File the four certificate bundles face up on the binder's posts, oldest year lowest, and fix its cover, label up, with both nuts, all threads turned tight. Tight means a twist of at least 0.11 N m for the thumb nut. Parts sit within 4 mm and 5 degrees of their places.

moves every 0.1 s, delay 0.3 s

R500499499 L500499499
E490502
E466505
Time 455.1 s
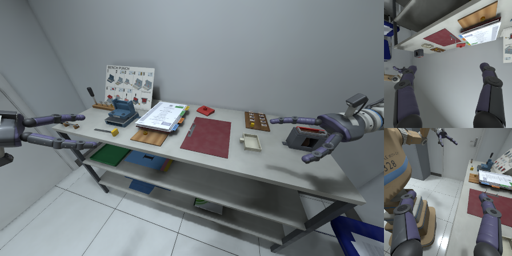C536 R566557316405530500499497600126t500426646i500574647e640543256 L430551316565546560433496574126t500575646i500426647e360551239 E494536

R499498498 E432511
E399516
E376520
E368521
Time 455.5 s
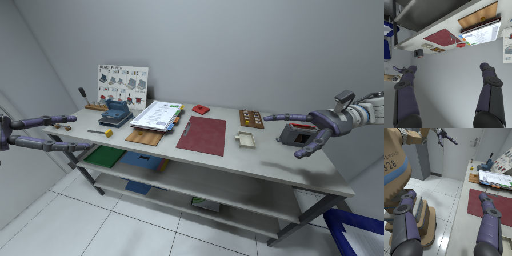C537 R563556319405530496495498600126t500426646i500574647e639543261 L427550313562547563431496572126t500575646i500426647e360551234 E488537

E377520
E401516
E436510
hold
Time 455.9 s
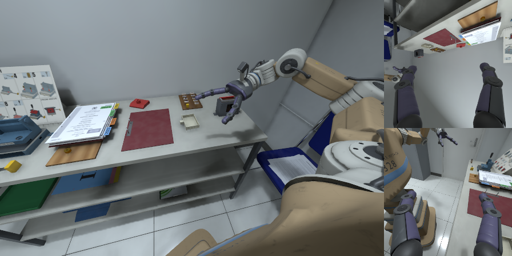C541 R515554339416530454451498587126t500426646i500574647e609540322 L396548273528547584406496533126t500575646i500426647e372548173 E458542

hold
hold
hold
hold
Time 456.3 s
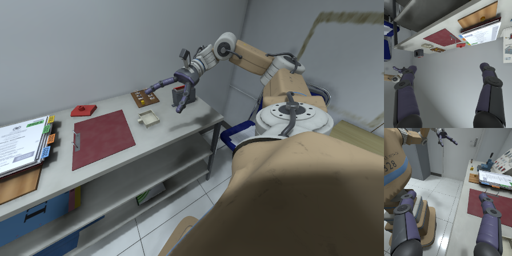C544 R477551343437530428424498565126t500426646i500574647e571538358 L387545240497547588400496499126t500575646i500426647e398546137 E445544

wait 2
R501496499e498499501 L501495498e500497500
R501490499e497494501 L501489498e500491500
R501482499e496489502 L501483499e500485501
R501476498e494487502 L501477499e498481504
R501475498e493485502 L501475499e498480504
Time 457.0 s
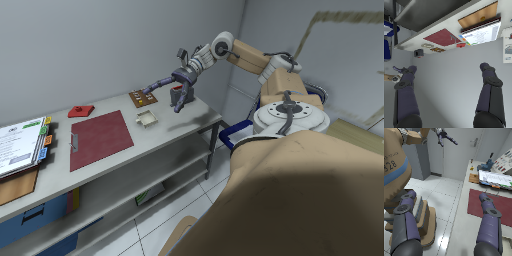C544 R476552339438530428424498564126t500426646i500574647e570538355 L387546235496547588400496498126t500575646i500426647e400546132 E445544

R501477499e494483502 L501476499e500479502
R500478499e495482501 L501478499e501479501
R500478499e496482501 L500478499e501479500
R501482498e496485501 L500481499e500483501
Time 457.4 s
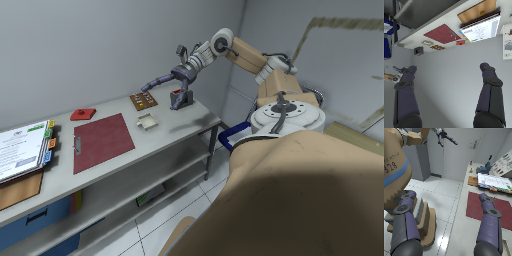C544 R476548338438530428424497565126t500426646i500574647e568538355 L387542235497546589400496498126t500575646i500426647e399543133 E445544

R501481498e496484501 L501481499e500483501
R501479499e496483501 L501479499e501480501
R501480499e496483501 L501480499e500481501
R501480498e496484501 L501480499e500482501
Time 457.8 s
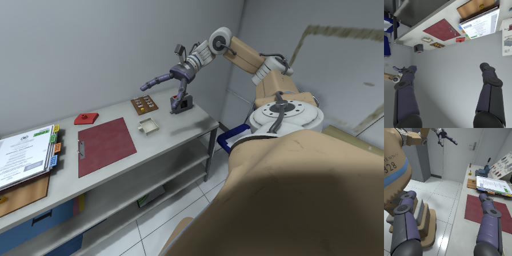C544 R480548338437530428424498565126t500426646i500574647e571537355 L390541236497546589400496499126t500575646i500426647e402541133 E445544

R500479498e495484501 L501479499e500481502
R500479499e495484501 L501480499e501481501
R501481499e495485501 L501481499e500483501
R501482498e495486501 L501482499e500484501
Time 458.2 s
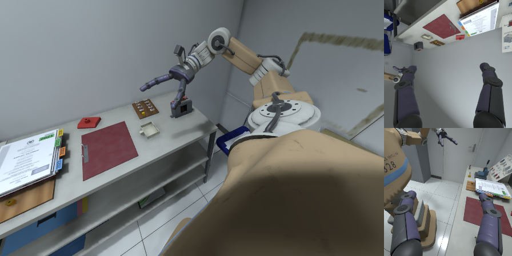C543 R472549340439530427423498564126t500426646i500574647e561540358 L384543235495547588400496497126t500575646i500426647e398543133 E445544

R501483498e495486501 L501483499e501483500
R501488498e496488500 L501488499e502485498
R501493499e496494501 L500493499
hold
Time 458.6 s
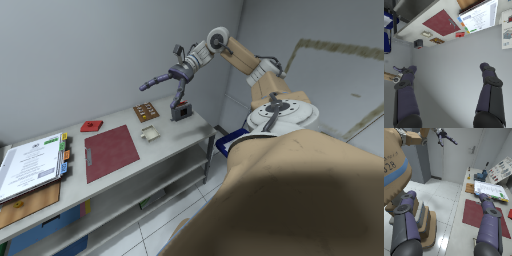C545 R477552336438530427423497564126t500426646i500574647e566545354 L389546233496546588400496498126t500575646i500426647e403546130 E445544

hold
hold
hold
hold
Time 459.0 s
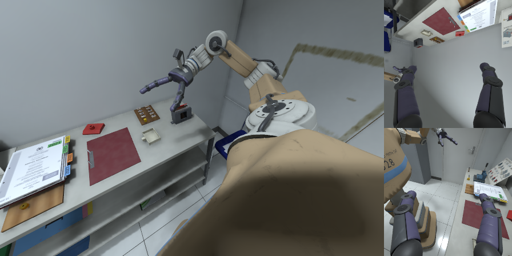C544 R475553340437530428424498565126t500426646i500574647e564546357 L386547238497547588400496499126t500575646i500426647e399547135 E445544

B503502502
B507506505
B513511509
B519516514
B525521518
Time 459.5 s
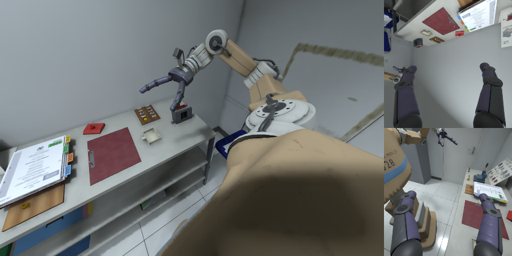C544 R474553340437530428424497565126t500426646i500574647e561546357 L385546237497547588400496498126t500575646i500426647e397547134 E445544

B529525521
B534530524
B538534527
B541536530
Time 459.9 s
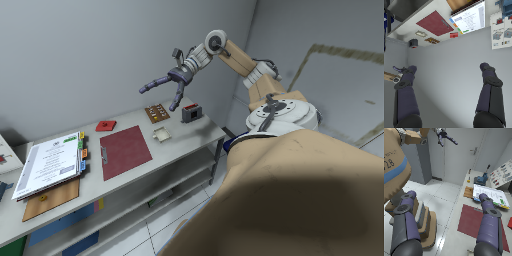C544 R464555338440530426422498562126t500426646i500574647e551548358 L378549232494547588400496495126t500575646i500426647e395549129 E445544

B544538532
B547541534
B548542535
B548543535
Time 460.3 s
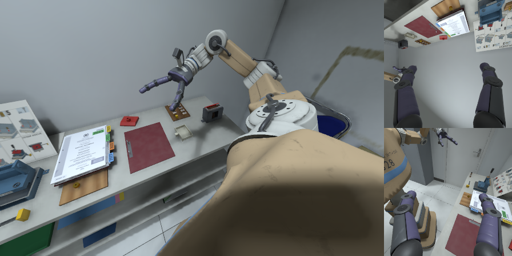C544 R462558336440530426422497563126t500426646i500574647e549550356 L376551231494547588400496495126t500575646i500426647e392551128 E445544

B547542535
B548542535
L501499498 B546540533
B543539531
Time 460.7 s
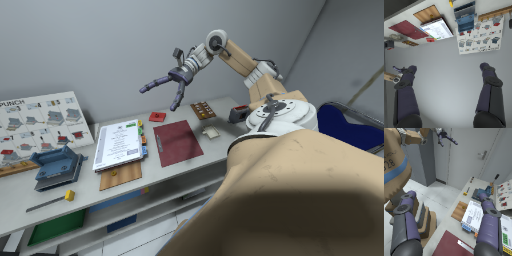C544 R464553338440530426422498562126t500426646i500574647e551546357 L377547232494547588400496495126t500575646i500426647e394547129 E445544

B540536530
B537532527
B533528524
B528524520
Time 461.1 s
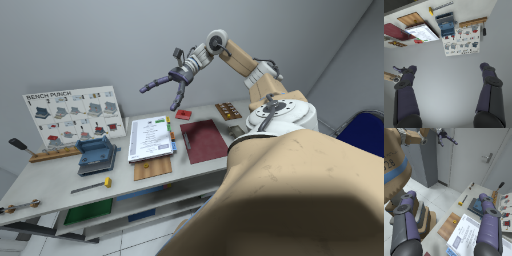C544 R467550338439530426422498563126t500426646i500574647e556543358 L380544233495547588400496496126t500575646i500426647e397544131 E445544

B523520517
B518516513
B512510508
B506505504
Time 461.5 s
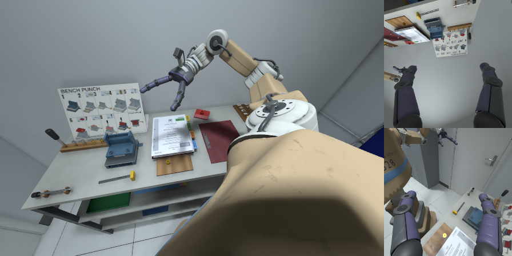C544 R469553339438530427423498564126t500426646i500574647e558546357 L381547235496546588400496498126t500575646i500426647e395547132 E445544

hold
hold
hold
hold
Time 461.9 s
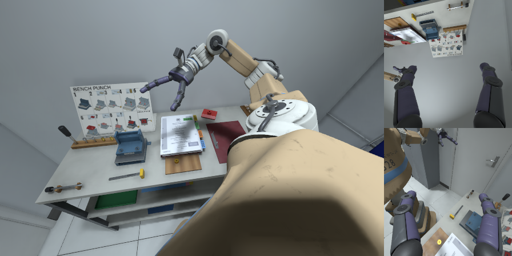C544 R475549339438530427423497564126t500426646i500574647e563542357 L386543235496546588400496498126t500575646i500426647e401543132 E445544

hold
hold
hold
hold
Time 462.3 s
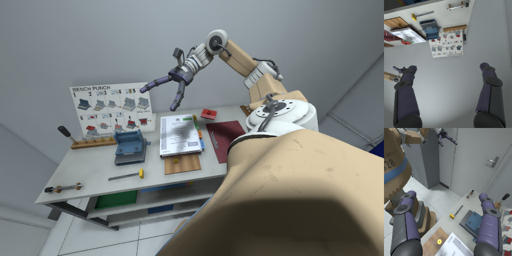C545 R474550339438530427423498564126t500426646i500574647e562542357 L385543235496547588400496498126t500575646i500426647e399543132 E445544

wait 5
R501498497
hold
R502498498
hold
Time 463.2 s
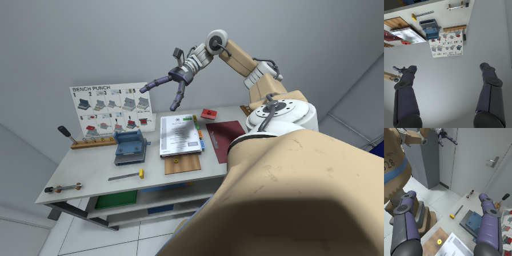C545 R474549339438530427423498564126t500426646i500574647e562542357 L385543235496547588400496498126t500575646i500426647e400543132 E445544

R501498498
hold
R499501499501500500500
R495507503503501501500
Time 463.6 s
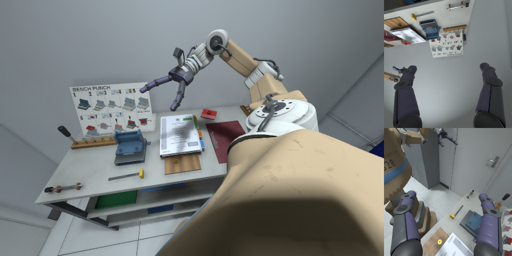C544 R474549338438530427423498564126t500426646i500574647e562542356 L385543235496547588400496498126t500575646i500426647e400543132 E445544

R489515507506502501500
R482525511509503501500
R477534515513503501500e484502504
R474544520518503500500e482499504
R474552524523503499500e480500504
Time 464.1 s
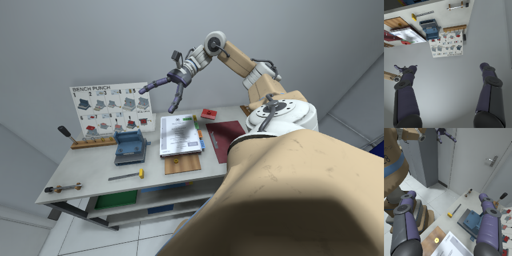C544 R470554341437533430425493565126t500426646i500574647e559544357 L385543235496547588400496498126t500575646i500426647e400543132 E445544

R476561528528502497500e476501505
R481565533532499494500e473497504
R488566539536496491500e470494504
R497563547540494488500e471492503
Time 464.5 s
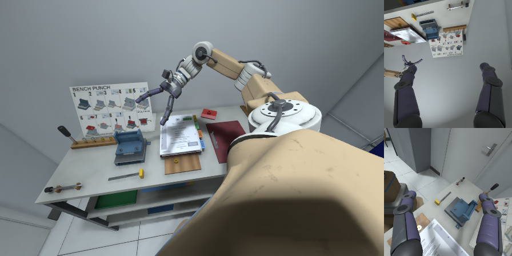C545 R459575350435551444427475563126t500426646i500574647e550544359 L385543235496547588400496498126t500575646i500426647e400543132 E445544

R507554554542491485500e471491501
R515544562544489482500e471488500
R521529565542488480500e474485498
R526514568540488479500e475484499
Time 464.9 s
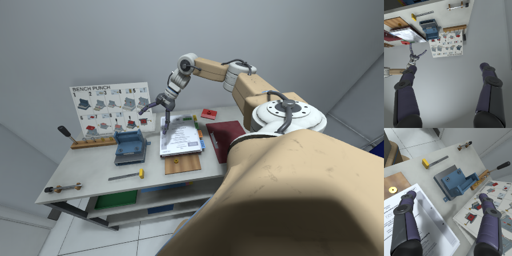C545 R456603369447581474418459539126t500426646i500574647e539541360 L385543235496547588400496498126t500575646i500426647e400543132 E445544

R528499565536489479500e479486497
R526488558532491481500e483485496
R523484549526493483500e485487496
R518482538520495486500e486492497
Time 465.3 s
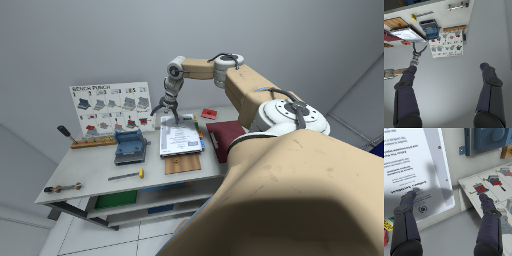C545 R465614398473595518404472501126t500426646i500574647e530534359 L385543235496547588400496498126t500575646i500426647e400543132 E445544

R512486523513497491500e490494498
R507491511508499495500e495496498
hold
hold
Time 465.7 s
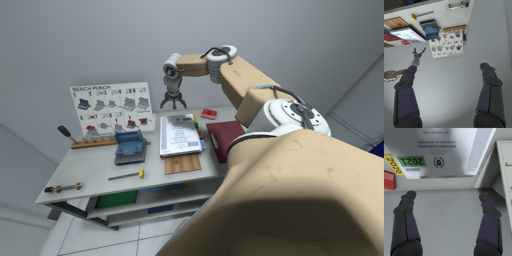C545 R474608417490588547401497485126t500426646i500574647e526530358 L386543235496547588400496498126t500575646i500426647e400543132 E445544

R501498499500500500500
hold
R501501500
R501505500
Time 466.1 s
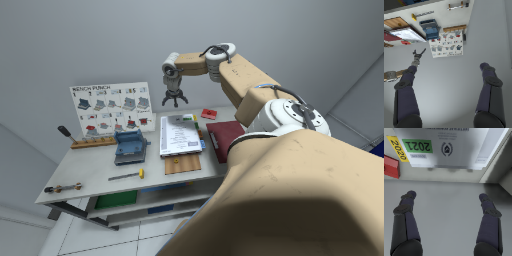C545 R475607419492586551401500484126t500426646i500574647e525530358 L386543235496547588400496498126t500575646i500426647e400543132 E445544

R501511501
R500518502
R501523502
R501524502
R501520501
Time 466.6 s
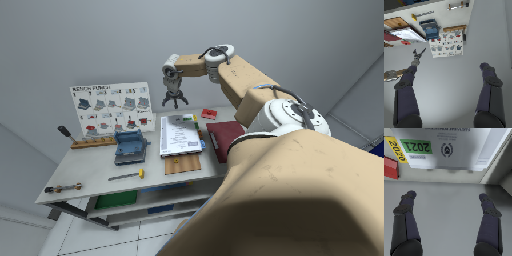C545 R475611420492586551401500484126t500426646i500574647e524533358 L386543235496547588400496498126t500575646i500426647e400543132 E445544

R500514501
R501507500
R501502499
hold
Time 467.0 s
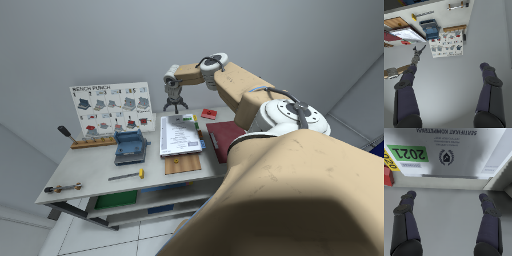C545 R475621421492586551401500485126t500426646i500574647e522538358 L386543235496547588400496498126t500575646i500426647e400543132 E445544

hold
hold
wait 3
R501498500
hold
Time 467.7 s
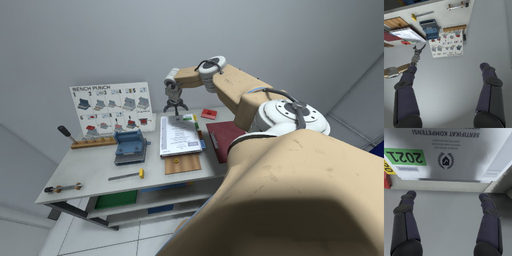C545 R475622421492586551401500484126t500426646i500574647e521539358 L386543235496547588400496498126t500575646i500426647e400543132 E445544

R501498499
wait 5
R501509499
R502518498500499501500
R502518498
R501511499
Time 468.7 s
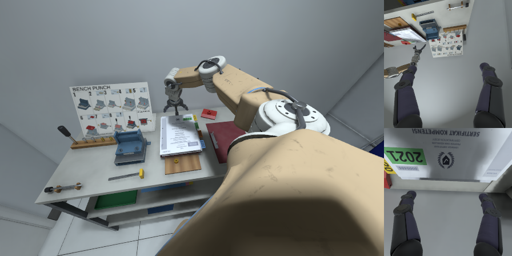C545 R475622422492586551401500484126t500426646i500574647e521540357 L386543235496547588400496498126t500575646i500426647e400543132 E445544

R501505497
R502501493
R503499490
R503498487
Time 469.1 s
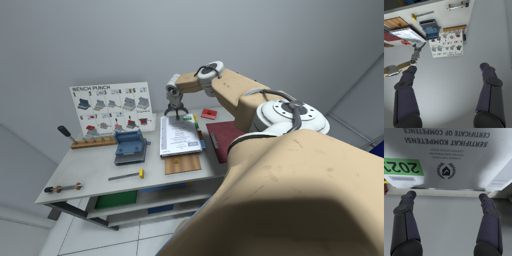C545 R475630421491586551401499484126t500426646i500574647e521543357 L386543235496547588400496498126t500575646i500426647e400543132 E445544

R503498483
R504498480
R504498481
R503498485
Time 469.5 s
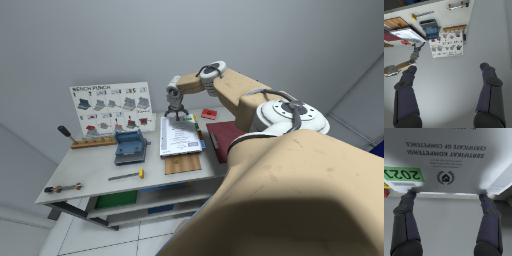C545 R476630417491586551401499484126t500426646i500574647e525542358 L386543235496547588400496498126t500575646i500426647e400543132 E445544

R501496497
R499495508
R498496519
R498498525
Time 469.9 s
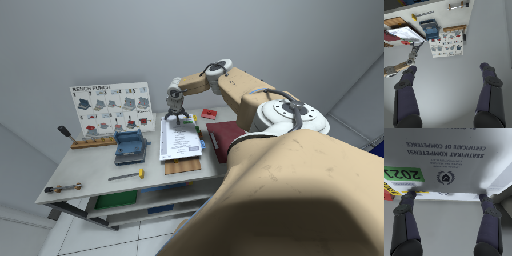C545 R477630410491586551401499484126t500426646i500574647e528541359 L386543235496547588400496498126t500575646i500426647e400543132 E445544

R499500527
R499500525
R500503515
R501506504
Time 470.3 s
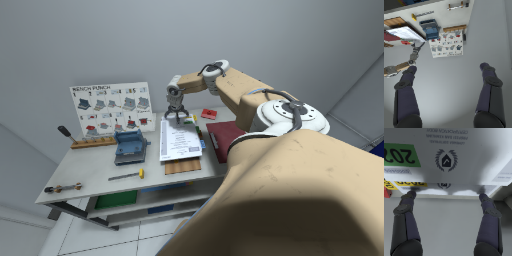C545 R475629419491586550401499484126t500426646i500574647e522543357 L386543235496547588400496498126t500575646i500426647e400543132 E445544

R502505497
R502500494
R502498491
R503498487e504494503
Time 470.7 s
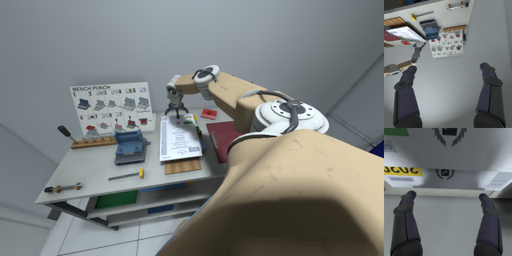C545 R475631425491586550401500483126t500426646i500574647e518546356 L386543235496547588400496498126t500575646i500426647e400543132 E445544

R504498479
R506499472
R506498470
R505498471
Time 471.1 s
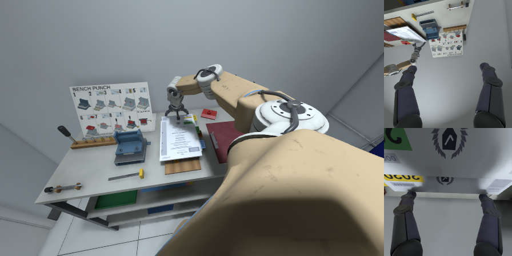C545 R476631421491586551401499484126t500426646i500574647e523543358 L386543235496547588400496498126t500575646i500426647e400543132 E445544

R504498478
R502498487
R501497499
R499495509i500501500
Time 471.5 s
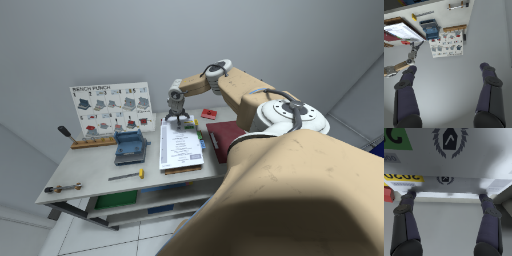C545 R478631409491586551401499483126t500426646i500574647e529542359 L386543235496547588400496498126t500575646i500426647e400543132 E445544

R498495519
R498498524
R499500527i500499500
R499501526
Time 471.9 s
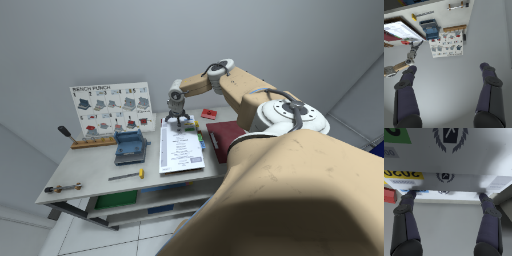C545 R477631410491586551401499484126t500426646i500574647e528541359 L386543235496547588400496498126t500575646i500426647e400543132 E445544

R500504516
R500506504
R501504497
R502500494
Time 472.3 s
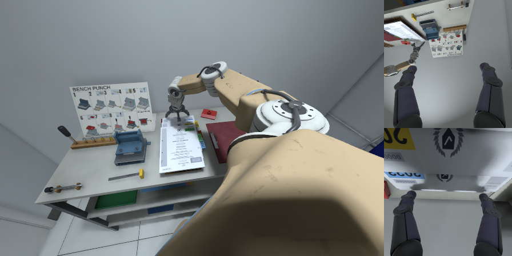C545 R477631421491586550401499484126t500426646i500574647e522545357 L386543235496547588400496498126t500575646i500426647e400543132 E445544

R503498490
R503498487
R503498483
R504499479
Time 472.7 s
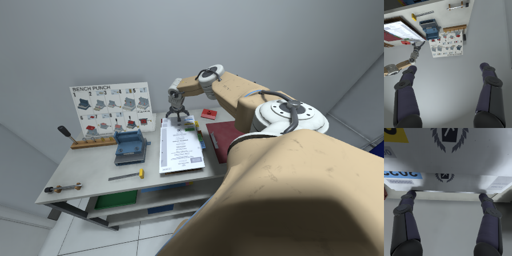C545 R477633420491586551401500483126t500425646i500574647e523545357 L386543235496547588400496498126t500575646i500426647e400543132 E445544

R505499480i500501500
R503498484
R501496495
R500495507
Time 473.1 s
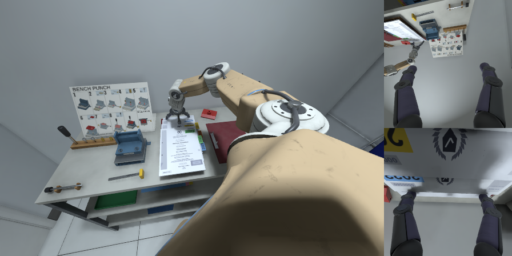C545 R478633413491586551401499484126t500425646i500573647e528543358 L386543235496547588400496498126t500575646i500426647e400543131 E445544

R498496519
R498498525
R498500528
R499501525
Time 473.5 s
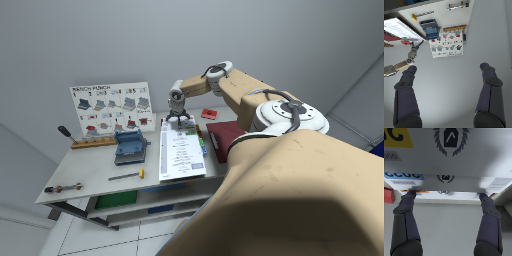C545 R478632414491586551401499484126t500426646i500574647e527543358 L386543235496547588400496498126t500575646i500426647e400543132 E445544

R500503515
R501505504
R501504497
R502500494
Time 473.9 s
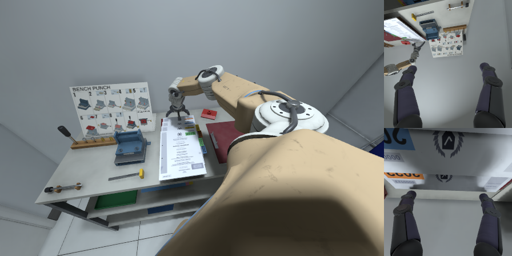C545 R477633425491586550401499484126t500426646i500574647e519547356 L386543235496547588400496498126t500575646i500426647e400543132 E445544

R503499490
R503498486
R504498479e511490504
R504499473e512491504
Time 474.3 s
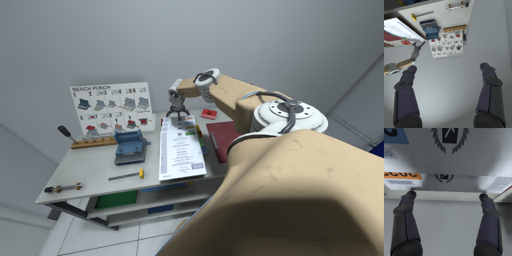C545 R477635424491586551401499484126t500426646i500574647e521547356 L386543235496547588400496498126t500575646i500426647e400543132 E445544

R504499478
hold
hold
hold
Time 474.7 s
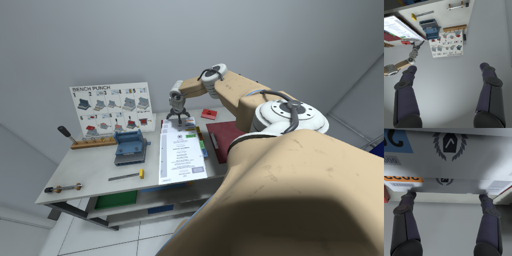C545 R478635416491585551401499484126t500426646i500574647e526544358 L386543234496547588400496498126t500575646i500426647e400543131 E445544

R503499485
R505499474
R505499475i500500499
R503498484
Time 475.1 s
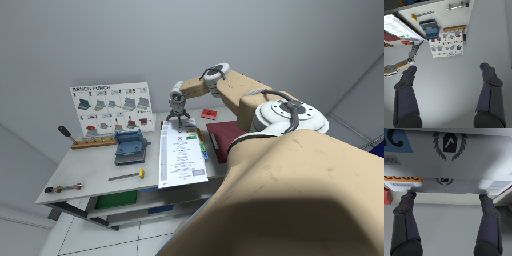C545 R479635415491585551401499484126t500426646i500574647e528544358 L386543235496547588400496498126t500575646i500426647e400543131 E445544

R501497497
R499493505
R499483506
R500472502
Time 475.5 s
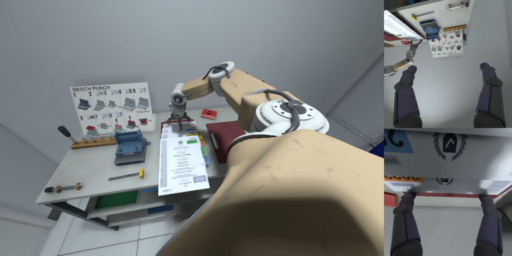C545 R480635407491585551401499484126t500425646i500573646e530543359 L386543235496547588400496498126t500575646i500426647e400543132 E445544

R502462494i500500501
R503456488
R504457482
R504462480e505481501
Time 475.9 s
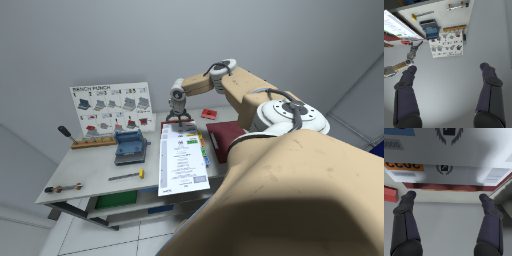C545 R480627409491586551401499483126t500425646i500574646e533538360 L386543235496547588400496498126t500575646i500426647e400543132 E445544

R504478487
R502491494
hold
hold
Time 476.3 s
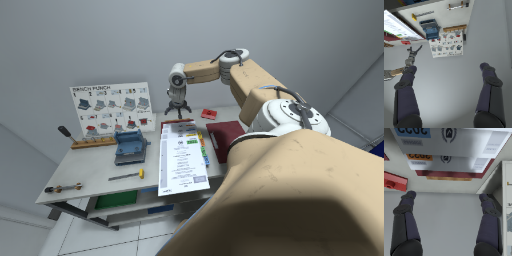C545 R480610402490585551401499483126t500425646i500574647e537531360 L386543235496547588400496498126t500575646i500426647e400543132 E445544

hold
hold
R496498495500501502500t500512500i500488500
R490497489499502506500
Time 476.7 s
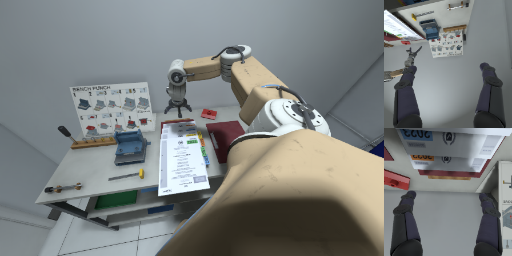C545 R481610401491586551401499484126t500425646i500574647e537531360 L386543235496547588400496498126t500575646i500426647e400543132 E445544

R483495482498503511500t500511499i500490499
R476493475497503514500t500507499i500491499
R471492470497504517500t500506500i500490499
R467491467496504519500t500506500i500489500
R466491467494504520500t500506500i500488500
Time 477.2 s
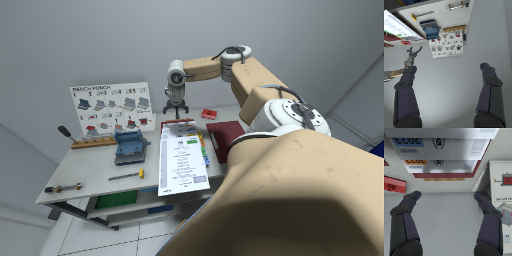C545 R475609396483585550402488487107t500438646i500562647e537532360 L386543235496547588400496498126t500575646i500426647e400543132 E445544

R466492466493503520500t500507500i500488500e498502499
R467492467493503519500t500507500i500488500
R466491467493503519500t500508500i500488500
R466491466492502519500t500508500i500488500
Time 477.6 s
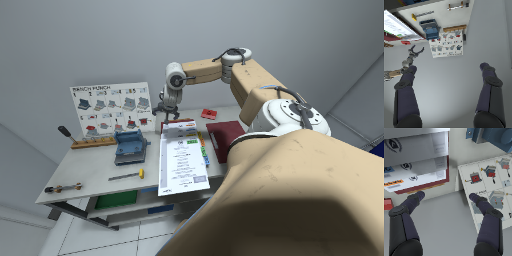C544 R460606383464581545408462495086t500446646i500549647e537533360 L385543235496547588400496498126t500575646i500426647e400543132 E445544

R467492467491501518500t500508500i500488500
R467492467491501518500t500508500i500488500
R467492467490502518500t500510500i500490500e489510499
R469492469490501517500t500512500i500495500e489510497
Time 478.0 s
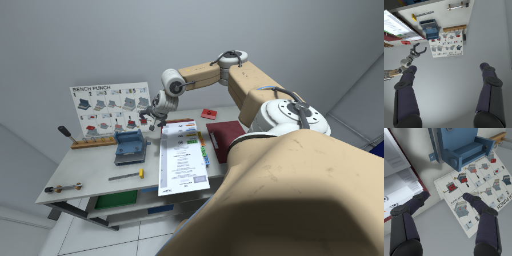C544 R445602368444573539422438504063t500455646i500535647e534536360 L385543235496547588400496498126t500575646i500426647e400543132 E445544

R472492472492500515500t500512500i500496500
R481494481494499510500i500499500
R488496487496499507500t500506498i500487496
R495497494t500504500i500499500
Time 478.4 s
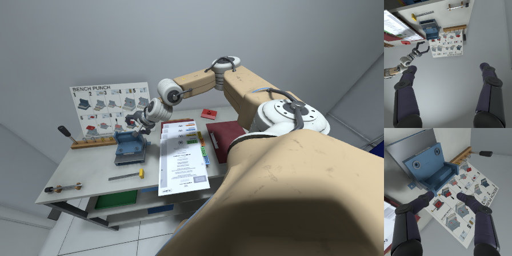C544 R430599355428562531439422516041t500467646i500525647e529540359 L385543235496547588400496498126t500575646i500426647e400543132 E445544

R500499498t500507498i500490497
Rt500515496i500482493
Rt500500501i500504501
hold
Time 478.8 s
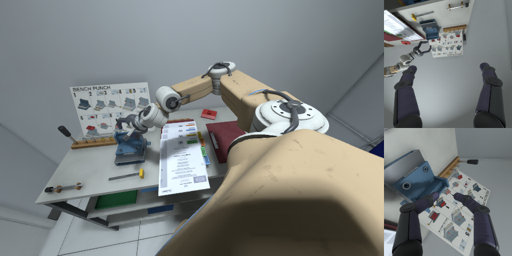C544 R425598350423558528446418519027t500475645i500518645e528543359 L386543235496547588400496498126t500575646i500426647e400543132 E445544

hold
hold
hold
hold
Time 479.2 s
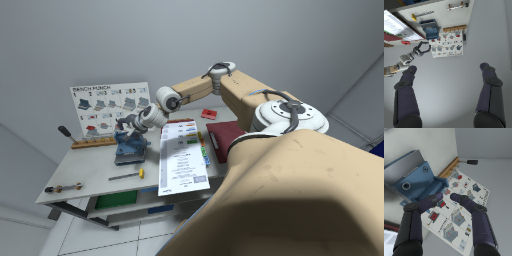C544 R425598350423558527446418519024t500478646i500518645e528543359 L386543235496547588400496498126t500575646i500426647e400543132 E445544

E503500
R501499500 E519499
E548496
E582493
E610490
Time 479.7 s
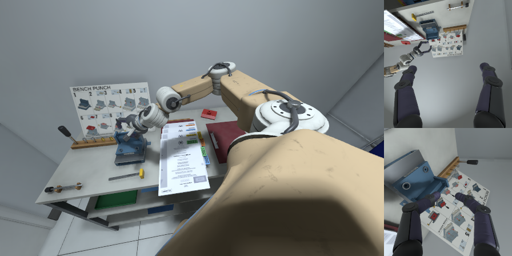C544 R426598350423558527446418519029t500477646i500522646e528543359 L386543235496547588400496498126t500575646i500426647e400543132 E445544

E621489
E613490
E588492
E553495
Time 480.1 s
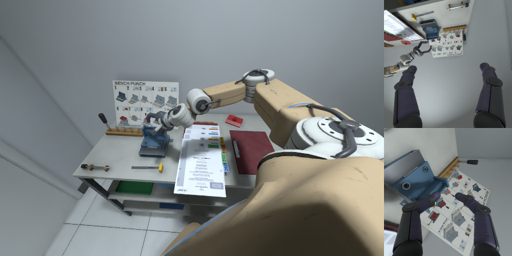C543 R454604368431558544451418530029t500477646i500522646e557549354 L390549264516547587402496520126t500575646i500426647e382549161 E465542

hold
hold
hold
hold
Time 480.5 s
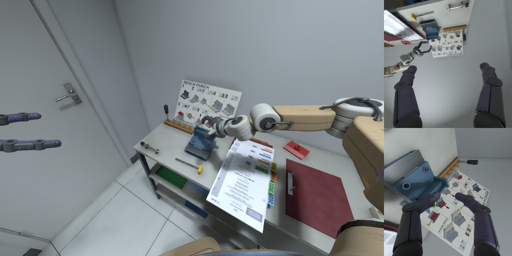C541 R518606367457558570469418549029t500477646i500522646e604550309 L414551302552547571421496561126t500575646i500426647e361551213 E485541

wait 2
B499501498
B495505491
B488511478
B480519464
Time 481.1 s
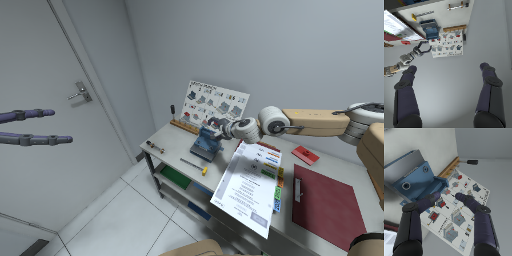C540 R525603371461558572472418550029t500477646i500522646e608547309 L418548311556547569424496564126t500575646i500426647e361548224 E486540

B473526451
B468531441
B464536432
B461540425
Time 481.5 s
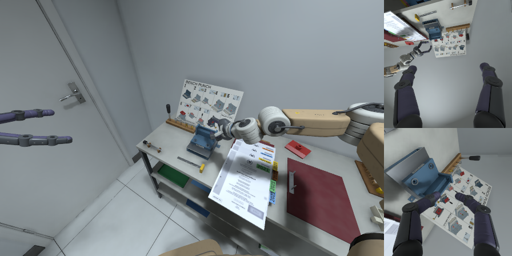C541 R530606362464558573474418552029t500477646i500522646e610550292 L421550307559547566427496568126t500575646i500426647e358550224 E486540

B460541423
B460541424
B463538429
B465535434
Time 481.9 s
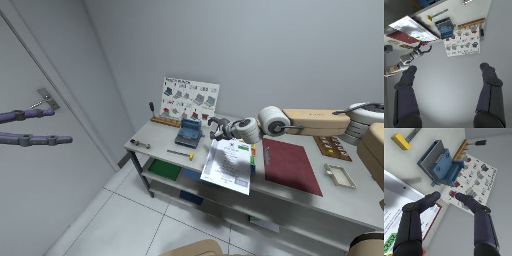C541 R529604362465558574475418552029t500476646i500522646e607548289 L418549310560547565428496570126t500575646i500426647e354549229 E486540

B470530444
B475525453
B482517467
R502499500 B490509482
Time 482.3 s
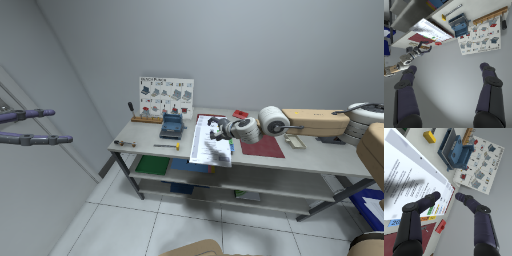C541 R531604364463558573474418551029t500476646i500522646e612548295 L422549308558547566426496567126t500575646i500426647e361549225 E486540

hold
hold
hold
hold
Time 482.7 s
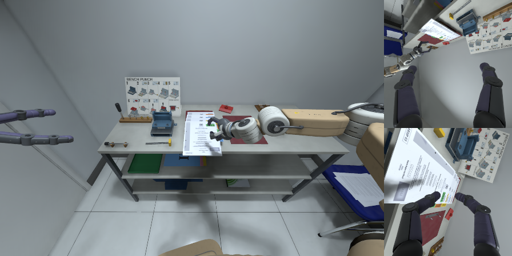C541 R523604369461558572472418550029t500476646i500522646e606549307 L416550310556546568424496565126t500575646i500426647e359550224 E486540

hold
hold
hold
hold
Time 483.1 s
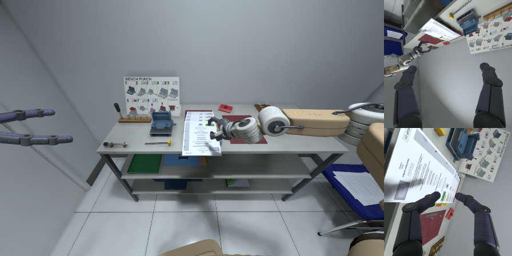C541 R522604368461558572472418550029t500476646i500522646e605549307 L416549309556547569424496565126t500575646i500426647e358549222 E486540

hold
hold
hold
hold
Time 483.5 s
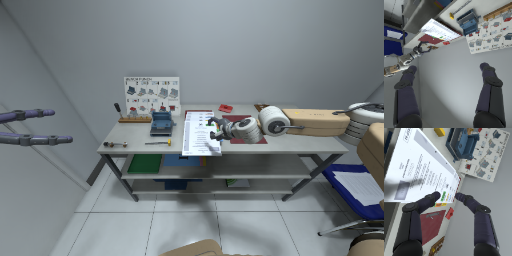C541 R522604369461558572472418550029t500476646i500522646e605549307 L416549309556546569424496565126t500575646i500426647e358549222 E486540

hold
R500499499
R495498497502499501500
R487496494504497502500
R479495490507495503500e497516500
R475493487509494504500e496523498
R476490484510496505500e496528496
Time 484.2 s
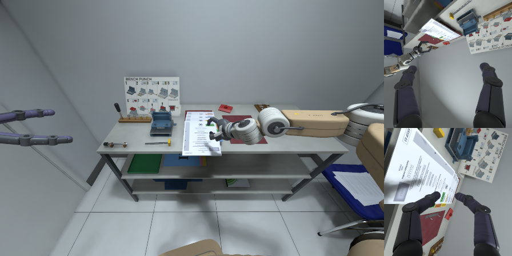C541 R520604368459555572472417548029t500476646i500522646e605550307 L416549309556547569424496565126t500575646i500426647e358549222 E486540

R481489483511499505500e496533493
R489491483509503505500e496536490
R500495483506506504500e496537487
R512501483502509501500e497537484
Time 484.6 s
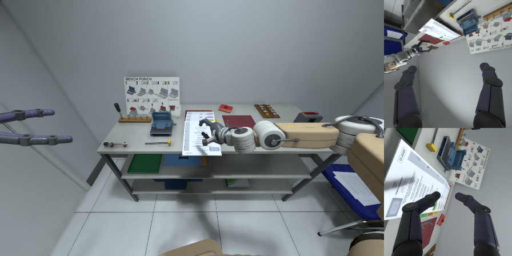C541 R509600362452543576475410534029t500476646i500522646e603561305 L416549309556547569424496565126t500575646i500426647e358549222 E486540

R522509483498512499500e497537482
R528516483493512498500e497533481
R530522481490511497500e497529480
R529525480489509497500e497525481
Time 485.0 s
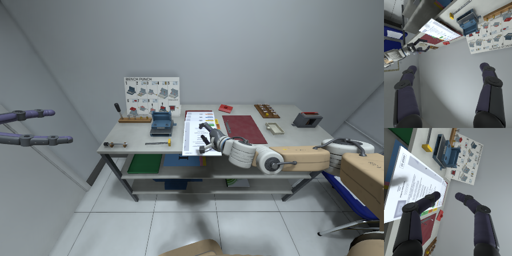C541 R513601355460540583480408535029t500476646i500522646e603576299 L416550309556546569424496565126t500575646i500426647e358550222 E486540

R523523482490507497500e497519485
R518518485491505498500e498514488
R512511491494503499500e498507493
R505504496e498503498
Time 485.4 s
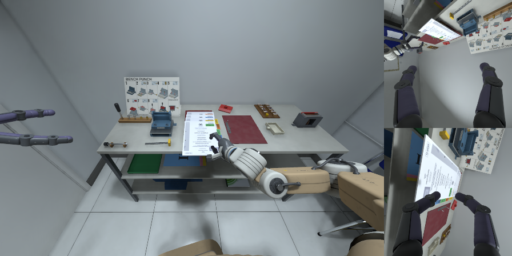C541 R524611347472554580482416551029t500476646i500522646e602586291 L416550309556547569424496565126t500575646i500426647e358549223 E486540

Re498501501
R501499499
hold
hold
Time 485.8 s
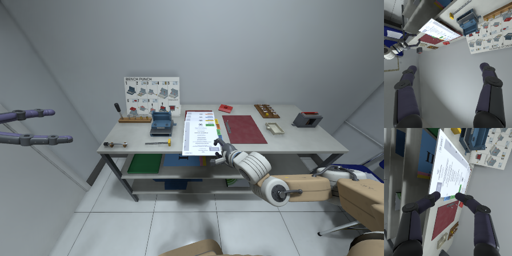C541 R527615345475558577483419556029t500476646i500522646e602588289 L416549309556546569424496565126t500575646i500426647e358550223 E486540

R500504498
R500511498e498511487
R501521498500500500500e499516479
R501527498e501514479
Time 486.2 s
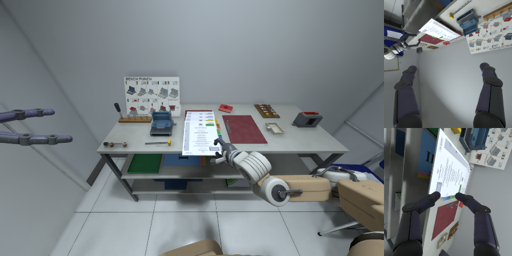C541 R527615345475558577482419556029t500476646i500522646e602589288 L416549309556546569424496565126t500575646i500426647e358549223 E486540

R501525498500500500500e501508486
R501518498
R500509498
hold
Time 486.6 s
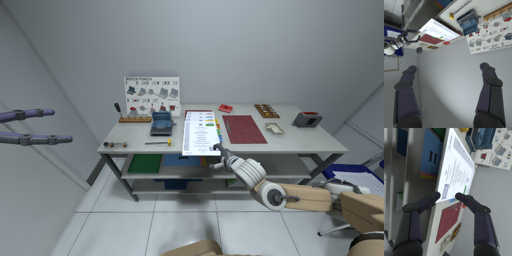C541 R527625345476558577482419556029t500476646i500522646e603595281 L416549309556546569424496565126t500575646i500426647e358549223 E486540

hold
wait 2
R500504501502500500500
R499510504503500501500
R498515507506500502500
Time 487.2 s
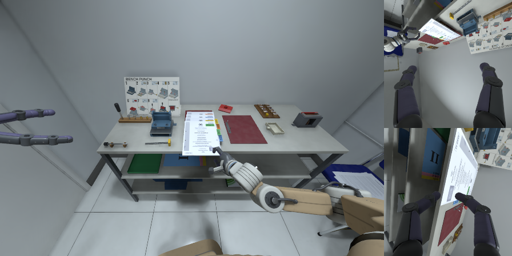C541 R527628345476558577482419556029t500476646i500522646e603595280 L416549309556546569424496565126t500575646i500426647e358549223 E486540

R498517510509500503500
R497514511509500503500
R497508512507500503500
R497504513
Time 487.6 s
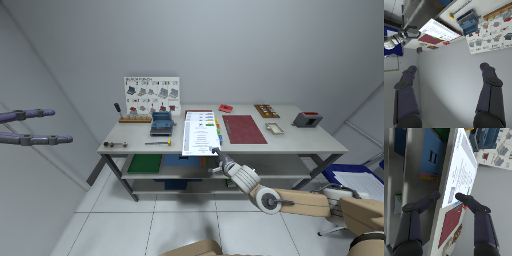C541 R526633348475553581484415550029t500476646i500522646e601598278 L416549309556547569424496565126t500575646i500426647e358549223 E486540

R496500514
R496498514
R497499513
R497499513
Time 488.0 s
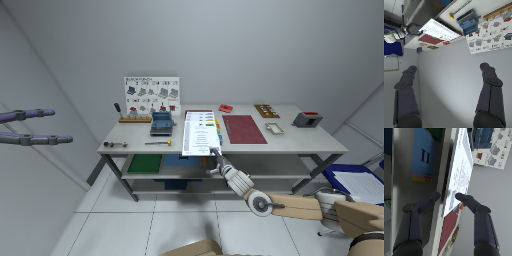C541 R524637353473545585487411543029t500476646i500522646e598599279 L416549309556547569424496565126t500575646i500426647e358549223 E486540

R497498512
R497498509
R498498505
R500499502
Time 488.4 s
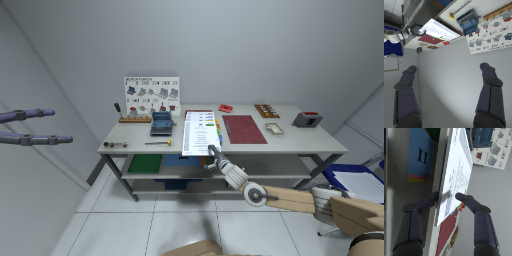C541 R523637359473545585487411543029t500476646i500522646e596598281 L416549309556546569424496565126t500575646i500426647e358549223 E486540

R501499500
hold
hold
Rt500505500i500496500
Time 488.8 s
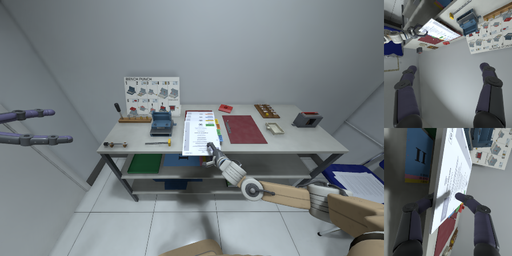C541 R522637362473545585486411543029t500476646i500522646e595598282 L416549309556546569424496565126t500575646i500426647e358549223 E486540

hold
Rt500505500i500496500
Rt500499500i500496500
Ri500496500
Ri500496500
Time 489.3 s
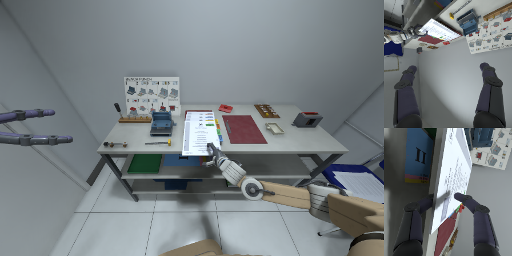C541 R522637362473546585486411543022t500480646i500519646e595598282 L416549309556546569424496565126t500575646i500426647e358549223 E486540

Ri500496500
Ri500496500
Ri500496500
Ri500496500
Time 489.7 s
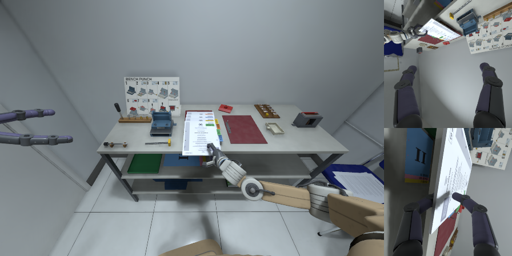C541 R522637362473545585487411543020t500478646i500515646e595598282 L416549309556546569424496565126t500575646i500426647e358549223 E486540

Ri500496500
Ri500496500
Ri500496500
Rt500501500i500495500
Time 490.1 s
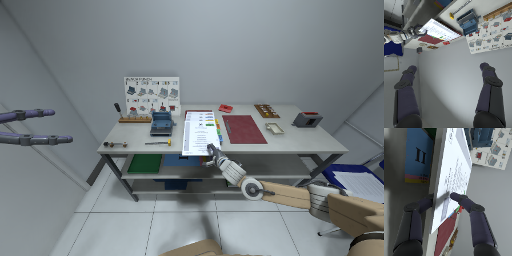C541 R522637362473545585487411543016t500478646i500511646e595598282 L416549309556546569424496565126t500575646i500426647e358549223 E486540

Rt500502500i500499500
Rt500510497i500489495
Rt500520492i500476486
Rt500528485i500465474
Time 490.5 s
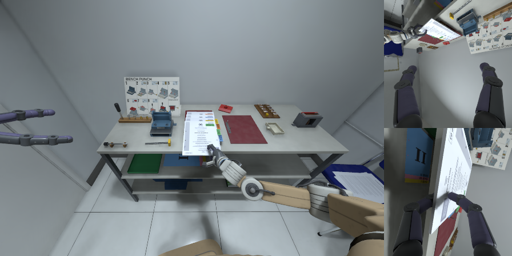C541 R522637362473545585487411543011t500479646i500506646e595598282 L416549309556546569424496565126t500575646i500426647e358549223 E486540

Rt500528485i500465472
Ri500464472
hold
hold
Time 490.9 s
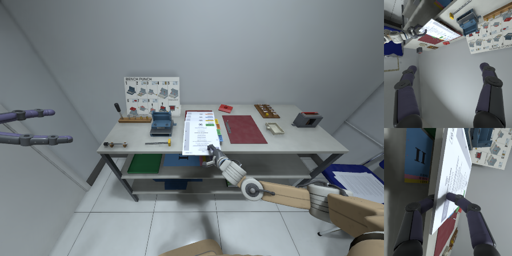C541 R522636362473545585487411543003t500484645i500503645e595598282 L416549309556546569424496565126t500575646i500426647e358549223 E486540

hold
hold
R501498499
hold
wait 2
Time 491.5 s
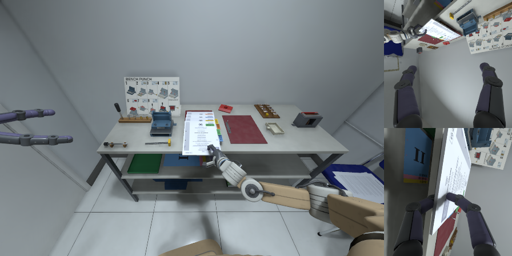C541 R522636362473544586487410542002t500484645i500503645e595598282 L416549309556546569424496565126t500575646i500426647e358549223 E486540

R500498499
hold
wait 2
R501497499499500500500
R501494498501500501500e501497503
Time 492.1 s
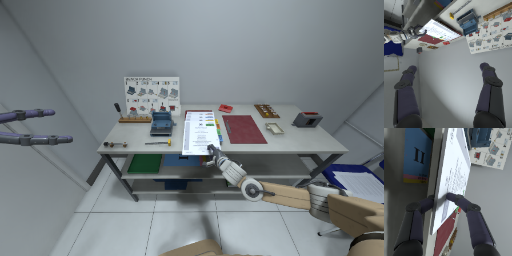C541 R522636362473544586487410542002t500484645i500503645e595598282 L416549309556546569424496565126t500575646i500426647e358549223 E486540

R501491498504500503500
R501487499508500505500
R501482499512501506500
R501478500515501507500
R502476501516502508500
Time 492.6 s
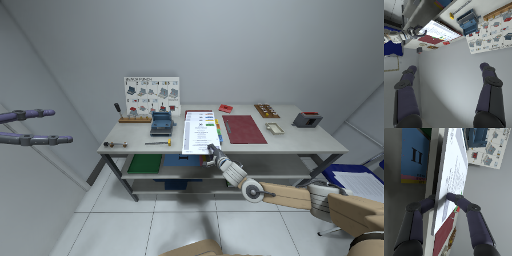C541 R522634362472539588490408537001t500485644i500502644e596598281 L416550309556546569424496565126t500575646i500426647e358549223 E486540

R502476503516502509500t500524488i500464472
R501475504517502509500
R501476505517503509500t500522489i500463470
R501476506516503509500i500462468
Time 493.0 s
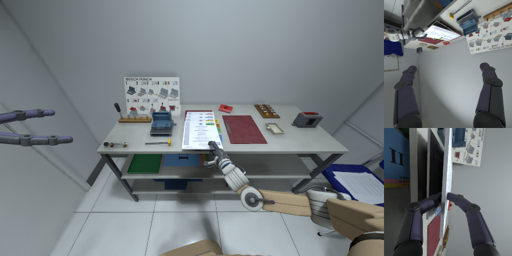C541 R522624362470516594501402517000t500487643i500503645e593601278 L416550309556547569424496565126t500575646i500426647e358549223 E486540

R501475506514503507500e485504504
R501473505512502506500t500519491i500460466e489501507
R501469503509502505500i500461468e494498507
R502466502505501503500
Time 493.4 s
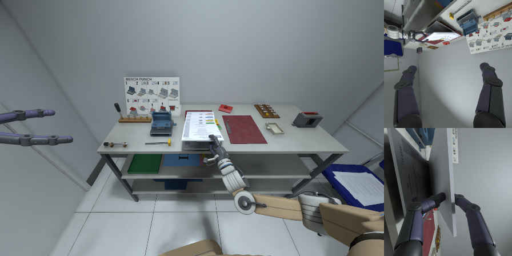C541 R522614365473491596513401494000t500489642i500504646e587604278 L416550309556547569424496565126t500575646i500426647e358550223 E486540

R504461503503498501500t500517492i500460466
R507461506502495500500
R511460510502491501500
R513464513501488501500
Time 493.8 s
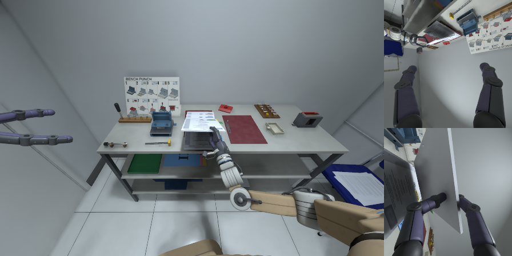C541 R522601367476480595518403485000t500490642i500505647e589601281 L416549309556546569424496565126t500575646i500426647e358549222 E486540

R515470515501487500500t500516493i500459465
R514478513501489500500
R510484509501491501500
R506490505
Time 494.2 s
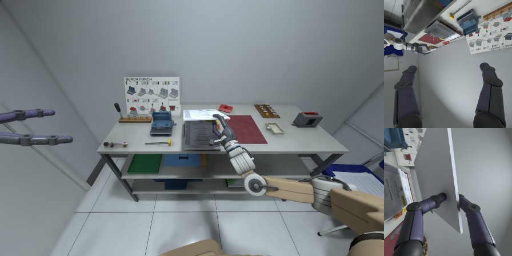C541 R526586372463480591520403487000t500490642i500505647e603590286 L416549309556546569424496565126t500575646i500426647e358549222 E486540

R503495502502498500500
R501497500502499500500t500516494i500459463
hold
R501498499501500501500
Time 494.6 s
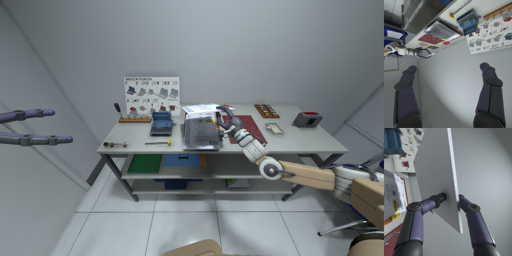C541 R529581375454480586522403489000t500490642i500505647e609584287 L416549309556547569424496565126t500575646i500426647e358549222 E486540

hold
hold
Rt500515494i500458462 E503501
E520505
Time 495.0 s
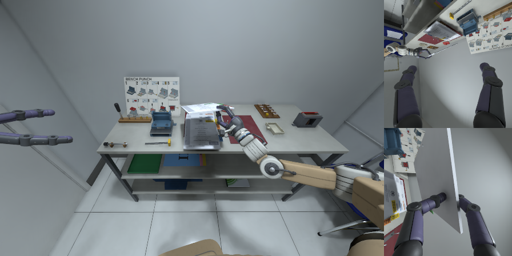C541 R529581375453479586522403489000t500490642i500505647e609584287 L416549309556547569424496565126t500575646i500426647e358549222 E486540

E549513
E580521
E598525
Rt500515495i500458461 E595524
E571518
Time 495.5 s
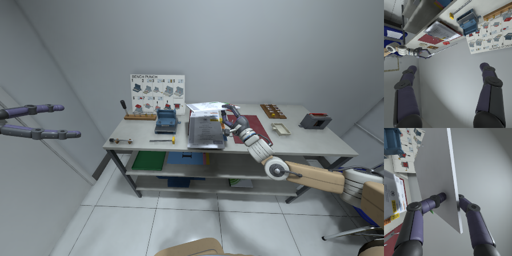C541 R535580374457479588521403488000t500489642i500505647e611584283 L419549312559547566426496568126t500575646i500426647e358549228 E493542

hold
Rt500514495i500458460
hold
hold
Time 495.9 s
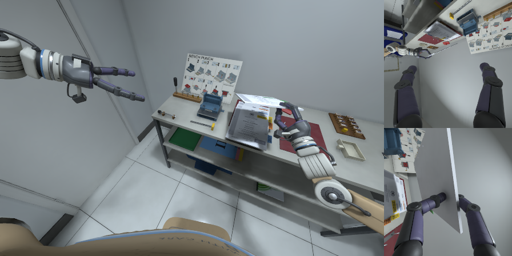C547 R590577352493479598515403481000t500489642i500505647e627580239 L460546338579547539457496590126t500575646i500426647e371546283 E514548

hold
Ri500457459
hold
B500498500
B502492500
Rt500513496i500457458 B504484500
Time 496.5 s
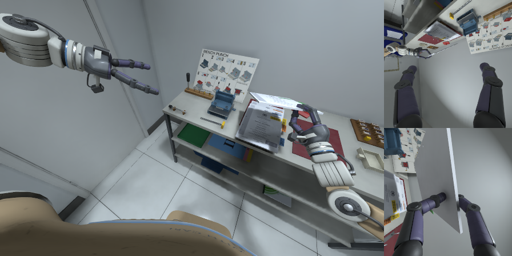C548 R600578341503479598513403479000t500489642i500505647e625581225 L468546340583547532466496594126t500575646i500426647e375546294 E516548

B506475501
B508467501
B510459501
Ri500457456 B511452501
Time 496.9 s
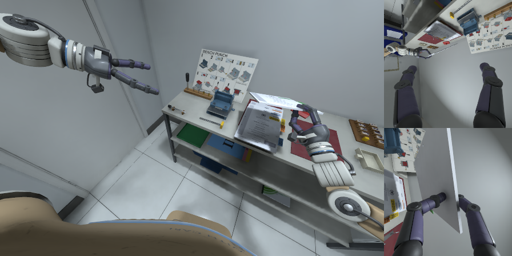C549 R602575345500479598513403480000t500489643i500505647e632578230 L470544341582546534464496593126t500575646i500426647e381544293 E516548

B512447501
R500498498 B514442501
B515437501
B516434501
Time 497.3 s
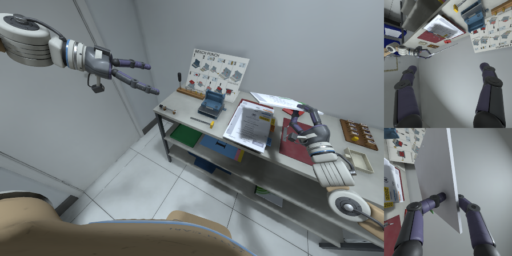C548 R603577345503480598513403479000t500489643i500505647e631580229 L472545344583547532466496594126t500575646i500426647e382545298 E516548

B517430501
B517430501
B517428502
B516430502
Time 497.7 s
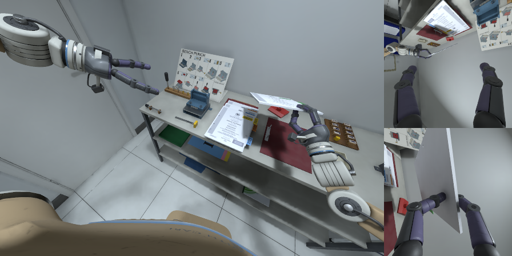C548 R608580341503479598513403479000t500489643i500505647e637583225 L477549340583546532466496594126t500575646i500426647e387549294 E516548

B516431501
B515436501
B515438501
B514442501
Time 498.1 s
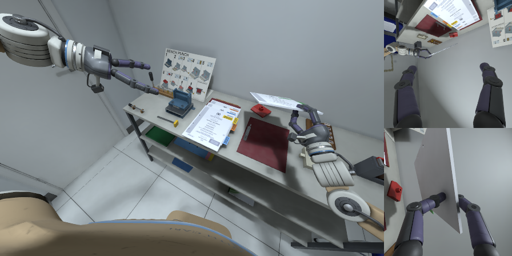C548 R608577344502479598513403479000t500489643i500505647e637580228 L476545342582547532466496594126t500575646i500426647e387545295 E516548

B512448501
B511454501
B509462501
B507469501
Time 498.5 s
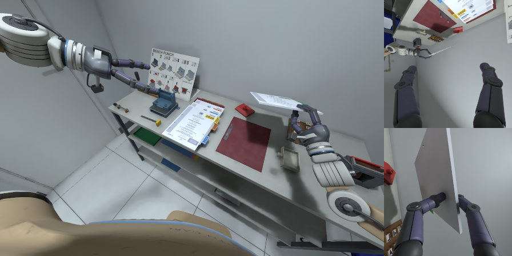C548 R604577346501479598513403480000t500489643i500505647e633580230 L472545343582547533465496594126t500575646i500426647e382545296 E516548

B505477501
B504485500
hold
hold
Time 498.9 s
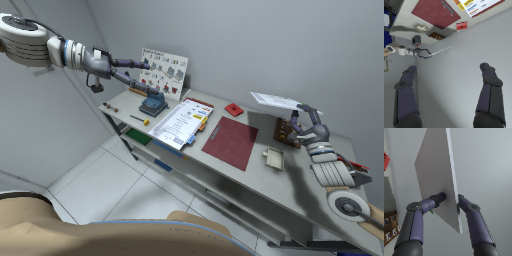C548 R603575344502479598513403479000t500489643i500505647e629578228 L471543342582547532465496594126t500575646i500426647e379543295 E516548

hold
hold
hold
hold
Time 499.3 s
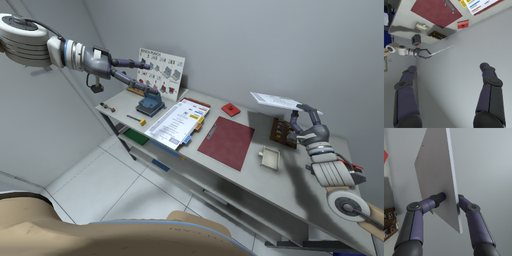C548 R599576343502479598513403479000t500489643i500505647e625579227 L467545341582547532465496594126t500575646i500426647e375545294 E516548

hold
hold
hold
hold
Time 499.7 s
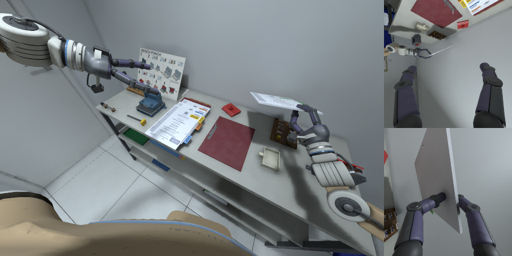C548 R600576343502479598513403479000t500489643i500505647e626580227 L468545341582547532465496594126t500575646i500426647e376545294 E516548

hold
hold
hold
L500498497
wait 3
Lt500500499i500510501
Lt500488504i500523504
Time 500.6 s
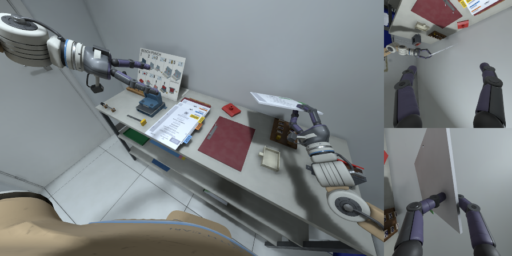C548 R600576343502479598513403479000t500489643i500505647e626580227 L468545341582547532465496594126t500575646i500426647e376545294 E516548

Lt500472507i500539505
Lt500472507i500538502
Lt500479504i500531498
Lt500488500i500520495
Lt500492499
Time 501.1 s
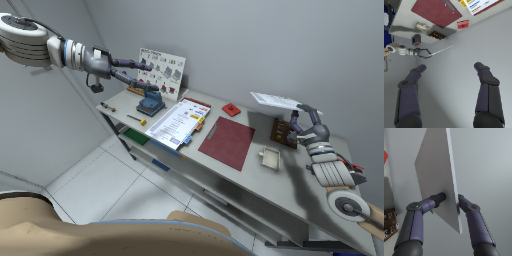C548 R600576343502479598513403479000t500489643i500505647e626580227 L468545341582547532465496594077t500552652i500459651e376545294 E516548

Lt500492499
Lt500489497
Lt500488496
Lt500489496
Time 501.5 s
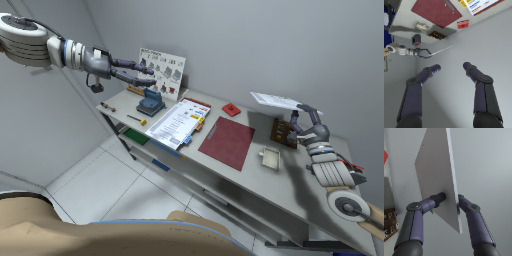C548 R600576343502479598513403479000t500489643i500505647e626580227 L468545341582547532465496594044t500539652i500478647e376545294 E516548

Lt500491496
hold
L500499499499500500500
L502502500497498499500e500499500
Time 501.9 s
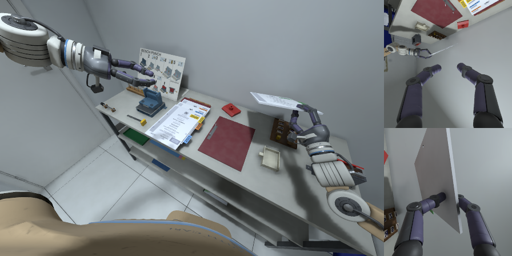C548 R600576343502479598513403479000t500489643i500505647e626580227 L468545341582547532465496594030t500525648i500479647e376545294 E516548

L503507502494497498500
L504513503491495498500e498497498
L505518505487493497500e497497496
L504523507484490495500e496497495
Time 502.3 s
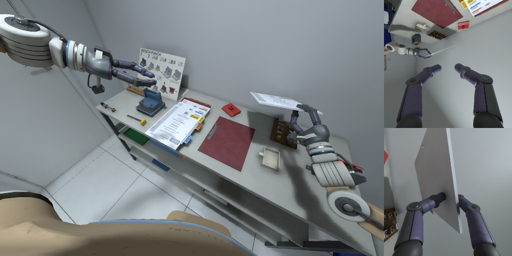C548 R600576343502479598513403479000t500489643i500505647e626579227 L469547341582547532463501593027t500522646i500479647e376545294 E516548

L502527508481488494500e495498493
L499532508478485493500e495496494
L495536509477483493500e494496492
L490541509476481492500e493497490
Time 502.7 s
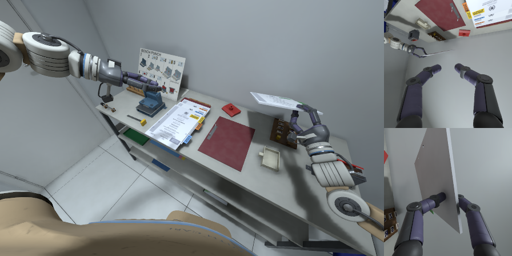C548 R600577343502479598513403479000t500489643i500505647e626580227 L471557345581549532452525584027t500522646i500479647e374543292 E516548

L485544508475479491500e493498490
L481545506475477490500e492498488
L476546504475475490500e492499487
L473545501476475490500e492499488
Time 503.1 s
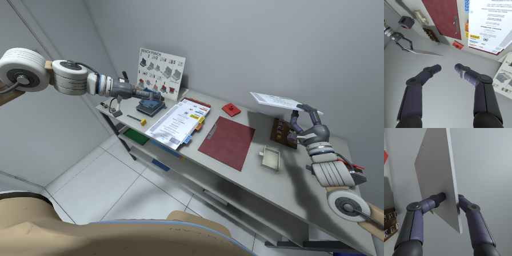C548 R600576343502479598513403479000t500489643i500505647e626579227 L467574349578552536438557554027t500522646i500479647e371541287 E516548

L470544498478475490500e493500486
L468541496480476490500e492501486
L470536493482478491500e494501488
L473531493485480492500
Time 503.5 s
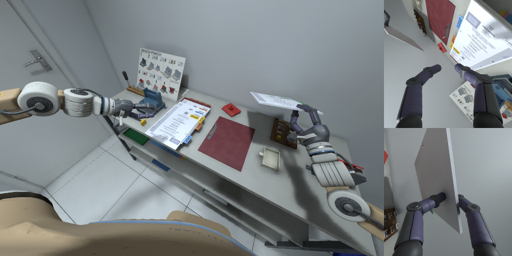C548 R600576343502479598513403479000t500489643i500505647e626579227 L456594351571554545437578506027t500522646i500479647e367541281 E516548

L477525493488483494500
L481519493491487496500
L487512494494491497500
L493505496497495498500
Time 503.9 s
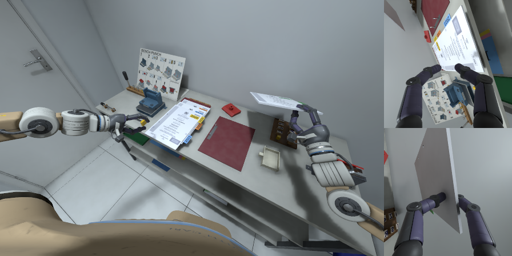C548 R600577343502479598513403479000t500489643i500505647e626580228 L444608349564557552451582470027t500522646i500479647e365541276 E516548

hold
L500499498
hold
hold
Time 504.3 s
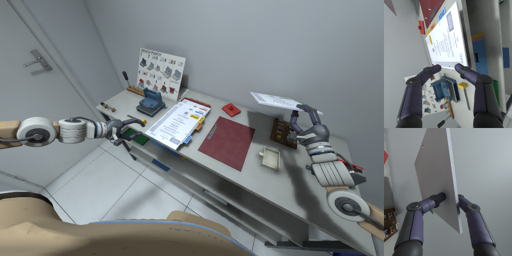C548 R600577343502479598513403479000t500489643i500505647e626580228 L440612348561558554457581461027t500522646i500479647e365541274 E516548

L500504499t500502500i500498500
L500512499
L501522499
L501527500
L500524499
L500517499
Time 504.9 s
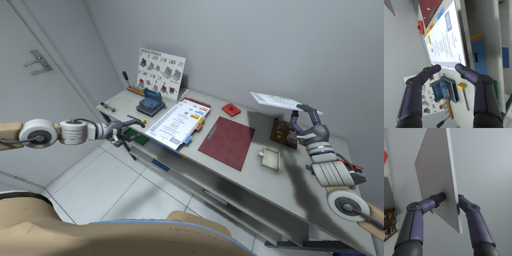C548 R600577343502479598513403479000t500489643i500505647e626580228 L440616348561558554456581462030t500523646i500477647e366543277 E516548

L500508498
hold
hold
hold
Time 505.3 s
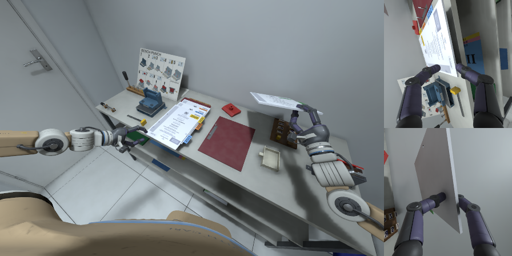C548 R600577343502479598513403479000t500489643i500505647e626580227 L440625348561558554456581462031t500524646i500477647e367547280 E516548

hold
hold
L501498500
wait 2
L500498499
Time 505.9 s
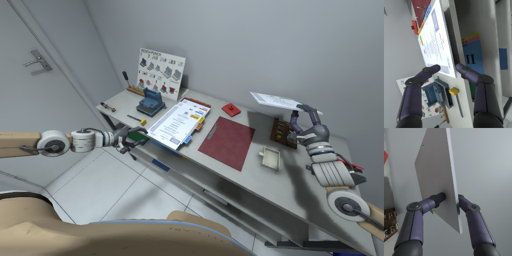C548 R600577343502479598513403479000t500489643i500505647e626580227 L440626348561558554456581462031t500524646i500477647e367547280 E516548

hold
L500499499
L502503500
L504509502502500498500
L506515505504500495500
L507518506506500493500
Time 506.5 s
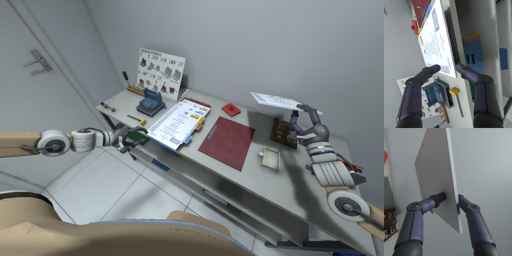C548 R600577343502479598513403479000t500489643i500505647e626580228 L440626348561558554456581462031t500524646i500477647e368547280 E516548

L509515507506500494500
L510509507505499495500
L511503508503499497500
L511500508
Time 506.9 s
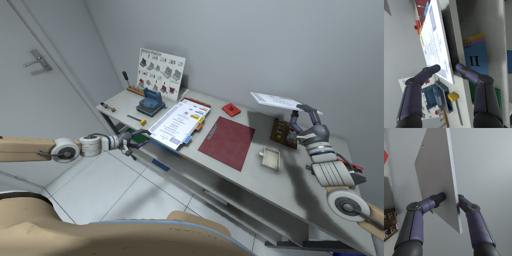C548 R600577343502480598513403480000t500489643i500505647e626580228 L443633351566549557463587468031t500524646i500477647e372555285 E516548

L511498509
L511498509
L510498509
L510498507
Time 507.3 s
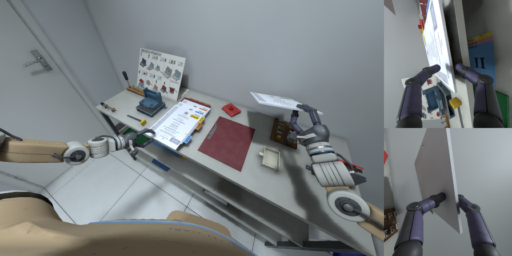C548 R600577343502479598513403479000t500489643i500505647e626580227 L448634355567546559466589470031t500524646i500477647e375559288 E516548

L508499505
L505499503
hold
hold
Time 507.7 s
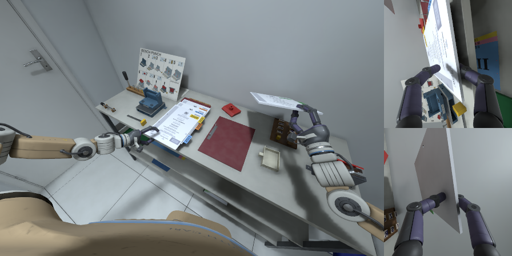C548 R600577343502479598513403479000t500489643i500505647e626580227 L452634359567546559466589469031t500524646i500477647e377560290 E516548

L500498499
hold
Lt500494500i500505500
hold
Lt500494500i500505500
Lt500500499i500505500
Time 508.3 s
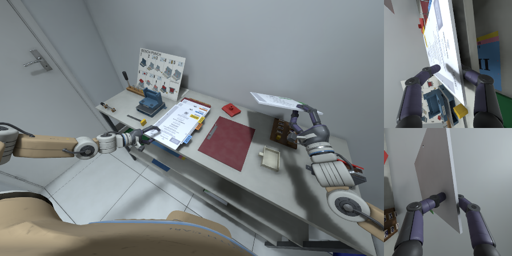C548 R600577343502479598513403479000t500489643i500505647e626580227 L452634359566546559466589469029t500523646i500477647e378561291 E516548

Li500505500
Li500505500
Li500505500
Li500505500
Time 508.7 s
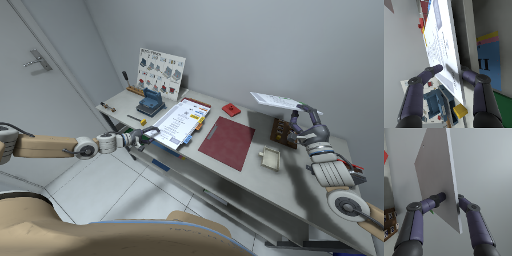C548 R600577343502479598513403479000t500489643i500505647e626580227 L452634359566546559466589469021t500520646i500483647e378561291 E516548

Lt500501500i500505500
Li500505500
Li500505500
Li500505500
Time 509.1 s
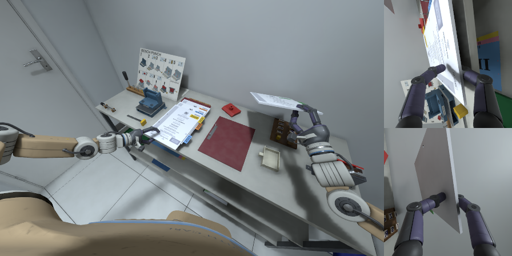C548 R600577343502479598513403479000t500489643i500505647e626580227 L452634359566546559466589469016t500521646i500489647e378561291 E516548

Lt500496499i500505498
Lt500486495i500518490
Lt500476490i500530480
Lt500471485i500536472
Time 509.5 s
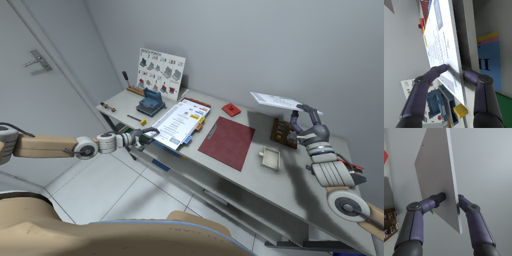C548 R600577343502479598513403479000t500489643i500505647e626580227 L452634359566546559466589469011t500522646i500494647e378561291 E516548

Lt500473486
hold
hold
L500499499
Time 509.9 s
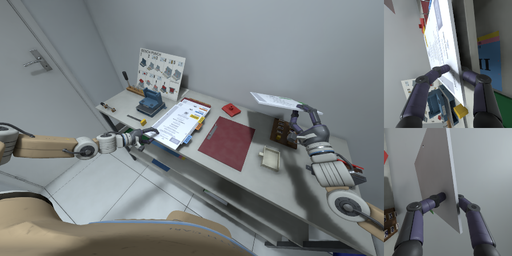C548 R600577343502479598513403479000t500489643i500505647e626580227 L452634359567545559466589470003t500516644i500497645e378561291 E516548

hold
hold
L500498498
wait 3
L500498499
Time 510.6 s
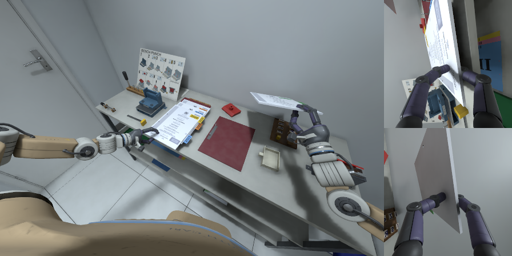C548 R600577343502479598513403479000t500489643i500505647e626580227 L452634359567544559467590470003t500516644i500497645e378561291 E516548

hold
L500498499
L500496499500500500500
L499494499501500498500
L499490499503500495500
L499485499505500491500
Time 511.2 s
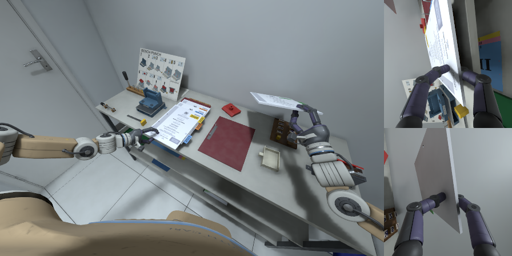C548 R600577343502479598513403479000t500489643i500505647e626580227 L452633359567544559467590470003t500516644i500497645e377561290 E516548

L500480500507499488500
L501478501508499486500e504509500
L501476502509499485500
L502475502510498484500t500477488
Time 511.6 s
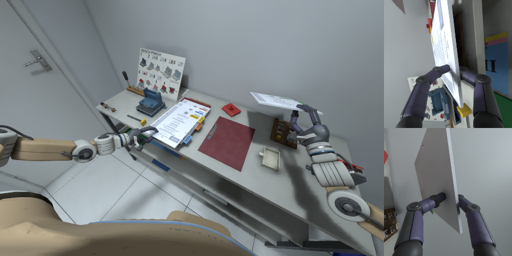C548 R600577343502479598513403479000t500489643i500505647e626580227 L452629359571534562476594476000t500515644i500498644e377563289 E516548

L503475503510498484500
L503476504510498484500t500479490i500537471
L503476504510497485500
L504476504509497486500t500481491i500538468
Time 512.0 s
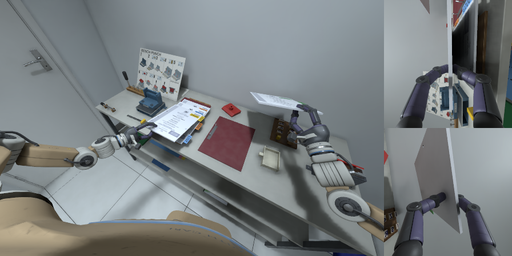C548 R600576343502479598513403479000t500489643i500505647e626579227 L453619361574509566498599488000t500513642i500497645e380568288 E516548

L507477503507497489500
L511478500505498492500t500483492i500540465
L519481497504499495500i500539468
L527485494
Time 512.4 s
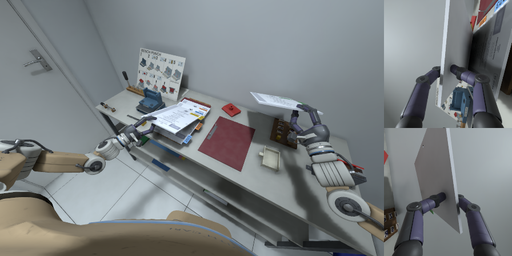C548 R600576343502479598513403479000t500489643i500505647e626579227 L454609363571486568519598501000t500511641i500496646e384575288 E516548

L537490490e513506509
L545495487501500499500t500484493i500540466e519510511
L550498486
L550498486
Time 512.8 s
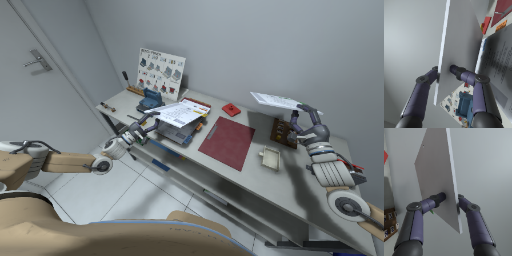C548 R600576343502479598513403479000t500489643i500505647e626579227 L463602362569480569524597505000t500510641i500495647e387577290 E516548

L550497486
L550498486t500485494i500540465
L550499486e536517506
L550499486e539516505
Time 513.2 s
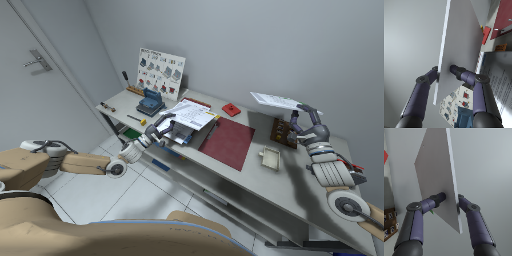C548 R600576343502479598513403479000t500489643i500505647e626579227 L484602357569479569524597505000t500511641i500495647e397583293 E516548

L547498487e539515503
L546499487e539515500
L539501488t500485495i500541464e536513497
L532504489e532511495
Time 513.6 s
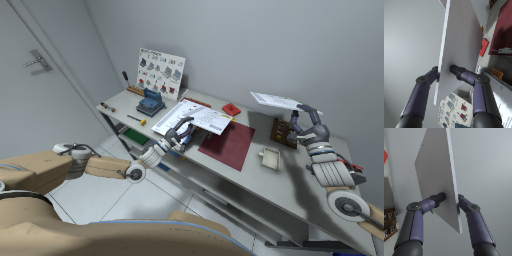C548 R600577343502479598513403479000t500489643i500505647e626580227 L505602352569479569524597505000t500511641i500495647e412591295 E516548

L523507490
L516510491
L511511492i500541462
L510511493
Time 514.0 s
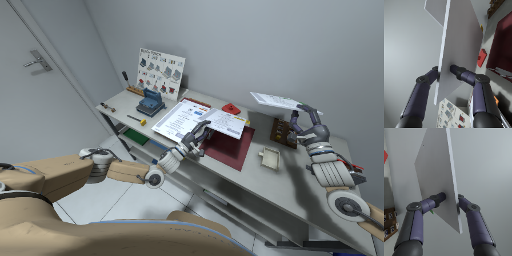C548 R600577343502479598513403479000t500489643i500505647e625580227 L521604347569479569524597505000t500511642i500495647e425596293 E516548

L508510494
L506508495
L504506496t500486495
L502503497
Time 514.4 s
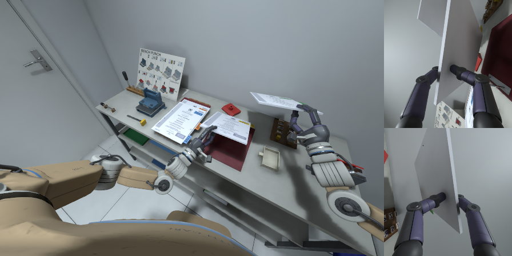C548 R600577343502479598513403479000t500489643i500505647e625580227 L527610344569479569524597505000t500511642i500495647e432599289 E516548

L500500498
Li500542461
hold
hold
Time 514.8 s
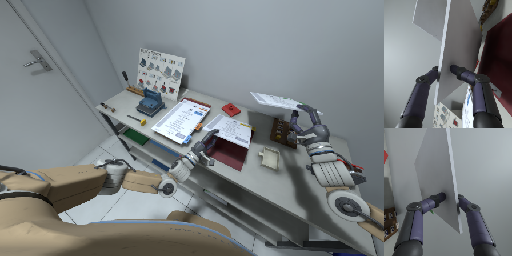C548 R600577343502479598513403479000t500489643i500505647e625580227 L529613343569479569524597505000t500511642i500495647e434600288 E516548

hold
Lt500487496i500542460
hold
L498497499
L497497499
Li500542459
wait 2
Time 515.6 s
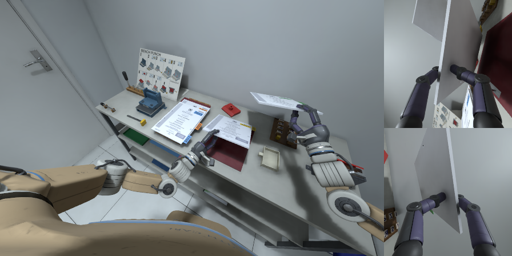C548 R600577343502479598513403479000t500489643i500505647e625580227 L528612343570479569524597505000t500511642i500496647e433600288 E516548

L499500501
L499502502500501499500t500488497i500542458
L499504502499502499500
L499505502499502500500
L499506500499501501500
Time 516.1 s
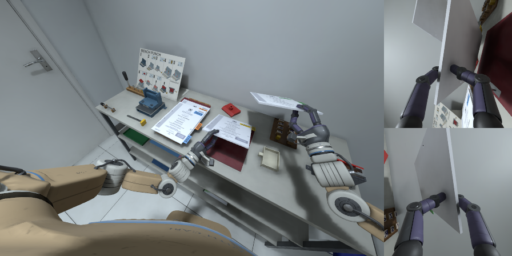C548 R600577343502479598513403479000t500489643i500505647e625580227 L528613344570480569524597505000t500511642i500496647e434600288 E516548

L498506498499501501500i500543457
L497505497499501502500
L497504497499501503500
L498502498
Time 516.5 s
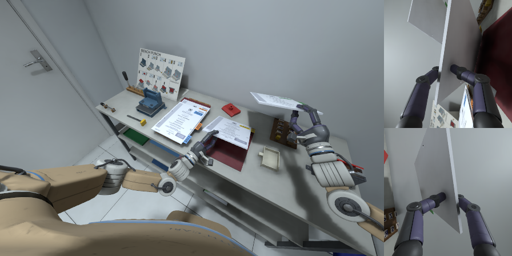C548 R600577343502479598513403479000t500489643i500505647e625580227 L529616344571482568522597502000t500512643i500496647e433600288 E516548

L499501498500501501500
hold
Li500542456
hold
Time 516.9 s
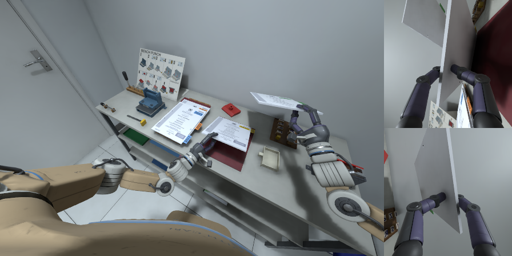C548 R600577343502479598513403479000t500489643i500505647e625580227 L528619343573486567519598500000t500512643i500497646e432599288 E516548

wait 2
L499499499
L499500498501500499500
L500501497502500498500
L500502496
L500503496502500498500
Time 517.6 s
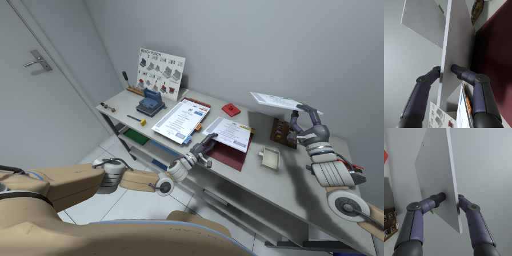C548 R600577343502479598513403479000t500489643i500505647e625580227 L528619343573487567518598500000t500513643i500497646e432600288 E516548

L499504496503501498500
L498504497
L497503497502501499500
L497502497502501499500
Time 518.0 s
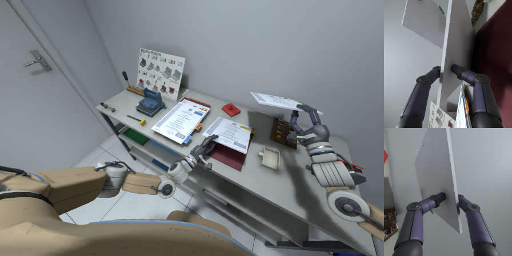C548 R600577343502479598513403479000t500489643i500505647e625580227 L529621342573483566520598502000t500513643i500497646e434601286 E516548

L498502497502501498500
L498501497502500498500
L497501497
L496501498501500500500
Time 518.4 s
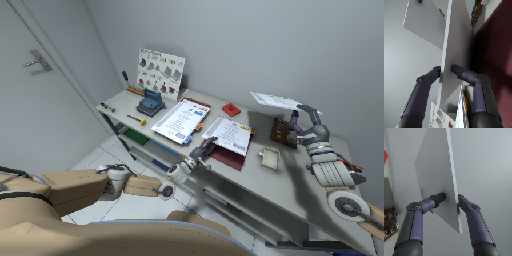C548 R600577343502479598513403479000t500489643i500505647e625580227 L528623341574481565521598504000t500513643i500497646e436602284 E516548

L496502498500501501500
L495504499498501505500
L495506499495501509500e482490517
L497507499492502512500t500485495
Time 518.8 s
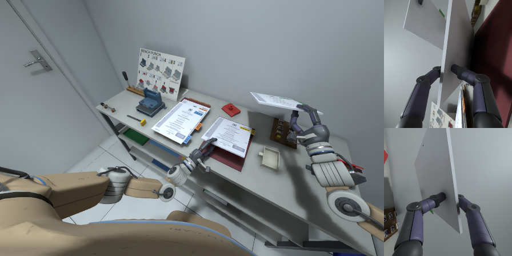C548 R600577343502479598513403479000t500489643i500505647e625580227 L527625340574481564521598505000t500513643i500497646e436602283 E516548

L498508499491502514500t500484494i500542455
L499508499491502514500
L499508499491502515500
L500508499491501515500t500482493i500540458
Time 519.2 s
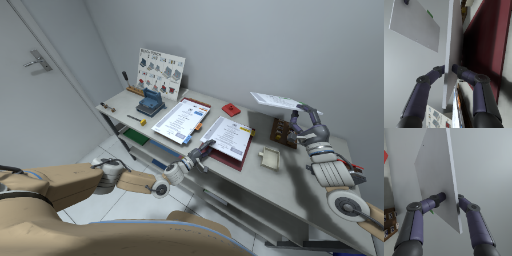C548 R600577343502479598513403479000t500489643i500505647e625580227 L526629340577501564504600494000t500514644i500498645e427598290 E516548

L500508500490501515500t500479492i500538460
L500509500490501514500t500478490i500537462
L500507500492501513500t500475488i500534465
L500505500494501510500t500473487i500533467
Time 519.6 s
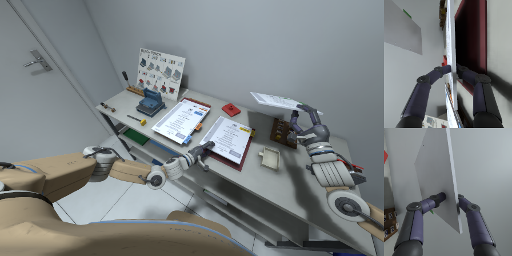C548 R600577343502479598513403479000t500489643i500505647e625580227 L527634340575527560481596480000t500518646i500503641e423592297 E516548

L500503500496501507500
Li500532469
L499500499498500502500
hold
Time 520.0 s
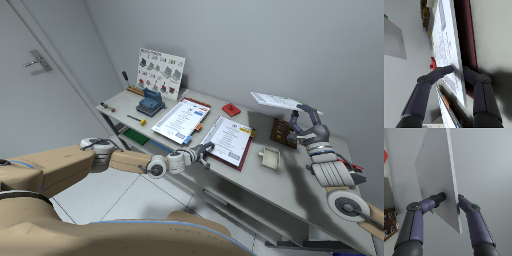C548 R600577343502479598513403479000t500489643i500505647e625580227 L527638340571543556468590472000t500520647i500504640e423588301 E516548

Li500532471
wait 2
Lt500485494i500518487
Lt500501500i500501500
Lt500502500i500498500
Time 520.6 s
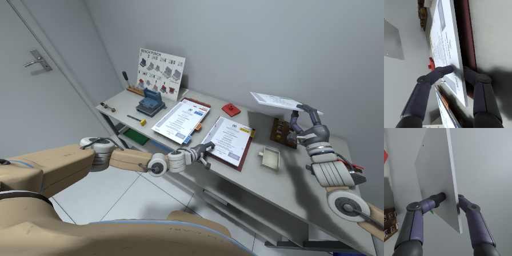C548 R600577343502479598513403479000t500489643i500505647e625580227 L527638340570544556467590471000t500520647i500504640e423588301 E516548

Lt500504500i500495501
Lt500508499i500481503
Lt500508499i500476505
Lt500508499i500480505
Li500488503
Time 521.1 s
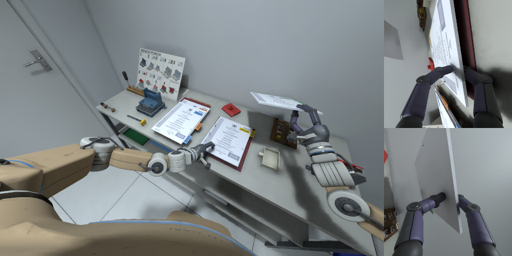C548 R600577343502479598513403479000t500489643i500505647e625580227 L527638340570545556466589471006t500524647i500501641e423588302 E516548

hold
Lt500506500i500497501
hold
L497501497
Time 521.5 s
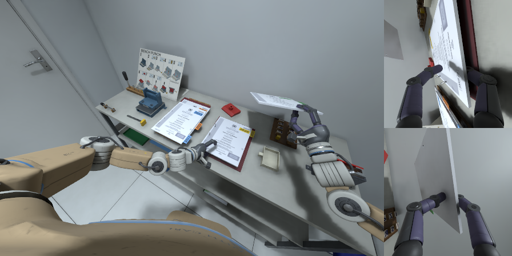C548 R600577343502479598513403479000t500489643i500505647e625580227 L527637341570545556466589470032t500528646i500480646e423588302 E516548

L494501495
L491501493
L489501491t500505501e493499500
L487501489
L486501489
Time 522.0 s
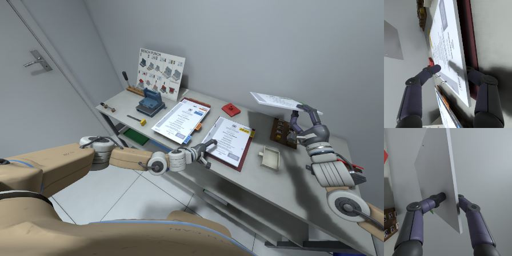C548 R600577343502479598513403479000t500489643i500505647e625580227 L526637340570545556466589470035t500529645i500478646e422588301 E516548

L486501489
L487501489t500506502
L487501490
L488498491
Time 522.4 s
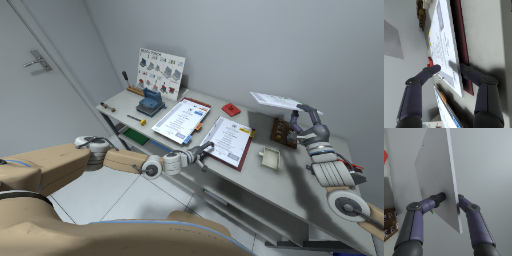C548 R600577343502479598513403479000t500489643i500505647e625579227 L522637336570545556466589470034t500528645i500478646e418587301 E516548

L489492492
L489483494500499500500t500501500
L486475501500498500500t500494499
L482470510499496501500t500491499e484481510
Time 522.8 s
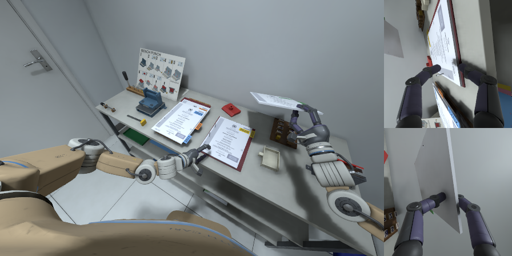C548 R600577343502479598513403479000t500489643i500505647e626579228 L517637333570545556466589470038t500532647i500478646e413587299 E516548

L477470521499494502500t500492499e483475513
L474471528498493503500
L472472532498492503500t500498500
L471471534497491503500
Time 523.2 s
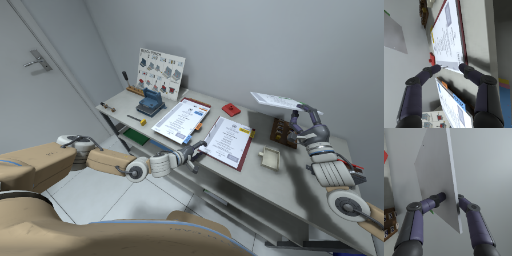C548 R600576343502479598513403479000t500489643i500505647e626579227 L511627335567547558466588468033t500527646i500478646e406580302 E516548

L471473532497491503500
L471472533497491503500
L471472533497492503500
L472474532497492503500e495471509
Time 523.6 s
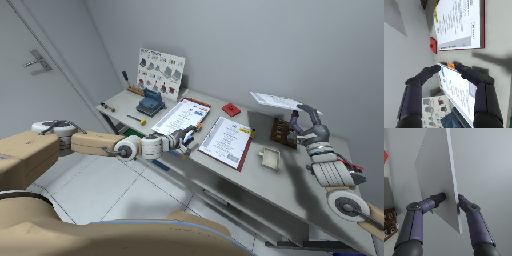C548 R600577343502479598513403479000t500489643i500505647e626580227 L499616349557551564467586461030t500524646i500478646e399569306 E516548

L472475531498492503500e498473508
L478479525498493503500
L484484518498495502500
L491491510499497501500
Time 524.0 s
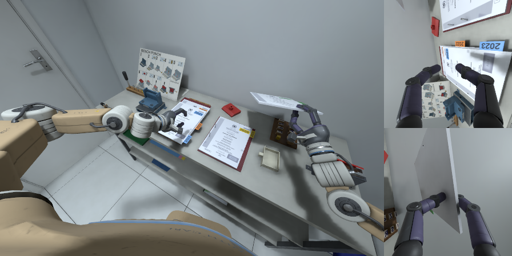C548 R600577343502479598513403479000t500489643i500505647e626580227 L487605363547556568469583454030t500524646i500478646e395557309 E516548

L495495504
hold
hold
hold
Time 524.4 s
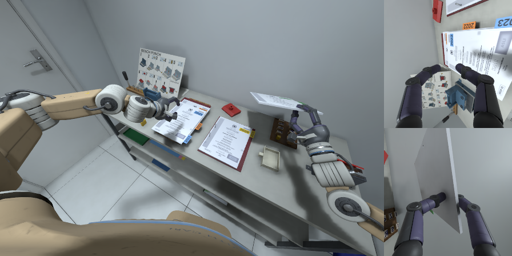C548 R600577343502479598513403479000t500489643i500505647e626580227 L481599370542558570470582451030t500524646i500478646e395553310 E516548

hold
L500499498
L501500498
hold
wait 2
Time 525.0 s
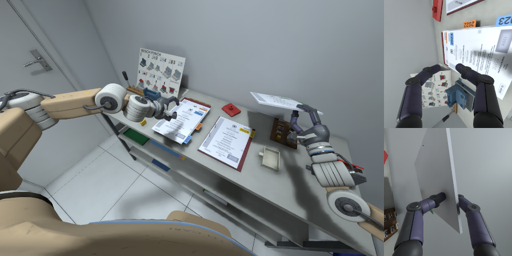C548 R600577343502479598513403479000t500489643i500505647e626579227 L481600370541558570470581451030t500524646i500478646e395553310 E516548

E491498
E467493
E434486
E405480
E390477
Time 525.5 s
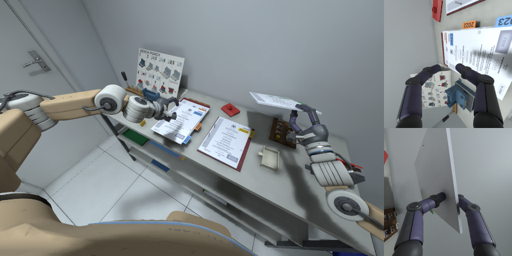C548 R599577343501479598513403479000t500489643i500505647e626580228 L480600370541558570470581450030t500524646i500478646e395553309 E514548

E397478
E423483
hold
hold
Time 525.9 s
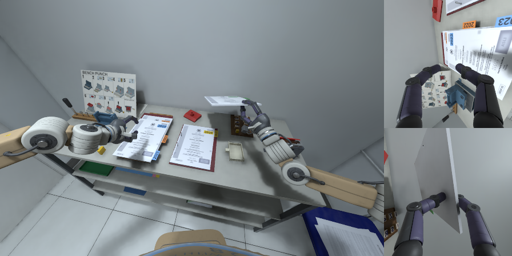C544 R556579366469479593519403485000t500489643i500505647e618582266 L434602353516558580488581443030t500524646i500478646e373556267 E490543

hold
hold
hold
hold
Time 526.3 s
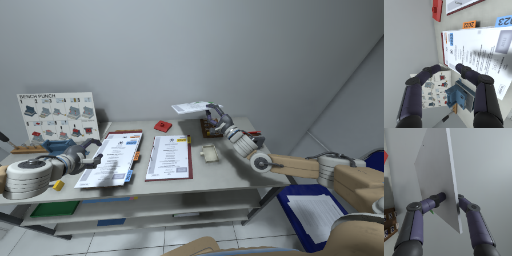C541 R520581378447479582523403490000t500489643i500505647e607584297 L406604334495558581503581442030t500524646i500478646e369557236 E481541

hold
B498502500
B491509500
B482518501
R498496495 L499498496500500500500 B473527501
B466534501
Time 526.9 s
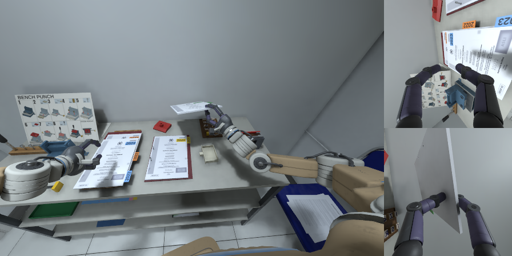C541 R519581378446480582523403491000t500489643i500505647e605584296 L405604333494558581503581442030t500524646i500478646e368557233 E481541

B462539501
B460540502
B461540502
B465536501
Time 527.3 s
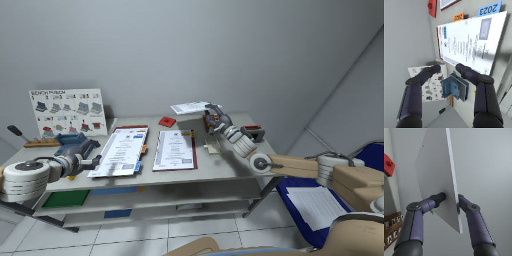C540 R513582373446479581523403491000t500489643i500505647e600585293 L399605328494558581503581442030t500524646i500478646e363558230 E481541

B471529501
L501499501 B478521501
B489512501
hold
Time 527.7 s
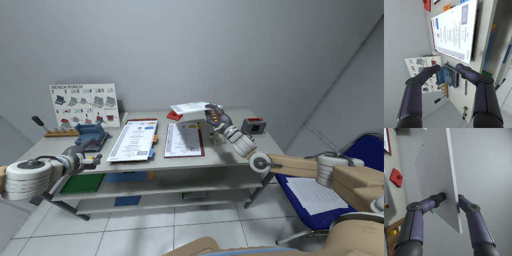C540 R517578376445479581523403491000t500489643i500505647e604581296 L403601331494558581503581442030t500524646i500478646e368555233 E481541

hold
hold
hold
hold
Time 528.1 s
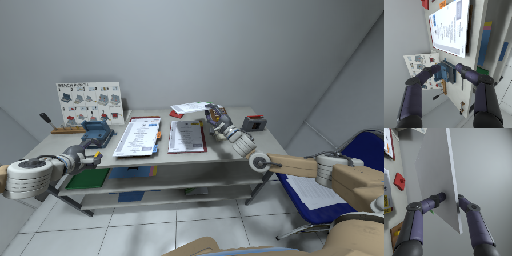C541 R514578380444480580523403491000t500489643i500505647e603581301 L402601332492559581504581442030t500524646i500478646e368554233 E481541

hold
hold
hold
hold
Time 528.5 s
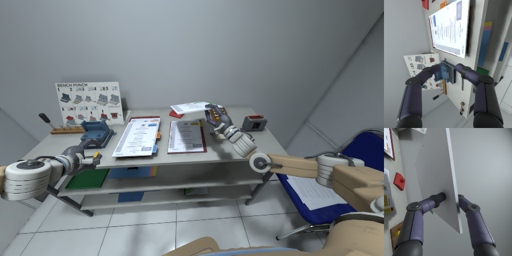C541 R514578378444479580523403491000t500489643i500505647e602581299 L401601330492558581504581442030t500524646i500478646e367554231 E481541

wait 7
R500497498
hold
hold
R500498499
R499499499
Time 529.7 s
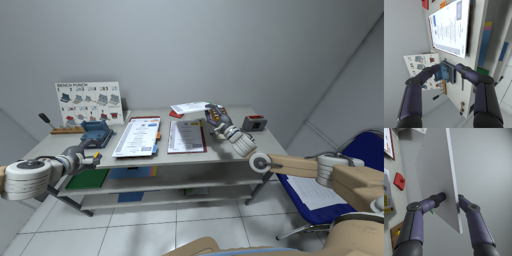C541 R514578378444479580523403491000t500489643i500505647e602581299 L401601330492558581504581442030t500524646i500478646e367554231 E481541

R496503500501501501500
R492508500501503501500
R485516501500506500500
R478524503500509500500
R472532504500511501500
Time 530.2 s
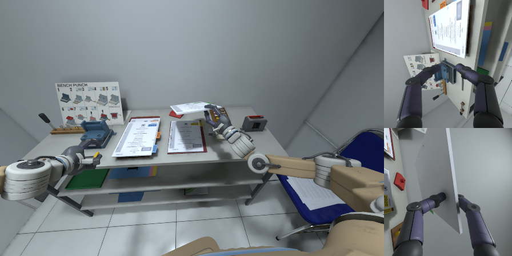C541 R512580378445479581523403491000t500489643i500505647e600583299 L401601330492558581504581442030t500524646i500478646e367554231 E481541

R471534504500511501500
R475533503500510500500
R481531502500508500500
R489528501500505501500
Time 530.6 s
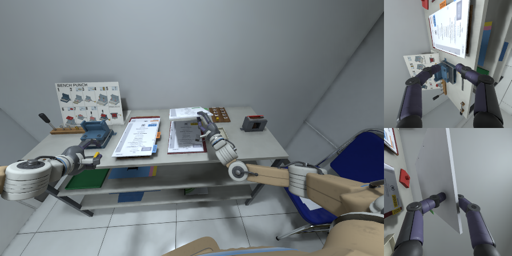C541 R502593380457480588521403489000t500489643i500505647e580595297 L401601330492558581504581442030t500524646i500478646e367554231 E481541

R495525500e475505495
R499520499
R501516499
R501511499
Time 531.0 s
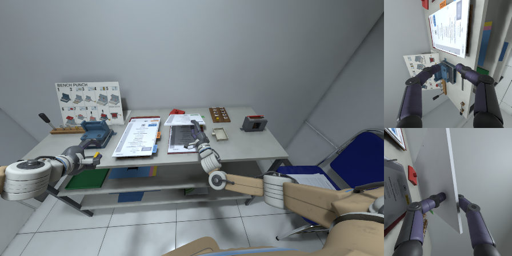C541 R496606381464481592521403488000t500489643i500505647e566600293 L401601330492558581504581442030t500524646i500478646e368554231 E481541

R501506499
R501502499
hold
R501497499501501500500
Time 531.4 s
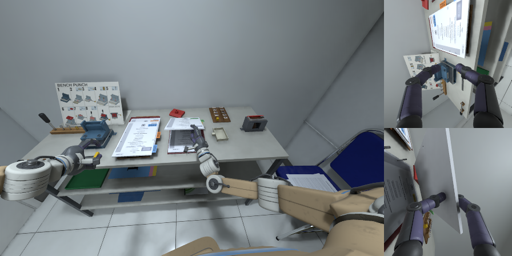C541 R496612381465481592520403488000t500489643i500505647e562601291 L401601330492558581504581442030t500524646i500478646e368554231 E481541

R501497499
R501497499501500500500
hold
hold
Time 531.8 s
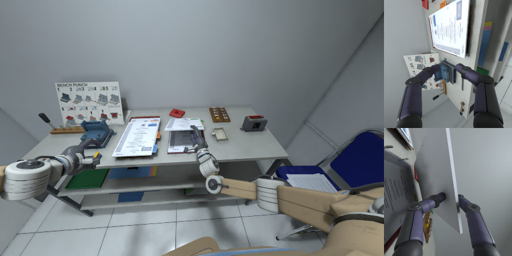C541 R496612381465481592520403488000t500489643i500505647e561601291 L401601330492558581504581442030t500524646i500478646e368554231 E481541

hold
hold
R502497499
hold
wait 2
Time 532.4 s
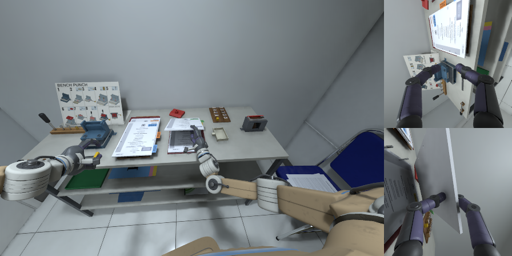C541 R496612381465482592520403488000t500489643i500505647e562601291 L401601330492558581504581442030t500524646i500478646e368554231 E481541

R502499500
R503501500501499501500
R504503500500499501500
R504505499499499500500
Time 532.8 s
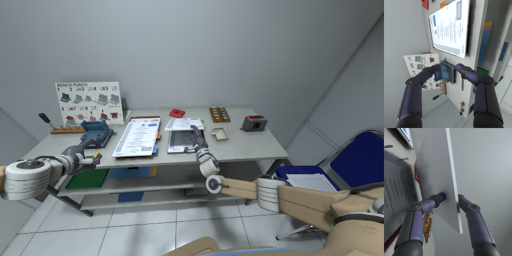C541 R496612381465482592520403488000t500489643i500505647e562601291 L401601330492558581504581442030t500524646i500478646e368554231 E481541

R504507498498499499500
R502508496497498498500
R501508495496498497500
R501509494495498496500
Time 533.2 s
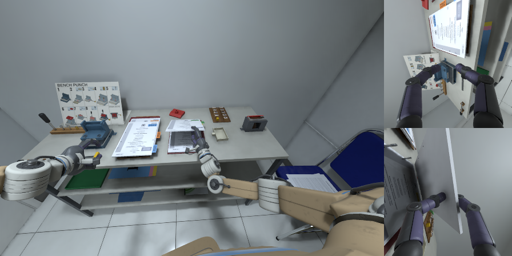C541 R497615381463484592519402491000t500489643i500505647e564601291 L401601330492558581504581442030t500524646i500478646e368554231 E481541

R502507495495498496500
R502505496496499497500
R501502497497499498500
R501501498
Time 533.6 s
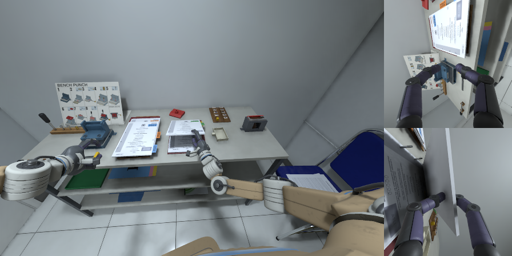C541 R497620380460493591514401499000t500488643i500504646e568601291 L401601330492558581504581442030t500524646i500478646e368554231 E481541

Rt500516494i500458456
R501498499500500500500
hold
hold
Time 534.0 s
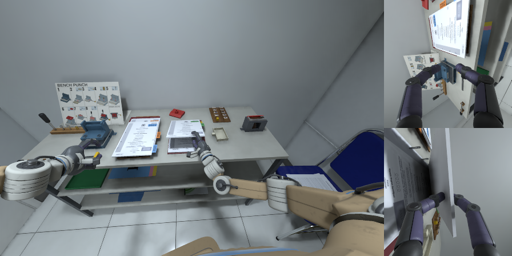C541 R497621379459497591511401502000t500487644i500503645e570601291 L401601330492558581504581442030t500524646i500478646e368554231 E481541

hold
R500499499
R500501498502500500500
R500502498503500500500
R499503497503500501500
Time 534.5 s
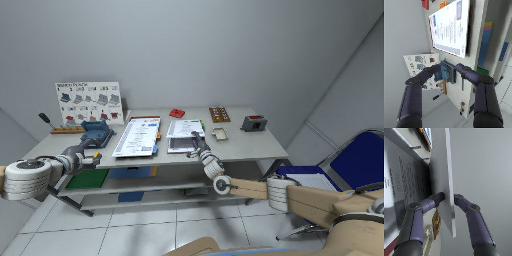C541 R497621379459498591511401502000t500487644i500503645e570600291 L401601330492558581504581442030t500524646i500478646e368554231 E481541

R499504497503500501500
R500504497503500500500
R501504497503500500500
R501504497503500501500
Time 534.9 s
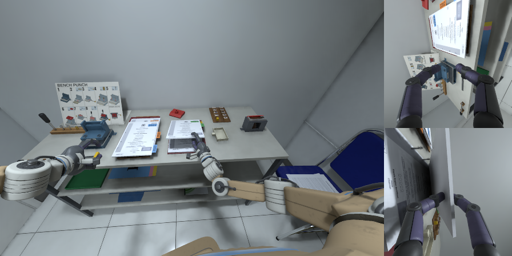C541 R497623378459494591512401499000t500487644i500503645e567602290 L401601330492558581504581442030t500524646i500478646e368554231 E481541

R501503497
R501501497502500500500
R501501497502500500500
R501501497502500500500
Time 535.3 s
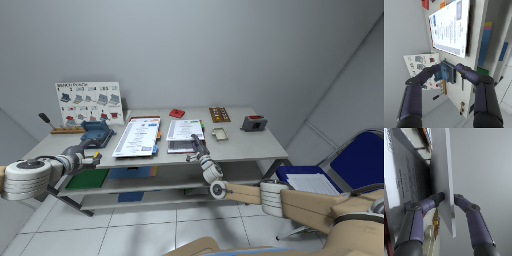C541 R497626377459491591512401496000t500487644i500503645e564602288 L401601330492558581504581442030t500524646i500478646e368554231 E481541

R501502496501500500500
R502503497499499499500
R502504498494499497500
R502505499490499494500
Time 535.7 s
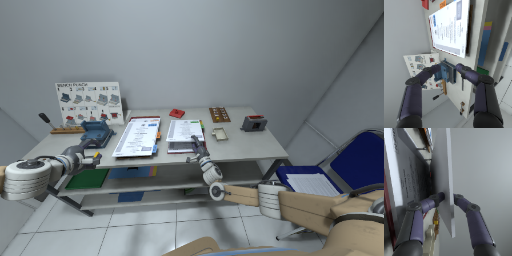C541 R497627377459490591511401494000t500487644i500503645e562603287 L401601330492558581504581442030t500524646i500478646e368554231 E481541

R502506499487499492500e523491513
R501507499485498492500
R500507500485498492500t500519492i500460458
R500506500485499491500
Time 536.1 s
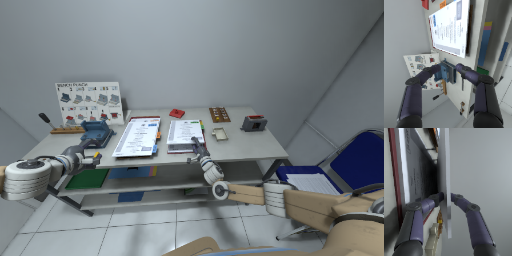C541 R497631376458506591503400508000t500486645i500502644e570601290 L401601330492558581504581442030t500524646i500478646e368554231 E481541

R500506501485499491500t500523489i500463462
R500506501486499492500t500525489i500464464
R500505501489499494500
R501503500492499495500t500527487i500466466
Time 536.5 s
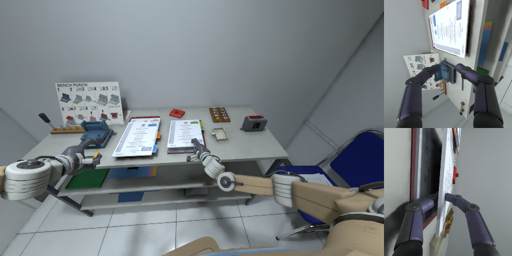C541 R497635376459531586490405530000t500482646i500498641e576597295 L401601330492558581504581442030t500524646i500478646e367554231 E481541

hold
R501499499498500499500i500466468
hold
hold
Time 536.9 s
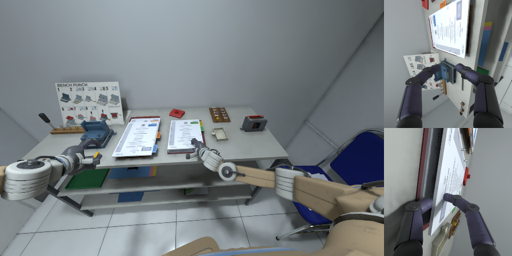C541 R497637377461543581483410540000t500481647i500497641e577595297 L401601330492558581504581442030t500524646i500478646e368554231 E481541

hold
Rt500515495i500481487
Rt500499500i500499500
R500499499t500498500i500502500
Rt500496499i500504500
Rt500492499i500518503
Rt500491499i500522504
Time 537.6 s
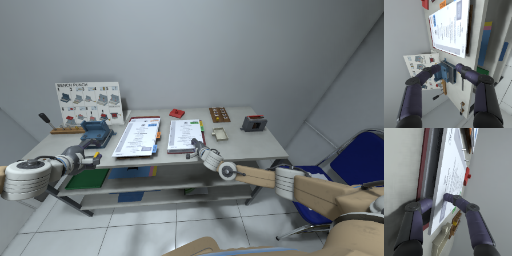C541 R497638377461544581483410540003t500478647i500498641e577595297 L401601330492558581504581442030t500524646i500478646e368554231 E481541

Rt500492499i500519504
Ri500512503
R502501498t500494500
Ri500503501
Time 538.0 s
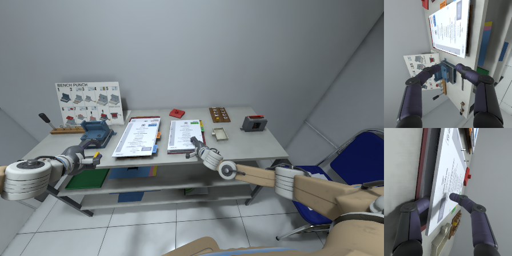C541 R496637377461544581483410541026t500473646i500516644e577595298 L401601330492558581504581442030t500524646i500478646e368554231 E481541

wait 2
R503501495
R505501492
R506501489t500495501
R507501486
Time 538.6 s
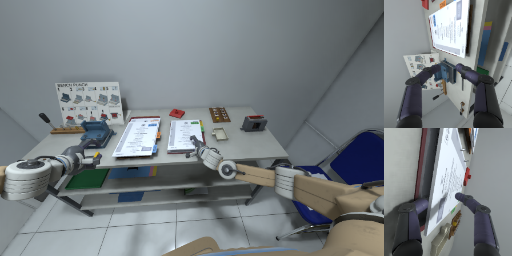C541 R497637377461544581482410541033t500472645i500522646e577595298 L401601330492558581504581442030t500524646i500478646e368554231 E481541

R507501485
R507501485t500495502
R507501485
R507502486e506500497
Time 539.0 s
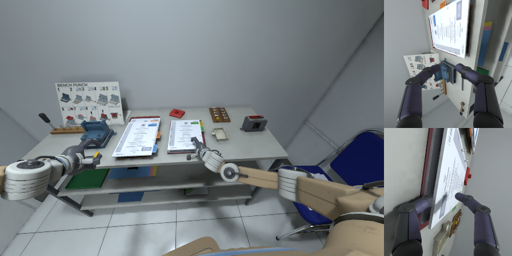C541 R499637373461544581483410541033t500472645i500522646e580596296 L401601330492558581504581442030t500524646i500478646e368554231 E481541

R506501488t500494501i500501500
R506498489t500497501
R505491489t500505499
R505483490t500509499
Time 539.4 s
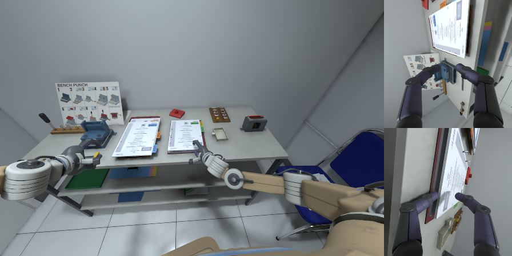C541 R501638368461545581482410541036t500469647i500522646e584596294 L401601330492558581504581442030t500524646i500478646e368554231 E481541

R504481491
R503483494
R502489496
R501494498500500500500
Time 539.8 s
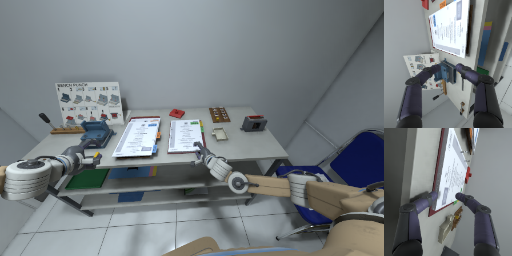C541 R503633363461545581482410541033t500474646i500523646e587595293 L401601330492558581504581442030t500524646i500478646e367554231 E481541

hold
hold
hold
hold
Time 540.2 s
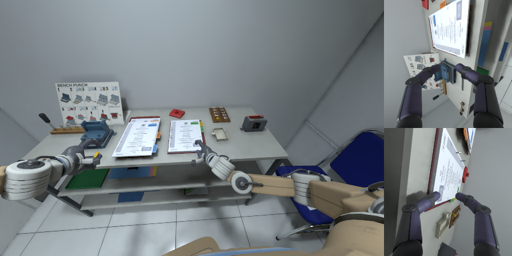C541 R504630362461545580482411541030t500476646i500523646e588595293 L401601330492558581504581442030t500524646i500478646e367554231 E481541

hold
R499499499
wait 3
R502493501499499500500
R503486503498498499500
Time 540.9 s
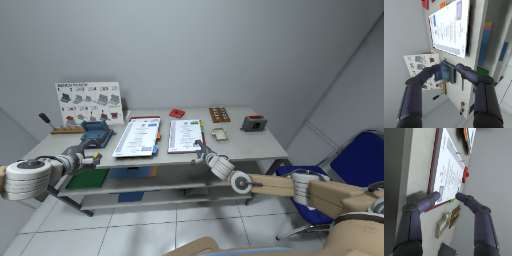C541 R503630362461545580482411541030t500476646i500523646e588595293 L401601330492558581504581442030t500524646i500478646e367554231 E481541

R505476505497496498500
R507468506497495497500e517480514
R508461508496494497500e516476516
R508458509495493497500e510477517
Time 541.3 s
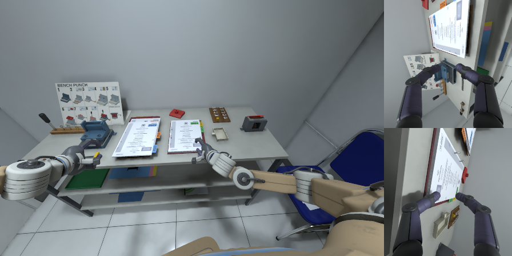C541 R504625364459547578480412543030t500476646i500523646e591592296 L401601330492558581504581442030t500524646i500478646e367554231 E481541

R509458509495493497500e503478519
R509464508495494497500e497479521
R507473506496495497500
R505482504497497498500
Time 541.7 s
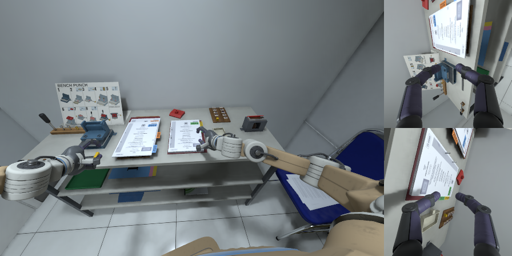C541 R507609368455553572472415545030t500476646i500523646e596583302 L401601330492558581504581442030t500524646i500478646e367554231 E481541

R502490502
R500496500499499500500
hold
hold
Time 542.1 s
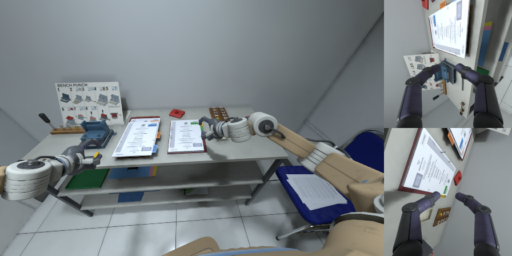C541 R509601370453557568467418547030t500476646i500523646e595577307 L401601330492558581504581442030t500524646i500478646e367554231 E481541

hold
R500498498 B502506500
B504517500
R498498499 B507528501
B511539501
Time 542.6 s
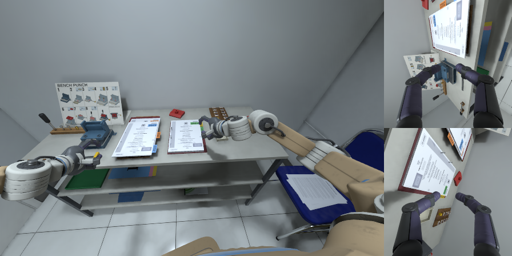C541 R509601370453557567467418547030t500476646i500523646e594577308 L401601330492558581504581442030t500524646i500478646e367554231 E481541

B513548501
B515556501
B516560502
B517563502
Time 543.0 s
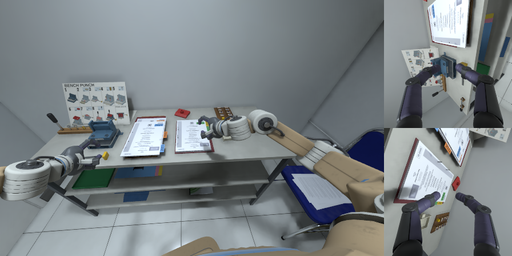C542 R506605369455557568468418548030t500476646i500523646e590581305 L398605332494558581503581442030t500524646i500478646e361559234 E481541

B517564502
B516562501
B515559501
B514551501
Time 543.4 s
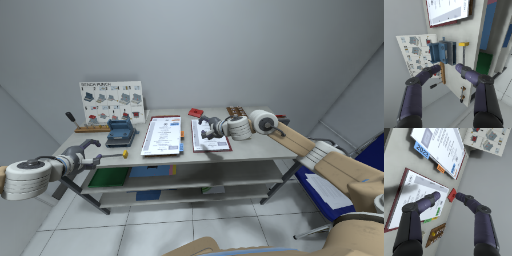C540 R503601375454557568468418547030t500476646i500523646e587577311 L394601338494558581503581442030t500524646i500478646e358555239 E481541

B512542502
B508531501
B505520500
hold
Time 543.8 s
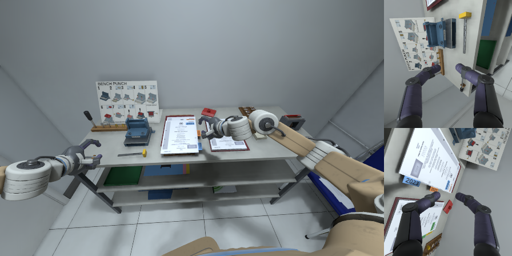C541 R508602371454557568468418547030t500476646i500523646e594578307 L400602333494558581503581442030t500524646i500478646e365555235 E481541

hold
hold
hold
hold
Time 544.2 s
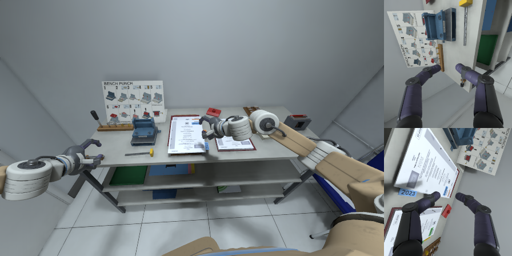C541 R515603370455557569469418548030t500476646i500523646e599579305 L406603334495558581502581442030t500524646i500478646e369556236 E481541

hold
hold
hold
hold
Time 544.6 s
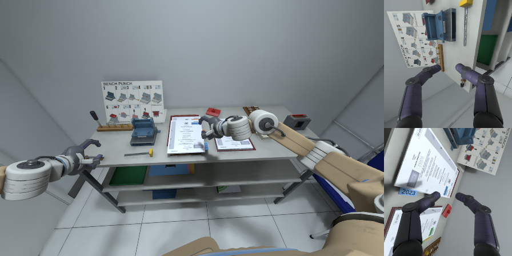C541 R514603370455557568468418548030t500476646i500523646e598579305 L405603334495558581502581442030t500524646i500478646e368556236 E481541

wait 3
R497498499501500500500
R492496499503500501500
R488495498505500502500e496504499
R485494497506500503500e496504499
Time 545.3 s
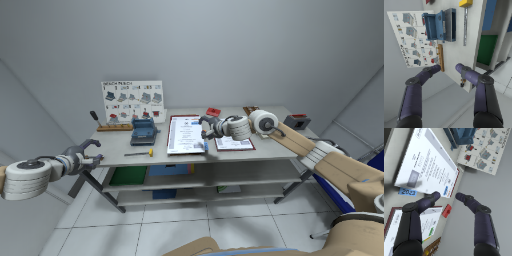C541 R513603370455557569468418547030t500476646i500523646e597579305 L405603334495558581502581442030t500524646i500478646e368556236 E481541

R483493496507501503500e495505499
R483494495507503503500e493508498
R486496493506504503500
R490500490504505503500
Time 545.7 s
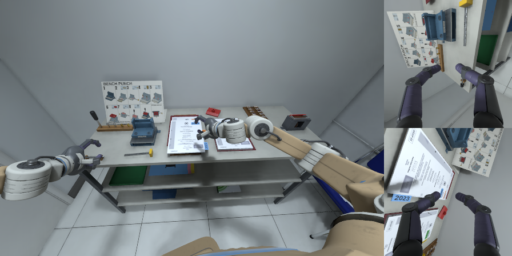C541 R507601369453550573471413541030t500476646i500523646e596581305 L405603334495558581502581442030t500524646i500478646e368556236 E481541

R495503488503506502500e493509496
R499507486501507501500e492510496
R504512484498507500500e491510496
R508516483495507499500e492508496
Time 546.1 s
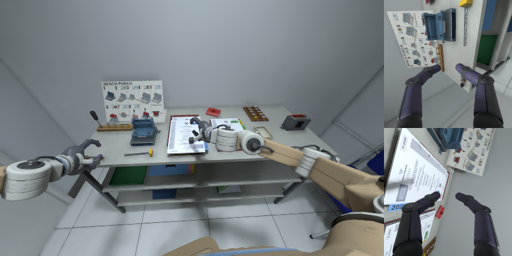C541 R502601366457544579477410537030t500476646i500523646e593585303 L405603334495558581502581442030t500524646i500478646e368557236 E481541

R509518482494507498500e492507497
R510520481493506498500e491507497
R510519482493505498500e493507497
R509516484494504498500e494505498
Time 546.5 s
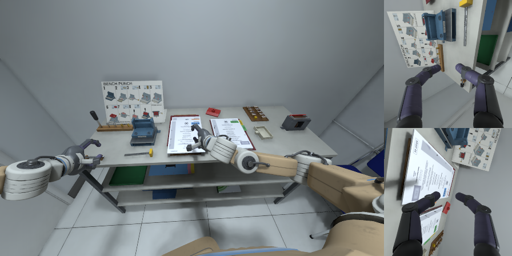C541 R505608359466550580479413545030t500476646i500523646e590588301 L405603334495558581502581442030t500524646i500478646e368556236 E481541

R506511488496503499500e495504498
R504505493497502499500e497503498
R502502496e498503499
R501499498500500500500e499502499
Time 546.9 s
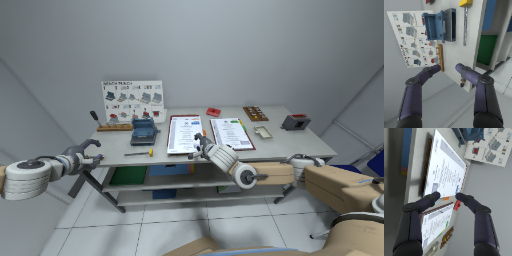C541 R508616353471557577480418553030t500476646i500523646e588590300 L405603334495558581502581442030t500524646i500478646e368556236 E481541

Re499502499
hold
hold
hold
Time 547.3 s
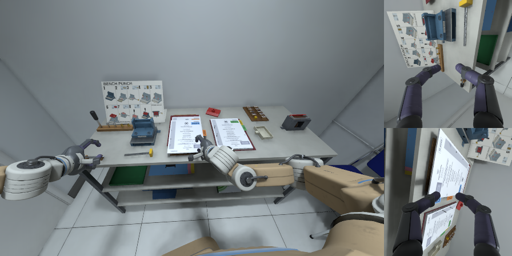C541 R509617352471558576480419555030t500476646i500523646e588590300 L405603334495558581502581442030t500524646i500478646e368556236 E481541

hold
R500498497
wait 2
R501499497
hold
R500502498
R500508498
R500517497
R501525497
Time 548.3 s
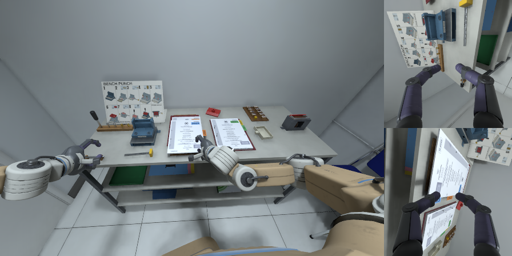C541 R509617352471558576480419555030t500476646i500523646e588590300 L405603334495558581502581442030t500524646i500478646e368556236 E481541

R501527497
R500522497
R500513498
hold
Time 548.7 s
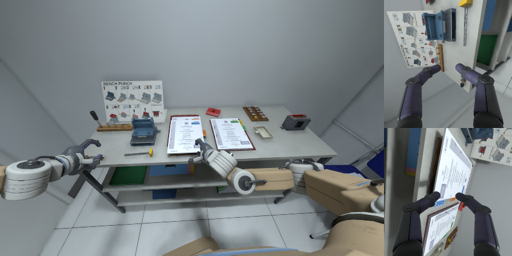C541 R509625352472558576480419555030t500476646i500523646e589594296 L405603334495558581503581442030t500524646i500478646e368556236 E481541

R501500498
hold
hold
R500504501502501500500
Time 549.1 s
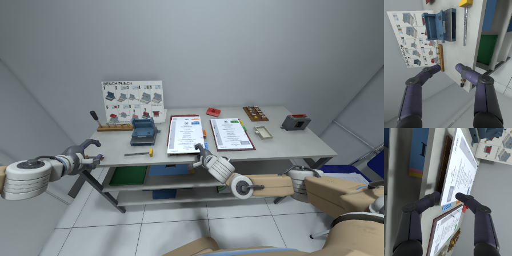C541 R509631352471558576480419555030t500476646i500523646e588596294 L405603334495558581502581442030t500524646i500478646e368556236 E481541

R499510504504501501500
R497515508507500502500
R496517511509500503500
R496513513508500503500
R496507514506500503500
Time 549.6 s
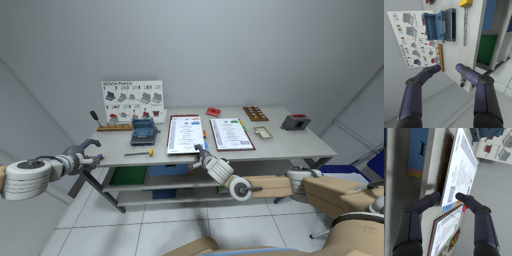C541 R508634354472555579481416551030t500476646i500523646e587597293 L405603334495558581503581442030t500524646i500478646e368557236 E481541

R495502515e493498506
R495499515
R495498514
R495499513
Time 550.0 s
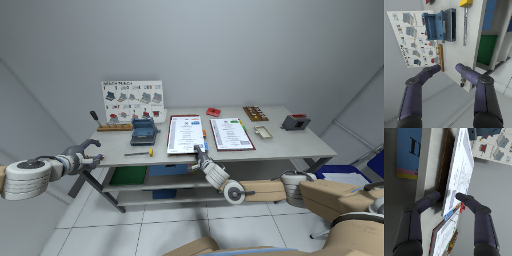C541 R506639360470545584484411543030t500476646i500523646e583599293 L405603334495558581503581442030t500524646i500478646e368557236 E481541

R497498510
R498498506
hold
R500498500
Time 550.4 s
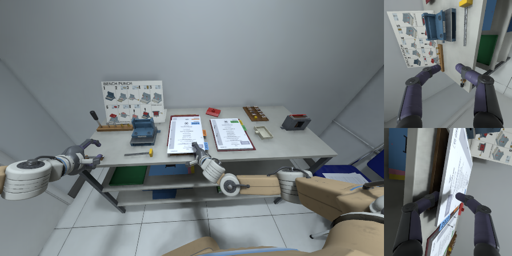C541 R504639366470545584484411542030t500476646i500523646e581598295 L405603334495558581503581442030t500524646i500478646e368556236 E481541

hold
hold
R501499499
hold
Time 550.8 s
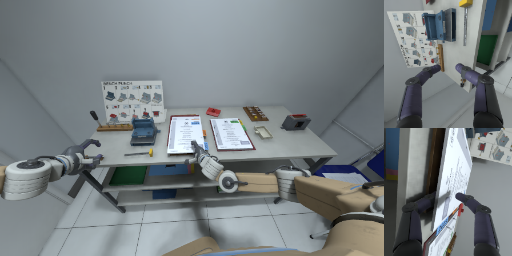C541 R503639367470545584484411543030t500476646i500523646e581598295 L405603334495558581503581442030t500524646i500478646e368556236 E481541

hold
R501499500
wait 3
Rt500505500i500496500
hold
Rt500505500
Rt500501500i500496500
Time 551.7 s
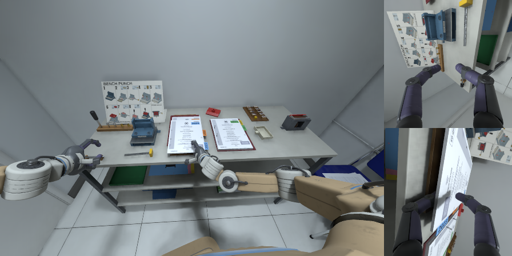C541 R503639368470545584484411543029t500477646i500523646e581598295 L405603334495558581503581442030t500524646i500478646e368556236 E481541

Rt500499500i500496501
R501498499t500499500i500496501
Ri500495500
Ri500494500
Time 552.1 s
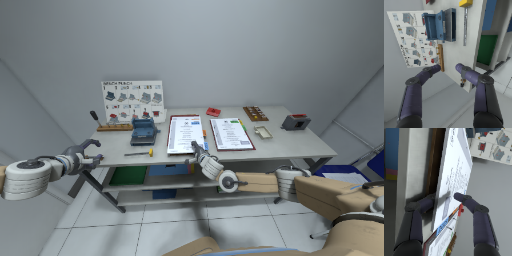C541 R503639368470545584484411543021t500480646i500518646e581598295 L405603334495558581503581442030t500524646i500478646e368556236 E481541

Ri500494500
Ri500494500
Ri500494500
Ri500494500
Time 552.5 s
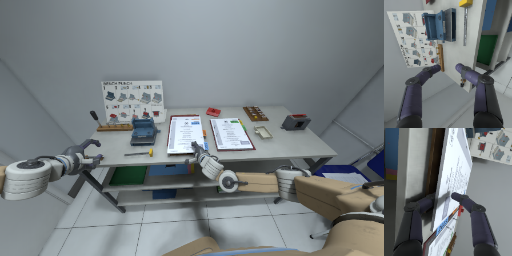C541 R503639368470545584484411543016t500479646i500512647e581598295 L405603334495558581503581442030t500524646i500478646e368556236 E481541

Rt500504499i500495498
Rt500514495i500483490
Rt500524489i500471480
Rt500529484i500465472
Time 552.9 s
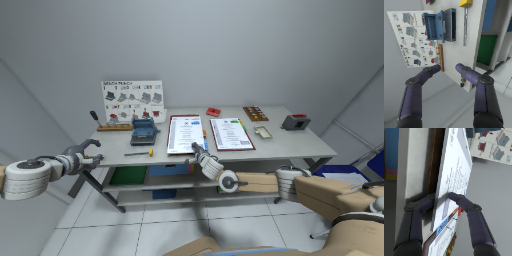C541 R503639368470545584484411543010t500480646i500506647e581598295 L405603334495558581503581442030t500524646i500478646e368556236 E481541

Rt500527485
Rt500527486i500464473
hold
hold
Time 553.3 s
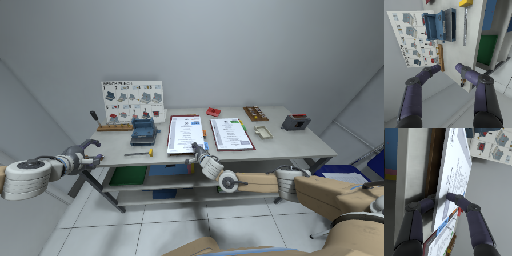C541 R503639368469544584485410542002t500484645i500503644e581598295 L405603334495558581502581442030t500524646i500478646e368556236 E481541

hold
R501498499498500499500
hold
hold
hold
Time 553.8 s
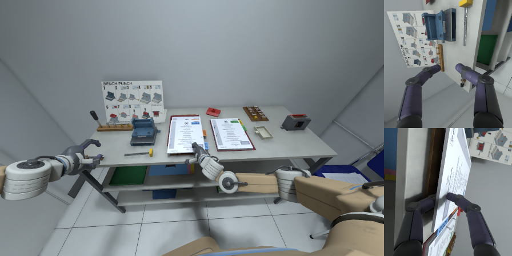C541 R503639368469544584485410541002t500484645i500503645e581598295 L405603334495558581503581442030t500524646i500478646e368556236 E481541

hold
R500498499
hold
R500497499
R501496498500500500500
R501493498502500502500
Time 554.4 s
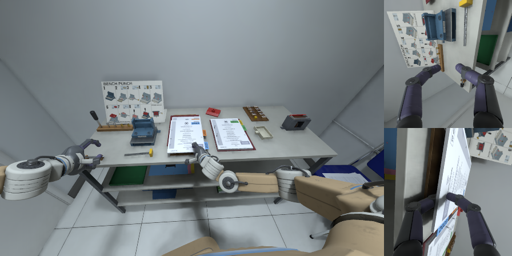C541 R503638368470544584485410541002t500484645i500503645e581598295 L405603334495558581503581442030t500524646i500478646e368556236 E481541

R501489498506500504500
R501484499509500506500
R501480500512501507500
R501478501514501509500
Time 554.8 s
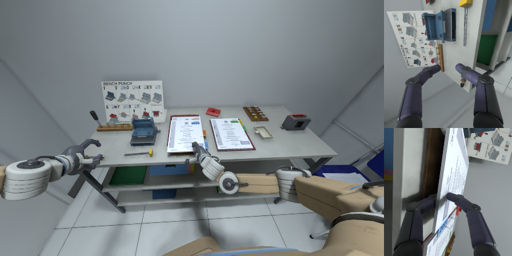C541 R504636368468539586488408537001t500485644i500503645e581598294 L405603334495558581503581442030t500524646i500478646e368556236 E481541

R501476502516501509500
R501476503516502509500e488504497
R501476504516503509500t500523488i500463470e485503498
R500476505515503509500
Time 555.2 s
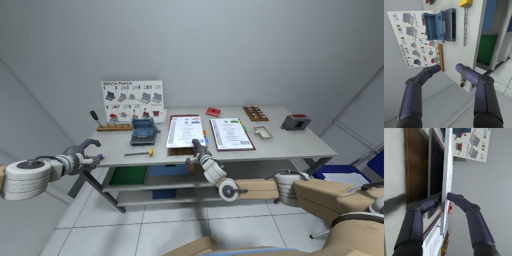C541 R504627369466517592499402518000t500487643i500503645e579600292 L405603334495558581502581442030t500524646i500478646e368556236 E481541

R500476506515503509500t500521490i500462469
R501475505513502508500
R501473504511502506500t500519491i500461467
R501470503508502504500
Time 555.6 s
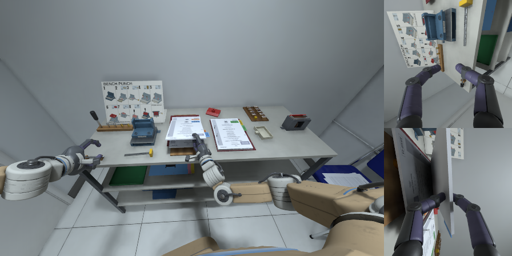C541 R504617371469493595512401496000t500489642i500504646e573602291 L405603334495558581502581442030t500524646i500478646e368557236 E481541

R501467502505501502500
R504462501503499502500e514494508
R508459502502496501500t500517492e524489511
R516459504502493501500
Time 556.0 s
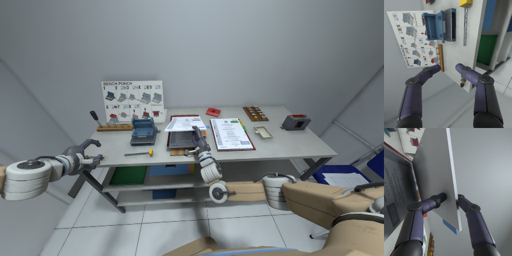C541 R504605373472481594518403485000t500490642i500506647e571601292 L405603334495558581503581442030t500524646i500478646e368557236 E481541

R523462506502489501500
R527467506501487501500
R527473506501486500500
R523479506501488500500t500516493i500459465
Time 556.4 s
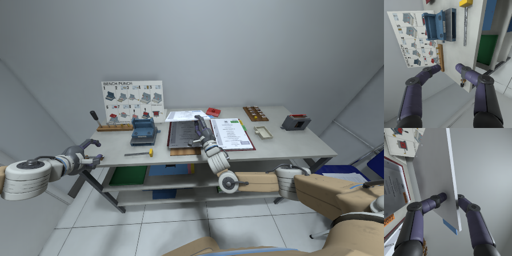C541 R509589374463480591520403486000t500490642i500506647e587594297 L405603334495558581503581442030t500524646i500478646e368556236 E481541

R517486504502491501500
R510491502502495501500
hold
hold
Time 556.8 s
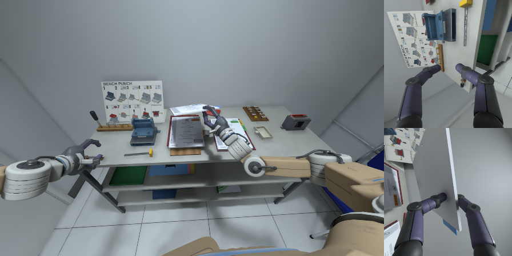C541 R518580377448480583522403490000t500490642i500506647e604581299 L405603334495558581502581442030t500524646i500478646e368556236 E481541

R500497499501500501500t500515494i500459464
hold
hold
Ri500459463
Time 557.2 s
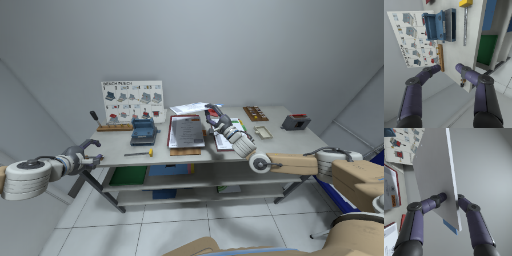C541 R519580377447480582522403490000t500490642i500506647e605580299 L405603334495558581502581442030t500524646i500478646e368556236 E481541

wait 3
Ri500458462
hold
R500497498
Rt500514495i500458461
hold
R500498499
E502501
E519502
Ri500458460 E548505
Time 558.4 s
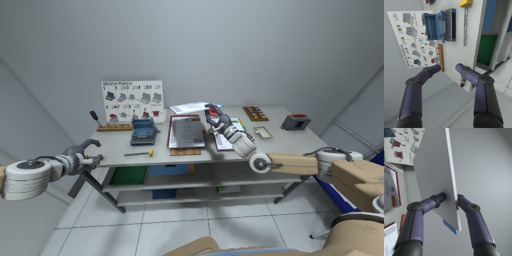C541 R519580377447479582522403490000t500490642i500505647e605580299 L405603334495558581502581442030t500524646i500478646e368556236 E481541

E580508
E600510
Rt500513496i500457459 E600510
E579507
hold
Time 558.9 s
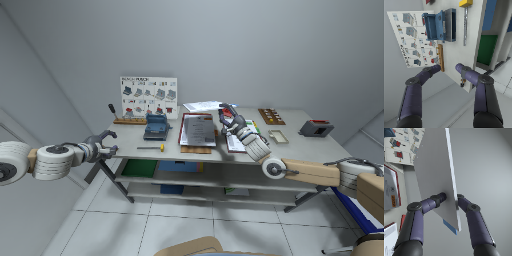C542 R534581375455479587521403488000t500490642i500505647e612581288 L417604343503558581497581442030t500524646i500478646e370558250 E493542

hold
hold
Ri500457458
hold
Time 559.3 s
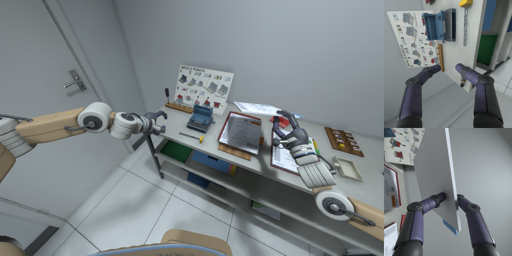C544 R586579353492479598515403481000t500489643i500505647e625580243 L465603368534558574475581447030t500524646i500478646e386556299 E511544

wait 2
Rt500513496i500457457 B500498500
B500493500
B500484500
B501473500
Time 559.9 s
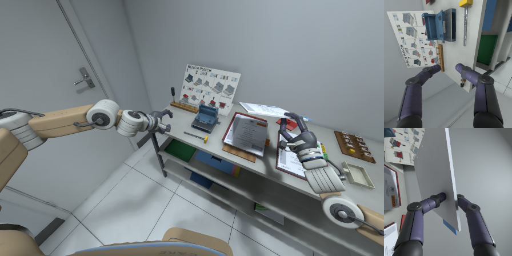C544 R591579349496479598514403480000t500489643i500505647e626580237 L472603369537558572472581449030t500524646i500478646e390556304 E512544

B501464499
Ri500457456 B501456499
B501449499
B501442500
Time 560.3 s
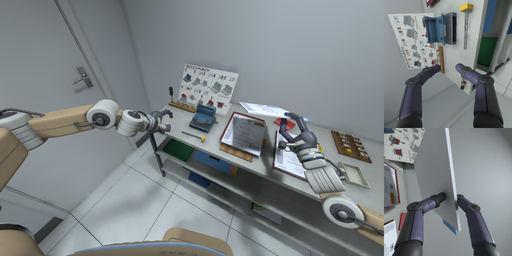C545 R598578346496479598514403480000t500489643i500505647e636579234 L478602366537558572473581449030t500524646i500478646e400555301 E512544

B501437499
B502434499
B502431499
B502429499
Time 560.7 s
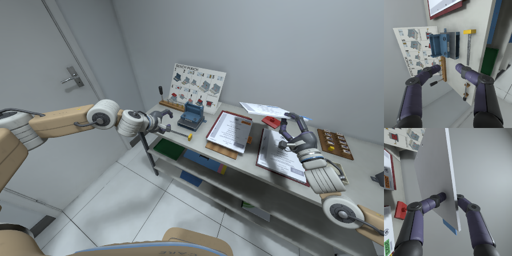C545 R599579345497480598514403480000t500489643i500505647e637580233 L479603366537558572472581449030t500524646i500478646e401556300 E512544

B501429499
B501429499
B501434499
B502437499
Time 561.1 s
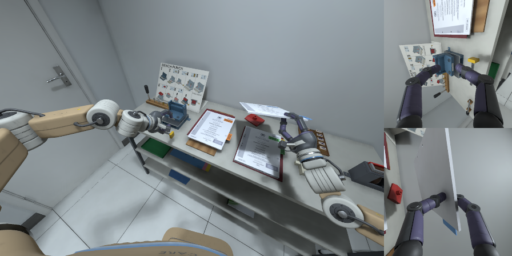C544 R598578345496480598514403480000t500489643i500505647e637579233 L479602366537558572472581449030t500524646i500478646e401555300 E512544

B501444499
B501449499
B501457500
B501464500
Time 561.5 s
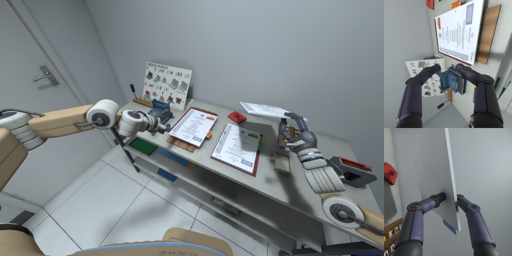C543 R597579346497479598514403480000t500489643i500505647e633580234 L477603367537558572472581449030t500524646i500478646e397556302 E512544

B500475499
B500484499
hold
hold
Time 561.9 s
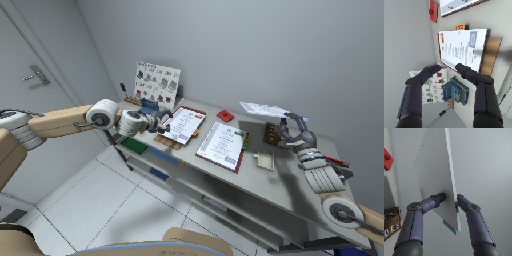C544 R596580347496479598514403480000t500489643i500505647e631580236 L476603368536558573472581449030t500524646i500478646e395557302 E512544

hold
B500500500
hold
hold
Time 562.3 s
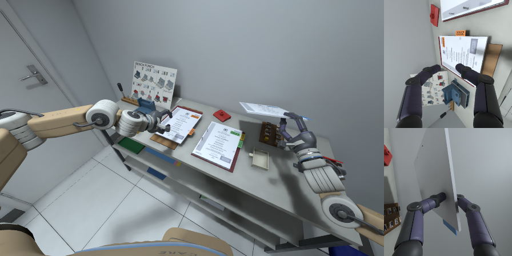C544 R591578347497479598514403480000t500489643i500505647e625579236 L471602369537558572472581449030t500524646i500478646e389555304 E512544

hold
hold
hold
hold
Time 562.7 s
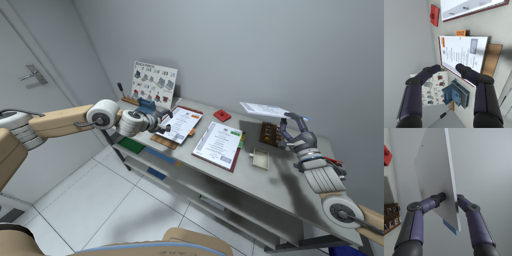C543 R592574348496479598514403480000t500489643i500505647e626575237 L472598369537558572472581449030t500524646i500478646e390551304 E512544

L495502499500502500500
L489507500499504500500
L480513502499507499500
L473518503499510498500
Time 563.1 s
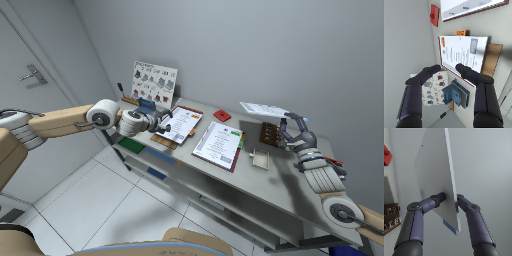C543 R592574348496479598514403480000t500489643i500505647e626575237 L471599369538558572472581449030t500524646i500478646e389551303 E512544

L468521504499513497500
L467524504499514497500
L470528504500512498500
L478531502501510499500
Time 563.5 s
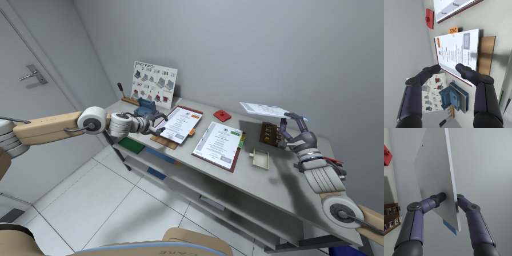C543 R591574348496479598514403480000t500489643i500505647e626575237 L462606370548559565467581451030t500524646i500478646e381552295 E512544

L488532500501507501500
L495529499502504502500
L499522499
L500515499501501501500
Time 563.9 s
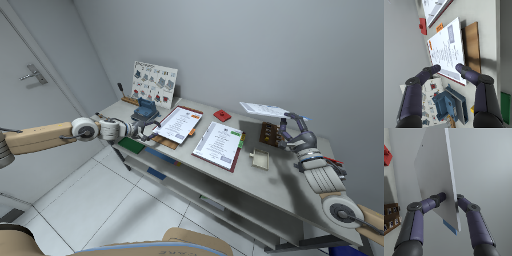C544 R591579343497480598514403480000t500489643i500505647e625580231 L452624368559558556460581457030t500524646i500478646e378561288 E512544

L501507498
hold
hold
hold
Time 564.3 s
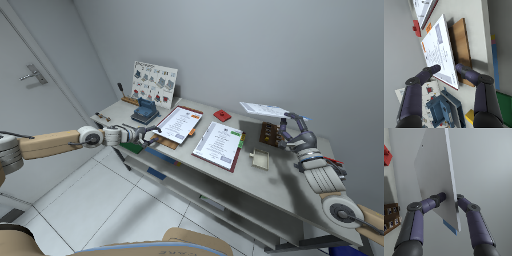C543 R592574348496480598514403480000t500489643i500505647e626575237 L452627372558558557458581459030t500524646i500478646e380560292 E512544

hold
hold
L500497500
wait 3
L502504501501500499500
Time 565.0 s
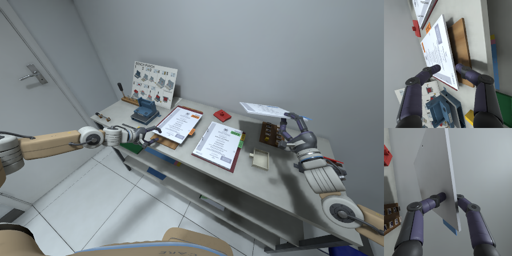C543 R592574348496479598514403480000t500489643i500505647e626575237 L452627372558558557458581459030t500524646i500478646e380559292 E512544

L504510503503500498500
L507515505505500495500e512515504
L509517507507500493500
L511513508507500494500
L511508509505500496500
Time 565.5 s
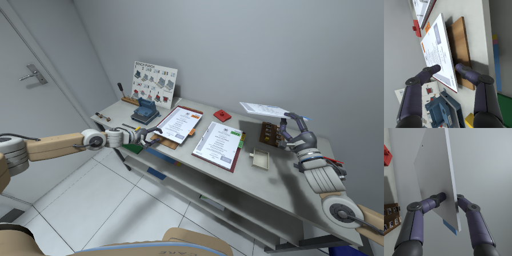C543 R592574348496480598514403480000t500489643i500505647e626575237 L454631374560554559461584462030t500524646i500478646e383563293 E512544

L511502509503500497500
L510499508
L508498506
L504498504
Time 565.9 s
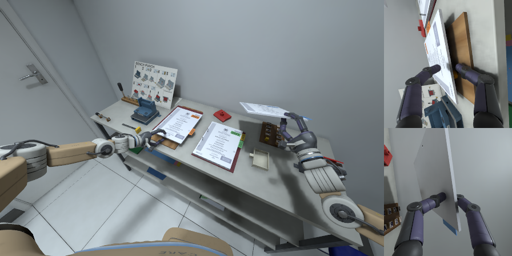C543 R592574348496480598514403480000t500489643i500505647e626575237 L458635378564545562467589469030t500524646i500478646e389570294 E512544

L502499501
hold
hold
hold
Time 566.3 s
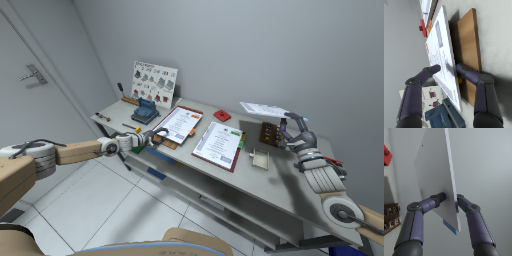C543 R591574348496479598514403480000t500489643i500505647e626575237 L461635380564545562468589469030t500524646i500478646e392571296 E512544

L500498499
Lt500495500i500505500
hold
Lt500495500
Lt500501500i500505500
Lt500501500i500505500
Li500505500
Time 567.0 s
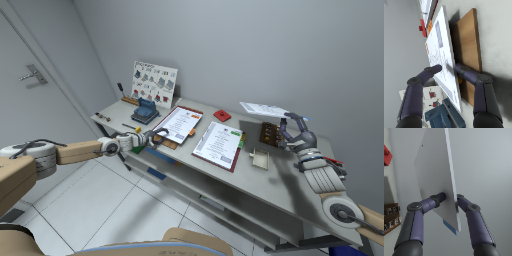C543 R591574348496480598514403480000t500489643i500505647e626575237 L461635380564545562468589469022t500520646i500482646e392571296 E512544

Li500505500
Li500505500
Li500505500
Li500505500
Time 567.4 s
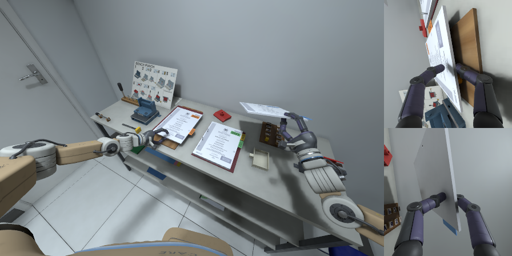C543 R591574348496479598514403480000t500489643i500505647e626575237 L461635380564545562468589469018t500521646i500487647e392571296 E512544

Li500505500
Li500505500
Lt500495498i500505497
Lt500490497i500511494
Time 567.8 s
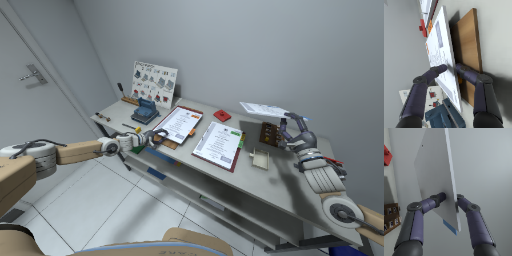C543 R591574348496479598514403480000t500489643i500505647e626575237 L461635380564545562468589469013t500521646i500492647e392571296 E512544

Lt500484494i500517490
Li500516491
Lt500486494i500516491
hold
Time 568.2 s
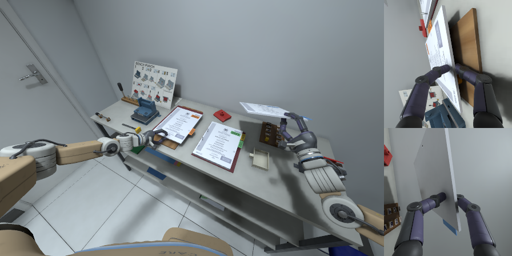C543 R591574348496479598514403480000t500489643i500505647e626575237 L461635380564545562468589469003t500517645i500498644e392571296 E512544

Lt500486495
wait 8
L499497497
L498496495
L496496491
L494497488
L493497487
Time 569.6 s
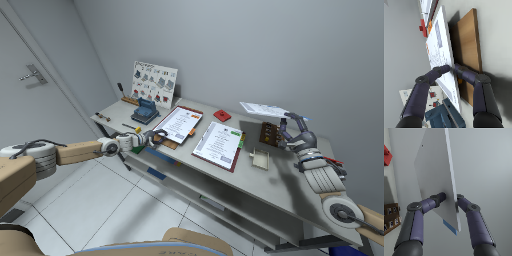C543 R592574348496480598514403480000t500489643i500505647e626575237 L460635380564545562468589469003t500517645i500498644e391570295 E512544

L493498487
L495499489
L497499492
L498498496
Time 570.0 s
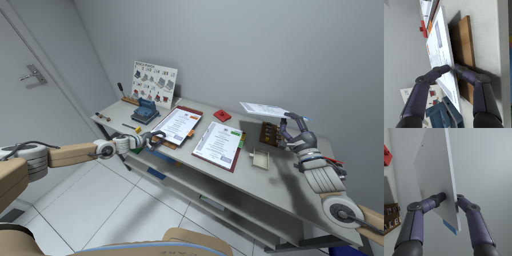C543 R591574348496479598514403480000t500489643i500505647e626575237 L458634375564545562468589469003t500516645i500498644e387569292 E512544

L499498498
hold
hold
Lt500493497i500509496
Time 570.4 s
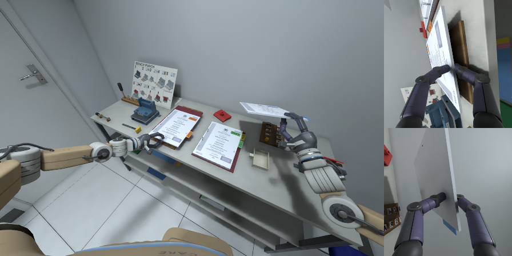C543 R592574348496479598514403480000t500489643i500505647e626575237 L457634373564545562468589469003t500517646i500498644e385569291 E512544

Lt500499500i500501500
Lt500502500i500498500
Lt500504500i500496500
L500498499t500510500i500483501
Lt500511499i500482501
Lt500509499i500485501
Lt500501500i500492501
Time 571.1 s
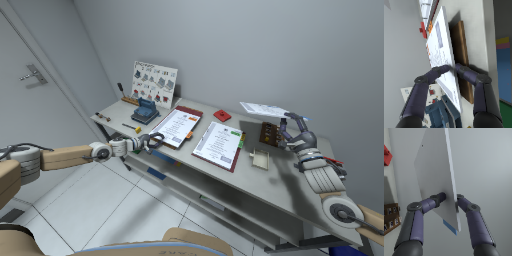C543 R592574348496479598514403480000t500489643i500505647e626575237 L457634373564545562468589469014t500523646i500493645e385569291 E512544

L500499499t500494500i500496501
L500500499t500493501
hold
L500500498
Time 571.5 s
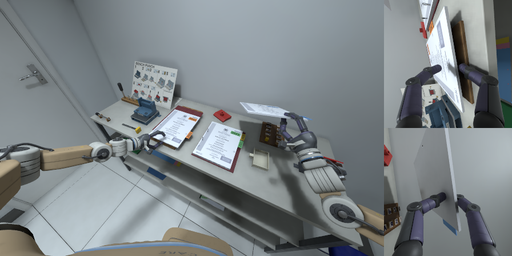C543 R592574348496479598514403480000t500489643i500505647e626575237 L457634373564545562468589469034t500528646i500478646e385569291 E512544

hold
hold
L500499499
hold
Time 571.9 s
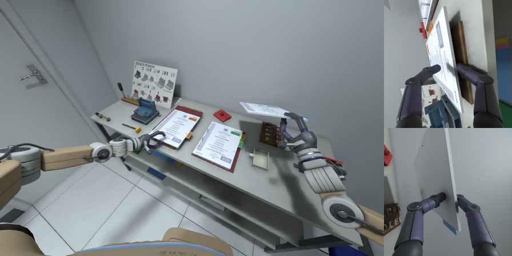C543 R591574348496479598514403480000t500489643i500505647e626575237 L457635373564545562468589469030t500523646i500477646e386569291 E512544

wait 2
L498498502
L496498504
L494498508500499500500
L492498511
L492498512
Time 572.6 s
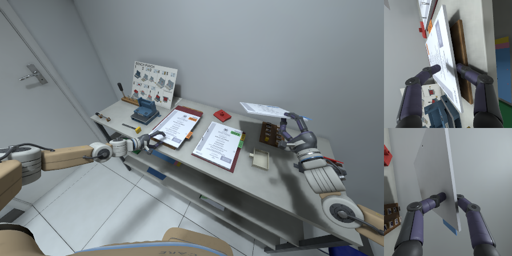C543 R592574348496479598514403480000t500489643i500505647e626575237 L456635374564545562468589469030t500523646i500477646e386569291 E512544

L491498512
L493499509
L496498506
L498498503
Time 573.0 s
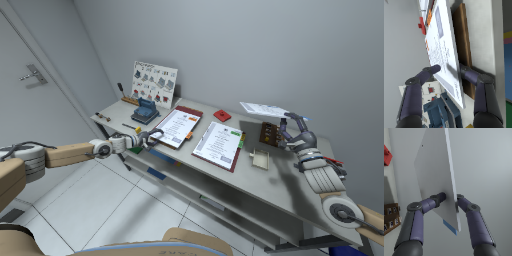C543 R592574348496480598514403480000t500489643i500505647e626575237 L453635379564545563468589468030t500523646i500477646e388570293 E512544

L499498500
hold
hold
Lt500494499i500504500
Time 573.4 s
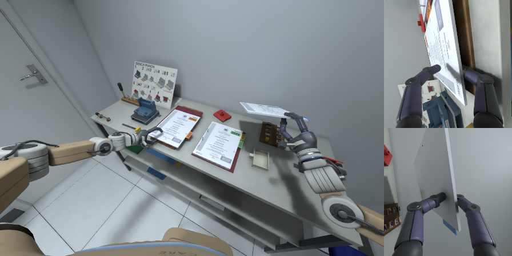C543 R592574348496479598514403480000t500489643i500505647e626575237 L451635381563545563468589468030t500523646i500477646e389570294 E512544

hold
Lt500499500i500505500
Li500505500
Li500504500
Li500505500
Li500505500
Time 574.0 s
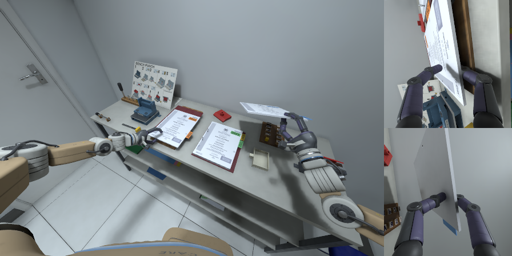C543 R592574348496480598514403480000t500489643i500505647e626575237 L451635381563545563468589468023t500522646i500482646e389570294 E512544

hold
Li500505500
Li500505500
Li500505500
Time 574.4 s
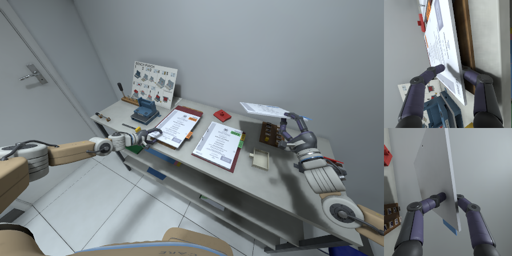C543 R592574348496479598514403480000t500489643i500505647e626575237 L451635381563545563468589468019t500522646i500487646e389570294 E512544

Li500505500
Lt500498500i500501500
Lt500491497i500510495
Lt500480492i500523486
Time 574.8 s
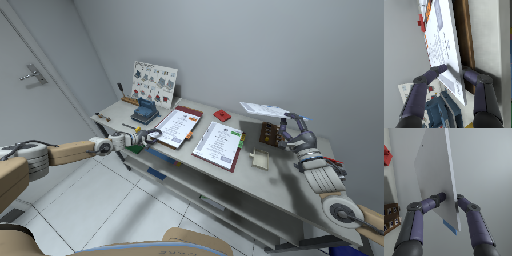C543 R592574348496479598514403480000t500489643i500505647e626575237 L451635381563545563468589468013t500522646i500493647e389570294 E512544

Lt500472486i500534475
Lt500473486i500534474
Lt500473486i500535474
hold
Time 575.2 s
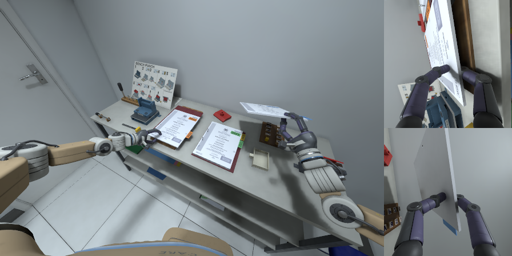C543 R592574348496479598514403480000t500489643i500505647e626575237 L451635381564545563468589469003t500517645i500497644e389570294 E512544

Li500535473
hold
hold
L500498499
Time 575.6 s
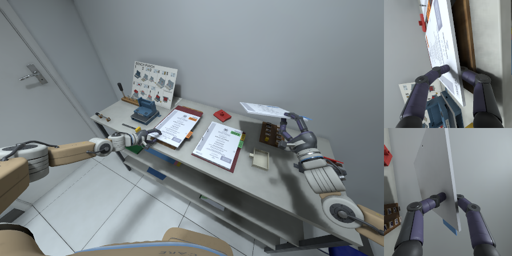C543 R592574348496479598514403480000t500489643i500505647e626575237 L451635381564544563469590469002t500516645i500497644e389570294 E512544

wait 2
L500498499
L500498499498500502500
hold
L500498499
hold
L500497499499500501500
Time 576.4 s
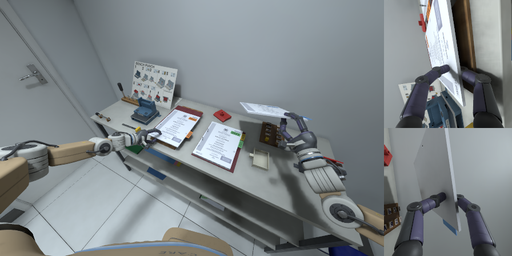C543 R592574348496479598514403480000t500489643i500505647e626575237 L451634381564545563468589468003t500516645i500497644e388570294 E512544

L500495499500500499500
L500492499502499497500
L499489499504499494500
L500484499506500491500
L500480500508500488500
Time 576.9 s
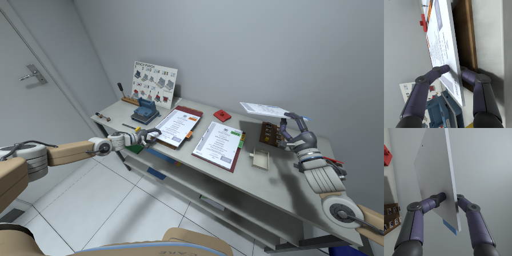C543 R592574348496480598514403480000t500489643i500505647e626575237 L451633381565542564471591470002t500515644i500497644e388570293 E512544

L500476501510499486500
L501476501510498485500
L502476502510498485500t500477488
L503476503511498485500i500536472
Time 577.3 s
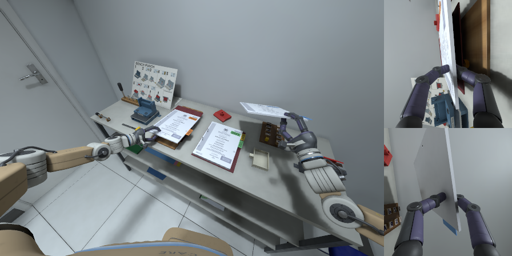C543 R591574348496479598514403480000t500489643i500505647e626575237 L451625382570523568487597480000t500514644i500498644e388574290 E512544

L503475505511497485500
L504476505510497486500t500480490i500537470
L505477504509497488500i500538468
L506477502507498490500e516508504
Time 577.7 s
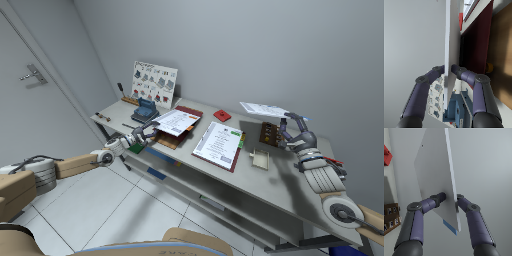C543 R592574348496480598514403480000t500489643i500505647e626575237 L452615384570498572509599495000t500512642i500496646e393581288 E512544

L511478497505498493500t500482492i500539467
L519481493503499496500i500539468
L528486487502500498500
L537491483
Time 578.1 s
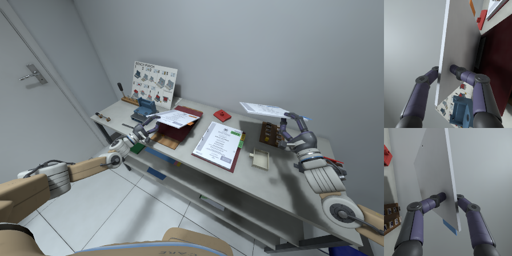C543 R591574348496480598514403480000t500489643i500505647e626575237 L455606385566482573522597505000t500511641i500495647e398584288 E512544

L543495480t500484493i500539466
L545497479
L547498478
L547497478e522510503
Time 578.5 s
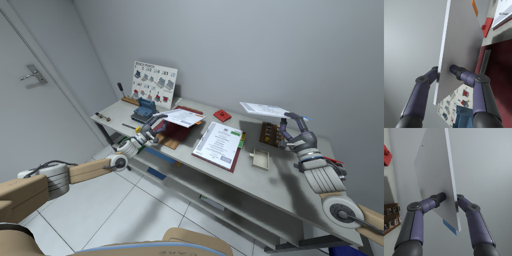C543 R592574348496479598514403480000t500489643i500505647e626575237 L470603379565480573523597506000t500511642i500495647e398585287 E512544

L547497478
L546497479t500484494i500540465
L545498479
L544498479501501499500
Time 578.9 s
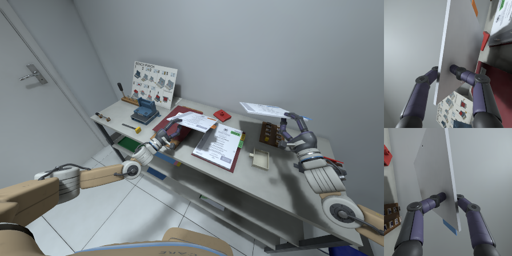C543 R592574348496479598514403480000t500489643i500505647e626575237 L489602371565480573523597506000t500511642i500495647e406590288 E512544

L538499482
L532502484t500485494i500541464
L525504486
L518506489e520504498
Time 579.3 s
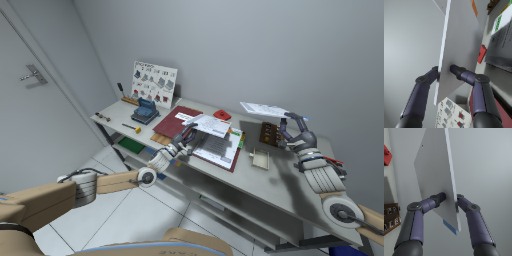C543 R591574348496479598514403480000t500489643i500505647e626575237 L508603363566480573524597506000t500511642i500495647e417595286 E512544

L514506491
L511505493i500541463
L508504494
L504503496
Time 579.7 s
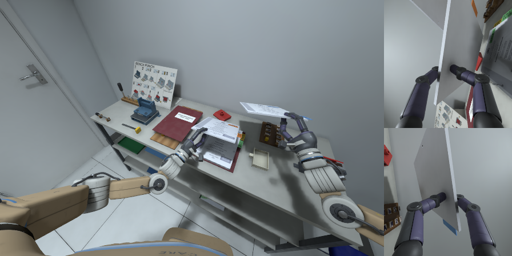C543 R591574348496479598514403480000t500489643i500505647e626575237 L517606358566480573524597506000t500511642i500495647e425597285 E512544

L502500498t500486495i500541462
hold
hold
hold
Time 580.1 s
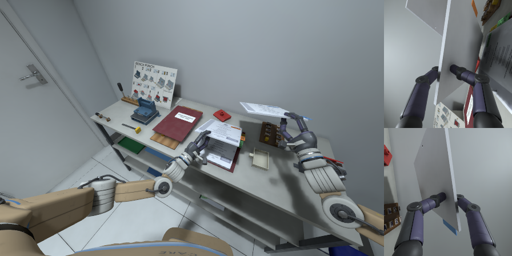C543 R591574348496479598514403480000t500489643i500505647e626575237 L520608357566480573524597506000t500511642i500495647e429598284 E512544

Li500542460
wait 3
L498498499
L497498498t500487496i500542459
hold
L498497499
hold
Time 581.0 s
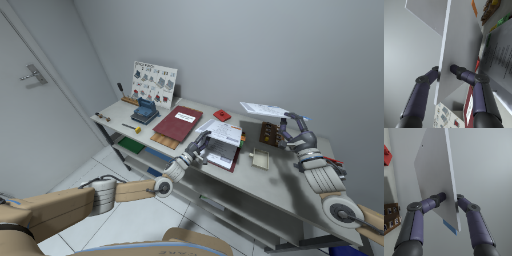C543 R591574348496479598514403480000t500489643i500505647e626575237 L520608357566480572523597505000t500511642i500495647e428598284 E512544

hold
L499499500
L499501500501501499500t500487496i500542457
L499504501500503499500
L499505501499503500500
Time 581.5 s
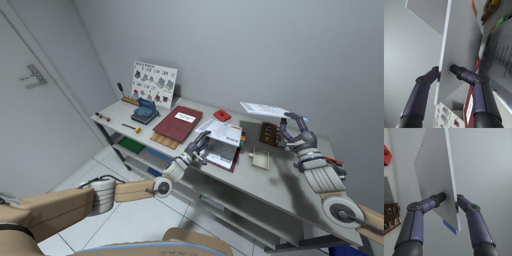C543 R591574348496479598514403480000t500489643i500505647e626575237 L520608357566480573523597505000t500512642i500495646e428598284 E512544

L498507499498502502500
L497509496497502505500
L497511494495503508500
L496511494494503510500
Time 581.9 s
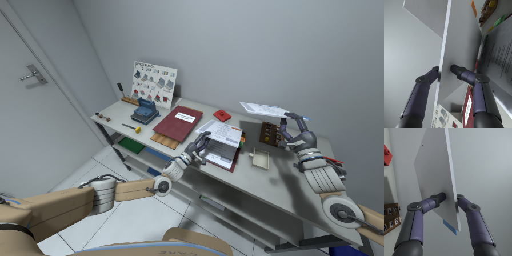C543 R591574348496479598514403480000t500489643i500505647e626575237 L520611358568482571523597503000t500512643i500496646e428598284 E512544

L496509495495502509500
L497507496496501507500t500485495i500542456
L498505496497501505500
L498504497498501504500
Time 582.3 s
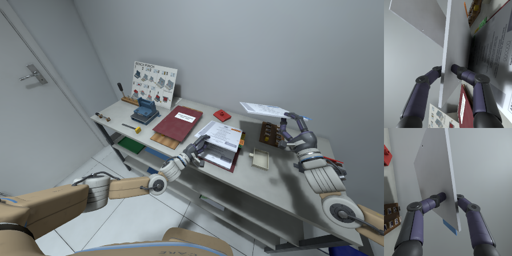C543 R591574348496479598514403480000t500489643i500505647e626575237 L519616356572496569510599495000t500513644i500497645e421595286 E512544

L498502498498501503500t500482493i500540457
L499500498
L499499499
L499499499500500500500
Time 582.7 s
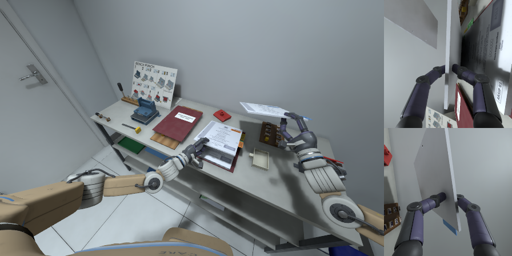C543 R591574348496479598514403480000t500489643i500505647e626575237 L518620354573505568502599490000t500514644i500498644e419594287 E512544

L499498499
hold
hold
hold
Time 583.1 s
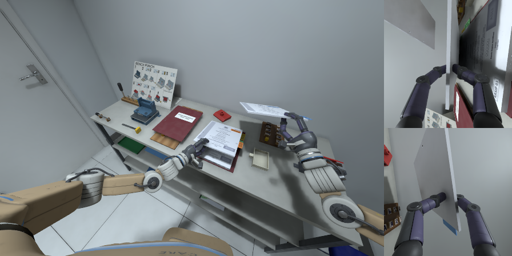C543 R591574348496479598514403480000t500489643i500505647e626575237 L518620354573507568501599489000t500514645i500498644e419594288 E512544

L499499499
L499501498501500499500
L499503497502500499500
L499504497503500498500
L499504497503500498500
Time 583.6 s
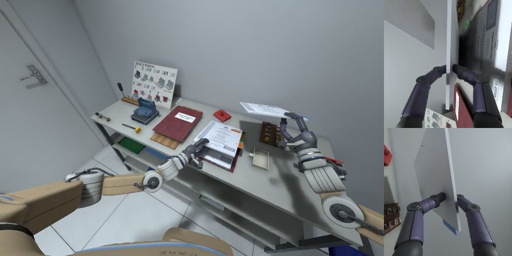C543 R591574348496479598514403480000t500489643i500505647e626575237 L518620354573507568501599489000t500514645i500498644e419594287 E512544

L499504497503500498500
L498504497
L498504497502500499500
L498503498502500498500
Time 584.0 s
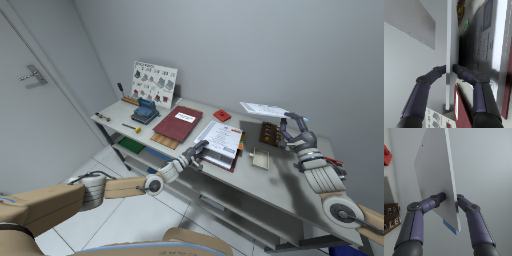C543 R591574348496479598514403480000t500489643i500505647e626575237 L518623353573503568503600493000t500514645i500499644e421596285 E512544

L498502497502500498500
L498501497502500499500
L498501497
L497502497501501501500
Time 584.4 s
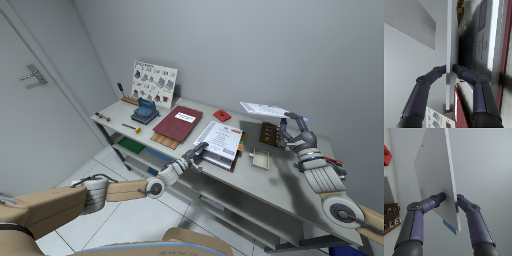C543 R591574348496479598514403480000t500489643i500505647e626575237 L518625353573500568504600495000t500514645i500499644e422597284 E512544

L497503497499501503500
L498504498495501507500
L499505499491501510500t500481492i500539459e489488515
L500505500490501513500
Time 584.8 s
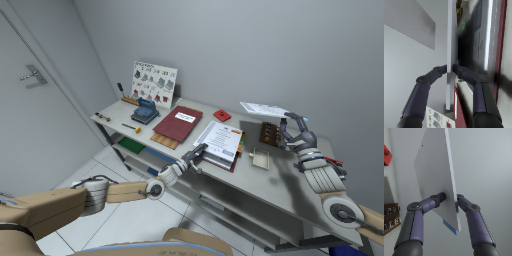C543 R591574348496479598514403480000t500489643i500505647e626575237 L517627352574502567502600495000t500515645i500499644e422597284 E512544

L500505500489501514500
L500504500489501514500t500479491i500537462
L500504500490500513500t500476489i500535465
L500503500492500511500
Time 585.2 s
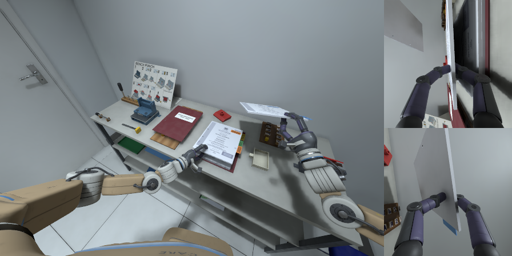C543 R591574348496479598514403480000t500489643i500505647e626575237 L518630352572525565484597481000t500517646i500502641e417592290 E512544

L500502500494500508500t500473487i500533468
L499500500
hold
Lt500473487i500532469
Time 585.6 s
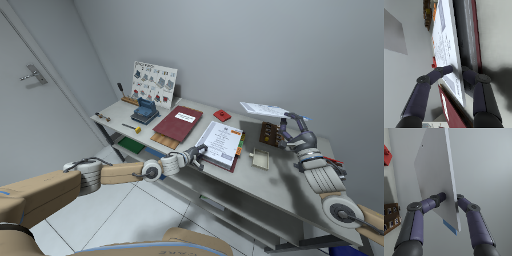C543 R591574348496479598514403480000t500489643i500505647e626575237 L518633352567543561470590470000t500519647i500503640e417588294 E512544

hold
hold
L499500499499501502500t500486495i500518487
Lt500499500i500501500
Lt500502500i500498500
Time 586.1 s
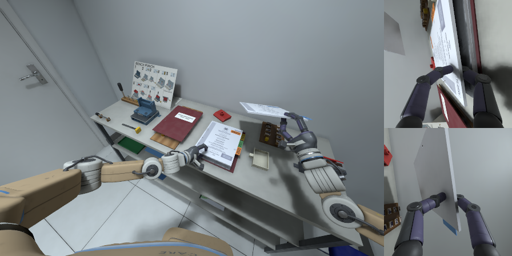C543 R591574348496479598514403480000t500489643i500505647e626575237 L518633352567543560469590470000t500520647i500503640e417588295 E512544

Lt500504500i500496501
Lt500508499i500482503
Lt500508499i500478505
Lt500507499i500480505
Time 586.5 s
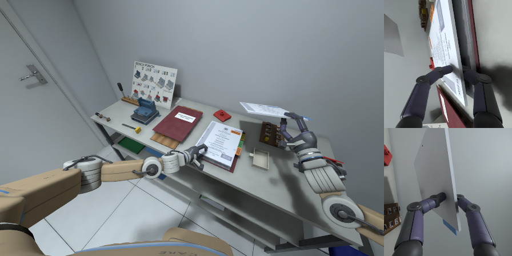C543 R591574348496479598514403480000t500489643i500505647e626575237 L518633352567545560468589469005t500523647i500502640e417588295 E512544

Lt500506499
Li500494502
Lt500505500
hold
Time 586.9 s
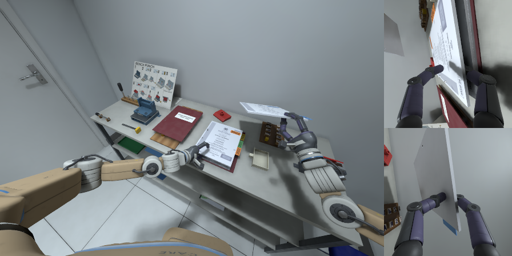C543 R591574348496479598514403480000t500489643i500505647e626575237 L518633353567545560468589469030t500527646i500480646e417587295 E512544

Lt500505501i500499500
L496500496i500499500
L493500494
L491500492t500505501
L489500490
L487500489
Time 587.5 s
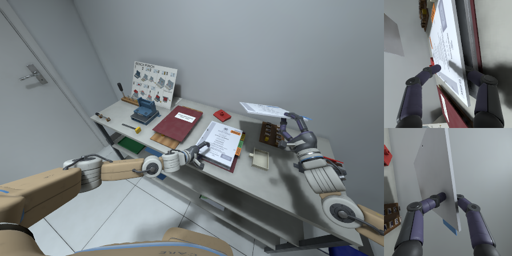C543 R591574348496479598514403480000t500489643i500505647e626575237 L518633352567545560467589469034t500528645i500478647e416587295 E512544

L487501488
L488501489t500504501
L489502489t500504502
L490500491t500503501
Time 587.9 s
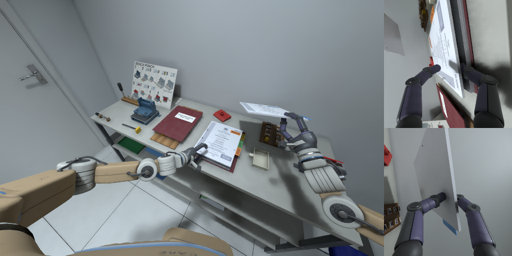C543 R591574348496479598514403480000t500489643i500505647e626575237 L513632349567545560468589469035t500529645i500477647e411588293 E512544

L491496491t500494500
L490489493500499500500t500491499
L489481494e488490503
L486475499499498500500
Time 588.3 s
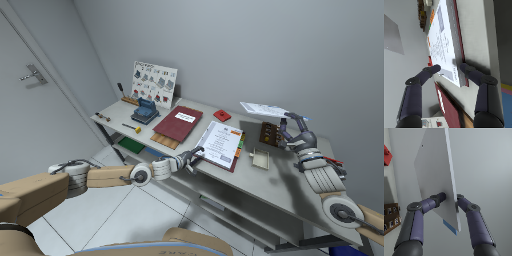C543 R591574348496479598514403480000t500489643i500505647e626575237 L510633345567545559467589469039t500532647i500477647e407588291 E512544

L481472507499496501500
L475472515498494502500
L470471521497492503500
L468472524497491503500
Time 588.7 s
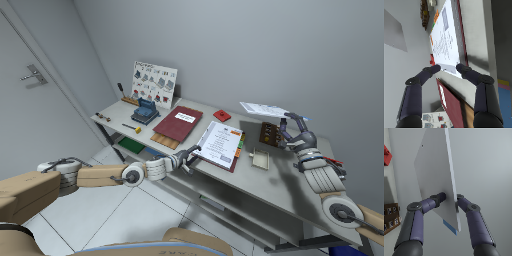C543 R591575348496479598514403480000t500489643i500505647e626575237 L504626344565546561468589467030t500524646i500477647e401583292 E512544

L468472525497490503500
L469473524497491503500
L468473525497491503500e493472513
L468473524497491504500
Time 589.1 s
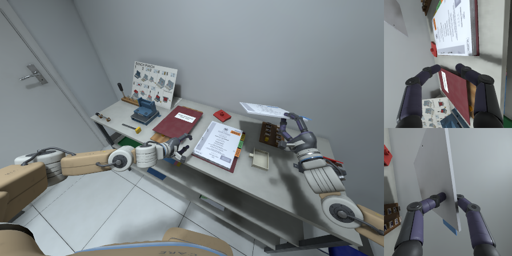C543 R591575349496479598514403480000t500489643i500505647e626575237 L492614353555551566469586460030t500524646i500477647e394574295 E512544

L469474524497491504500
L474478519497492503500
L481484513498494502500
L490491507
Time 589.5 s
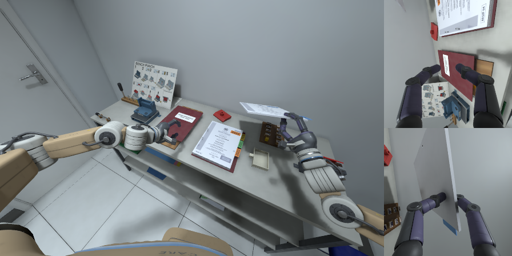C543 R591574348496479598514403480000t500489643i500505647e626575237 L478603364544556571470583453030t500524646i500477647e391563300 E512544

L496495503499499501500
hold
L500499499500499500500
hold
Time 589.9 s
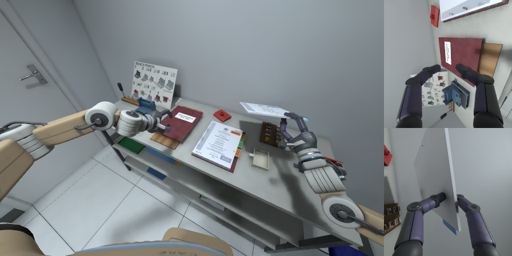C543 R591574348496479598514403480000t500489643i500505647e626575237 L471598369538558572472581449030t500524646i500477647e390559301 E512544

hold
E491500
E467498
E435496
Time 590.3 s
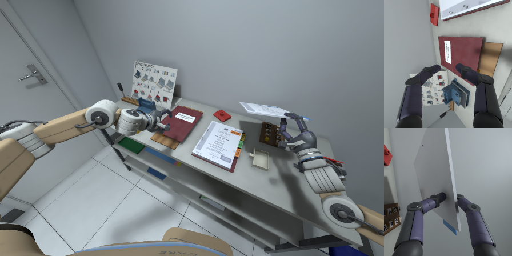C543 R591574348496479598514403480000t500489643i500505647e626575237 L471598370537559572472581448030t500524646i500477647e391559301 E512544

E408494
E398493
E409493
E439495
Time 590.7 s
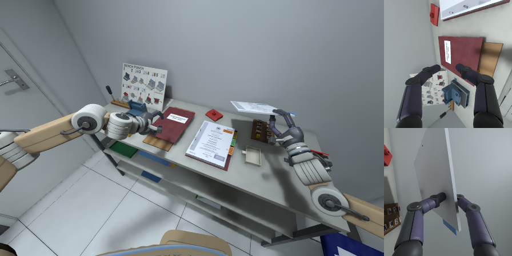C543 R583578353490479597515403481000t500489643i500505647e625579244 L462602367532559574476581447030t500524646i500477647e386563294 E503543

hold
hold
hold
hold
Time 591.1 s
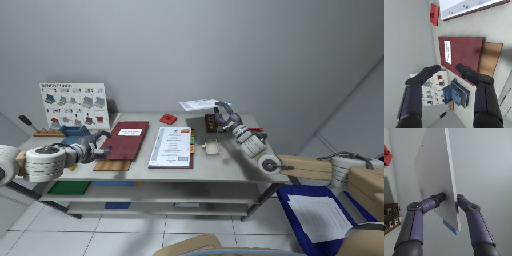C541 R529580379452479586521403489000t500489643i500505647e610581295 L412604343500559581499581441030t500524646i500477647e371565246 E483542

hold
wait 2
B497505500
B490515501
B483527502
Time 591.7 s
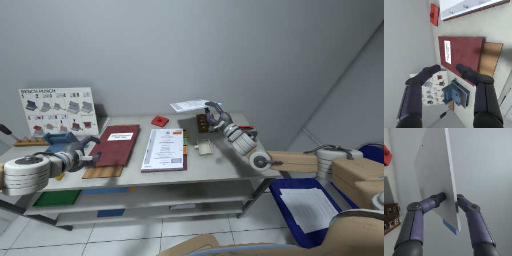C542 R515580374447479583522403490000t500489643i500505647e601581295 L401604331495559581502581441030t500524646i500477647e366565232 E481541

B477537502
B473543502
B471546503
B472545503
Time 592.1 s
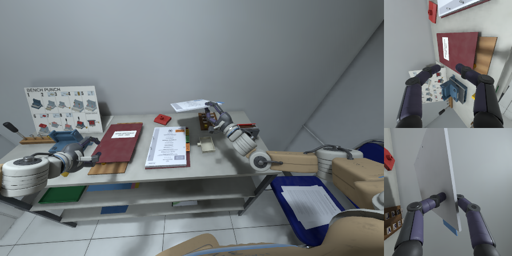C542 R517581373446479582522403490000t500489643i500505647e603582295 L403604329494559581503581441030t500524646i500477647e368566228 E481541

B475540502
B480532502
B487521501
hold
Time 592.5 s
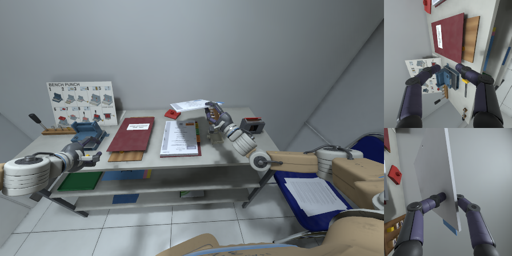C542 R513582373447479582522403490000t500489643i500505647e600582296 L399605330495559581503581441030t500524646i500477647e365567231 E481541

hold
hold
B500500500
hold
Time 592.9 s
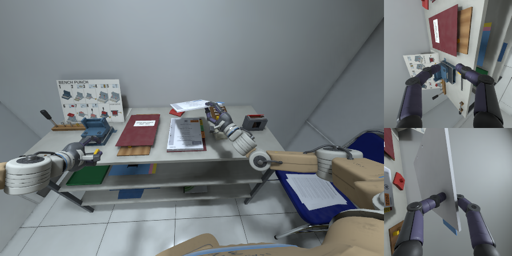C541 R517579381447480583522403490000t500489643i500505647e604579302 L403602338496559581502581441030t500524646i500477647e368563239 E481541

hold
hold
hold
hold
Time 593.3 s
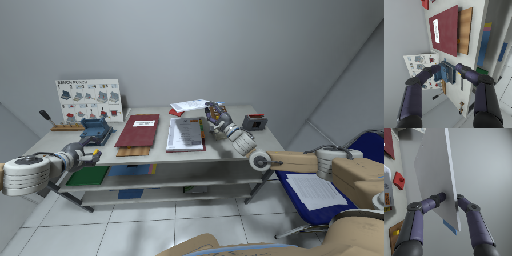C542 R520579380446479582522403490000t500489643i500505647e607580302 L405603336494559581503581441030t500524646i500477647e372564236 E481541

R496502499501502501500
R490507499501504501500
R482515501500506501500
R476521503500509501500
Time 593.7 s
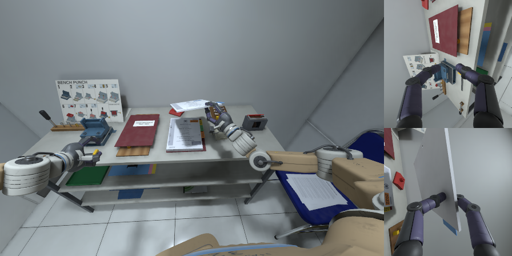C542 R519580380447479582522403490000t500489643i500505647e606581302 L406603336494559581503581441030t500524646i500477647e372564236 E481541

R471528503500511501500
R470530503500512500500
R474530502500511500500
R481528501500508501500
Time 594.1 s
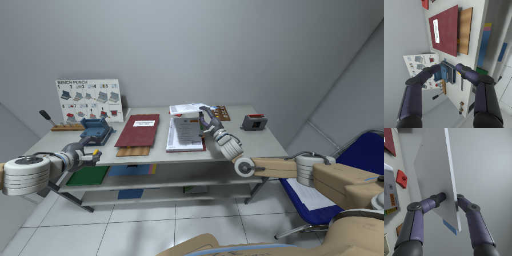C542 R510589382457480588522403488000t500489643i500505647e590591302 L406603336494559581503581441030t500524646i500477647e372564236 E481541

R489525500500505501500
R496523499e478505494
R499520499501501500500
R501515499
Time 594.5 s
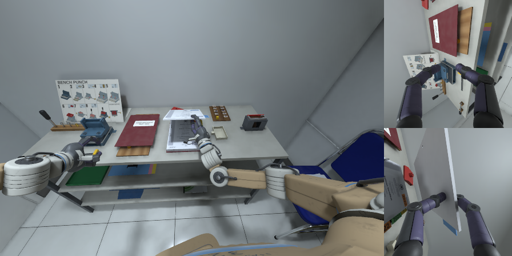C542 R501600382469481593520403486000t500489643i500505647e570597296 L405600335495559581503581441030t500524646i500477647e371562236 E481541

R501510499
R501506499
R501501499
hold
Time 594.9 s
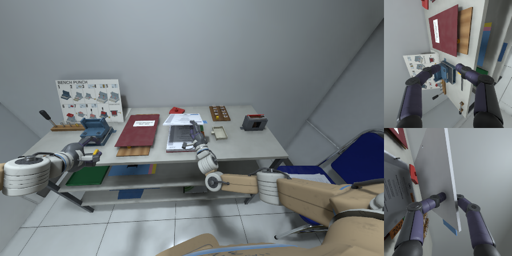C542 R501608382470481593520403486000t500489643i500505647e565599294 L405601335495559581503581441030t500524646i500477647e371562236 E481541

hold
hold
hold
hold
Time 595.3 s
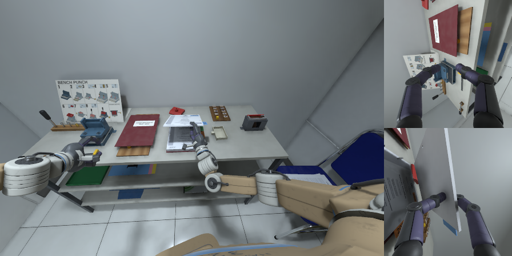C542 R501608382470481593520403486000t500489643i500505647e565599294 L405601336495559581503581441030t500524646i500477647e371562236 E481541

hold
R502497499
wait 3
R502499499
R502501499501499500500
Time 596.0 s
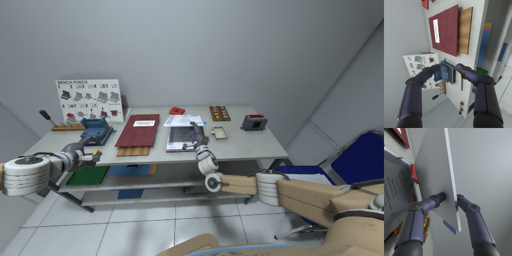C542 R501608382470481593519403486000t500489643i500505647e565599294 L405601336495559581503581441030t500524646i500477647e371562236 E481541

R502504499500498500500
R502506499
R502507498499499500500
R502507497497498498500
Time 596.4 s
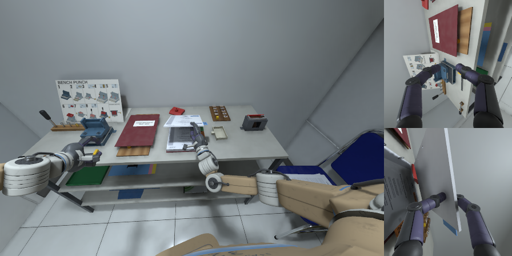C542 R501610382468482593519403487000t500489643i500505647e566599294 L405601336495559581503581441030t500524646i500477647e371562236 E481541

R502508495494498496500
R502511494491498494500
R502513493489497493500
R501514493489497493500
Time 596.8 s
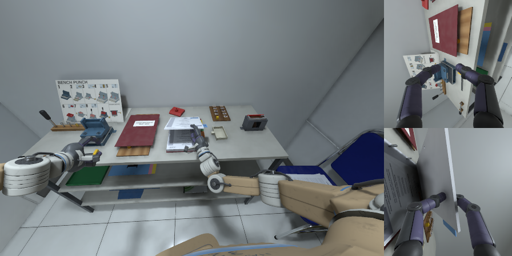C542 R501614381466488593516402493000t500489643i500504646e569599294 L405600336495559581503581441030t500524646i500477647e371562236 E481541

R501512494490498493500t500516494i500458456
R501510495492498494500
R501507497494499496500
R501504498495499497500
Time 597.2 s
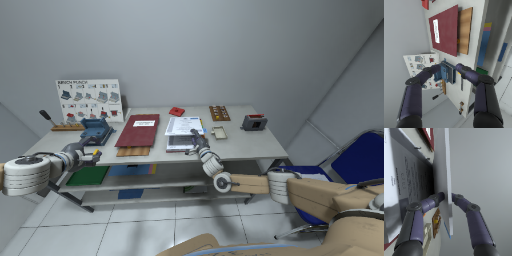C542 R502623380462507592506401510000t500487645i500503645e577600296 L406603336495559581503581441030t500524646i500477647e372564236 E481541

R501502498497499498500t500519492i500460458
R501501499498499499500
hold
Rt500521491i500461460
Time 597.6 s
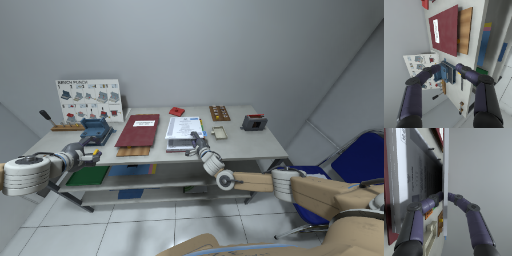C542 R502626379461516591500402518000t500485645i500501644e580599297 L406603336495559581503581441030t500524646i500477647e372564236 E481541

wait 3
R501499498
R501501498502500500500
R500503498e494501501
R500504497503500500500e493502500
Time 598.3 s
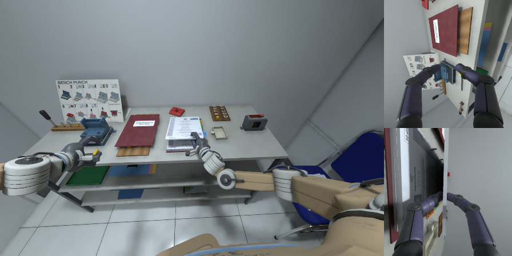C542 R502627379461518590500402519000t500485645i500501644e580599297 L406603336495559581503581441030t500524646i500477647e372564236 E481541

R501504497504500501500t500521490i500461461
R501505497
R501504498503500500500
R500504498503500500500
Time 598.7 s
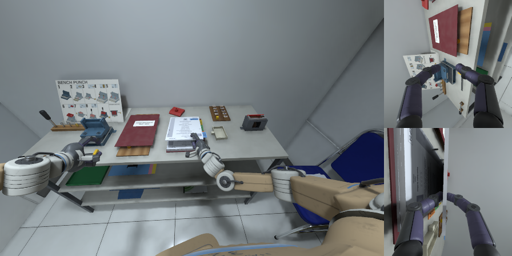C542 R502629378461515591500401516000t500485645i500501644e578600296 L406603336494559581503581441030t500524646i500477647e372564236 E481541

R500503497
R501502497502500500500
R501502496
R501502496i500462462
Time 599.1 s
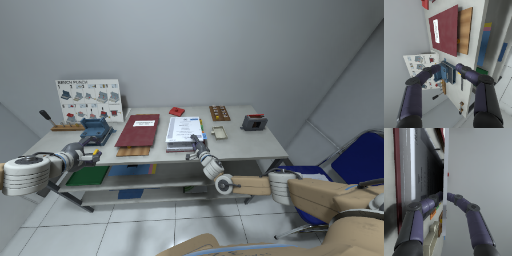C542 R502631378461511591500401512000t500485645i500501644e576601295 L406603336494559581503581441030t500524646i500477647e372564236 E481541

R501501497498500499500
R501502498495500497500
R501502499491500495500
R501502500487499493500
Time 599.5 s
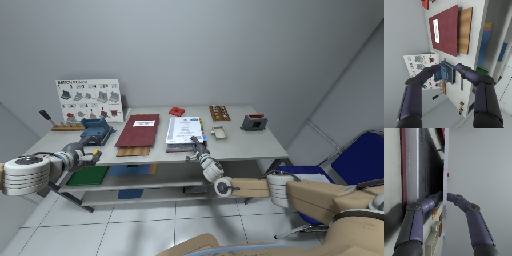C542 R502633377461511591499401512000t500485645i500501644e576601294 L406603336495559581503581441030t500524646i500477647e372564236 E481541

R501502501485499493500
R501503501485499493500t500523490i500463465
R500501500487500494500
R500500500491500495500t500525488i500465467e502492510
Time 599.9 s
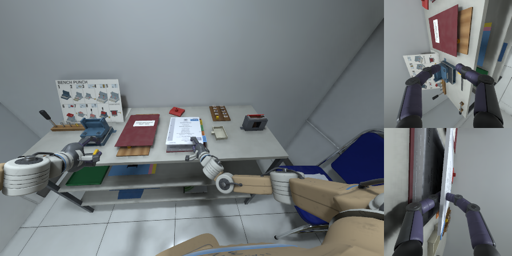C542 R501633376462528588491404526000t500484645i500500642e579596296 L405600336495559581503581441030t500524646i500477647e371562236 E481541

hold
Rt500527487
hold
hold
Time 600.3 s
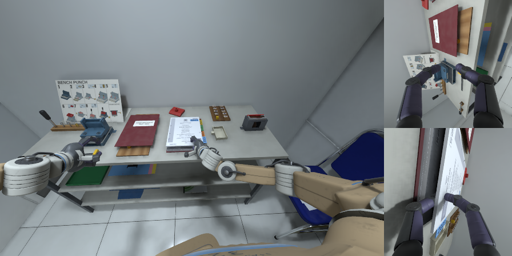C542 R502636377465544583484410541000t500482647i500499642e582595301 L406603336494559581503581441030t500524646i500477647e372564236 E481541

R501499499t500527486i500466468
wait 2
Rt500515494i500480486
Rt500500501i500499500
Rt500498500i500502500
Rt500496500i500504501
Rt500491499i500518502
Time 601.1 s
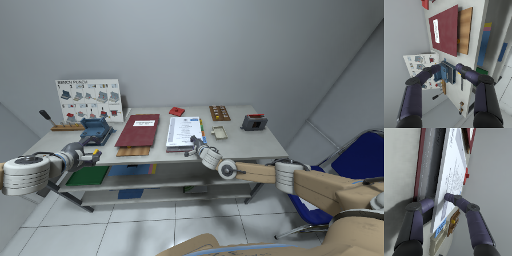C542 R502636377464544583484410541001t500482647i500499642e582595301 L406602336495559581503581441030t500524646i500477647e372564237 E481541

Rt500491498i500520503
R501498499499500500500t500493498i500518503
R501500498t500495499
Rt500495500i500505502
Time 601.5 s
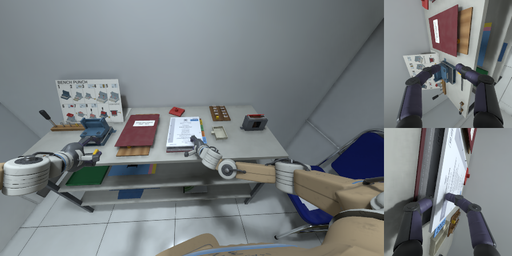C542 R502636377465544582484410541016t500475647i500508643e582595301 L406602336495559581503581441030t500524646i500477647e372564236 E481541

Ri500503501
hold
Rt500495501
R502500496
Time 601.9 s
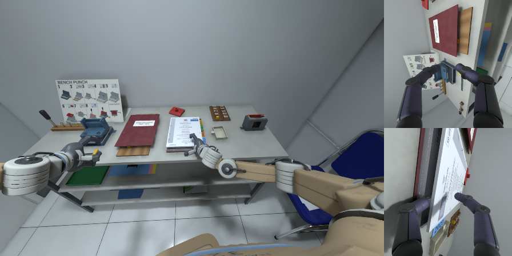C542 R501634376465545582484411542033t500472645i500522647e581593300 L405600336495559581503581441030t500524646i500477647e371562236 E481541

R504500493
R505500489t500496502
R507500486
R507500485
R507500485
R507501486
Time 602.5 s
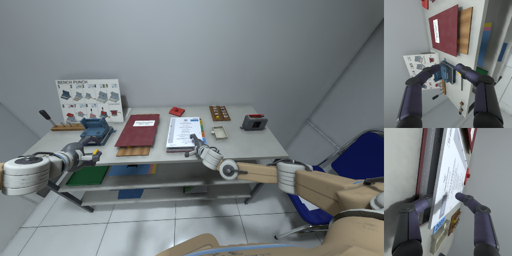C542 R502634374465545582484411542034t500472646i500523647e583593298 L405600336495559581503581441030t500524646i500477647e371562236 E481541

R506502486t500496501
R505500487
R505496489t500504500
R505491490t500508499
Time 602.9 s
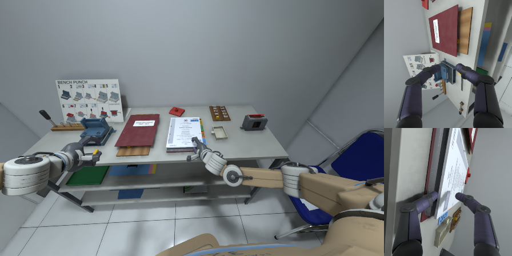C542 R506637369465545582483411542036t500470647i500523647e587596298 L406602336495559581503581441030t500524646i500477647e372564237 E481541

R505484490
R504481491e506494504
R503483494
R502489497
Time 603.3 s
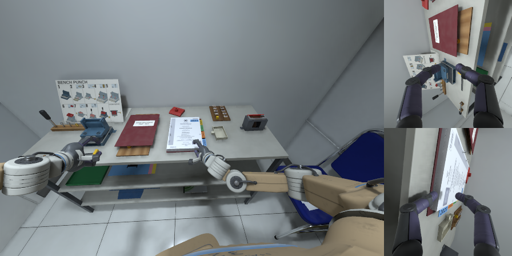C542 R507634365465545582484411542032t500474647i500523647e590596297 L406602336495559581503581441030t500524646i500477647e372564237 E481541

R500494498
hold
hold
R501499499
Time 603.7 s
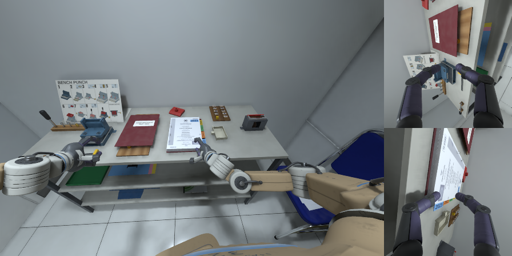C542 R508629363465545582484411542030t500476646i500523647e591595298 L406603336494559581503581441030t500524646i500477647e372564237 E481541

hold
hold
R500500499
hold
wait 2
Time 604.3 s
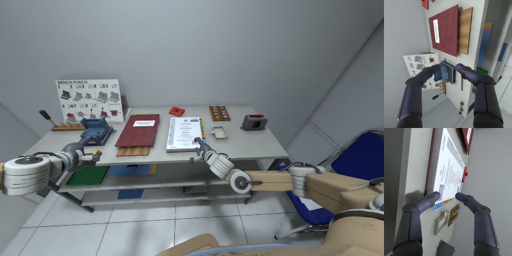C542 R508629363465545582484411542030t500476646i500523647e591595298 L406603336494559581503581441030t500524646i500477647e372564237 E481541

R502494500500499499500
R503487503499497499500
R505478507497495498500
R506471509496494498500
R508465510496493497500
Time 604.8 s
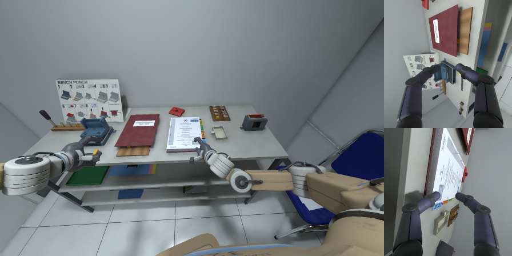C542 R509627364464546581482411542030t500476646i500523647e593593299 L406603336495559581503581441030t500524646i500477647e372564237 E481541

R508463511496492497500
R509463512495493497500
R510468510495494497500e497479519
R508475508496495498500
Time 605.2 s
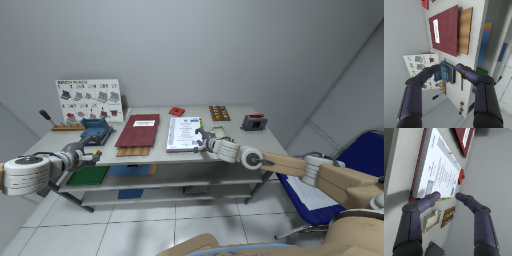C542 R511613368458551575475414545030t500476646i500523647e600586302 L406603336494559581503581441030t500524646i500477647e372564236 E481541

R505483505497496498500
R502490502
hold
hold
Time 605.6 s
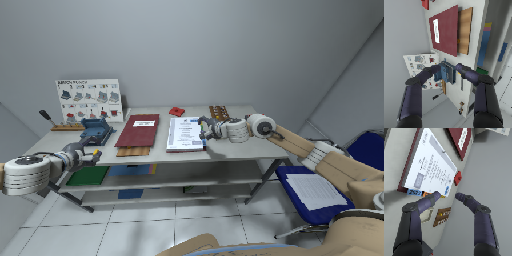C542 R514604372455556569468417547030t500476646i500523647e599579308 L406603336494559581503581441030t500524646i500477647e372564236 E481541

hold
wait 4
B500502500
B503509500
R499498498 B507518500
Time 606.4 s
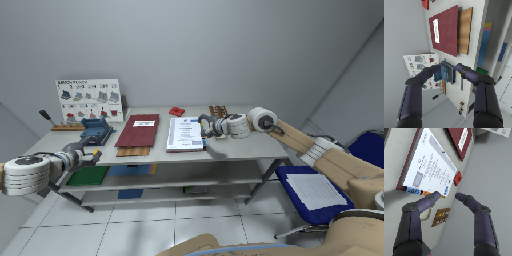C542 R514603372455557568468418547030t500476646i500523647e599578309 L406603336494559581503581441030t500524646i500477647e372564236 E481541

B511528500
B514537500
R498498499500500500500 B518546501
B521553501
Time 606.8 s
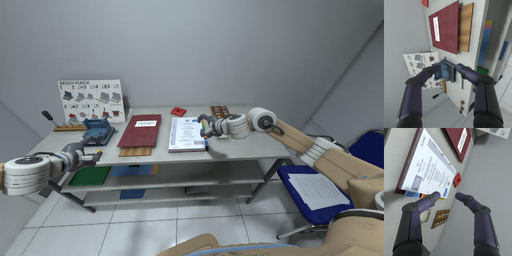C541 R509601371455557568468418547030t500476646i500523647e592576308 L401600336495559581503581441030t500524646i500477647e366562236 E481541

B522558501
B524563501
B525564501
B525565501
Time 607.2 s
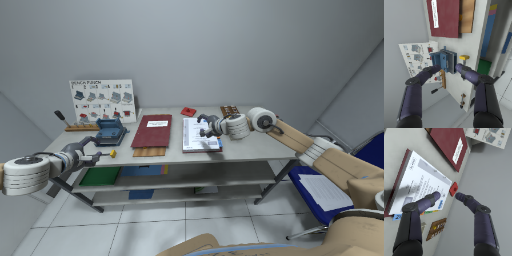C542 R504605370455557568468418548030t500476646i500523647e588580307 L396605335495559581503581441030t500524646i500477647e362567235 E481541

B524563500
B523559500
B521554501
B519548501
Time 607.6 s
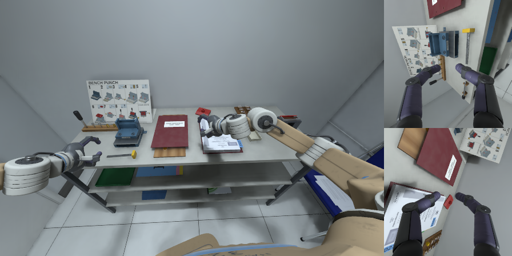C543 R505605371454557568468418547030t500476646i500523647e591581309 L397606335494559581503581441030t500524646i500477647e364567235 E481541

B516541501
B513533500
B509523500
B504512500
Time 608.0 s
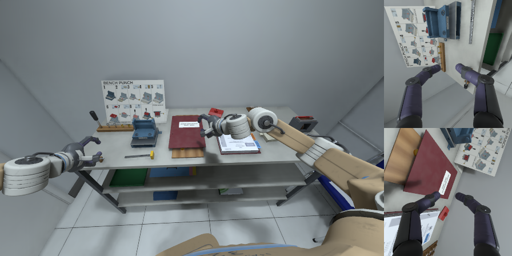C542 R510608370454557568468418547030t500476646i500523647e595583307 L402608334494559581503581441030t500524646i500477647e369569234 E481541

hold
hold
hold
hold
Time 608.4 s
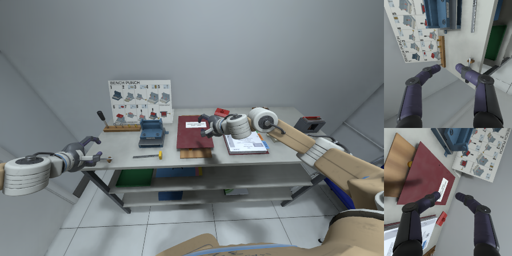C542 R511602368455557568468418547030t500476646i500523647e597577305 L403602333495559581503581441030t500524646i500477647e369564234 E481541

hold
hold
hold
hold
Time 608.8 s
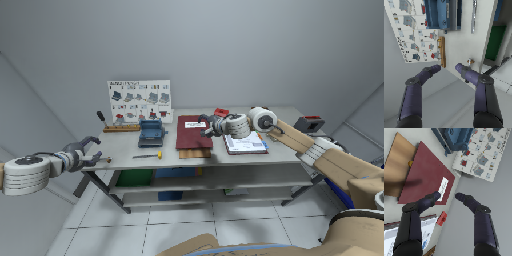C542 R510602369455557568468418547030t500476646i500523647e595577306 L402602333495559581503581441030t500524646i500477647e368564234 E481541

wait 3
R500498499
R497497499501500501500
R493496500503500502500
R488494500504499503500
R485492500505499503500
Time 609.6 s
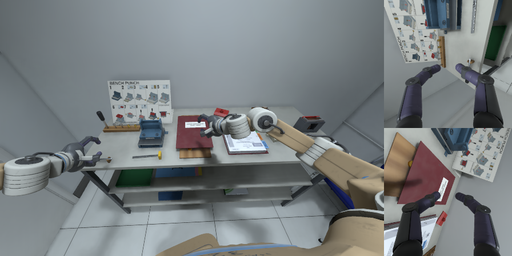C542 R510602369454557569468418547030t500476646i500523647e595578306 L402602333495559581503581441030t500524646i500477647e368564234 E481541

R483490501507501504500
R483489501508502505500
R487490501507503505500e491514494
R491492501507505504500e489516492
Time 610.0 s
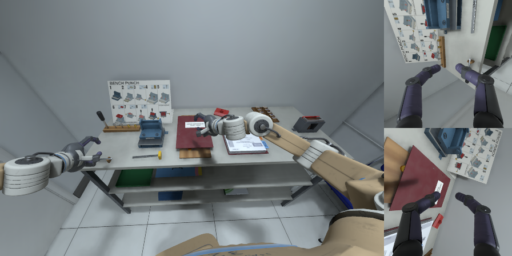C542 R503599370452549572472413541030t500476646i500523647e592581305 L402602333495559581503581441030t500524646i500477647e368564234 E481541

R496496500506507503500e488517491
R501500499504509502500e488516490
R507505497501510501500e487515490
R512511495499510499500e487515489
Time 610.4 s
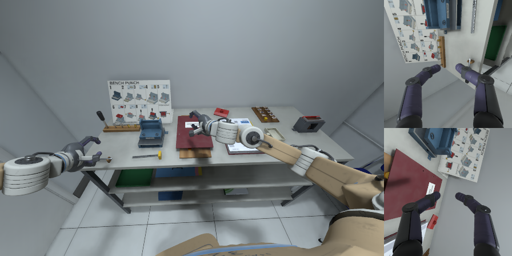C542 R499596371455540580479408534030t500476646i500523647e588587302 L402602333495559581503581441030t500524646i500477647e368564234 E481541

R515517492497510498500e488515489
R517521490495510498500e487514490
R517524487493509498500e488512490
R516525484492508498500e489510491
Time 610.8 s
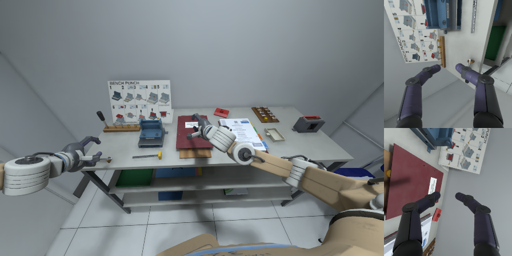C542 R503602369466542584483409538030t500476646i500523647e584594297 L402602333495559581503581441030t500524646i500477647e368564234 E481541

R515523484492506498500e490508492
R512521484493505498500e490507493
R509516487494504498500e491505495
R506511490496503499500e493503497
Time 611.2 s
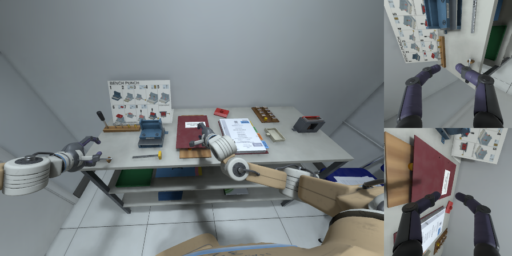C542 R510612363476552582485415550030t500476646i500523647e581598292 L402602333495559581503581441030t500524646i500477647e368564234 E481541

R504506494497502499500
R502501498
hold
hold
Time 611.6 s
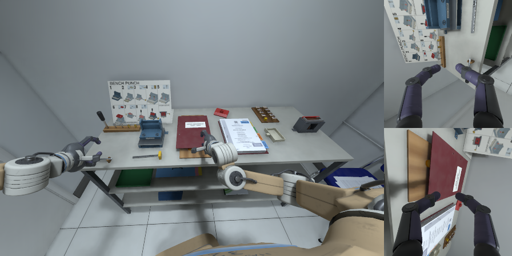C542 R513619359480558579486419556030t500476646i500523647e578600291 L402602333495559581503581441030t500524646i500477647e368564234 E481541

hold
R501504498
R501512498
R500521498
R500527498
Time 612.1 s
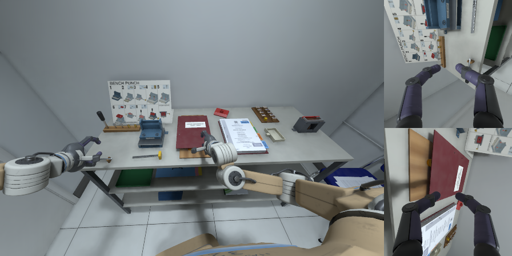C542 R513619359480558579486419557030t500476646i500523647e578600290 L402602333495559581503581441030t500524646i500477647e368564234 E481541

R501523498501499501500
R501516498
R501508499
R500502499500500500500
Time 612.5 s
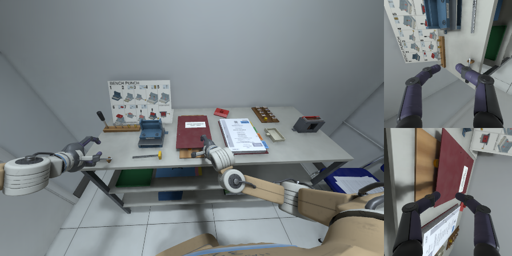C542 R513629359481559579486419557030t500476646i500523647e579605281 L402602333495559581503581441030t500524646i500477647e368564234 E481541

hold
R501498499
hold
hold
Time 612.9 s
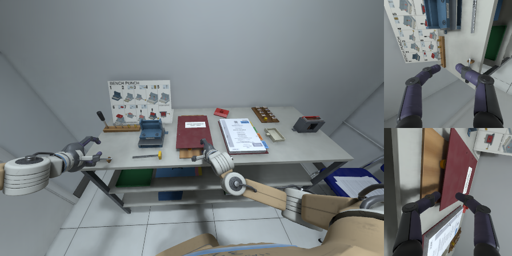C542 R513632359480558579486419556030t500476646i500523647e579606280 L402602333495559581503581441030t500524646i500477647e368564234 E481541

R501498499
hold
R501498500
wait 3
R500503502499500500500
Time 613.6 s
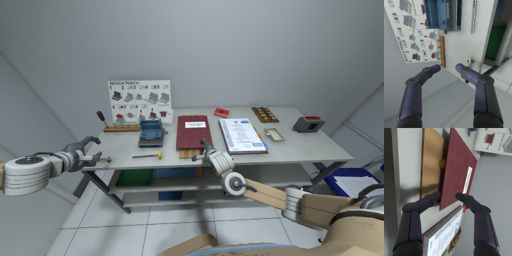C542 R513632359480558579486419556030t500476646i500523647e580606280 L402602333495559581503581441030t500524646i500477647e368564234 E481541

R500509505
R499514508501500500500
R498517511503500500500
R498513513505500501500
R498508513505500502500
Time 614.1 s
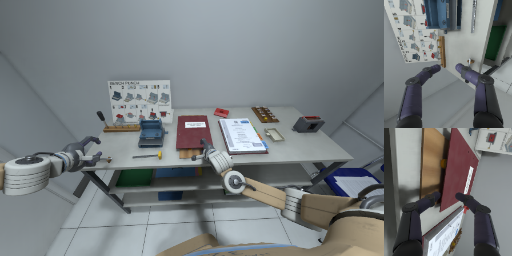C542 R513635361480559578486419557030t500476646i500523647e579606279 L402602333495559581503581441030t500524646i500477647e368564234 E481541

R497503513504500501500
R497500513
R497499513
R498498512
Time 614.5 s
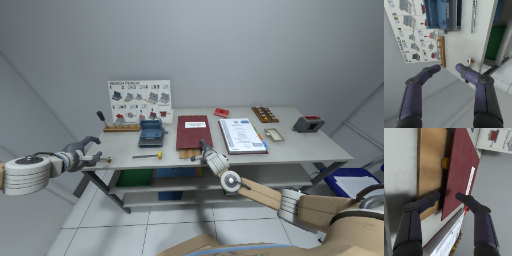C542 R512640367480553582487415552029t500477646i500523647e576607279 L402602333495559581503581441030t500524646i500477647e368564234 E481541

R498498509
R499498506
hold
hold
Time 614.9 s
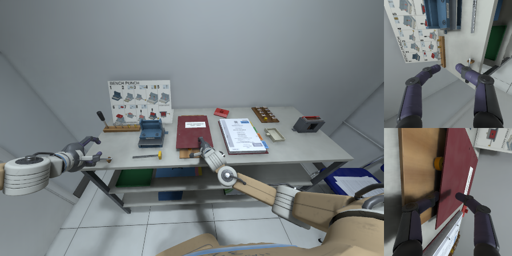C542 R510640373480553583487415551029t500477646i500523647e573606282 L402602333495559581503581441030t500524646i500477647e368564234 E481541

hold
Ri500495500
hold
Ri500495500
Ri500495500
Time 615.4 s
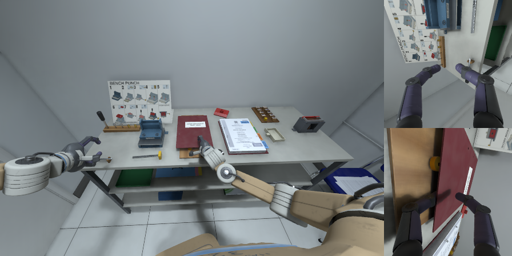C542 R510640374480553583487415551029t500477646i500522647e573606282 L402602333495559581503581441030t500524646i500477647e368564234 E481541

Ri500495500
Ri500495500
Ri500495500
Ri500495500
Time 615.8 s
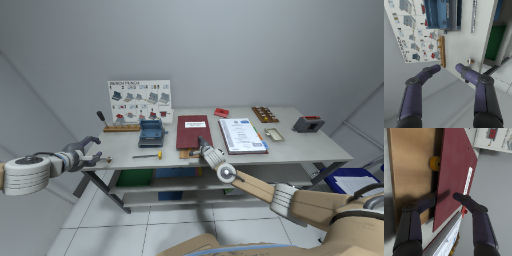C542 R510640374480553583487415551023t500476646i500516647e573606282 L402602333495559581503581441030t500524646i500477647e368564234 E481541

Ri500495500
Ri500495500
Ri500495500
Ri500495500
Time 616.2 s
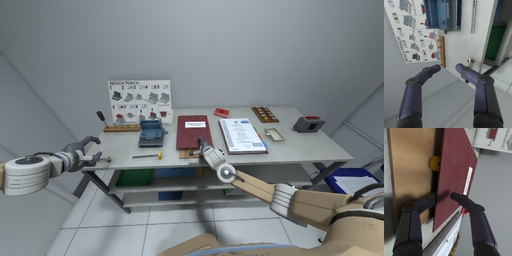C542 R510640374480553583487415551018t500476646i500511647e573606282 L402602333495559581503581441030t500524646i500477647e368564234 E481541

Rt500508498i500490495
Rt500518493i500477486
Rt500528487i500467475
Rt500526487i500469475
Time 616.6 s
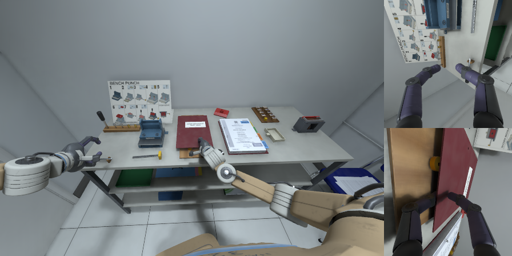C542 R510640374480553583487415551011t500477646i500504646e573606282 L402602333495559581503581441030t500524646i500477647e368564234 E481541

Rt500526487i500467475
hold
hold
R500499500498500500500i500467474
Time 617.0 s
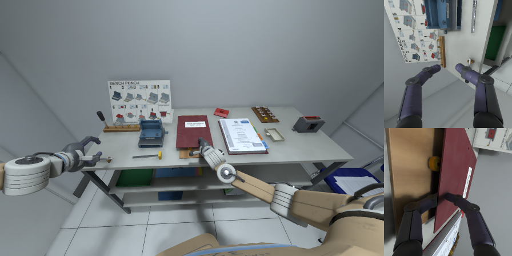C542 R510640374479552583487414550001t500483644i500500643e573606282 L402602333495559581503581441030t500524646i500477647e368564234 E481541

hold
hold
R501499499
hold
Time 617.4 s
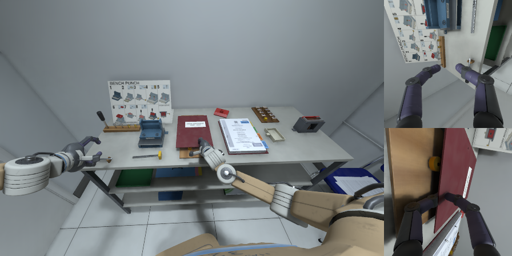C542 R510640374479552583488414550001t500483644i500501643e573606282 L402602333495559581503581441030t500524646i500477647e368564234 E481541

hold
R501498499
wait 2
R500497499
R501495499501500501500
R501491499504500502500
R501487499508500503500e505500500
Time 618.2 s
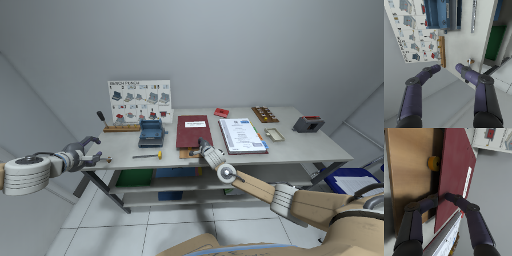C542 R510640374479552583488414550001t500483644i500501644e573606282 L402602333495559581503581441030t500524646i500477647e368564234 E481541

R501483499512500504500
R502480500515500506500
R501477501516501506500
R501476502517501506500
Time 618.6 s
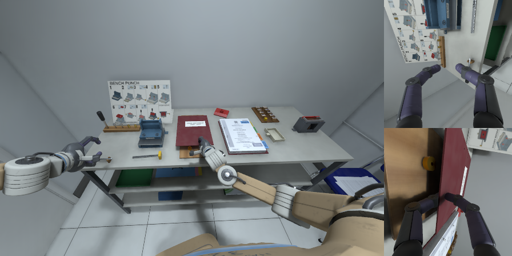C542 R510635374477543588491410542000t500485644i500500643e575606281 L402602333495559581503581441030t500524646i500477647e368564234 E481541

R501476503517501507500
R501476504517502507500t500522489i500467474
R501476505517502506500
R500476506518502506500t500521490i500466472
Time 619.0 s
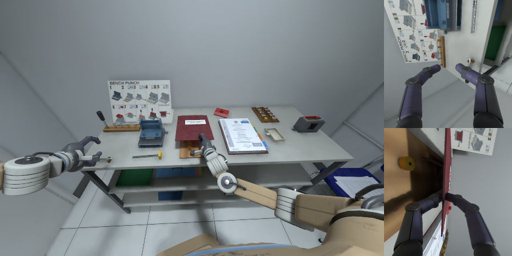C542 R510626375476519595500402519000t500486643i500499643e574607279 L402602333495559581503581441030t500524646i500477647e368564234 E481541

R501476506516502506500
R503476505513502505500i500464470
R509477503510501504500
R517480500506500502500t500518491i500462467
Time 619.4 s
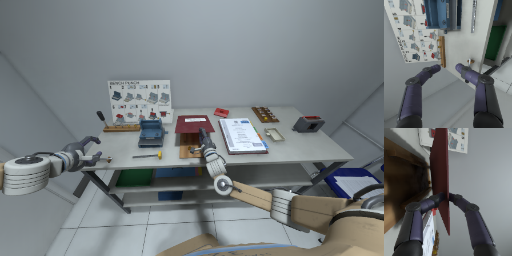C542 R510615378478493597509401495000t500488642i500501645e569607279 L402602333495559581503581441030t500524646i500477647e368564234 E481541

R528485498503500501500e525496503
R538490496e534494500
R545494495e539493496
R550497494e542491493
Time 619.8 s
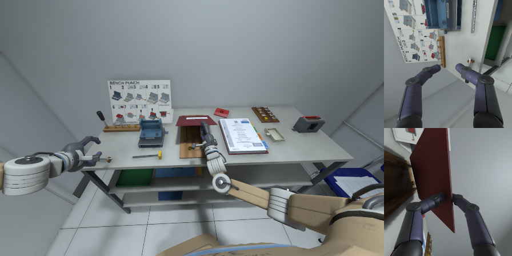C542 R515607379479481596513402484000t500489642i500502645e575606280 L402602333495559581503581441030t500524646i500477647e368564234 E481541

R553497493e542488492
R552497493t500517492i500461465
R552497494
R551497494
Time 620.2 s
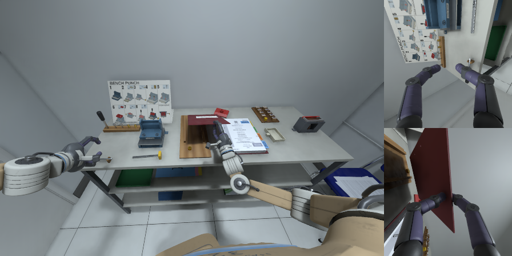C542 R534605377479481596513402484000t500489642i500502646e593602277 L402602333495559581503581441030t500524646i500477647e368564234 E481541

R551497494
R550497494
R546499494
R542500495t500517493i500461464
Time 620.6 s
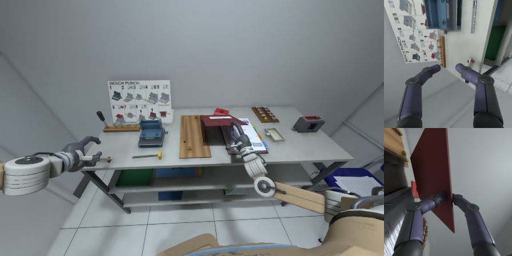C542 R556605374479481596513402484000t500488642i500502645e609594272 L402602333495559581503581441030t500524646i500477647e368564234 E481541

R535500497e513487498
R528502498
R521503499
R516503499t500517493i500460463
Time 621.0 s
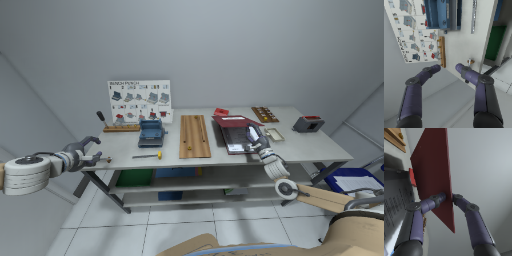C542 R575605372479481596513402483000t500488642i500502645e617587270 L402602333495559581503581441030t500524646i500477647e368564234 E481541

R511502499
R508501499
R504500499
hold
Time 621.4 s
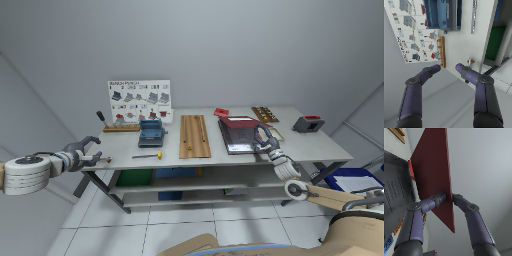C542 R583607372479481596513402483000t500488642i500501645e619585269 L402602333495559581503581441030t500524646i500477647e368564234 E481541

hold
hold
hold
Rt500516493i500461462
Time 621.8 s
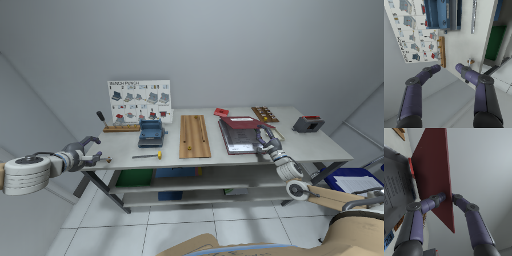C542 R585608372479481596513402483000t500488643i500501645e619585269 L402602333495559581503581441030t500524646i500477647e368564234 E481541

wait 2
Rt500516494i500460461
hold
R499497498
hold
R499498499
R499498499
hold
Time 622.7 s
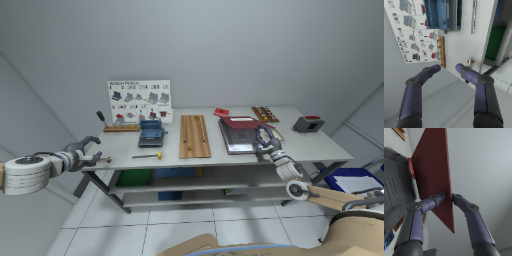C542 R585608372479481596513402483000t500488643i500501645e619585269 L402602333495559581503581441030t500524646i500477647e368564234 E481541

hold
R500500499501499500500
R501502499
R501503500500499500500t500515494i500460459
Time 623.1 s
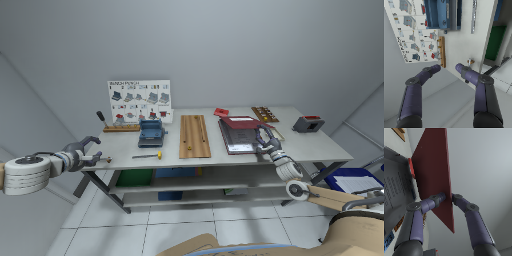C542 R584608372479481596513402483000t500488643i500501645e619585269 L402602333495559581503581441030t500524646i500477647e368564234 E481541

R501505499499499500500
R500507497497498499500
R500509495494498498500
R500511494491498496500
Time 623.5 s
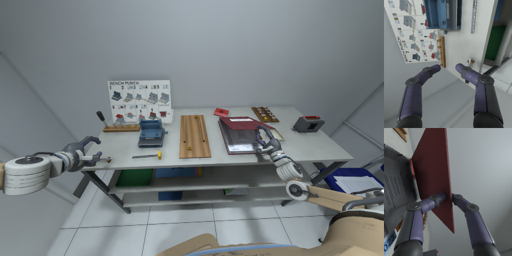C542 R585610373478482596513402484000t500488643i500501645e618586269 L402602333495559581503581441030t500524646i500477647e368564234 E481541

R500513492489499495500
R500514492487499495500
R500514493487498494500
R500514494487498494500
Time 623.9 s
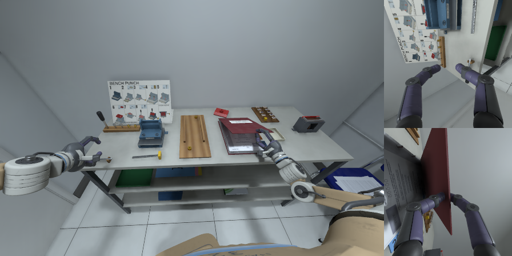C542 R585616370475495597509400497000t500487643i500500644e622581269 L402602333495559581503581441030t500524646i500477647e368564234 E481541

R499513495488499495500
R499510496490499496500t500518493
R499508497493499497500
R500506497494499498500t500520492i500463463
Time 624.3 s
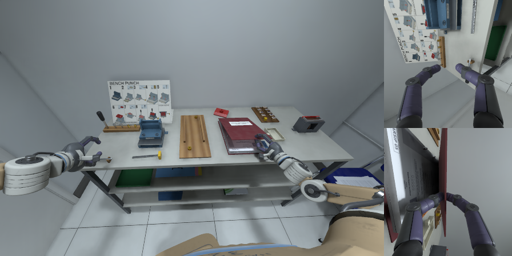C542 R585623368473516595500401516000t500485644i500498643e627573270 L402602334495559581503581441030t500524646i500477647e368564234 E481541

R500504498495500498500
R500501498
R499500498498500499500
hold
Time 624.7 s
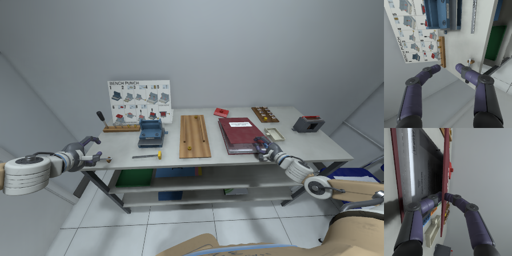C542 R585627368473526593497403526000t500484645i500497642e628570271 L402602333495559581503581441030t500524646i500477647e368564234 E481541

hold
hold
Rt500522490i500465464
hold
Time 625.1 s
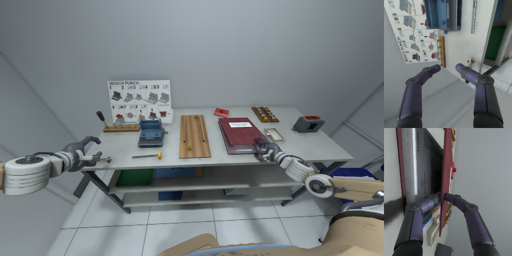C542 R585627367474528592496404528000t500484645i500497642e628569272 L402602333495559581503581441030t500524646i500477647e368564234 E481541

hold
R500499499501500500500
R500501499
R499503498502500500500
R499504497503500500500
R499505497
R499505498
R499504498499499499500
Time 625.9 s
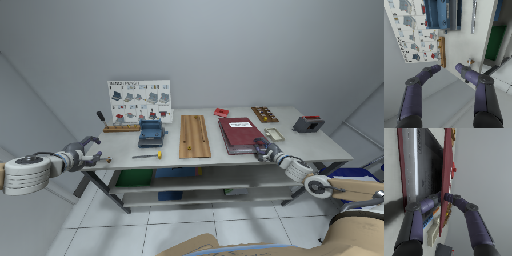C542 R585629367473526593496404526000t500484645i500497642e627572271 L402602334495559581503581441030t500524646i500477647e368564234 E481541

R500503498498499498500i500465465
R500502498497500498500
R500501498496500498500
R500501497495500498500
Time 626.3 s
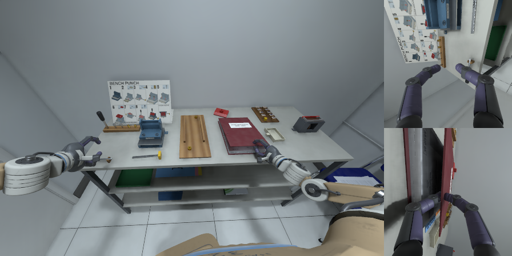C542 R585632367473526593495404526000t500484645i500497642e626573271 L402602334495559581503581441030t500524646i500477647e368564234 E481541

R500501497495500498500
R499502498494500498500
R499502499493500498500i500466466
R499502500493500498500
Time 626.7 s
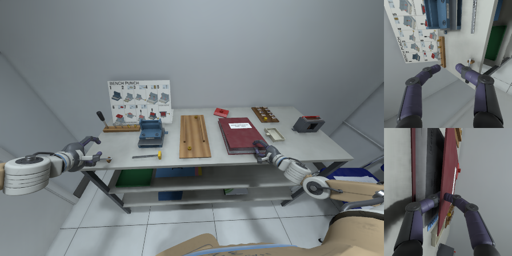C542 R585633366474533591492405532000t500484645i500497642e627570272 L402602334495559581503581441030t500524646i500477647e368564234 E481541

R500502500494499497500
R500500500496500498500t500524488i500466467
hold
hold
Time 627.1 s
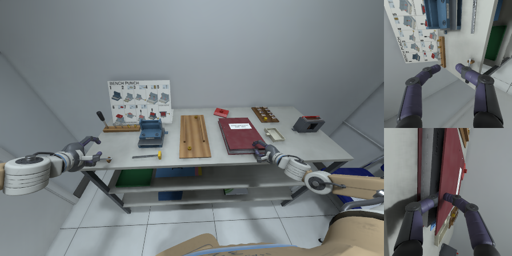C542 R585635366475542587489409540000t500483645i500497642e628567274 L402602333495559581503581441030t500524646i500477647e368564234 E481541

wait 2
Rt500513495i500481486
Rt500499500i500499500
Rt500498500i500502500
Rt500496500i500504500
Rt500490500i500519502
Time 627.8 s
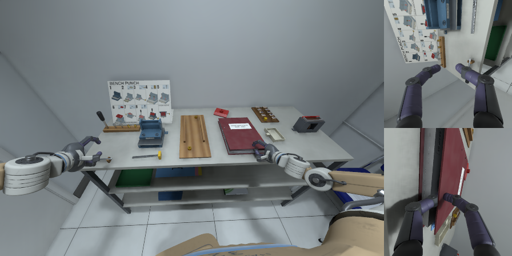C542 R585635367476544587489410542000t500483646i500497642e628567274 L402602334495559581503581441030t500524646i500477647e368564234 E481541

Rt500489500i500523503
Rt500488500i500520504
Rt500489500i500512502
Rt500489500
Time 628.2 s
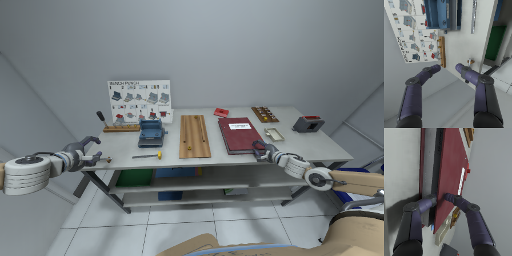C542 R585635367476544586488410542012t500477646i500506643e628566274 L402602333495559581503581441030t500524646i500477647e368564234 E481541

R500502497t500489501i500503501
hold
Rt500489502
hold
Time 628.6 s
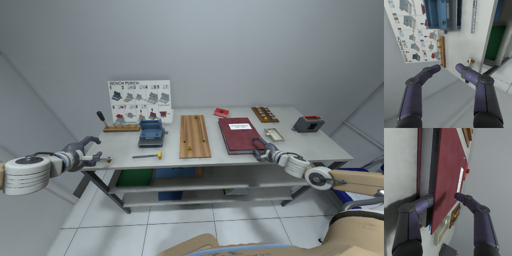C542 R585635367476544587488410542033t500473644i500522646e629566274 L402602334495559581503581441030t500524646i500477647e368564234 E481541

Rt500488503
Rt500488503
Rt500487503
hold
Rt500487502
Rt500486502
hold
hold
Rt500486502
Rt500485502
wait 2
Rt500485502
hold
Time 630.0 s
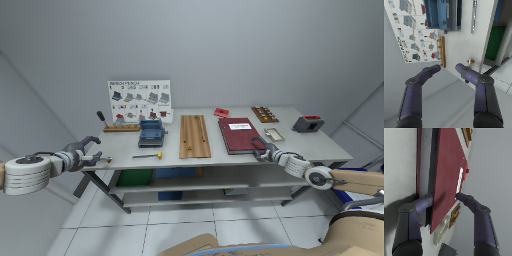C542 R585634367476543587488410542035t500471646i500523647e629566275 L402602334495559581503581441030t500524646i500477647e368564234 E481541

Rt500484502
hold
hold
hold
Rt500485501
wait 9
Rt500486501
hold
hold
hold
hold
hold
Rt500486502
hold
hold
hold
hold
hold
R501504496
R502504493
R503505489
R504505485t500487502
R504505482
R504505482
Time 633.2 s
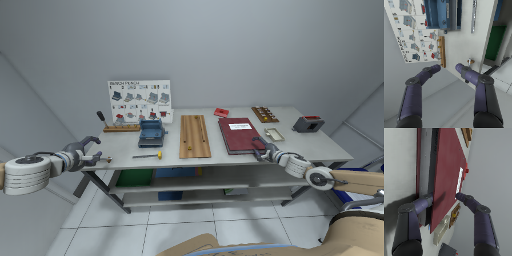C542 R585634366476543587489410542036t500471646i500523647e629565274 L402602334495559581503581441030t500524646i500477647e368564234 E481541

R504505484
R503498487t500503500
R503492487t500514499
R500484489500499500500t500517499
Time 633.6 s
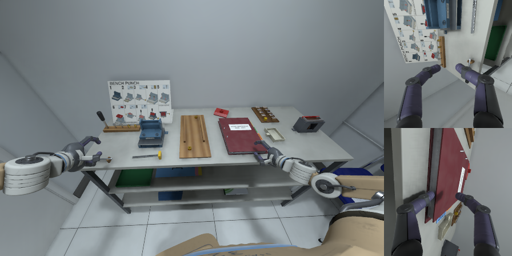C542 R587636360476544586488410543047t500459648i500523647e630563273 L402602334495559581503581441030t500524646i500477647e368564234 E481541

R493477491
R481476496500498500500
R468478502499496499500
R459480506498495499500
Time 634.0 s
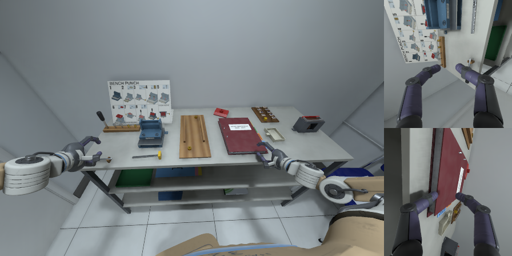C542 R586630355475544586488410543032t500475647i500523647e632556274 L402602334495559581503581441030t500524646i500477647e368564234 E481541

R454480508497494499500
R452481508497494499500
R450481509498494499500
R451482508498494499500e486525514
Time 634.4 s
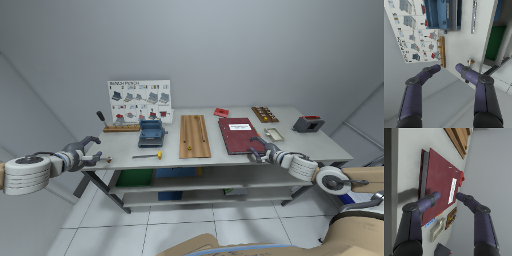C542 R571622358470547583484412544030t500476647i500523647e631556276 L402602334495559581503581441030t500524646i500477647e368564234 E481541

R452482508497494499500
R451482509497493498500
R452483508497493498500
R451483508497494499500
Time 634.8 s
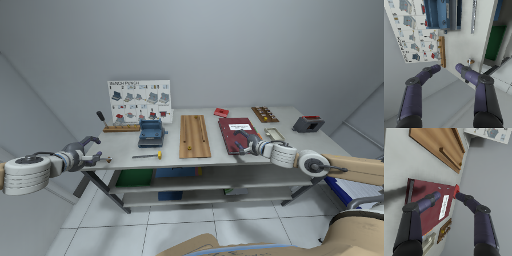C542 R549615362465550579479414546030t500476647i500523647e626566281 L402602334495559581503581441030t500524646i500477647e368564234 E481541

R451483508497494499500
R453484508497494498500
R456484508497494498500
R462486506497495499500
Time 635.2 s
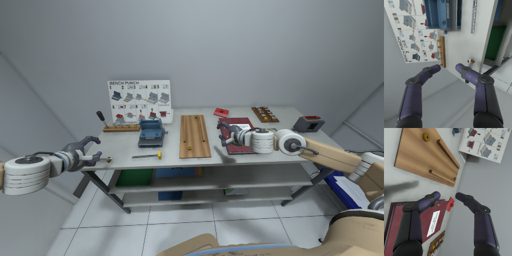C542 R529608366459554574473416547030t500476647i500523647e612576293 L402602333495559581503581441030t500524646i500477647e368564234 E481541

R473490503498496499500
R485494501
hold
R500498499
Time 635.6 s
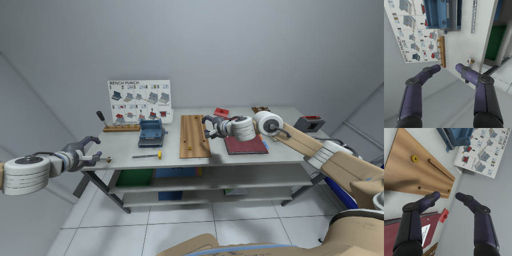C542 R513603369455557569468418547030t500476647i500523647e597578304 L402602333495559581503581441030t500524646i500477647e368564234 E481541

hold
hold
hold
hold
R501500499
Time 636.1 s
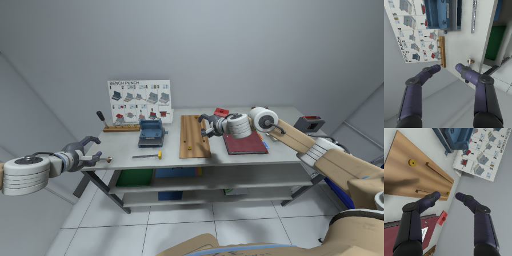C542 R511602369455557568468418547030t500476647i500523647e595578306 L402602333495559581503581441030t500524646i500477647e368564234 E481541

hold
hold
hold
E493500
E472500
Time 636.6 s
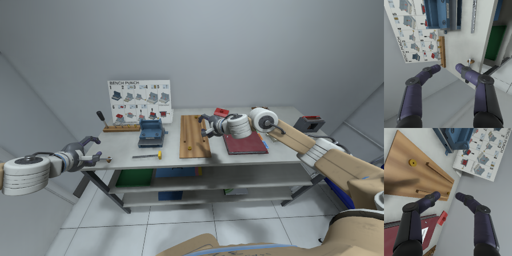C542 R511603369455557568468418548030t500476647i500523647e596578305 L402602333495559581503581441030t500524646i500477647e368564234 E481541

E441500
E407500
E378500
E360500
E354500
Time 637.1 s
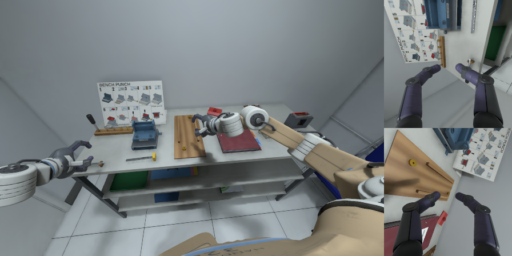C542 R504602373451557566465418546030t500476647i500523647e591577313 L397601331490559580506581442030t500524646i500477647e368563230 E473541

E361500
E379500
E409500
E445500
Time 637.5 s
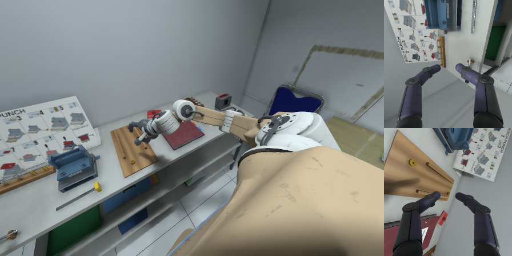C541 R433600355425557533447418523030t500476647i500523647e539575346 L361599266452559565534581452030t500524646i500477647e386561163 E440541

hold
hold
hold
hold
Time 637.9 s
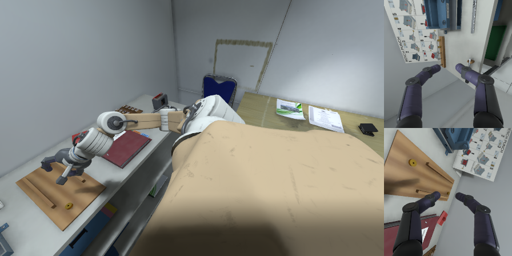C542 R384602307418557493443418495030t500476647i500523647e480577350 L363601194427559534553581474030t500524646i500477647e433563116 E418541

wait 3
B501499506
B503497516
B505494528
B507491540
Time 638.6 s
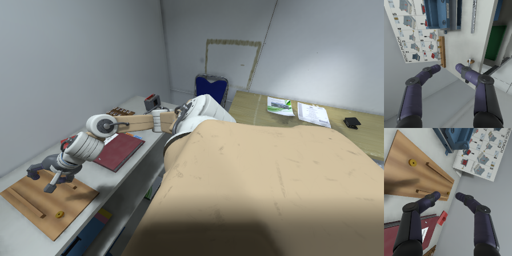C541 R378600301419557489443418492030t500476647i500523647e471575349 L363599187425559530554581477030t500524646i500477647e438561112 E417541

R501499501 B508489550
B510487559
B512486567
B513485574
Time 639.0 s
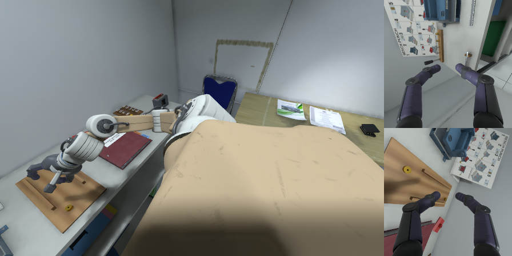C541 R371605302419557486443418490030t500476647i500523647e461580353 L359604188424559528555581479030t500524646i500477647e438565116 E417541

B513484577
B514484579
B515483582
B514484578
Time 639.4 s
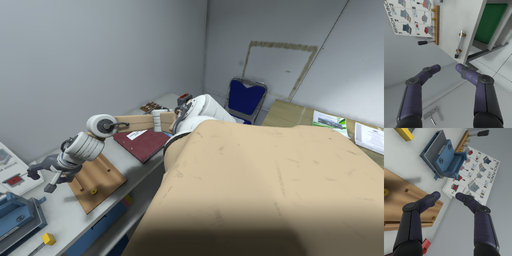C541 R373603296420558484444418488030t500476647i500523647e460578350 L365602181423559526555581480030t500524646i500477647e447563111 E417541

B513484576
B512485569
B511487562
B509489554
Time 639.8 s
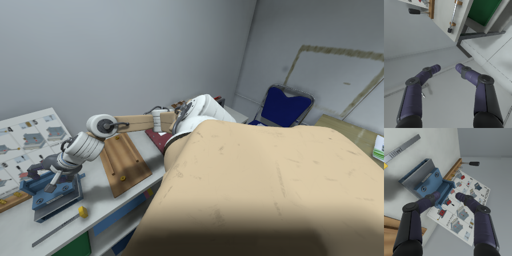C542 R374605293420558485444418489030t500476647i500523647e462580346 L365604179424559526555581480030t500524646i500477647e446565108 E417541

B507491545
B506492535
B504495522
B502498511
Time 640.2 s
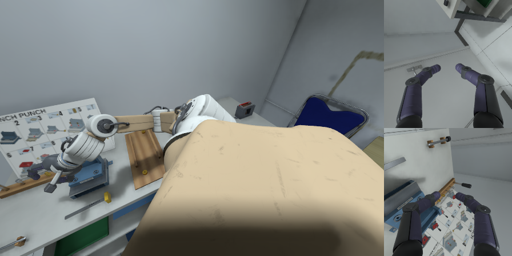C542 R371605300419558487443418490030t500476647i500523647e462580351 L360604186424559528555581479030t500524646i500477647e439566114 E417541

hold
hold
hold
hold
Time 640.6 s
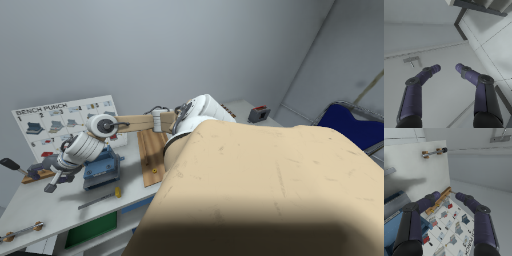C541 R374605299419557488443418491030t500476647i500523647e468580348 L360604185425559530554581477030t500524646i500477647e435566111 E417541

hold
hold
hold
R501499501
R501505506499500498500e500496502
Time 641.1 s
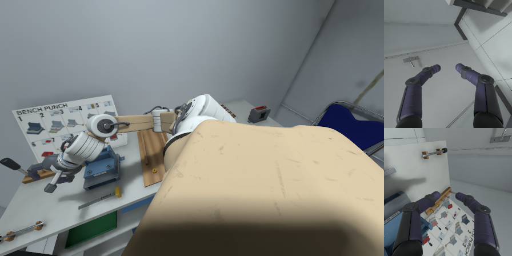C542 R379609304419557490443418492030t500476647i500523647e474584351 L363608190425559531554581477030t500524646i500477647e438569115 E417541

R501515516498501493500e500488508
R503525530497503488500e501479514
R507532548494506484500e505472519
R514535569491511481500e510467523
R525534592488518479500e516462525
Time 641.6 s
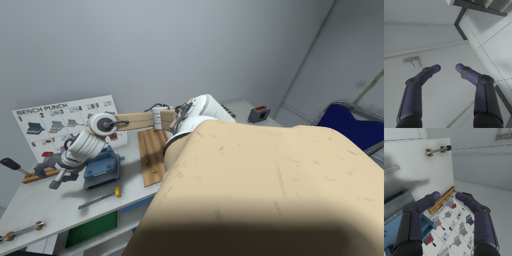C542 R379616311424565489435424495030t500476647i500523647e474579355 L363608190425559531554581477030t500524646i500477647e438569115 E417541

R539526607485525479500e521462523
R553515616481532481500e528463521
R568506627480540483500e534466519
R498501498497499500500t500502499
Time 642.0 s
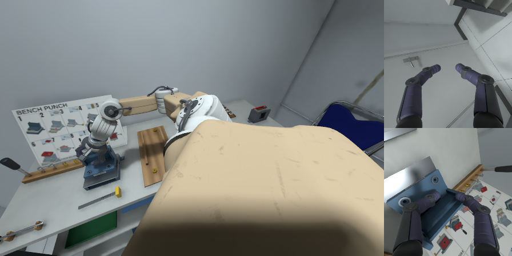C541 R384626340443582489419447523026t500476647i500519645e476560362 L360604185425559530554581477030t500524646i500477647e435566111 E417541

Ri500510504
Ri500511504 L501497502
R499500500t500501500i500512504
Ri500513504
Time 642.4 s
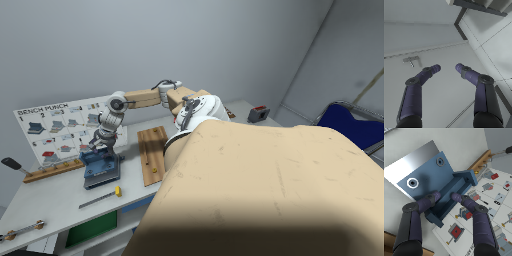C542 R390629347444582488419448527021t500478646i500515644e483563367 L363608191425559531554581477030t500524646i500477647e437570117 E417541

R499501502500501500500t500494501i500521504
R502501505499502500500t500494500i500523504
R507502511498505499500i500525504
R512503521496508499500i500525503
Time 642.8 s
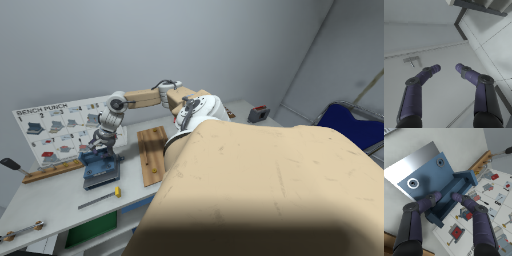C542 R390629345444582488419448527021t500478646i500516645e483563366 L363608190425559531554581477030t500524646i500477647e437569116 E417541

R517505532495511498500i500524502
R521508542494514497500i500525502
R522510549494516497500i500527502
R498502503501499500500t500502500i500530504 B500500500
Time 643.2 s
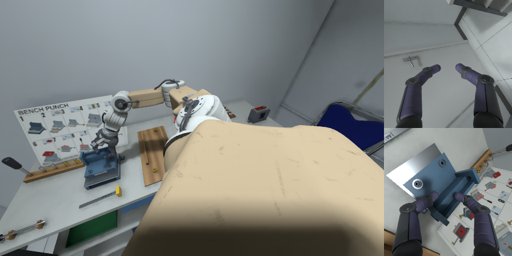C542 R395629348444581486420451535031t500472646i500520645e487562369 L363608190425559531554581477030t500524646i500477647e437569117 E417541

Ri500536506 L500498506
Rt500504500i500536506
Ri500532504
Ri500533504
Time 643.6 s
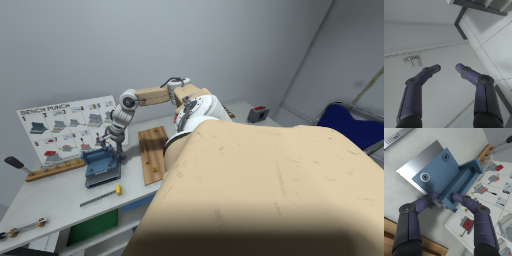C541 R394625347444581482419452534031t500473646i500521644e486558370 L364603190424559529554581478030t500524646i500477647e438566118 E417541

R497500505i500534504
R497500504i500534503
Rt500499500i500534503
R496499503
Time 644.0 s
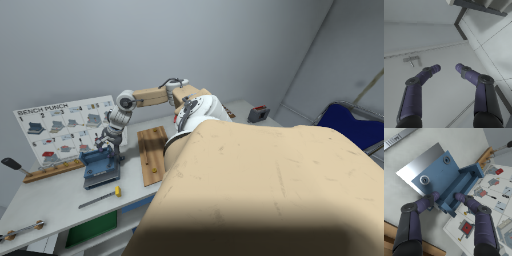C542 R397629348444581484420452536032t500475646i500523646e489562369 L362608190425559531554581477030t500524646i500477647e436570117 E417541

R497499502i500534502
R497498502
R498498502
R498498502
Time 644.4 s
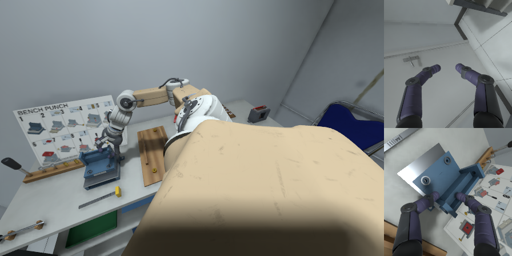C542 R397629347444582484420452536036t500474646i500526648e489562369 L362608190425559531554581477030t500524646i500477647e436569116 E417541

R498498502i500529500
R498497501500501501500t500499500i500529499
R497495501
R497491502i500527499
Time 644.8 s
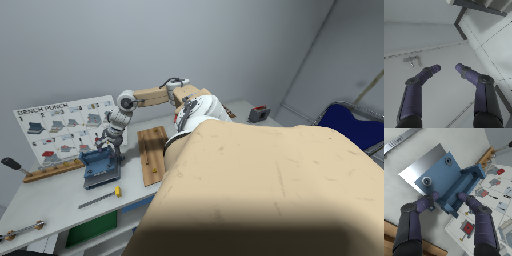C542 R398629346445582484420453536039t500474646i500529648e490562369 L363608190425559531554581477030t500524646i500477647e437569116 E417541

R497484502i500525499
R499480501i500515499
R502476497i500483499
R504474497i500475499
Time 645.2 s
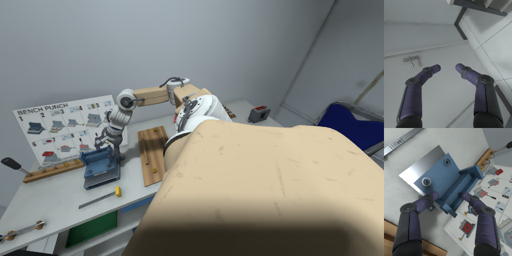C542 R398627347444581485420452537061t500473646i500551648e490561369 L363608190425559531554581477030t500524646i500477647e437569115 E417541

R509472501i500478499
R516472507499501500500i500487499
R521477516497504499500
R525486523496507498500
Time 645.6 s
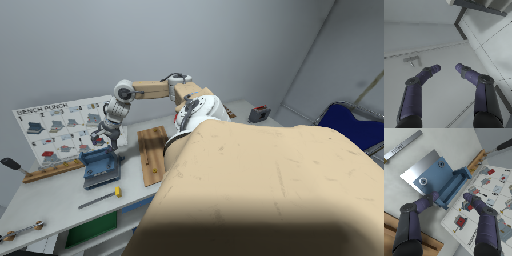C541 R394613342444581484420452536043t500473646i500533647e486553366 L359604185425559530554581477030t500524646i500477647e435566111 E417541

R526495530494511498500
R525502534492514498500
R525505536491516497500
R525506536491516497500
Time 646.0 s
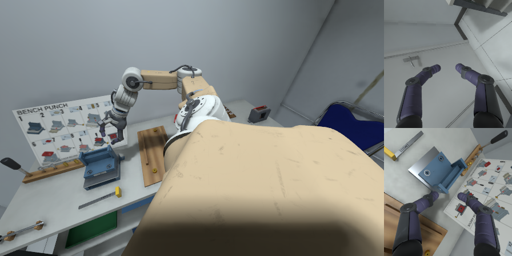C542 R409611356444581486424456548038t500473646i500527647e503551372 L363608190425559531554581477030t500524646i500477647e437569115 E417541

R524506536491516497500
R524506536491516498500
R525506536491517498500
R525505536491517497500
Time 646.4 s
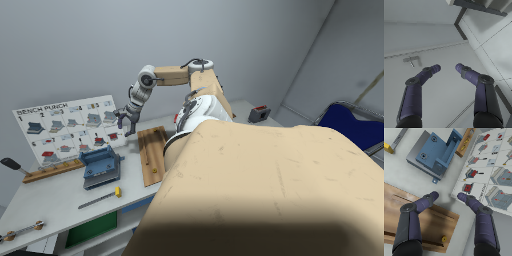C541 R413610368444582487435467569038t500473646i500527647e506542369 L359604185425559530554581477030t500524646i500477647e434566111 E417541

R525505536491516497500
R525506536491516497500
R525506536492516497500
R524506536492516497500
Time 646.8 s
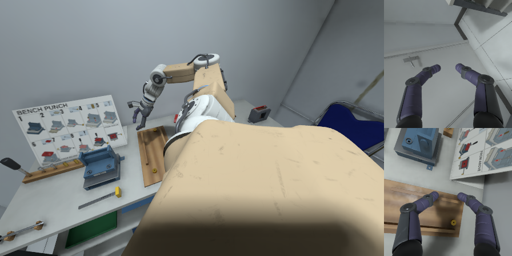C541 R423613384445583489453480586038t500473646i500527647e511538369 L359604185425559530554581477030t500524646i500477647e434566111 E417541

R523507534492516497500
R521509531492515497500
R515513524494511498500
R508519514497507499500
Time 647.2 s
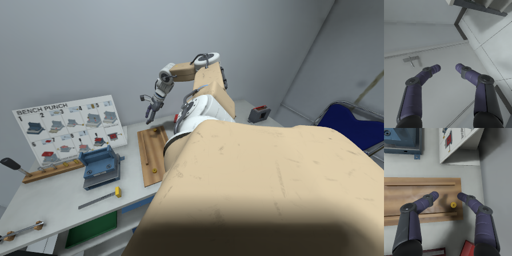C541 R433616399446584491474493596038t500473646i500527647e510539369 L359604185425559530554581477030t500524646i500477647e434566111 E417541

R502524506499504499500
R497526501
R495528498
R495526497
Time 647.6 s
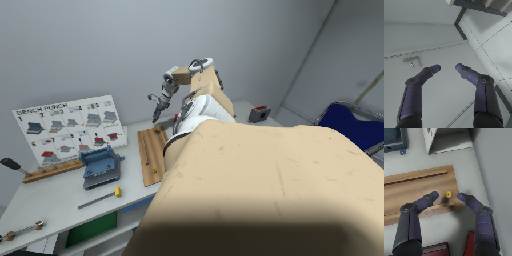C541 R436625407447584492485500599038t500473646i500527647e506544369 L359604185425559530554581477030t500524646i500477647e434566111 E417541

R497521497
R498514498
R500506499
hold
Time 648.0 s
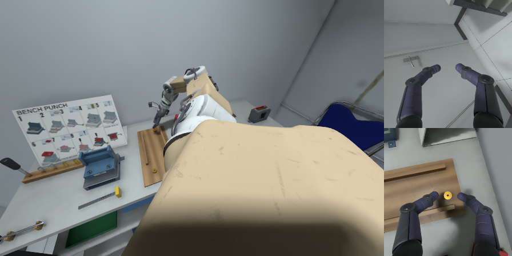C541 R434636406447584492485500599038t500473646i500527647e501551368 L359604185425559530554581477030t500524646i500477647e434566111 E417541

hold
hold
hold
R501498498
R501497497
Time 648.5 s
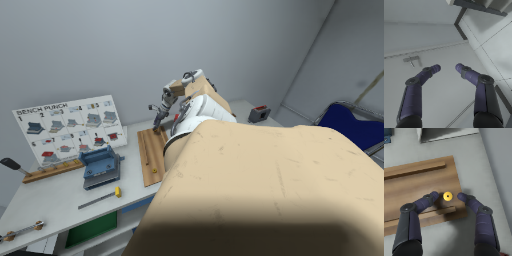C541 R434638407447584492485500599038t500473646i500527647e500552368 L359604185425559530554581477030t500524646i500477647e434566111 E417541

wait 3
R501502499
R501506499
R502509499500499500500
R502512499
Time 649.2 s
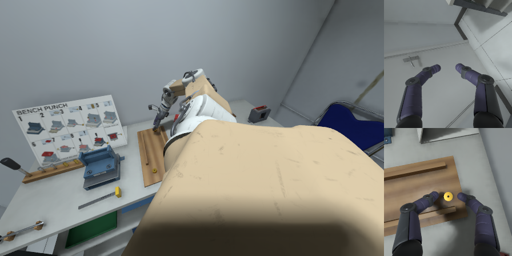C541 R434638406447584492485500599038t500473646i500527647e500552368 L359604185425559530554581477030t500524646i500477647e434566111 E417541

R501511499
R500509498
R501506498e495503500
R501504498
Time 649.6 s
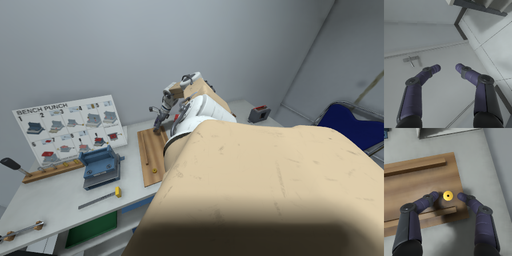C541 R434643406447584491484500599038t500473646i500527647e497557367 L359604185425559530554581477030t500524646i500477647e434566111 E417541

hold
hold
hold
Rt500505500i500495500
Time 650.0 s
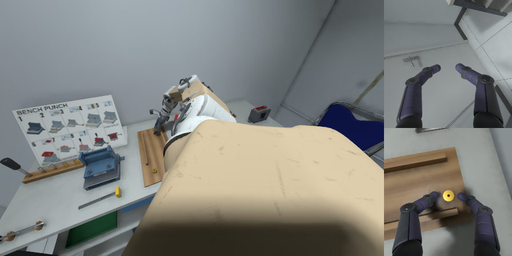C541 R434646406447584492484500599038t500473646i500527647e496557367 L359604185425559530554581477030t500524646i500477647e435566111 E417541

hold
Rt500505500i500495500
Rt500505500i500495500
Rt500505500i500495500
Rt500505500i500495500
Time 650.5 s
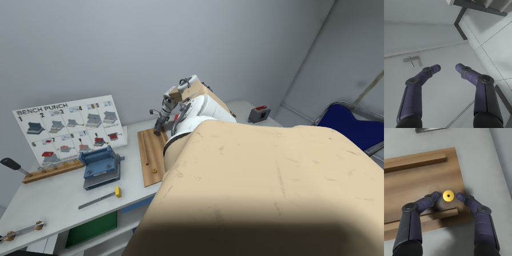C541 R434646406447584492485500599029t500477646i500523647e496557367 L359604185425559530554581477030t500524646i500477647e434566111 E417541

Rt500506500i500495500
Rt500506500i500495500
Rt500501499i500498499
Rt500506497i500490496
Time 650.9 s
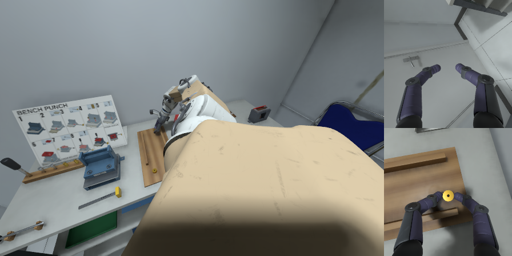C541 R434646406447584492485500599020t500482646i500518647e496557367 L359604185425559530554581477030t500524646i500477647e434566111 E417541

Rt500511495i500482492
Ri500484494
Rt500507498i500491497
hold
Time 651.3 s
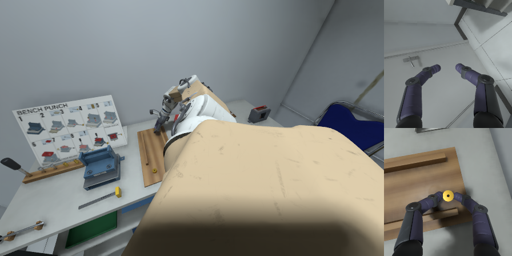C541 R434646406447584492485500599017t500483646i500517646e496558367 L359604185425559530554581477030t500524646i500477647e434566111 E417541

hold
Ri500490497
hold
hold
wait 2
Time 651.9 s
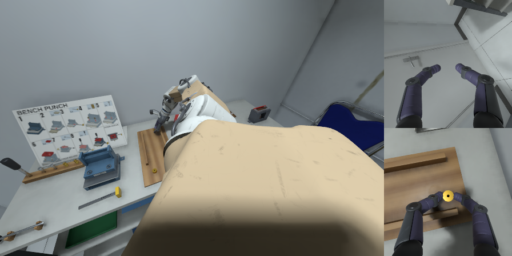C541 R434646406447585492485500599017t500483646i500517646e496557367 L359604185425559530554581477030t500524646i500477647e434566111 E417541

R501497499
R501494499
R501488499
R501481498
R503476497
R508473496
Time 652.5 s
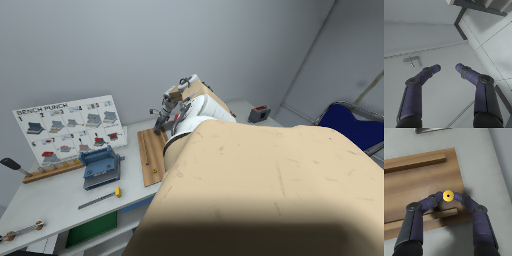C541 R434644407447585492485500599017t500484646i500517647e497556367 L359604185425559530554581477030t500524646i500477647e435566111 E417541

R516475495500499500500
R528481493
R537489490500498500500
R544493487
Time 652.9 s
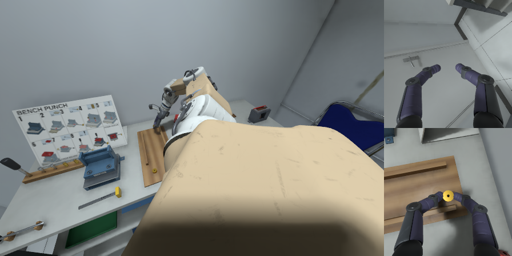C541 R437634406447585492484500599017t500484646i500517647e504547369 L359604185425559530554581477030t500524646i500477647e435566111 E417541

R547495485499498500500i500490496
R549496485499497500500t500507497i500489495e525480493
R548497487t500506497i500490496
R548497487500498501500t500506498
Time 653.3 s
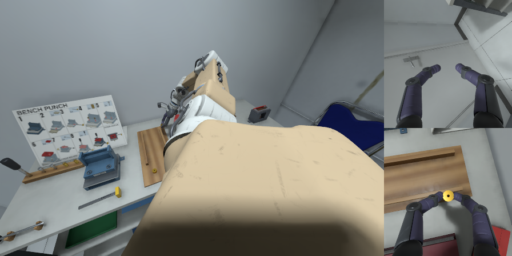C541 R454632401448585491482500598017t500484646i500517647e516535367 L359604185425559530554581477030t500524646i500477647e434566111 E417541

R548497487500498500500
R548496487499497500500
R547497487
R542499488500498500500
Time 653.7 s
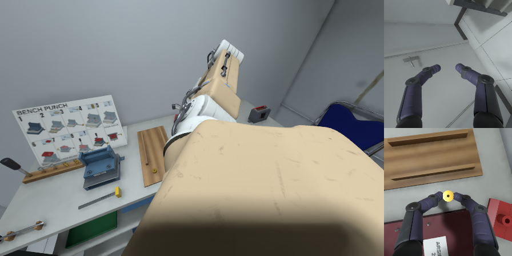C541 R474631396448585489479499598017t500483646i500517646e526528364 L359604185425559530554581477030t500524646i500477647e434566111 E417541

R533502490
R523506493500499500500
R512509497500499500500
R505511498
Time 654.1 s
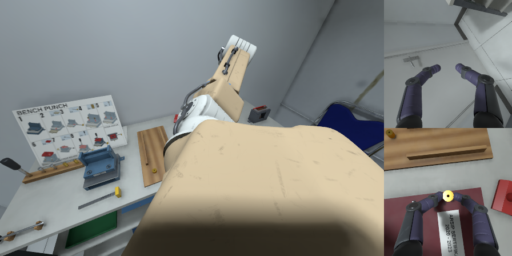C542 R498635394448585488478500598017t500483646i500517646e538529363 L363608189425559531554581477030t500524646i500477647e437569115 E417541

R502509499
R500506499
R501503499
hold
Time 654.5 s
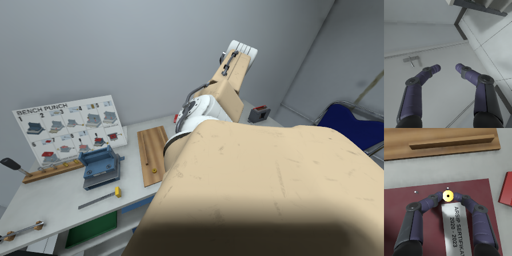C542 R501639394448585488477500597017t500483646i500517646e539533364 L362608190425559531554581477030t500524646i500477647e437569115 E417541

R501499499
hold
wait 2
R498498498
R495498497
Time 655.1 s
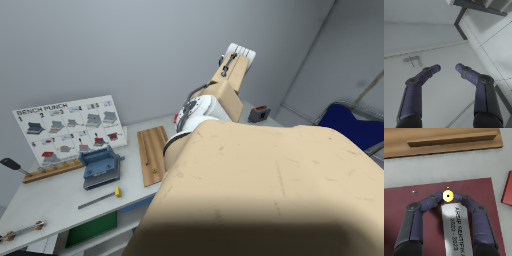C542 R501641394448585488477500597017t500483646i500517646e538534364 L363608189425559531554581477030t500524646i500477647e437569115 E417541

R492498497
R490498497
R492499496
R495499497
R498499499
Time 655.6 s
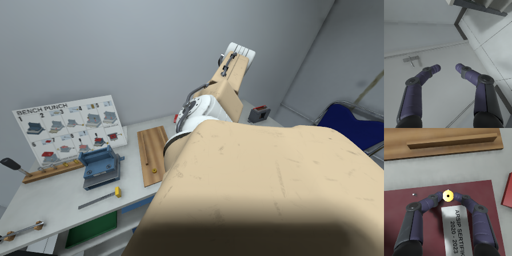C542 R498641393448585488477500597017t500483646i500517646e537534364 L363608189425559531554581477030t500524646i500477647e437569115 E417541

R499500499
R500501499
R501501499
R501502499
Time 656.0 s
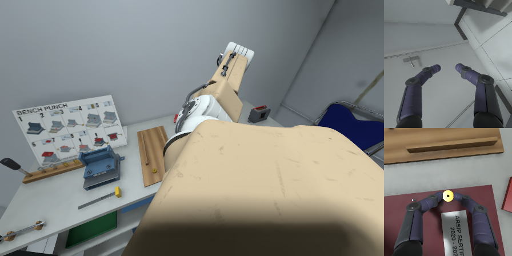C542 R496641392448585488477500597017t500483646i500517646e537534365 L363608190425559531554581477030t500524646i500477647e437569115 E417541

R501502499
R501502499
R501501499
R501500499
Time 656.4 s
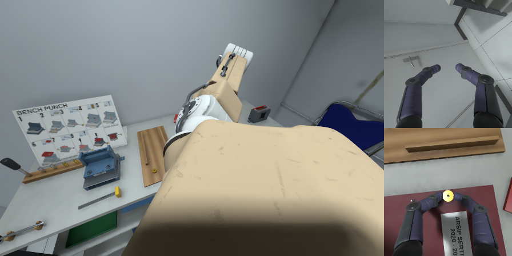C542 R496642392448585488477500597017t500483646i500517646e537535365 L363608189425559531554581477030t500524646i500477647e437569115 E417541

hold
hold
hold
hold
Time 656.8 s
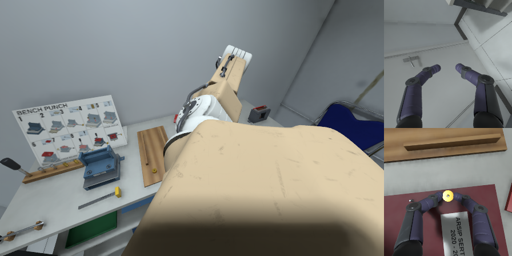C542 R496643392448585488477500597019t500482646i500518646e536536365 L363608189425559531554581477030t500524646i500477647e437569115 E417541

hold
Rt500506498i500493498
Rt500502499i500498499
Rt500499500i500501500
Rt500497500i500503500
Rt500495500i500505500
Rt500489500i500510500
Rt500492500i500508500
Ri500505500
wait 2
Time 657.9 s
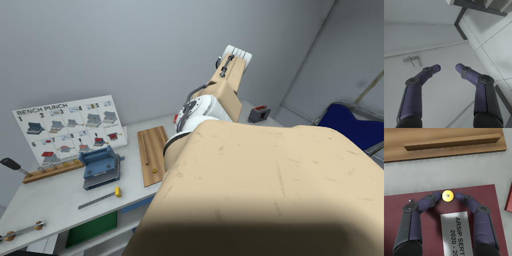C542 R496643392448585488477500597036t500473646i500525646e536536365 L363608190425559531554581477030t500524646i500477647e437569115 E417541

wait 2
R501497499
R501494499
R501489499
R501484499
R500481499
R500483499
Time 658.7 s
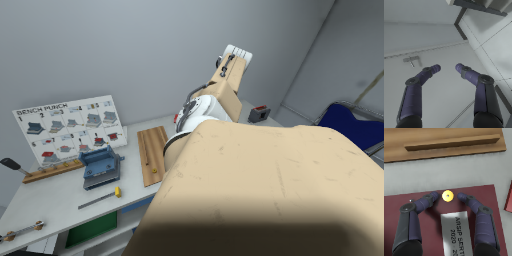C542 R496642392448585488477500597038t500472646i500527646e537534365 L363608189425559531554581477030t500524646i500477647e437569115 E417541

R501487499
R501492499
hold
hold
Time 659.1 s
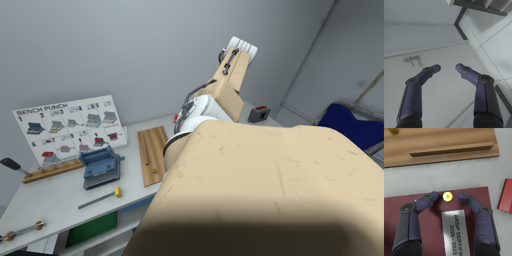C542 R496636392448585488477500597038t500472646i500527646e538529363 L363608189425559531554581477030t500524646i500477647e437569115 E417541

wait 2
R501498499
R501495499e500497500 L501495499e501502502
R501488499e503492499 L501488499e503502504
R501480499e506485498 L501480499e504497505
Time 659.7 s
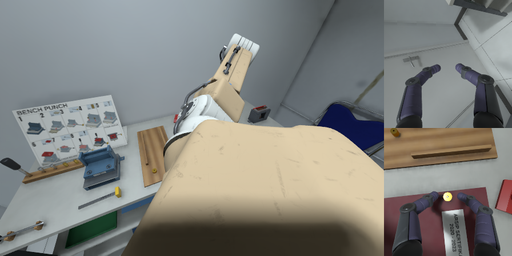C542 R496635392448585488477500597038t500472646i500527646e538529363 L363608190425559531554581477030t500524646i500477647e437569115 E417541

R501475499e507481497 L501475499e503491505
R501471499e507478496 L501471499e501488506
R500473499e505479498 L501475499e501488505
R501477499e503481499 L501478499e502487504
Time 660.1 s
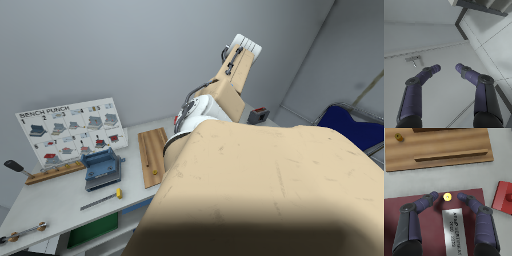C542 R495628390448585488477500597038t500472646i500527646e540523359 L362600187425559531554581477030t500524646i500477647e437568114 E417541

R501478499e503482499 L501478498e502486504
R501478499e503482499 L501478499e502486504
R501477499e503482499 L501478499e502486504
R501478499e503483499 L501478499e502487505
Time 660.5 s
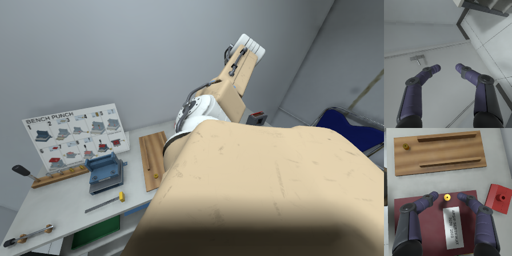C543 R494629395448585488477500597038t500472646i500527646e541526363 L362602191425559530554581477030t500524646i500477647e438574120 E417541

R501477499e503482499 L501477499e502487505
R500480499e503484500 L501480499e503489505
R501485499e502488501 L501486499e506492505
R501492498e502496500 L501493499e505500505
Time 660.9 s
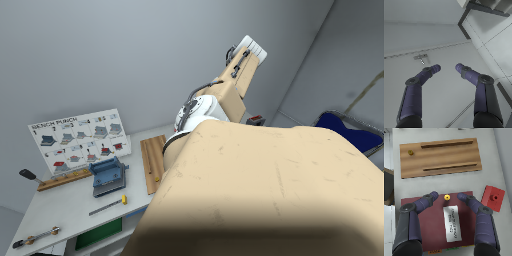C542 R491625388448585487476500597038t500472646i500527646e540523357 L361598183425559530554581477030t500524646i500477647e439573115 E417541

Re501499500 L501497499
hold
hold
hold
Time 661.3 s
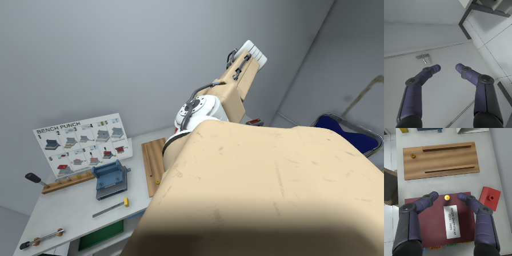C541 R494629393448585488477500597038t500472646i500527646e544527361 L361602190425559531554581477030t500524646i500477647e440579122 E417541

hold
R500498499500499500500
R499499499502497500500
R498500499504495500500
R496501498506492500500e499502501
R494502497508488499500e497502502
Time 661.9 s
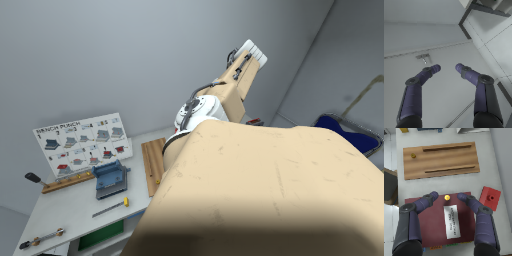C541 R494629393448585487476500597038t500472646i500527646e544527361 L361602190425559531554581477030t500524646i500477647e440579122 E417541

R493504497510484499500
R492505496512481499500
R490506496513478499500e491501505
R489507494515475499500e491503505
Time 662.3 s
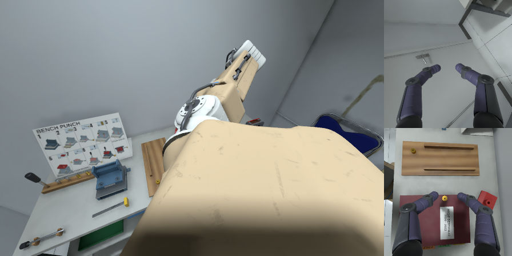C541 R492630392451586488462491592038t500472646i500527646e542527362 L361602190425559531554581477030t500524646i500477647e440579122 E417541

R487508493517471499500e489503506
R487509492517469498500e488502506
R486510491518466498500e485503507
R486511489519463498500e484503507
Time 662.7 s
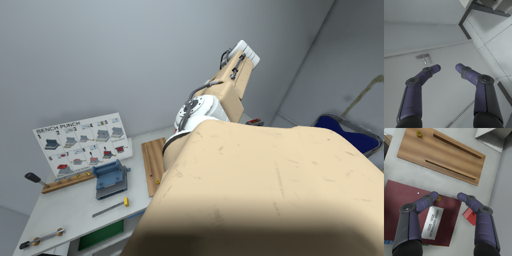C541 R487634391456589490434475571038t500472646i500527646e538528364 L361602190425559531554581477030t500524646i500477647e440579122 E417541

R486511487519459498500e484506507
R485511485519457497500e486506506
R485512484520455497500
R486512482520453497500
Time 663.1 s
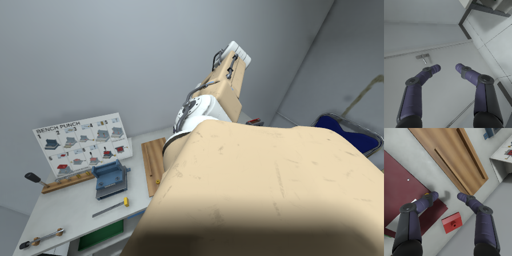C541 R481639387463593494409465520038t500472646i500527646e532529367 L361602190425559531554581477030t500524646i500477647e440579122 E417541

R486512480520450497500
R486512479519449497500
R487511478519448497500
R488510477518448496500
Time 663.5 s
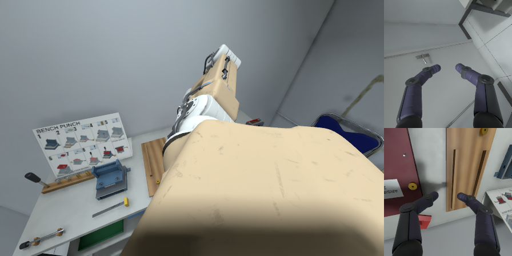C541 R475645381470595498418473449038t500472646i500527646e525532369 L361602190425559531554581477030t500524646i500477647e441579122 E417541

R489509476518447496500
R489508475518447496500
R490507474518446496500
R491506474517447496500
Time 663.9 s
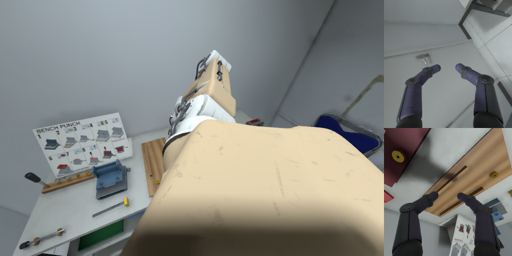C541 R469650372475597503477497403038t500472646i500527646e519537371 L362602190425559531554581477030t500524646i500477647e441579122 E417541

R491505473517447496500
R492503475516450496500
R492501475516450496500
R493500476516452496500
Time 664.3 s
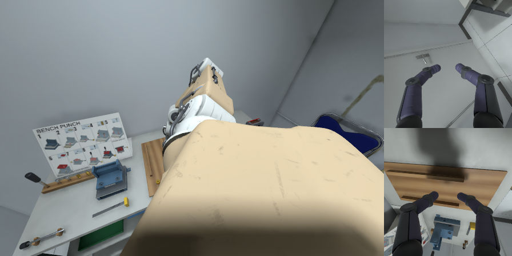C541 R465654361476597509553520418038t500472646i500527646e514544372 L362602190425559531554581477030t500524646i500477647e441579122 E417541

R494499476515454496500
R494498477515457496500e493517498
R495497479514459497500e496517496
R496496480514462497500
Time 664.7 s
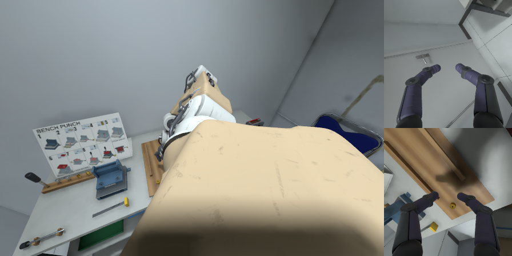C542 R463660347474596513594528479038t500472646i500527646e511555368 L365607185425559530554581477030t500524646i500477647e444584118 E417541

R495495483513466498500
R495495484512469498500
R497495485511472498500
R497495487511475498500e499513497
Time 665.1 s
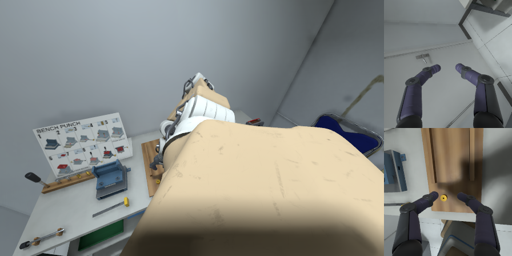C542 R460659339470594516589522540038t500472646i500527646e509561367 L365607185425559530554581477030t500524646i500477647e444584118 E417541

R498495489510478498500e500512497
R499495491508482499500e500508497
R499495492507484499500e499506498
R499497494505488499500
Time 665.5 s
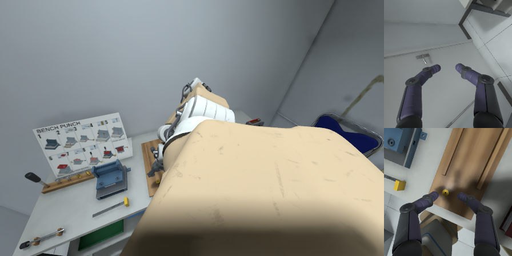C542 R458658333466592519567510574038t500472646i500527646e508565366 L365607185425559530554581477030t500524646i500477647e445584118 E417541

R499497496504492500500
R500498497502496500500
R501498498501498500500
hold
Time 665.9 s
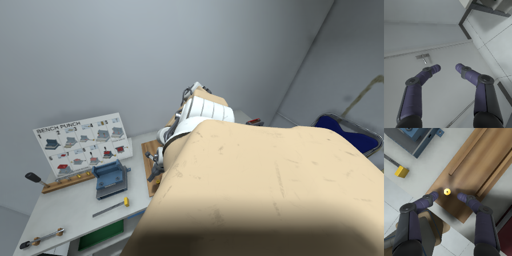C542 R457657331463591520550501587038t500472646i500527646e508567365 L365607185425559530554581477030t500524646i500477647e445584118 E417541

hold
hold
hold
R502500500
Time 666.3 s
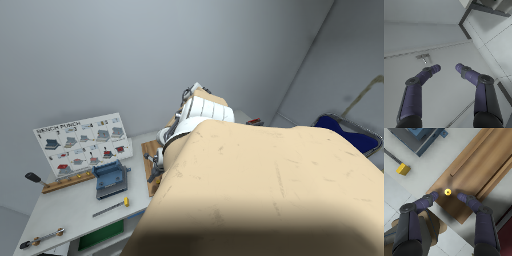C542 R457656330463591520547500588038t500472646i500527646e508568365 L365607185425559530554581477030t500524646i500477647e445584118 E417541

R502500501
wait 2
R501506500500502500500
R501514499500505500500
R501524499500509500500
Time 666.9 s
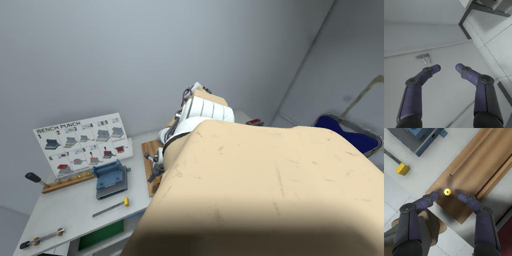C542 R457657331463591520547500588038t500472646i500527646e508567365 L365607185425559530554581477030t500524646i500477647e445584118 E417541

R500530499500511500500
R501526498500509500500
R501517498500506501500
R501508499
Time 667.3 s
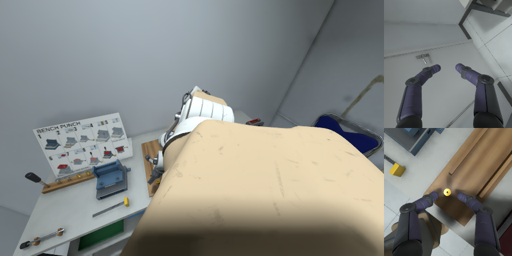C542 R457665331465591523555500583038t500472646i500527646e508575362 L365607185425559530554581477030t500524646i500477647e445584118 E417541

R501502500501501500500
hold
hold
hold
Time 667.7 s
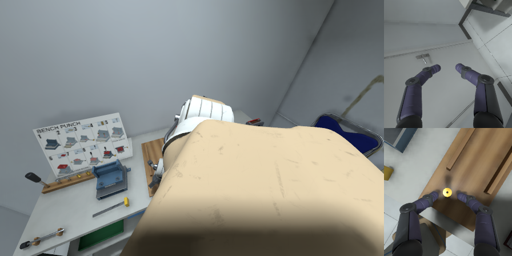C542 R457671331467591526562500579038t500472646i500527646e507579360 L365607185425559530554581477030t500524646i500477647e445584118 E417541

R500502500
R499506500499501501500
R499510500
R499512500
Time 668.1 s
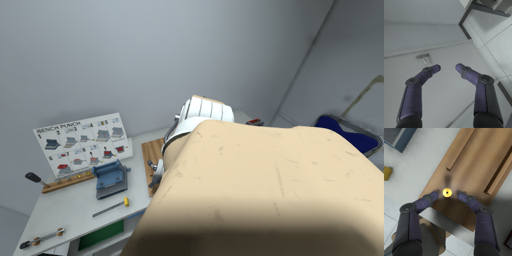C542 R457672331467591526562499579038t500472646i500527646e507579360 L365607185425559530554581477030t500524646i500477647e445584118 E417541

R499512501
R500510500
R500506500
R501504500
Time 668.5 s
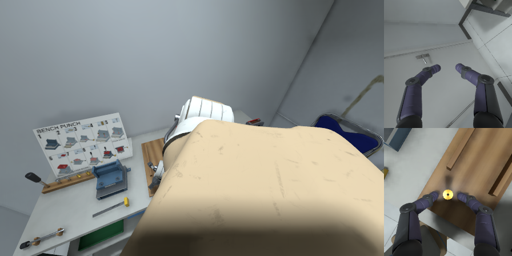C542 R456677331467591526562501578038t500472646i500527646e507582359 L365607185425559530554581477030t500524646i500477647e445584118 E417541

hold
R501500499
hold
hold
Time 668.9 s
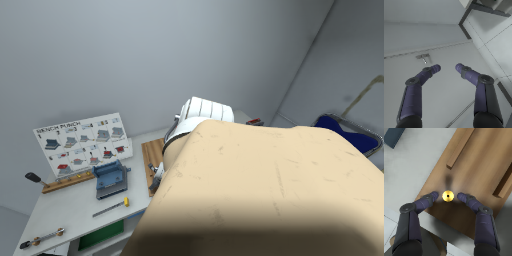C542 R456679331467591526562501578038t500472646i500527646e506583358 L365607185425559530554581477030t500524646i500477647e445584118 E417541

Rt500505500i500496500
hold
Rt500505500
Rt500505500i500496500
Rt500505500i500496500
Rt500505500
Rt500505500i500496501
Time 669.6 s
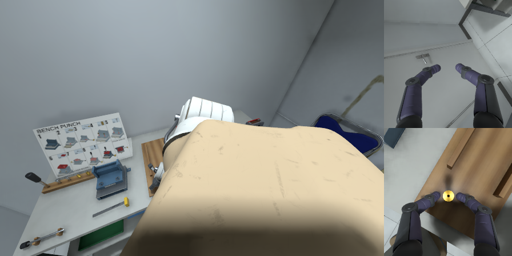C542 R455679331467591526562501578030t500477646i500524646e506583358 L365607185425559530554581477030t500524646i500477647e445584118 E417541

Rt500505500i500496501
Rt500505500i500496500
Rt500501500i500499500
Rt500506497i500491496
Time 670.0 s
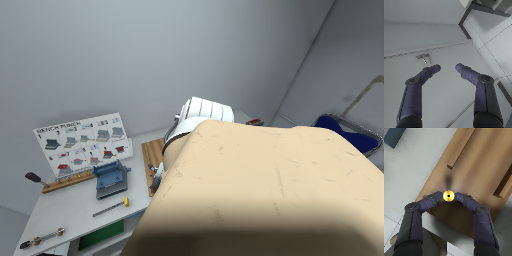C542 R455679331466591526562501578021t500482646i500520647e506583358 L365607185425559530554581477030t500524646i500477647e445584118 E417541

Rt500512495i500482493
Rt500516493i500477490
Rt500510496i500485494
Rt500511495i500483493
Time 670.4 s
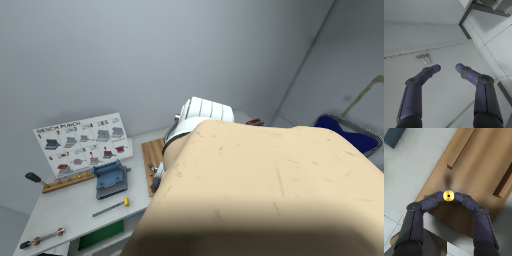C542 R455679331467591526562501578018t500484646i500518646e506583358 L365607185425559530554581477030t500524646i500477647e444585118 E417541

Rt500506498i500490497
Ri500491497
hold
Rt500508497i500488496
Rt500509497i500486495
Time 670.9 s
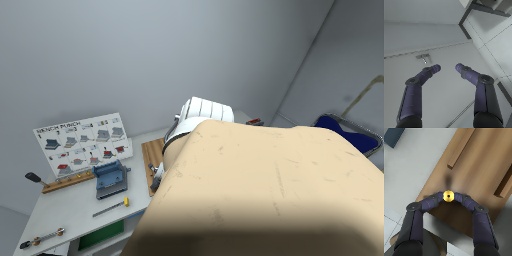C542 R455679331467591526562501578016t500485646i500518646e506583358 L365607185425559530554581477030t500524646i500477647e445584118 E417541

Rt500511496i500484494
Rt500509497i500486495
R501496500t500507497i500488496
R501492500i500489496
R501484500t500506498i500490497
R502477500
R506474503500501500500
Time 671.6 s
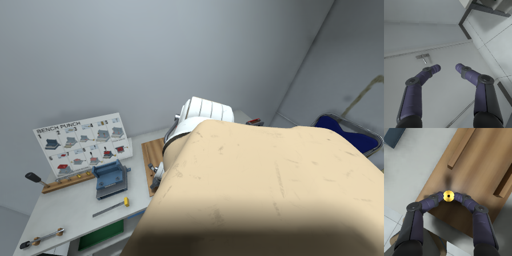C542 R455678331467591526562501578017t500484646i500518646e507582359 L365607185425559530554581477030t500524646i500477647e445584118 E417541

R513474508500503500500
R523480514500505500500t500508497i500488496
R532488520500507500500t500509496i500486495
R538494524500509500500t500511496i500484494
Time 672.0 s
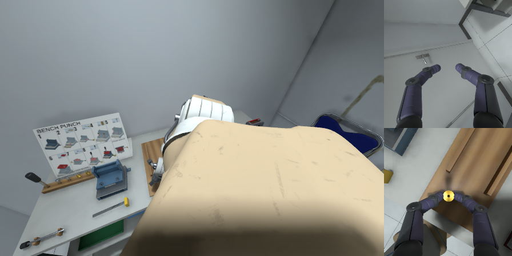C542 R458668333467591526564501577017t500484646i500518646e508576362 L365607185425559530554581477030t500524646i500477647e445584118 E417541

R543496528500510500500t500512495i500482493
R544497529500509500500t500510496i500484494
R544496530501509500500t500505498i500491497
R543496529501510501500
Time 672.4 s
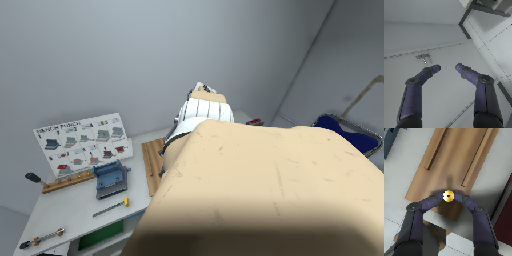C542 R473665343471591530573501569016t500485646i500518646e515564366 L365607185425559530554581477030t500524646i500477647e445584118 E417541

R544497529501511501500
R541497527500510500500t500506498
R537499524500508500500
R531502520501507500500
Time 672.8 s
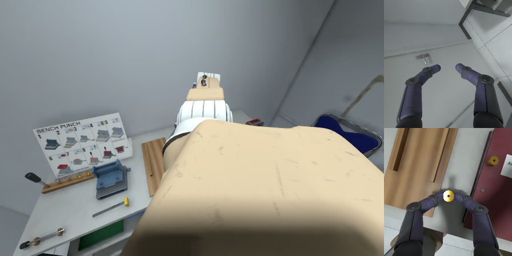C541 R490659360476591534582501557017t500484646i500518646e517549371 L362602190425559531554581477030t500524646i500477647e441579122 E417541

R523506514501505500500
R514509507500503500500
R506510502
R502509500
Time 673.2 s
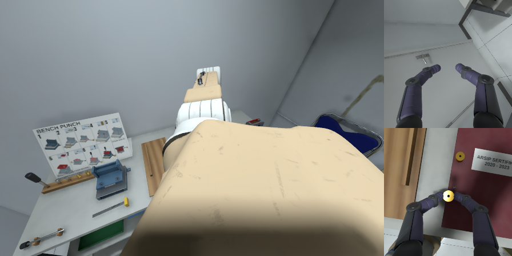C541 R503660368479591537588501548017t500484646i500518646e518546371 L361602190425559531554581477030t500524646i500477647e441579122 E417541

R500507499
R500504498
hold
hold
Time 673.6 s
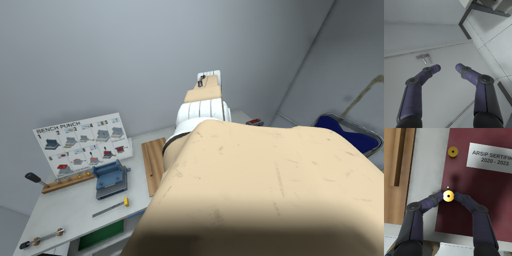C541 R504664369479591537588501547017t500484646i500518646e519550371 L361602190425559531554581477030t500524646i500477647e441579122 E417541

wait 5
R501498499
hold
hold
R499498502
R498498505
R496498507
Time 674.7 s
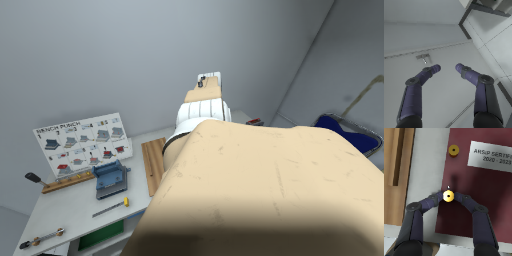C541 R504665369479591537588501547017t500484646i500518646e519550371 L361602190425559531554581477030t500524646i500477647e441579122 E417541

R496498508
R497498506
R498499503
R500500501
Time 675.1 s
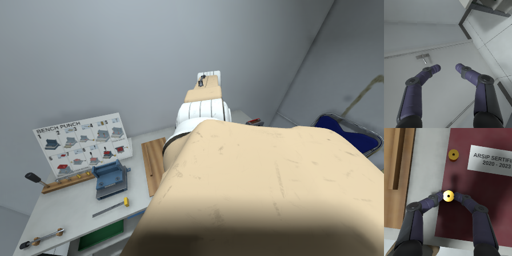C541 R502665372479591537588501547017t500484646i500518646e518549371 L361602190425559531554581477030t500524646i500477647e441579122 E417541

R500501499
R501502499
R501503499
R501503498
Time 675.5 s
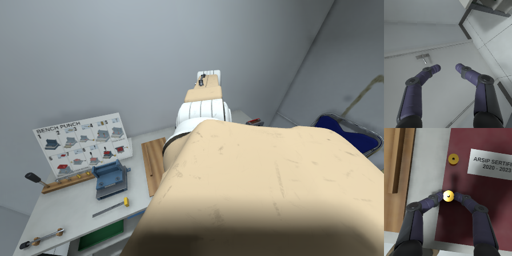C541 R502665373479591537588501547017t500484646i500518646e518549371 L361602190425559531554581477030t500524646i500477647e441579122 E417541

R501502498
hold
R501499499
hold
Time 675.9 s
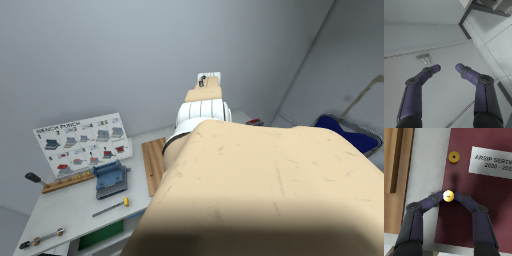C541 R502667373479591537588501547017t500484646i500518646e518550371 L361602190425559531554581477030t500524646i500477647e441579122 E417541

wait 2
Rt500503499i500495499
Rt500501500i500499500
Rt500498500i500502500
Rt500496500i500504500
Rt500492500i500506500
Ri500506500
Rt500496500i500503500
hold
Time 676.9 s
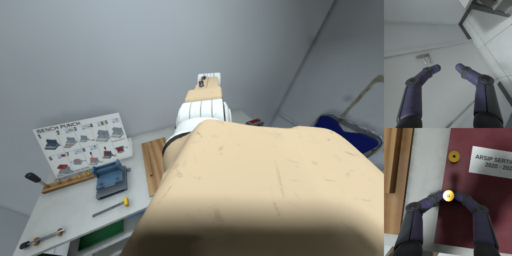C541 R502667373479591537588501547023t500481646i500520647e518550371 L361602190425559531554581477030t500524646i500477647e441579122 E417541

R501498500500498498500
R501498500498494495500
R500498500496487492500
R499498500493479488500
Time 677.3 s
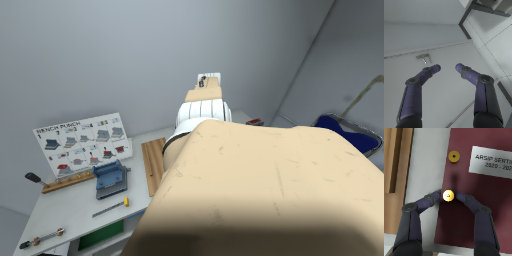C541 R502667373480591537588501548032t500476646i500525647e518550371 L361602190425559531554581477030t500524646i500477647e441579122 E417541

R500497501489472485500
R501497502487469483500
R501497502487469485500
R500498502488471489500
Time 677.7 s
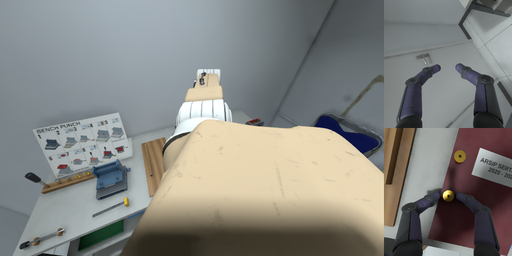C541 R501667373485596525574493567032t500476646i500525647e516544372 L361602190425559531554581477030t500524646i500477647e441579122 E417541

R500499501490478493500
R500500500494485496500
R501500499498492498500
hold
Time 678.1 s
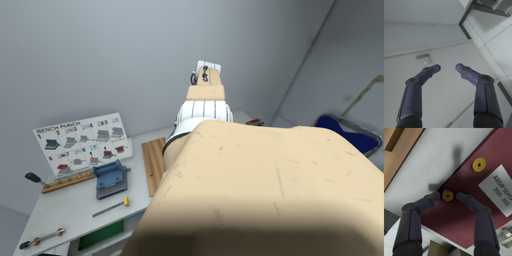C541 R502667374498600504537497593032t500476646i500525647e515542372 L361602190425559531554581477030t500524646i500477647e441579122 E417541

hold
R500499498500500500500t500505500i500495500
hold
Rt500505500i500495500
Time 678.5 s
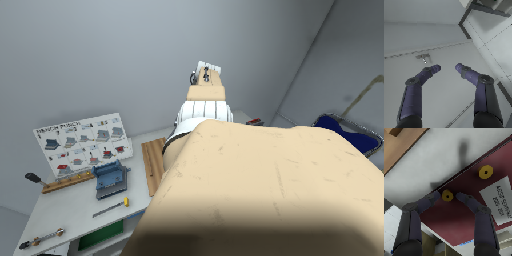C541 R502668374500600500527500596032t500476646i500525647e515542372 L362602190425559531554581477030t500524646i500477647e441579122 E417541

Rt500505500i500495500
Rt500505500i500495500
Rt500505500i500495500
Rt500503499i500496499
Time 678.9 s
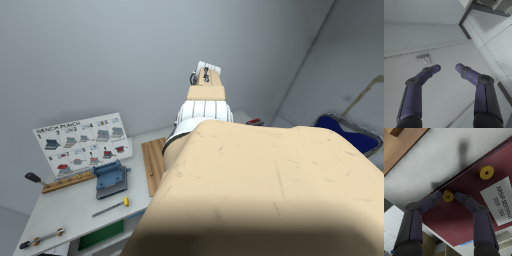C541 R502668374500600500527500596021t500481646i500519647e515543372 L362602190425559531554581477030t500524646i500477647e441579122 E417541

Rt500508496i500487495
Rt500514494i500479491
Rt500516493i500477489
hold
Ri500478490
R501498499500502500500
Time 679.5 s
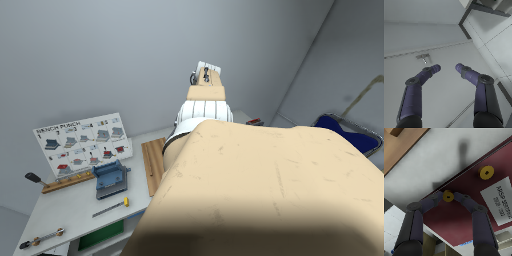C541 R502668374500600500527500596016t500484646i500516646e515543372 L362602190425559531554581477030t500524646i500477647e441579122 E417541

R501498499500516500500
R501498499500532500500
R501498499500545500500
R501498499500551500500
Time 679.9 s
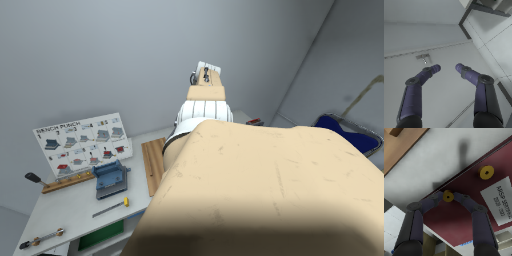C541 R502668374500600500531500595016t500484646i500516646e515543372 L362602190425559531554581477030t500524646i500477647e441579122 E417541

R501498499500555500500
R502498499501555500500
R502498499501556500500
R502498499500557500500
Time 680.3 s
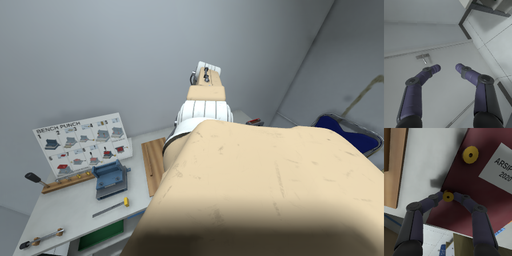C541 R502668374500600500583500555016t500484646i500516646e515543372 L362602190425559531554581477030t500524646i500477647e441579122 E417541

R502498499500556500500
R502498499500556500500
R502498499500556500500
R502498499500555500500
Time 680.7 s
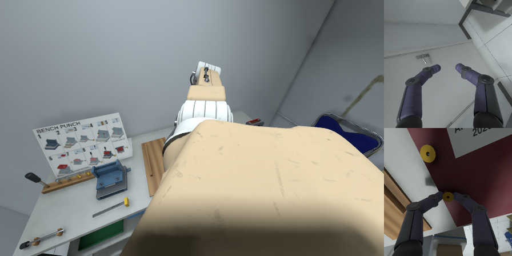C542 R503673370500600500597500478016t500484646i500516646e516548368 L365607185425559530554581477030t500524646i500477647e445584117 E417541

R502498499500556500500
R502498499500558500500
R502498499500556499500
R502498499500556499500
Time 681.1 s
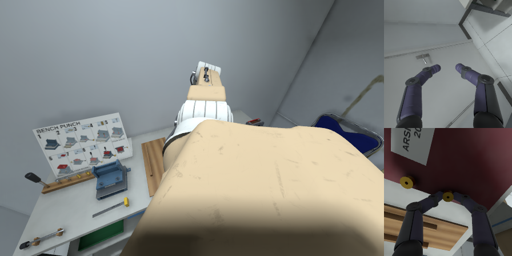C541 R502668374500600500549500413016t500484646i500516646e515543372 L362602190425559531554581477030t500524646i500477647e441579122 E417541

R502498499500556500500
R502498499500555500500
R502497499500557500500
R501498498500556500500
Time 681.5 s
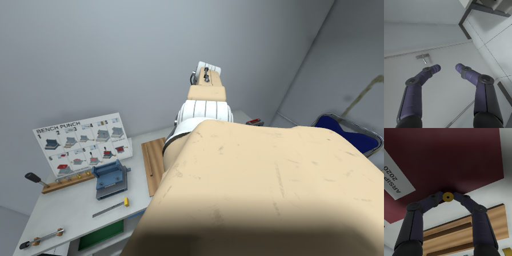C541 R502668374500600500470500405016t500484646i500516646e515543372 L362602190425559531554581477030t500524646i500477647e441579122 E417541

R501498498500556500500
R501497498500557500500
R501497499500556500500
R501498499500556500500
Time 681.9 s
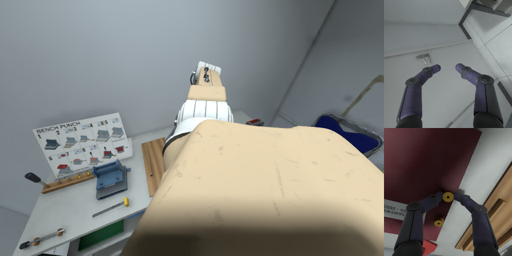C541 R502668374500600500409500458016t500484646i500516646e515543372 L362602190425559531554581477030t500524646i500477647e441579122 E417541

R501498499500556500500
R501497499500557500500
R501497499500557500500
R501498499501556500500
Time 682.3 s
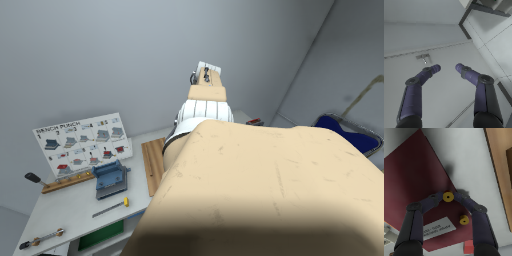C541 R502668374500600500407500537016t500484646i500516646e515543371 L362602189425559531554581477030t500524646i500477647e441579121 E417541

R501498499501550500500
R501497499500541500500
R501497499500524500500
hold
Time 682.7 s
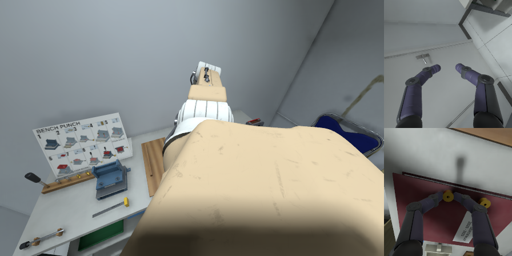C541 R502668374501600500462500593016t500484646i500516646e515543371 L362602190425559531554581477030t500524646i500477647e441579121 E417541

hold
hold
hold
hold
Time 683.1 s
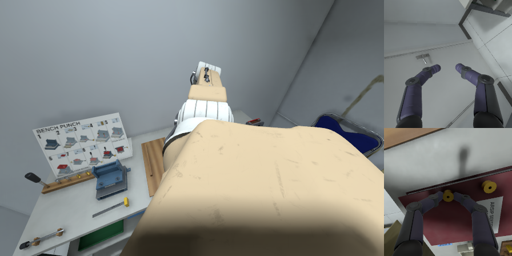C541 R502668374501600500491500600016t500484646i500516646e515543372 L362602190425559531554581477030t500524646i500477647e441579122 E417541

R501497499
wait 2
Rt500508497i500489496
Rt500501500i500499500
Rt500498500i500502500
R501497499t500496500i500504500
Rt500493499i500507499
R501498499500501501500t500493500
Rt500496500i500504500
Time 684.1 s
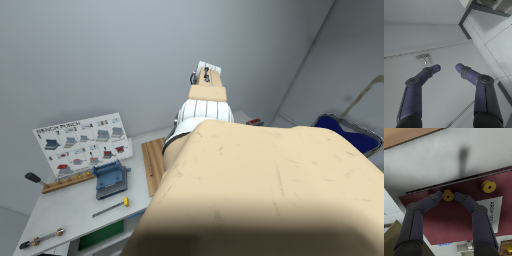C541 R502667374501600500491500600021t500481646i500519647e515542372 L362602190425559531554581477030t500524646i500477647e441579122 E417541

R501499499500500500500
R500499499500491500500
R500498499500476500500
R501498499500461500500
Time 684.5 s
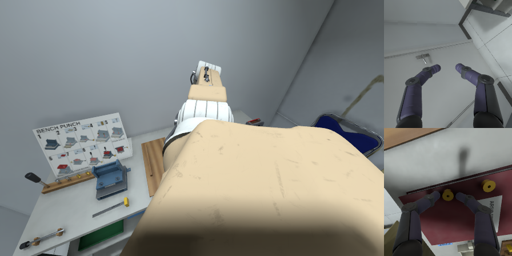C541 R502667374500600500491500600032t500475646i500524646e515542372 L362602190425559531554581477030t500524646i500477647e441579122 E417541

R501498499500451500500
R501499499500446500500
R501499499500444500500
R501498499500445500500
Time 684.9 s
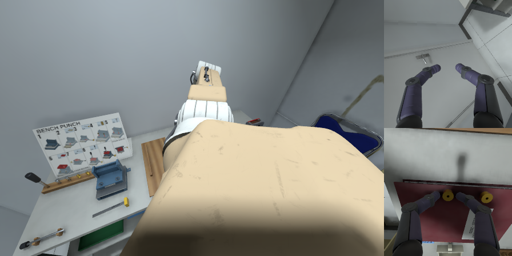C541 R502667374500600500444500583032t500475646i500524646e515542372 L362602190425559531554581477030t500524646i500477647e441579122 E417541

R501498499500444500500
R501498499500444500500
R501499499500444500500
R501499499500444500500
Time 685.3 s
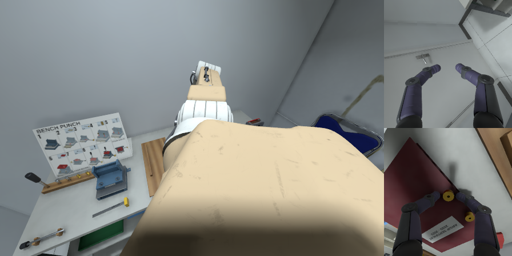C541 R502667374500600500401500515032t500475646i500524646e515542372 L361602190425559531554581477030t500524646i500477647e441579122 E417541

R500499499500444500500
R500498499500443500500
R501498499500444500500
R501498499500444500500
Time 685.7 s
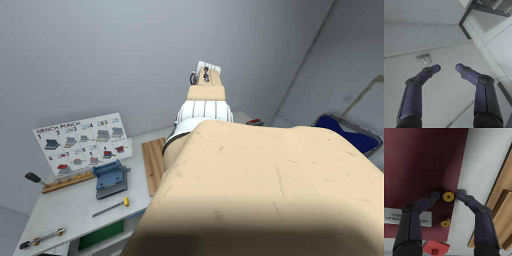C541 R502667374500600500421500438032t500475646i500524646e515542372 L362602190425559531554581477030t500524646i500477647e441579122 E417541

R501498498500444500500
R501498499500444500500
R501499499500444500500
R501499499500444500500
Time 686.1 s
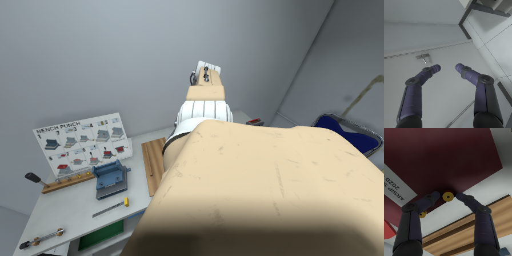C541 R502667374501600500492500400032t500475646i500524646e515542372 L362602190425559531554581477030t500524646i500477647e441579122 E417541

R501499499500444500500
R501498499500444500500
R501498499500444500500
R501498499500443500500
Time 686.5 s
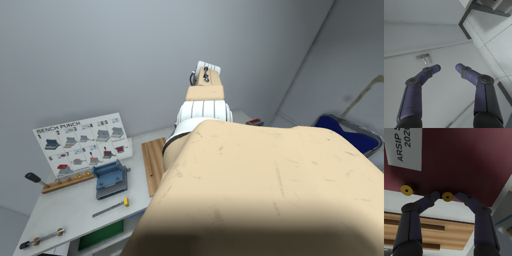C541 R502667374501600500567500426032t500475646i500524646e514542372 L362602190425559531554581477030t500524646i500477647e441579122 E417541

R501499499500444500500
R500499499500445501500
R500498499500444500500
R501498499500444500500
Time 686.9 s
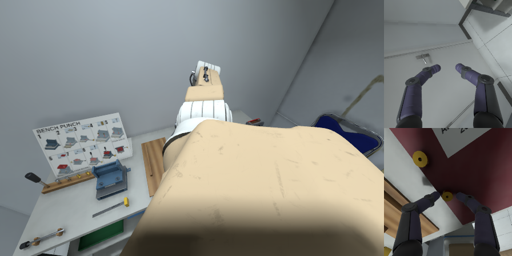C541 R502667374501600500600499500032t500475646i500524646e514542372 L362602190425559531554581477030t500524646i500477647e441579122 E417541

R501498499500444500500
R501498499500448500500
R501498499500453500500
R501499499500466500500
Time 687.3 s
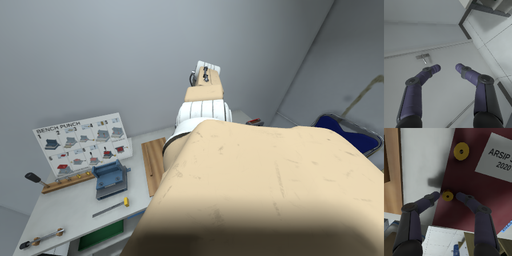C541 R502667374500600500570500572032t500475646i500524646e514542372 L361602190425559531554581477030t500524646i500477647e441579122 E417541

R501499499500484500500
hold
hold
hold
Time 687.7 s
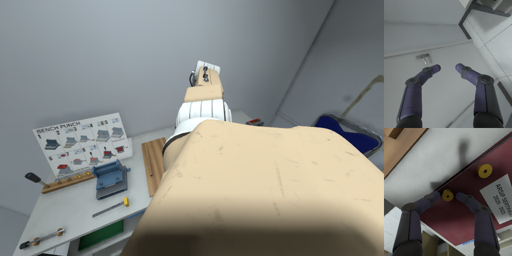C541 R502667374500600500527500596032t500475646i500524647e514542372 L362602190425559531554581477030t500524646i500477647e441579122 E417541

hold
hold
R501499499
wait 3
Rt500505500i500495500
hold
R500499499t500505500i500495500
Rt500505500i500495500
Rt500505500i500495500
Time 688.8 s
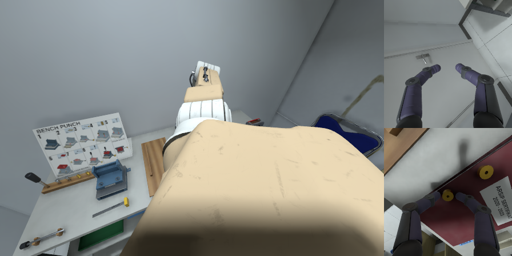C541 R502668374500600500527500596026t500479646i500521647e514542372 L362602190425559531554581477030t500524646i500477647e441579122 E417541

R501498499t500502500i500495500
Rt500503498i500495498
Rt500509496i500487494
Rt500515494i500479491
Rt500516494i500479491
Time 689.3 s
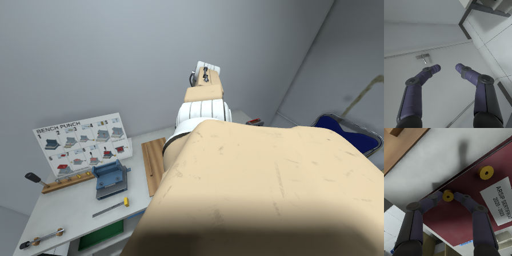C541 R502668374500600500527500596020t500482646i500518647e514542372 L362602190425559531554581477030t500524646i500477647e441579122 E417541

Ri500479491
hold
R501498499500509500500
R501498499500524500500
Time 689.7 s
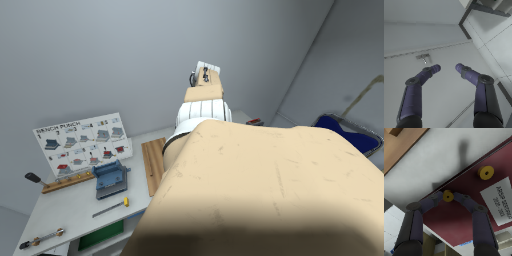C541 R502668374500600500527500596016t500484646i500516646e514543372 L361602190425559531554581477030t500524646i500477647e441579122 E417541

R501498499500539500500
R501498499500549500500
R501498499500554500500
R501498499501557500500
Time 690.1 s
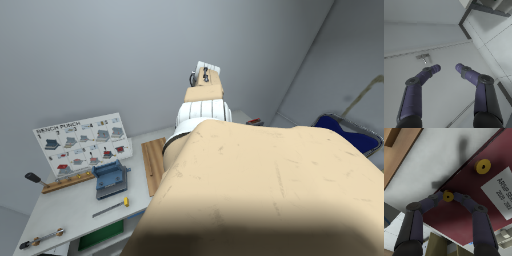C541 R502668374501600500556500583016t500484646i500516646e514543372 L362602190425559531554581477030t500524646i500477647e441579122 E417541

R501498499501556500500
R501498499500557500500
R502498499500557500500
R502498499500557500500
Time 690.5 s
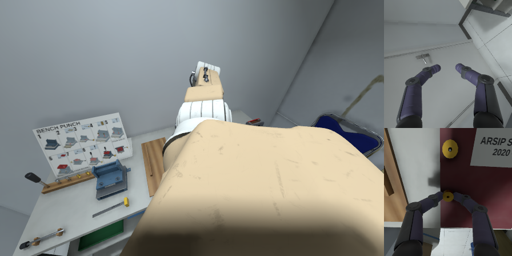C541 R502668374500600500598499518016t500484646i500516646e514543372 L362602190425559531554581477030t500524646i500477647e441579122 E417541

R502498499501557500500
R502498499501556500500
R502498499500557500500
R502498499500555500500
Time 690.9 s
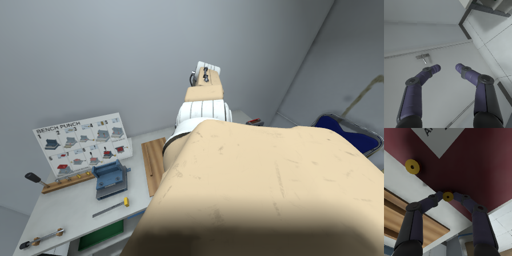C541 R502668374500600500580500440016t500483646i500516646e514543372 L362602190425559531554581477030t500524646i500477647e441579122 E417541

R501498499500556500500
R501498499500556500500
R502498499500557500500
R502498499500556500500
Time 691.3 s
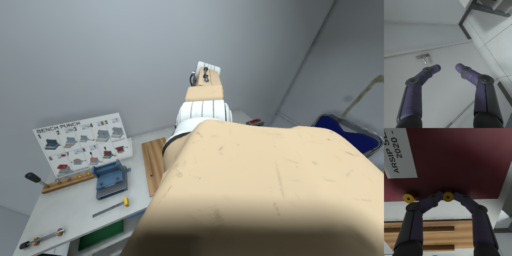C542 R503673370500600500512500401016t500483646i500516646e516548368 L365607185425559530554581477030t500524646i500477647e445584117 E417541

R501498499500557500500
R501498498500556500500
R502498498500557500500
R501498499500556500500
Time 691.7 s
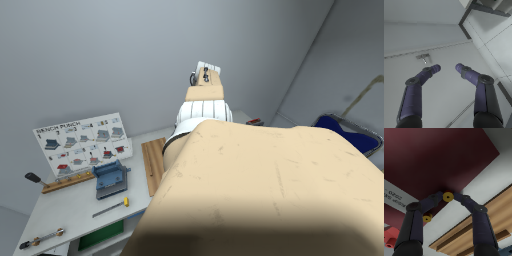C541 R502668374500600500434500425016t500484646i500516646e515543372 L362602190425559531554581477030t500524646i500477647e441579122 E417541

R501497499500557500500
R501497498500557500500
R501498498500557500500
R501498499500556500500
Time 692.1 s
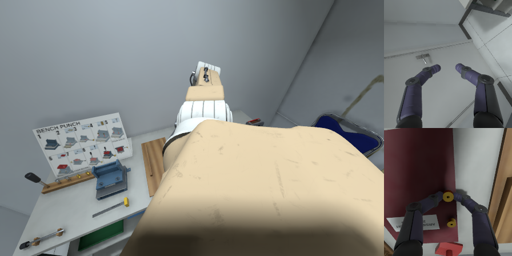C541 R502668374501600500400501497016t500484646i500517646e515543372 L362602190425559531554581477030t500524646i500477647e441579121 E417541

R501497499500556500500
R501497499501556500500
R501498499501553500500
R501498499500546501500
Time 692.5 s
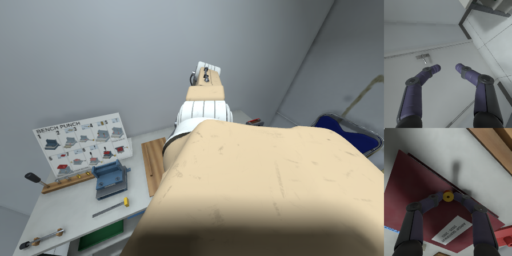C541 R502668374501600499429501571016t500484646i500517646e515543372 L362602190425559531554581477030t500524646i500477647e441579121 E417541

R501497499500533501500
R501497499500516500500
Rt500510496i500485494
Rt500506498i500491497
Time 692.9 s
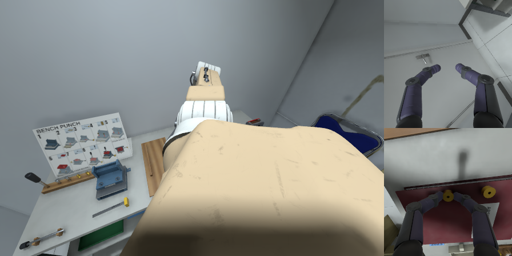C541 R502668374500600500487500599016t500484646i500517646e515543372 L362602190425559531554581477030t500524646i500477647e441579122 E417541

hold
R501498499
Rt500505498i500492497
Rt500502499i500497499
Rt500499500i500501500
Rt500497500i500503500
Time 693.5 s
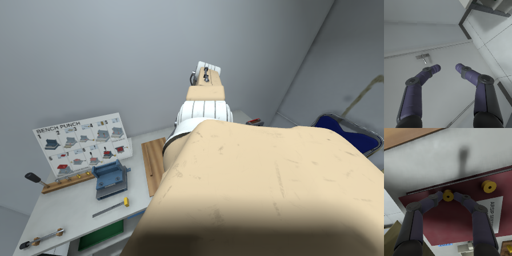C541 R502668374500600500491500600020t500482646i500518647e515543372 L362602190425559531554581477030t500524646i500477647e441579122 E417541

Rt500495500i500505500
Rt500493500i500506500
Rt500495500i500504500
hold
R501498499501497500500
R501498499500484500500
R501498499500469500500
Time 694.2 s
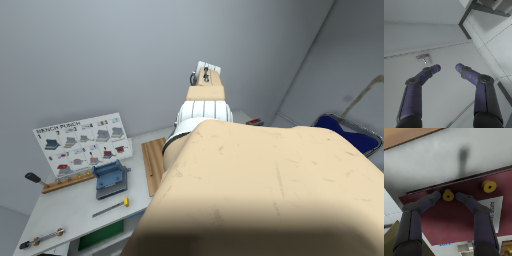C541 R502668374500600500491500600032t500475646i500524647e515543372 L362602190425559531554581477030t500524646i500477647e441579122 E417541

R500499499500455500500
R500499499500447500500
R501499499500444500500
R501498499500444500500
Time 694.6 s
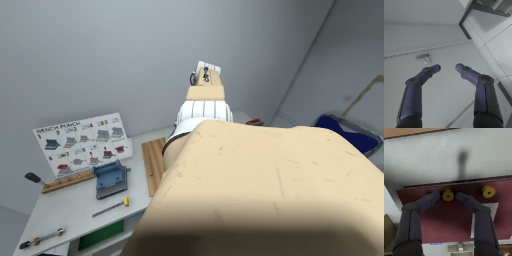C541 R502668374500600500462500592032t500475646i500524647e515543372 L361602190425559531554581477030t500524646i500477647e441579122 E417541

R501498499500443500500
R501498499500443500500
R501498499500444500500
R501499499500443500500
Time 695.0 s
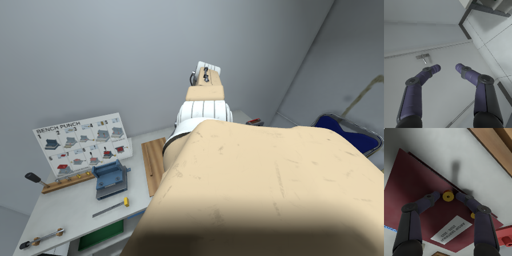C541 R502668374500600500407500536032t500475646i500524647e514543372 L362602190425559531554581477030t500524646i500477647e441579122 E417541

R501499498500443500500
R501498498500445500500
R500498499500445500500
R500499499500444500500
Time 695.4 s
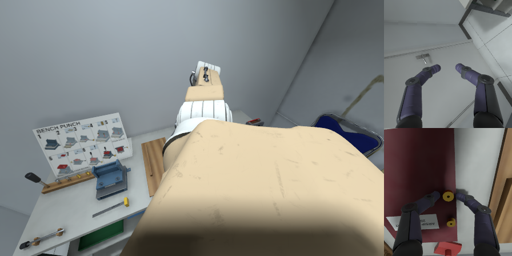C541 R502668374500600500411500455032t500475646i500524647e514543372 L361602190425559531554581477030t500524646i500477647e441579122 E417541

R501499499500443500500
R501498499500444500500
R501498499500444500500
R501498499500443500500
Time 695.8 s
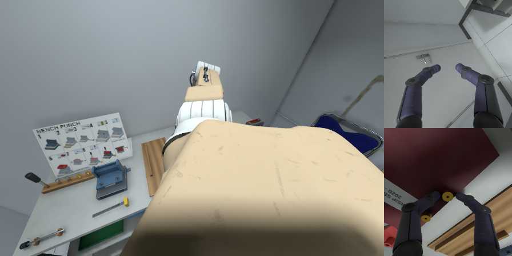C541 R502668374500600500472500404032t500475646i500524647e514543372 L361602190425559531554581477030t500524646i500477647e441579122 E417541

R501498499500444500500
R501499499500443500500
R501499499500444500500
R501498499500444500500
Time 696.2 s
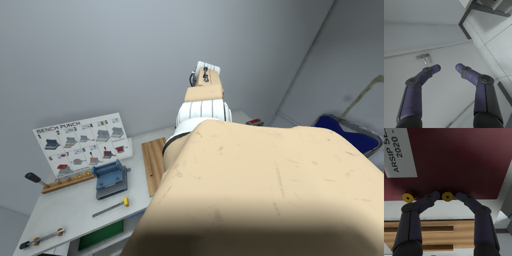C541 R502668374500600500551500414032t500475646i500524647e514542372 L361602190425559531554581477030t500524646i500477647e441579122 E417541

R501498499500443500500
R501498499500444500500
R501499499500445501500
R501499499500443501500
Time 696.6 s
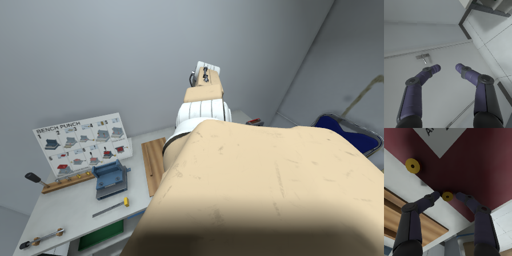C541 R502668374501600500598499479032t500475646i500524647e514542372 L362602190425559531554581477030t500524646i500477647e441579122 E417541

R501498499500444500500
R501498499500445500500
R500498499500451500500
R501499499500459500500
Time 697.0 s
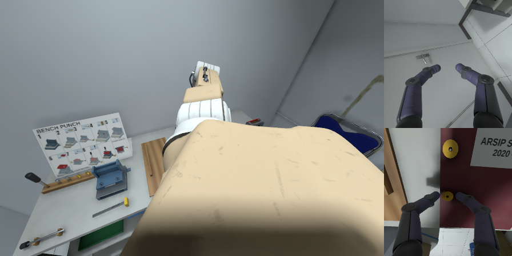C541 R502668374500600500582500557032t500475646i500524647e514542372 L362602190425559531554581477030t500524646i500477647e441579122 E417541

R501499499500476500500
hold
hold
R501498499500500500500
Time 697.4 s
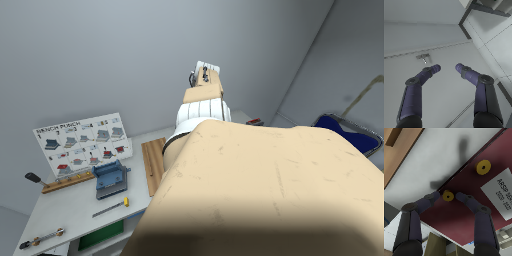C541 R502668374500600500530500595032t500475646i500524647e514542372 L361602190425559531554581477030t500524646i500477647e441579122 E417541

hold
Rt500505500i500495500
hold
Rt500505500i500495500
Rt500505500i500495500
Rt500505500i500495500
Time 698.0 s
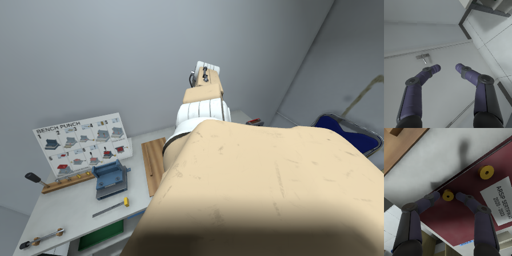C541 R502668374500600500527500596028t500477646i500522647e514542372 L362602190425559531554581477030t500524646i500477647e441579122 E417541

Rt500505500i500495500
Rt500503498i500495498
Rt500509496i500486494
Rt500514493i500478490
Rt500515494i500478490
Rt500515494
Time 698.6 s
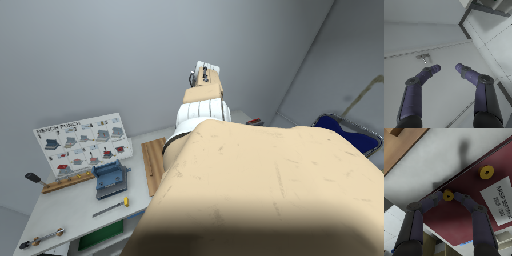C541 R502668374500600500527500596019t500482646i500517647e514542372 L362602190425559531554581477030t500524646i500477647e441579122 E417541

hold
R501498499500503500500
R501498499500516500500
R501498499500531500500
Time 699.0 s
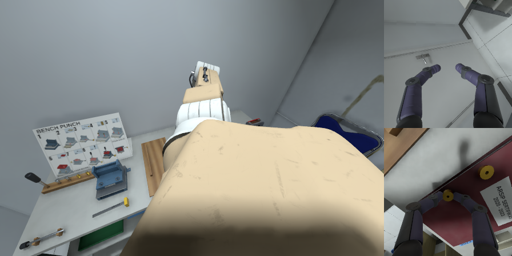C541 R502668374500600500527500596016t500483646i500516646e514542372 L362602190425559531554581477030t500524646i500477647e441579122 E417541

R501498499501544500500
R501498499501552500500
R501498499500555500500
R501498499500557500500
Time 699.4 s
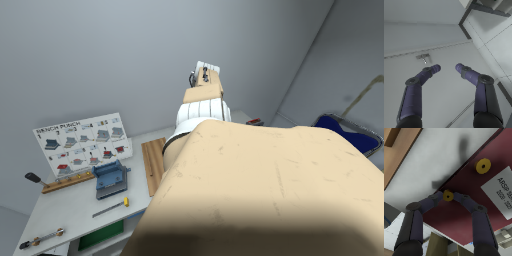C541 R502668374500600500556500583016t500483646i500516646e514543372 L362602190425559531554581477030t500524646i500477647e441579122 E417541

R501498499500557500500
R501498499501557500500
R501498500501556500500
R502498499500557500500
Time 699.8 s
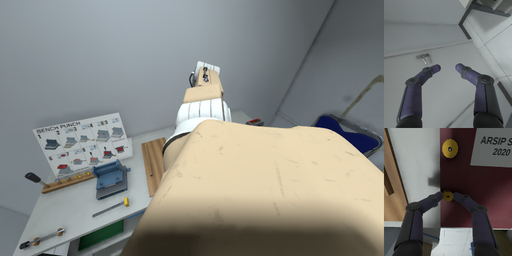C541 R502668374500600500598500517016t500483646i500516646e514543372 L362602190425559531554581477030t500524646i500477647e441579122 E417541

R502498499500556500500
R502498499500557500500
R502498499500557500500
R502498499500556500500
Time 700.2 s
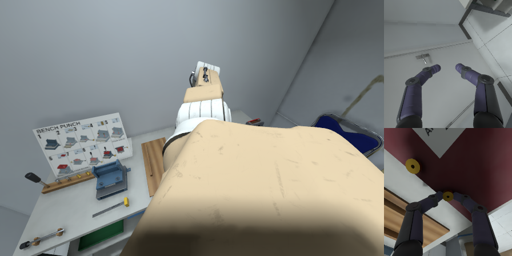C541 R502668374500600500580500440016t500483646i500516646e514543372 L362602190425559531554581477030t500524646i500477647e441579122 E417541

R502498499500556500500
R502498499500556500500
R502498499500556499500
R502498499500557499500
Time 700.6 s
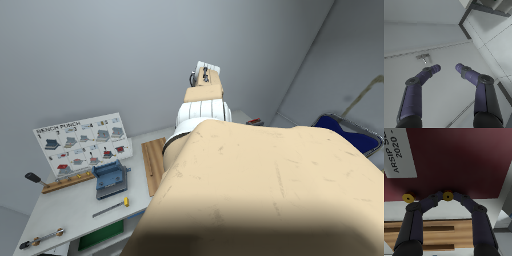C542 R503673370500600500511500401016t500483646i500516646e516548368 L365607185425559530554581477030t500524646i500477647e445584117 E417541

R502498498500555500500
R502498498500556500500
R502498498500556500500
R502498498500557500500
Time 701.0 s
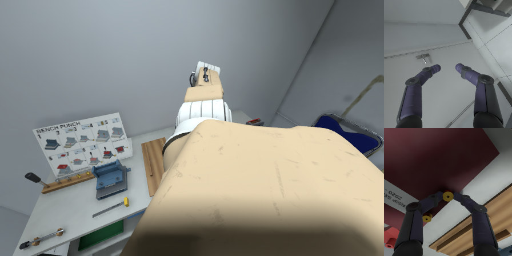C541 R502668374500600500434500425016t500484646i500516646e514543372 L362602190425559531554581477030t500524646i500477647e441579122 E417541

R501497498500557500500
R501497498500556500500
R501498498500556500500
R501498498500556500500
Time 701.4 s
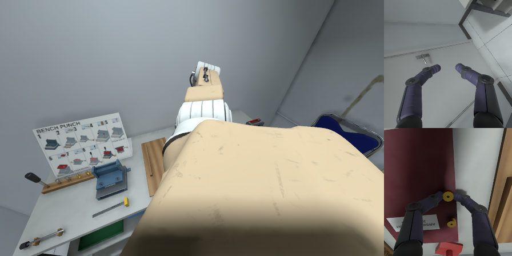C541 R502668374500600500400500497016t500484646i500516646e514543372 L362602190425559531554581477030t500524646i500477647e441579121 E417541

R501497498500557500500
R501497498500556500500
R501498498500550501500
R501498499501540501500
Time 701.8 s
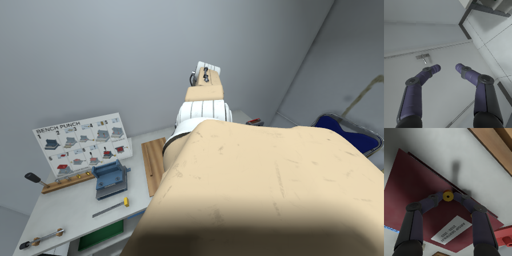C541 R502668374501600500430501571016t500484646i500516646e514543372 L362602189425559531554581477030t500524646i500477647e441579121 E417541

R501497499500524500500
R500497499500509500500
hold
hold
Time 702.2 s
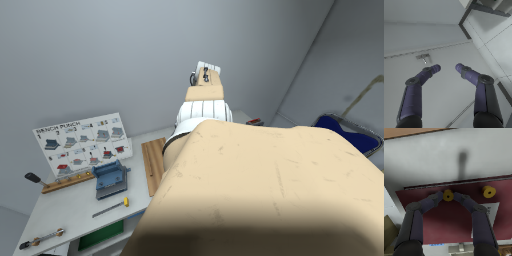C541 R502668374500600500488500599016t500484646i500516646e515543371 L362602189425559531554581477030t500524646i500477647e441579121 E417541

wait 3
R500497499
hold
hold
Rt500507497i500489496
Rt500501500i500499500
Rt500498500i500502500
Rt500496500i500504500
Rt500494500i500506500
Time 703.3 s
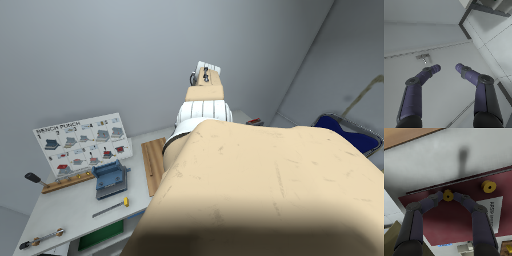C541 R502668374500600500491500600017t500483646i500517647e514543372 L361602190425559531554581477030t500524646i500477647e441579121 E417541

R501498499t500494500i500506500
Rt500496500i500504500
hold
R501498499500492500500
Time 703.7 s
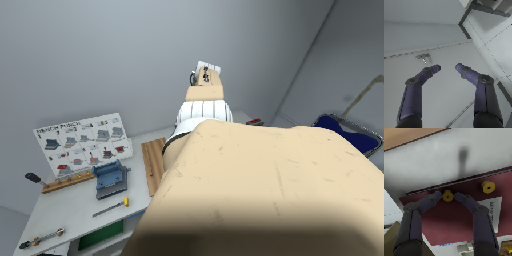C541 R501667374500600500491500600029t500477646i500522647e514542372 L361602190425559531554581477030t500524646i500477647e441579122 E417541

R501498499500476500500
R501499499500461500500
R501499499500451500500
R501498499500446500500
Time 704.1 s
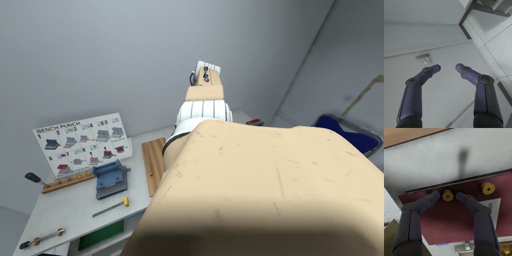C541 R501667374500600500476500597032t500475646i500524647e514542372 L361602190425559531554581477030t500524646i500477647e441579122 E417541

R501498499500444500500
R501498499500444500500
R501499499500444500500
R501499499500443500500
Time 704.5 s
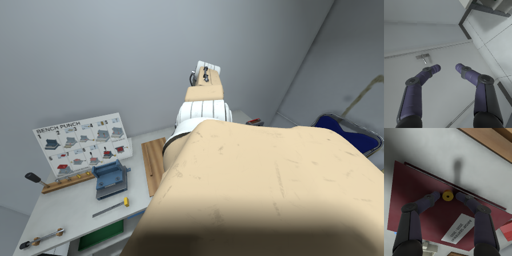C541 R501667374500600500416500554032t500475646i500524647e514542372 L362602190425559531554581477030t500524646i500477647e441579122 E417541

R501499499500443500500
R501498499500443500500
R501498499500443500500
R501498499500443500500
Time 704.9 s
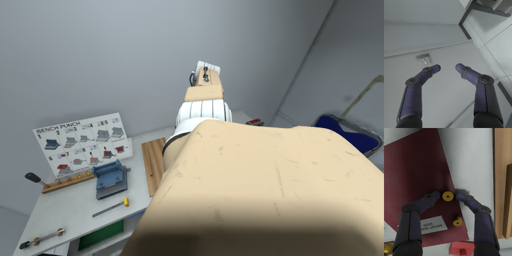C541 R502667374500600500403500476032t500475646i500524647e514542372 L362602190425559531554581477030t500524646i500477647e441579122 E417541

R501498499500443500500
R501498499500443500500
R500499499500443500500
R500499499500445501500
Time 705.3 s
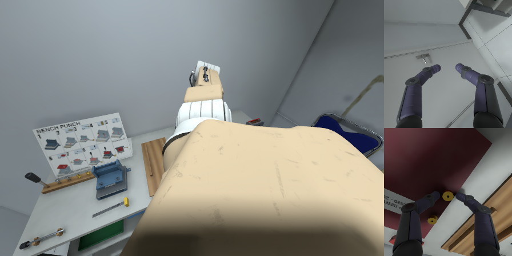C541 R502667374501600500452500412032t500475646i500524647e514542372 L362602190425559531554581477030t500524646i500477647e441579122 E417541

R501498499500444500500
R502498499500443500500
R501498499500444500500
R500499499500445500500
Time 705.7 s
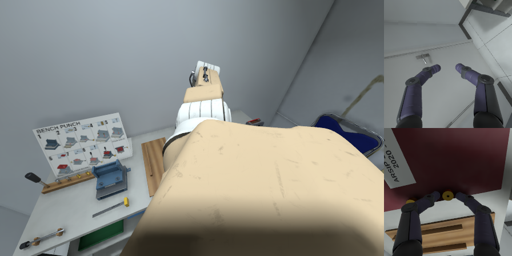C541 R501667374500600500533500405032t500475646i500524647e514542372 L362602190425559531554581477030t500524646i500477647e441579122 E417541

R500499499500444500500
R501498499500445500500
R502498499500445501500
R501498499500444501500
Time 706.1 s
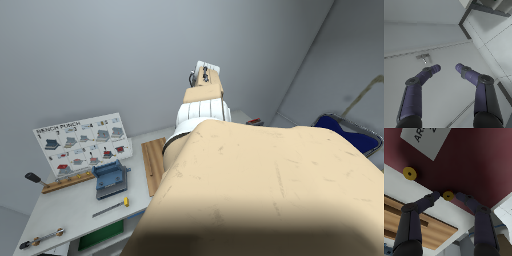C541 R501667374501600500592499460032t500475646i500524647e514542372 L361602190425559531554581477030t500524646i500477647e441579122 E417541

R501499499500443500500
R501499499500443500500
R501498499500443500500
R501498499500448500500
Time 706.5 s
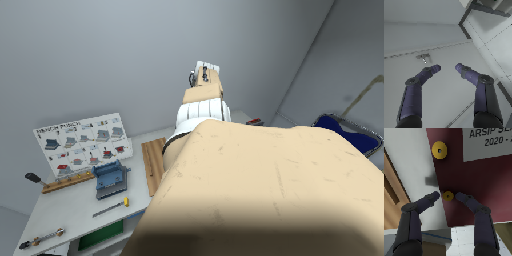C541 R501667374500600500592500539032t500475646i500524647e514542372 L362602190425559531554581477030t500524646i500477647e441579122 E417541

R501498499500454500500
R500499499500468500500
R500498499500484500500
hold
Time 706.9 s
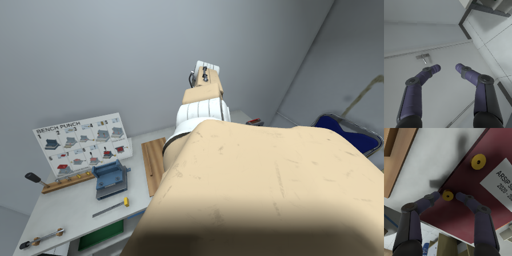C541 R502667374501600500540500591032t500475646i500524647e514542372 L362602190425559531554581477030t500524646i500477647e441579122 E417541

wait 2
R501499499
Rt500505500i500495500
hold
Rt500505500i500495500
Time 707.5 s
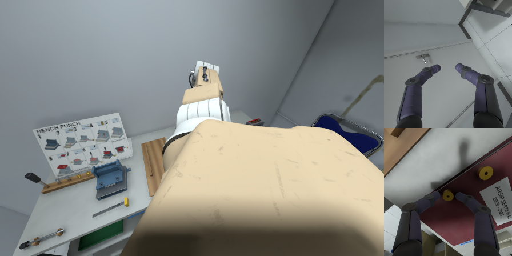C541 R502667374501600500527500596032t500475646i500524647e514542372 L362602190425559531554581477030t500524646i500477647e441579122 E417541

Rt500505500i500495500
Rt500505500i500495500
Rt500505500i500495500
Rt500503499i500494498
Rt500508496i500486494
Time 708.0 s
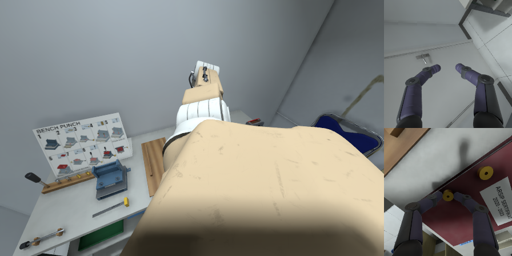C541 R501667374501600500527500596019t500482647i500518647e514542372 L362602190425559531554581477030t500524646i500477647e441579122 E417541

Rt500514494i500478490
Rt500515494i500478490
Rt500515494i500478490
hold
R501498499500503501500
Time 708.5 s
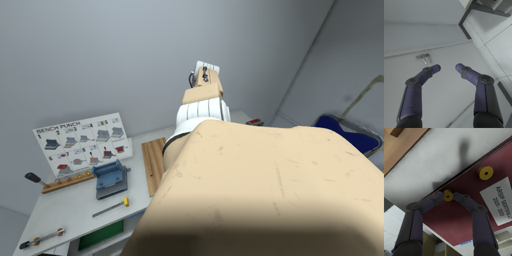C541 R501668374501600500527500596016t500483646i500516646e514542372 L362602190425559531554581477030t500524646i500477647e441579122 E417541

R501498499500516501500
R501498499500531500500
R501498499500544500500
R501498499500552500500
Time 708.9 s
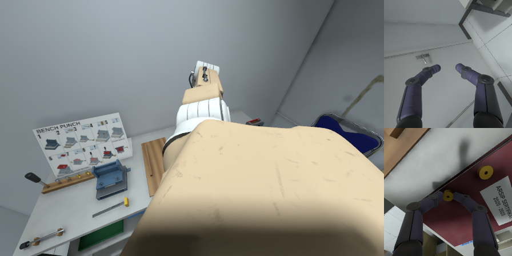C541 R502668374500600500536500593016t500483646i500516646e514542372 L362602190425559531554581477030t500524646i500477647e441579122 E417541

R501498499500555500500
R501498499500556500500
R501498499501556500500
R501498499501558499500
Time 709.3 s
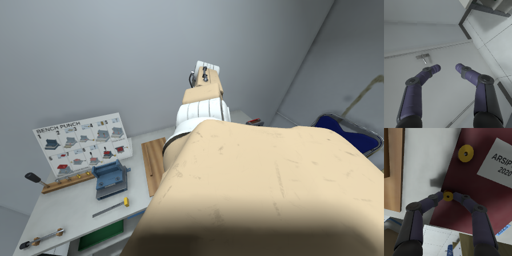C541 R502668374500600500589500546016t500483646i500516646e514542372 L362602190425559531554581477030t500524646i500477647e441579122 E417541

R501498498500557500500
R501498499500556500500
R501498499500556500500
R501498499500557500500
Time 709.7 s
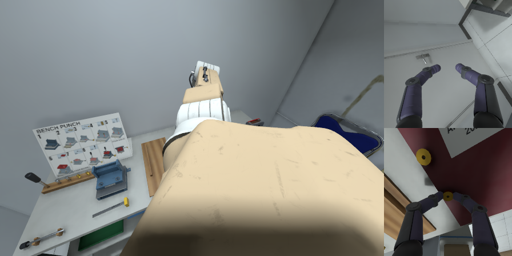C541 R502668374500600500594500466016t500483646i500516646e514542372 L361602190425559531554581477030t500524646i500477647e441579122 E417541

R501498499500556500500
R500498499500556500500
R500498499500557500500
R501498499501556500500
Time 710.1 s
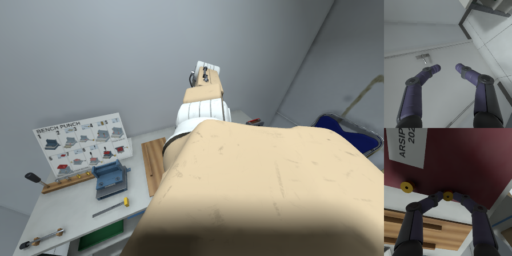C541 R502668374500600500540500408016t500483646i500516646e514542372 L361602190425559531554581477030t500524646i500477647e441579122 E417541

R501498499501557500500
R501498499500556500500
R500498499500555500500
R500497499500557500500
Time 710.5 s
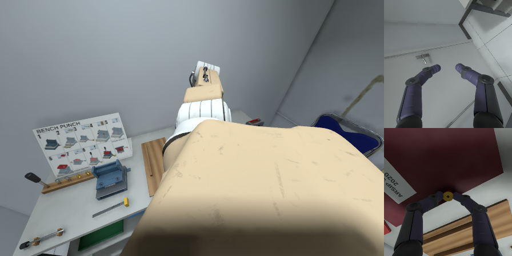C541 R502668374501600500459501409016t500483646i500516646e514542372 L361602190425559531554581477030t500524646i500477647e441579122 E417541

R501497499500556501500
R501498499500557501500
R501498499500557500500
R501497499500556500500
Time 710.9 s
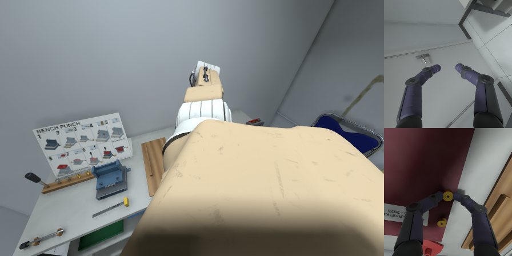C541 R502668374500600500406500466016t500483646i500516646e514542372 L361602190425559531554581477030t500524646i500477647e441579122 E417541

R501497499501556500500
R501498499500556500500
R501498499500557500500
R501497499500556500500
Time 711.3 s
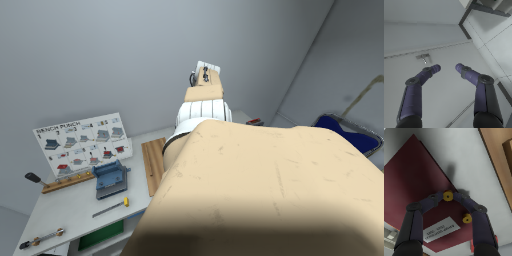C541 R502668374500600500411500546016t500483646i500516646e514542372 L361602190425559531554581477030t500524646i500477647e441579122 E417541

R501497499500549500500
R501498499500540500500
R501498499501524500500
R501497499501509500500
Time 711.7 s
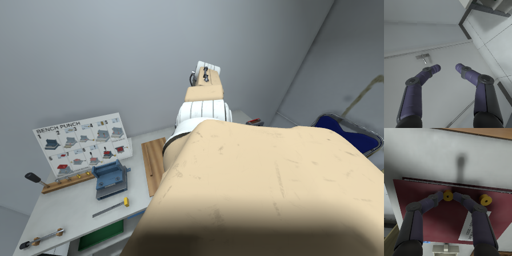C541 R502668374500600500470500595016t500483646i500516646e514542372 L362602190425559531554581477030t500524646i500477647e441579122 E417541

hold
hold
hold
hold
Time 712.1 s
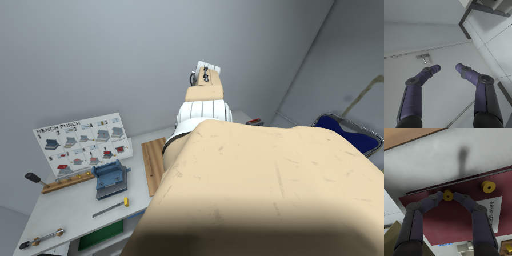C541 R502668374500600500491500600016t500483646i500516646e514542372 L362602190425559531554581477030t500524646i500477647e441579122 E417541

hold
hold
R502498499
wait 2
Rt500512495i500484493
Rt500504498i500494498
Rt500499500i500501500
Rt500497500i500503500
Rt500495500i500505500
Rt500493500i500507500
R500498499t500495500i500505500
hold
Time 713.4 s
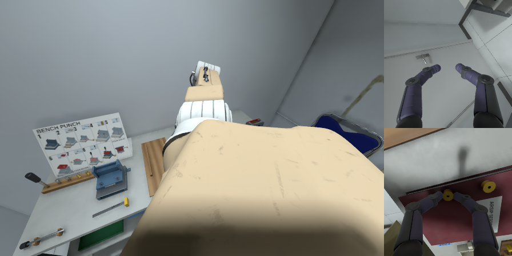C541 R502668374500600500491500600021t500481646i500519647e514542372 L362602190425559531554581477030t500524646i500477647e441579122 E417541

R500498499500498500500
R500498499500484500500
R501499499500468500500
R501499499500455500500
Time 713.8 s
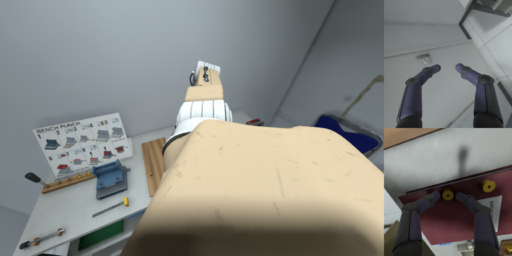C541 R502667374500600500491500600032t500475646i500524647e514542372 L361602190425559531554581477030t500524646i500477647e441579122 E417541

R501499499500448500500
R501498499500445500500
R501498499500445500500
R501498499500443500500
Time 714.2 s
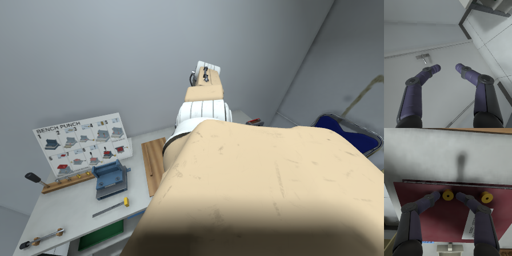C541 R502667374500600500443500582032t500475646i500524647e514542372 L362602190425559531554581477030t500524646i500477647e441579122 E417541

R500499499500443500500
R501499499500444500500
R501499498500443500500
R501498499500443500500
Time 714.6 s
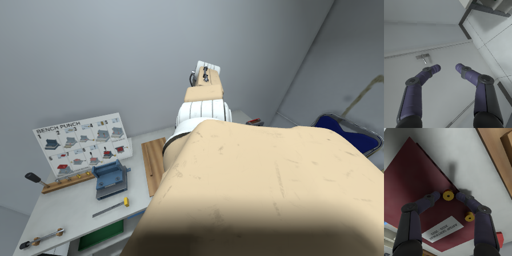C541 R502667374500600500401500516032t500475646i500524647e514542372 L362602190425559531554581477030t500524646i500477647e441579122 E417541

R501498499500444500500
R501498499500443500500
R501499499500444500500
R501499499500445500500
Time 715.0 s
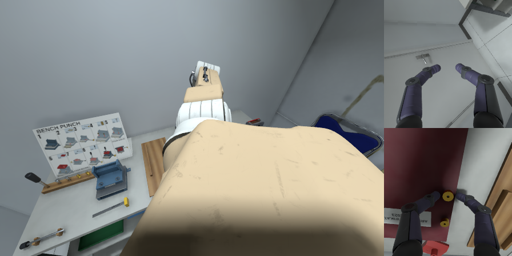C541 R502667374500600500421500438032t500475646i500524647e514542372 L362602190425559531554581477030t500524646i500477647e441579122 E417541

R501499499500443500500
R501498499501444500500
R501498499501444500500
R501498499500443500500
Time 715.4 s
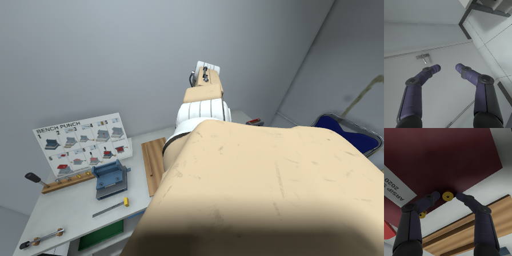C541 R502668374500600500492500400032t500475646i500524647e514542372 L362602190425559531554581477030t500524646i500477647e441579122 E417541

R501499499500443500500
R501499499500443500500
R501499499500444500500
R501498499500445500500
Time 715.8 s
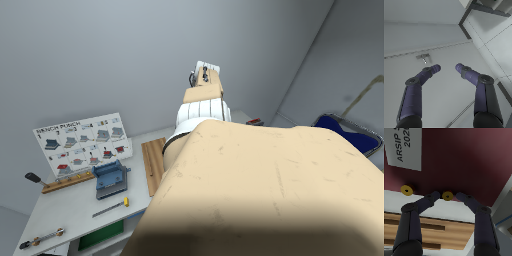C541 R502668374500600500567500426032t500475646i500524647e514542372 L361602190425559531554581477030t500524646i500477647e441579122 E417541

R500498499500443500500
R501498499500443500500
R501499499500443500500
R500499499500444501500
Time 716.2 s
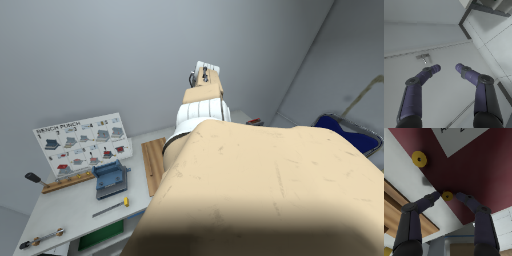C541 R502668374500600500600500498032t500475646i500524647e514542372 L362602190425559531554581477030t500524646i500477647e441579122 E417541

R500499499500445501500
R501498499500451500500
R502498499500460500500
R501498499500476500500
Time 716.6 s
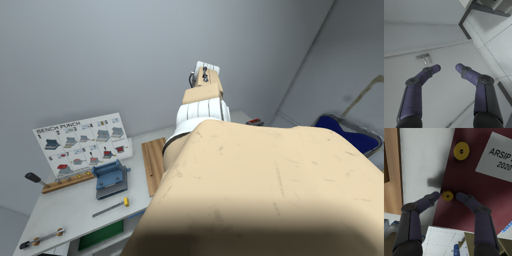C541 R502668374500600500569500572032t500475646i500524647e514542372 L362602190425559531554581477030t500524646i500477647e441579122 E417541

R501499499
hold
R501499499500500500500
R501498499
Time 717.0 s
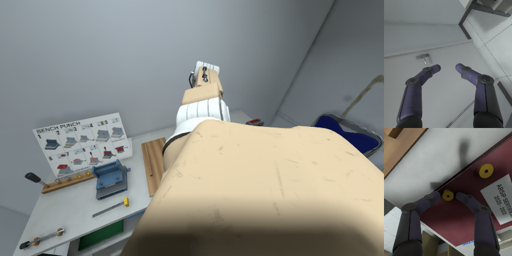C541 R502668374500600500527500596032t500475646i500524647e514542372 L362602190425559531554581477030t500524646i500477647e441579122 E417541

Rt500505500i500495500
hold
Ri500495500
Rt500505500i500495500
Rt500505500i500495500
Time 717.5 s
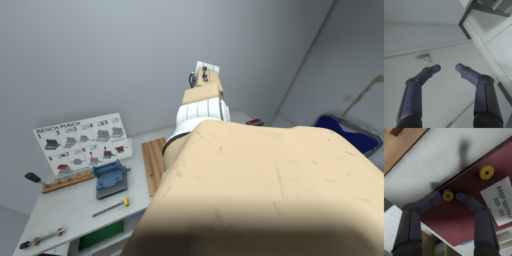C541 R502668374500600500527500596026t500479646i500521647e514542372 L361602190425559531554581477030t500524646i500477647e441579122 E417541

Ri500495500
Rt500503499i500495498
Rt500508496i500486494
Rt500514494i500478490
Rt500516493i500477489
Rt500516493i500477490
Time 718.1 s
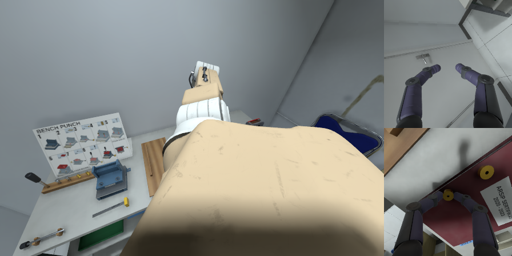C541 R502668374500600500527500596018t500482646i500517647e514542372 L362602190425559531554581477030t500524646i500477647e441579122 E417541

hold
R501498499500503500500
R501498499500516500500
R501498499500532500500
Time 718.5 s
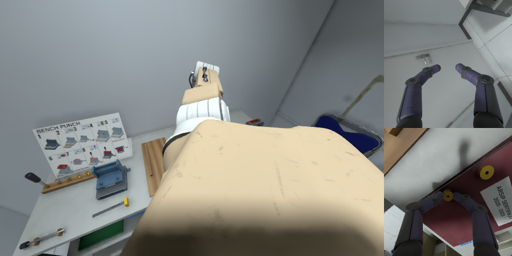C541 R502668374500600500527500596016t500483645i500516646e514542372 L362602190425559531554581477030t500524646i500477647e441579122 E417541

R501498499501546500500
R501498499501554500500
R501498499500558500500
R501498499500558500500
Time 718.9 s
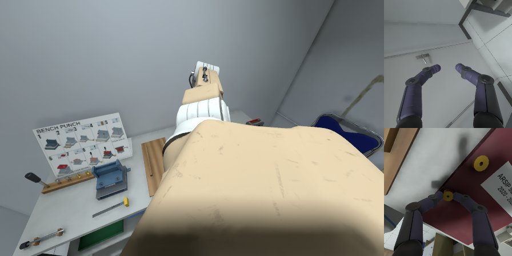C541 R502668374500600500564500577016t500483645i500516646e514543372 L362602190425559531554581477030t500524646i500477647e441579122 E417541

R501498499500558500500
R501498499501558500500
R501498500501559500500
R501498499500558500500
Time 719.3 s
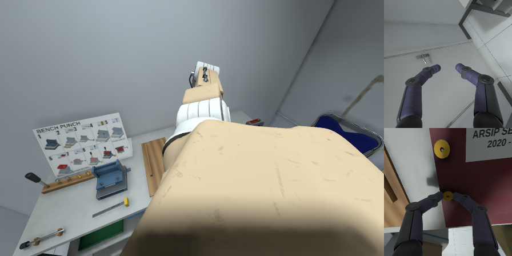C541 R502668374500600500600500504016t500483645i500516646e514543372 L362602190425559531554581477030t500524646i500477647e441579122 E417541

R501498499500558500500
R501498499500558500500
R501498499500558500500
R501498499500558500500
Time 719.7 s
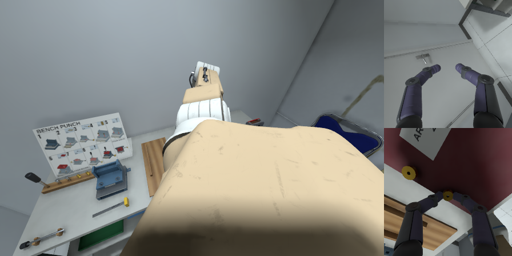C541 R502668374500600500568500427016t500483645i500516646e514543372 L362602190425559531554581477030t500524646i500477647e441579122 E417541

R501498499500559500500
R501498499500558500500
R501498499500558500500
R501497499501558500500
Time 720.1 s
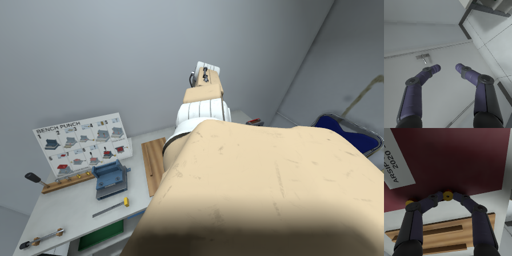C541 R502668374500600500490500400016t500483645i500516646e514543372 L362602190425559531554581477030t500524646i500477647e441579122 E417541

R501497499501552500500
R501498499500542500500
R501498499500525500500
R501498498500510500500
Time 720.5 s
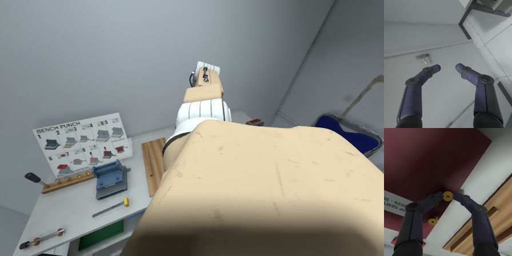C541 R502668374500600500421501438016t500483645i500516646e514543372 L362602190425559531554581477030t500524646i500477647e441579122 E417541

hold
hold
hold
hold
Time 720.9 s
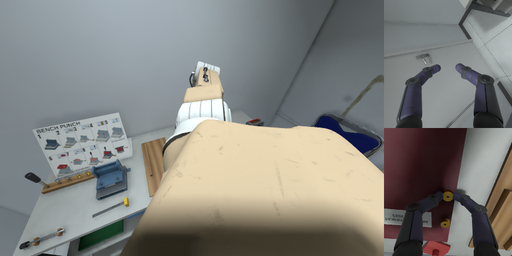C541 R502668374501600500409501458015t500483645i500515646e514543372 L362602190425559531554581477030t500524646i500477647e441579122 E417541

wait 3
R501498499500512500500t500520491i500473486
R501498499500523500500i500472486
R501498498500518501500i500471485
hold
R500498499500501500500
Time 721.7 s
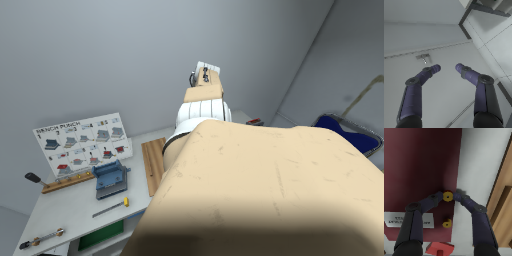C541 R502668374501600500404501473015t500484645i500516646e514543372 L362602190425559531554581477030t500524646i500477647e441579122 E417541

hold
hold
R501498499500513500500
R501498499500523500500
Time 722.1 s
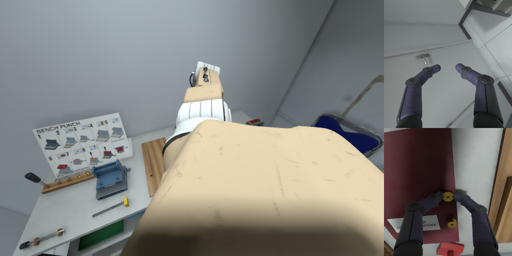C541 R502668374500600500402500478015t500484645i500515646e514543372 L361602190425559531554581477030t500524646i500477647e441579121 E417541

R501498499501518500500
hold
hold
hold
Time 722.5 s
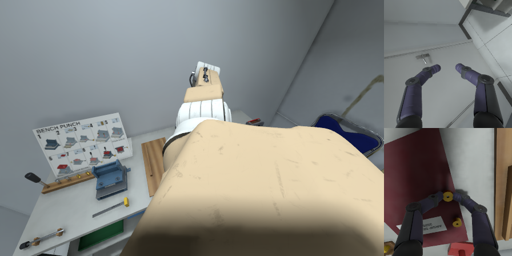C541 R502668374501600500400501499015t500484645i500515646e514543372 L361602190425559531554581477030t500524646i500477647e441579122 E417541

R500498499500513500500
R500498499500523500500
R501498499500518501500
hold
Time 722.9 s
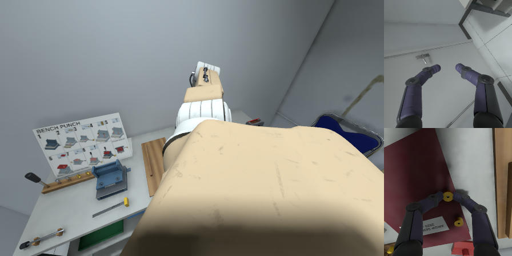C541 R502668374501600500400501507015t500484645i500515646e514543372 L362602190425559531554581477030t500524646i500477647e441579122 E417541

hold
hold
R501498499500513500500
R501498499500523500500
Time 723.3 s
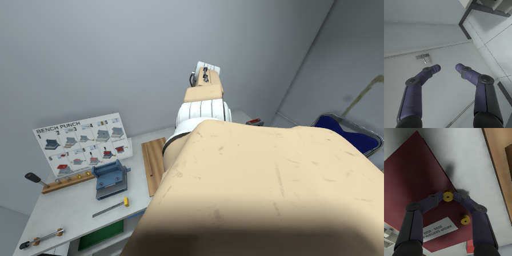C541 R502668374500600500402500522015t500484645i500515646e514543372 L361602190425559531554581477030t500524646i500477647e441579122 E417541

R501498499500518500500
R501498499500507500500
hold
hold
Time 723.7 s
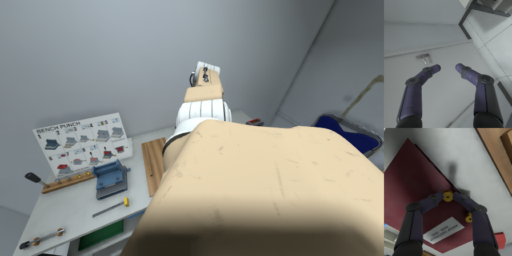C541 R502668374500600500409500541015t500484645i500515646e514543372 L361602190425559531554581477030t500524646i500477647e441579122 E417541

R501498499500513500500
R501498499500523500500
R501498499500518500500
hold
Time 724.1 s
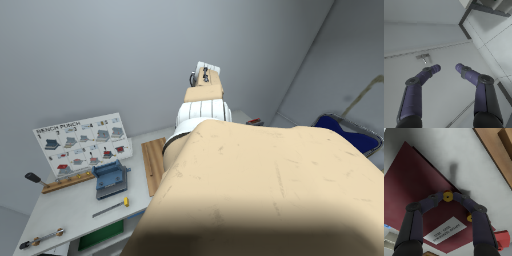C541 R502668374500600500413500548015t500484645i500516646e514543372 L362602190425559531554581477030t500524646i500477647e441579122 E417541

hold
hold
R501498499501513500500
R501498499501523500500
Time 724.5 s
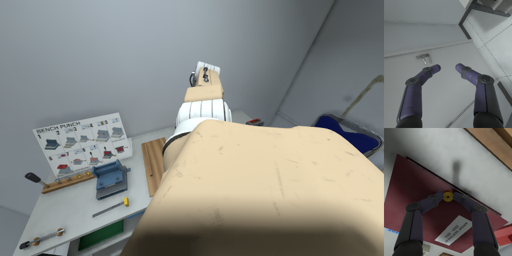C541 R502668374500600499421500561015t500484645i500516646e514543372 L362602190425559531554581477030t500524646i500477647e441579122 E417541

R501498499500519500500
hold
hold
hold
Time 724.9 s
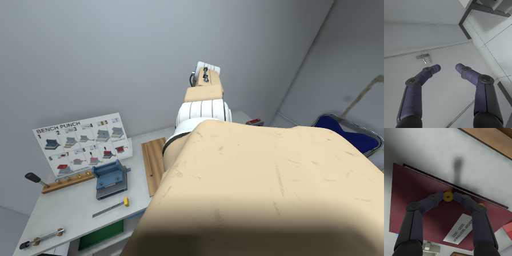C541 R502668374500600500435500576015t500484645i500516646e514543372 L362602190425559531554581477030t500524646i500477647e441579122 E417541

R501498498500513500500
R501498498500523500500
R501498499500519500500
hold
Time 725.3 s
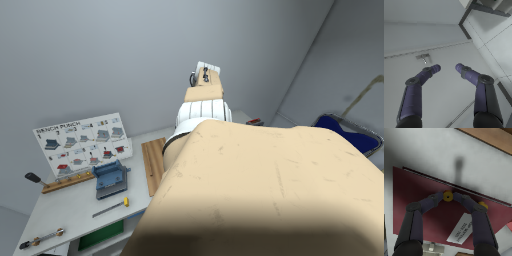C541 R502668374500600500441500580015t500484645i500516646e514543372 L362602190425559531554581477030t500524646i500477647e441579122 E417541

hold
hold
R501498499500513500500
R501498499500524500500
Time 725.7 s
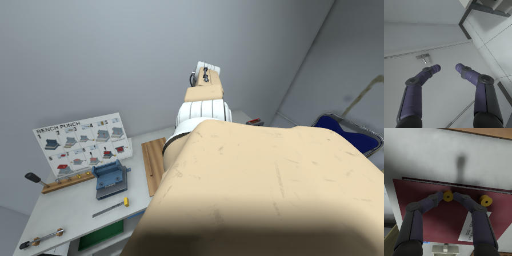C541 R502668374500600500454500589016t500484645i500516646e514543372 L362602190425559531554581477030t500524646i500477647e441579122 E417541

R501498499501519500500
hold
hold
hold
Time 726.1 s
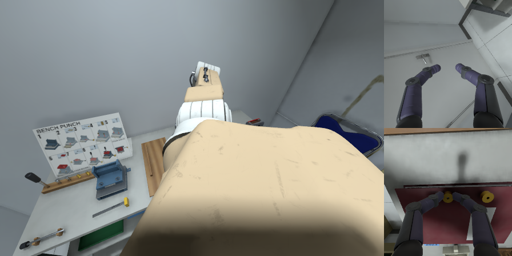C541 R501668374500600500474500597014t500484645i500515646e514543372 L361602190425559531554581477030t500524646i500477647e441579122 E417541

Rt500510496i500485494
Rt500500501i500499500
Rt500498500i500502500
R503499499t500496500i500504500
Rt500494499i500506499
Rt500493500i500507500
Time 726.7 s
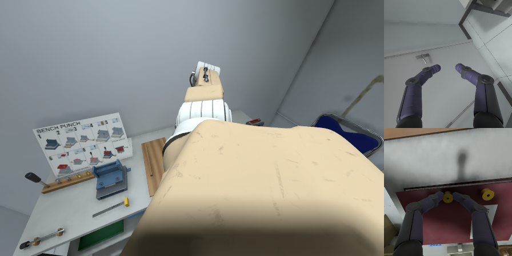C542 R503673370500600500475500597018t500483646i500517647e516548368 L365607185425559530554581477030t500524646i500477647e445584117 E417541

Rt500495500
R500498499i500503501
R500498499500491500500
R501498499500475500500i500499500
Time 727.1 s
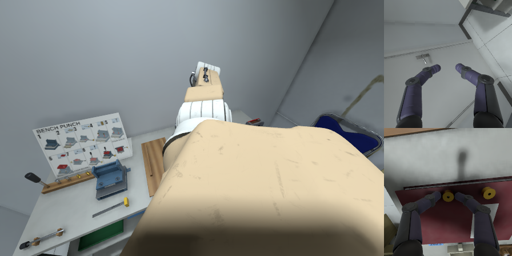C541 R502668374500600500476500597031t500476646i500524646e514543372 L362602190425559531554581477030t500524646i500477647e441579122 E417541

R501498499500459500500i500499500
R501498499500449500500
R501499499500444500500
R501499499500441500500
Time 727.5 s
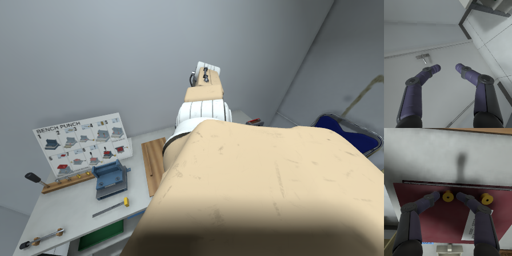C541 R502668374500600500445500583033t500475646i500524647e514543372 L362602190425559531554581477030t500524646i500477647e441579122 E417541

R501498499500442500500
R501498499500442500500
R500498499500442500500
R500499499500440500500
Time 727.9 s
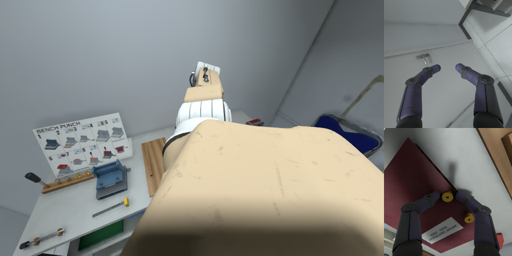C541 R502668374500600500401500515032t500475646i500524647e514543372 L362602190425559531554581477030t500524646i500477647e441579122 E417541

R501499499500440500500
R502499499500440500500
R501498499500442500500
R501498499500441500500
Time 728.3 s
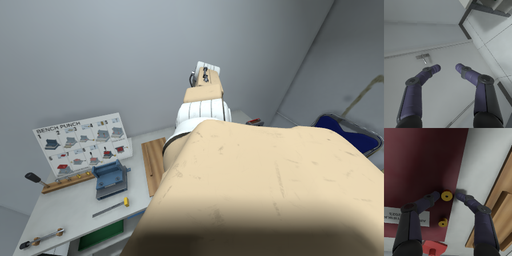C541 R502668374500600500425500434032t500475646i500524647e514543372 L361602190425559531554581477030t500524646i500477647e441579122 E417541

R501498499500442500500
R501498499501441500500
R501498499501440500500
R501499499500440500500
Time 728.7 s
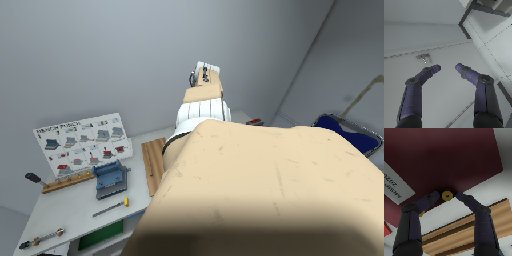C541 R502668374500600499499499400032t500475646i500524647e514543372 L361602190425559531554581477030t500524646i500477647e441579122 E417541

R501499499500442500500
R501498499500442500500
R501498499500441500500
R501499499500441500500
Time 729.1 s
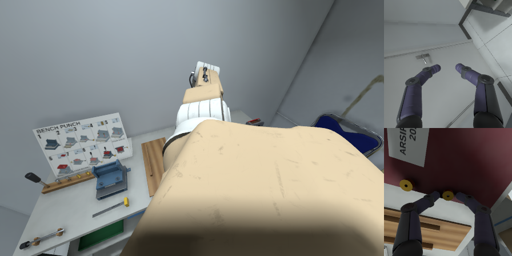C541 R502668374500600500575500434032t500475646i500524647e514543372 L362602190425559531554581477030t500524646i500477647e441579122 E417541

R501499499500442500500
R501498499500441500500
R500498499500440500500
R500498499500442500500
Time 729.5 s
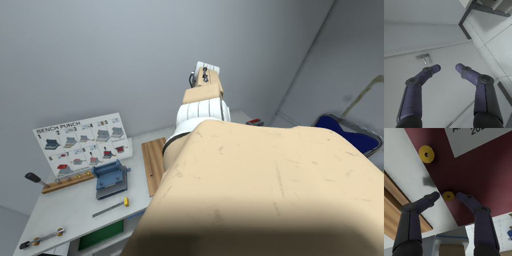C541 R502668374500600500599500514032t500475646i500524647e514543372 L362602190425559531554581477030t500524646i500477647e441579122 E417541

R501499499500446500500
R501499499500451500500
R501498499500465501500
R501498499500483501500
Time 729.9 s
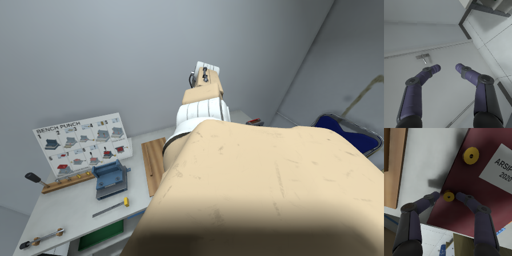C541 R502668374501600500556499583032t500475646i500524647e514543372 L361602190425559531554581477030t500524646i500477647e441579122 E417541

hold
hold
hold
Rt500504501i500495500
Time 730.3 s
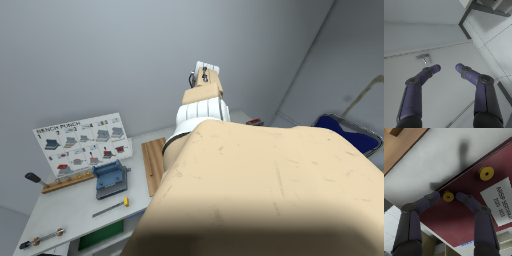C541 R502668374500600500527500596032t500475646i500524647e514542372 L362602190425559531554581477030t500524646i500477647e441579122 E417541

hold
Rt500504500i500495500
Rt500506500i500495500
Rt500506500i500495500
Ri500498500
Rt500501499i500497499
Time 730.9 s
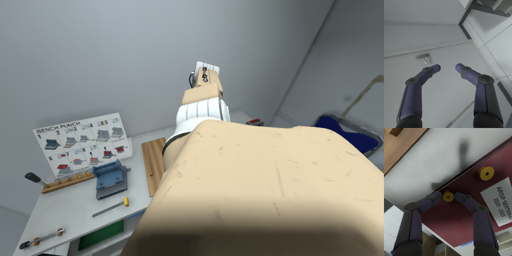C541 R502668374500600500527500596023t500480646i500519647e514543372 L362602190425559531554581477030t500524646i500477647e441579122 E417541

Rt500507497i500488496
Rt500513494i500479491
Rt500517493i500475488
Rt500516493i500476489
Rt500516493i500476489
hold
R501498499500501500500
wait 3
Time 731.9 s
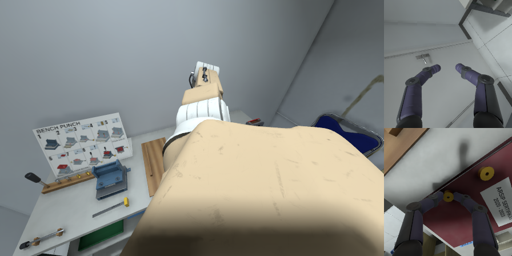C541 R502668374500600500527500596016t500484646i500516646e514543372 L362602190425559531554581477030t500524646i500477647e441579122 E417541

hold
R501498499500513500500t500520491i500471485
R501498499500523500500t500521490i500469484
R501498498500517500500
R502498498500507500500
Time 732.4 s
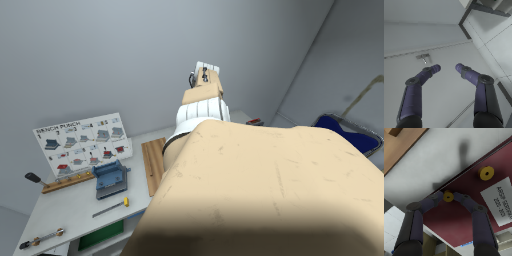C541 R502668374500600500534500594016t500484646i500516646e514543372 L362602190425559531554581477030t500524646i500477647e441579122 E417541

hold
hold
hold
R503498497500505499500
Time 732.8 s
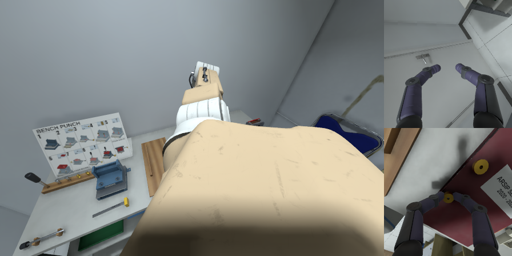C542 R503673370500600500548500588014t500485645i500516646e515548368 L365607184425559530554581477030t500524646i500477647e445584117 E417541

R503498497500510499500
R503498497500508500500
hold
hold
R502498498499509499500t500520490i500467482
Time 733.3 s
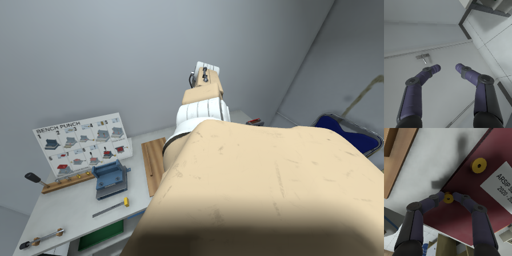C541 R502668374500600501556499583014t500486645i500516646e514543372 L362602189425559531554581477030t500524646i500477647e441579121 E417541

R502498498499517500500t500522489i500465480
R503498497500513500500
Ri500464479
hold
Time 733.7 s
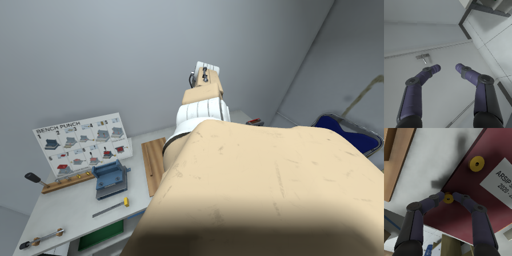C541 R501668374500600500563500577013t500486645i500516646e514543372 L362602189425559531554581477030t500524646i500477647e441579121 E417541

Rt500514493i500479488
Rt500516492i500478487
Rt500497504i500505505
Rt500486504i500516505
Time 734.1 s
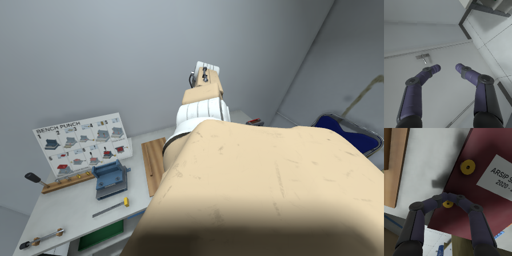C541 R502668374500600500569500572000t500493642i500504642e514543372 L362602189425559531554581477030t500524646i500477647e441579121 E417541

Rt500482503i500519504
Ri500518502
Rt500493500
Ri500504500
hold
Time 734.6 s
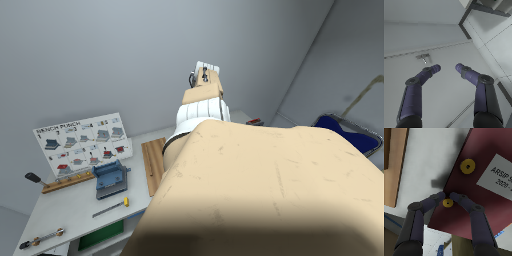C541 R502668374500600500569500572022t500480646i500518647e514543372 L362602190425559531554581477030t500524646i500477647e441579122 E417541

R500498499
R500496499500499500500
R501494499500496500500
R501490500500493500500
R500487501500491500500
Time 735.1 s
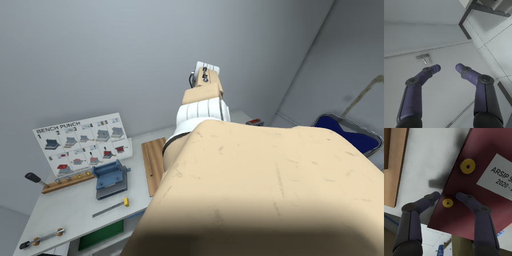C541 R502668374500600500569500572032t500476646i500524647e514542372 L362602190425559531554581477030t500524646i500477647e441579122 E417541

R498487505500489500500
R497489510500487500500
R495492517500487500500
R493494522500488500500
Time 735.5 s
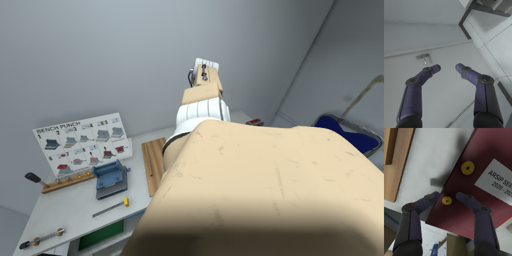C541 R502664374500600500561500579032t500476646i500524647e512538372 L361602190425559531554581477030t500524646i500477647e441579122 E417541

R492496524500489500500
R493497522500490500500
R495498516500493501500
R497498510500496501500
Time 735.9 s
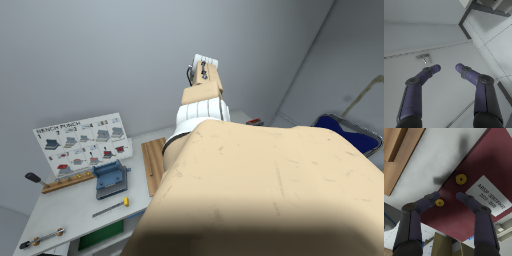C541 R499661383500600500545500589032t500476646i500524647e512538372 L362602190425559531554581477030t500524646i500477647e441579122 E417541

R499498505500498500500
hold
hold
hold
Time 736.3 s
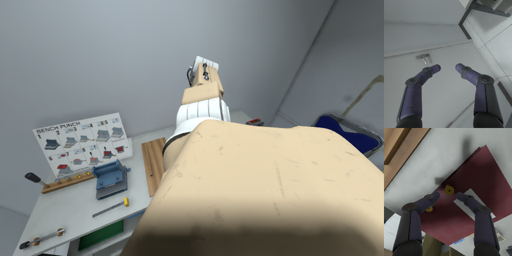C541 R497661389500600499536501593032t500476646i500524647e512539372 L362602190425559531554581477030t500524646i500477647e441579122 E417541

hold
R501502499
R501506499
R501510499
R501511499
R501509499
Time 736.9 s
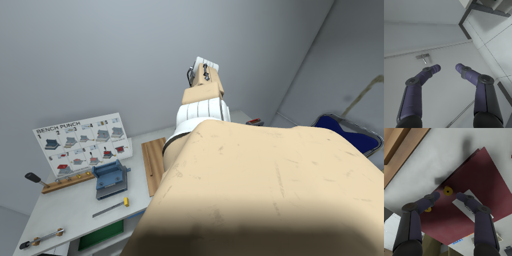C541 R497662389500600499536501593032t500476646i500524647e513541372 L362602190425559531554581477030t500524646i500477647e441579122 E417541

R501506499
hold
hold
hold
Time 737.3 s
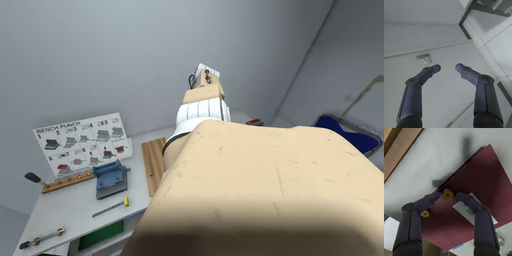C541 R497667389500600499536501593032t500476646i500524647e514546371 L362602190425559531554581477030t500524646i500477647e441579122 E417541

R501499499t500505500i500495500
hold
Rt500505500i500495500
Rt500505500i500495500
Rt500505500i500495500
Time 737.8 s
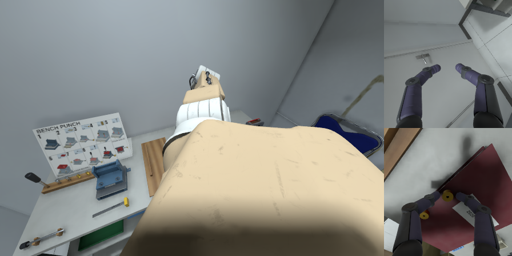C541 R497668389500600499536500593028t500478646i500523647e514547371 L362602190425559531554581477030t500524646i500477647e441579122 E417541

R501498499t500500499i500495500
Rt500502499i500498499
Rt500508497i500490496
Rt500515495i500483492
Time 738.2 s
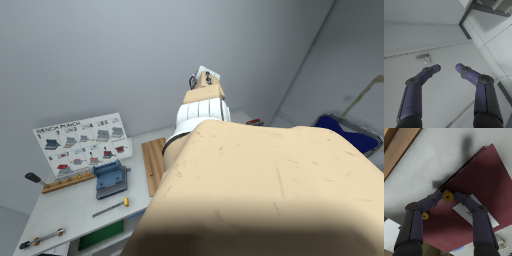C541 R497668389500600499536500593020t500481646i500517647e514547371 L362602190425559531554581477030t500524646i500477647e441579122 E417541

Rt500517493i500478490
hold
hold
R501497499500509500500t500515494
R501497499500524500500
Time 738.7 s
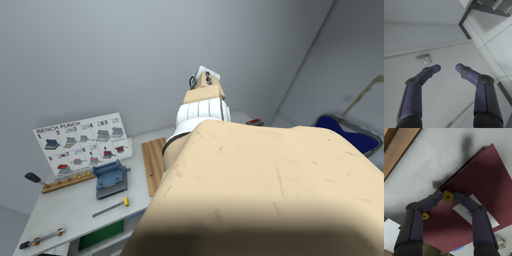C541 R497668389500600499536501593016t500483646i500516646e514547371 L362602190425559531554581477030t500524646i500477647e441579122 E417541

R501498499501539500500
R501498499501549500500
R501497499500554500500
R501497500500555500500
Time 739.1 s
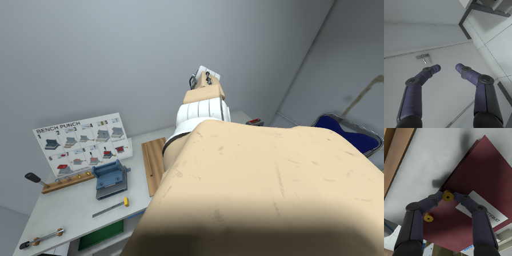C541 R496668389500600500563500577016t500483646i500516646e514547371 L362602190425559531554581477030t500524646i500477647e441579122 E417541

R501498500500557500500
R501498499500557500500
R501497499500556499500
R501497499500556499500
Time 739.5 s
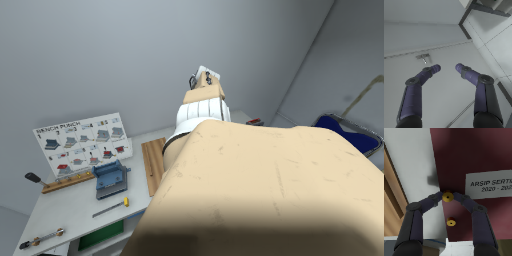C541 R496668389500600499600500508016t500483646i500516646e514547371 L362602190425559531554581477030t500524646i500477647e441579122 E417541

R502498499501557500500
R502497499501556500500
R502497499500557500500
R502498499500557500500
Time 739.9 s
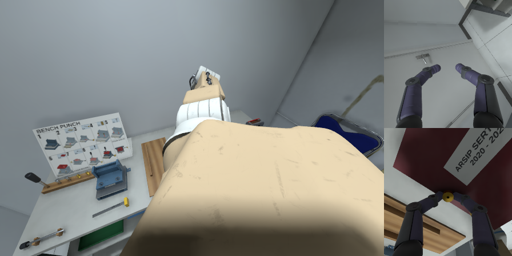C541 R496668389500600500574500433016t500483646i500516646e514547371 L362602190425559531554581477030t500524646i500477647e441579122 E417541

R502497499500556499500
R502497499500557499500
R502498499500556500500
R502497499500557500500
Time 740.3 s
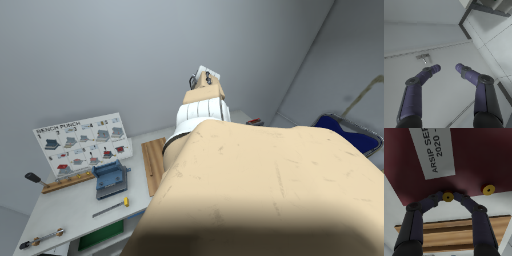C541 R496668389500600500500500400016t500484646i500516646e514547371 L362602190425559531554581477030t500524646i500477647e441579121 E417541

R502497499500556500500
R502497499500557500500
R501497498500557500500
R501497498500557500500
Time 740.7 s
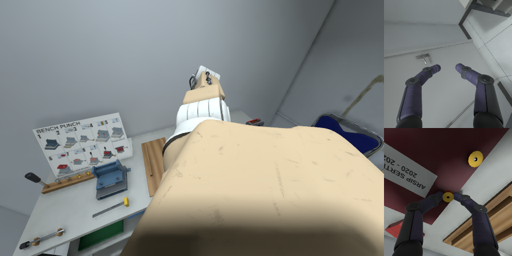C541 R497668389500600500427500431016t500484646i500516646e514547371 L362602190425559531554581477030t500524646i500477647e441579121 E417541

R501497499500556500500
R501497499500556500500
R501497499500556500500
R501497499500556500500
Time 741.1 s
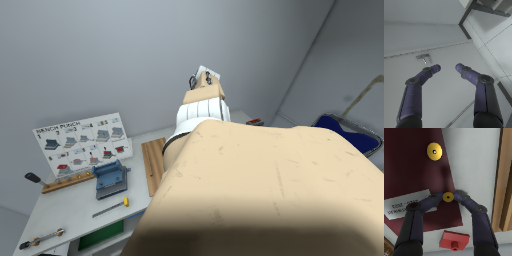C541 R497668389500600500400500507016t500484646i500516646e514547371 L362602190425559531554581477030t500524646i500477647e441579121 E417541

R501497499500557500500
R501497499500557500500
R501497499500552500500
R501497499500546500500
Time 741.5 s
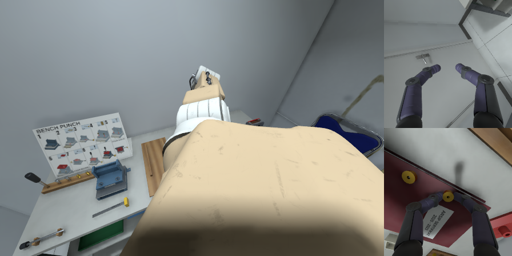C541 R497668389500600499437501578016t500484646i500516646e514547371 L362602189425559531554581477030t500524646i500477647e441579121 E417541

R501497499500533500500
R501497499500516500500
hold
hold
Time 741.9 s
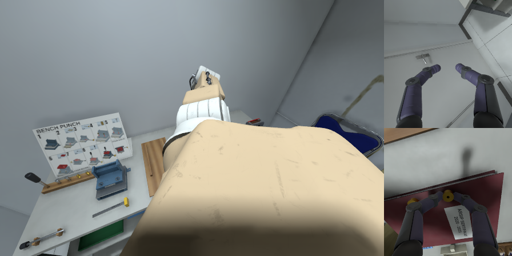C541 R497668389500600499498501600016t500484646i500516646e514547371 L362602190425559531554581477030t500524646i500477647e441579121 E417541

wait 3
R501496500
hold
hold
Rt500512495i500484493
Rt500504499i500494498
Rt500499500i500501500
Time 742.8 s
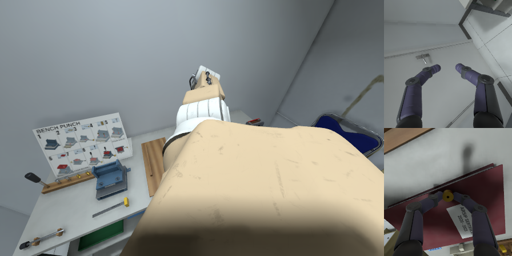C541 R497668389500600499501501600017t500483646i500516646e514547371 L362602190425559531554581477030t500524646i500477647e441579121 E417541

Rt500497500i500503500
Rt500496499i500506500
Rt500494499i500507500
hold
Rt500497500
R501499498500497500500
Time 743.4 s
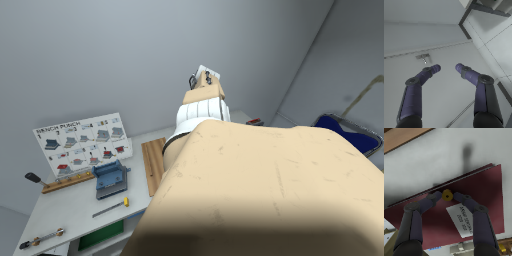C541 R497667390500600499501501600026t500478646i500521646e514547372 L362602190425559531554581477030t500524646i500477647e441579122 E417541

R501499498500484500500
R501498499501469500500t500501500
R501498499500455500500
R501498499500448500500
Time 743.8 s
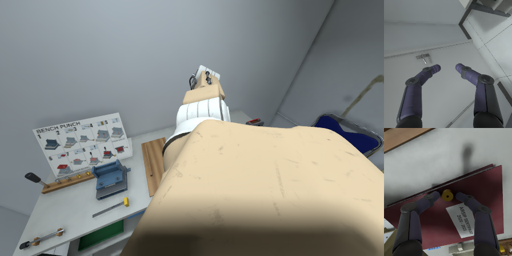C541 R497668389500600499492501600033t500475646i500524647e514547371 L362602190425559531554581477030t500524646i500477647e441579122 E417541

R501498499500444500500
R501498499500445500500
R501498499500444500500
R501498499500443501500
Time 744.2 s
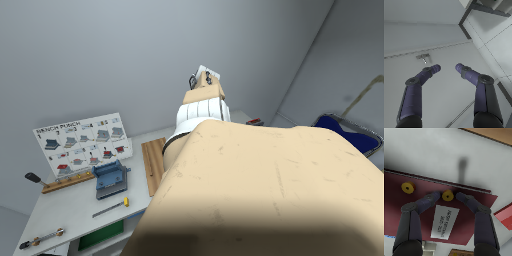C541 R497668390501600500428501569032t500476646i500524647e514547371 L362602190425559531554581477030t500524646i500477647e441579122 E417541

R501498499500443501500
R501499498500443500500
R501499498500444500500
R501498499500443500500
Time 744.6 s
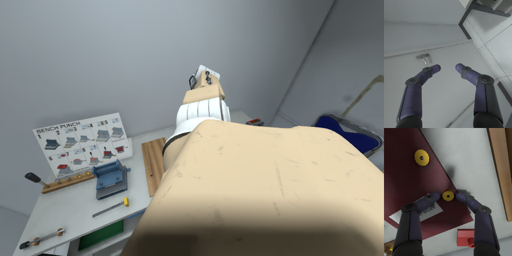C541 R497667390500600500400500494032t500476646i500524647e514546371 L362602190425559531554581477030t500524646i500477647e441579122 E417541

R501498499500443500500
R501498499500444500500
R501498499500444500500
R501498499500443500500
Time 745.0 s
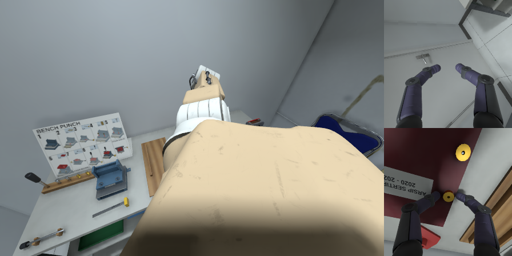C541 R497668389500600500436500423032t500476646i500524647e514547371 L362602190425559531554581477030t500524646i500477647e441579122 E417541

R500498499500444500500
R501498499500443501500
R501498499500445501500
R501498499500444500500
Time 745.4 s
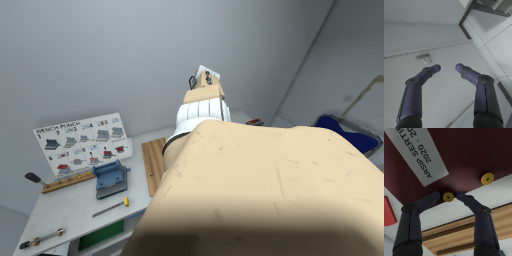C541 R497668389501600499513499401032t500476646i500524647e514547371 L362602190425559531554581477030t500524646i500477647e441579122 E417541

R500499499500444500500
R501499499500443500500
R501498499500443501500
R501498499500443501500
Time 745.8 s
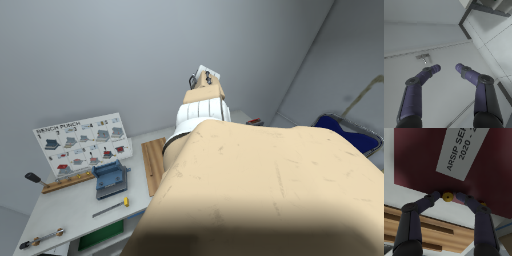C541 R496668389501600499581499441032t500476646i500524647e514547371 L362602190425559531554581477030t500524646i500477647e441579122 E417541

R502498499500444500500
R501498499500444500500
R501498499500444501500
R501498499500444501500
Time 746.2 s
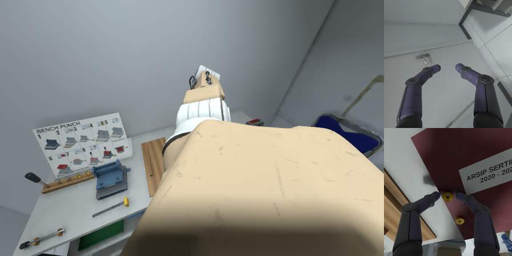C541 R497668389500600499598500520032t500476646i500524647e514547371 L362602190425559531554581477030t500524646i500477647e441579122 E417541

R501498499500451500500
R501499499500459500500
R501499498500475500500
hold
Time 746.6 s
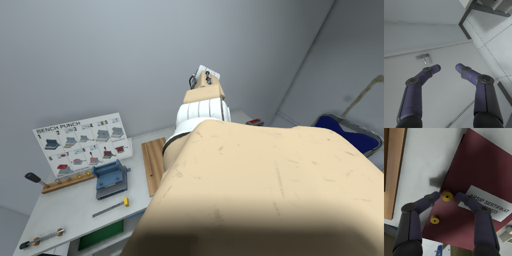C541 R497667390500600499556500583032t500476646i500524647e514547371 L362602190425559531554581477030t500524646i500477647e441579122 E417541

hold
hold
hold
hold
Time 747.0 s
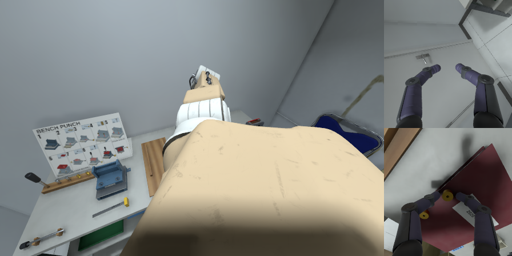C541 R497668389501600499536500593032t500476646i500524647e514547371 L362602190425559531554581477030t500524646i500477647e441579122 E417541

R501499499
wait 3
Rt500504500i500495500
hold
Rt500504500i500495500
Rt500504500i500495500
Rt500504500i500495500
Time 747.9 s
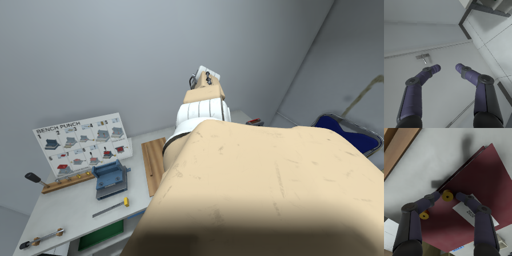C541 R497668389501600499536500593028t500478646i500522647e514547371 L362602190425559531554581477030t500524646i500477647e441579122 E417541

Rt500504500i500495500
Rt500501500i500498500
Rt500506497i500490496
Rt500512495i500482492
Rt500515493i500478489
Ri500479490
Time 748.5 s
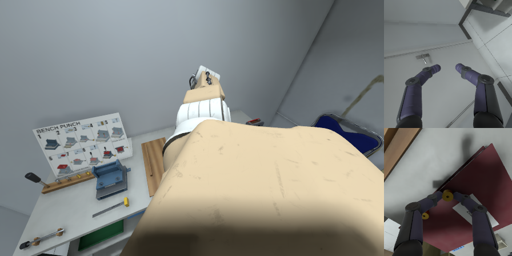C541 R497668389501600499536500593019t500482646i500517647e514547372 L362602190425559531554581477030t500524646i500477647e441579122 E417541

Rt500515494i500479491
R501498499500508500500
R501498499500524500500
R501498499501539500500
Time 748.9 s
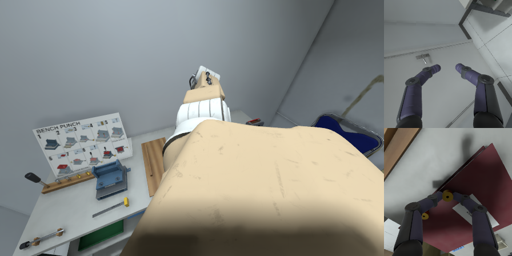C541 R497668389501600499536500593016t500483645i500515646e514547371 L362602190425559531554581477030t500524646i500477647e441579122 E417541

R501498499501548500500
R501498499500555500500
R501498500500557500500
R501498500501556500500
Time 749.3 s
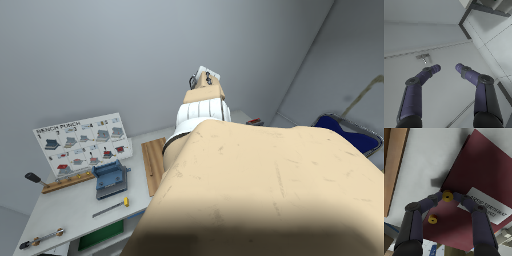C541 R497668389500600500576500564016t500483645i500515646e514547371 L362602190425559531554581477030t500524646i500477647e441579122 E417541

R501498500501556500500
R501498500500556500500
R501498500500557500500
R501498500500556499500
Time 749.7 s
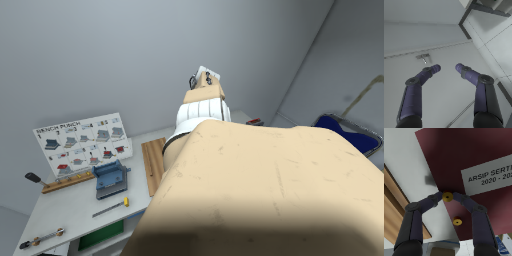C541 R497668389500600500599500488016t500483645i500515646e514547372 L362602190425559531554581477030t500524646i500477647e441579122 E417541

R501497500500556499500
R502498500501557500500
R502498500501557500500
R502497500500557500500
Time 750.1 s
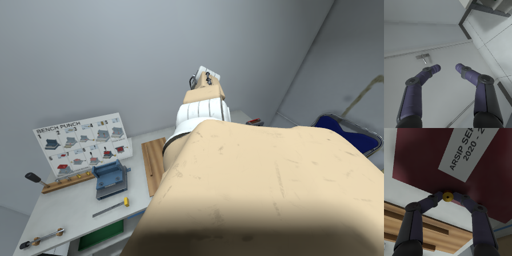C542 R498673385500600499560499420016t500483645i500516646e515553368 L365607185425559530554581477030t500524646i500477647e444584117 E417541

R502498500500557499500
R502498499500555499500
R502498499500557500500
R502498499500558500500
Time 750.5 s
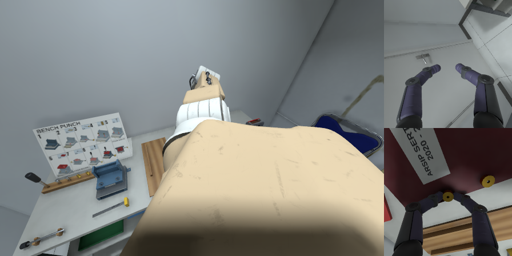C542 R498673386500600499482499402016t500484645i500516646e516553368 L365607185425559530554581477030t500524646i500477647e445584117 E417541

R502497499500557499500
R502498499500557499500
R502498499501557500500
R502497499501556500500
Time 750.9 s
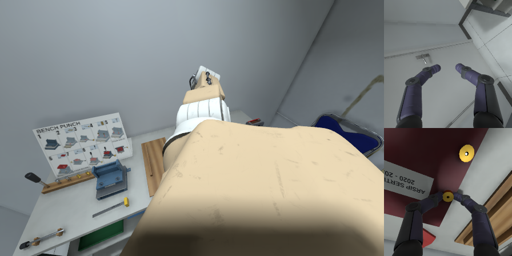C541 R496668389500600499415500447016t500484645i500516646e514547371 L362602190425559531554581477030t500524646i500477647e441579122 E417541

R502498499500557500500
R501498499500557500500
R501497499500557500500
R501497499500556500500
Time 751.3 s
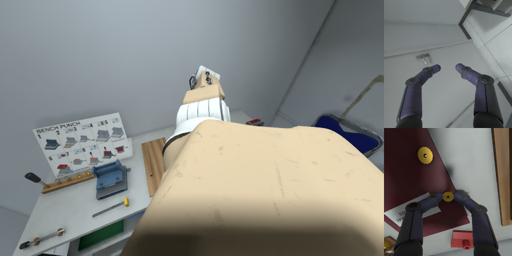C541 R497668389500600500404500527016t500484645i500516646e514547371 L362602190425559531554581477030t500524646i500477647e441579122 E417541

R501498499500556500500
R501498499500553500500
R501497499500545500500
R501497499500533500500
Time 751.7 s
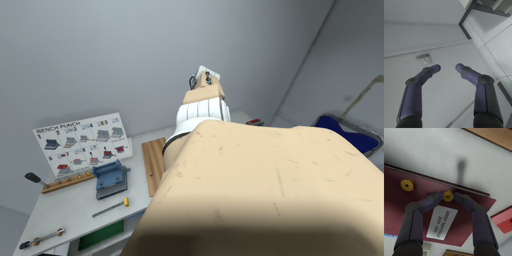C541 R497668389500600500455500589016t500483645i500516646e514547371 L362602190425559531554581477030t500524646i500477647e441579121 E417541

R501498499500516500500
hold
hold
Rt500510496i500483493
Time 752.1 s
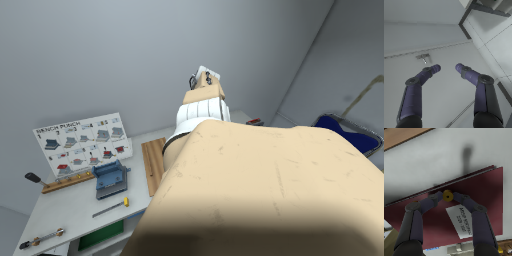C541 R497668389500600499500501600016t500483645i500516646e514547371 L362602190425559531554581477030t500524646i500477647e441579122 E417541

Rt500504499i500494498
Rt500499500i500501500
Rt500497500i500503500
Rt500495500i500505500
Rt500494500i500507500
Rt500496500
Ri500503500
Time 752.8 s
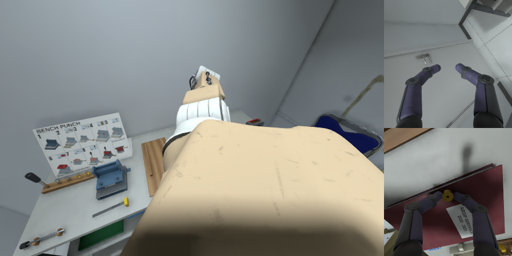C541 R497668389500600499501501600022t500480646i500519646e514547371 L362602190425559531554581477030t500524646i500477647e441579122 E417541

R501498499500498500500i500501500
R501498499500484500500
R501498499500468500500
R501498499500456500500
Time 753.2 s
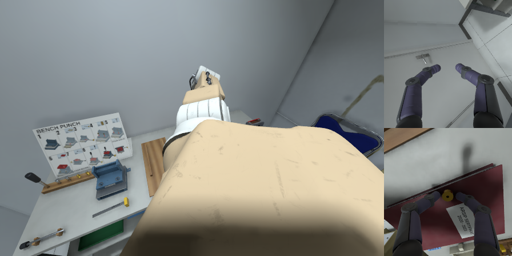C541 R497668389500600499499501600031t500476646i500524647e514547371 L362602190425559531554581477030t500524646i500477647e441579122 E417541

R501498499500448500500
R501498499500445501500
R501498498500443501500
R501498499500443500500
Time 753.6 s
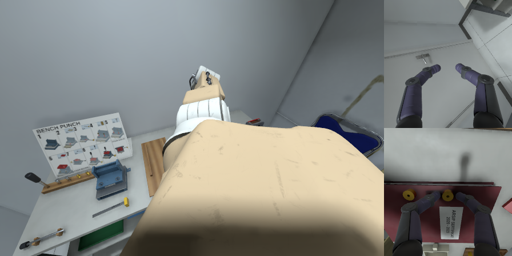C541 R497668390501600499444501583031t500476646i500524647e514547371 L362602190425559531554581477030t500524646i500477647e441579122 E417541

R500499499500444500500
R500499499500444500500
R501498499500444500500
R501498499500444500500
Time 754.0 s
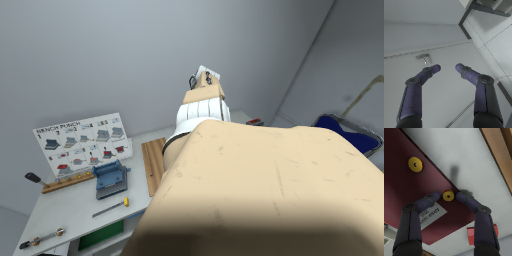C541 R496668389500600499401500515031t500476646i500524647e514547371 L362602190425559531554581477030t500524646i500477647e441579122 E417541

R501498499500444501500
R501498499500443501500
R501498499500443500500
R501498499500444500500
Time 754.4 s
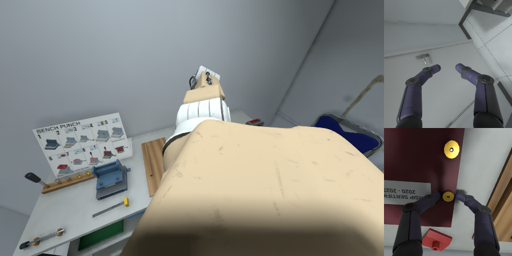C541 R496668389500600499421500438031t500476646i500524647e514547371 L362602190425559531554581477030t500524646i500477647e441579122 E417541

R501498499500444500500
R501498499500443500500
R501499498500444501500
R501498499500445501500
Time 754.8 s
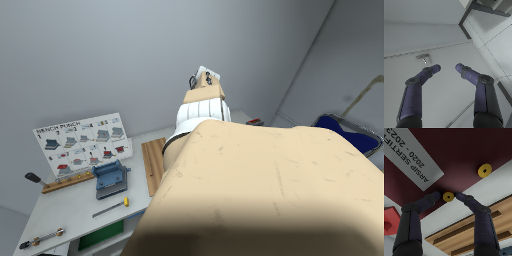C541 R497668390500600499492499400031t500476646i500524647e514547371 L362602190425559531554581477030t500524646i500477647e441579122 E417541

R501498499500444500500
R501498499500443500500
R501499499500444501500
R501498499500444501500
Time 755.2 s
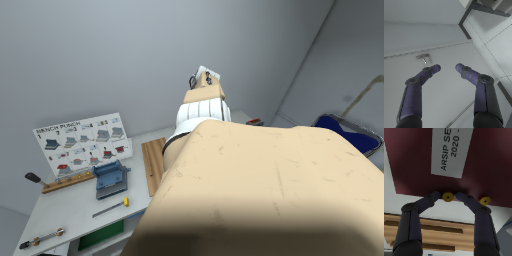C541 R497668389500600499568499427031t500476646i500524647e514547371 L362602190425559531554581477030t500524646i500477647e441579122 E417541

R501498499500444500500
R501498499501443500500
R501498499500444501500
R501498499500443501500
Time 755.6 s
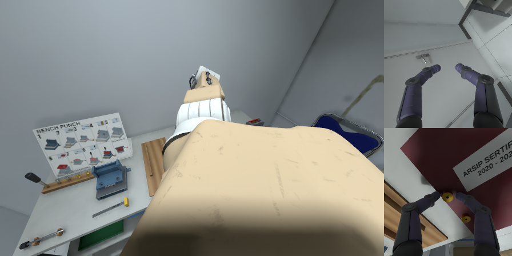C541 R497668389501600499600499500031t500476646i500524647e514547371 L362602190425559531554581477030t500524646i500477647e441579122 E417541

R501498499500444500500
R501499499500450500500
R501499499500460500500
R501498499500476500500
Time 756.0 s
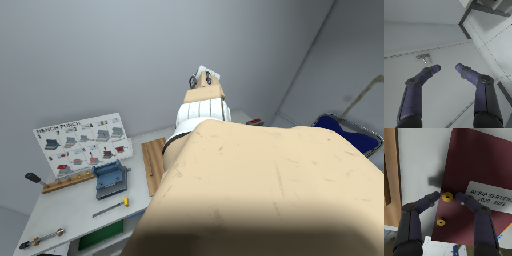C541 R497668390500600500569500573031t500476646i500524647e514547371 L362602190425559531554581477030t500524646i500477647e441579122 E417541

R501498498500491500500
hold
R501498499
Rt500504500i500495500
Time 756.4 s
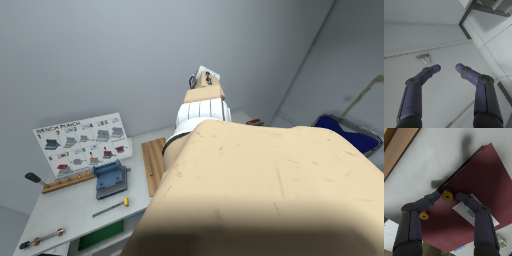C541 R497668389501600500536500593031t500476646i500524647e514547371 L362602190425559531554581477030t500524646i500477647e441579122 E417541

hold
Rt500504500i500495500
Rt500504500i500495500
Rt500504500i500495500
Rt500499500i500495500
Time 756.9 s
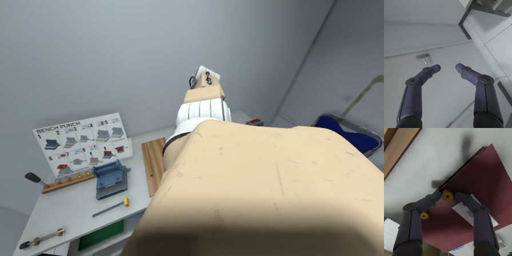C541 R497668389501600500536500593024t500480646i500520647e514547371 L362602190425559531554581477030t500524646i500477647e441579122 E417541

Rt500501500i500498500
Rt500507498i500490496
Rt500513496i500484493
hold
Rt500512496i500484494
hold
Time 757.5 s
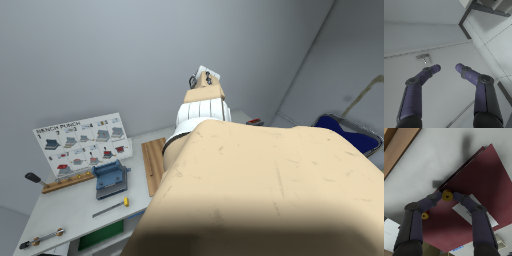C541 R497668389501600500536500593018t500482646i500516646e514547371 L362602190425559531554581477030t500524646i500477647e441579122 E417541

R501498499500503500500i500483493
R501498499500516500500t500512495
R501498499500532500500i500482493
R501498499501545500500
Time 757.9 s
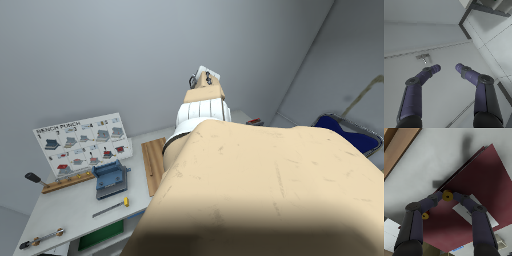C541 R497668389501600499537500593017t500482646i500516646e514547371 L362602190425559531554581477030t500524646i500477647e441579122 E417541

R501498499501551500500t500513495i500481492
R501498499500555500500t500515494i500479491
R501498499500556500500i500478490
R501498500501556500500
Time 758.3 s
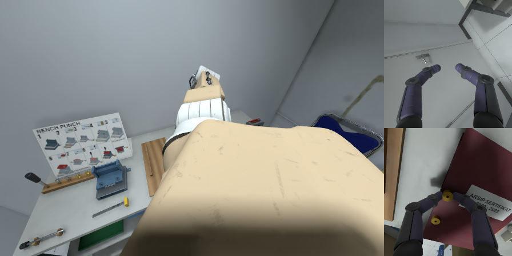C541 R497668389501600500583500556016t500483646i500515646e514547371 L362602190425559531554581477030t500524646i500477647e441579122 E417541

R501498500501556500500
R501498500500556500500
R501498500500557500500
R501498500500556500500
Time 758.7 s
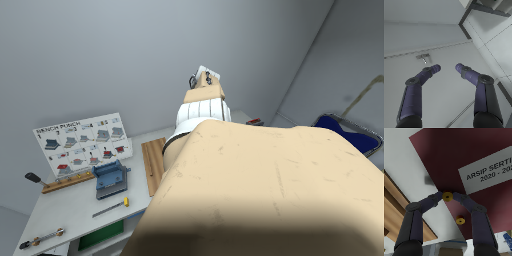C541 R497668389500600500598500478016t500483646i500515646e514547371 L362602190425559531554581477030t500524646i500477647e441579122 E417541

R501498500500557499500
R501498500500556499500
R501498500501557500500
R502498500501557500500
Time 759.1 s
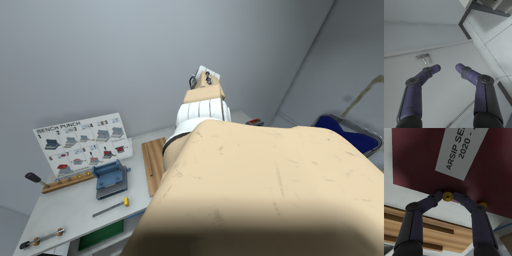C542 R498673385500600499551499414016t500483646i500515646e515553368 L365607185425559530554581477030t500524646i500477647e444584117 E417541

R502498500500556500500
R502498500500556499500
R502498499500557499500
R502498499500556500500
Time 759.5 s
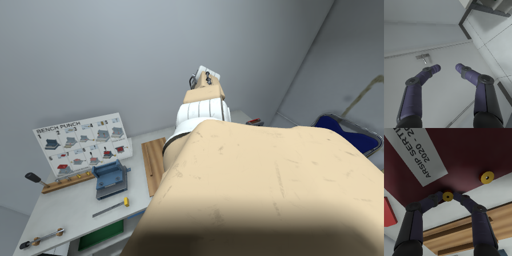C541 R496668389500600499471499404016t500483646i500516646e514547372 L362602190425559531554581477030t500524646i500477647e441579122 E417541

R502498499500557500500
R502498499500557499500
R502498499500557499500
R502498499500556500500
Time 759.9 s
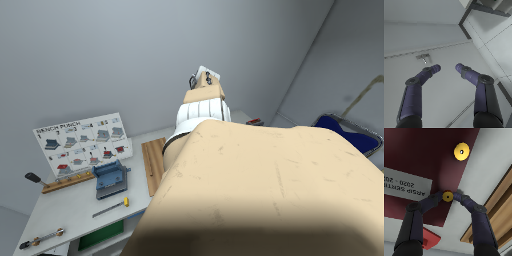C542 R498673386500600499410500456016t500483646i500516646e516552368 L365607185425559530554581477030t500524646i500477647e445584117 E417541

R502498499501556500500
R502498499501556500500
R501498499500558500500
R501498499500557500500
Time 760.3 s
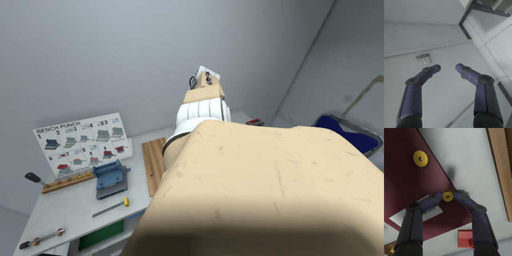C542 R498673386500600500406500535016t500483646i500516646e516552368 L365607185425559530554581477030t500524646i500477647e445584117 E417541

R501498499500555500500
R501498499500549500500
R501498499500540500500
R501498499500524500500
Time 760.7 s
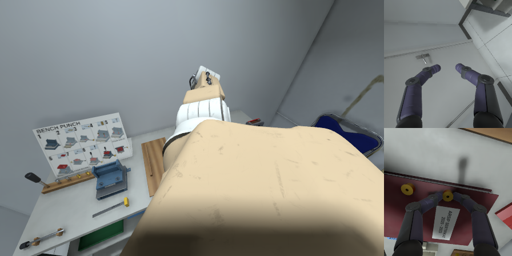C541 R497668389500600500463500593016t500483646i500515646e514547371 L362602190425559531554581477030t500524646i500477647e441579122 E417541

hold
hold
hold
Rt500508497i500489496
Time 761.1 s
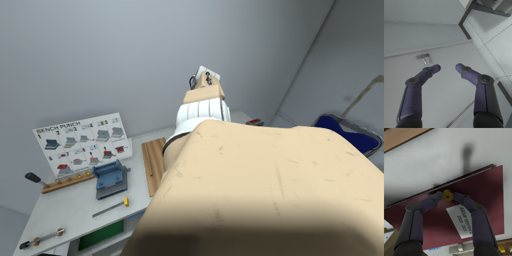C541 R497668389500600499501501600016t500483646i500515646e514547371 L362602190425559531554581477030t500524646i500477647e441579122 E417541

Rt500499500i500499500
Rt500498500i500502500
Rt500496500i500504500
Rt500494500i500508500
Rt500494500
Rt500497500i500505500
hold
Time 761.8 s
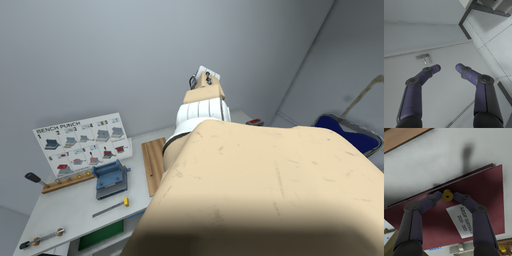C541 R497668390500600499501501600024t500478646i500519647e514547371 L362602190425559531554581477030t500524646i500477647e441579122 E417541

R501498499500492500500
R501498499500476500500
R501498499500461500500
R501498498500451500500
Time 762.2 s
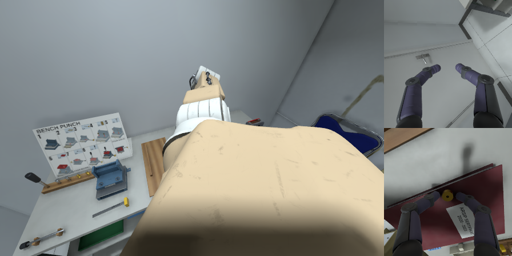C541 R497668389500600499496501600032t500475646i500524647e514547371 L362602190425559531554581477030t500524646i500477647e441579122 E417541

R501498498500447501500
R501498499500443501500
R501498499500444500500
R501498499500444500500
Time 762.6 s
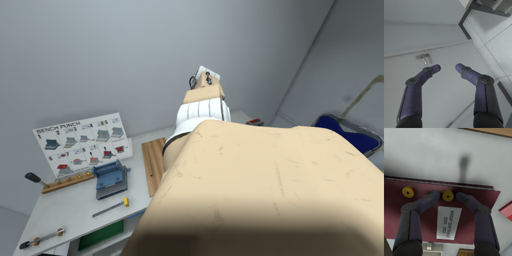C541 R497668389500600499435501576033t500475646i500524647e514547371 L362602190425559531554581477030t500524646i500477647e441579122 E417541

R501499499500444500500
R501499499500444501500
R501498499500443501500
R501498499500443500500
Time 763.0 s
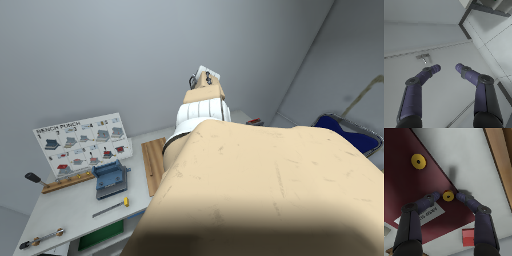C541 R497668389501600500400501505033t500475646i500524647e514547371 L362602190425559531554581477030t500524646i500477647e441579122 E417541

R501498499500443500500
R501498499500444500500
R501498499500444500500
R501498499500444500500
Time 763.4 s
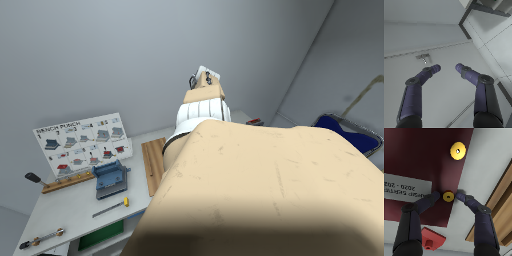C541 R497668389500600499429500430033t500475646i500524647e514547371 L362602190425559531554581477030t500524646i500477647e441579122 E417541

R501498499500445501500
R501498499500443501500
R501499499500443500500
R500498499500444500500
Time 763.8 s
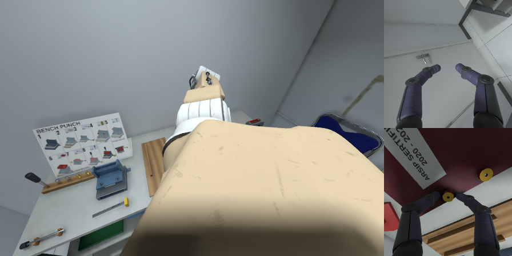C541 R497668389500600499502499400033t500475646i500524647e514547371 L362602190425559531554581477030t500524646i500477647e441579122 E417541

R500498499500443501500
R501498499500443501500
R502499499500443500500
R501498499501443500500
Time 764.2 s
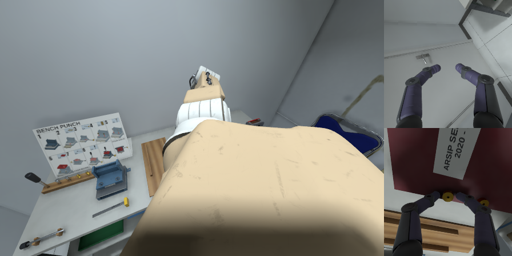C541 R496668389500600499574499433033t500475646i500524647e514547371 L361602190425559531554581477030t500524646i500477647e441579122 E417541

R500498499500444501500
R501498499500444501500
R501499499500445500500
R501498499500444500500
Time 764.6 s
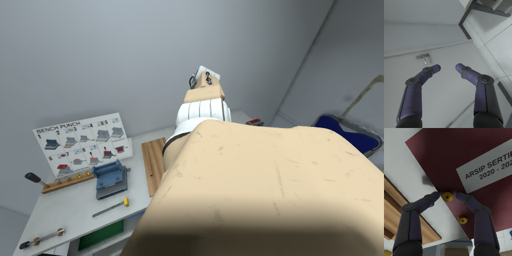C541 R496668389500600500599500511033t500475646i500524647e514547371 L362602190425559531554581477030t500524646i500477647e441579122 E417541

R501498499500447500500
R501498499500454501500
R501498498500467501500
R501498499500484500500
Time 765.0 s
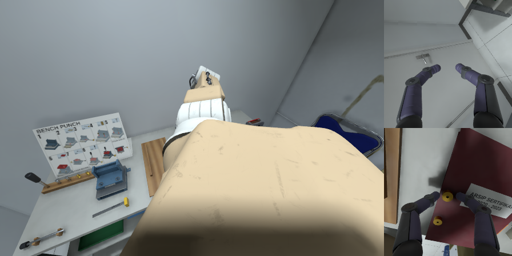C541 R497668390501600500562500578033t500475646i500524647e514547371 L362602190425559531554581477030t500524646i500477647e441579122 E417541

hold
hold
hold
Rt500505500i500495500
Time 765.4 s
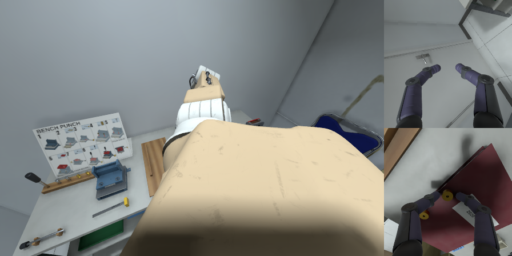C541 R496668390500600500536500593033t500475646i500524647e514547371 L362602190425559531554581477030t500524646i500477647e441579122 E417541

hold
Rt500505500i500495500
Rt500505500i500495500
Rt500505500i500495500
Rt500500499i500495500
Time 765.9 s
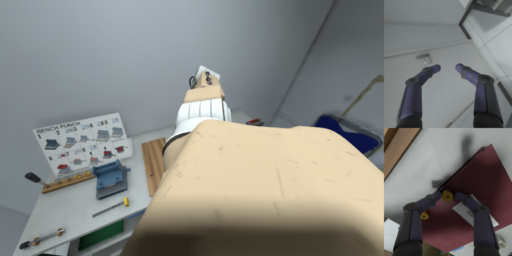C541 R496668389500600500537500593024t500480646i500520647e514547371 L362602190425559531554581477030t500524646i500477647e441579122 E417541

Rt500501500i500499500
Rt500507497i500491496
Rt500514495i500484493
Rt500518493i500478490
hold
R501498499t500516494
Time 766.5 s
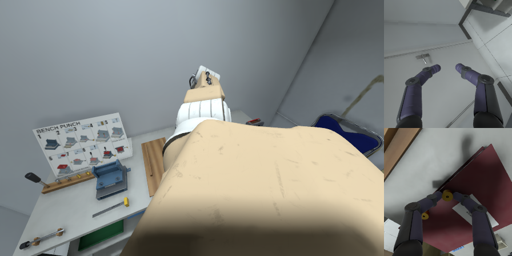C541 R496668390500600499537500593018t500482646i500516646e514547371 L362602190425559531554581477030t500524646i500477647e441579122 E417541

R501498499500508500500
R501498499500524500500
R501498499500539500500
R501498499501549500500
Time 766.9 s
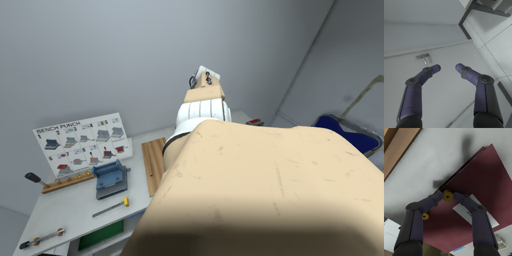C541 R496668389500600499537500593016t500483646i500516646e514547371 L362602190425559531554581477030t500524646i500477647e441579122 E417541

R501498499501554500500
R501498499500556500500
R501498499500557500500
R501498499500556500500
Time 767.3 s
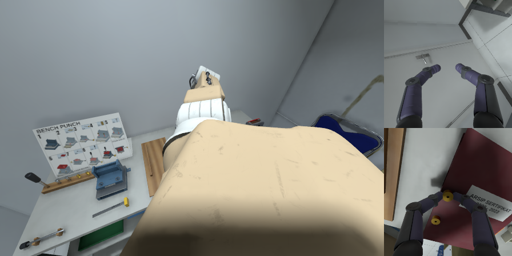C541 R496668389500600500583500556016t500483646i500516646e514547371 L362602190425559531554581477030t500524646i500477647e441579122 E417541

R501498499500557500500
R501498499500557500500
R501498499500556499500
R501498499500556499500
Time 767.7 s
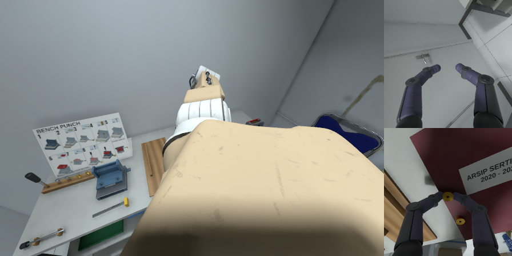C541 R496668389500600499597500477016t500483646i500516646e514547371 L362602190425559531554581477030t500524646i500477647e441579122 E417541

R501498499500557500500
R501498499501556500500
R501498499500556500500
R501498499500555500500
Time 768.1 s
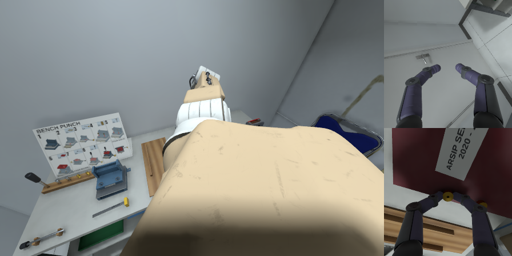C541 R496668389500600499549499413016t500483646i500516646e514547371 L362602190425559531554581477030t500524646i500477647e441579122 E417541

R501498499500556500500
R501498499500557499500
R501498499500557500500
R501498499500557500500
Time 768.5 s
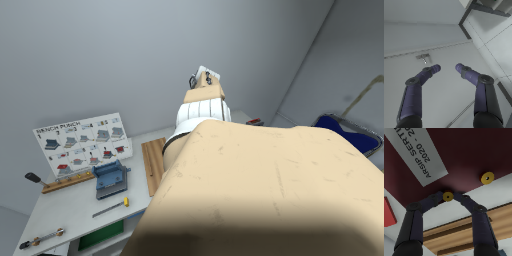C541 R496668389500600500471500404016t500484646i500516646e514547371 L362602190425559531554581477030t500524646i500477647e441579122 E417541

R502498499500556500500
R501498499500557500500
R501498499500557500500
R501498499500557500500
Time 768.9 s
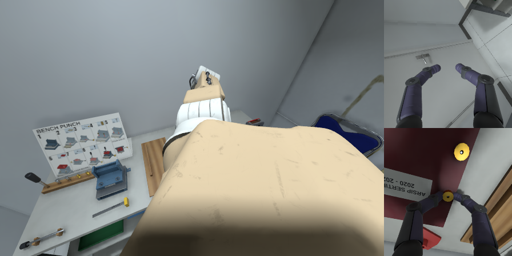C541 R496668389500600499410500456016t500484646i500516646e514547371 L362602190425559531554581477030t500524646i500477647e441579122 E417541

R501498499500556500500
R501498499500557500500
R501498499500556499500
R501498499500556499500
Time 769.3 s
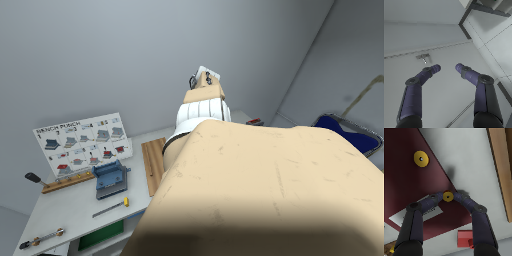C541 R496668389500600499407500537016t500484646i500516646e514547371 L362602190425559531554581477030t500524646i500477647e441579122 E417541

R501498499500552500500
R501497499501547500500
R501497499501533500500
R501498499500516500500
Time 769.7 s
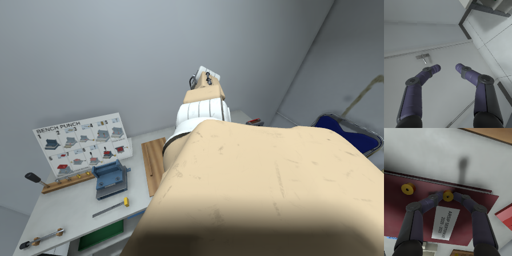C541 R496668389501600499463501593016t500484646i500516646e514547371 L362602190425559531554581477030t500524646i500477647e441579122 E417541

hold
hold
Rt500511495i500483493
Rt500504499i500494498
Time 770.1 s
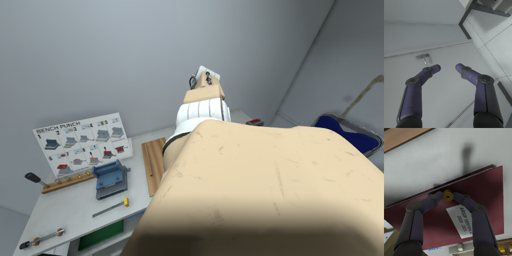C541 R496668389500600499501501600016t500484646i500516646e514547371 L362602190425559531554581477030t500524646i500477647e441579122 E417541

Rt500499500i500501500
Rt500497500i500503500
Rt500495500i500505500
Rt500493500i500507500
Rt500495500
R501498499i500503500
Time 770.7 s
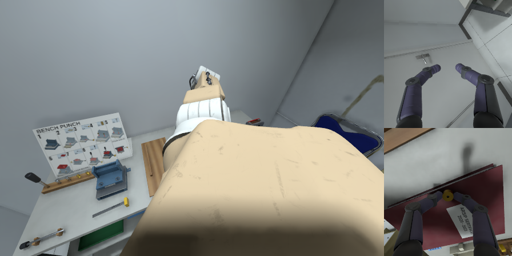C541 R496668389500600499501501600022t500480646i500519647e514547371 L362602190425559531554581477030t500524646i500477647e441579122 E417541

R501498499500498500500
R501498499500484500500
R501498499500468501500
R501498499500456501500
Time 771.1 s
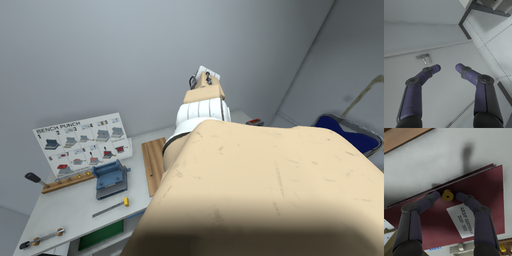C541 R497668389501600499500501600032t500475646i500524647e514547371 L362602190425559531554581477030t500524646i500477647e441579122 E417541

R501499499500448500500
R501499499500445500500
R501498499500444500500
R501498499500443501500
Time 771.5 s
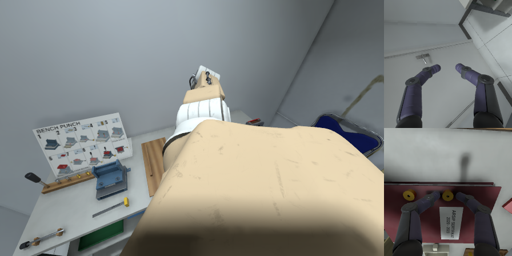C541 R497668389500600499443501582032t500475646i500524647e514547371 L362602190425559531554581477030t500524646i500477647e441579122 E417541

R501498499500444501500
R501498499500444500500
R501498499500443500500
R501499499500443500500
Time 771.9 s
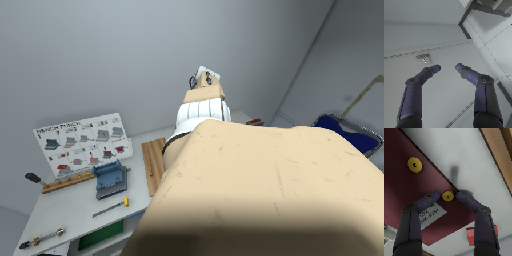C541 R497668389500600499401500515032t500475646i500524647e514547371 L362602190425559531554581477030t500524646i500477647e441579122 E417541

R501499499500445501500
R501498498500444501500
R501498499500444500500
R501498499501443500500
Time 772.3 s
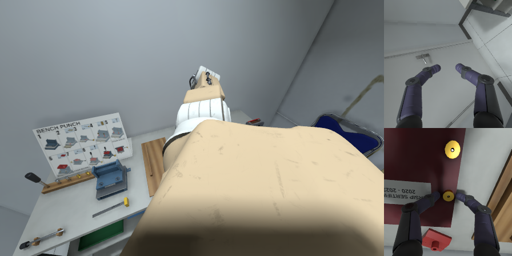C541 R496668389500600499422500437032t500475646i500524647e514547371 L362602190425559531554581477030t500524646i500477647e441579122 E417541

R501499499500444500500
R501498499500444500500
R501498499500444501500
R501498499500445501500
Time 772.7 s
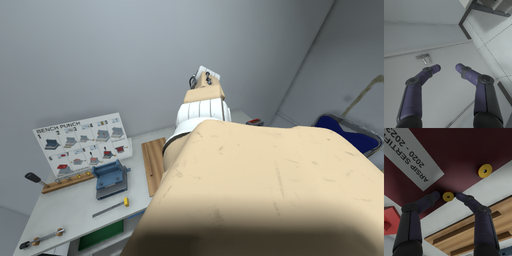C541 R497668389501600500492500400032t500475646i500524647e514547371 L362602190425559531554581477030t500524646i500477647e441579122 E417541

R501499499500443500500
R501499499500444500500
R501498499500443500500
R501498498500444501500
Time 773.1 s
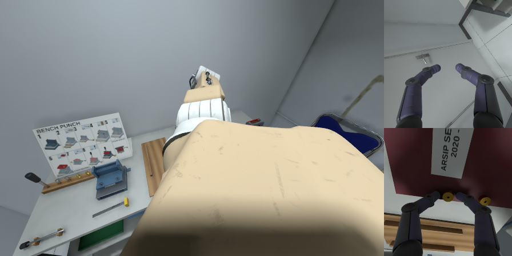C541 R497668389500600499567499426032t500475646i500524647e514547371 L362602190425559531554581477030t500524646i500477647e441579122 E417541

R501498498500443501500
R501498499500445500500
R500499500500444500500
R501499499500443501500
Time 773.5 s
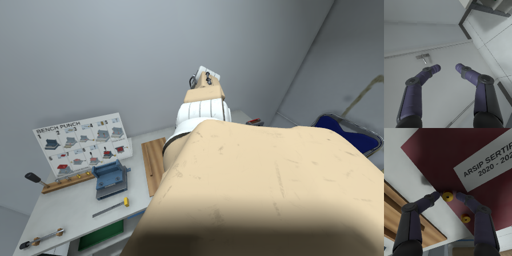C541 R497668389500600499600500500032t500475646i500524647e514547371 L362602190425559531554581477030t500524646i500477647e441579122 E417541

R501498499500445501500
R501498499500450500500
R501499499500460500500
R501499499500475500500
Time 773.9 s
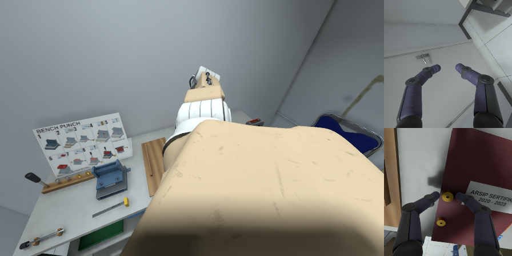C541 R497668389500600499568500573032t500475646i500524646e514547371 L362602190425559531554581477030t500524646i500477647e441579122 E417541

hold
hold
hold
Rt500505500i500495500
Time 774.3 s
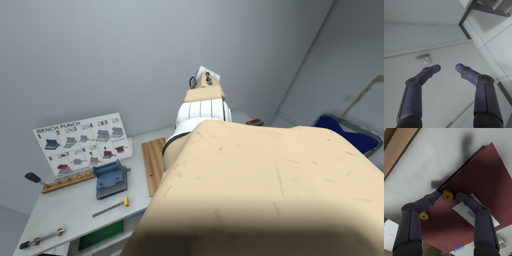C541 R497668389501600499536500593032t500475646i500524646e514548371 L362602190425559531554581477030t500524646i500477647e441579122 E417541

hold
Rt500505500
Rt500505500i500495500
Rt500505500i500495500
R501498499t500501500
Rt500504499i500496499
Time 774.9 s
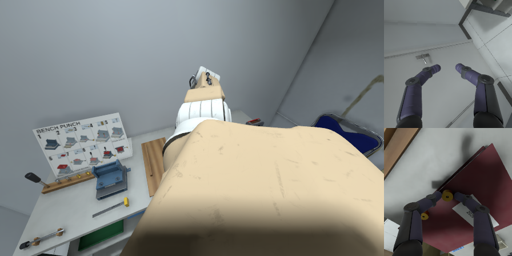C541 R497668389501600499536500593023t500480646i500519646e514548371 L362602190425559531554581477030t500524646i500477647e441579122 E417541

Rt500510496i500487495
Rt500516493i500479490
Rt500517492i500477489
Rt500517493
hold
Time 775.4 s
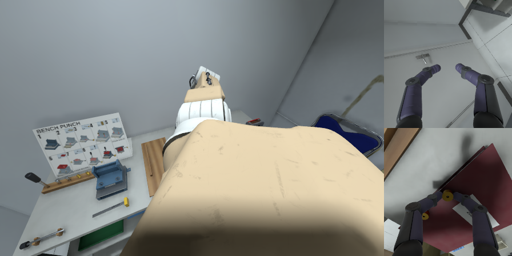C541 R497668389501600499536500593018t500482646i500516646e514548371 L362602190425559531554581477030t500524646i500477647e441579122 E417541

R501498499500509501500
R501498499500524500500
R501498499500539500500
R501498499501550500500
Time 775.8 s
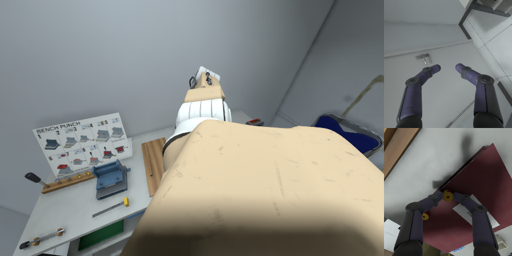C541 R497668389501600499538500593016t500483646i500516646e514547371 L362602190425559531554581477030t500524646i500477647e441579122 E417541

R501498499501557500500
R501498500500559500500
R501498500500559500500
R501498499500558499500
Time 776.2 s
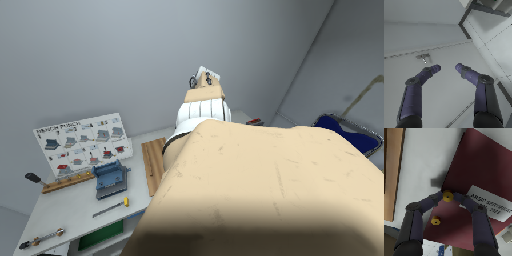C541 R496668389500600500584500555016t500483646i500516646e514547371 L362602190425559531554581477030t500524646i500477647e441579122 E417541

R501498499500559499500
R501498500500558500500
R502498500501559500500
R502498499501558499500
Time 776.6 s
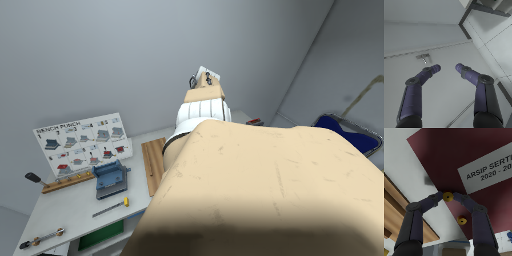C541 R496668389500600499596499473016t500483646i500516646e514548371 L362602190425559531554581477030t500524646i500477647e441579122 E417541

R502498499500559499500
R502498499500558500500
R502498499500559500500
R502498499500559500500
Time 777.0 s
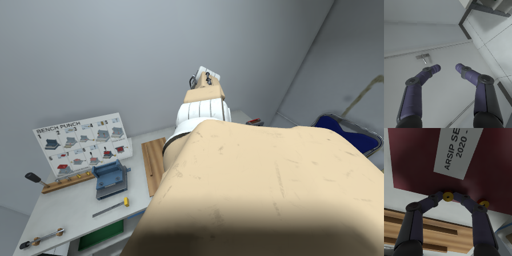C541 R496668389500600500543500410016t500484646i500516646e514548371 L362602190425559531554581477030t500524646i500477647e441579122 E417541

R502498499500559500500
R502498499500557499500
R501498499500554500500
R501498499500548500500
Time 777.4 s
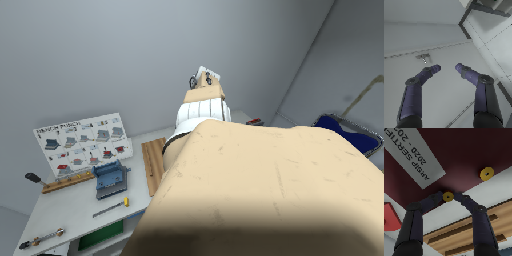C542 R498674386500600500460500408016t500484646i500516646e516553368 L365607185425559530554581477030t500524646i500477647e445584117 E417541

R501498499500533500500
R501498499500517500500
hold
hold
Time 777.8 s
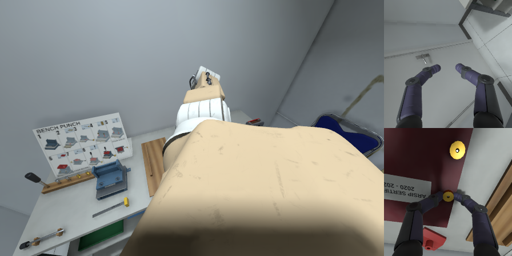C541 R497668389500600500409500459016t500484645i500516646e514548371 L362602190425559531554581477030t500524646i500477647e441579122 E417541

R501498499500512500500t500518492i500473487
R501498499500522500500t500520491i500470485
R501498499500517500500
hold
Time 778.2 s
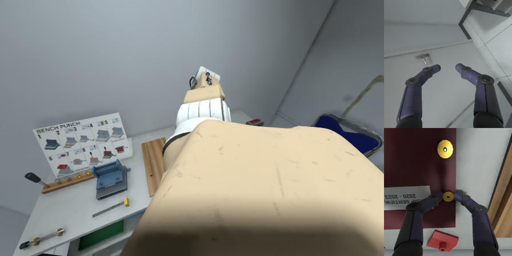C541 R497668389500600500405500469016t500484645i500516646e514548371 L362602190425559531554581477030t500524646i500477647e441579122 E417541

hold
R501497499500513501500
R501497499500523501500
R501498499500517500500
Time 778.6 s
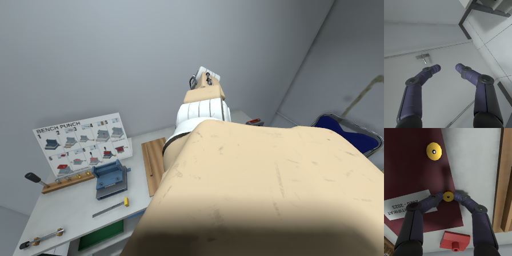C541 R497668389501600500401501488015t500484645i500516646e514548371 L362602190425559531554581477030t500524646i500477647e441579122 E417541

hold
hold
R501498499500513500500
R501498499500523500500
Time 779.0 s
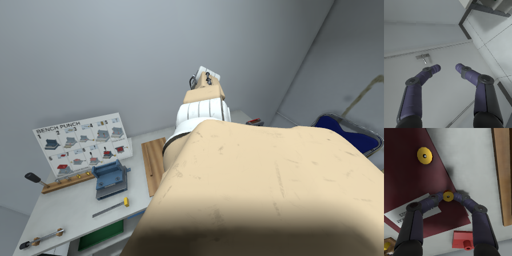C541 R497668389500600500400500509015t500484645i500516646e514548371 L362602190425559531554581477030t500524646i500477647e441579121 E417541

R501498498500518500500
hold
hold
hold
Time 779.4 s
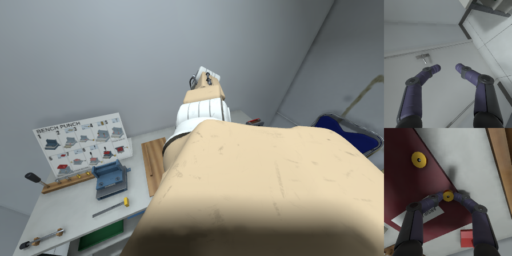C541 R497668389500600499404501529015t500484645i500516646e514548371 L362602190425559531554581477030t500524646i500477647e441579122 E417541

hold
R501497499500512500500
R501497499500523500500
R501498499500518500500
hold
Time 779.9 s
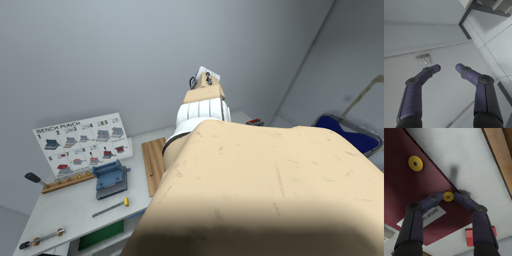C541 R497668389500600499406501533015t500484645i500516646e514548371 L362602190425559531554581477030t500524646i500477647e441579121 E417541

hold
R501498499501513500500
R501498499501523500500
R501497499500517500500
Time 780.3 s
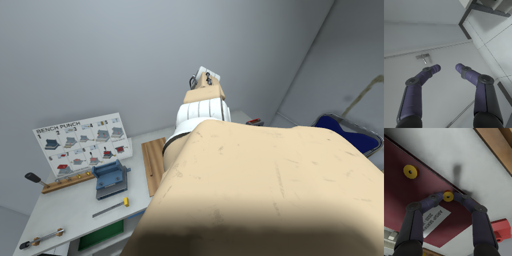C541 R497668389500600499414501551015t500484645i500516646e514548371 L362602189425559531554581477030t500524646i500477647e441579121 E417541

hold
R501498499500502500500
hold
hold
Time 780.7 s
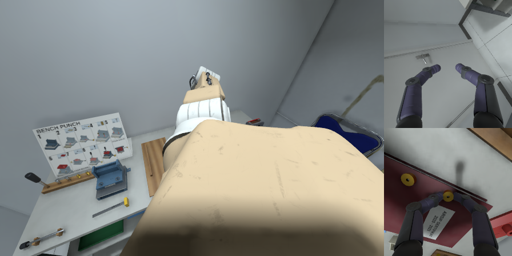C541 R497668389501600499427501568015t500484645i500516646e514548371 L362602190425559531554581477030t500524646i500477647e441579122 E417541

R501498499500512500500
R501498499500522500500
R501497499500518500500
hold
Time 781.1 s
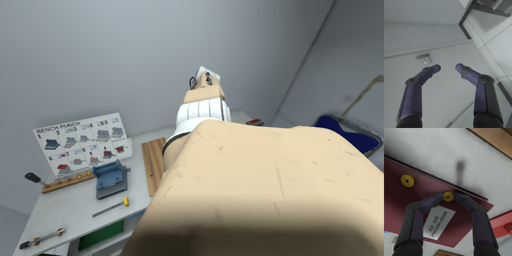C541 R497668389501600499429501570015t500484645i500516646e514548371 L362602190425559531554581477030t500524646i500477647e441579122 E417541

hold
hold
hold
hold
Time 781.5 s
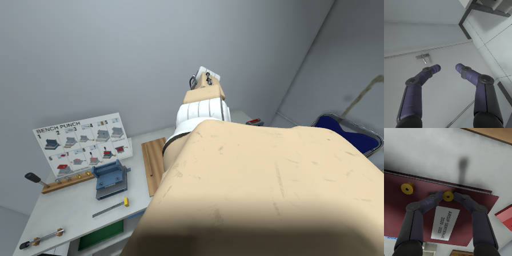C541 R497668389501600499444501583015t500484645i500516646e514548371 L362602190425559531554581477030t500524646i500477647e441579122 E417541

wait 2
R501497499501513500500
R501497499501523500500
R501497499500518500500
R501497499500507500500
hold
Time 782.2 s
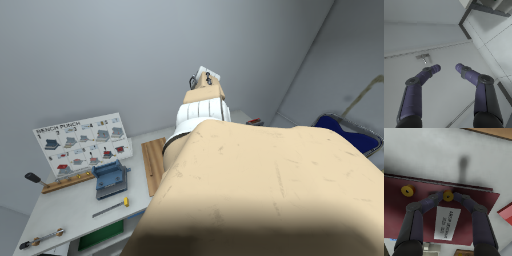C541 R497668389501600500458500591015t500484646i500516646e514547371 L362602190425559531554581477030t500524646i500477647e441579121 E417541

hold
R501497499500513500500
R501497499500523500500
R501497499500519500500
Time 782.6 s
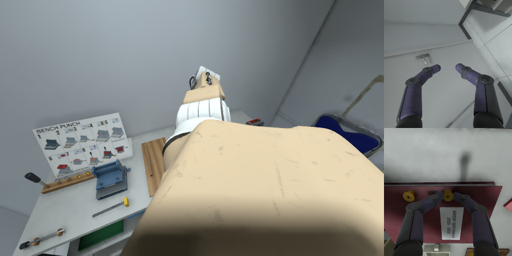C541 R497668389501600500463501593015t500484646i500516646e514547371 L362602190425559531554581477030t500524646i500477647e441579121 E417541

hold
hold
hold
Rt500511496i500484494
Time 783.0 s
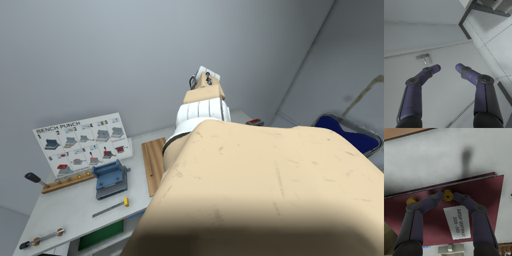C541 R497668389501600499484501599016t500484646i500516646e514547371 L362602189425559531554581477030t500524646i500477647e441579121 E417541

Rt500500499i500499500
Rt500498500i500502500
Rt500496500i500504500
Rt500494500i500506500
Rt500493500i500506500
Rt500496500i500504500
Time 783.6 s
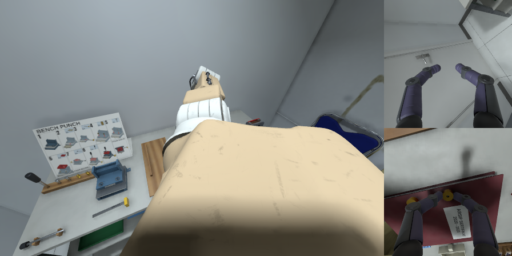C541 R497668389501600499485501599020t500481646i500518647e514547371 L362602190425559531554581477030t500524646i500477647e441579122 E417541

hold
R501499499500491501500
R501498499500475501500
R501498499500460500500
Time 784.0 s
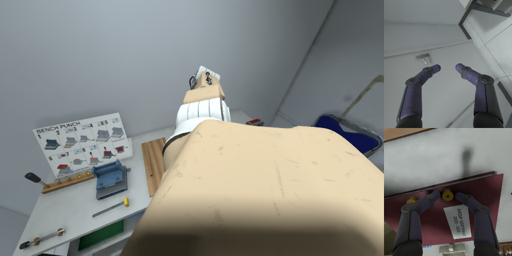C541 R497668389501600499485501599032t500475646i500524647e514547371 L362602190425559531554581477030t500524646i500477647e441579122 E417541

R500498499500448500500
R500499499500443500500
R501498499500441500500
R501498498500442501500
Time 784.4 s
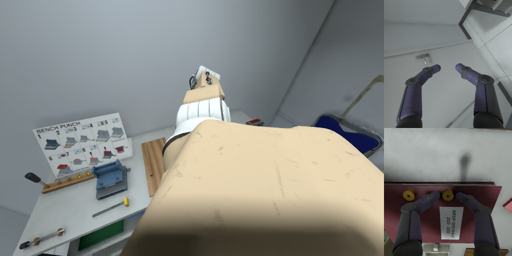C541 R497668389500600499446501584032t500475646i500524647e514547371 L362602190425559531554581477030t500524646i500477647e441579122 E417541

R501498499500442501500
R501498499500441500500
R501498499500442500500
R501498499500441500500
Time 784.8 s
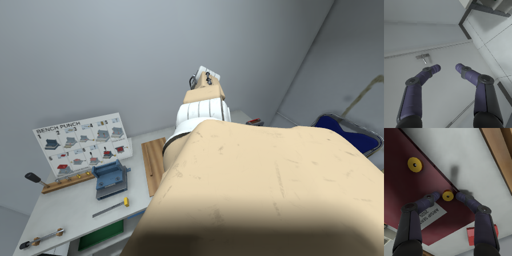C541 R496668389500600499401500514032t500475646i500524647e514547371 L362602190425559531554581477030t500524646i500477647e441579122 E417541

R501498499500441501500
R501498499500441501500
R501499499500441500500
R501499499500440500500
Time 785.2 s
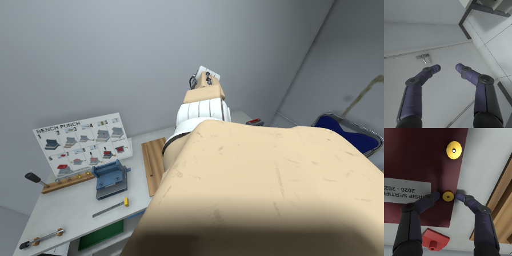C541 R496668389500600499425500434032t500475646i500524647e514547371 L362602190425559531554581477030t500524646i500477647e441579122 E417541

R501498498500442500500
R501498499500441501500
R501498499500442501500
R501498499501441500500
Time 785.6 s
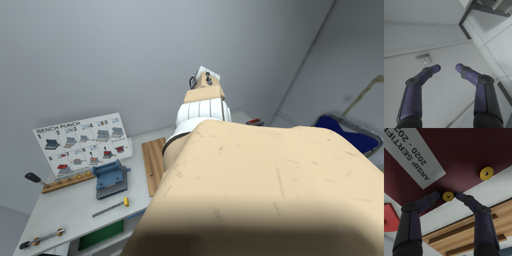C541 R497668389500600499501499400032t500475646i500524647e514547371 L361602190425559531554581477030t500524646i500477647e441579122 E417541

R501498499501441500500
R501498499500442500500
R501498499500440501500
R501499499500440501500
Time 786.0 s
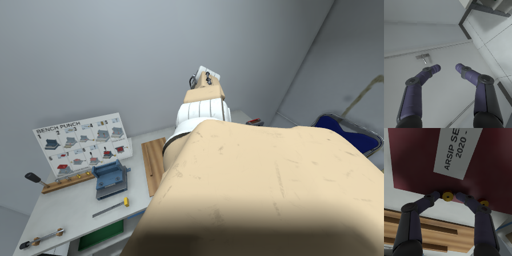C541 R496668389500600500576499435032t500475646i500524647e514547371 L362602190425559531554581477030t500524646i500477647e441579122 E417541

R501499499500440500500
R501498499500441500500
R501498499500441500500
R501498499500446500500
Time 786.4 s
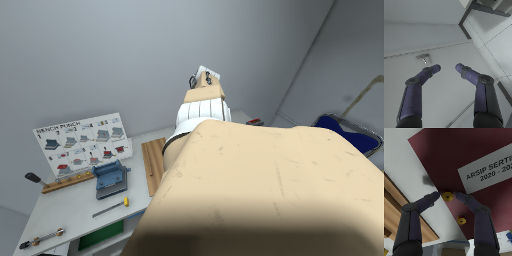C541 R497668389500600500599500516032t500475646i500524647e514547371 L362602190425559531554581477030t500524646i500477647e441579122 E417541

R501498499500453500500
R501498499500466500500
R501498499500483501500
hold
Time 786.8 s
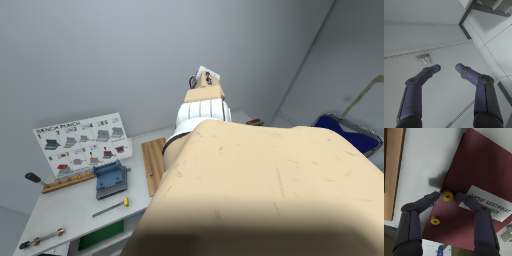C541 R497668389501600500557500582032t500475646i500524647e514547371 L362602190425559531554581477030t500524646i500477647e441579122 E417541

R501498499500500500500
hold
hold
Rt500505500i500495500
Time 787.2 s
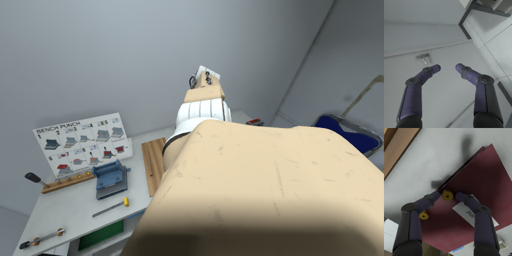C541 R497668389500600500536500593032t500475646i500524647e514547371 L362602190425559531554581477030t500524646i500477647e441579122 E417541

hold
Rt500505500
Rt500505500i500495500
Rt500505500i500495500
Rt500502500i500495500
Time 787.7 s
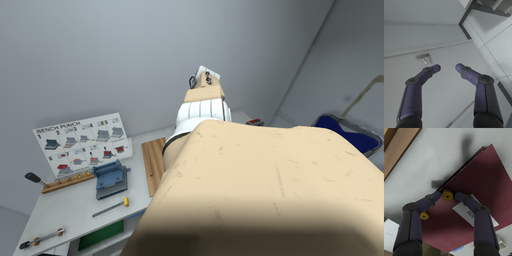C541 R497668389500600500537500593024t500479646i500520647e514547371 L362602190425559531554581477030t500524646i500477647e441579122 E417541

R501499499i500499500
Rt500507497i500491496
Rt500513494i500483492
Rt500517493i500476489
Ri500478490
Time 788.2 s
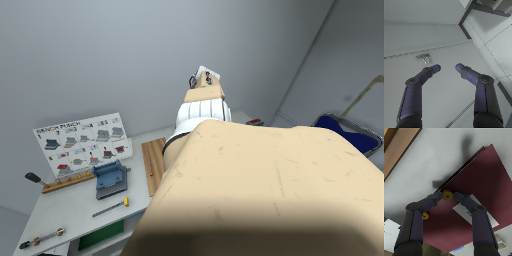C541 R497668389500600500537500593019t500482646i500517647e514547372 L362602190425559531554581477030t500524646i500477647e441579122 E417541

Ri500478490
hold
hold
R501498499500501500500
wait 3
R501498499500512500500t500520491i500473486
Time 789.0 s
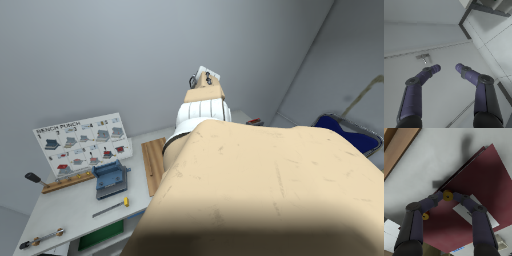C541 R497668389500600499537500593015t500483646i500515646e514547371 L362602190425559531554581477030t500524646i500477647e441579122 E417541

R501498499500522500500i500471485
R501498499500517500500t500521490
hold
hold
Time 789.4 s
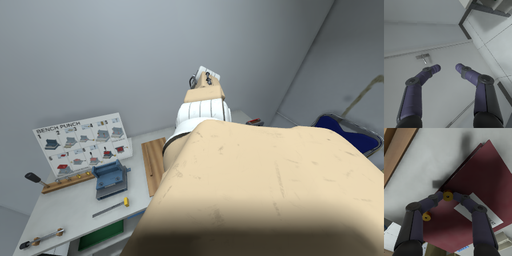C541 R497668389500600499551500586015t500484645i500515646e514547371 L362602190425559531554581477030t500524646i500477647e441579122 E417541

R501498499501513500500
R501498499501524500500
R501498499500519500500
hold
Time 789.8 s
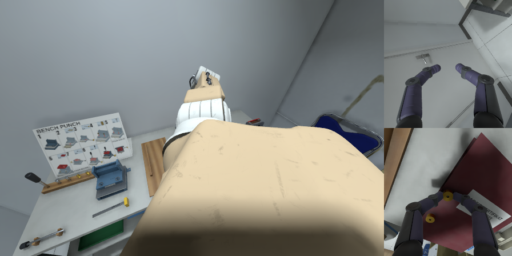C541 R496668389500600500561500579016t500483646i500516646e514547371 L362602190425559531554581477030t500524646i500477647e441579122 E417541

hold
hold
hold
R500497500501505501500
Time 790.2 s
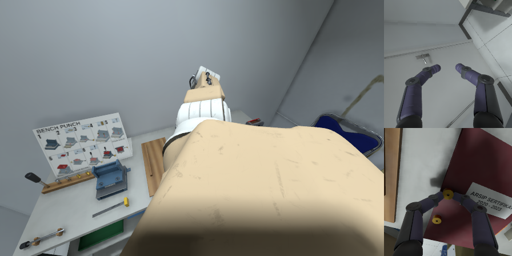C541 R497668389501600499573500568014t500484645i500515646e514547372 L361602190425559531554581477030t500524646i500477647e441579122 E417541

R499497500501510501500
R499498501500508500500
R499498501
hold
hold
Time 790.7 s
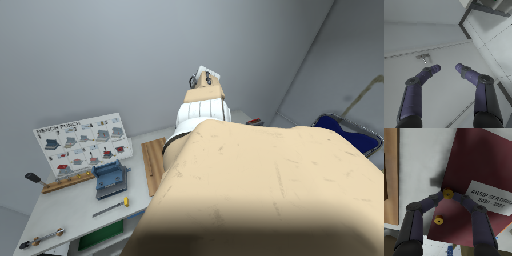C541 R497668389501600499579500561014t500484645i500515646e514547371 L361602190425559531554581477030t500524646i500477647e441579122 E417541

Rt500510496i500485494
Rt500500501i500499500
Rt500498500i500502500
Rt500496500i500504500
Rt500491499i500510500
Rt500489500i500511500
Rt500492500
Rt500497500i500504500
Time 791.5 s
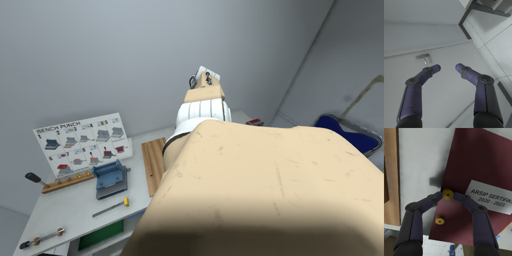C541 R496668390501600499580500560021t500480646i500518646e514547372 L361602190425559531554581477030t500524646i500477647e441579122 E417541

hold
Rt500501500
R501496499
R501492499
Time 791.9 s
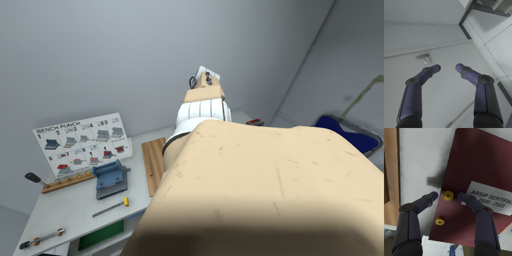C541 R497668389500600499580500561039t500472646i500527646e514547371 L362602190425559531554581477030t500524646i500477647e441579122 E417541

R501487498
R502481497
R503475495
R505469491e489463499
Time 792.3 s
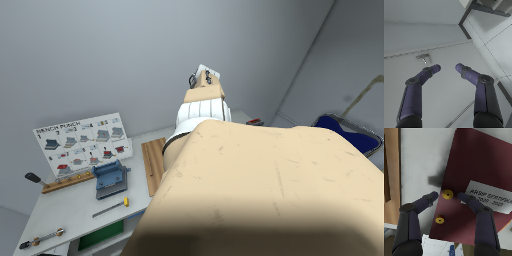C541 R497666389501600499580500561038t500472646i500527646e514544372 L362602190425559531554581477030t500524646i500477647e441579122 E417541

R506465486e486459497
R508462483
R508461482
R508462482
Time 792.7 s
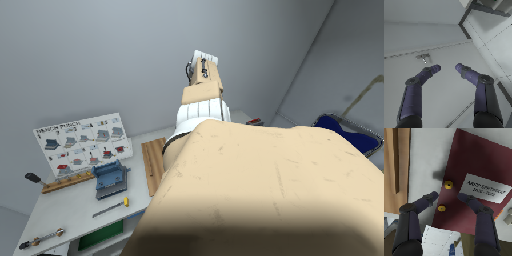C541 R498654386501600500580500561038t500472646i500527646e509530371 L361602190425559531554581477030t500524646i500477647e441579122 E417541

R508468485
R506477489
R504486493
hold
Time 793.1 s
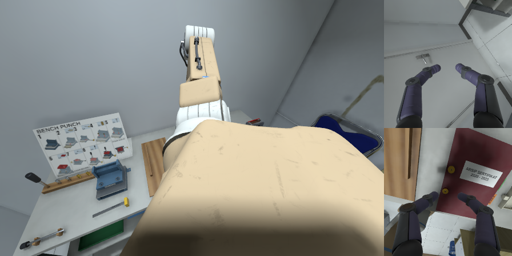C541 R501639379500600500580500561038t500472646i500527646e506513367 L362602190425559531554581477030t500524646i500477647e441579122 E417541

hold
hold
hold
hold
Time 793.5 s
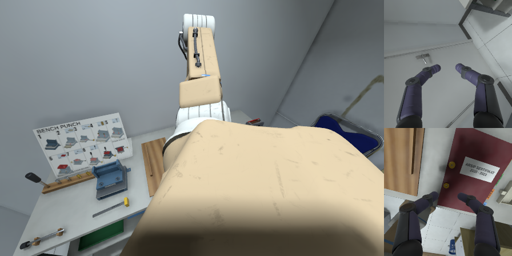C541 R502636378500600500580500561038t500472646i500527646e506510366 L362602190425559531554581477030t500524646i500477647e441579122 E417541

R501499498
hold
R501499499
hold
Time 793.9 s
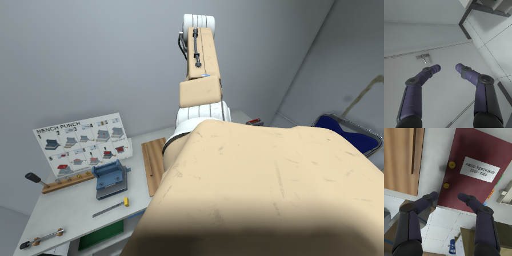C541 R502636378500600499580500561038t500472646i500527646e506510366 L362602190425559531554581477030t500524646i500477647e441579122 E417541

R501499499
hold
hold
hold
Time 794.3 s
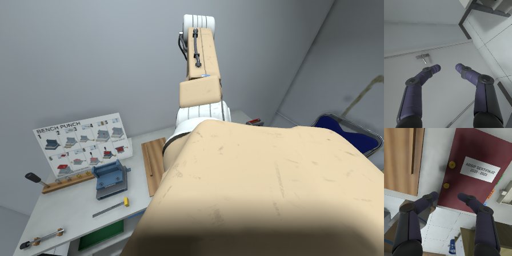C541 R502636378500600499580500561038t500472646i500527646e506510366 L362602190425559531554581477030t500524646i500477647e441579122 E417541

hold
hold
hold
hold
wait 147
done
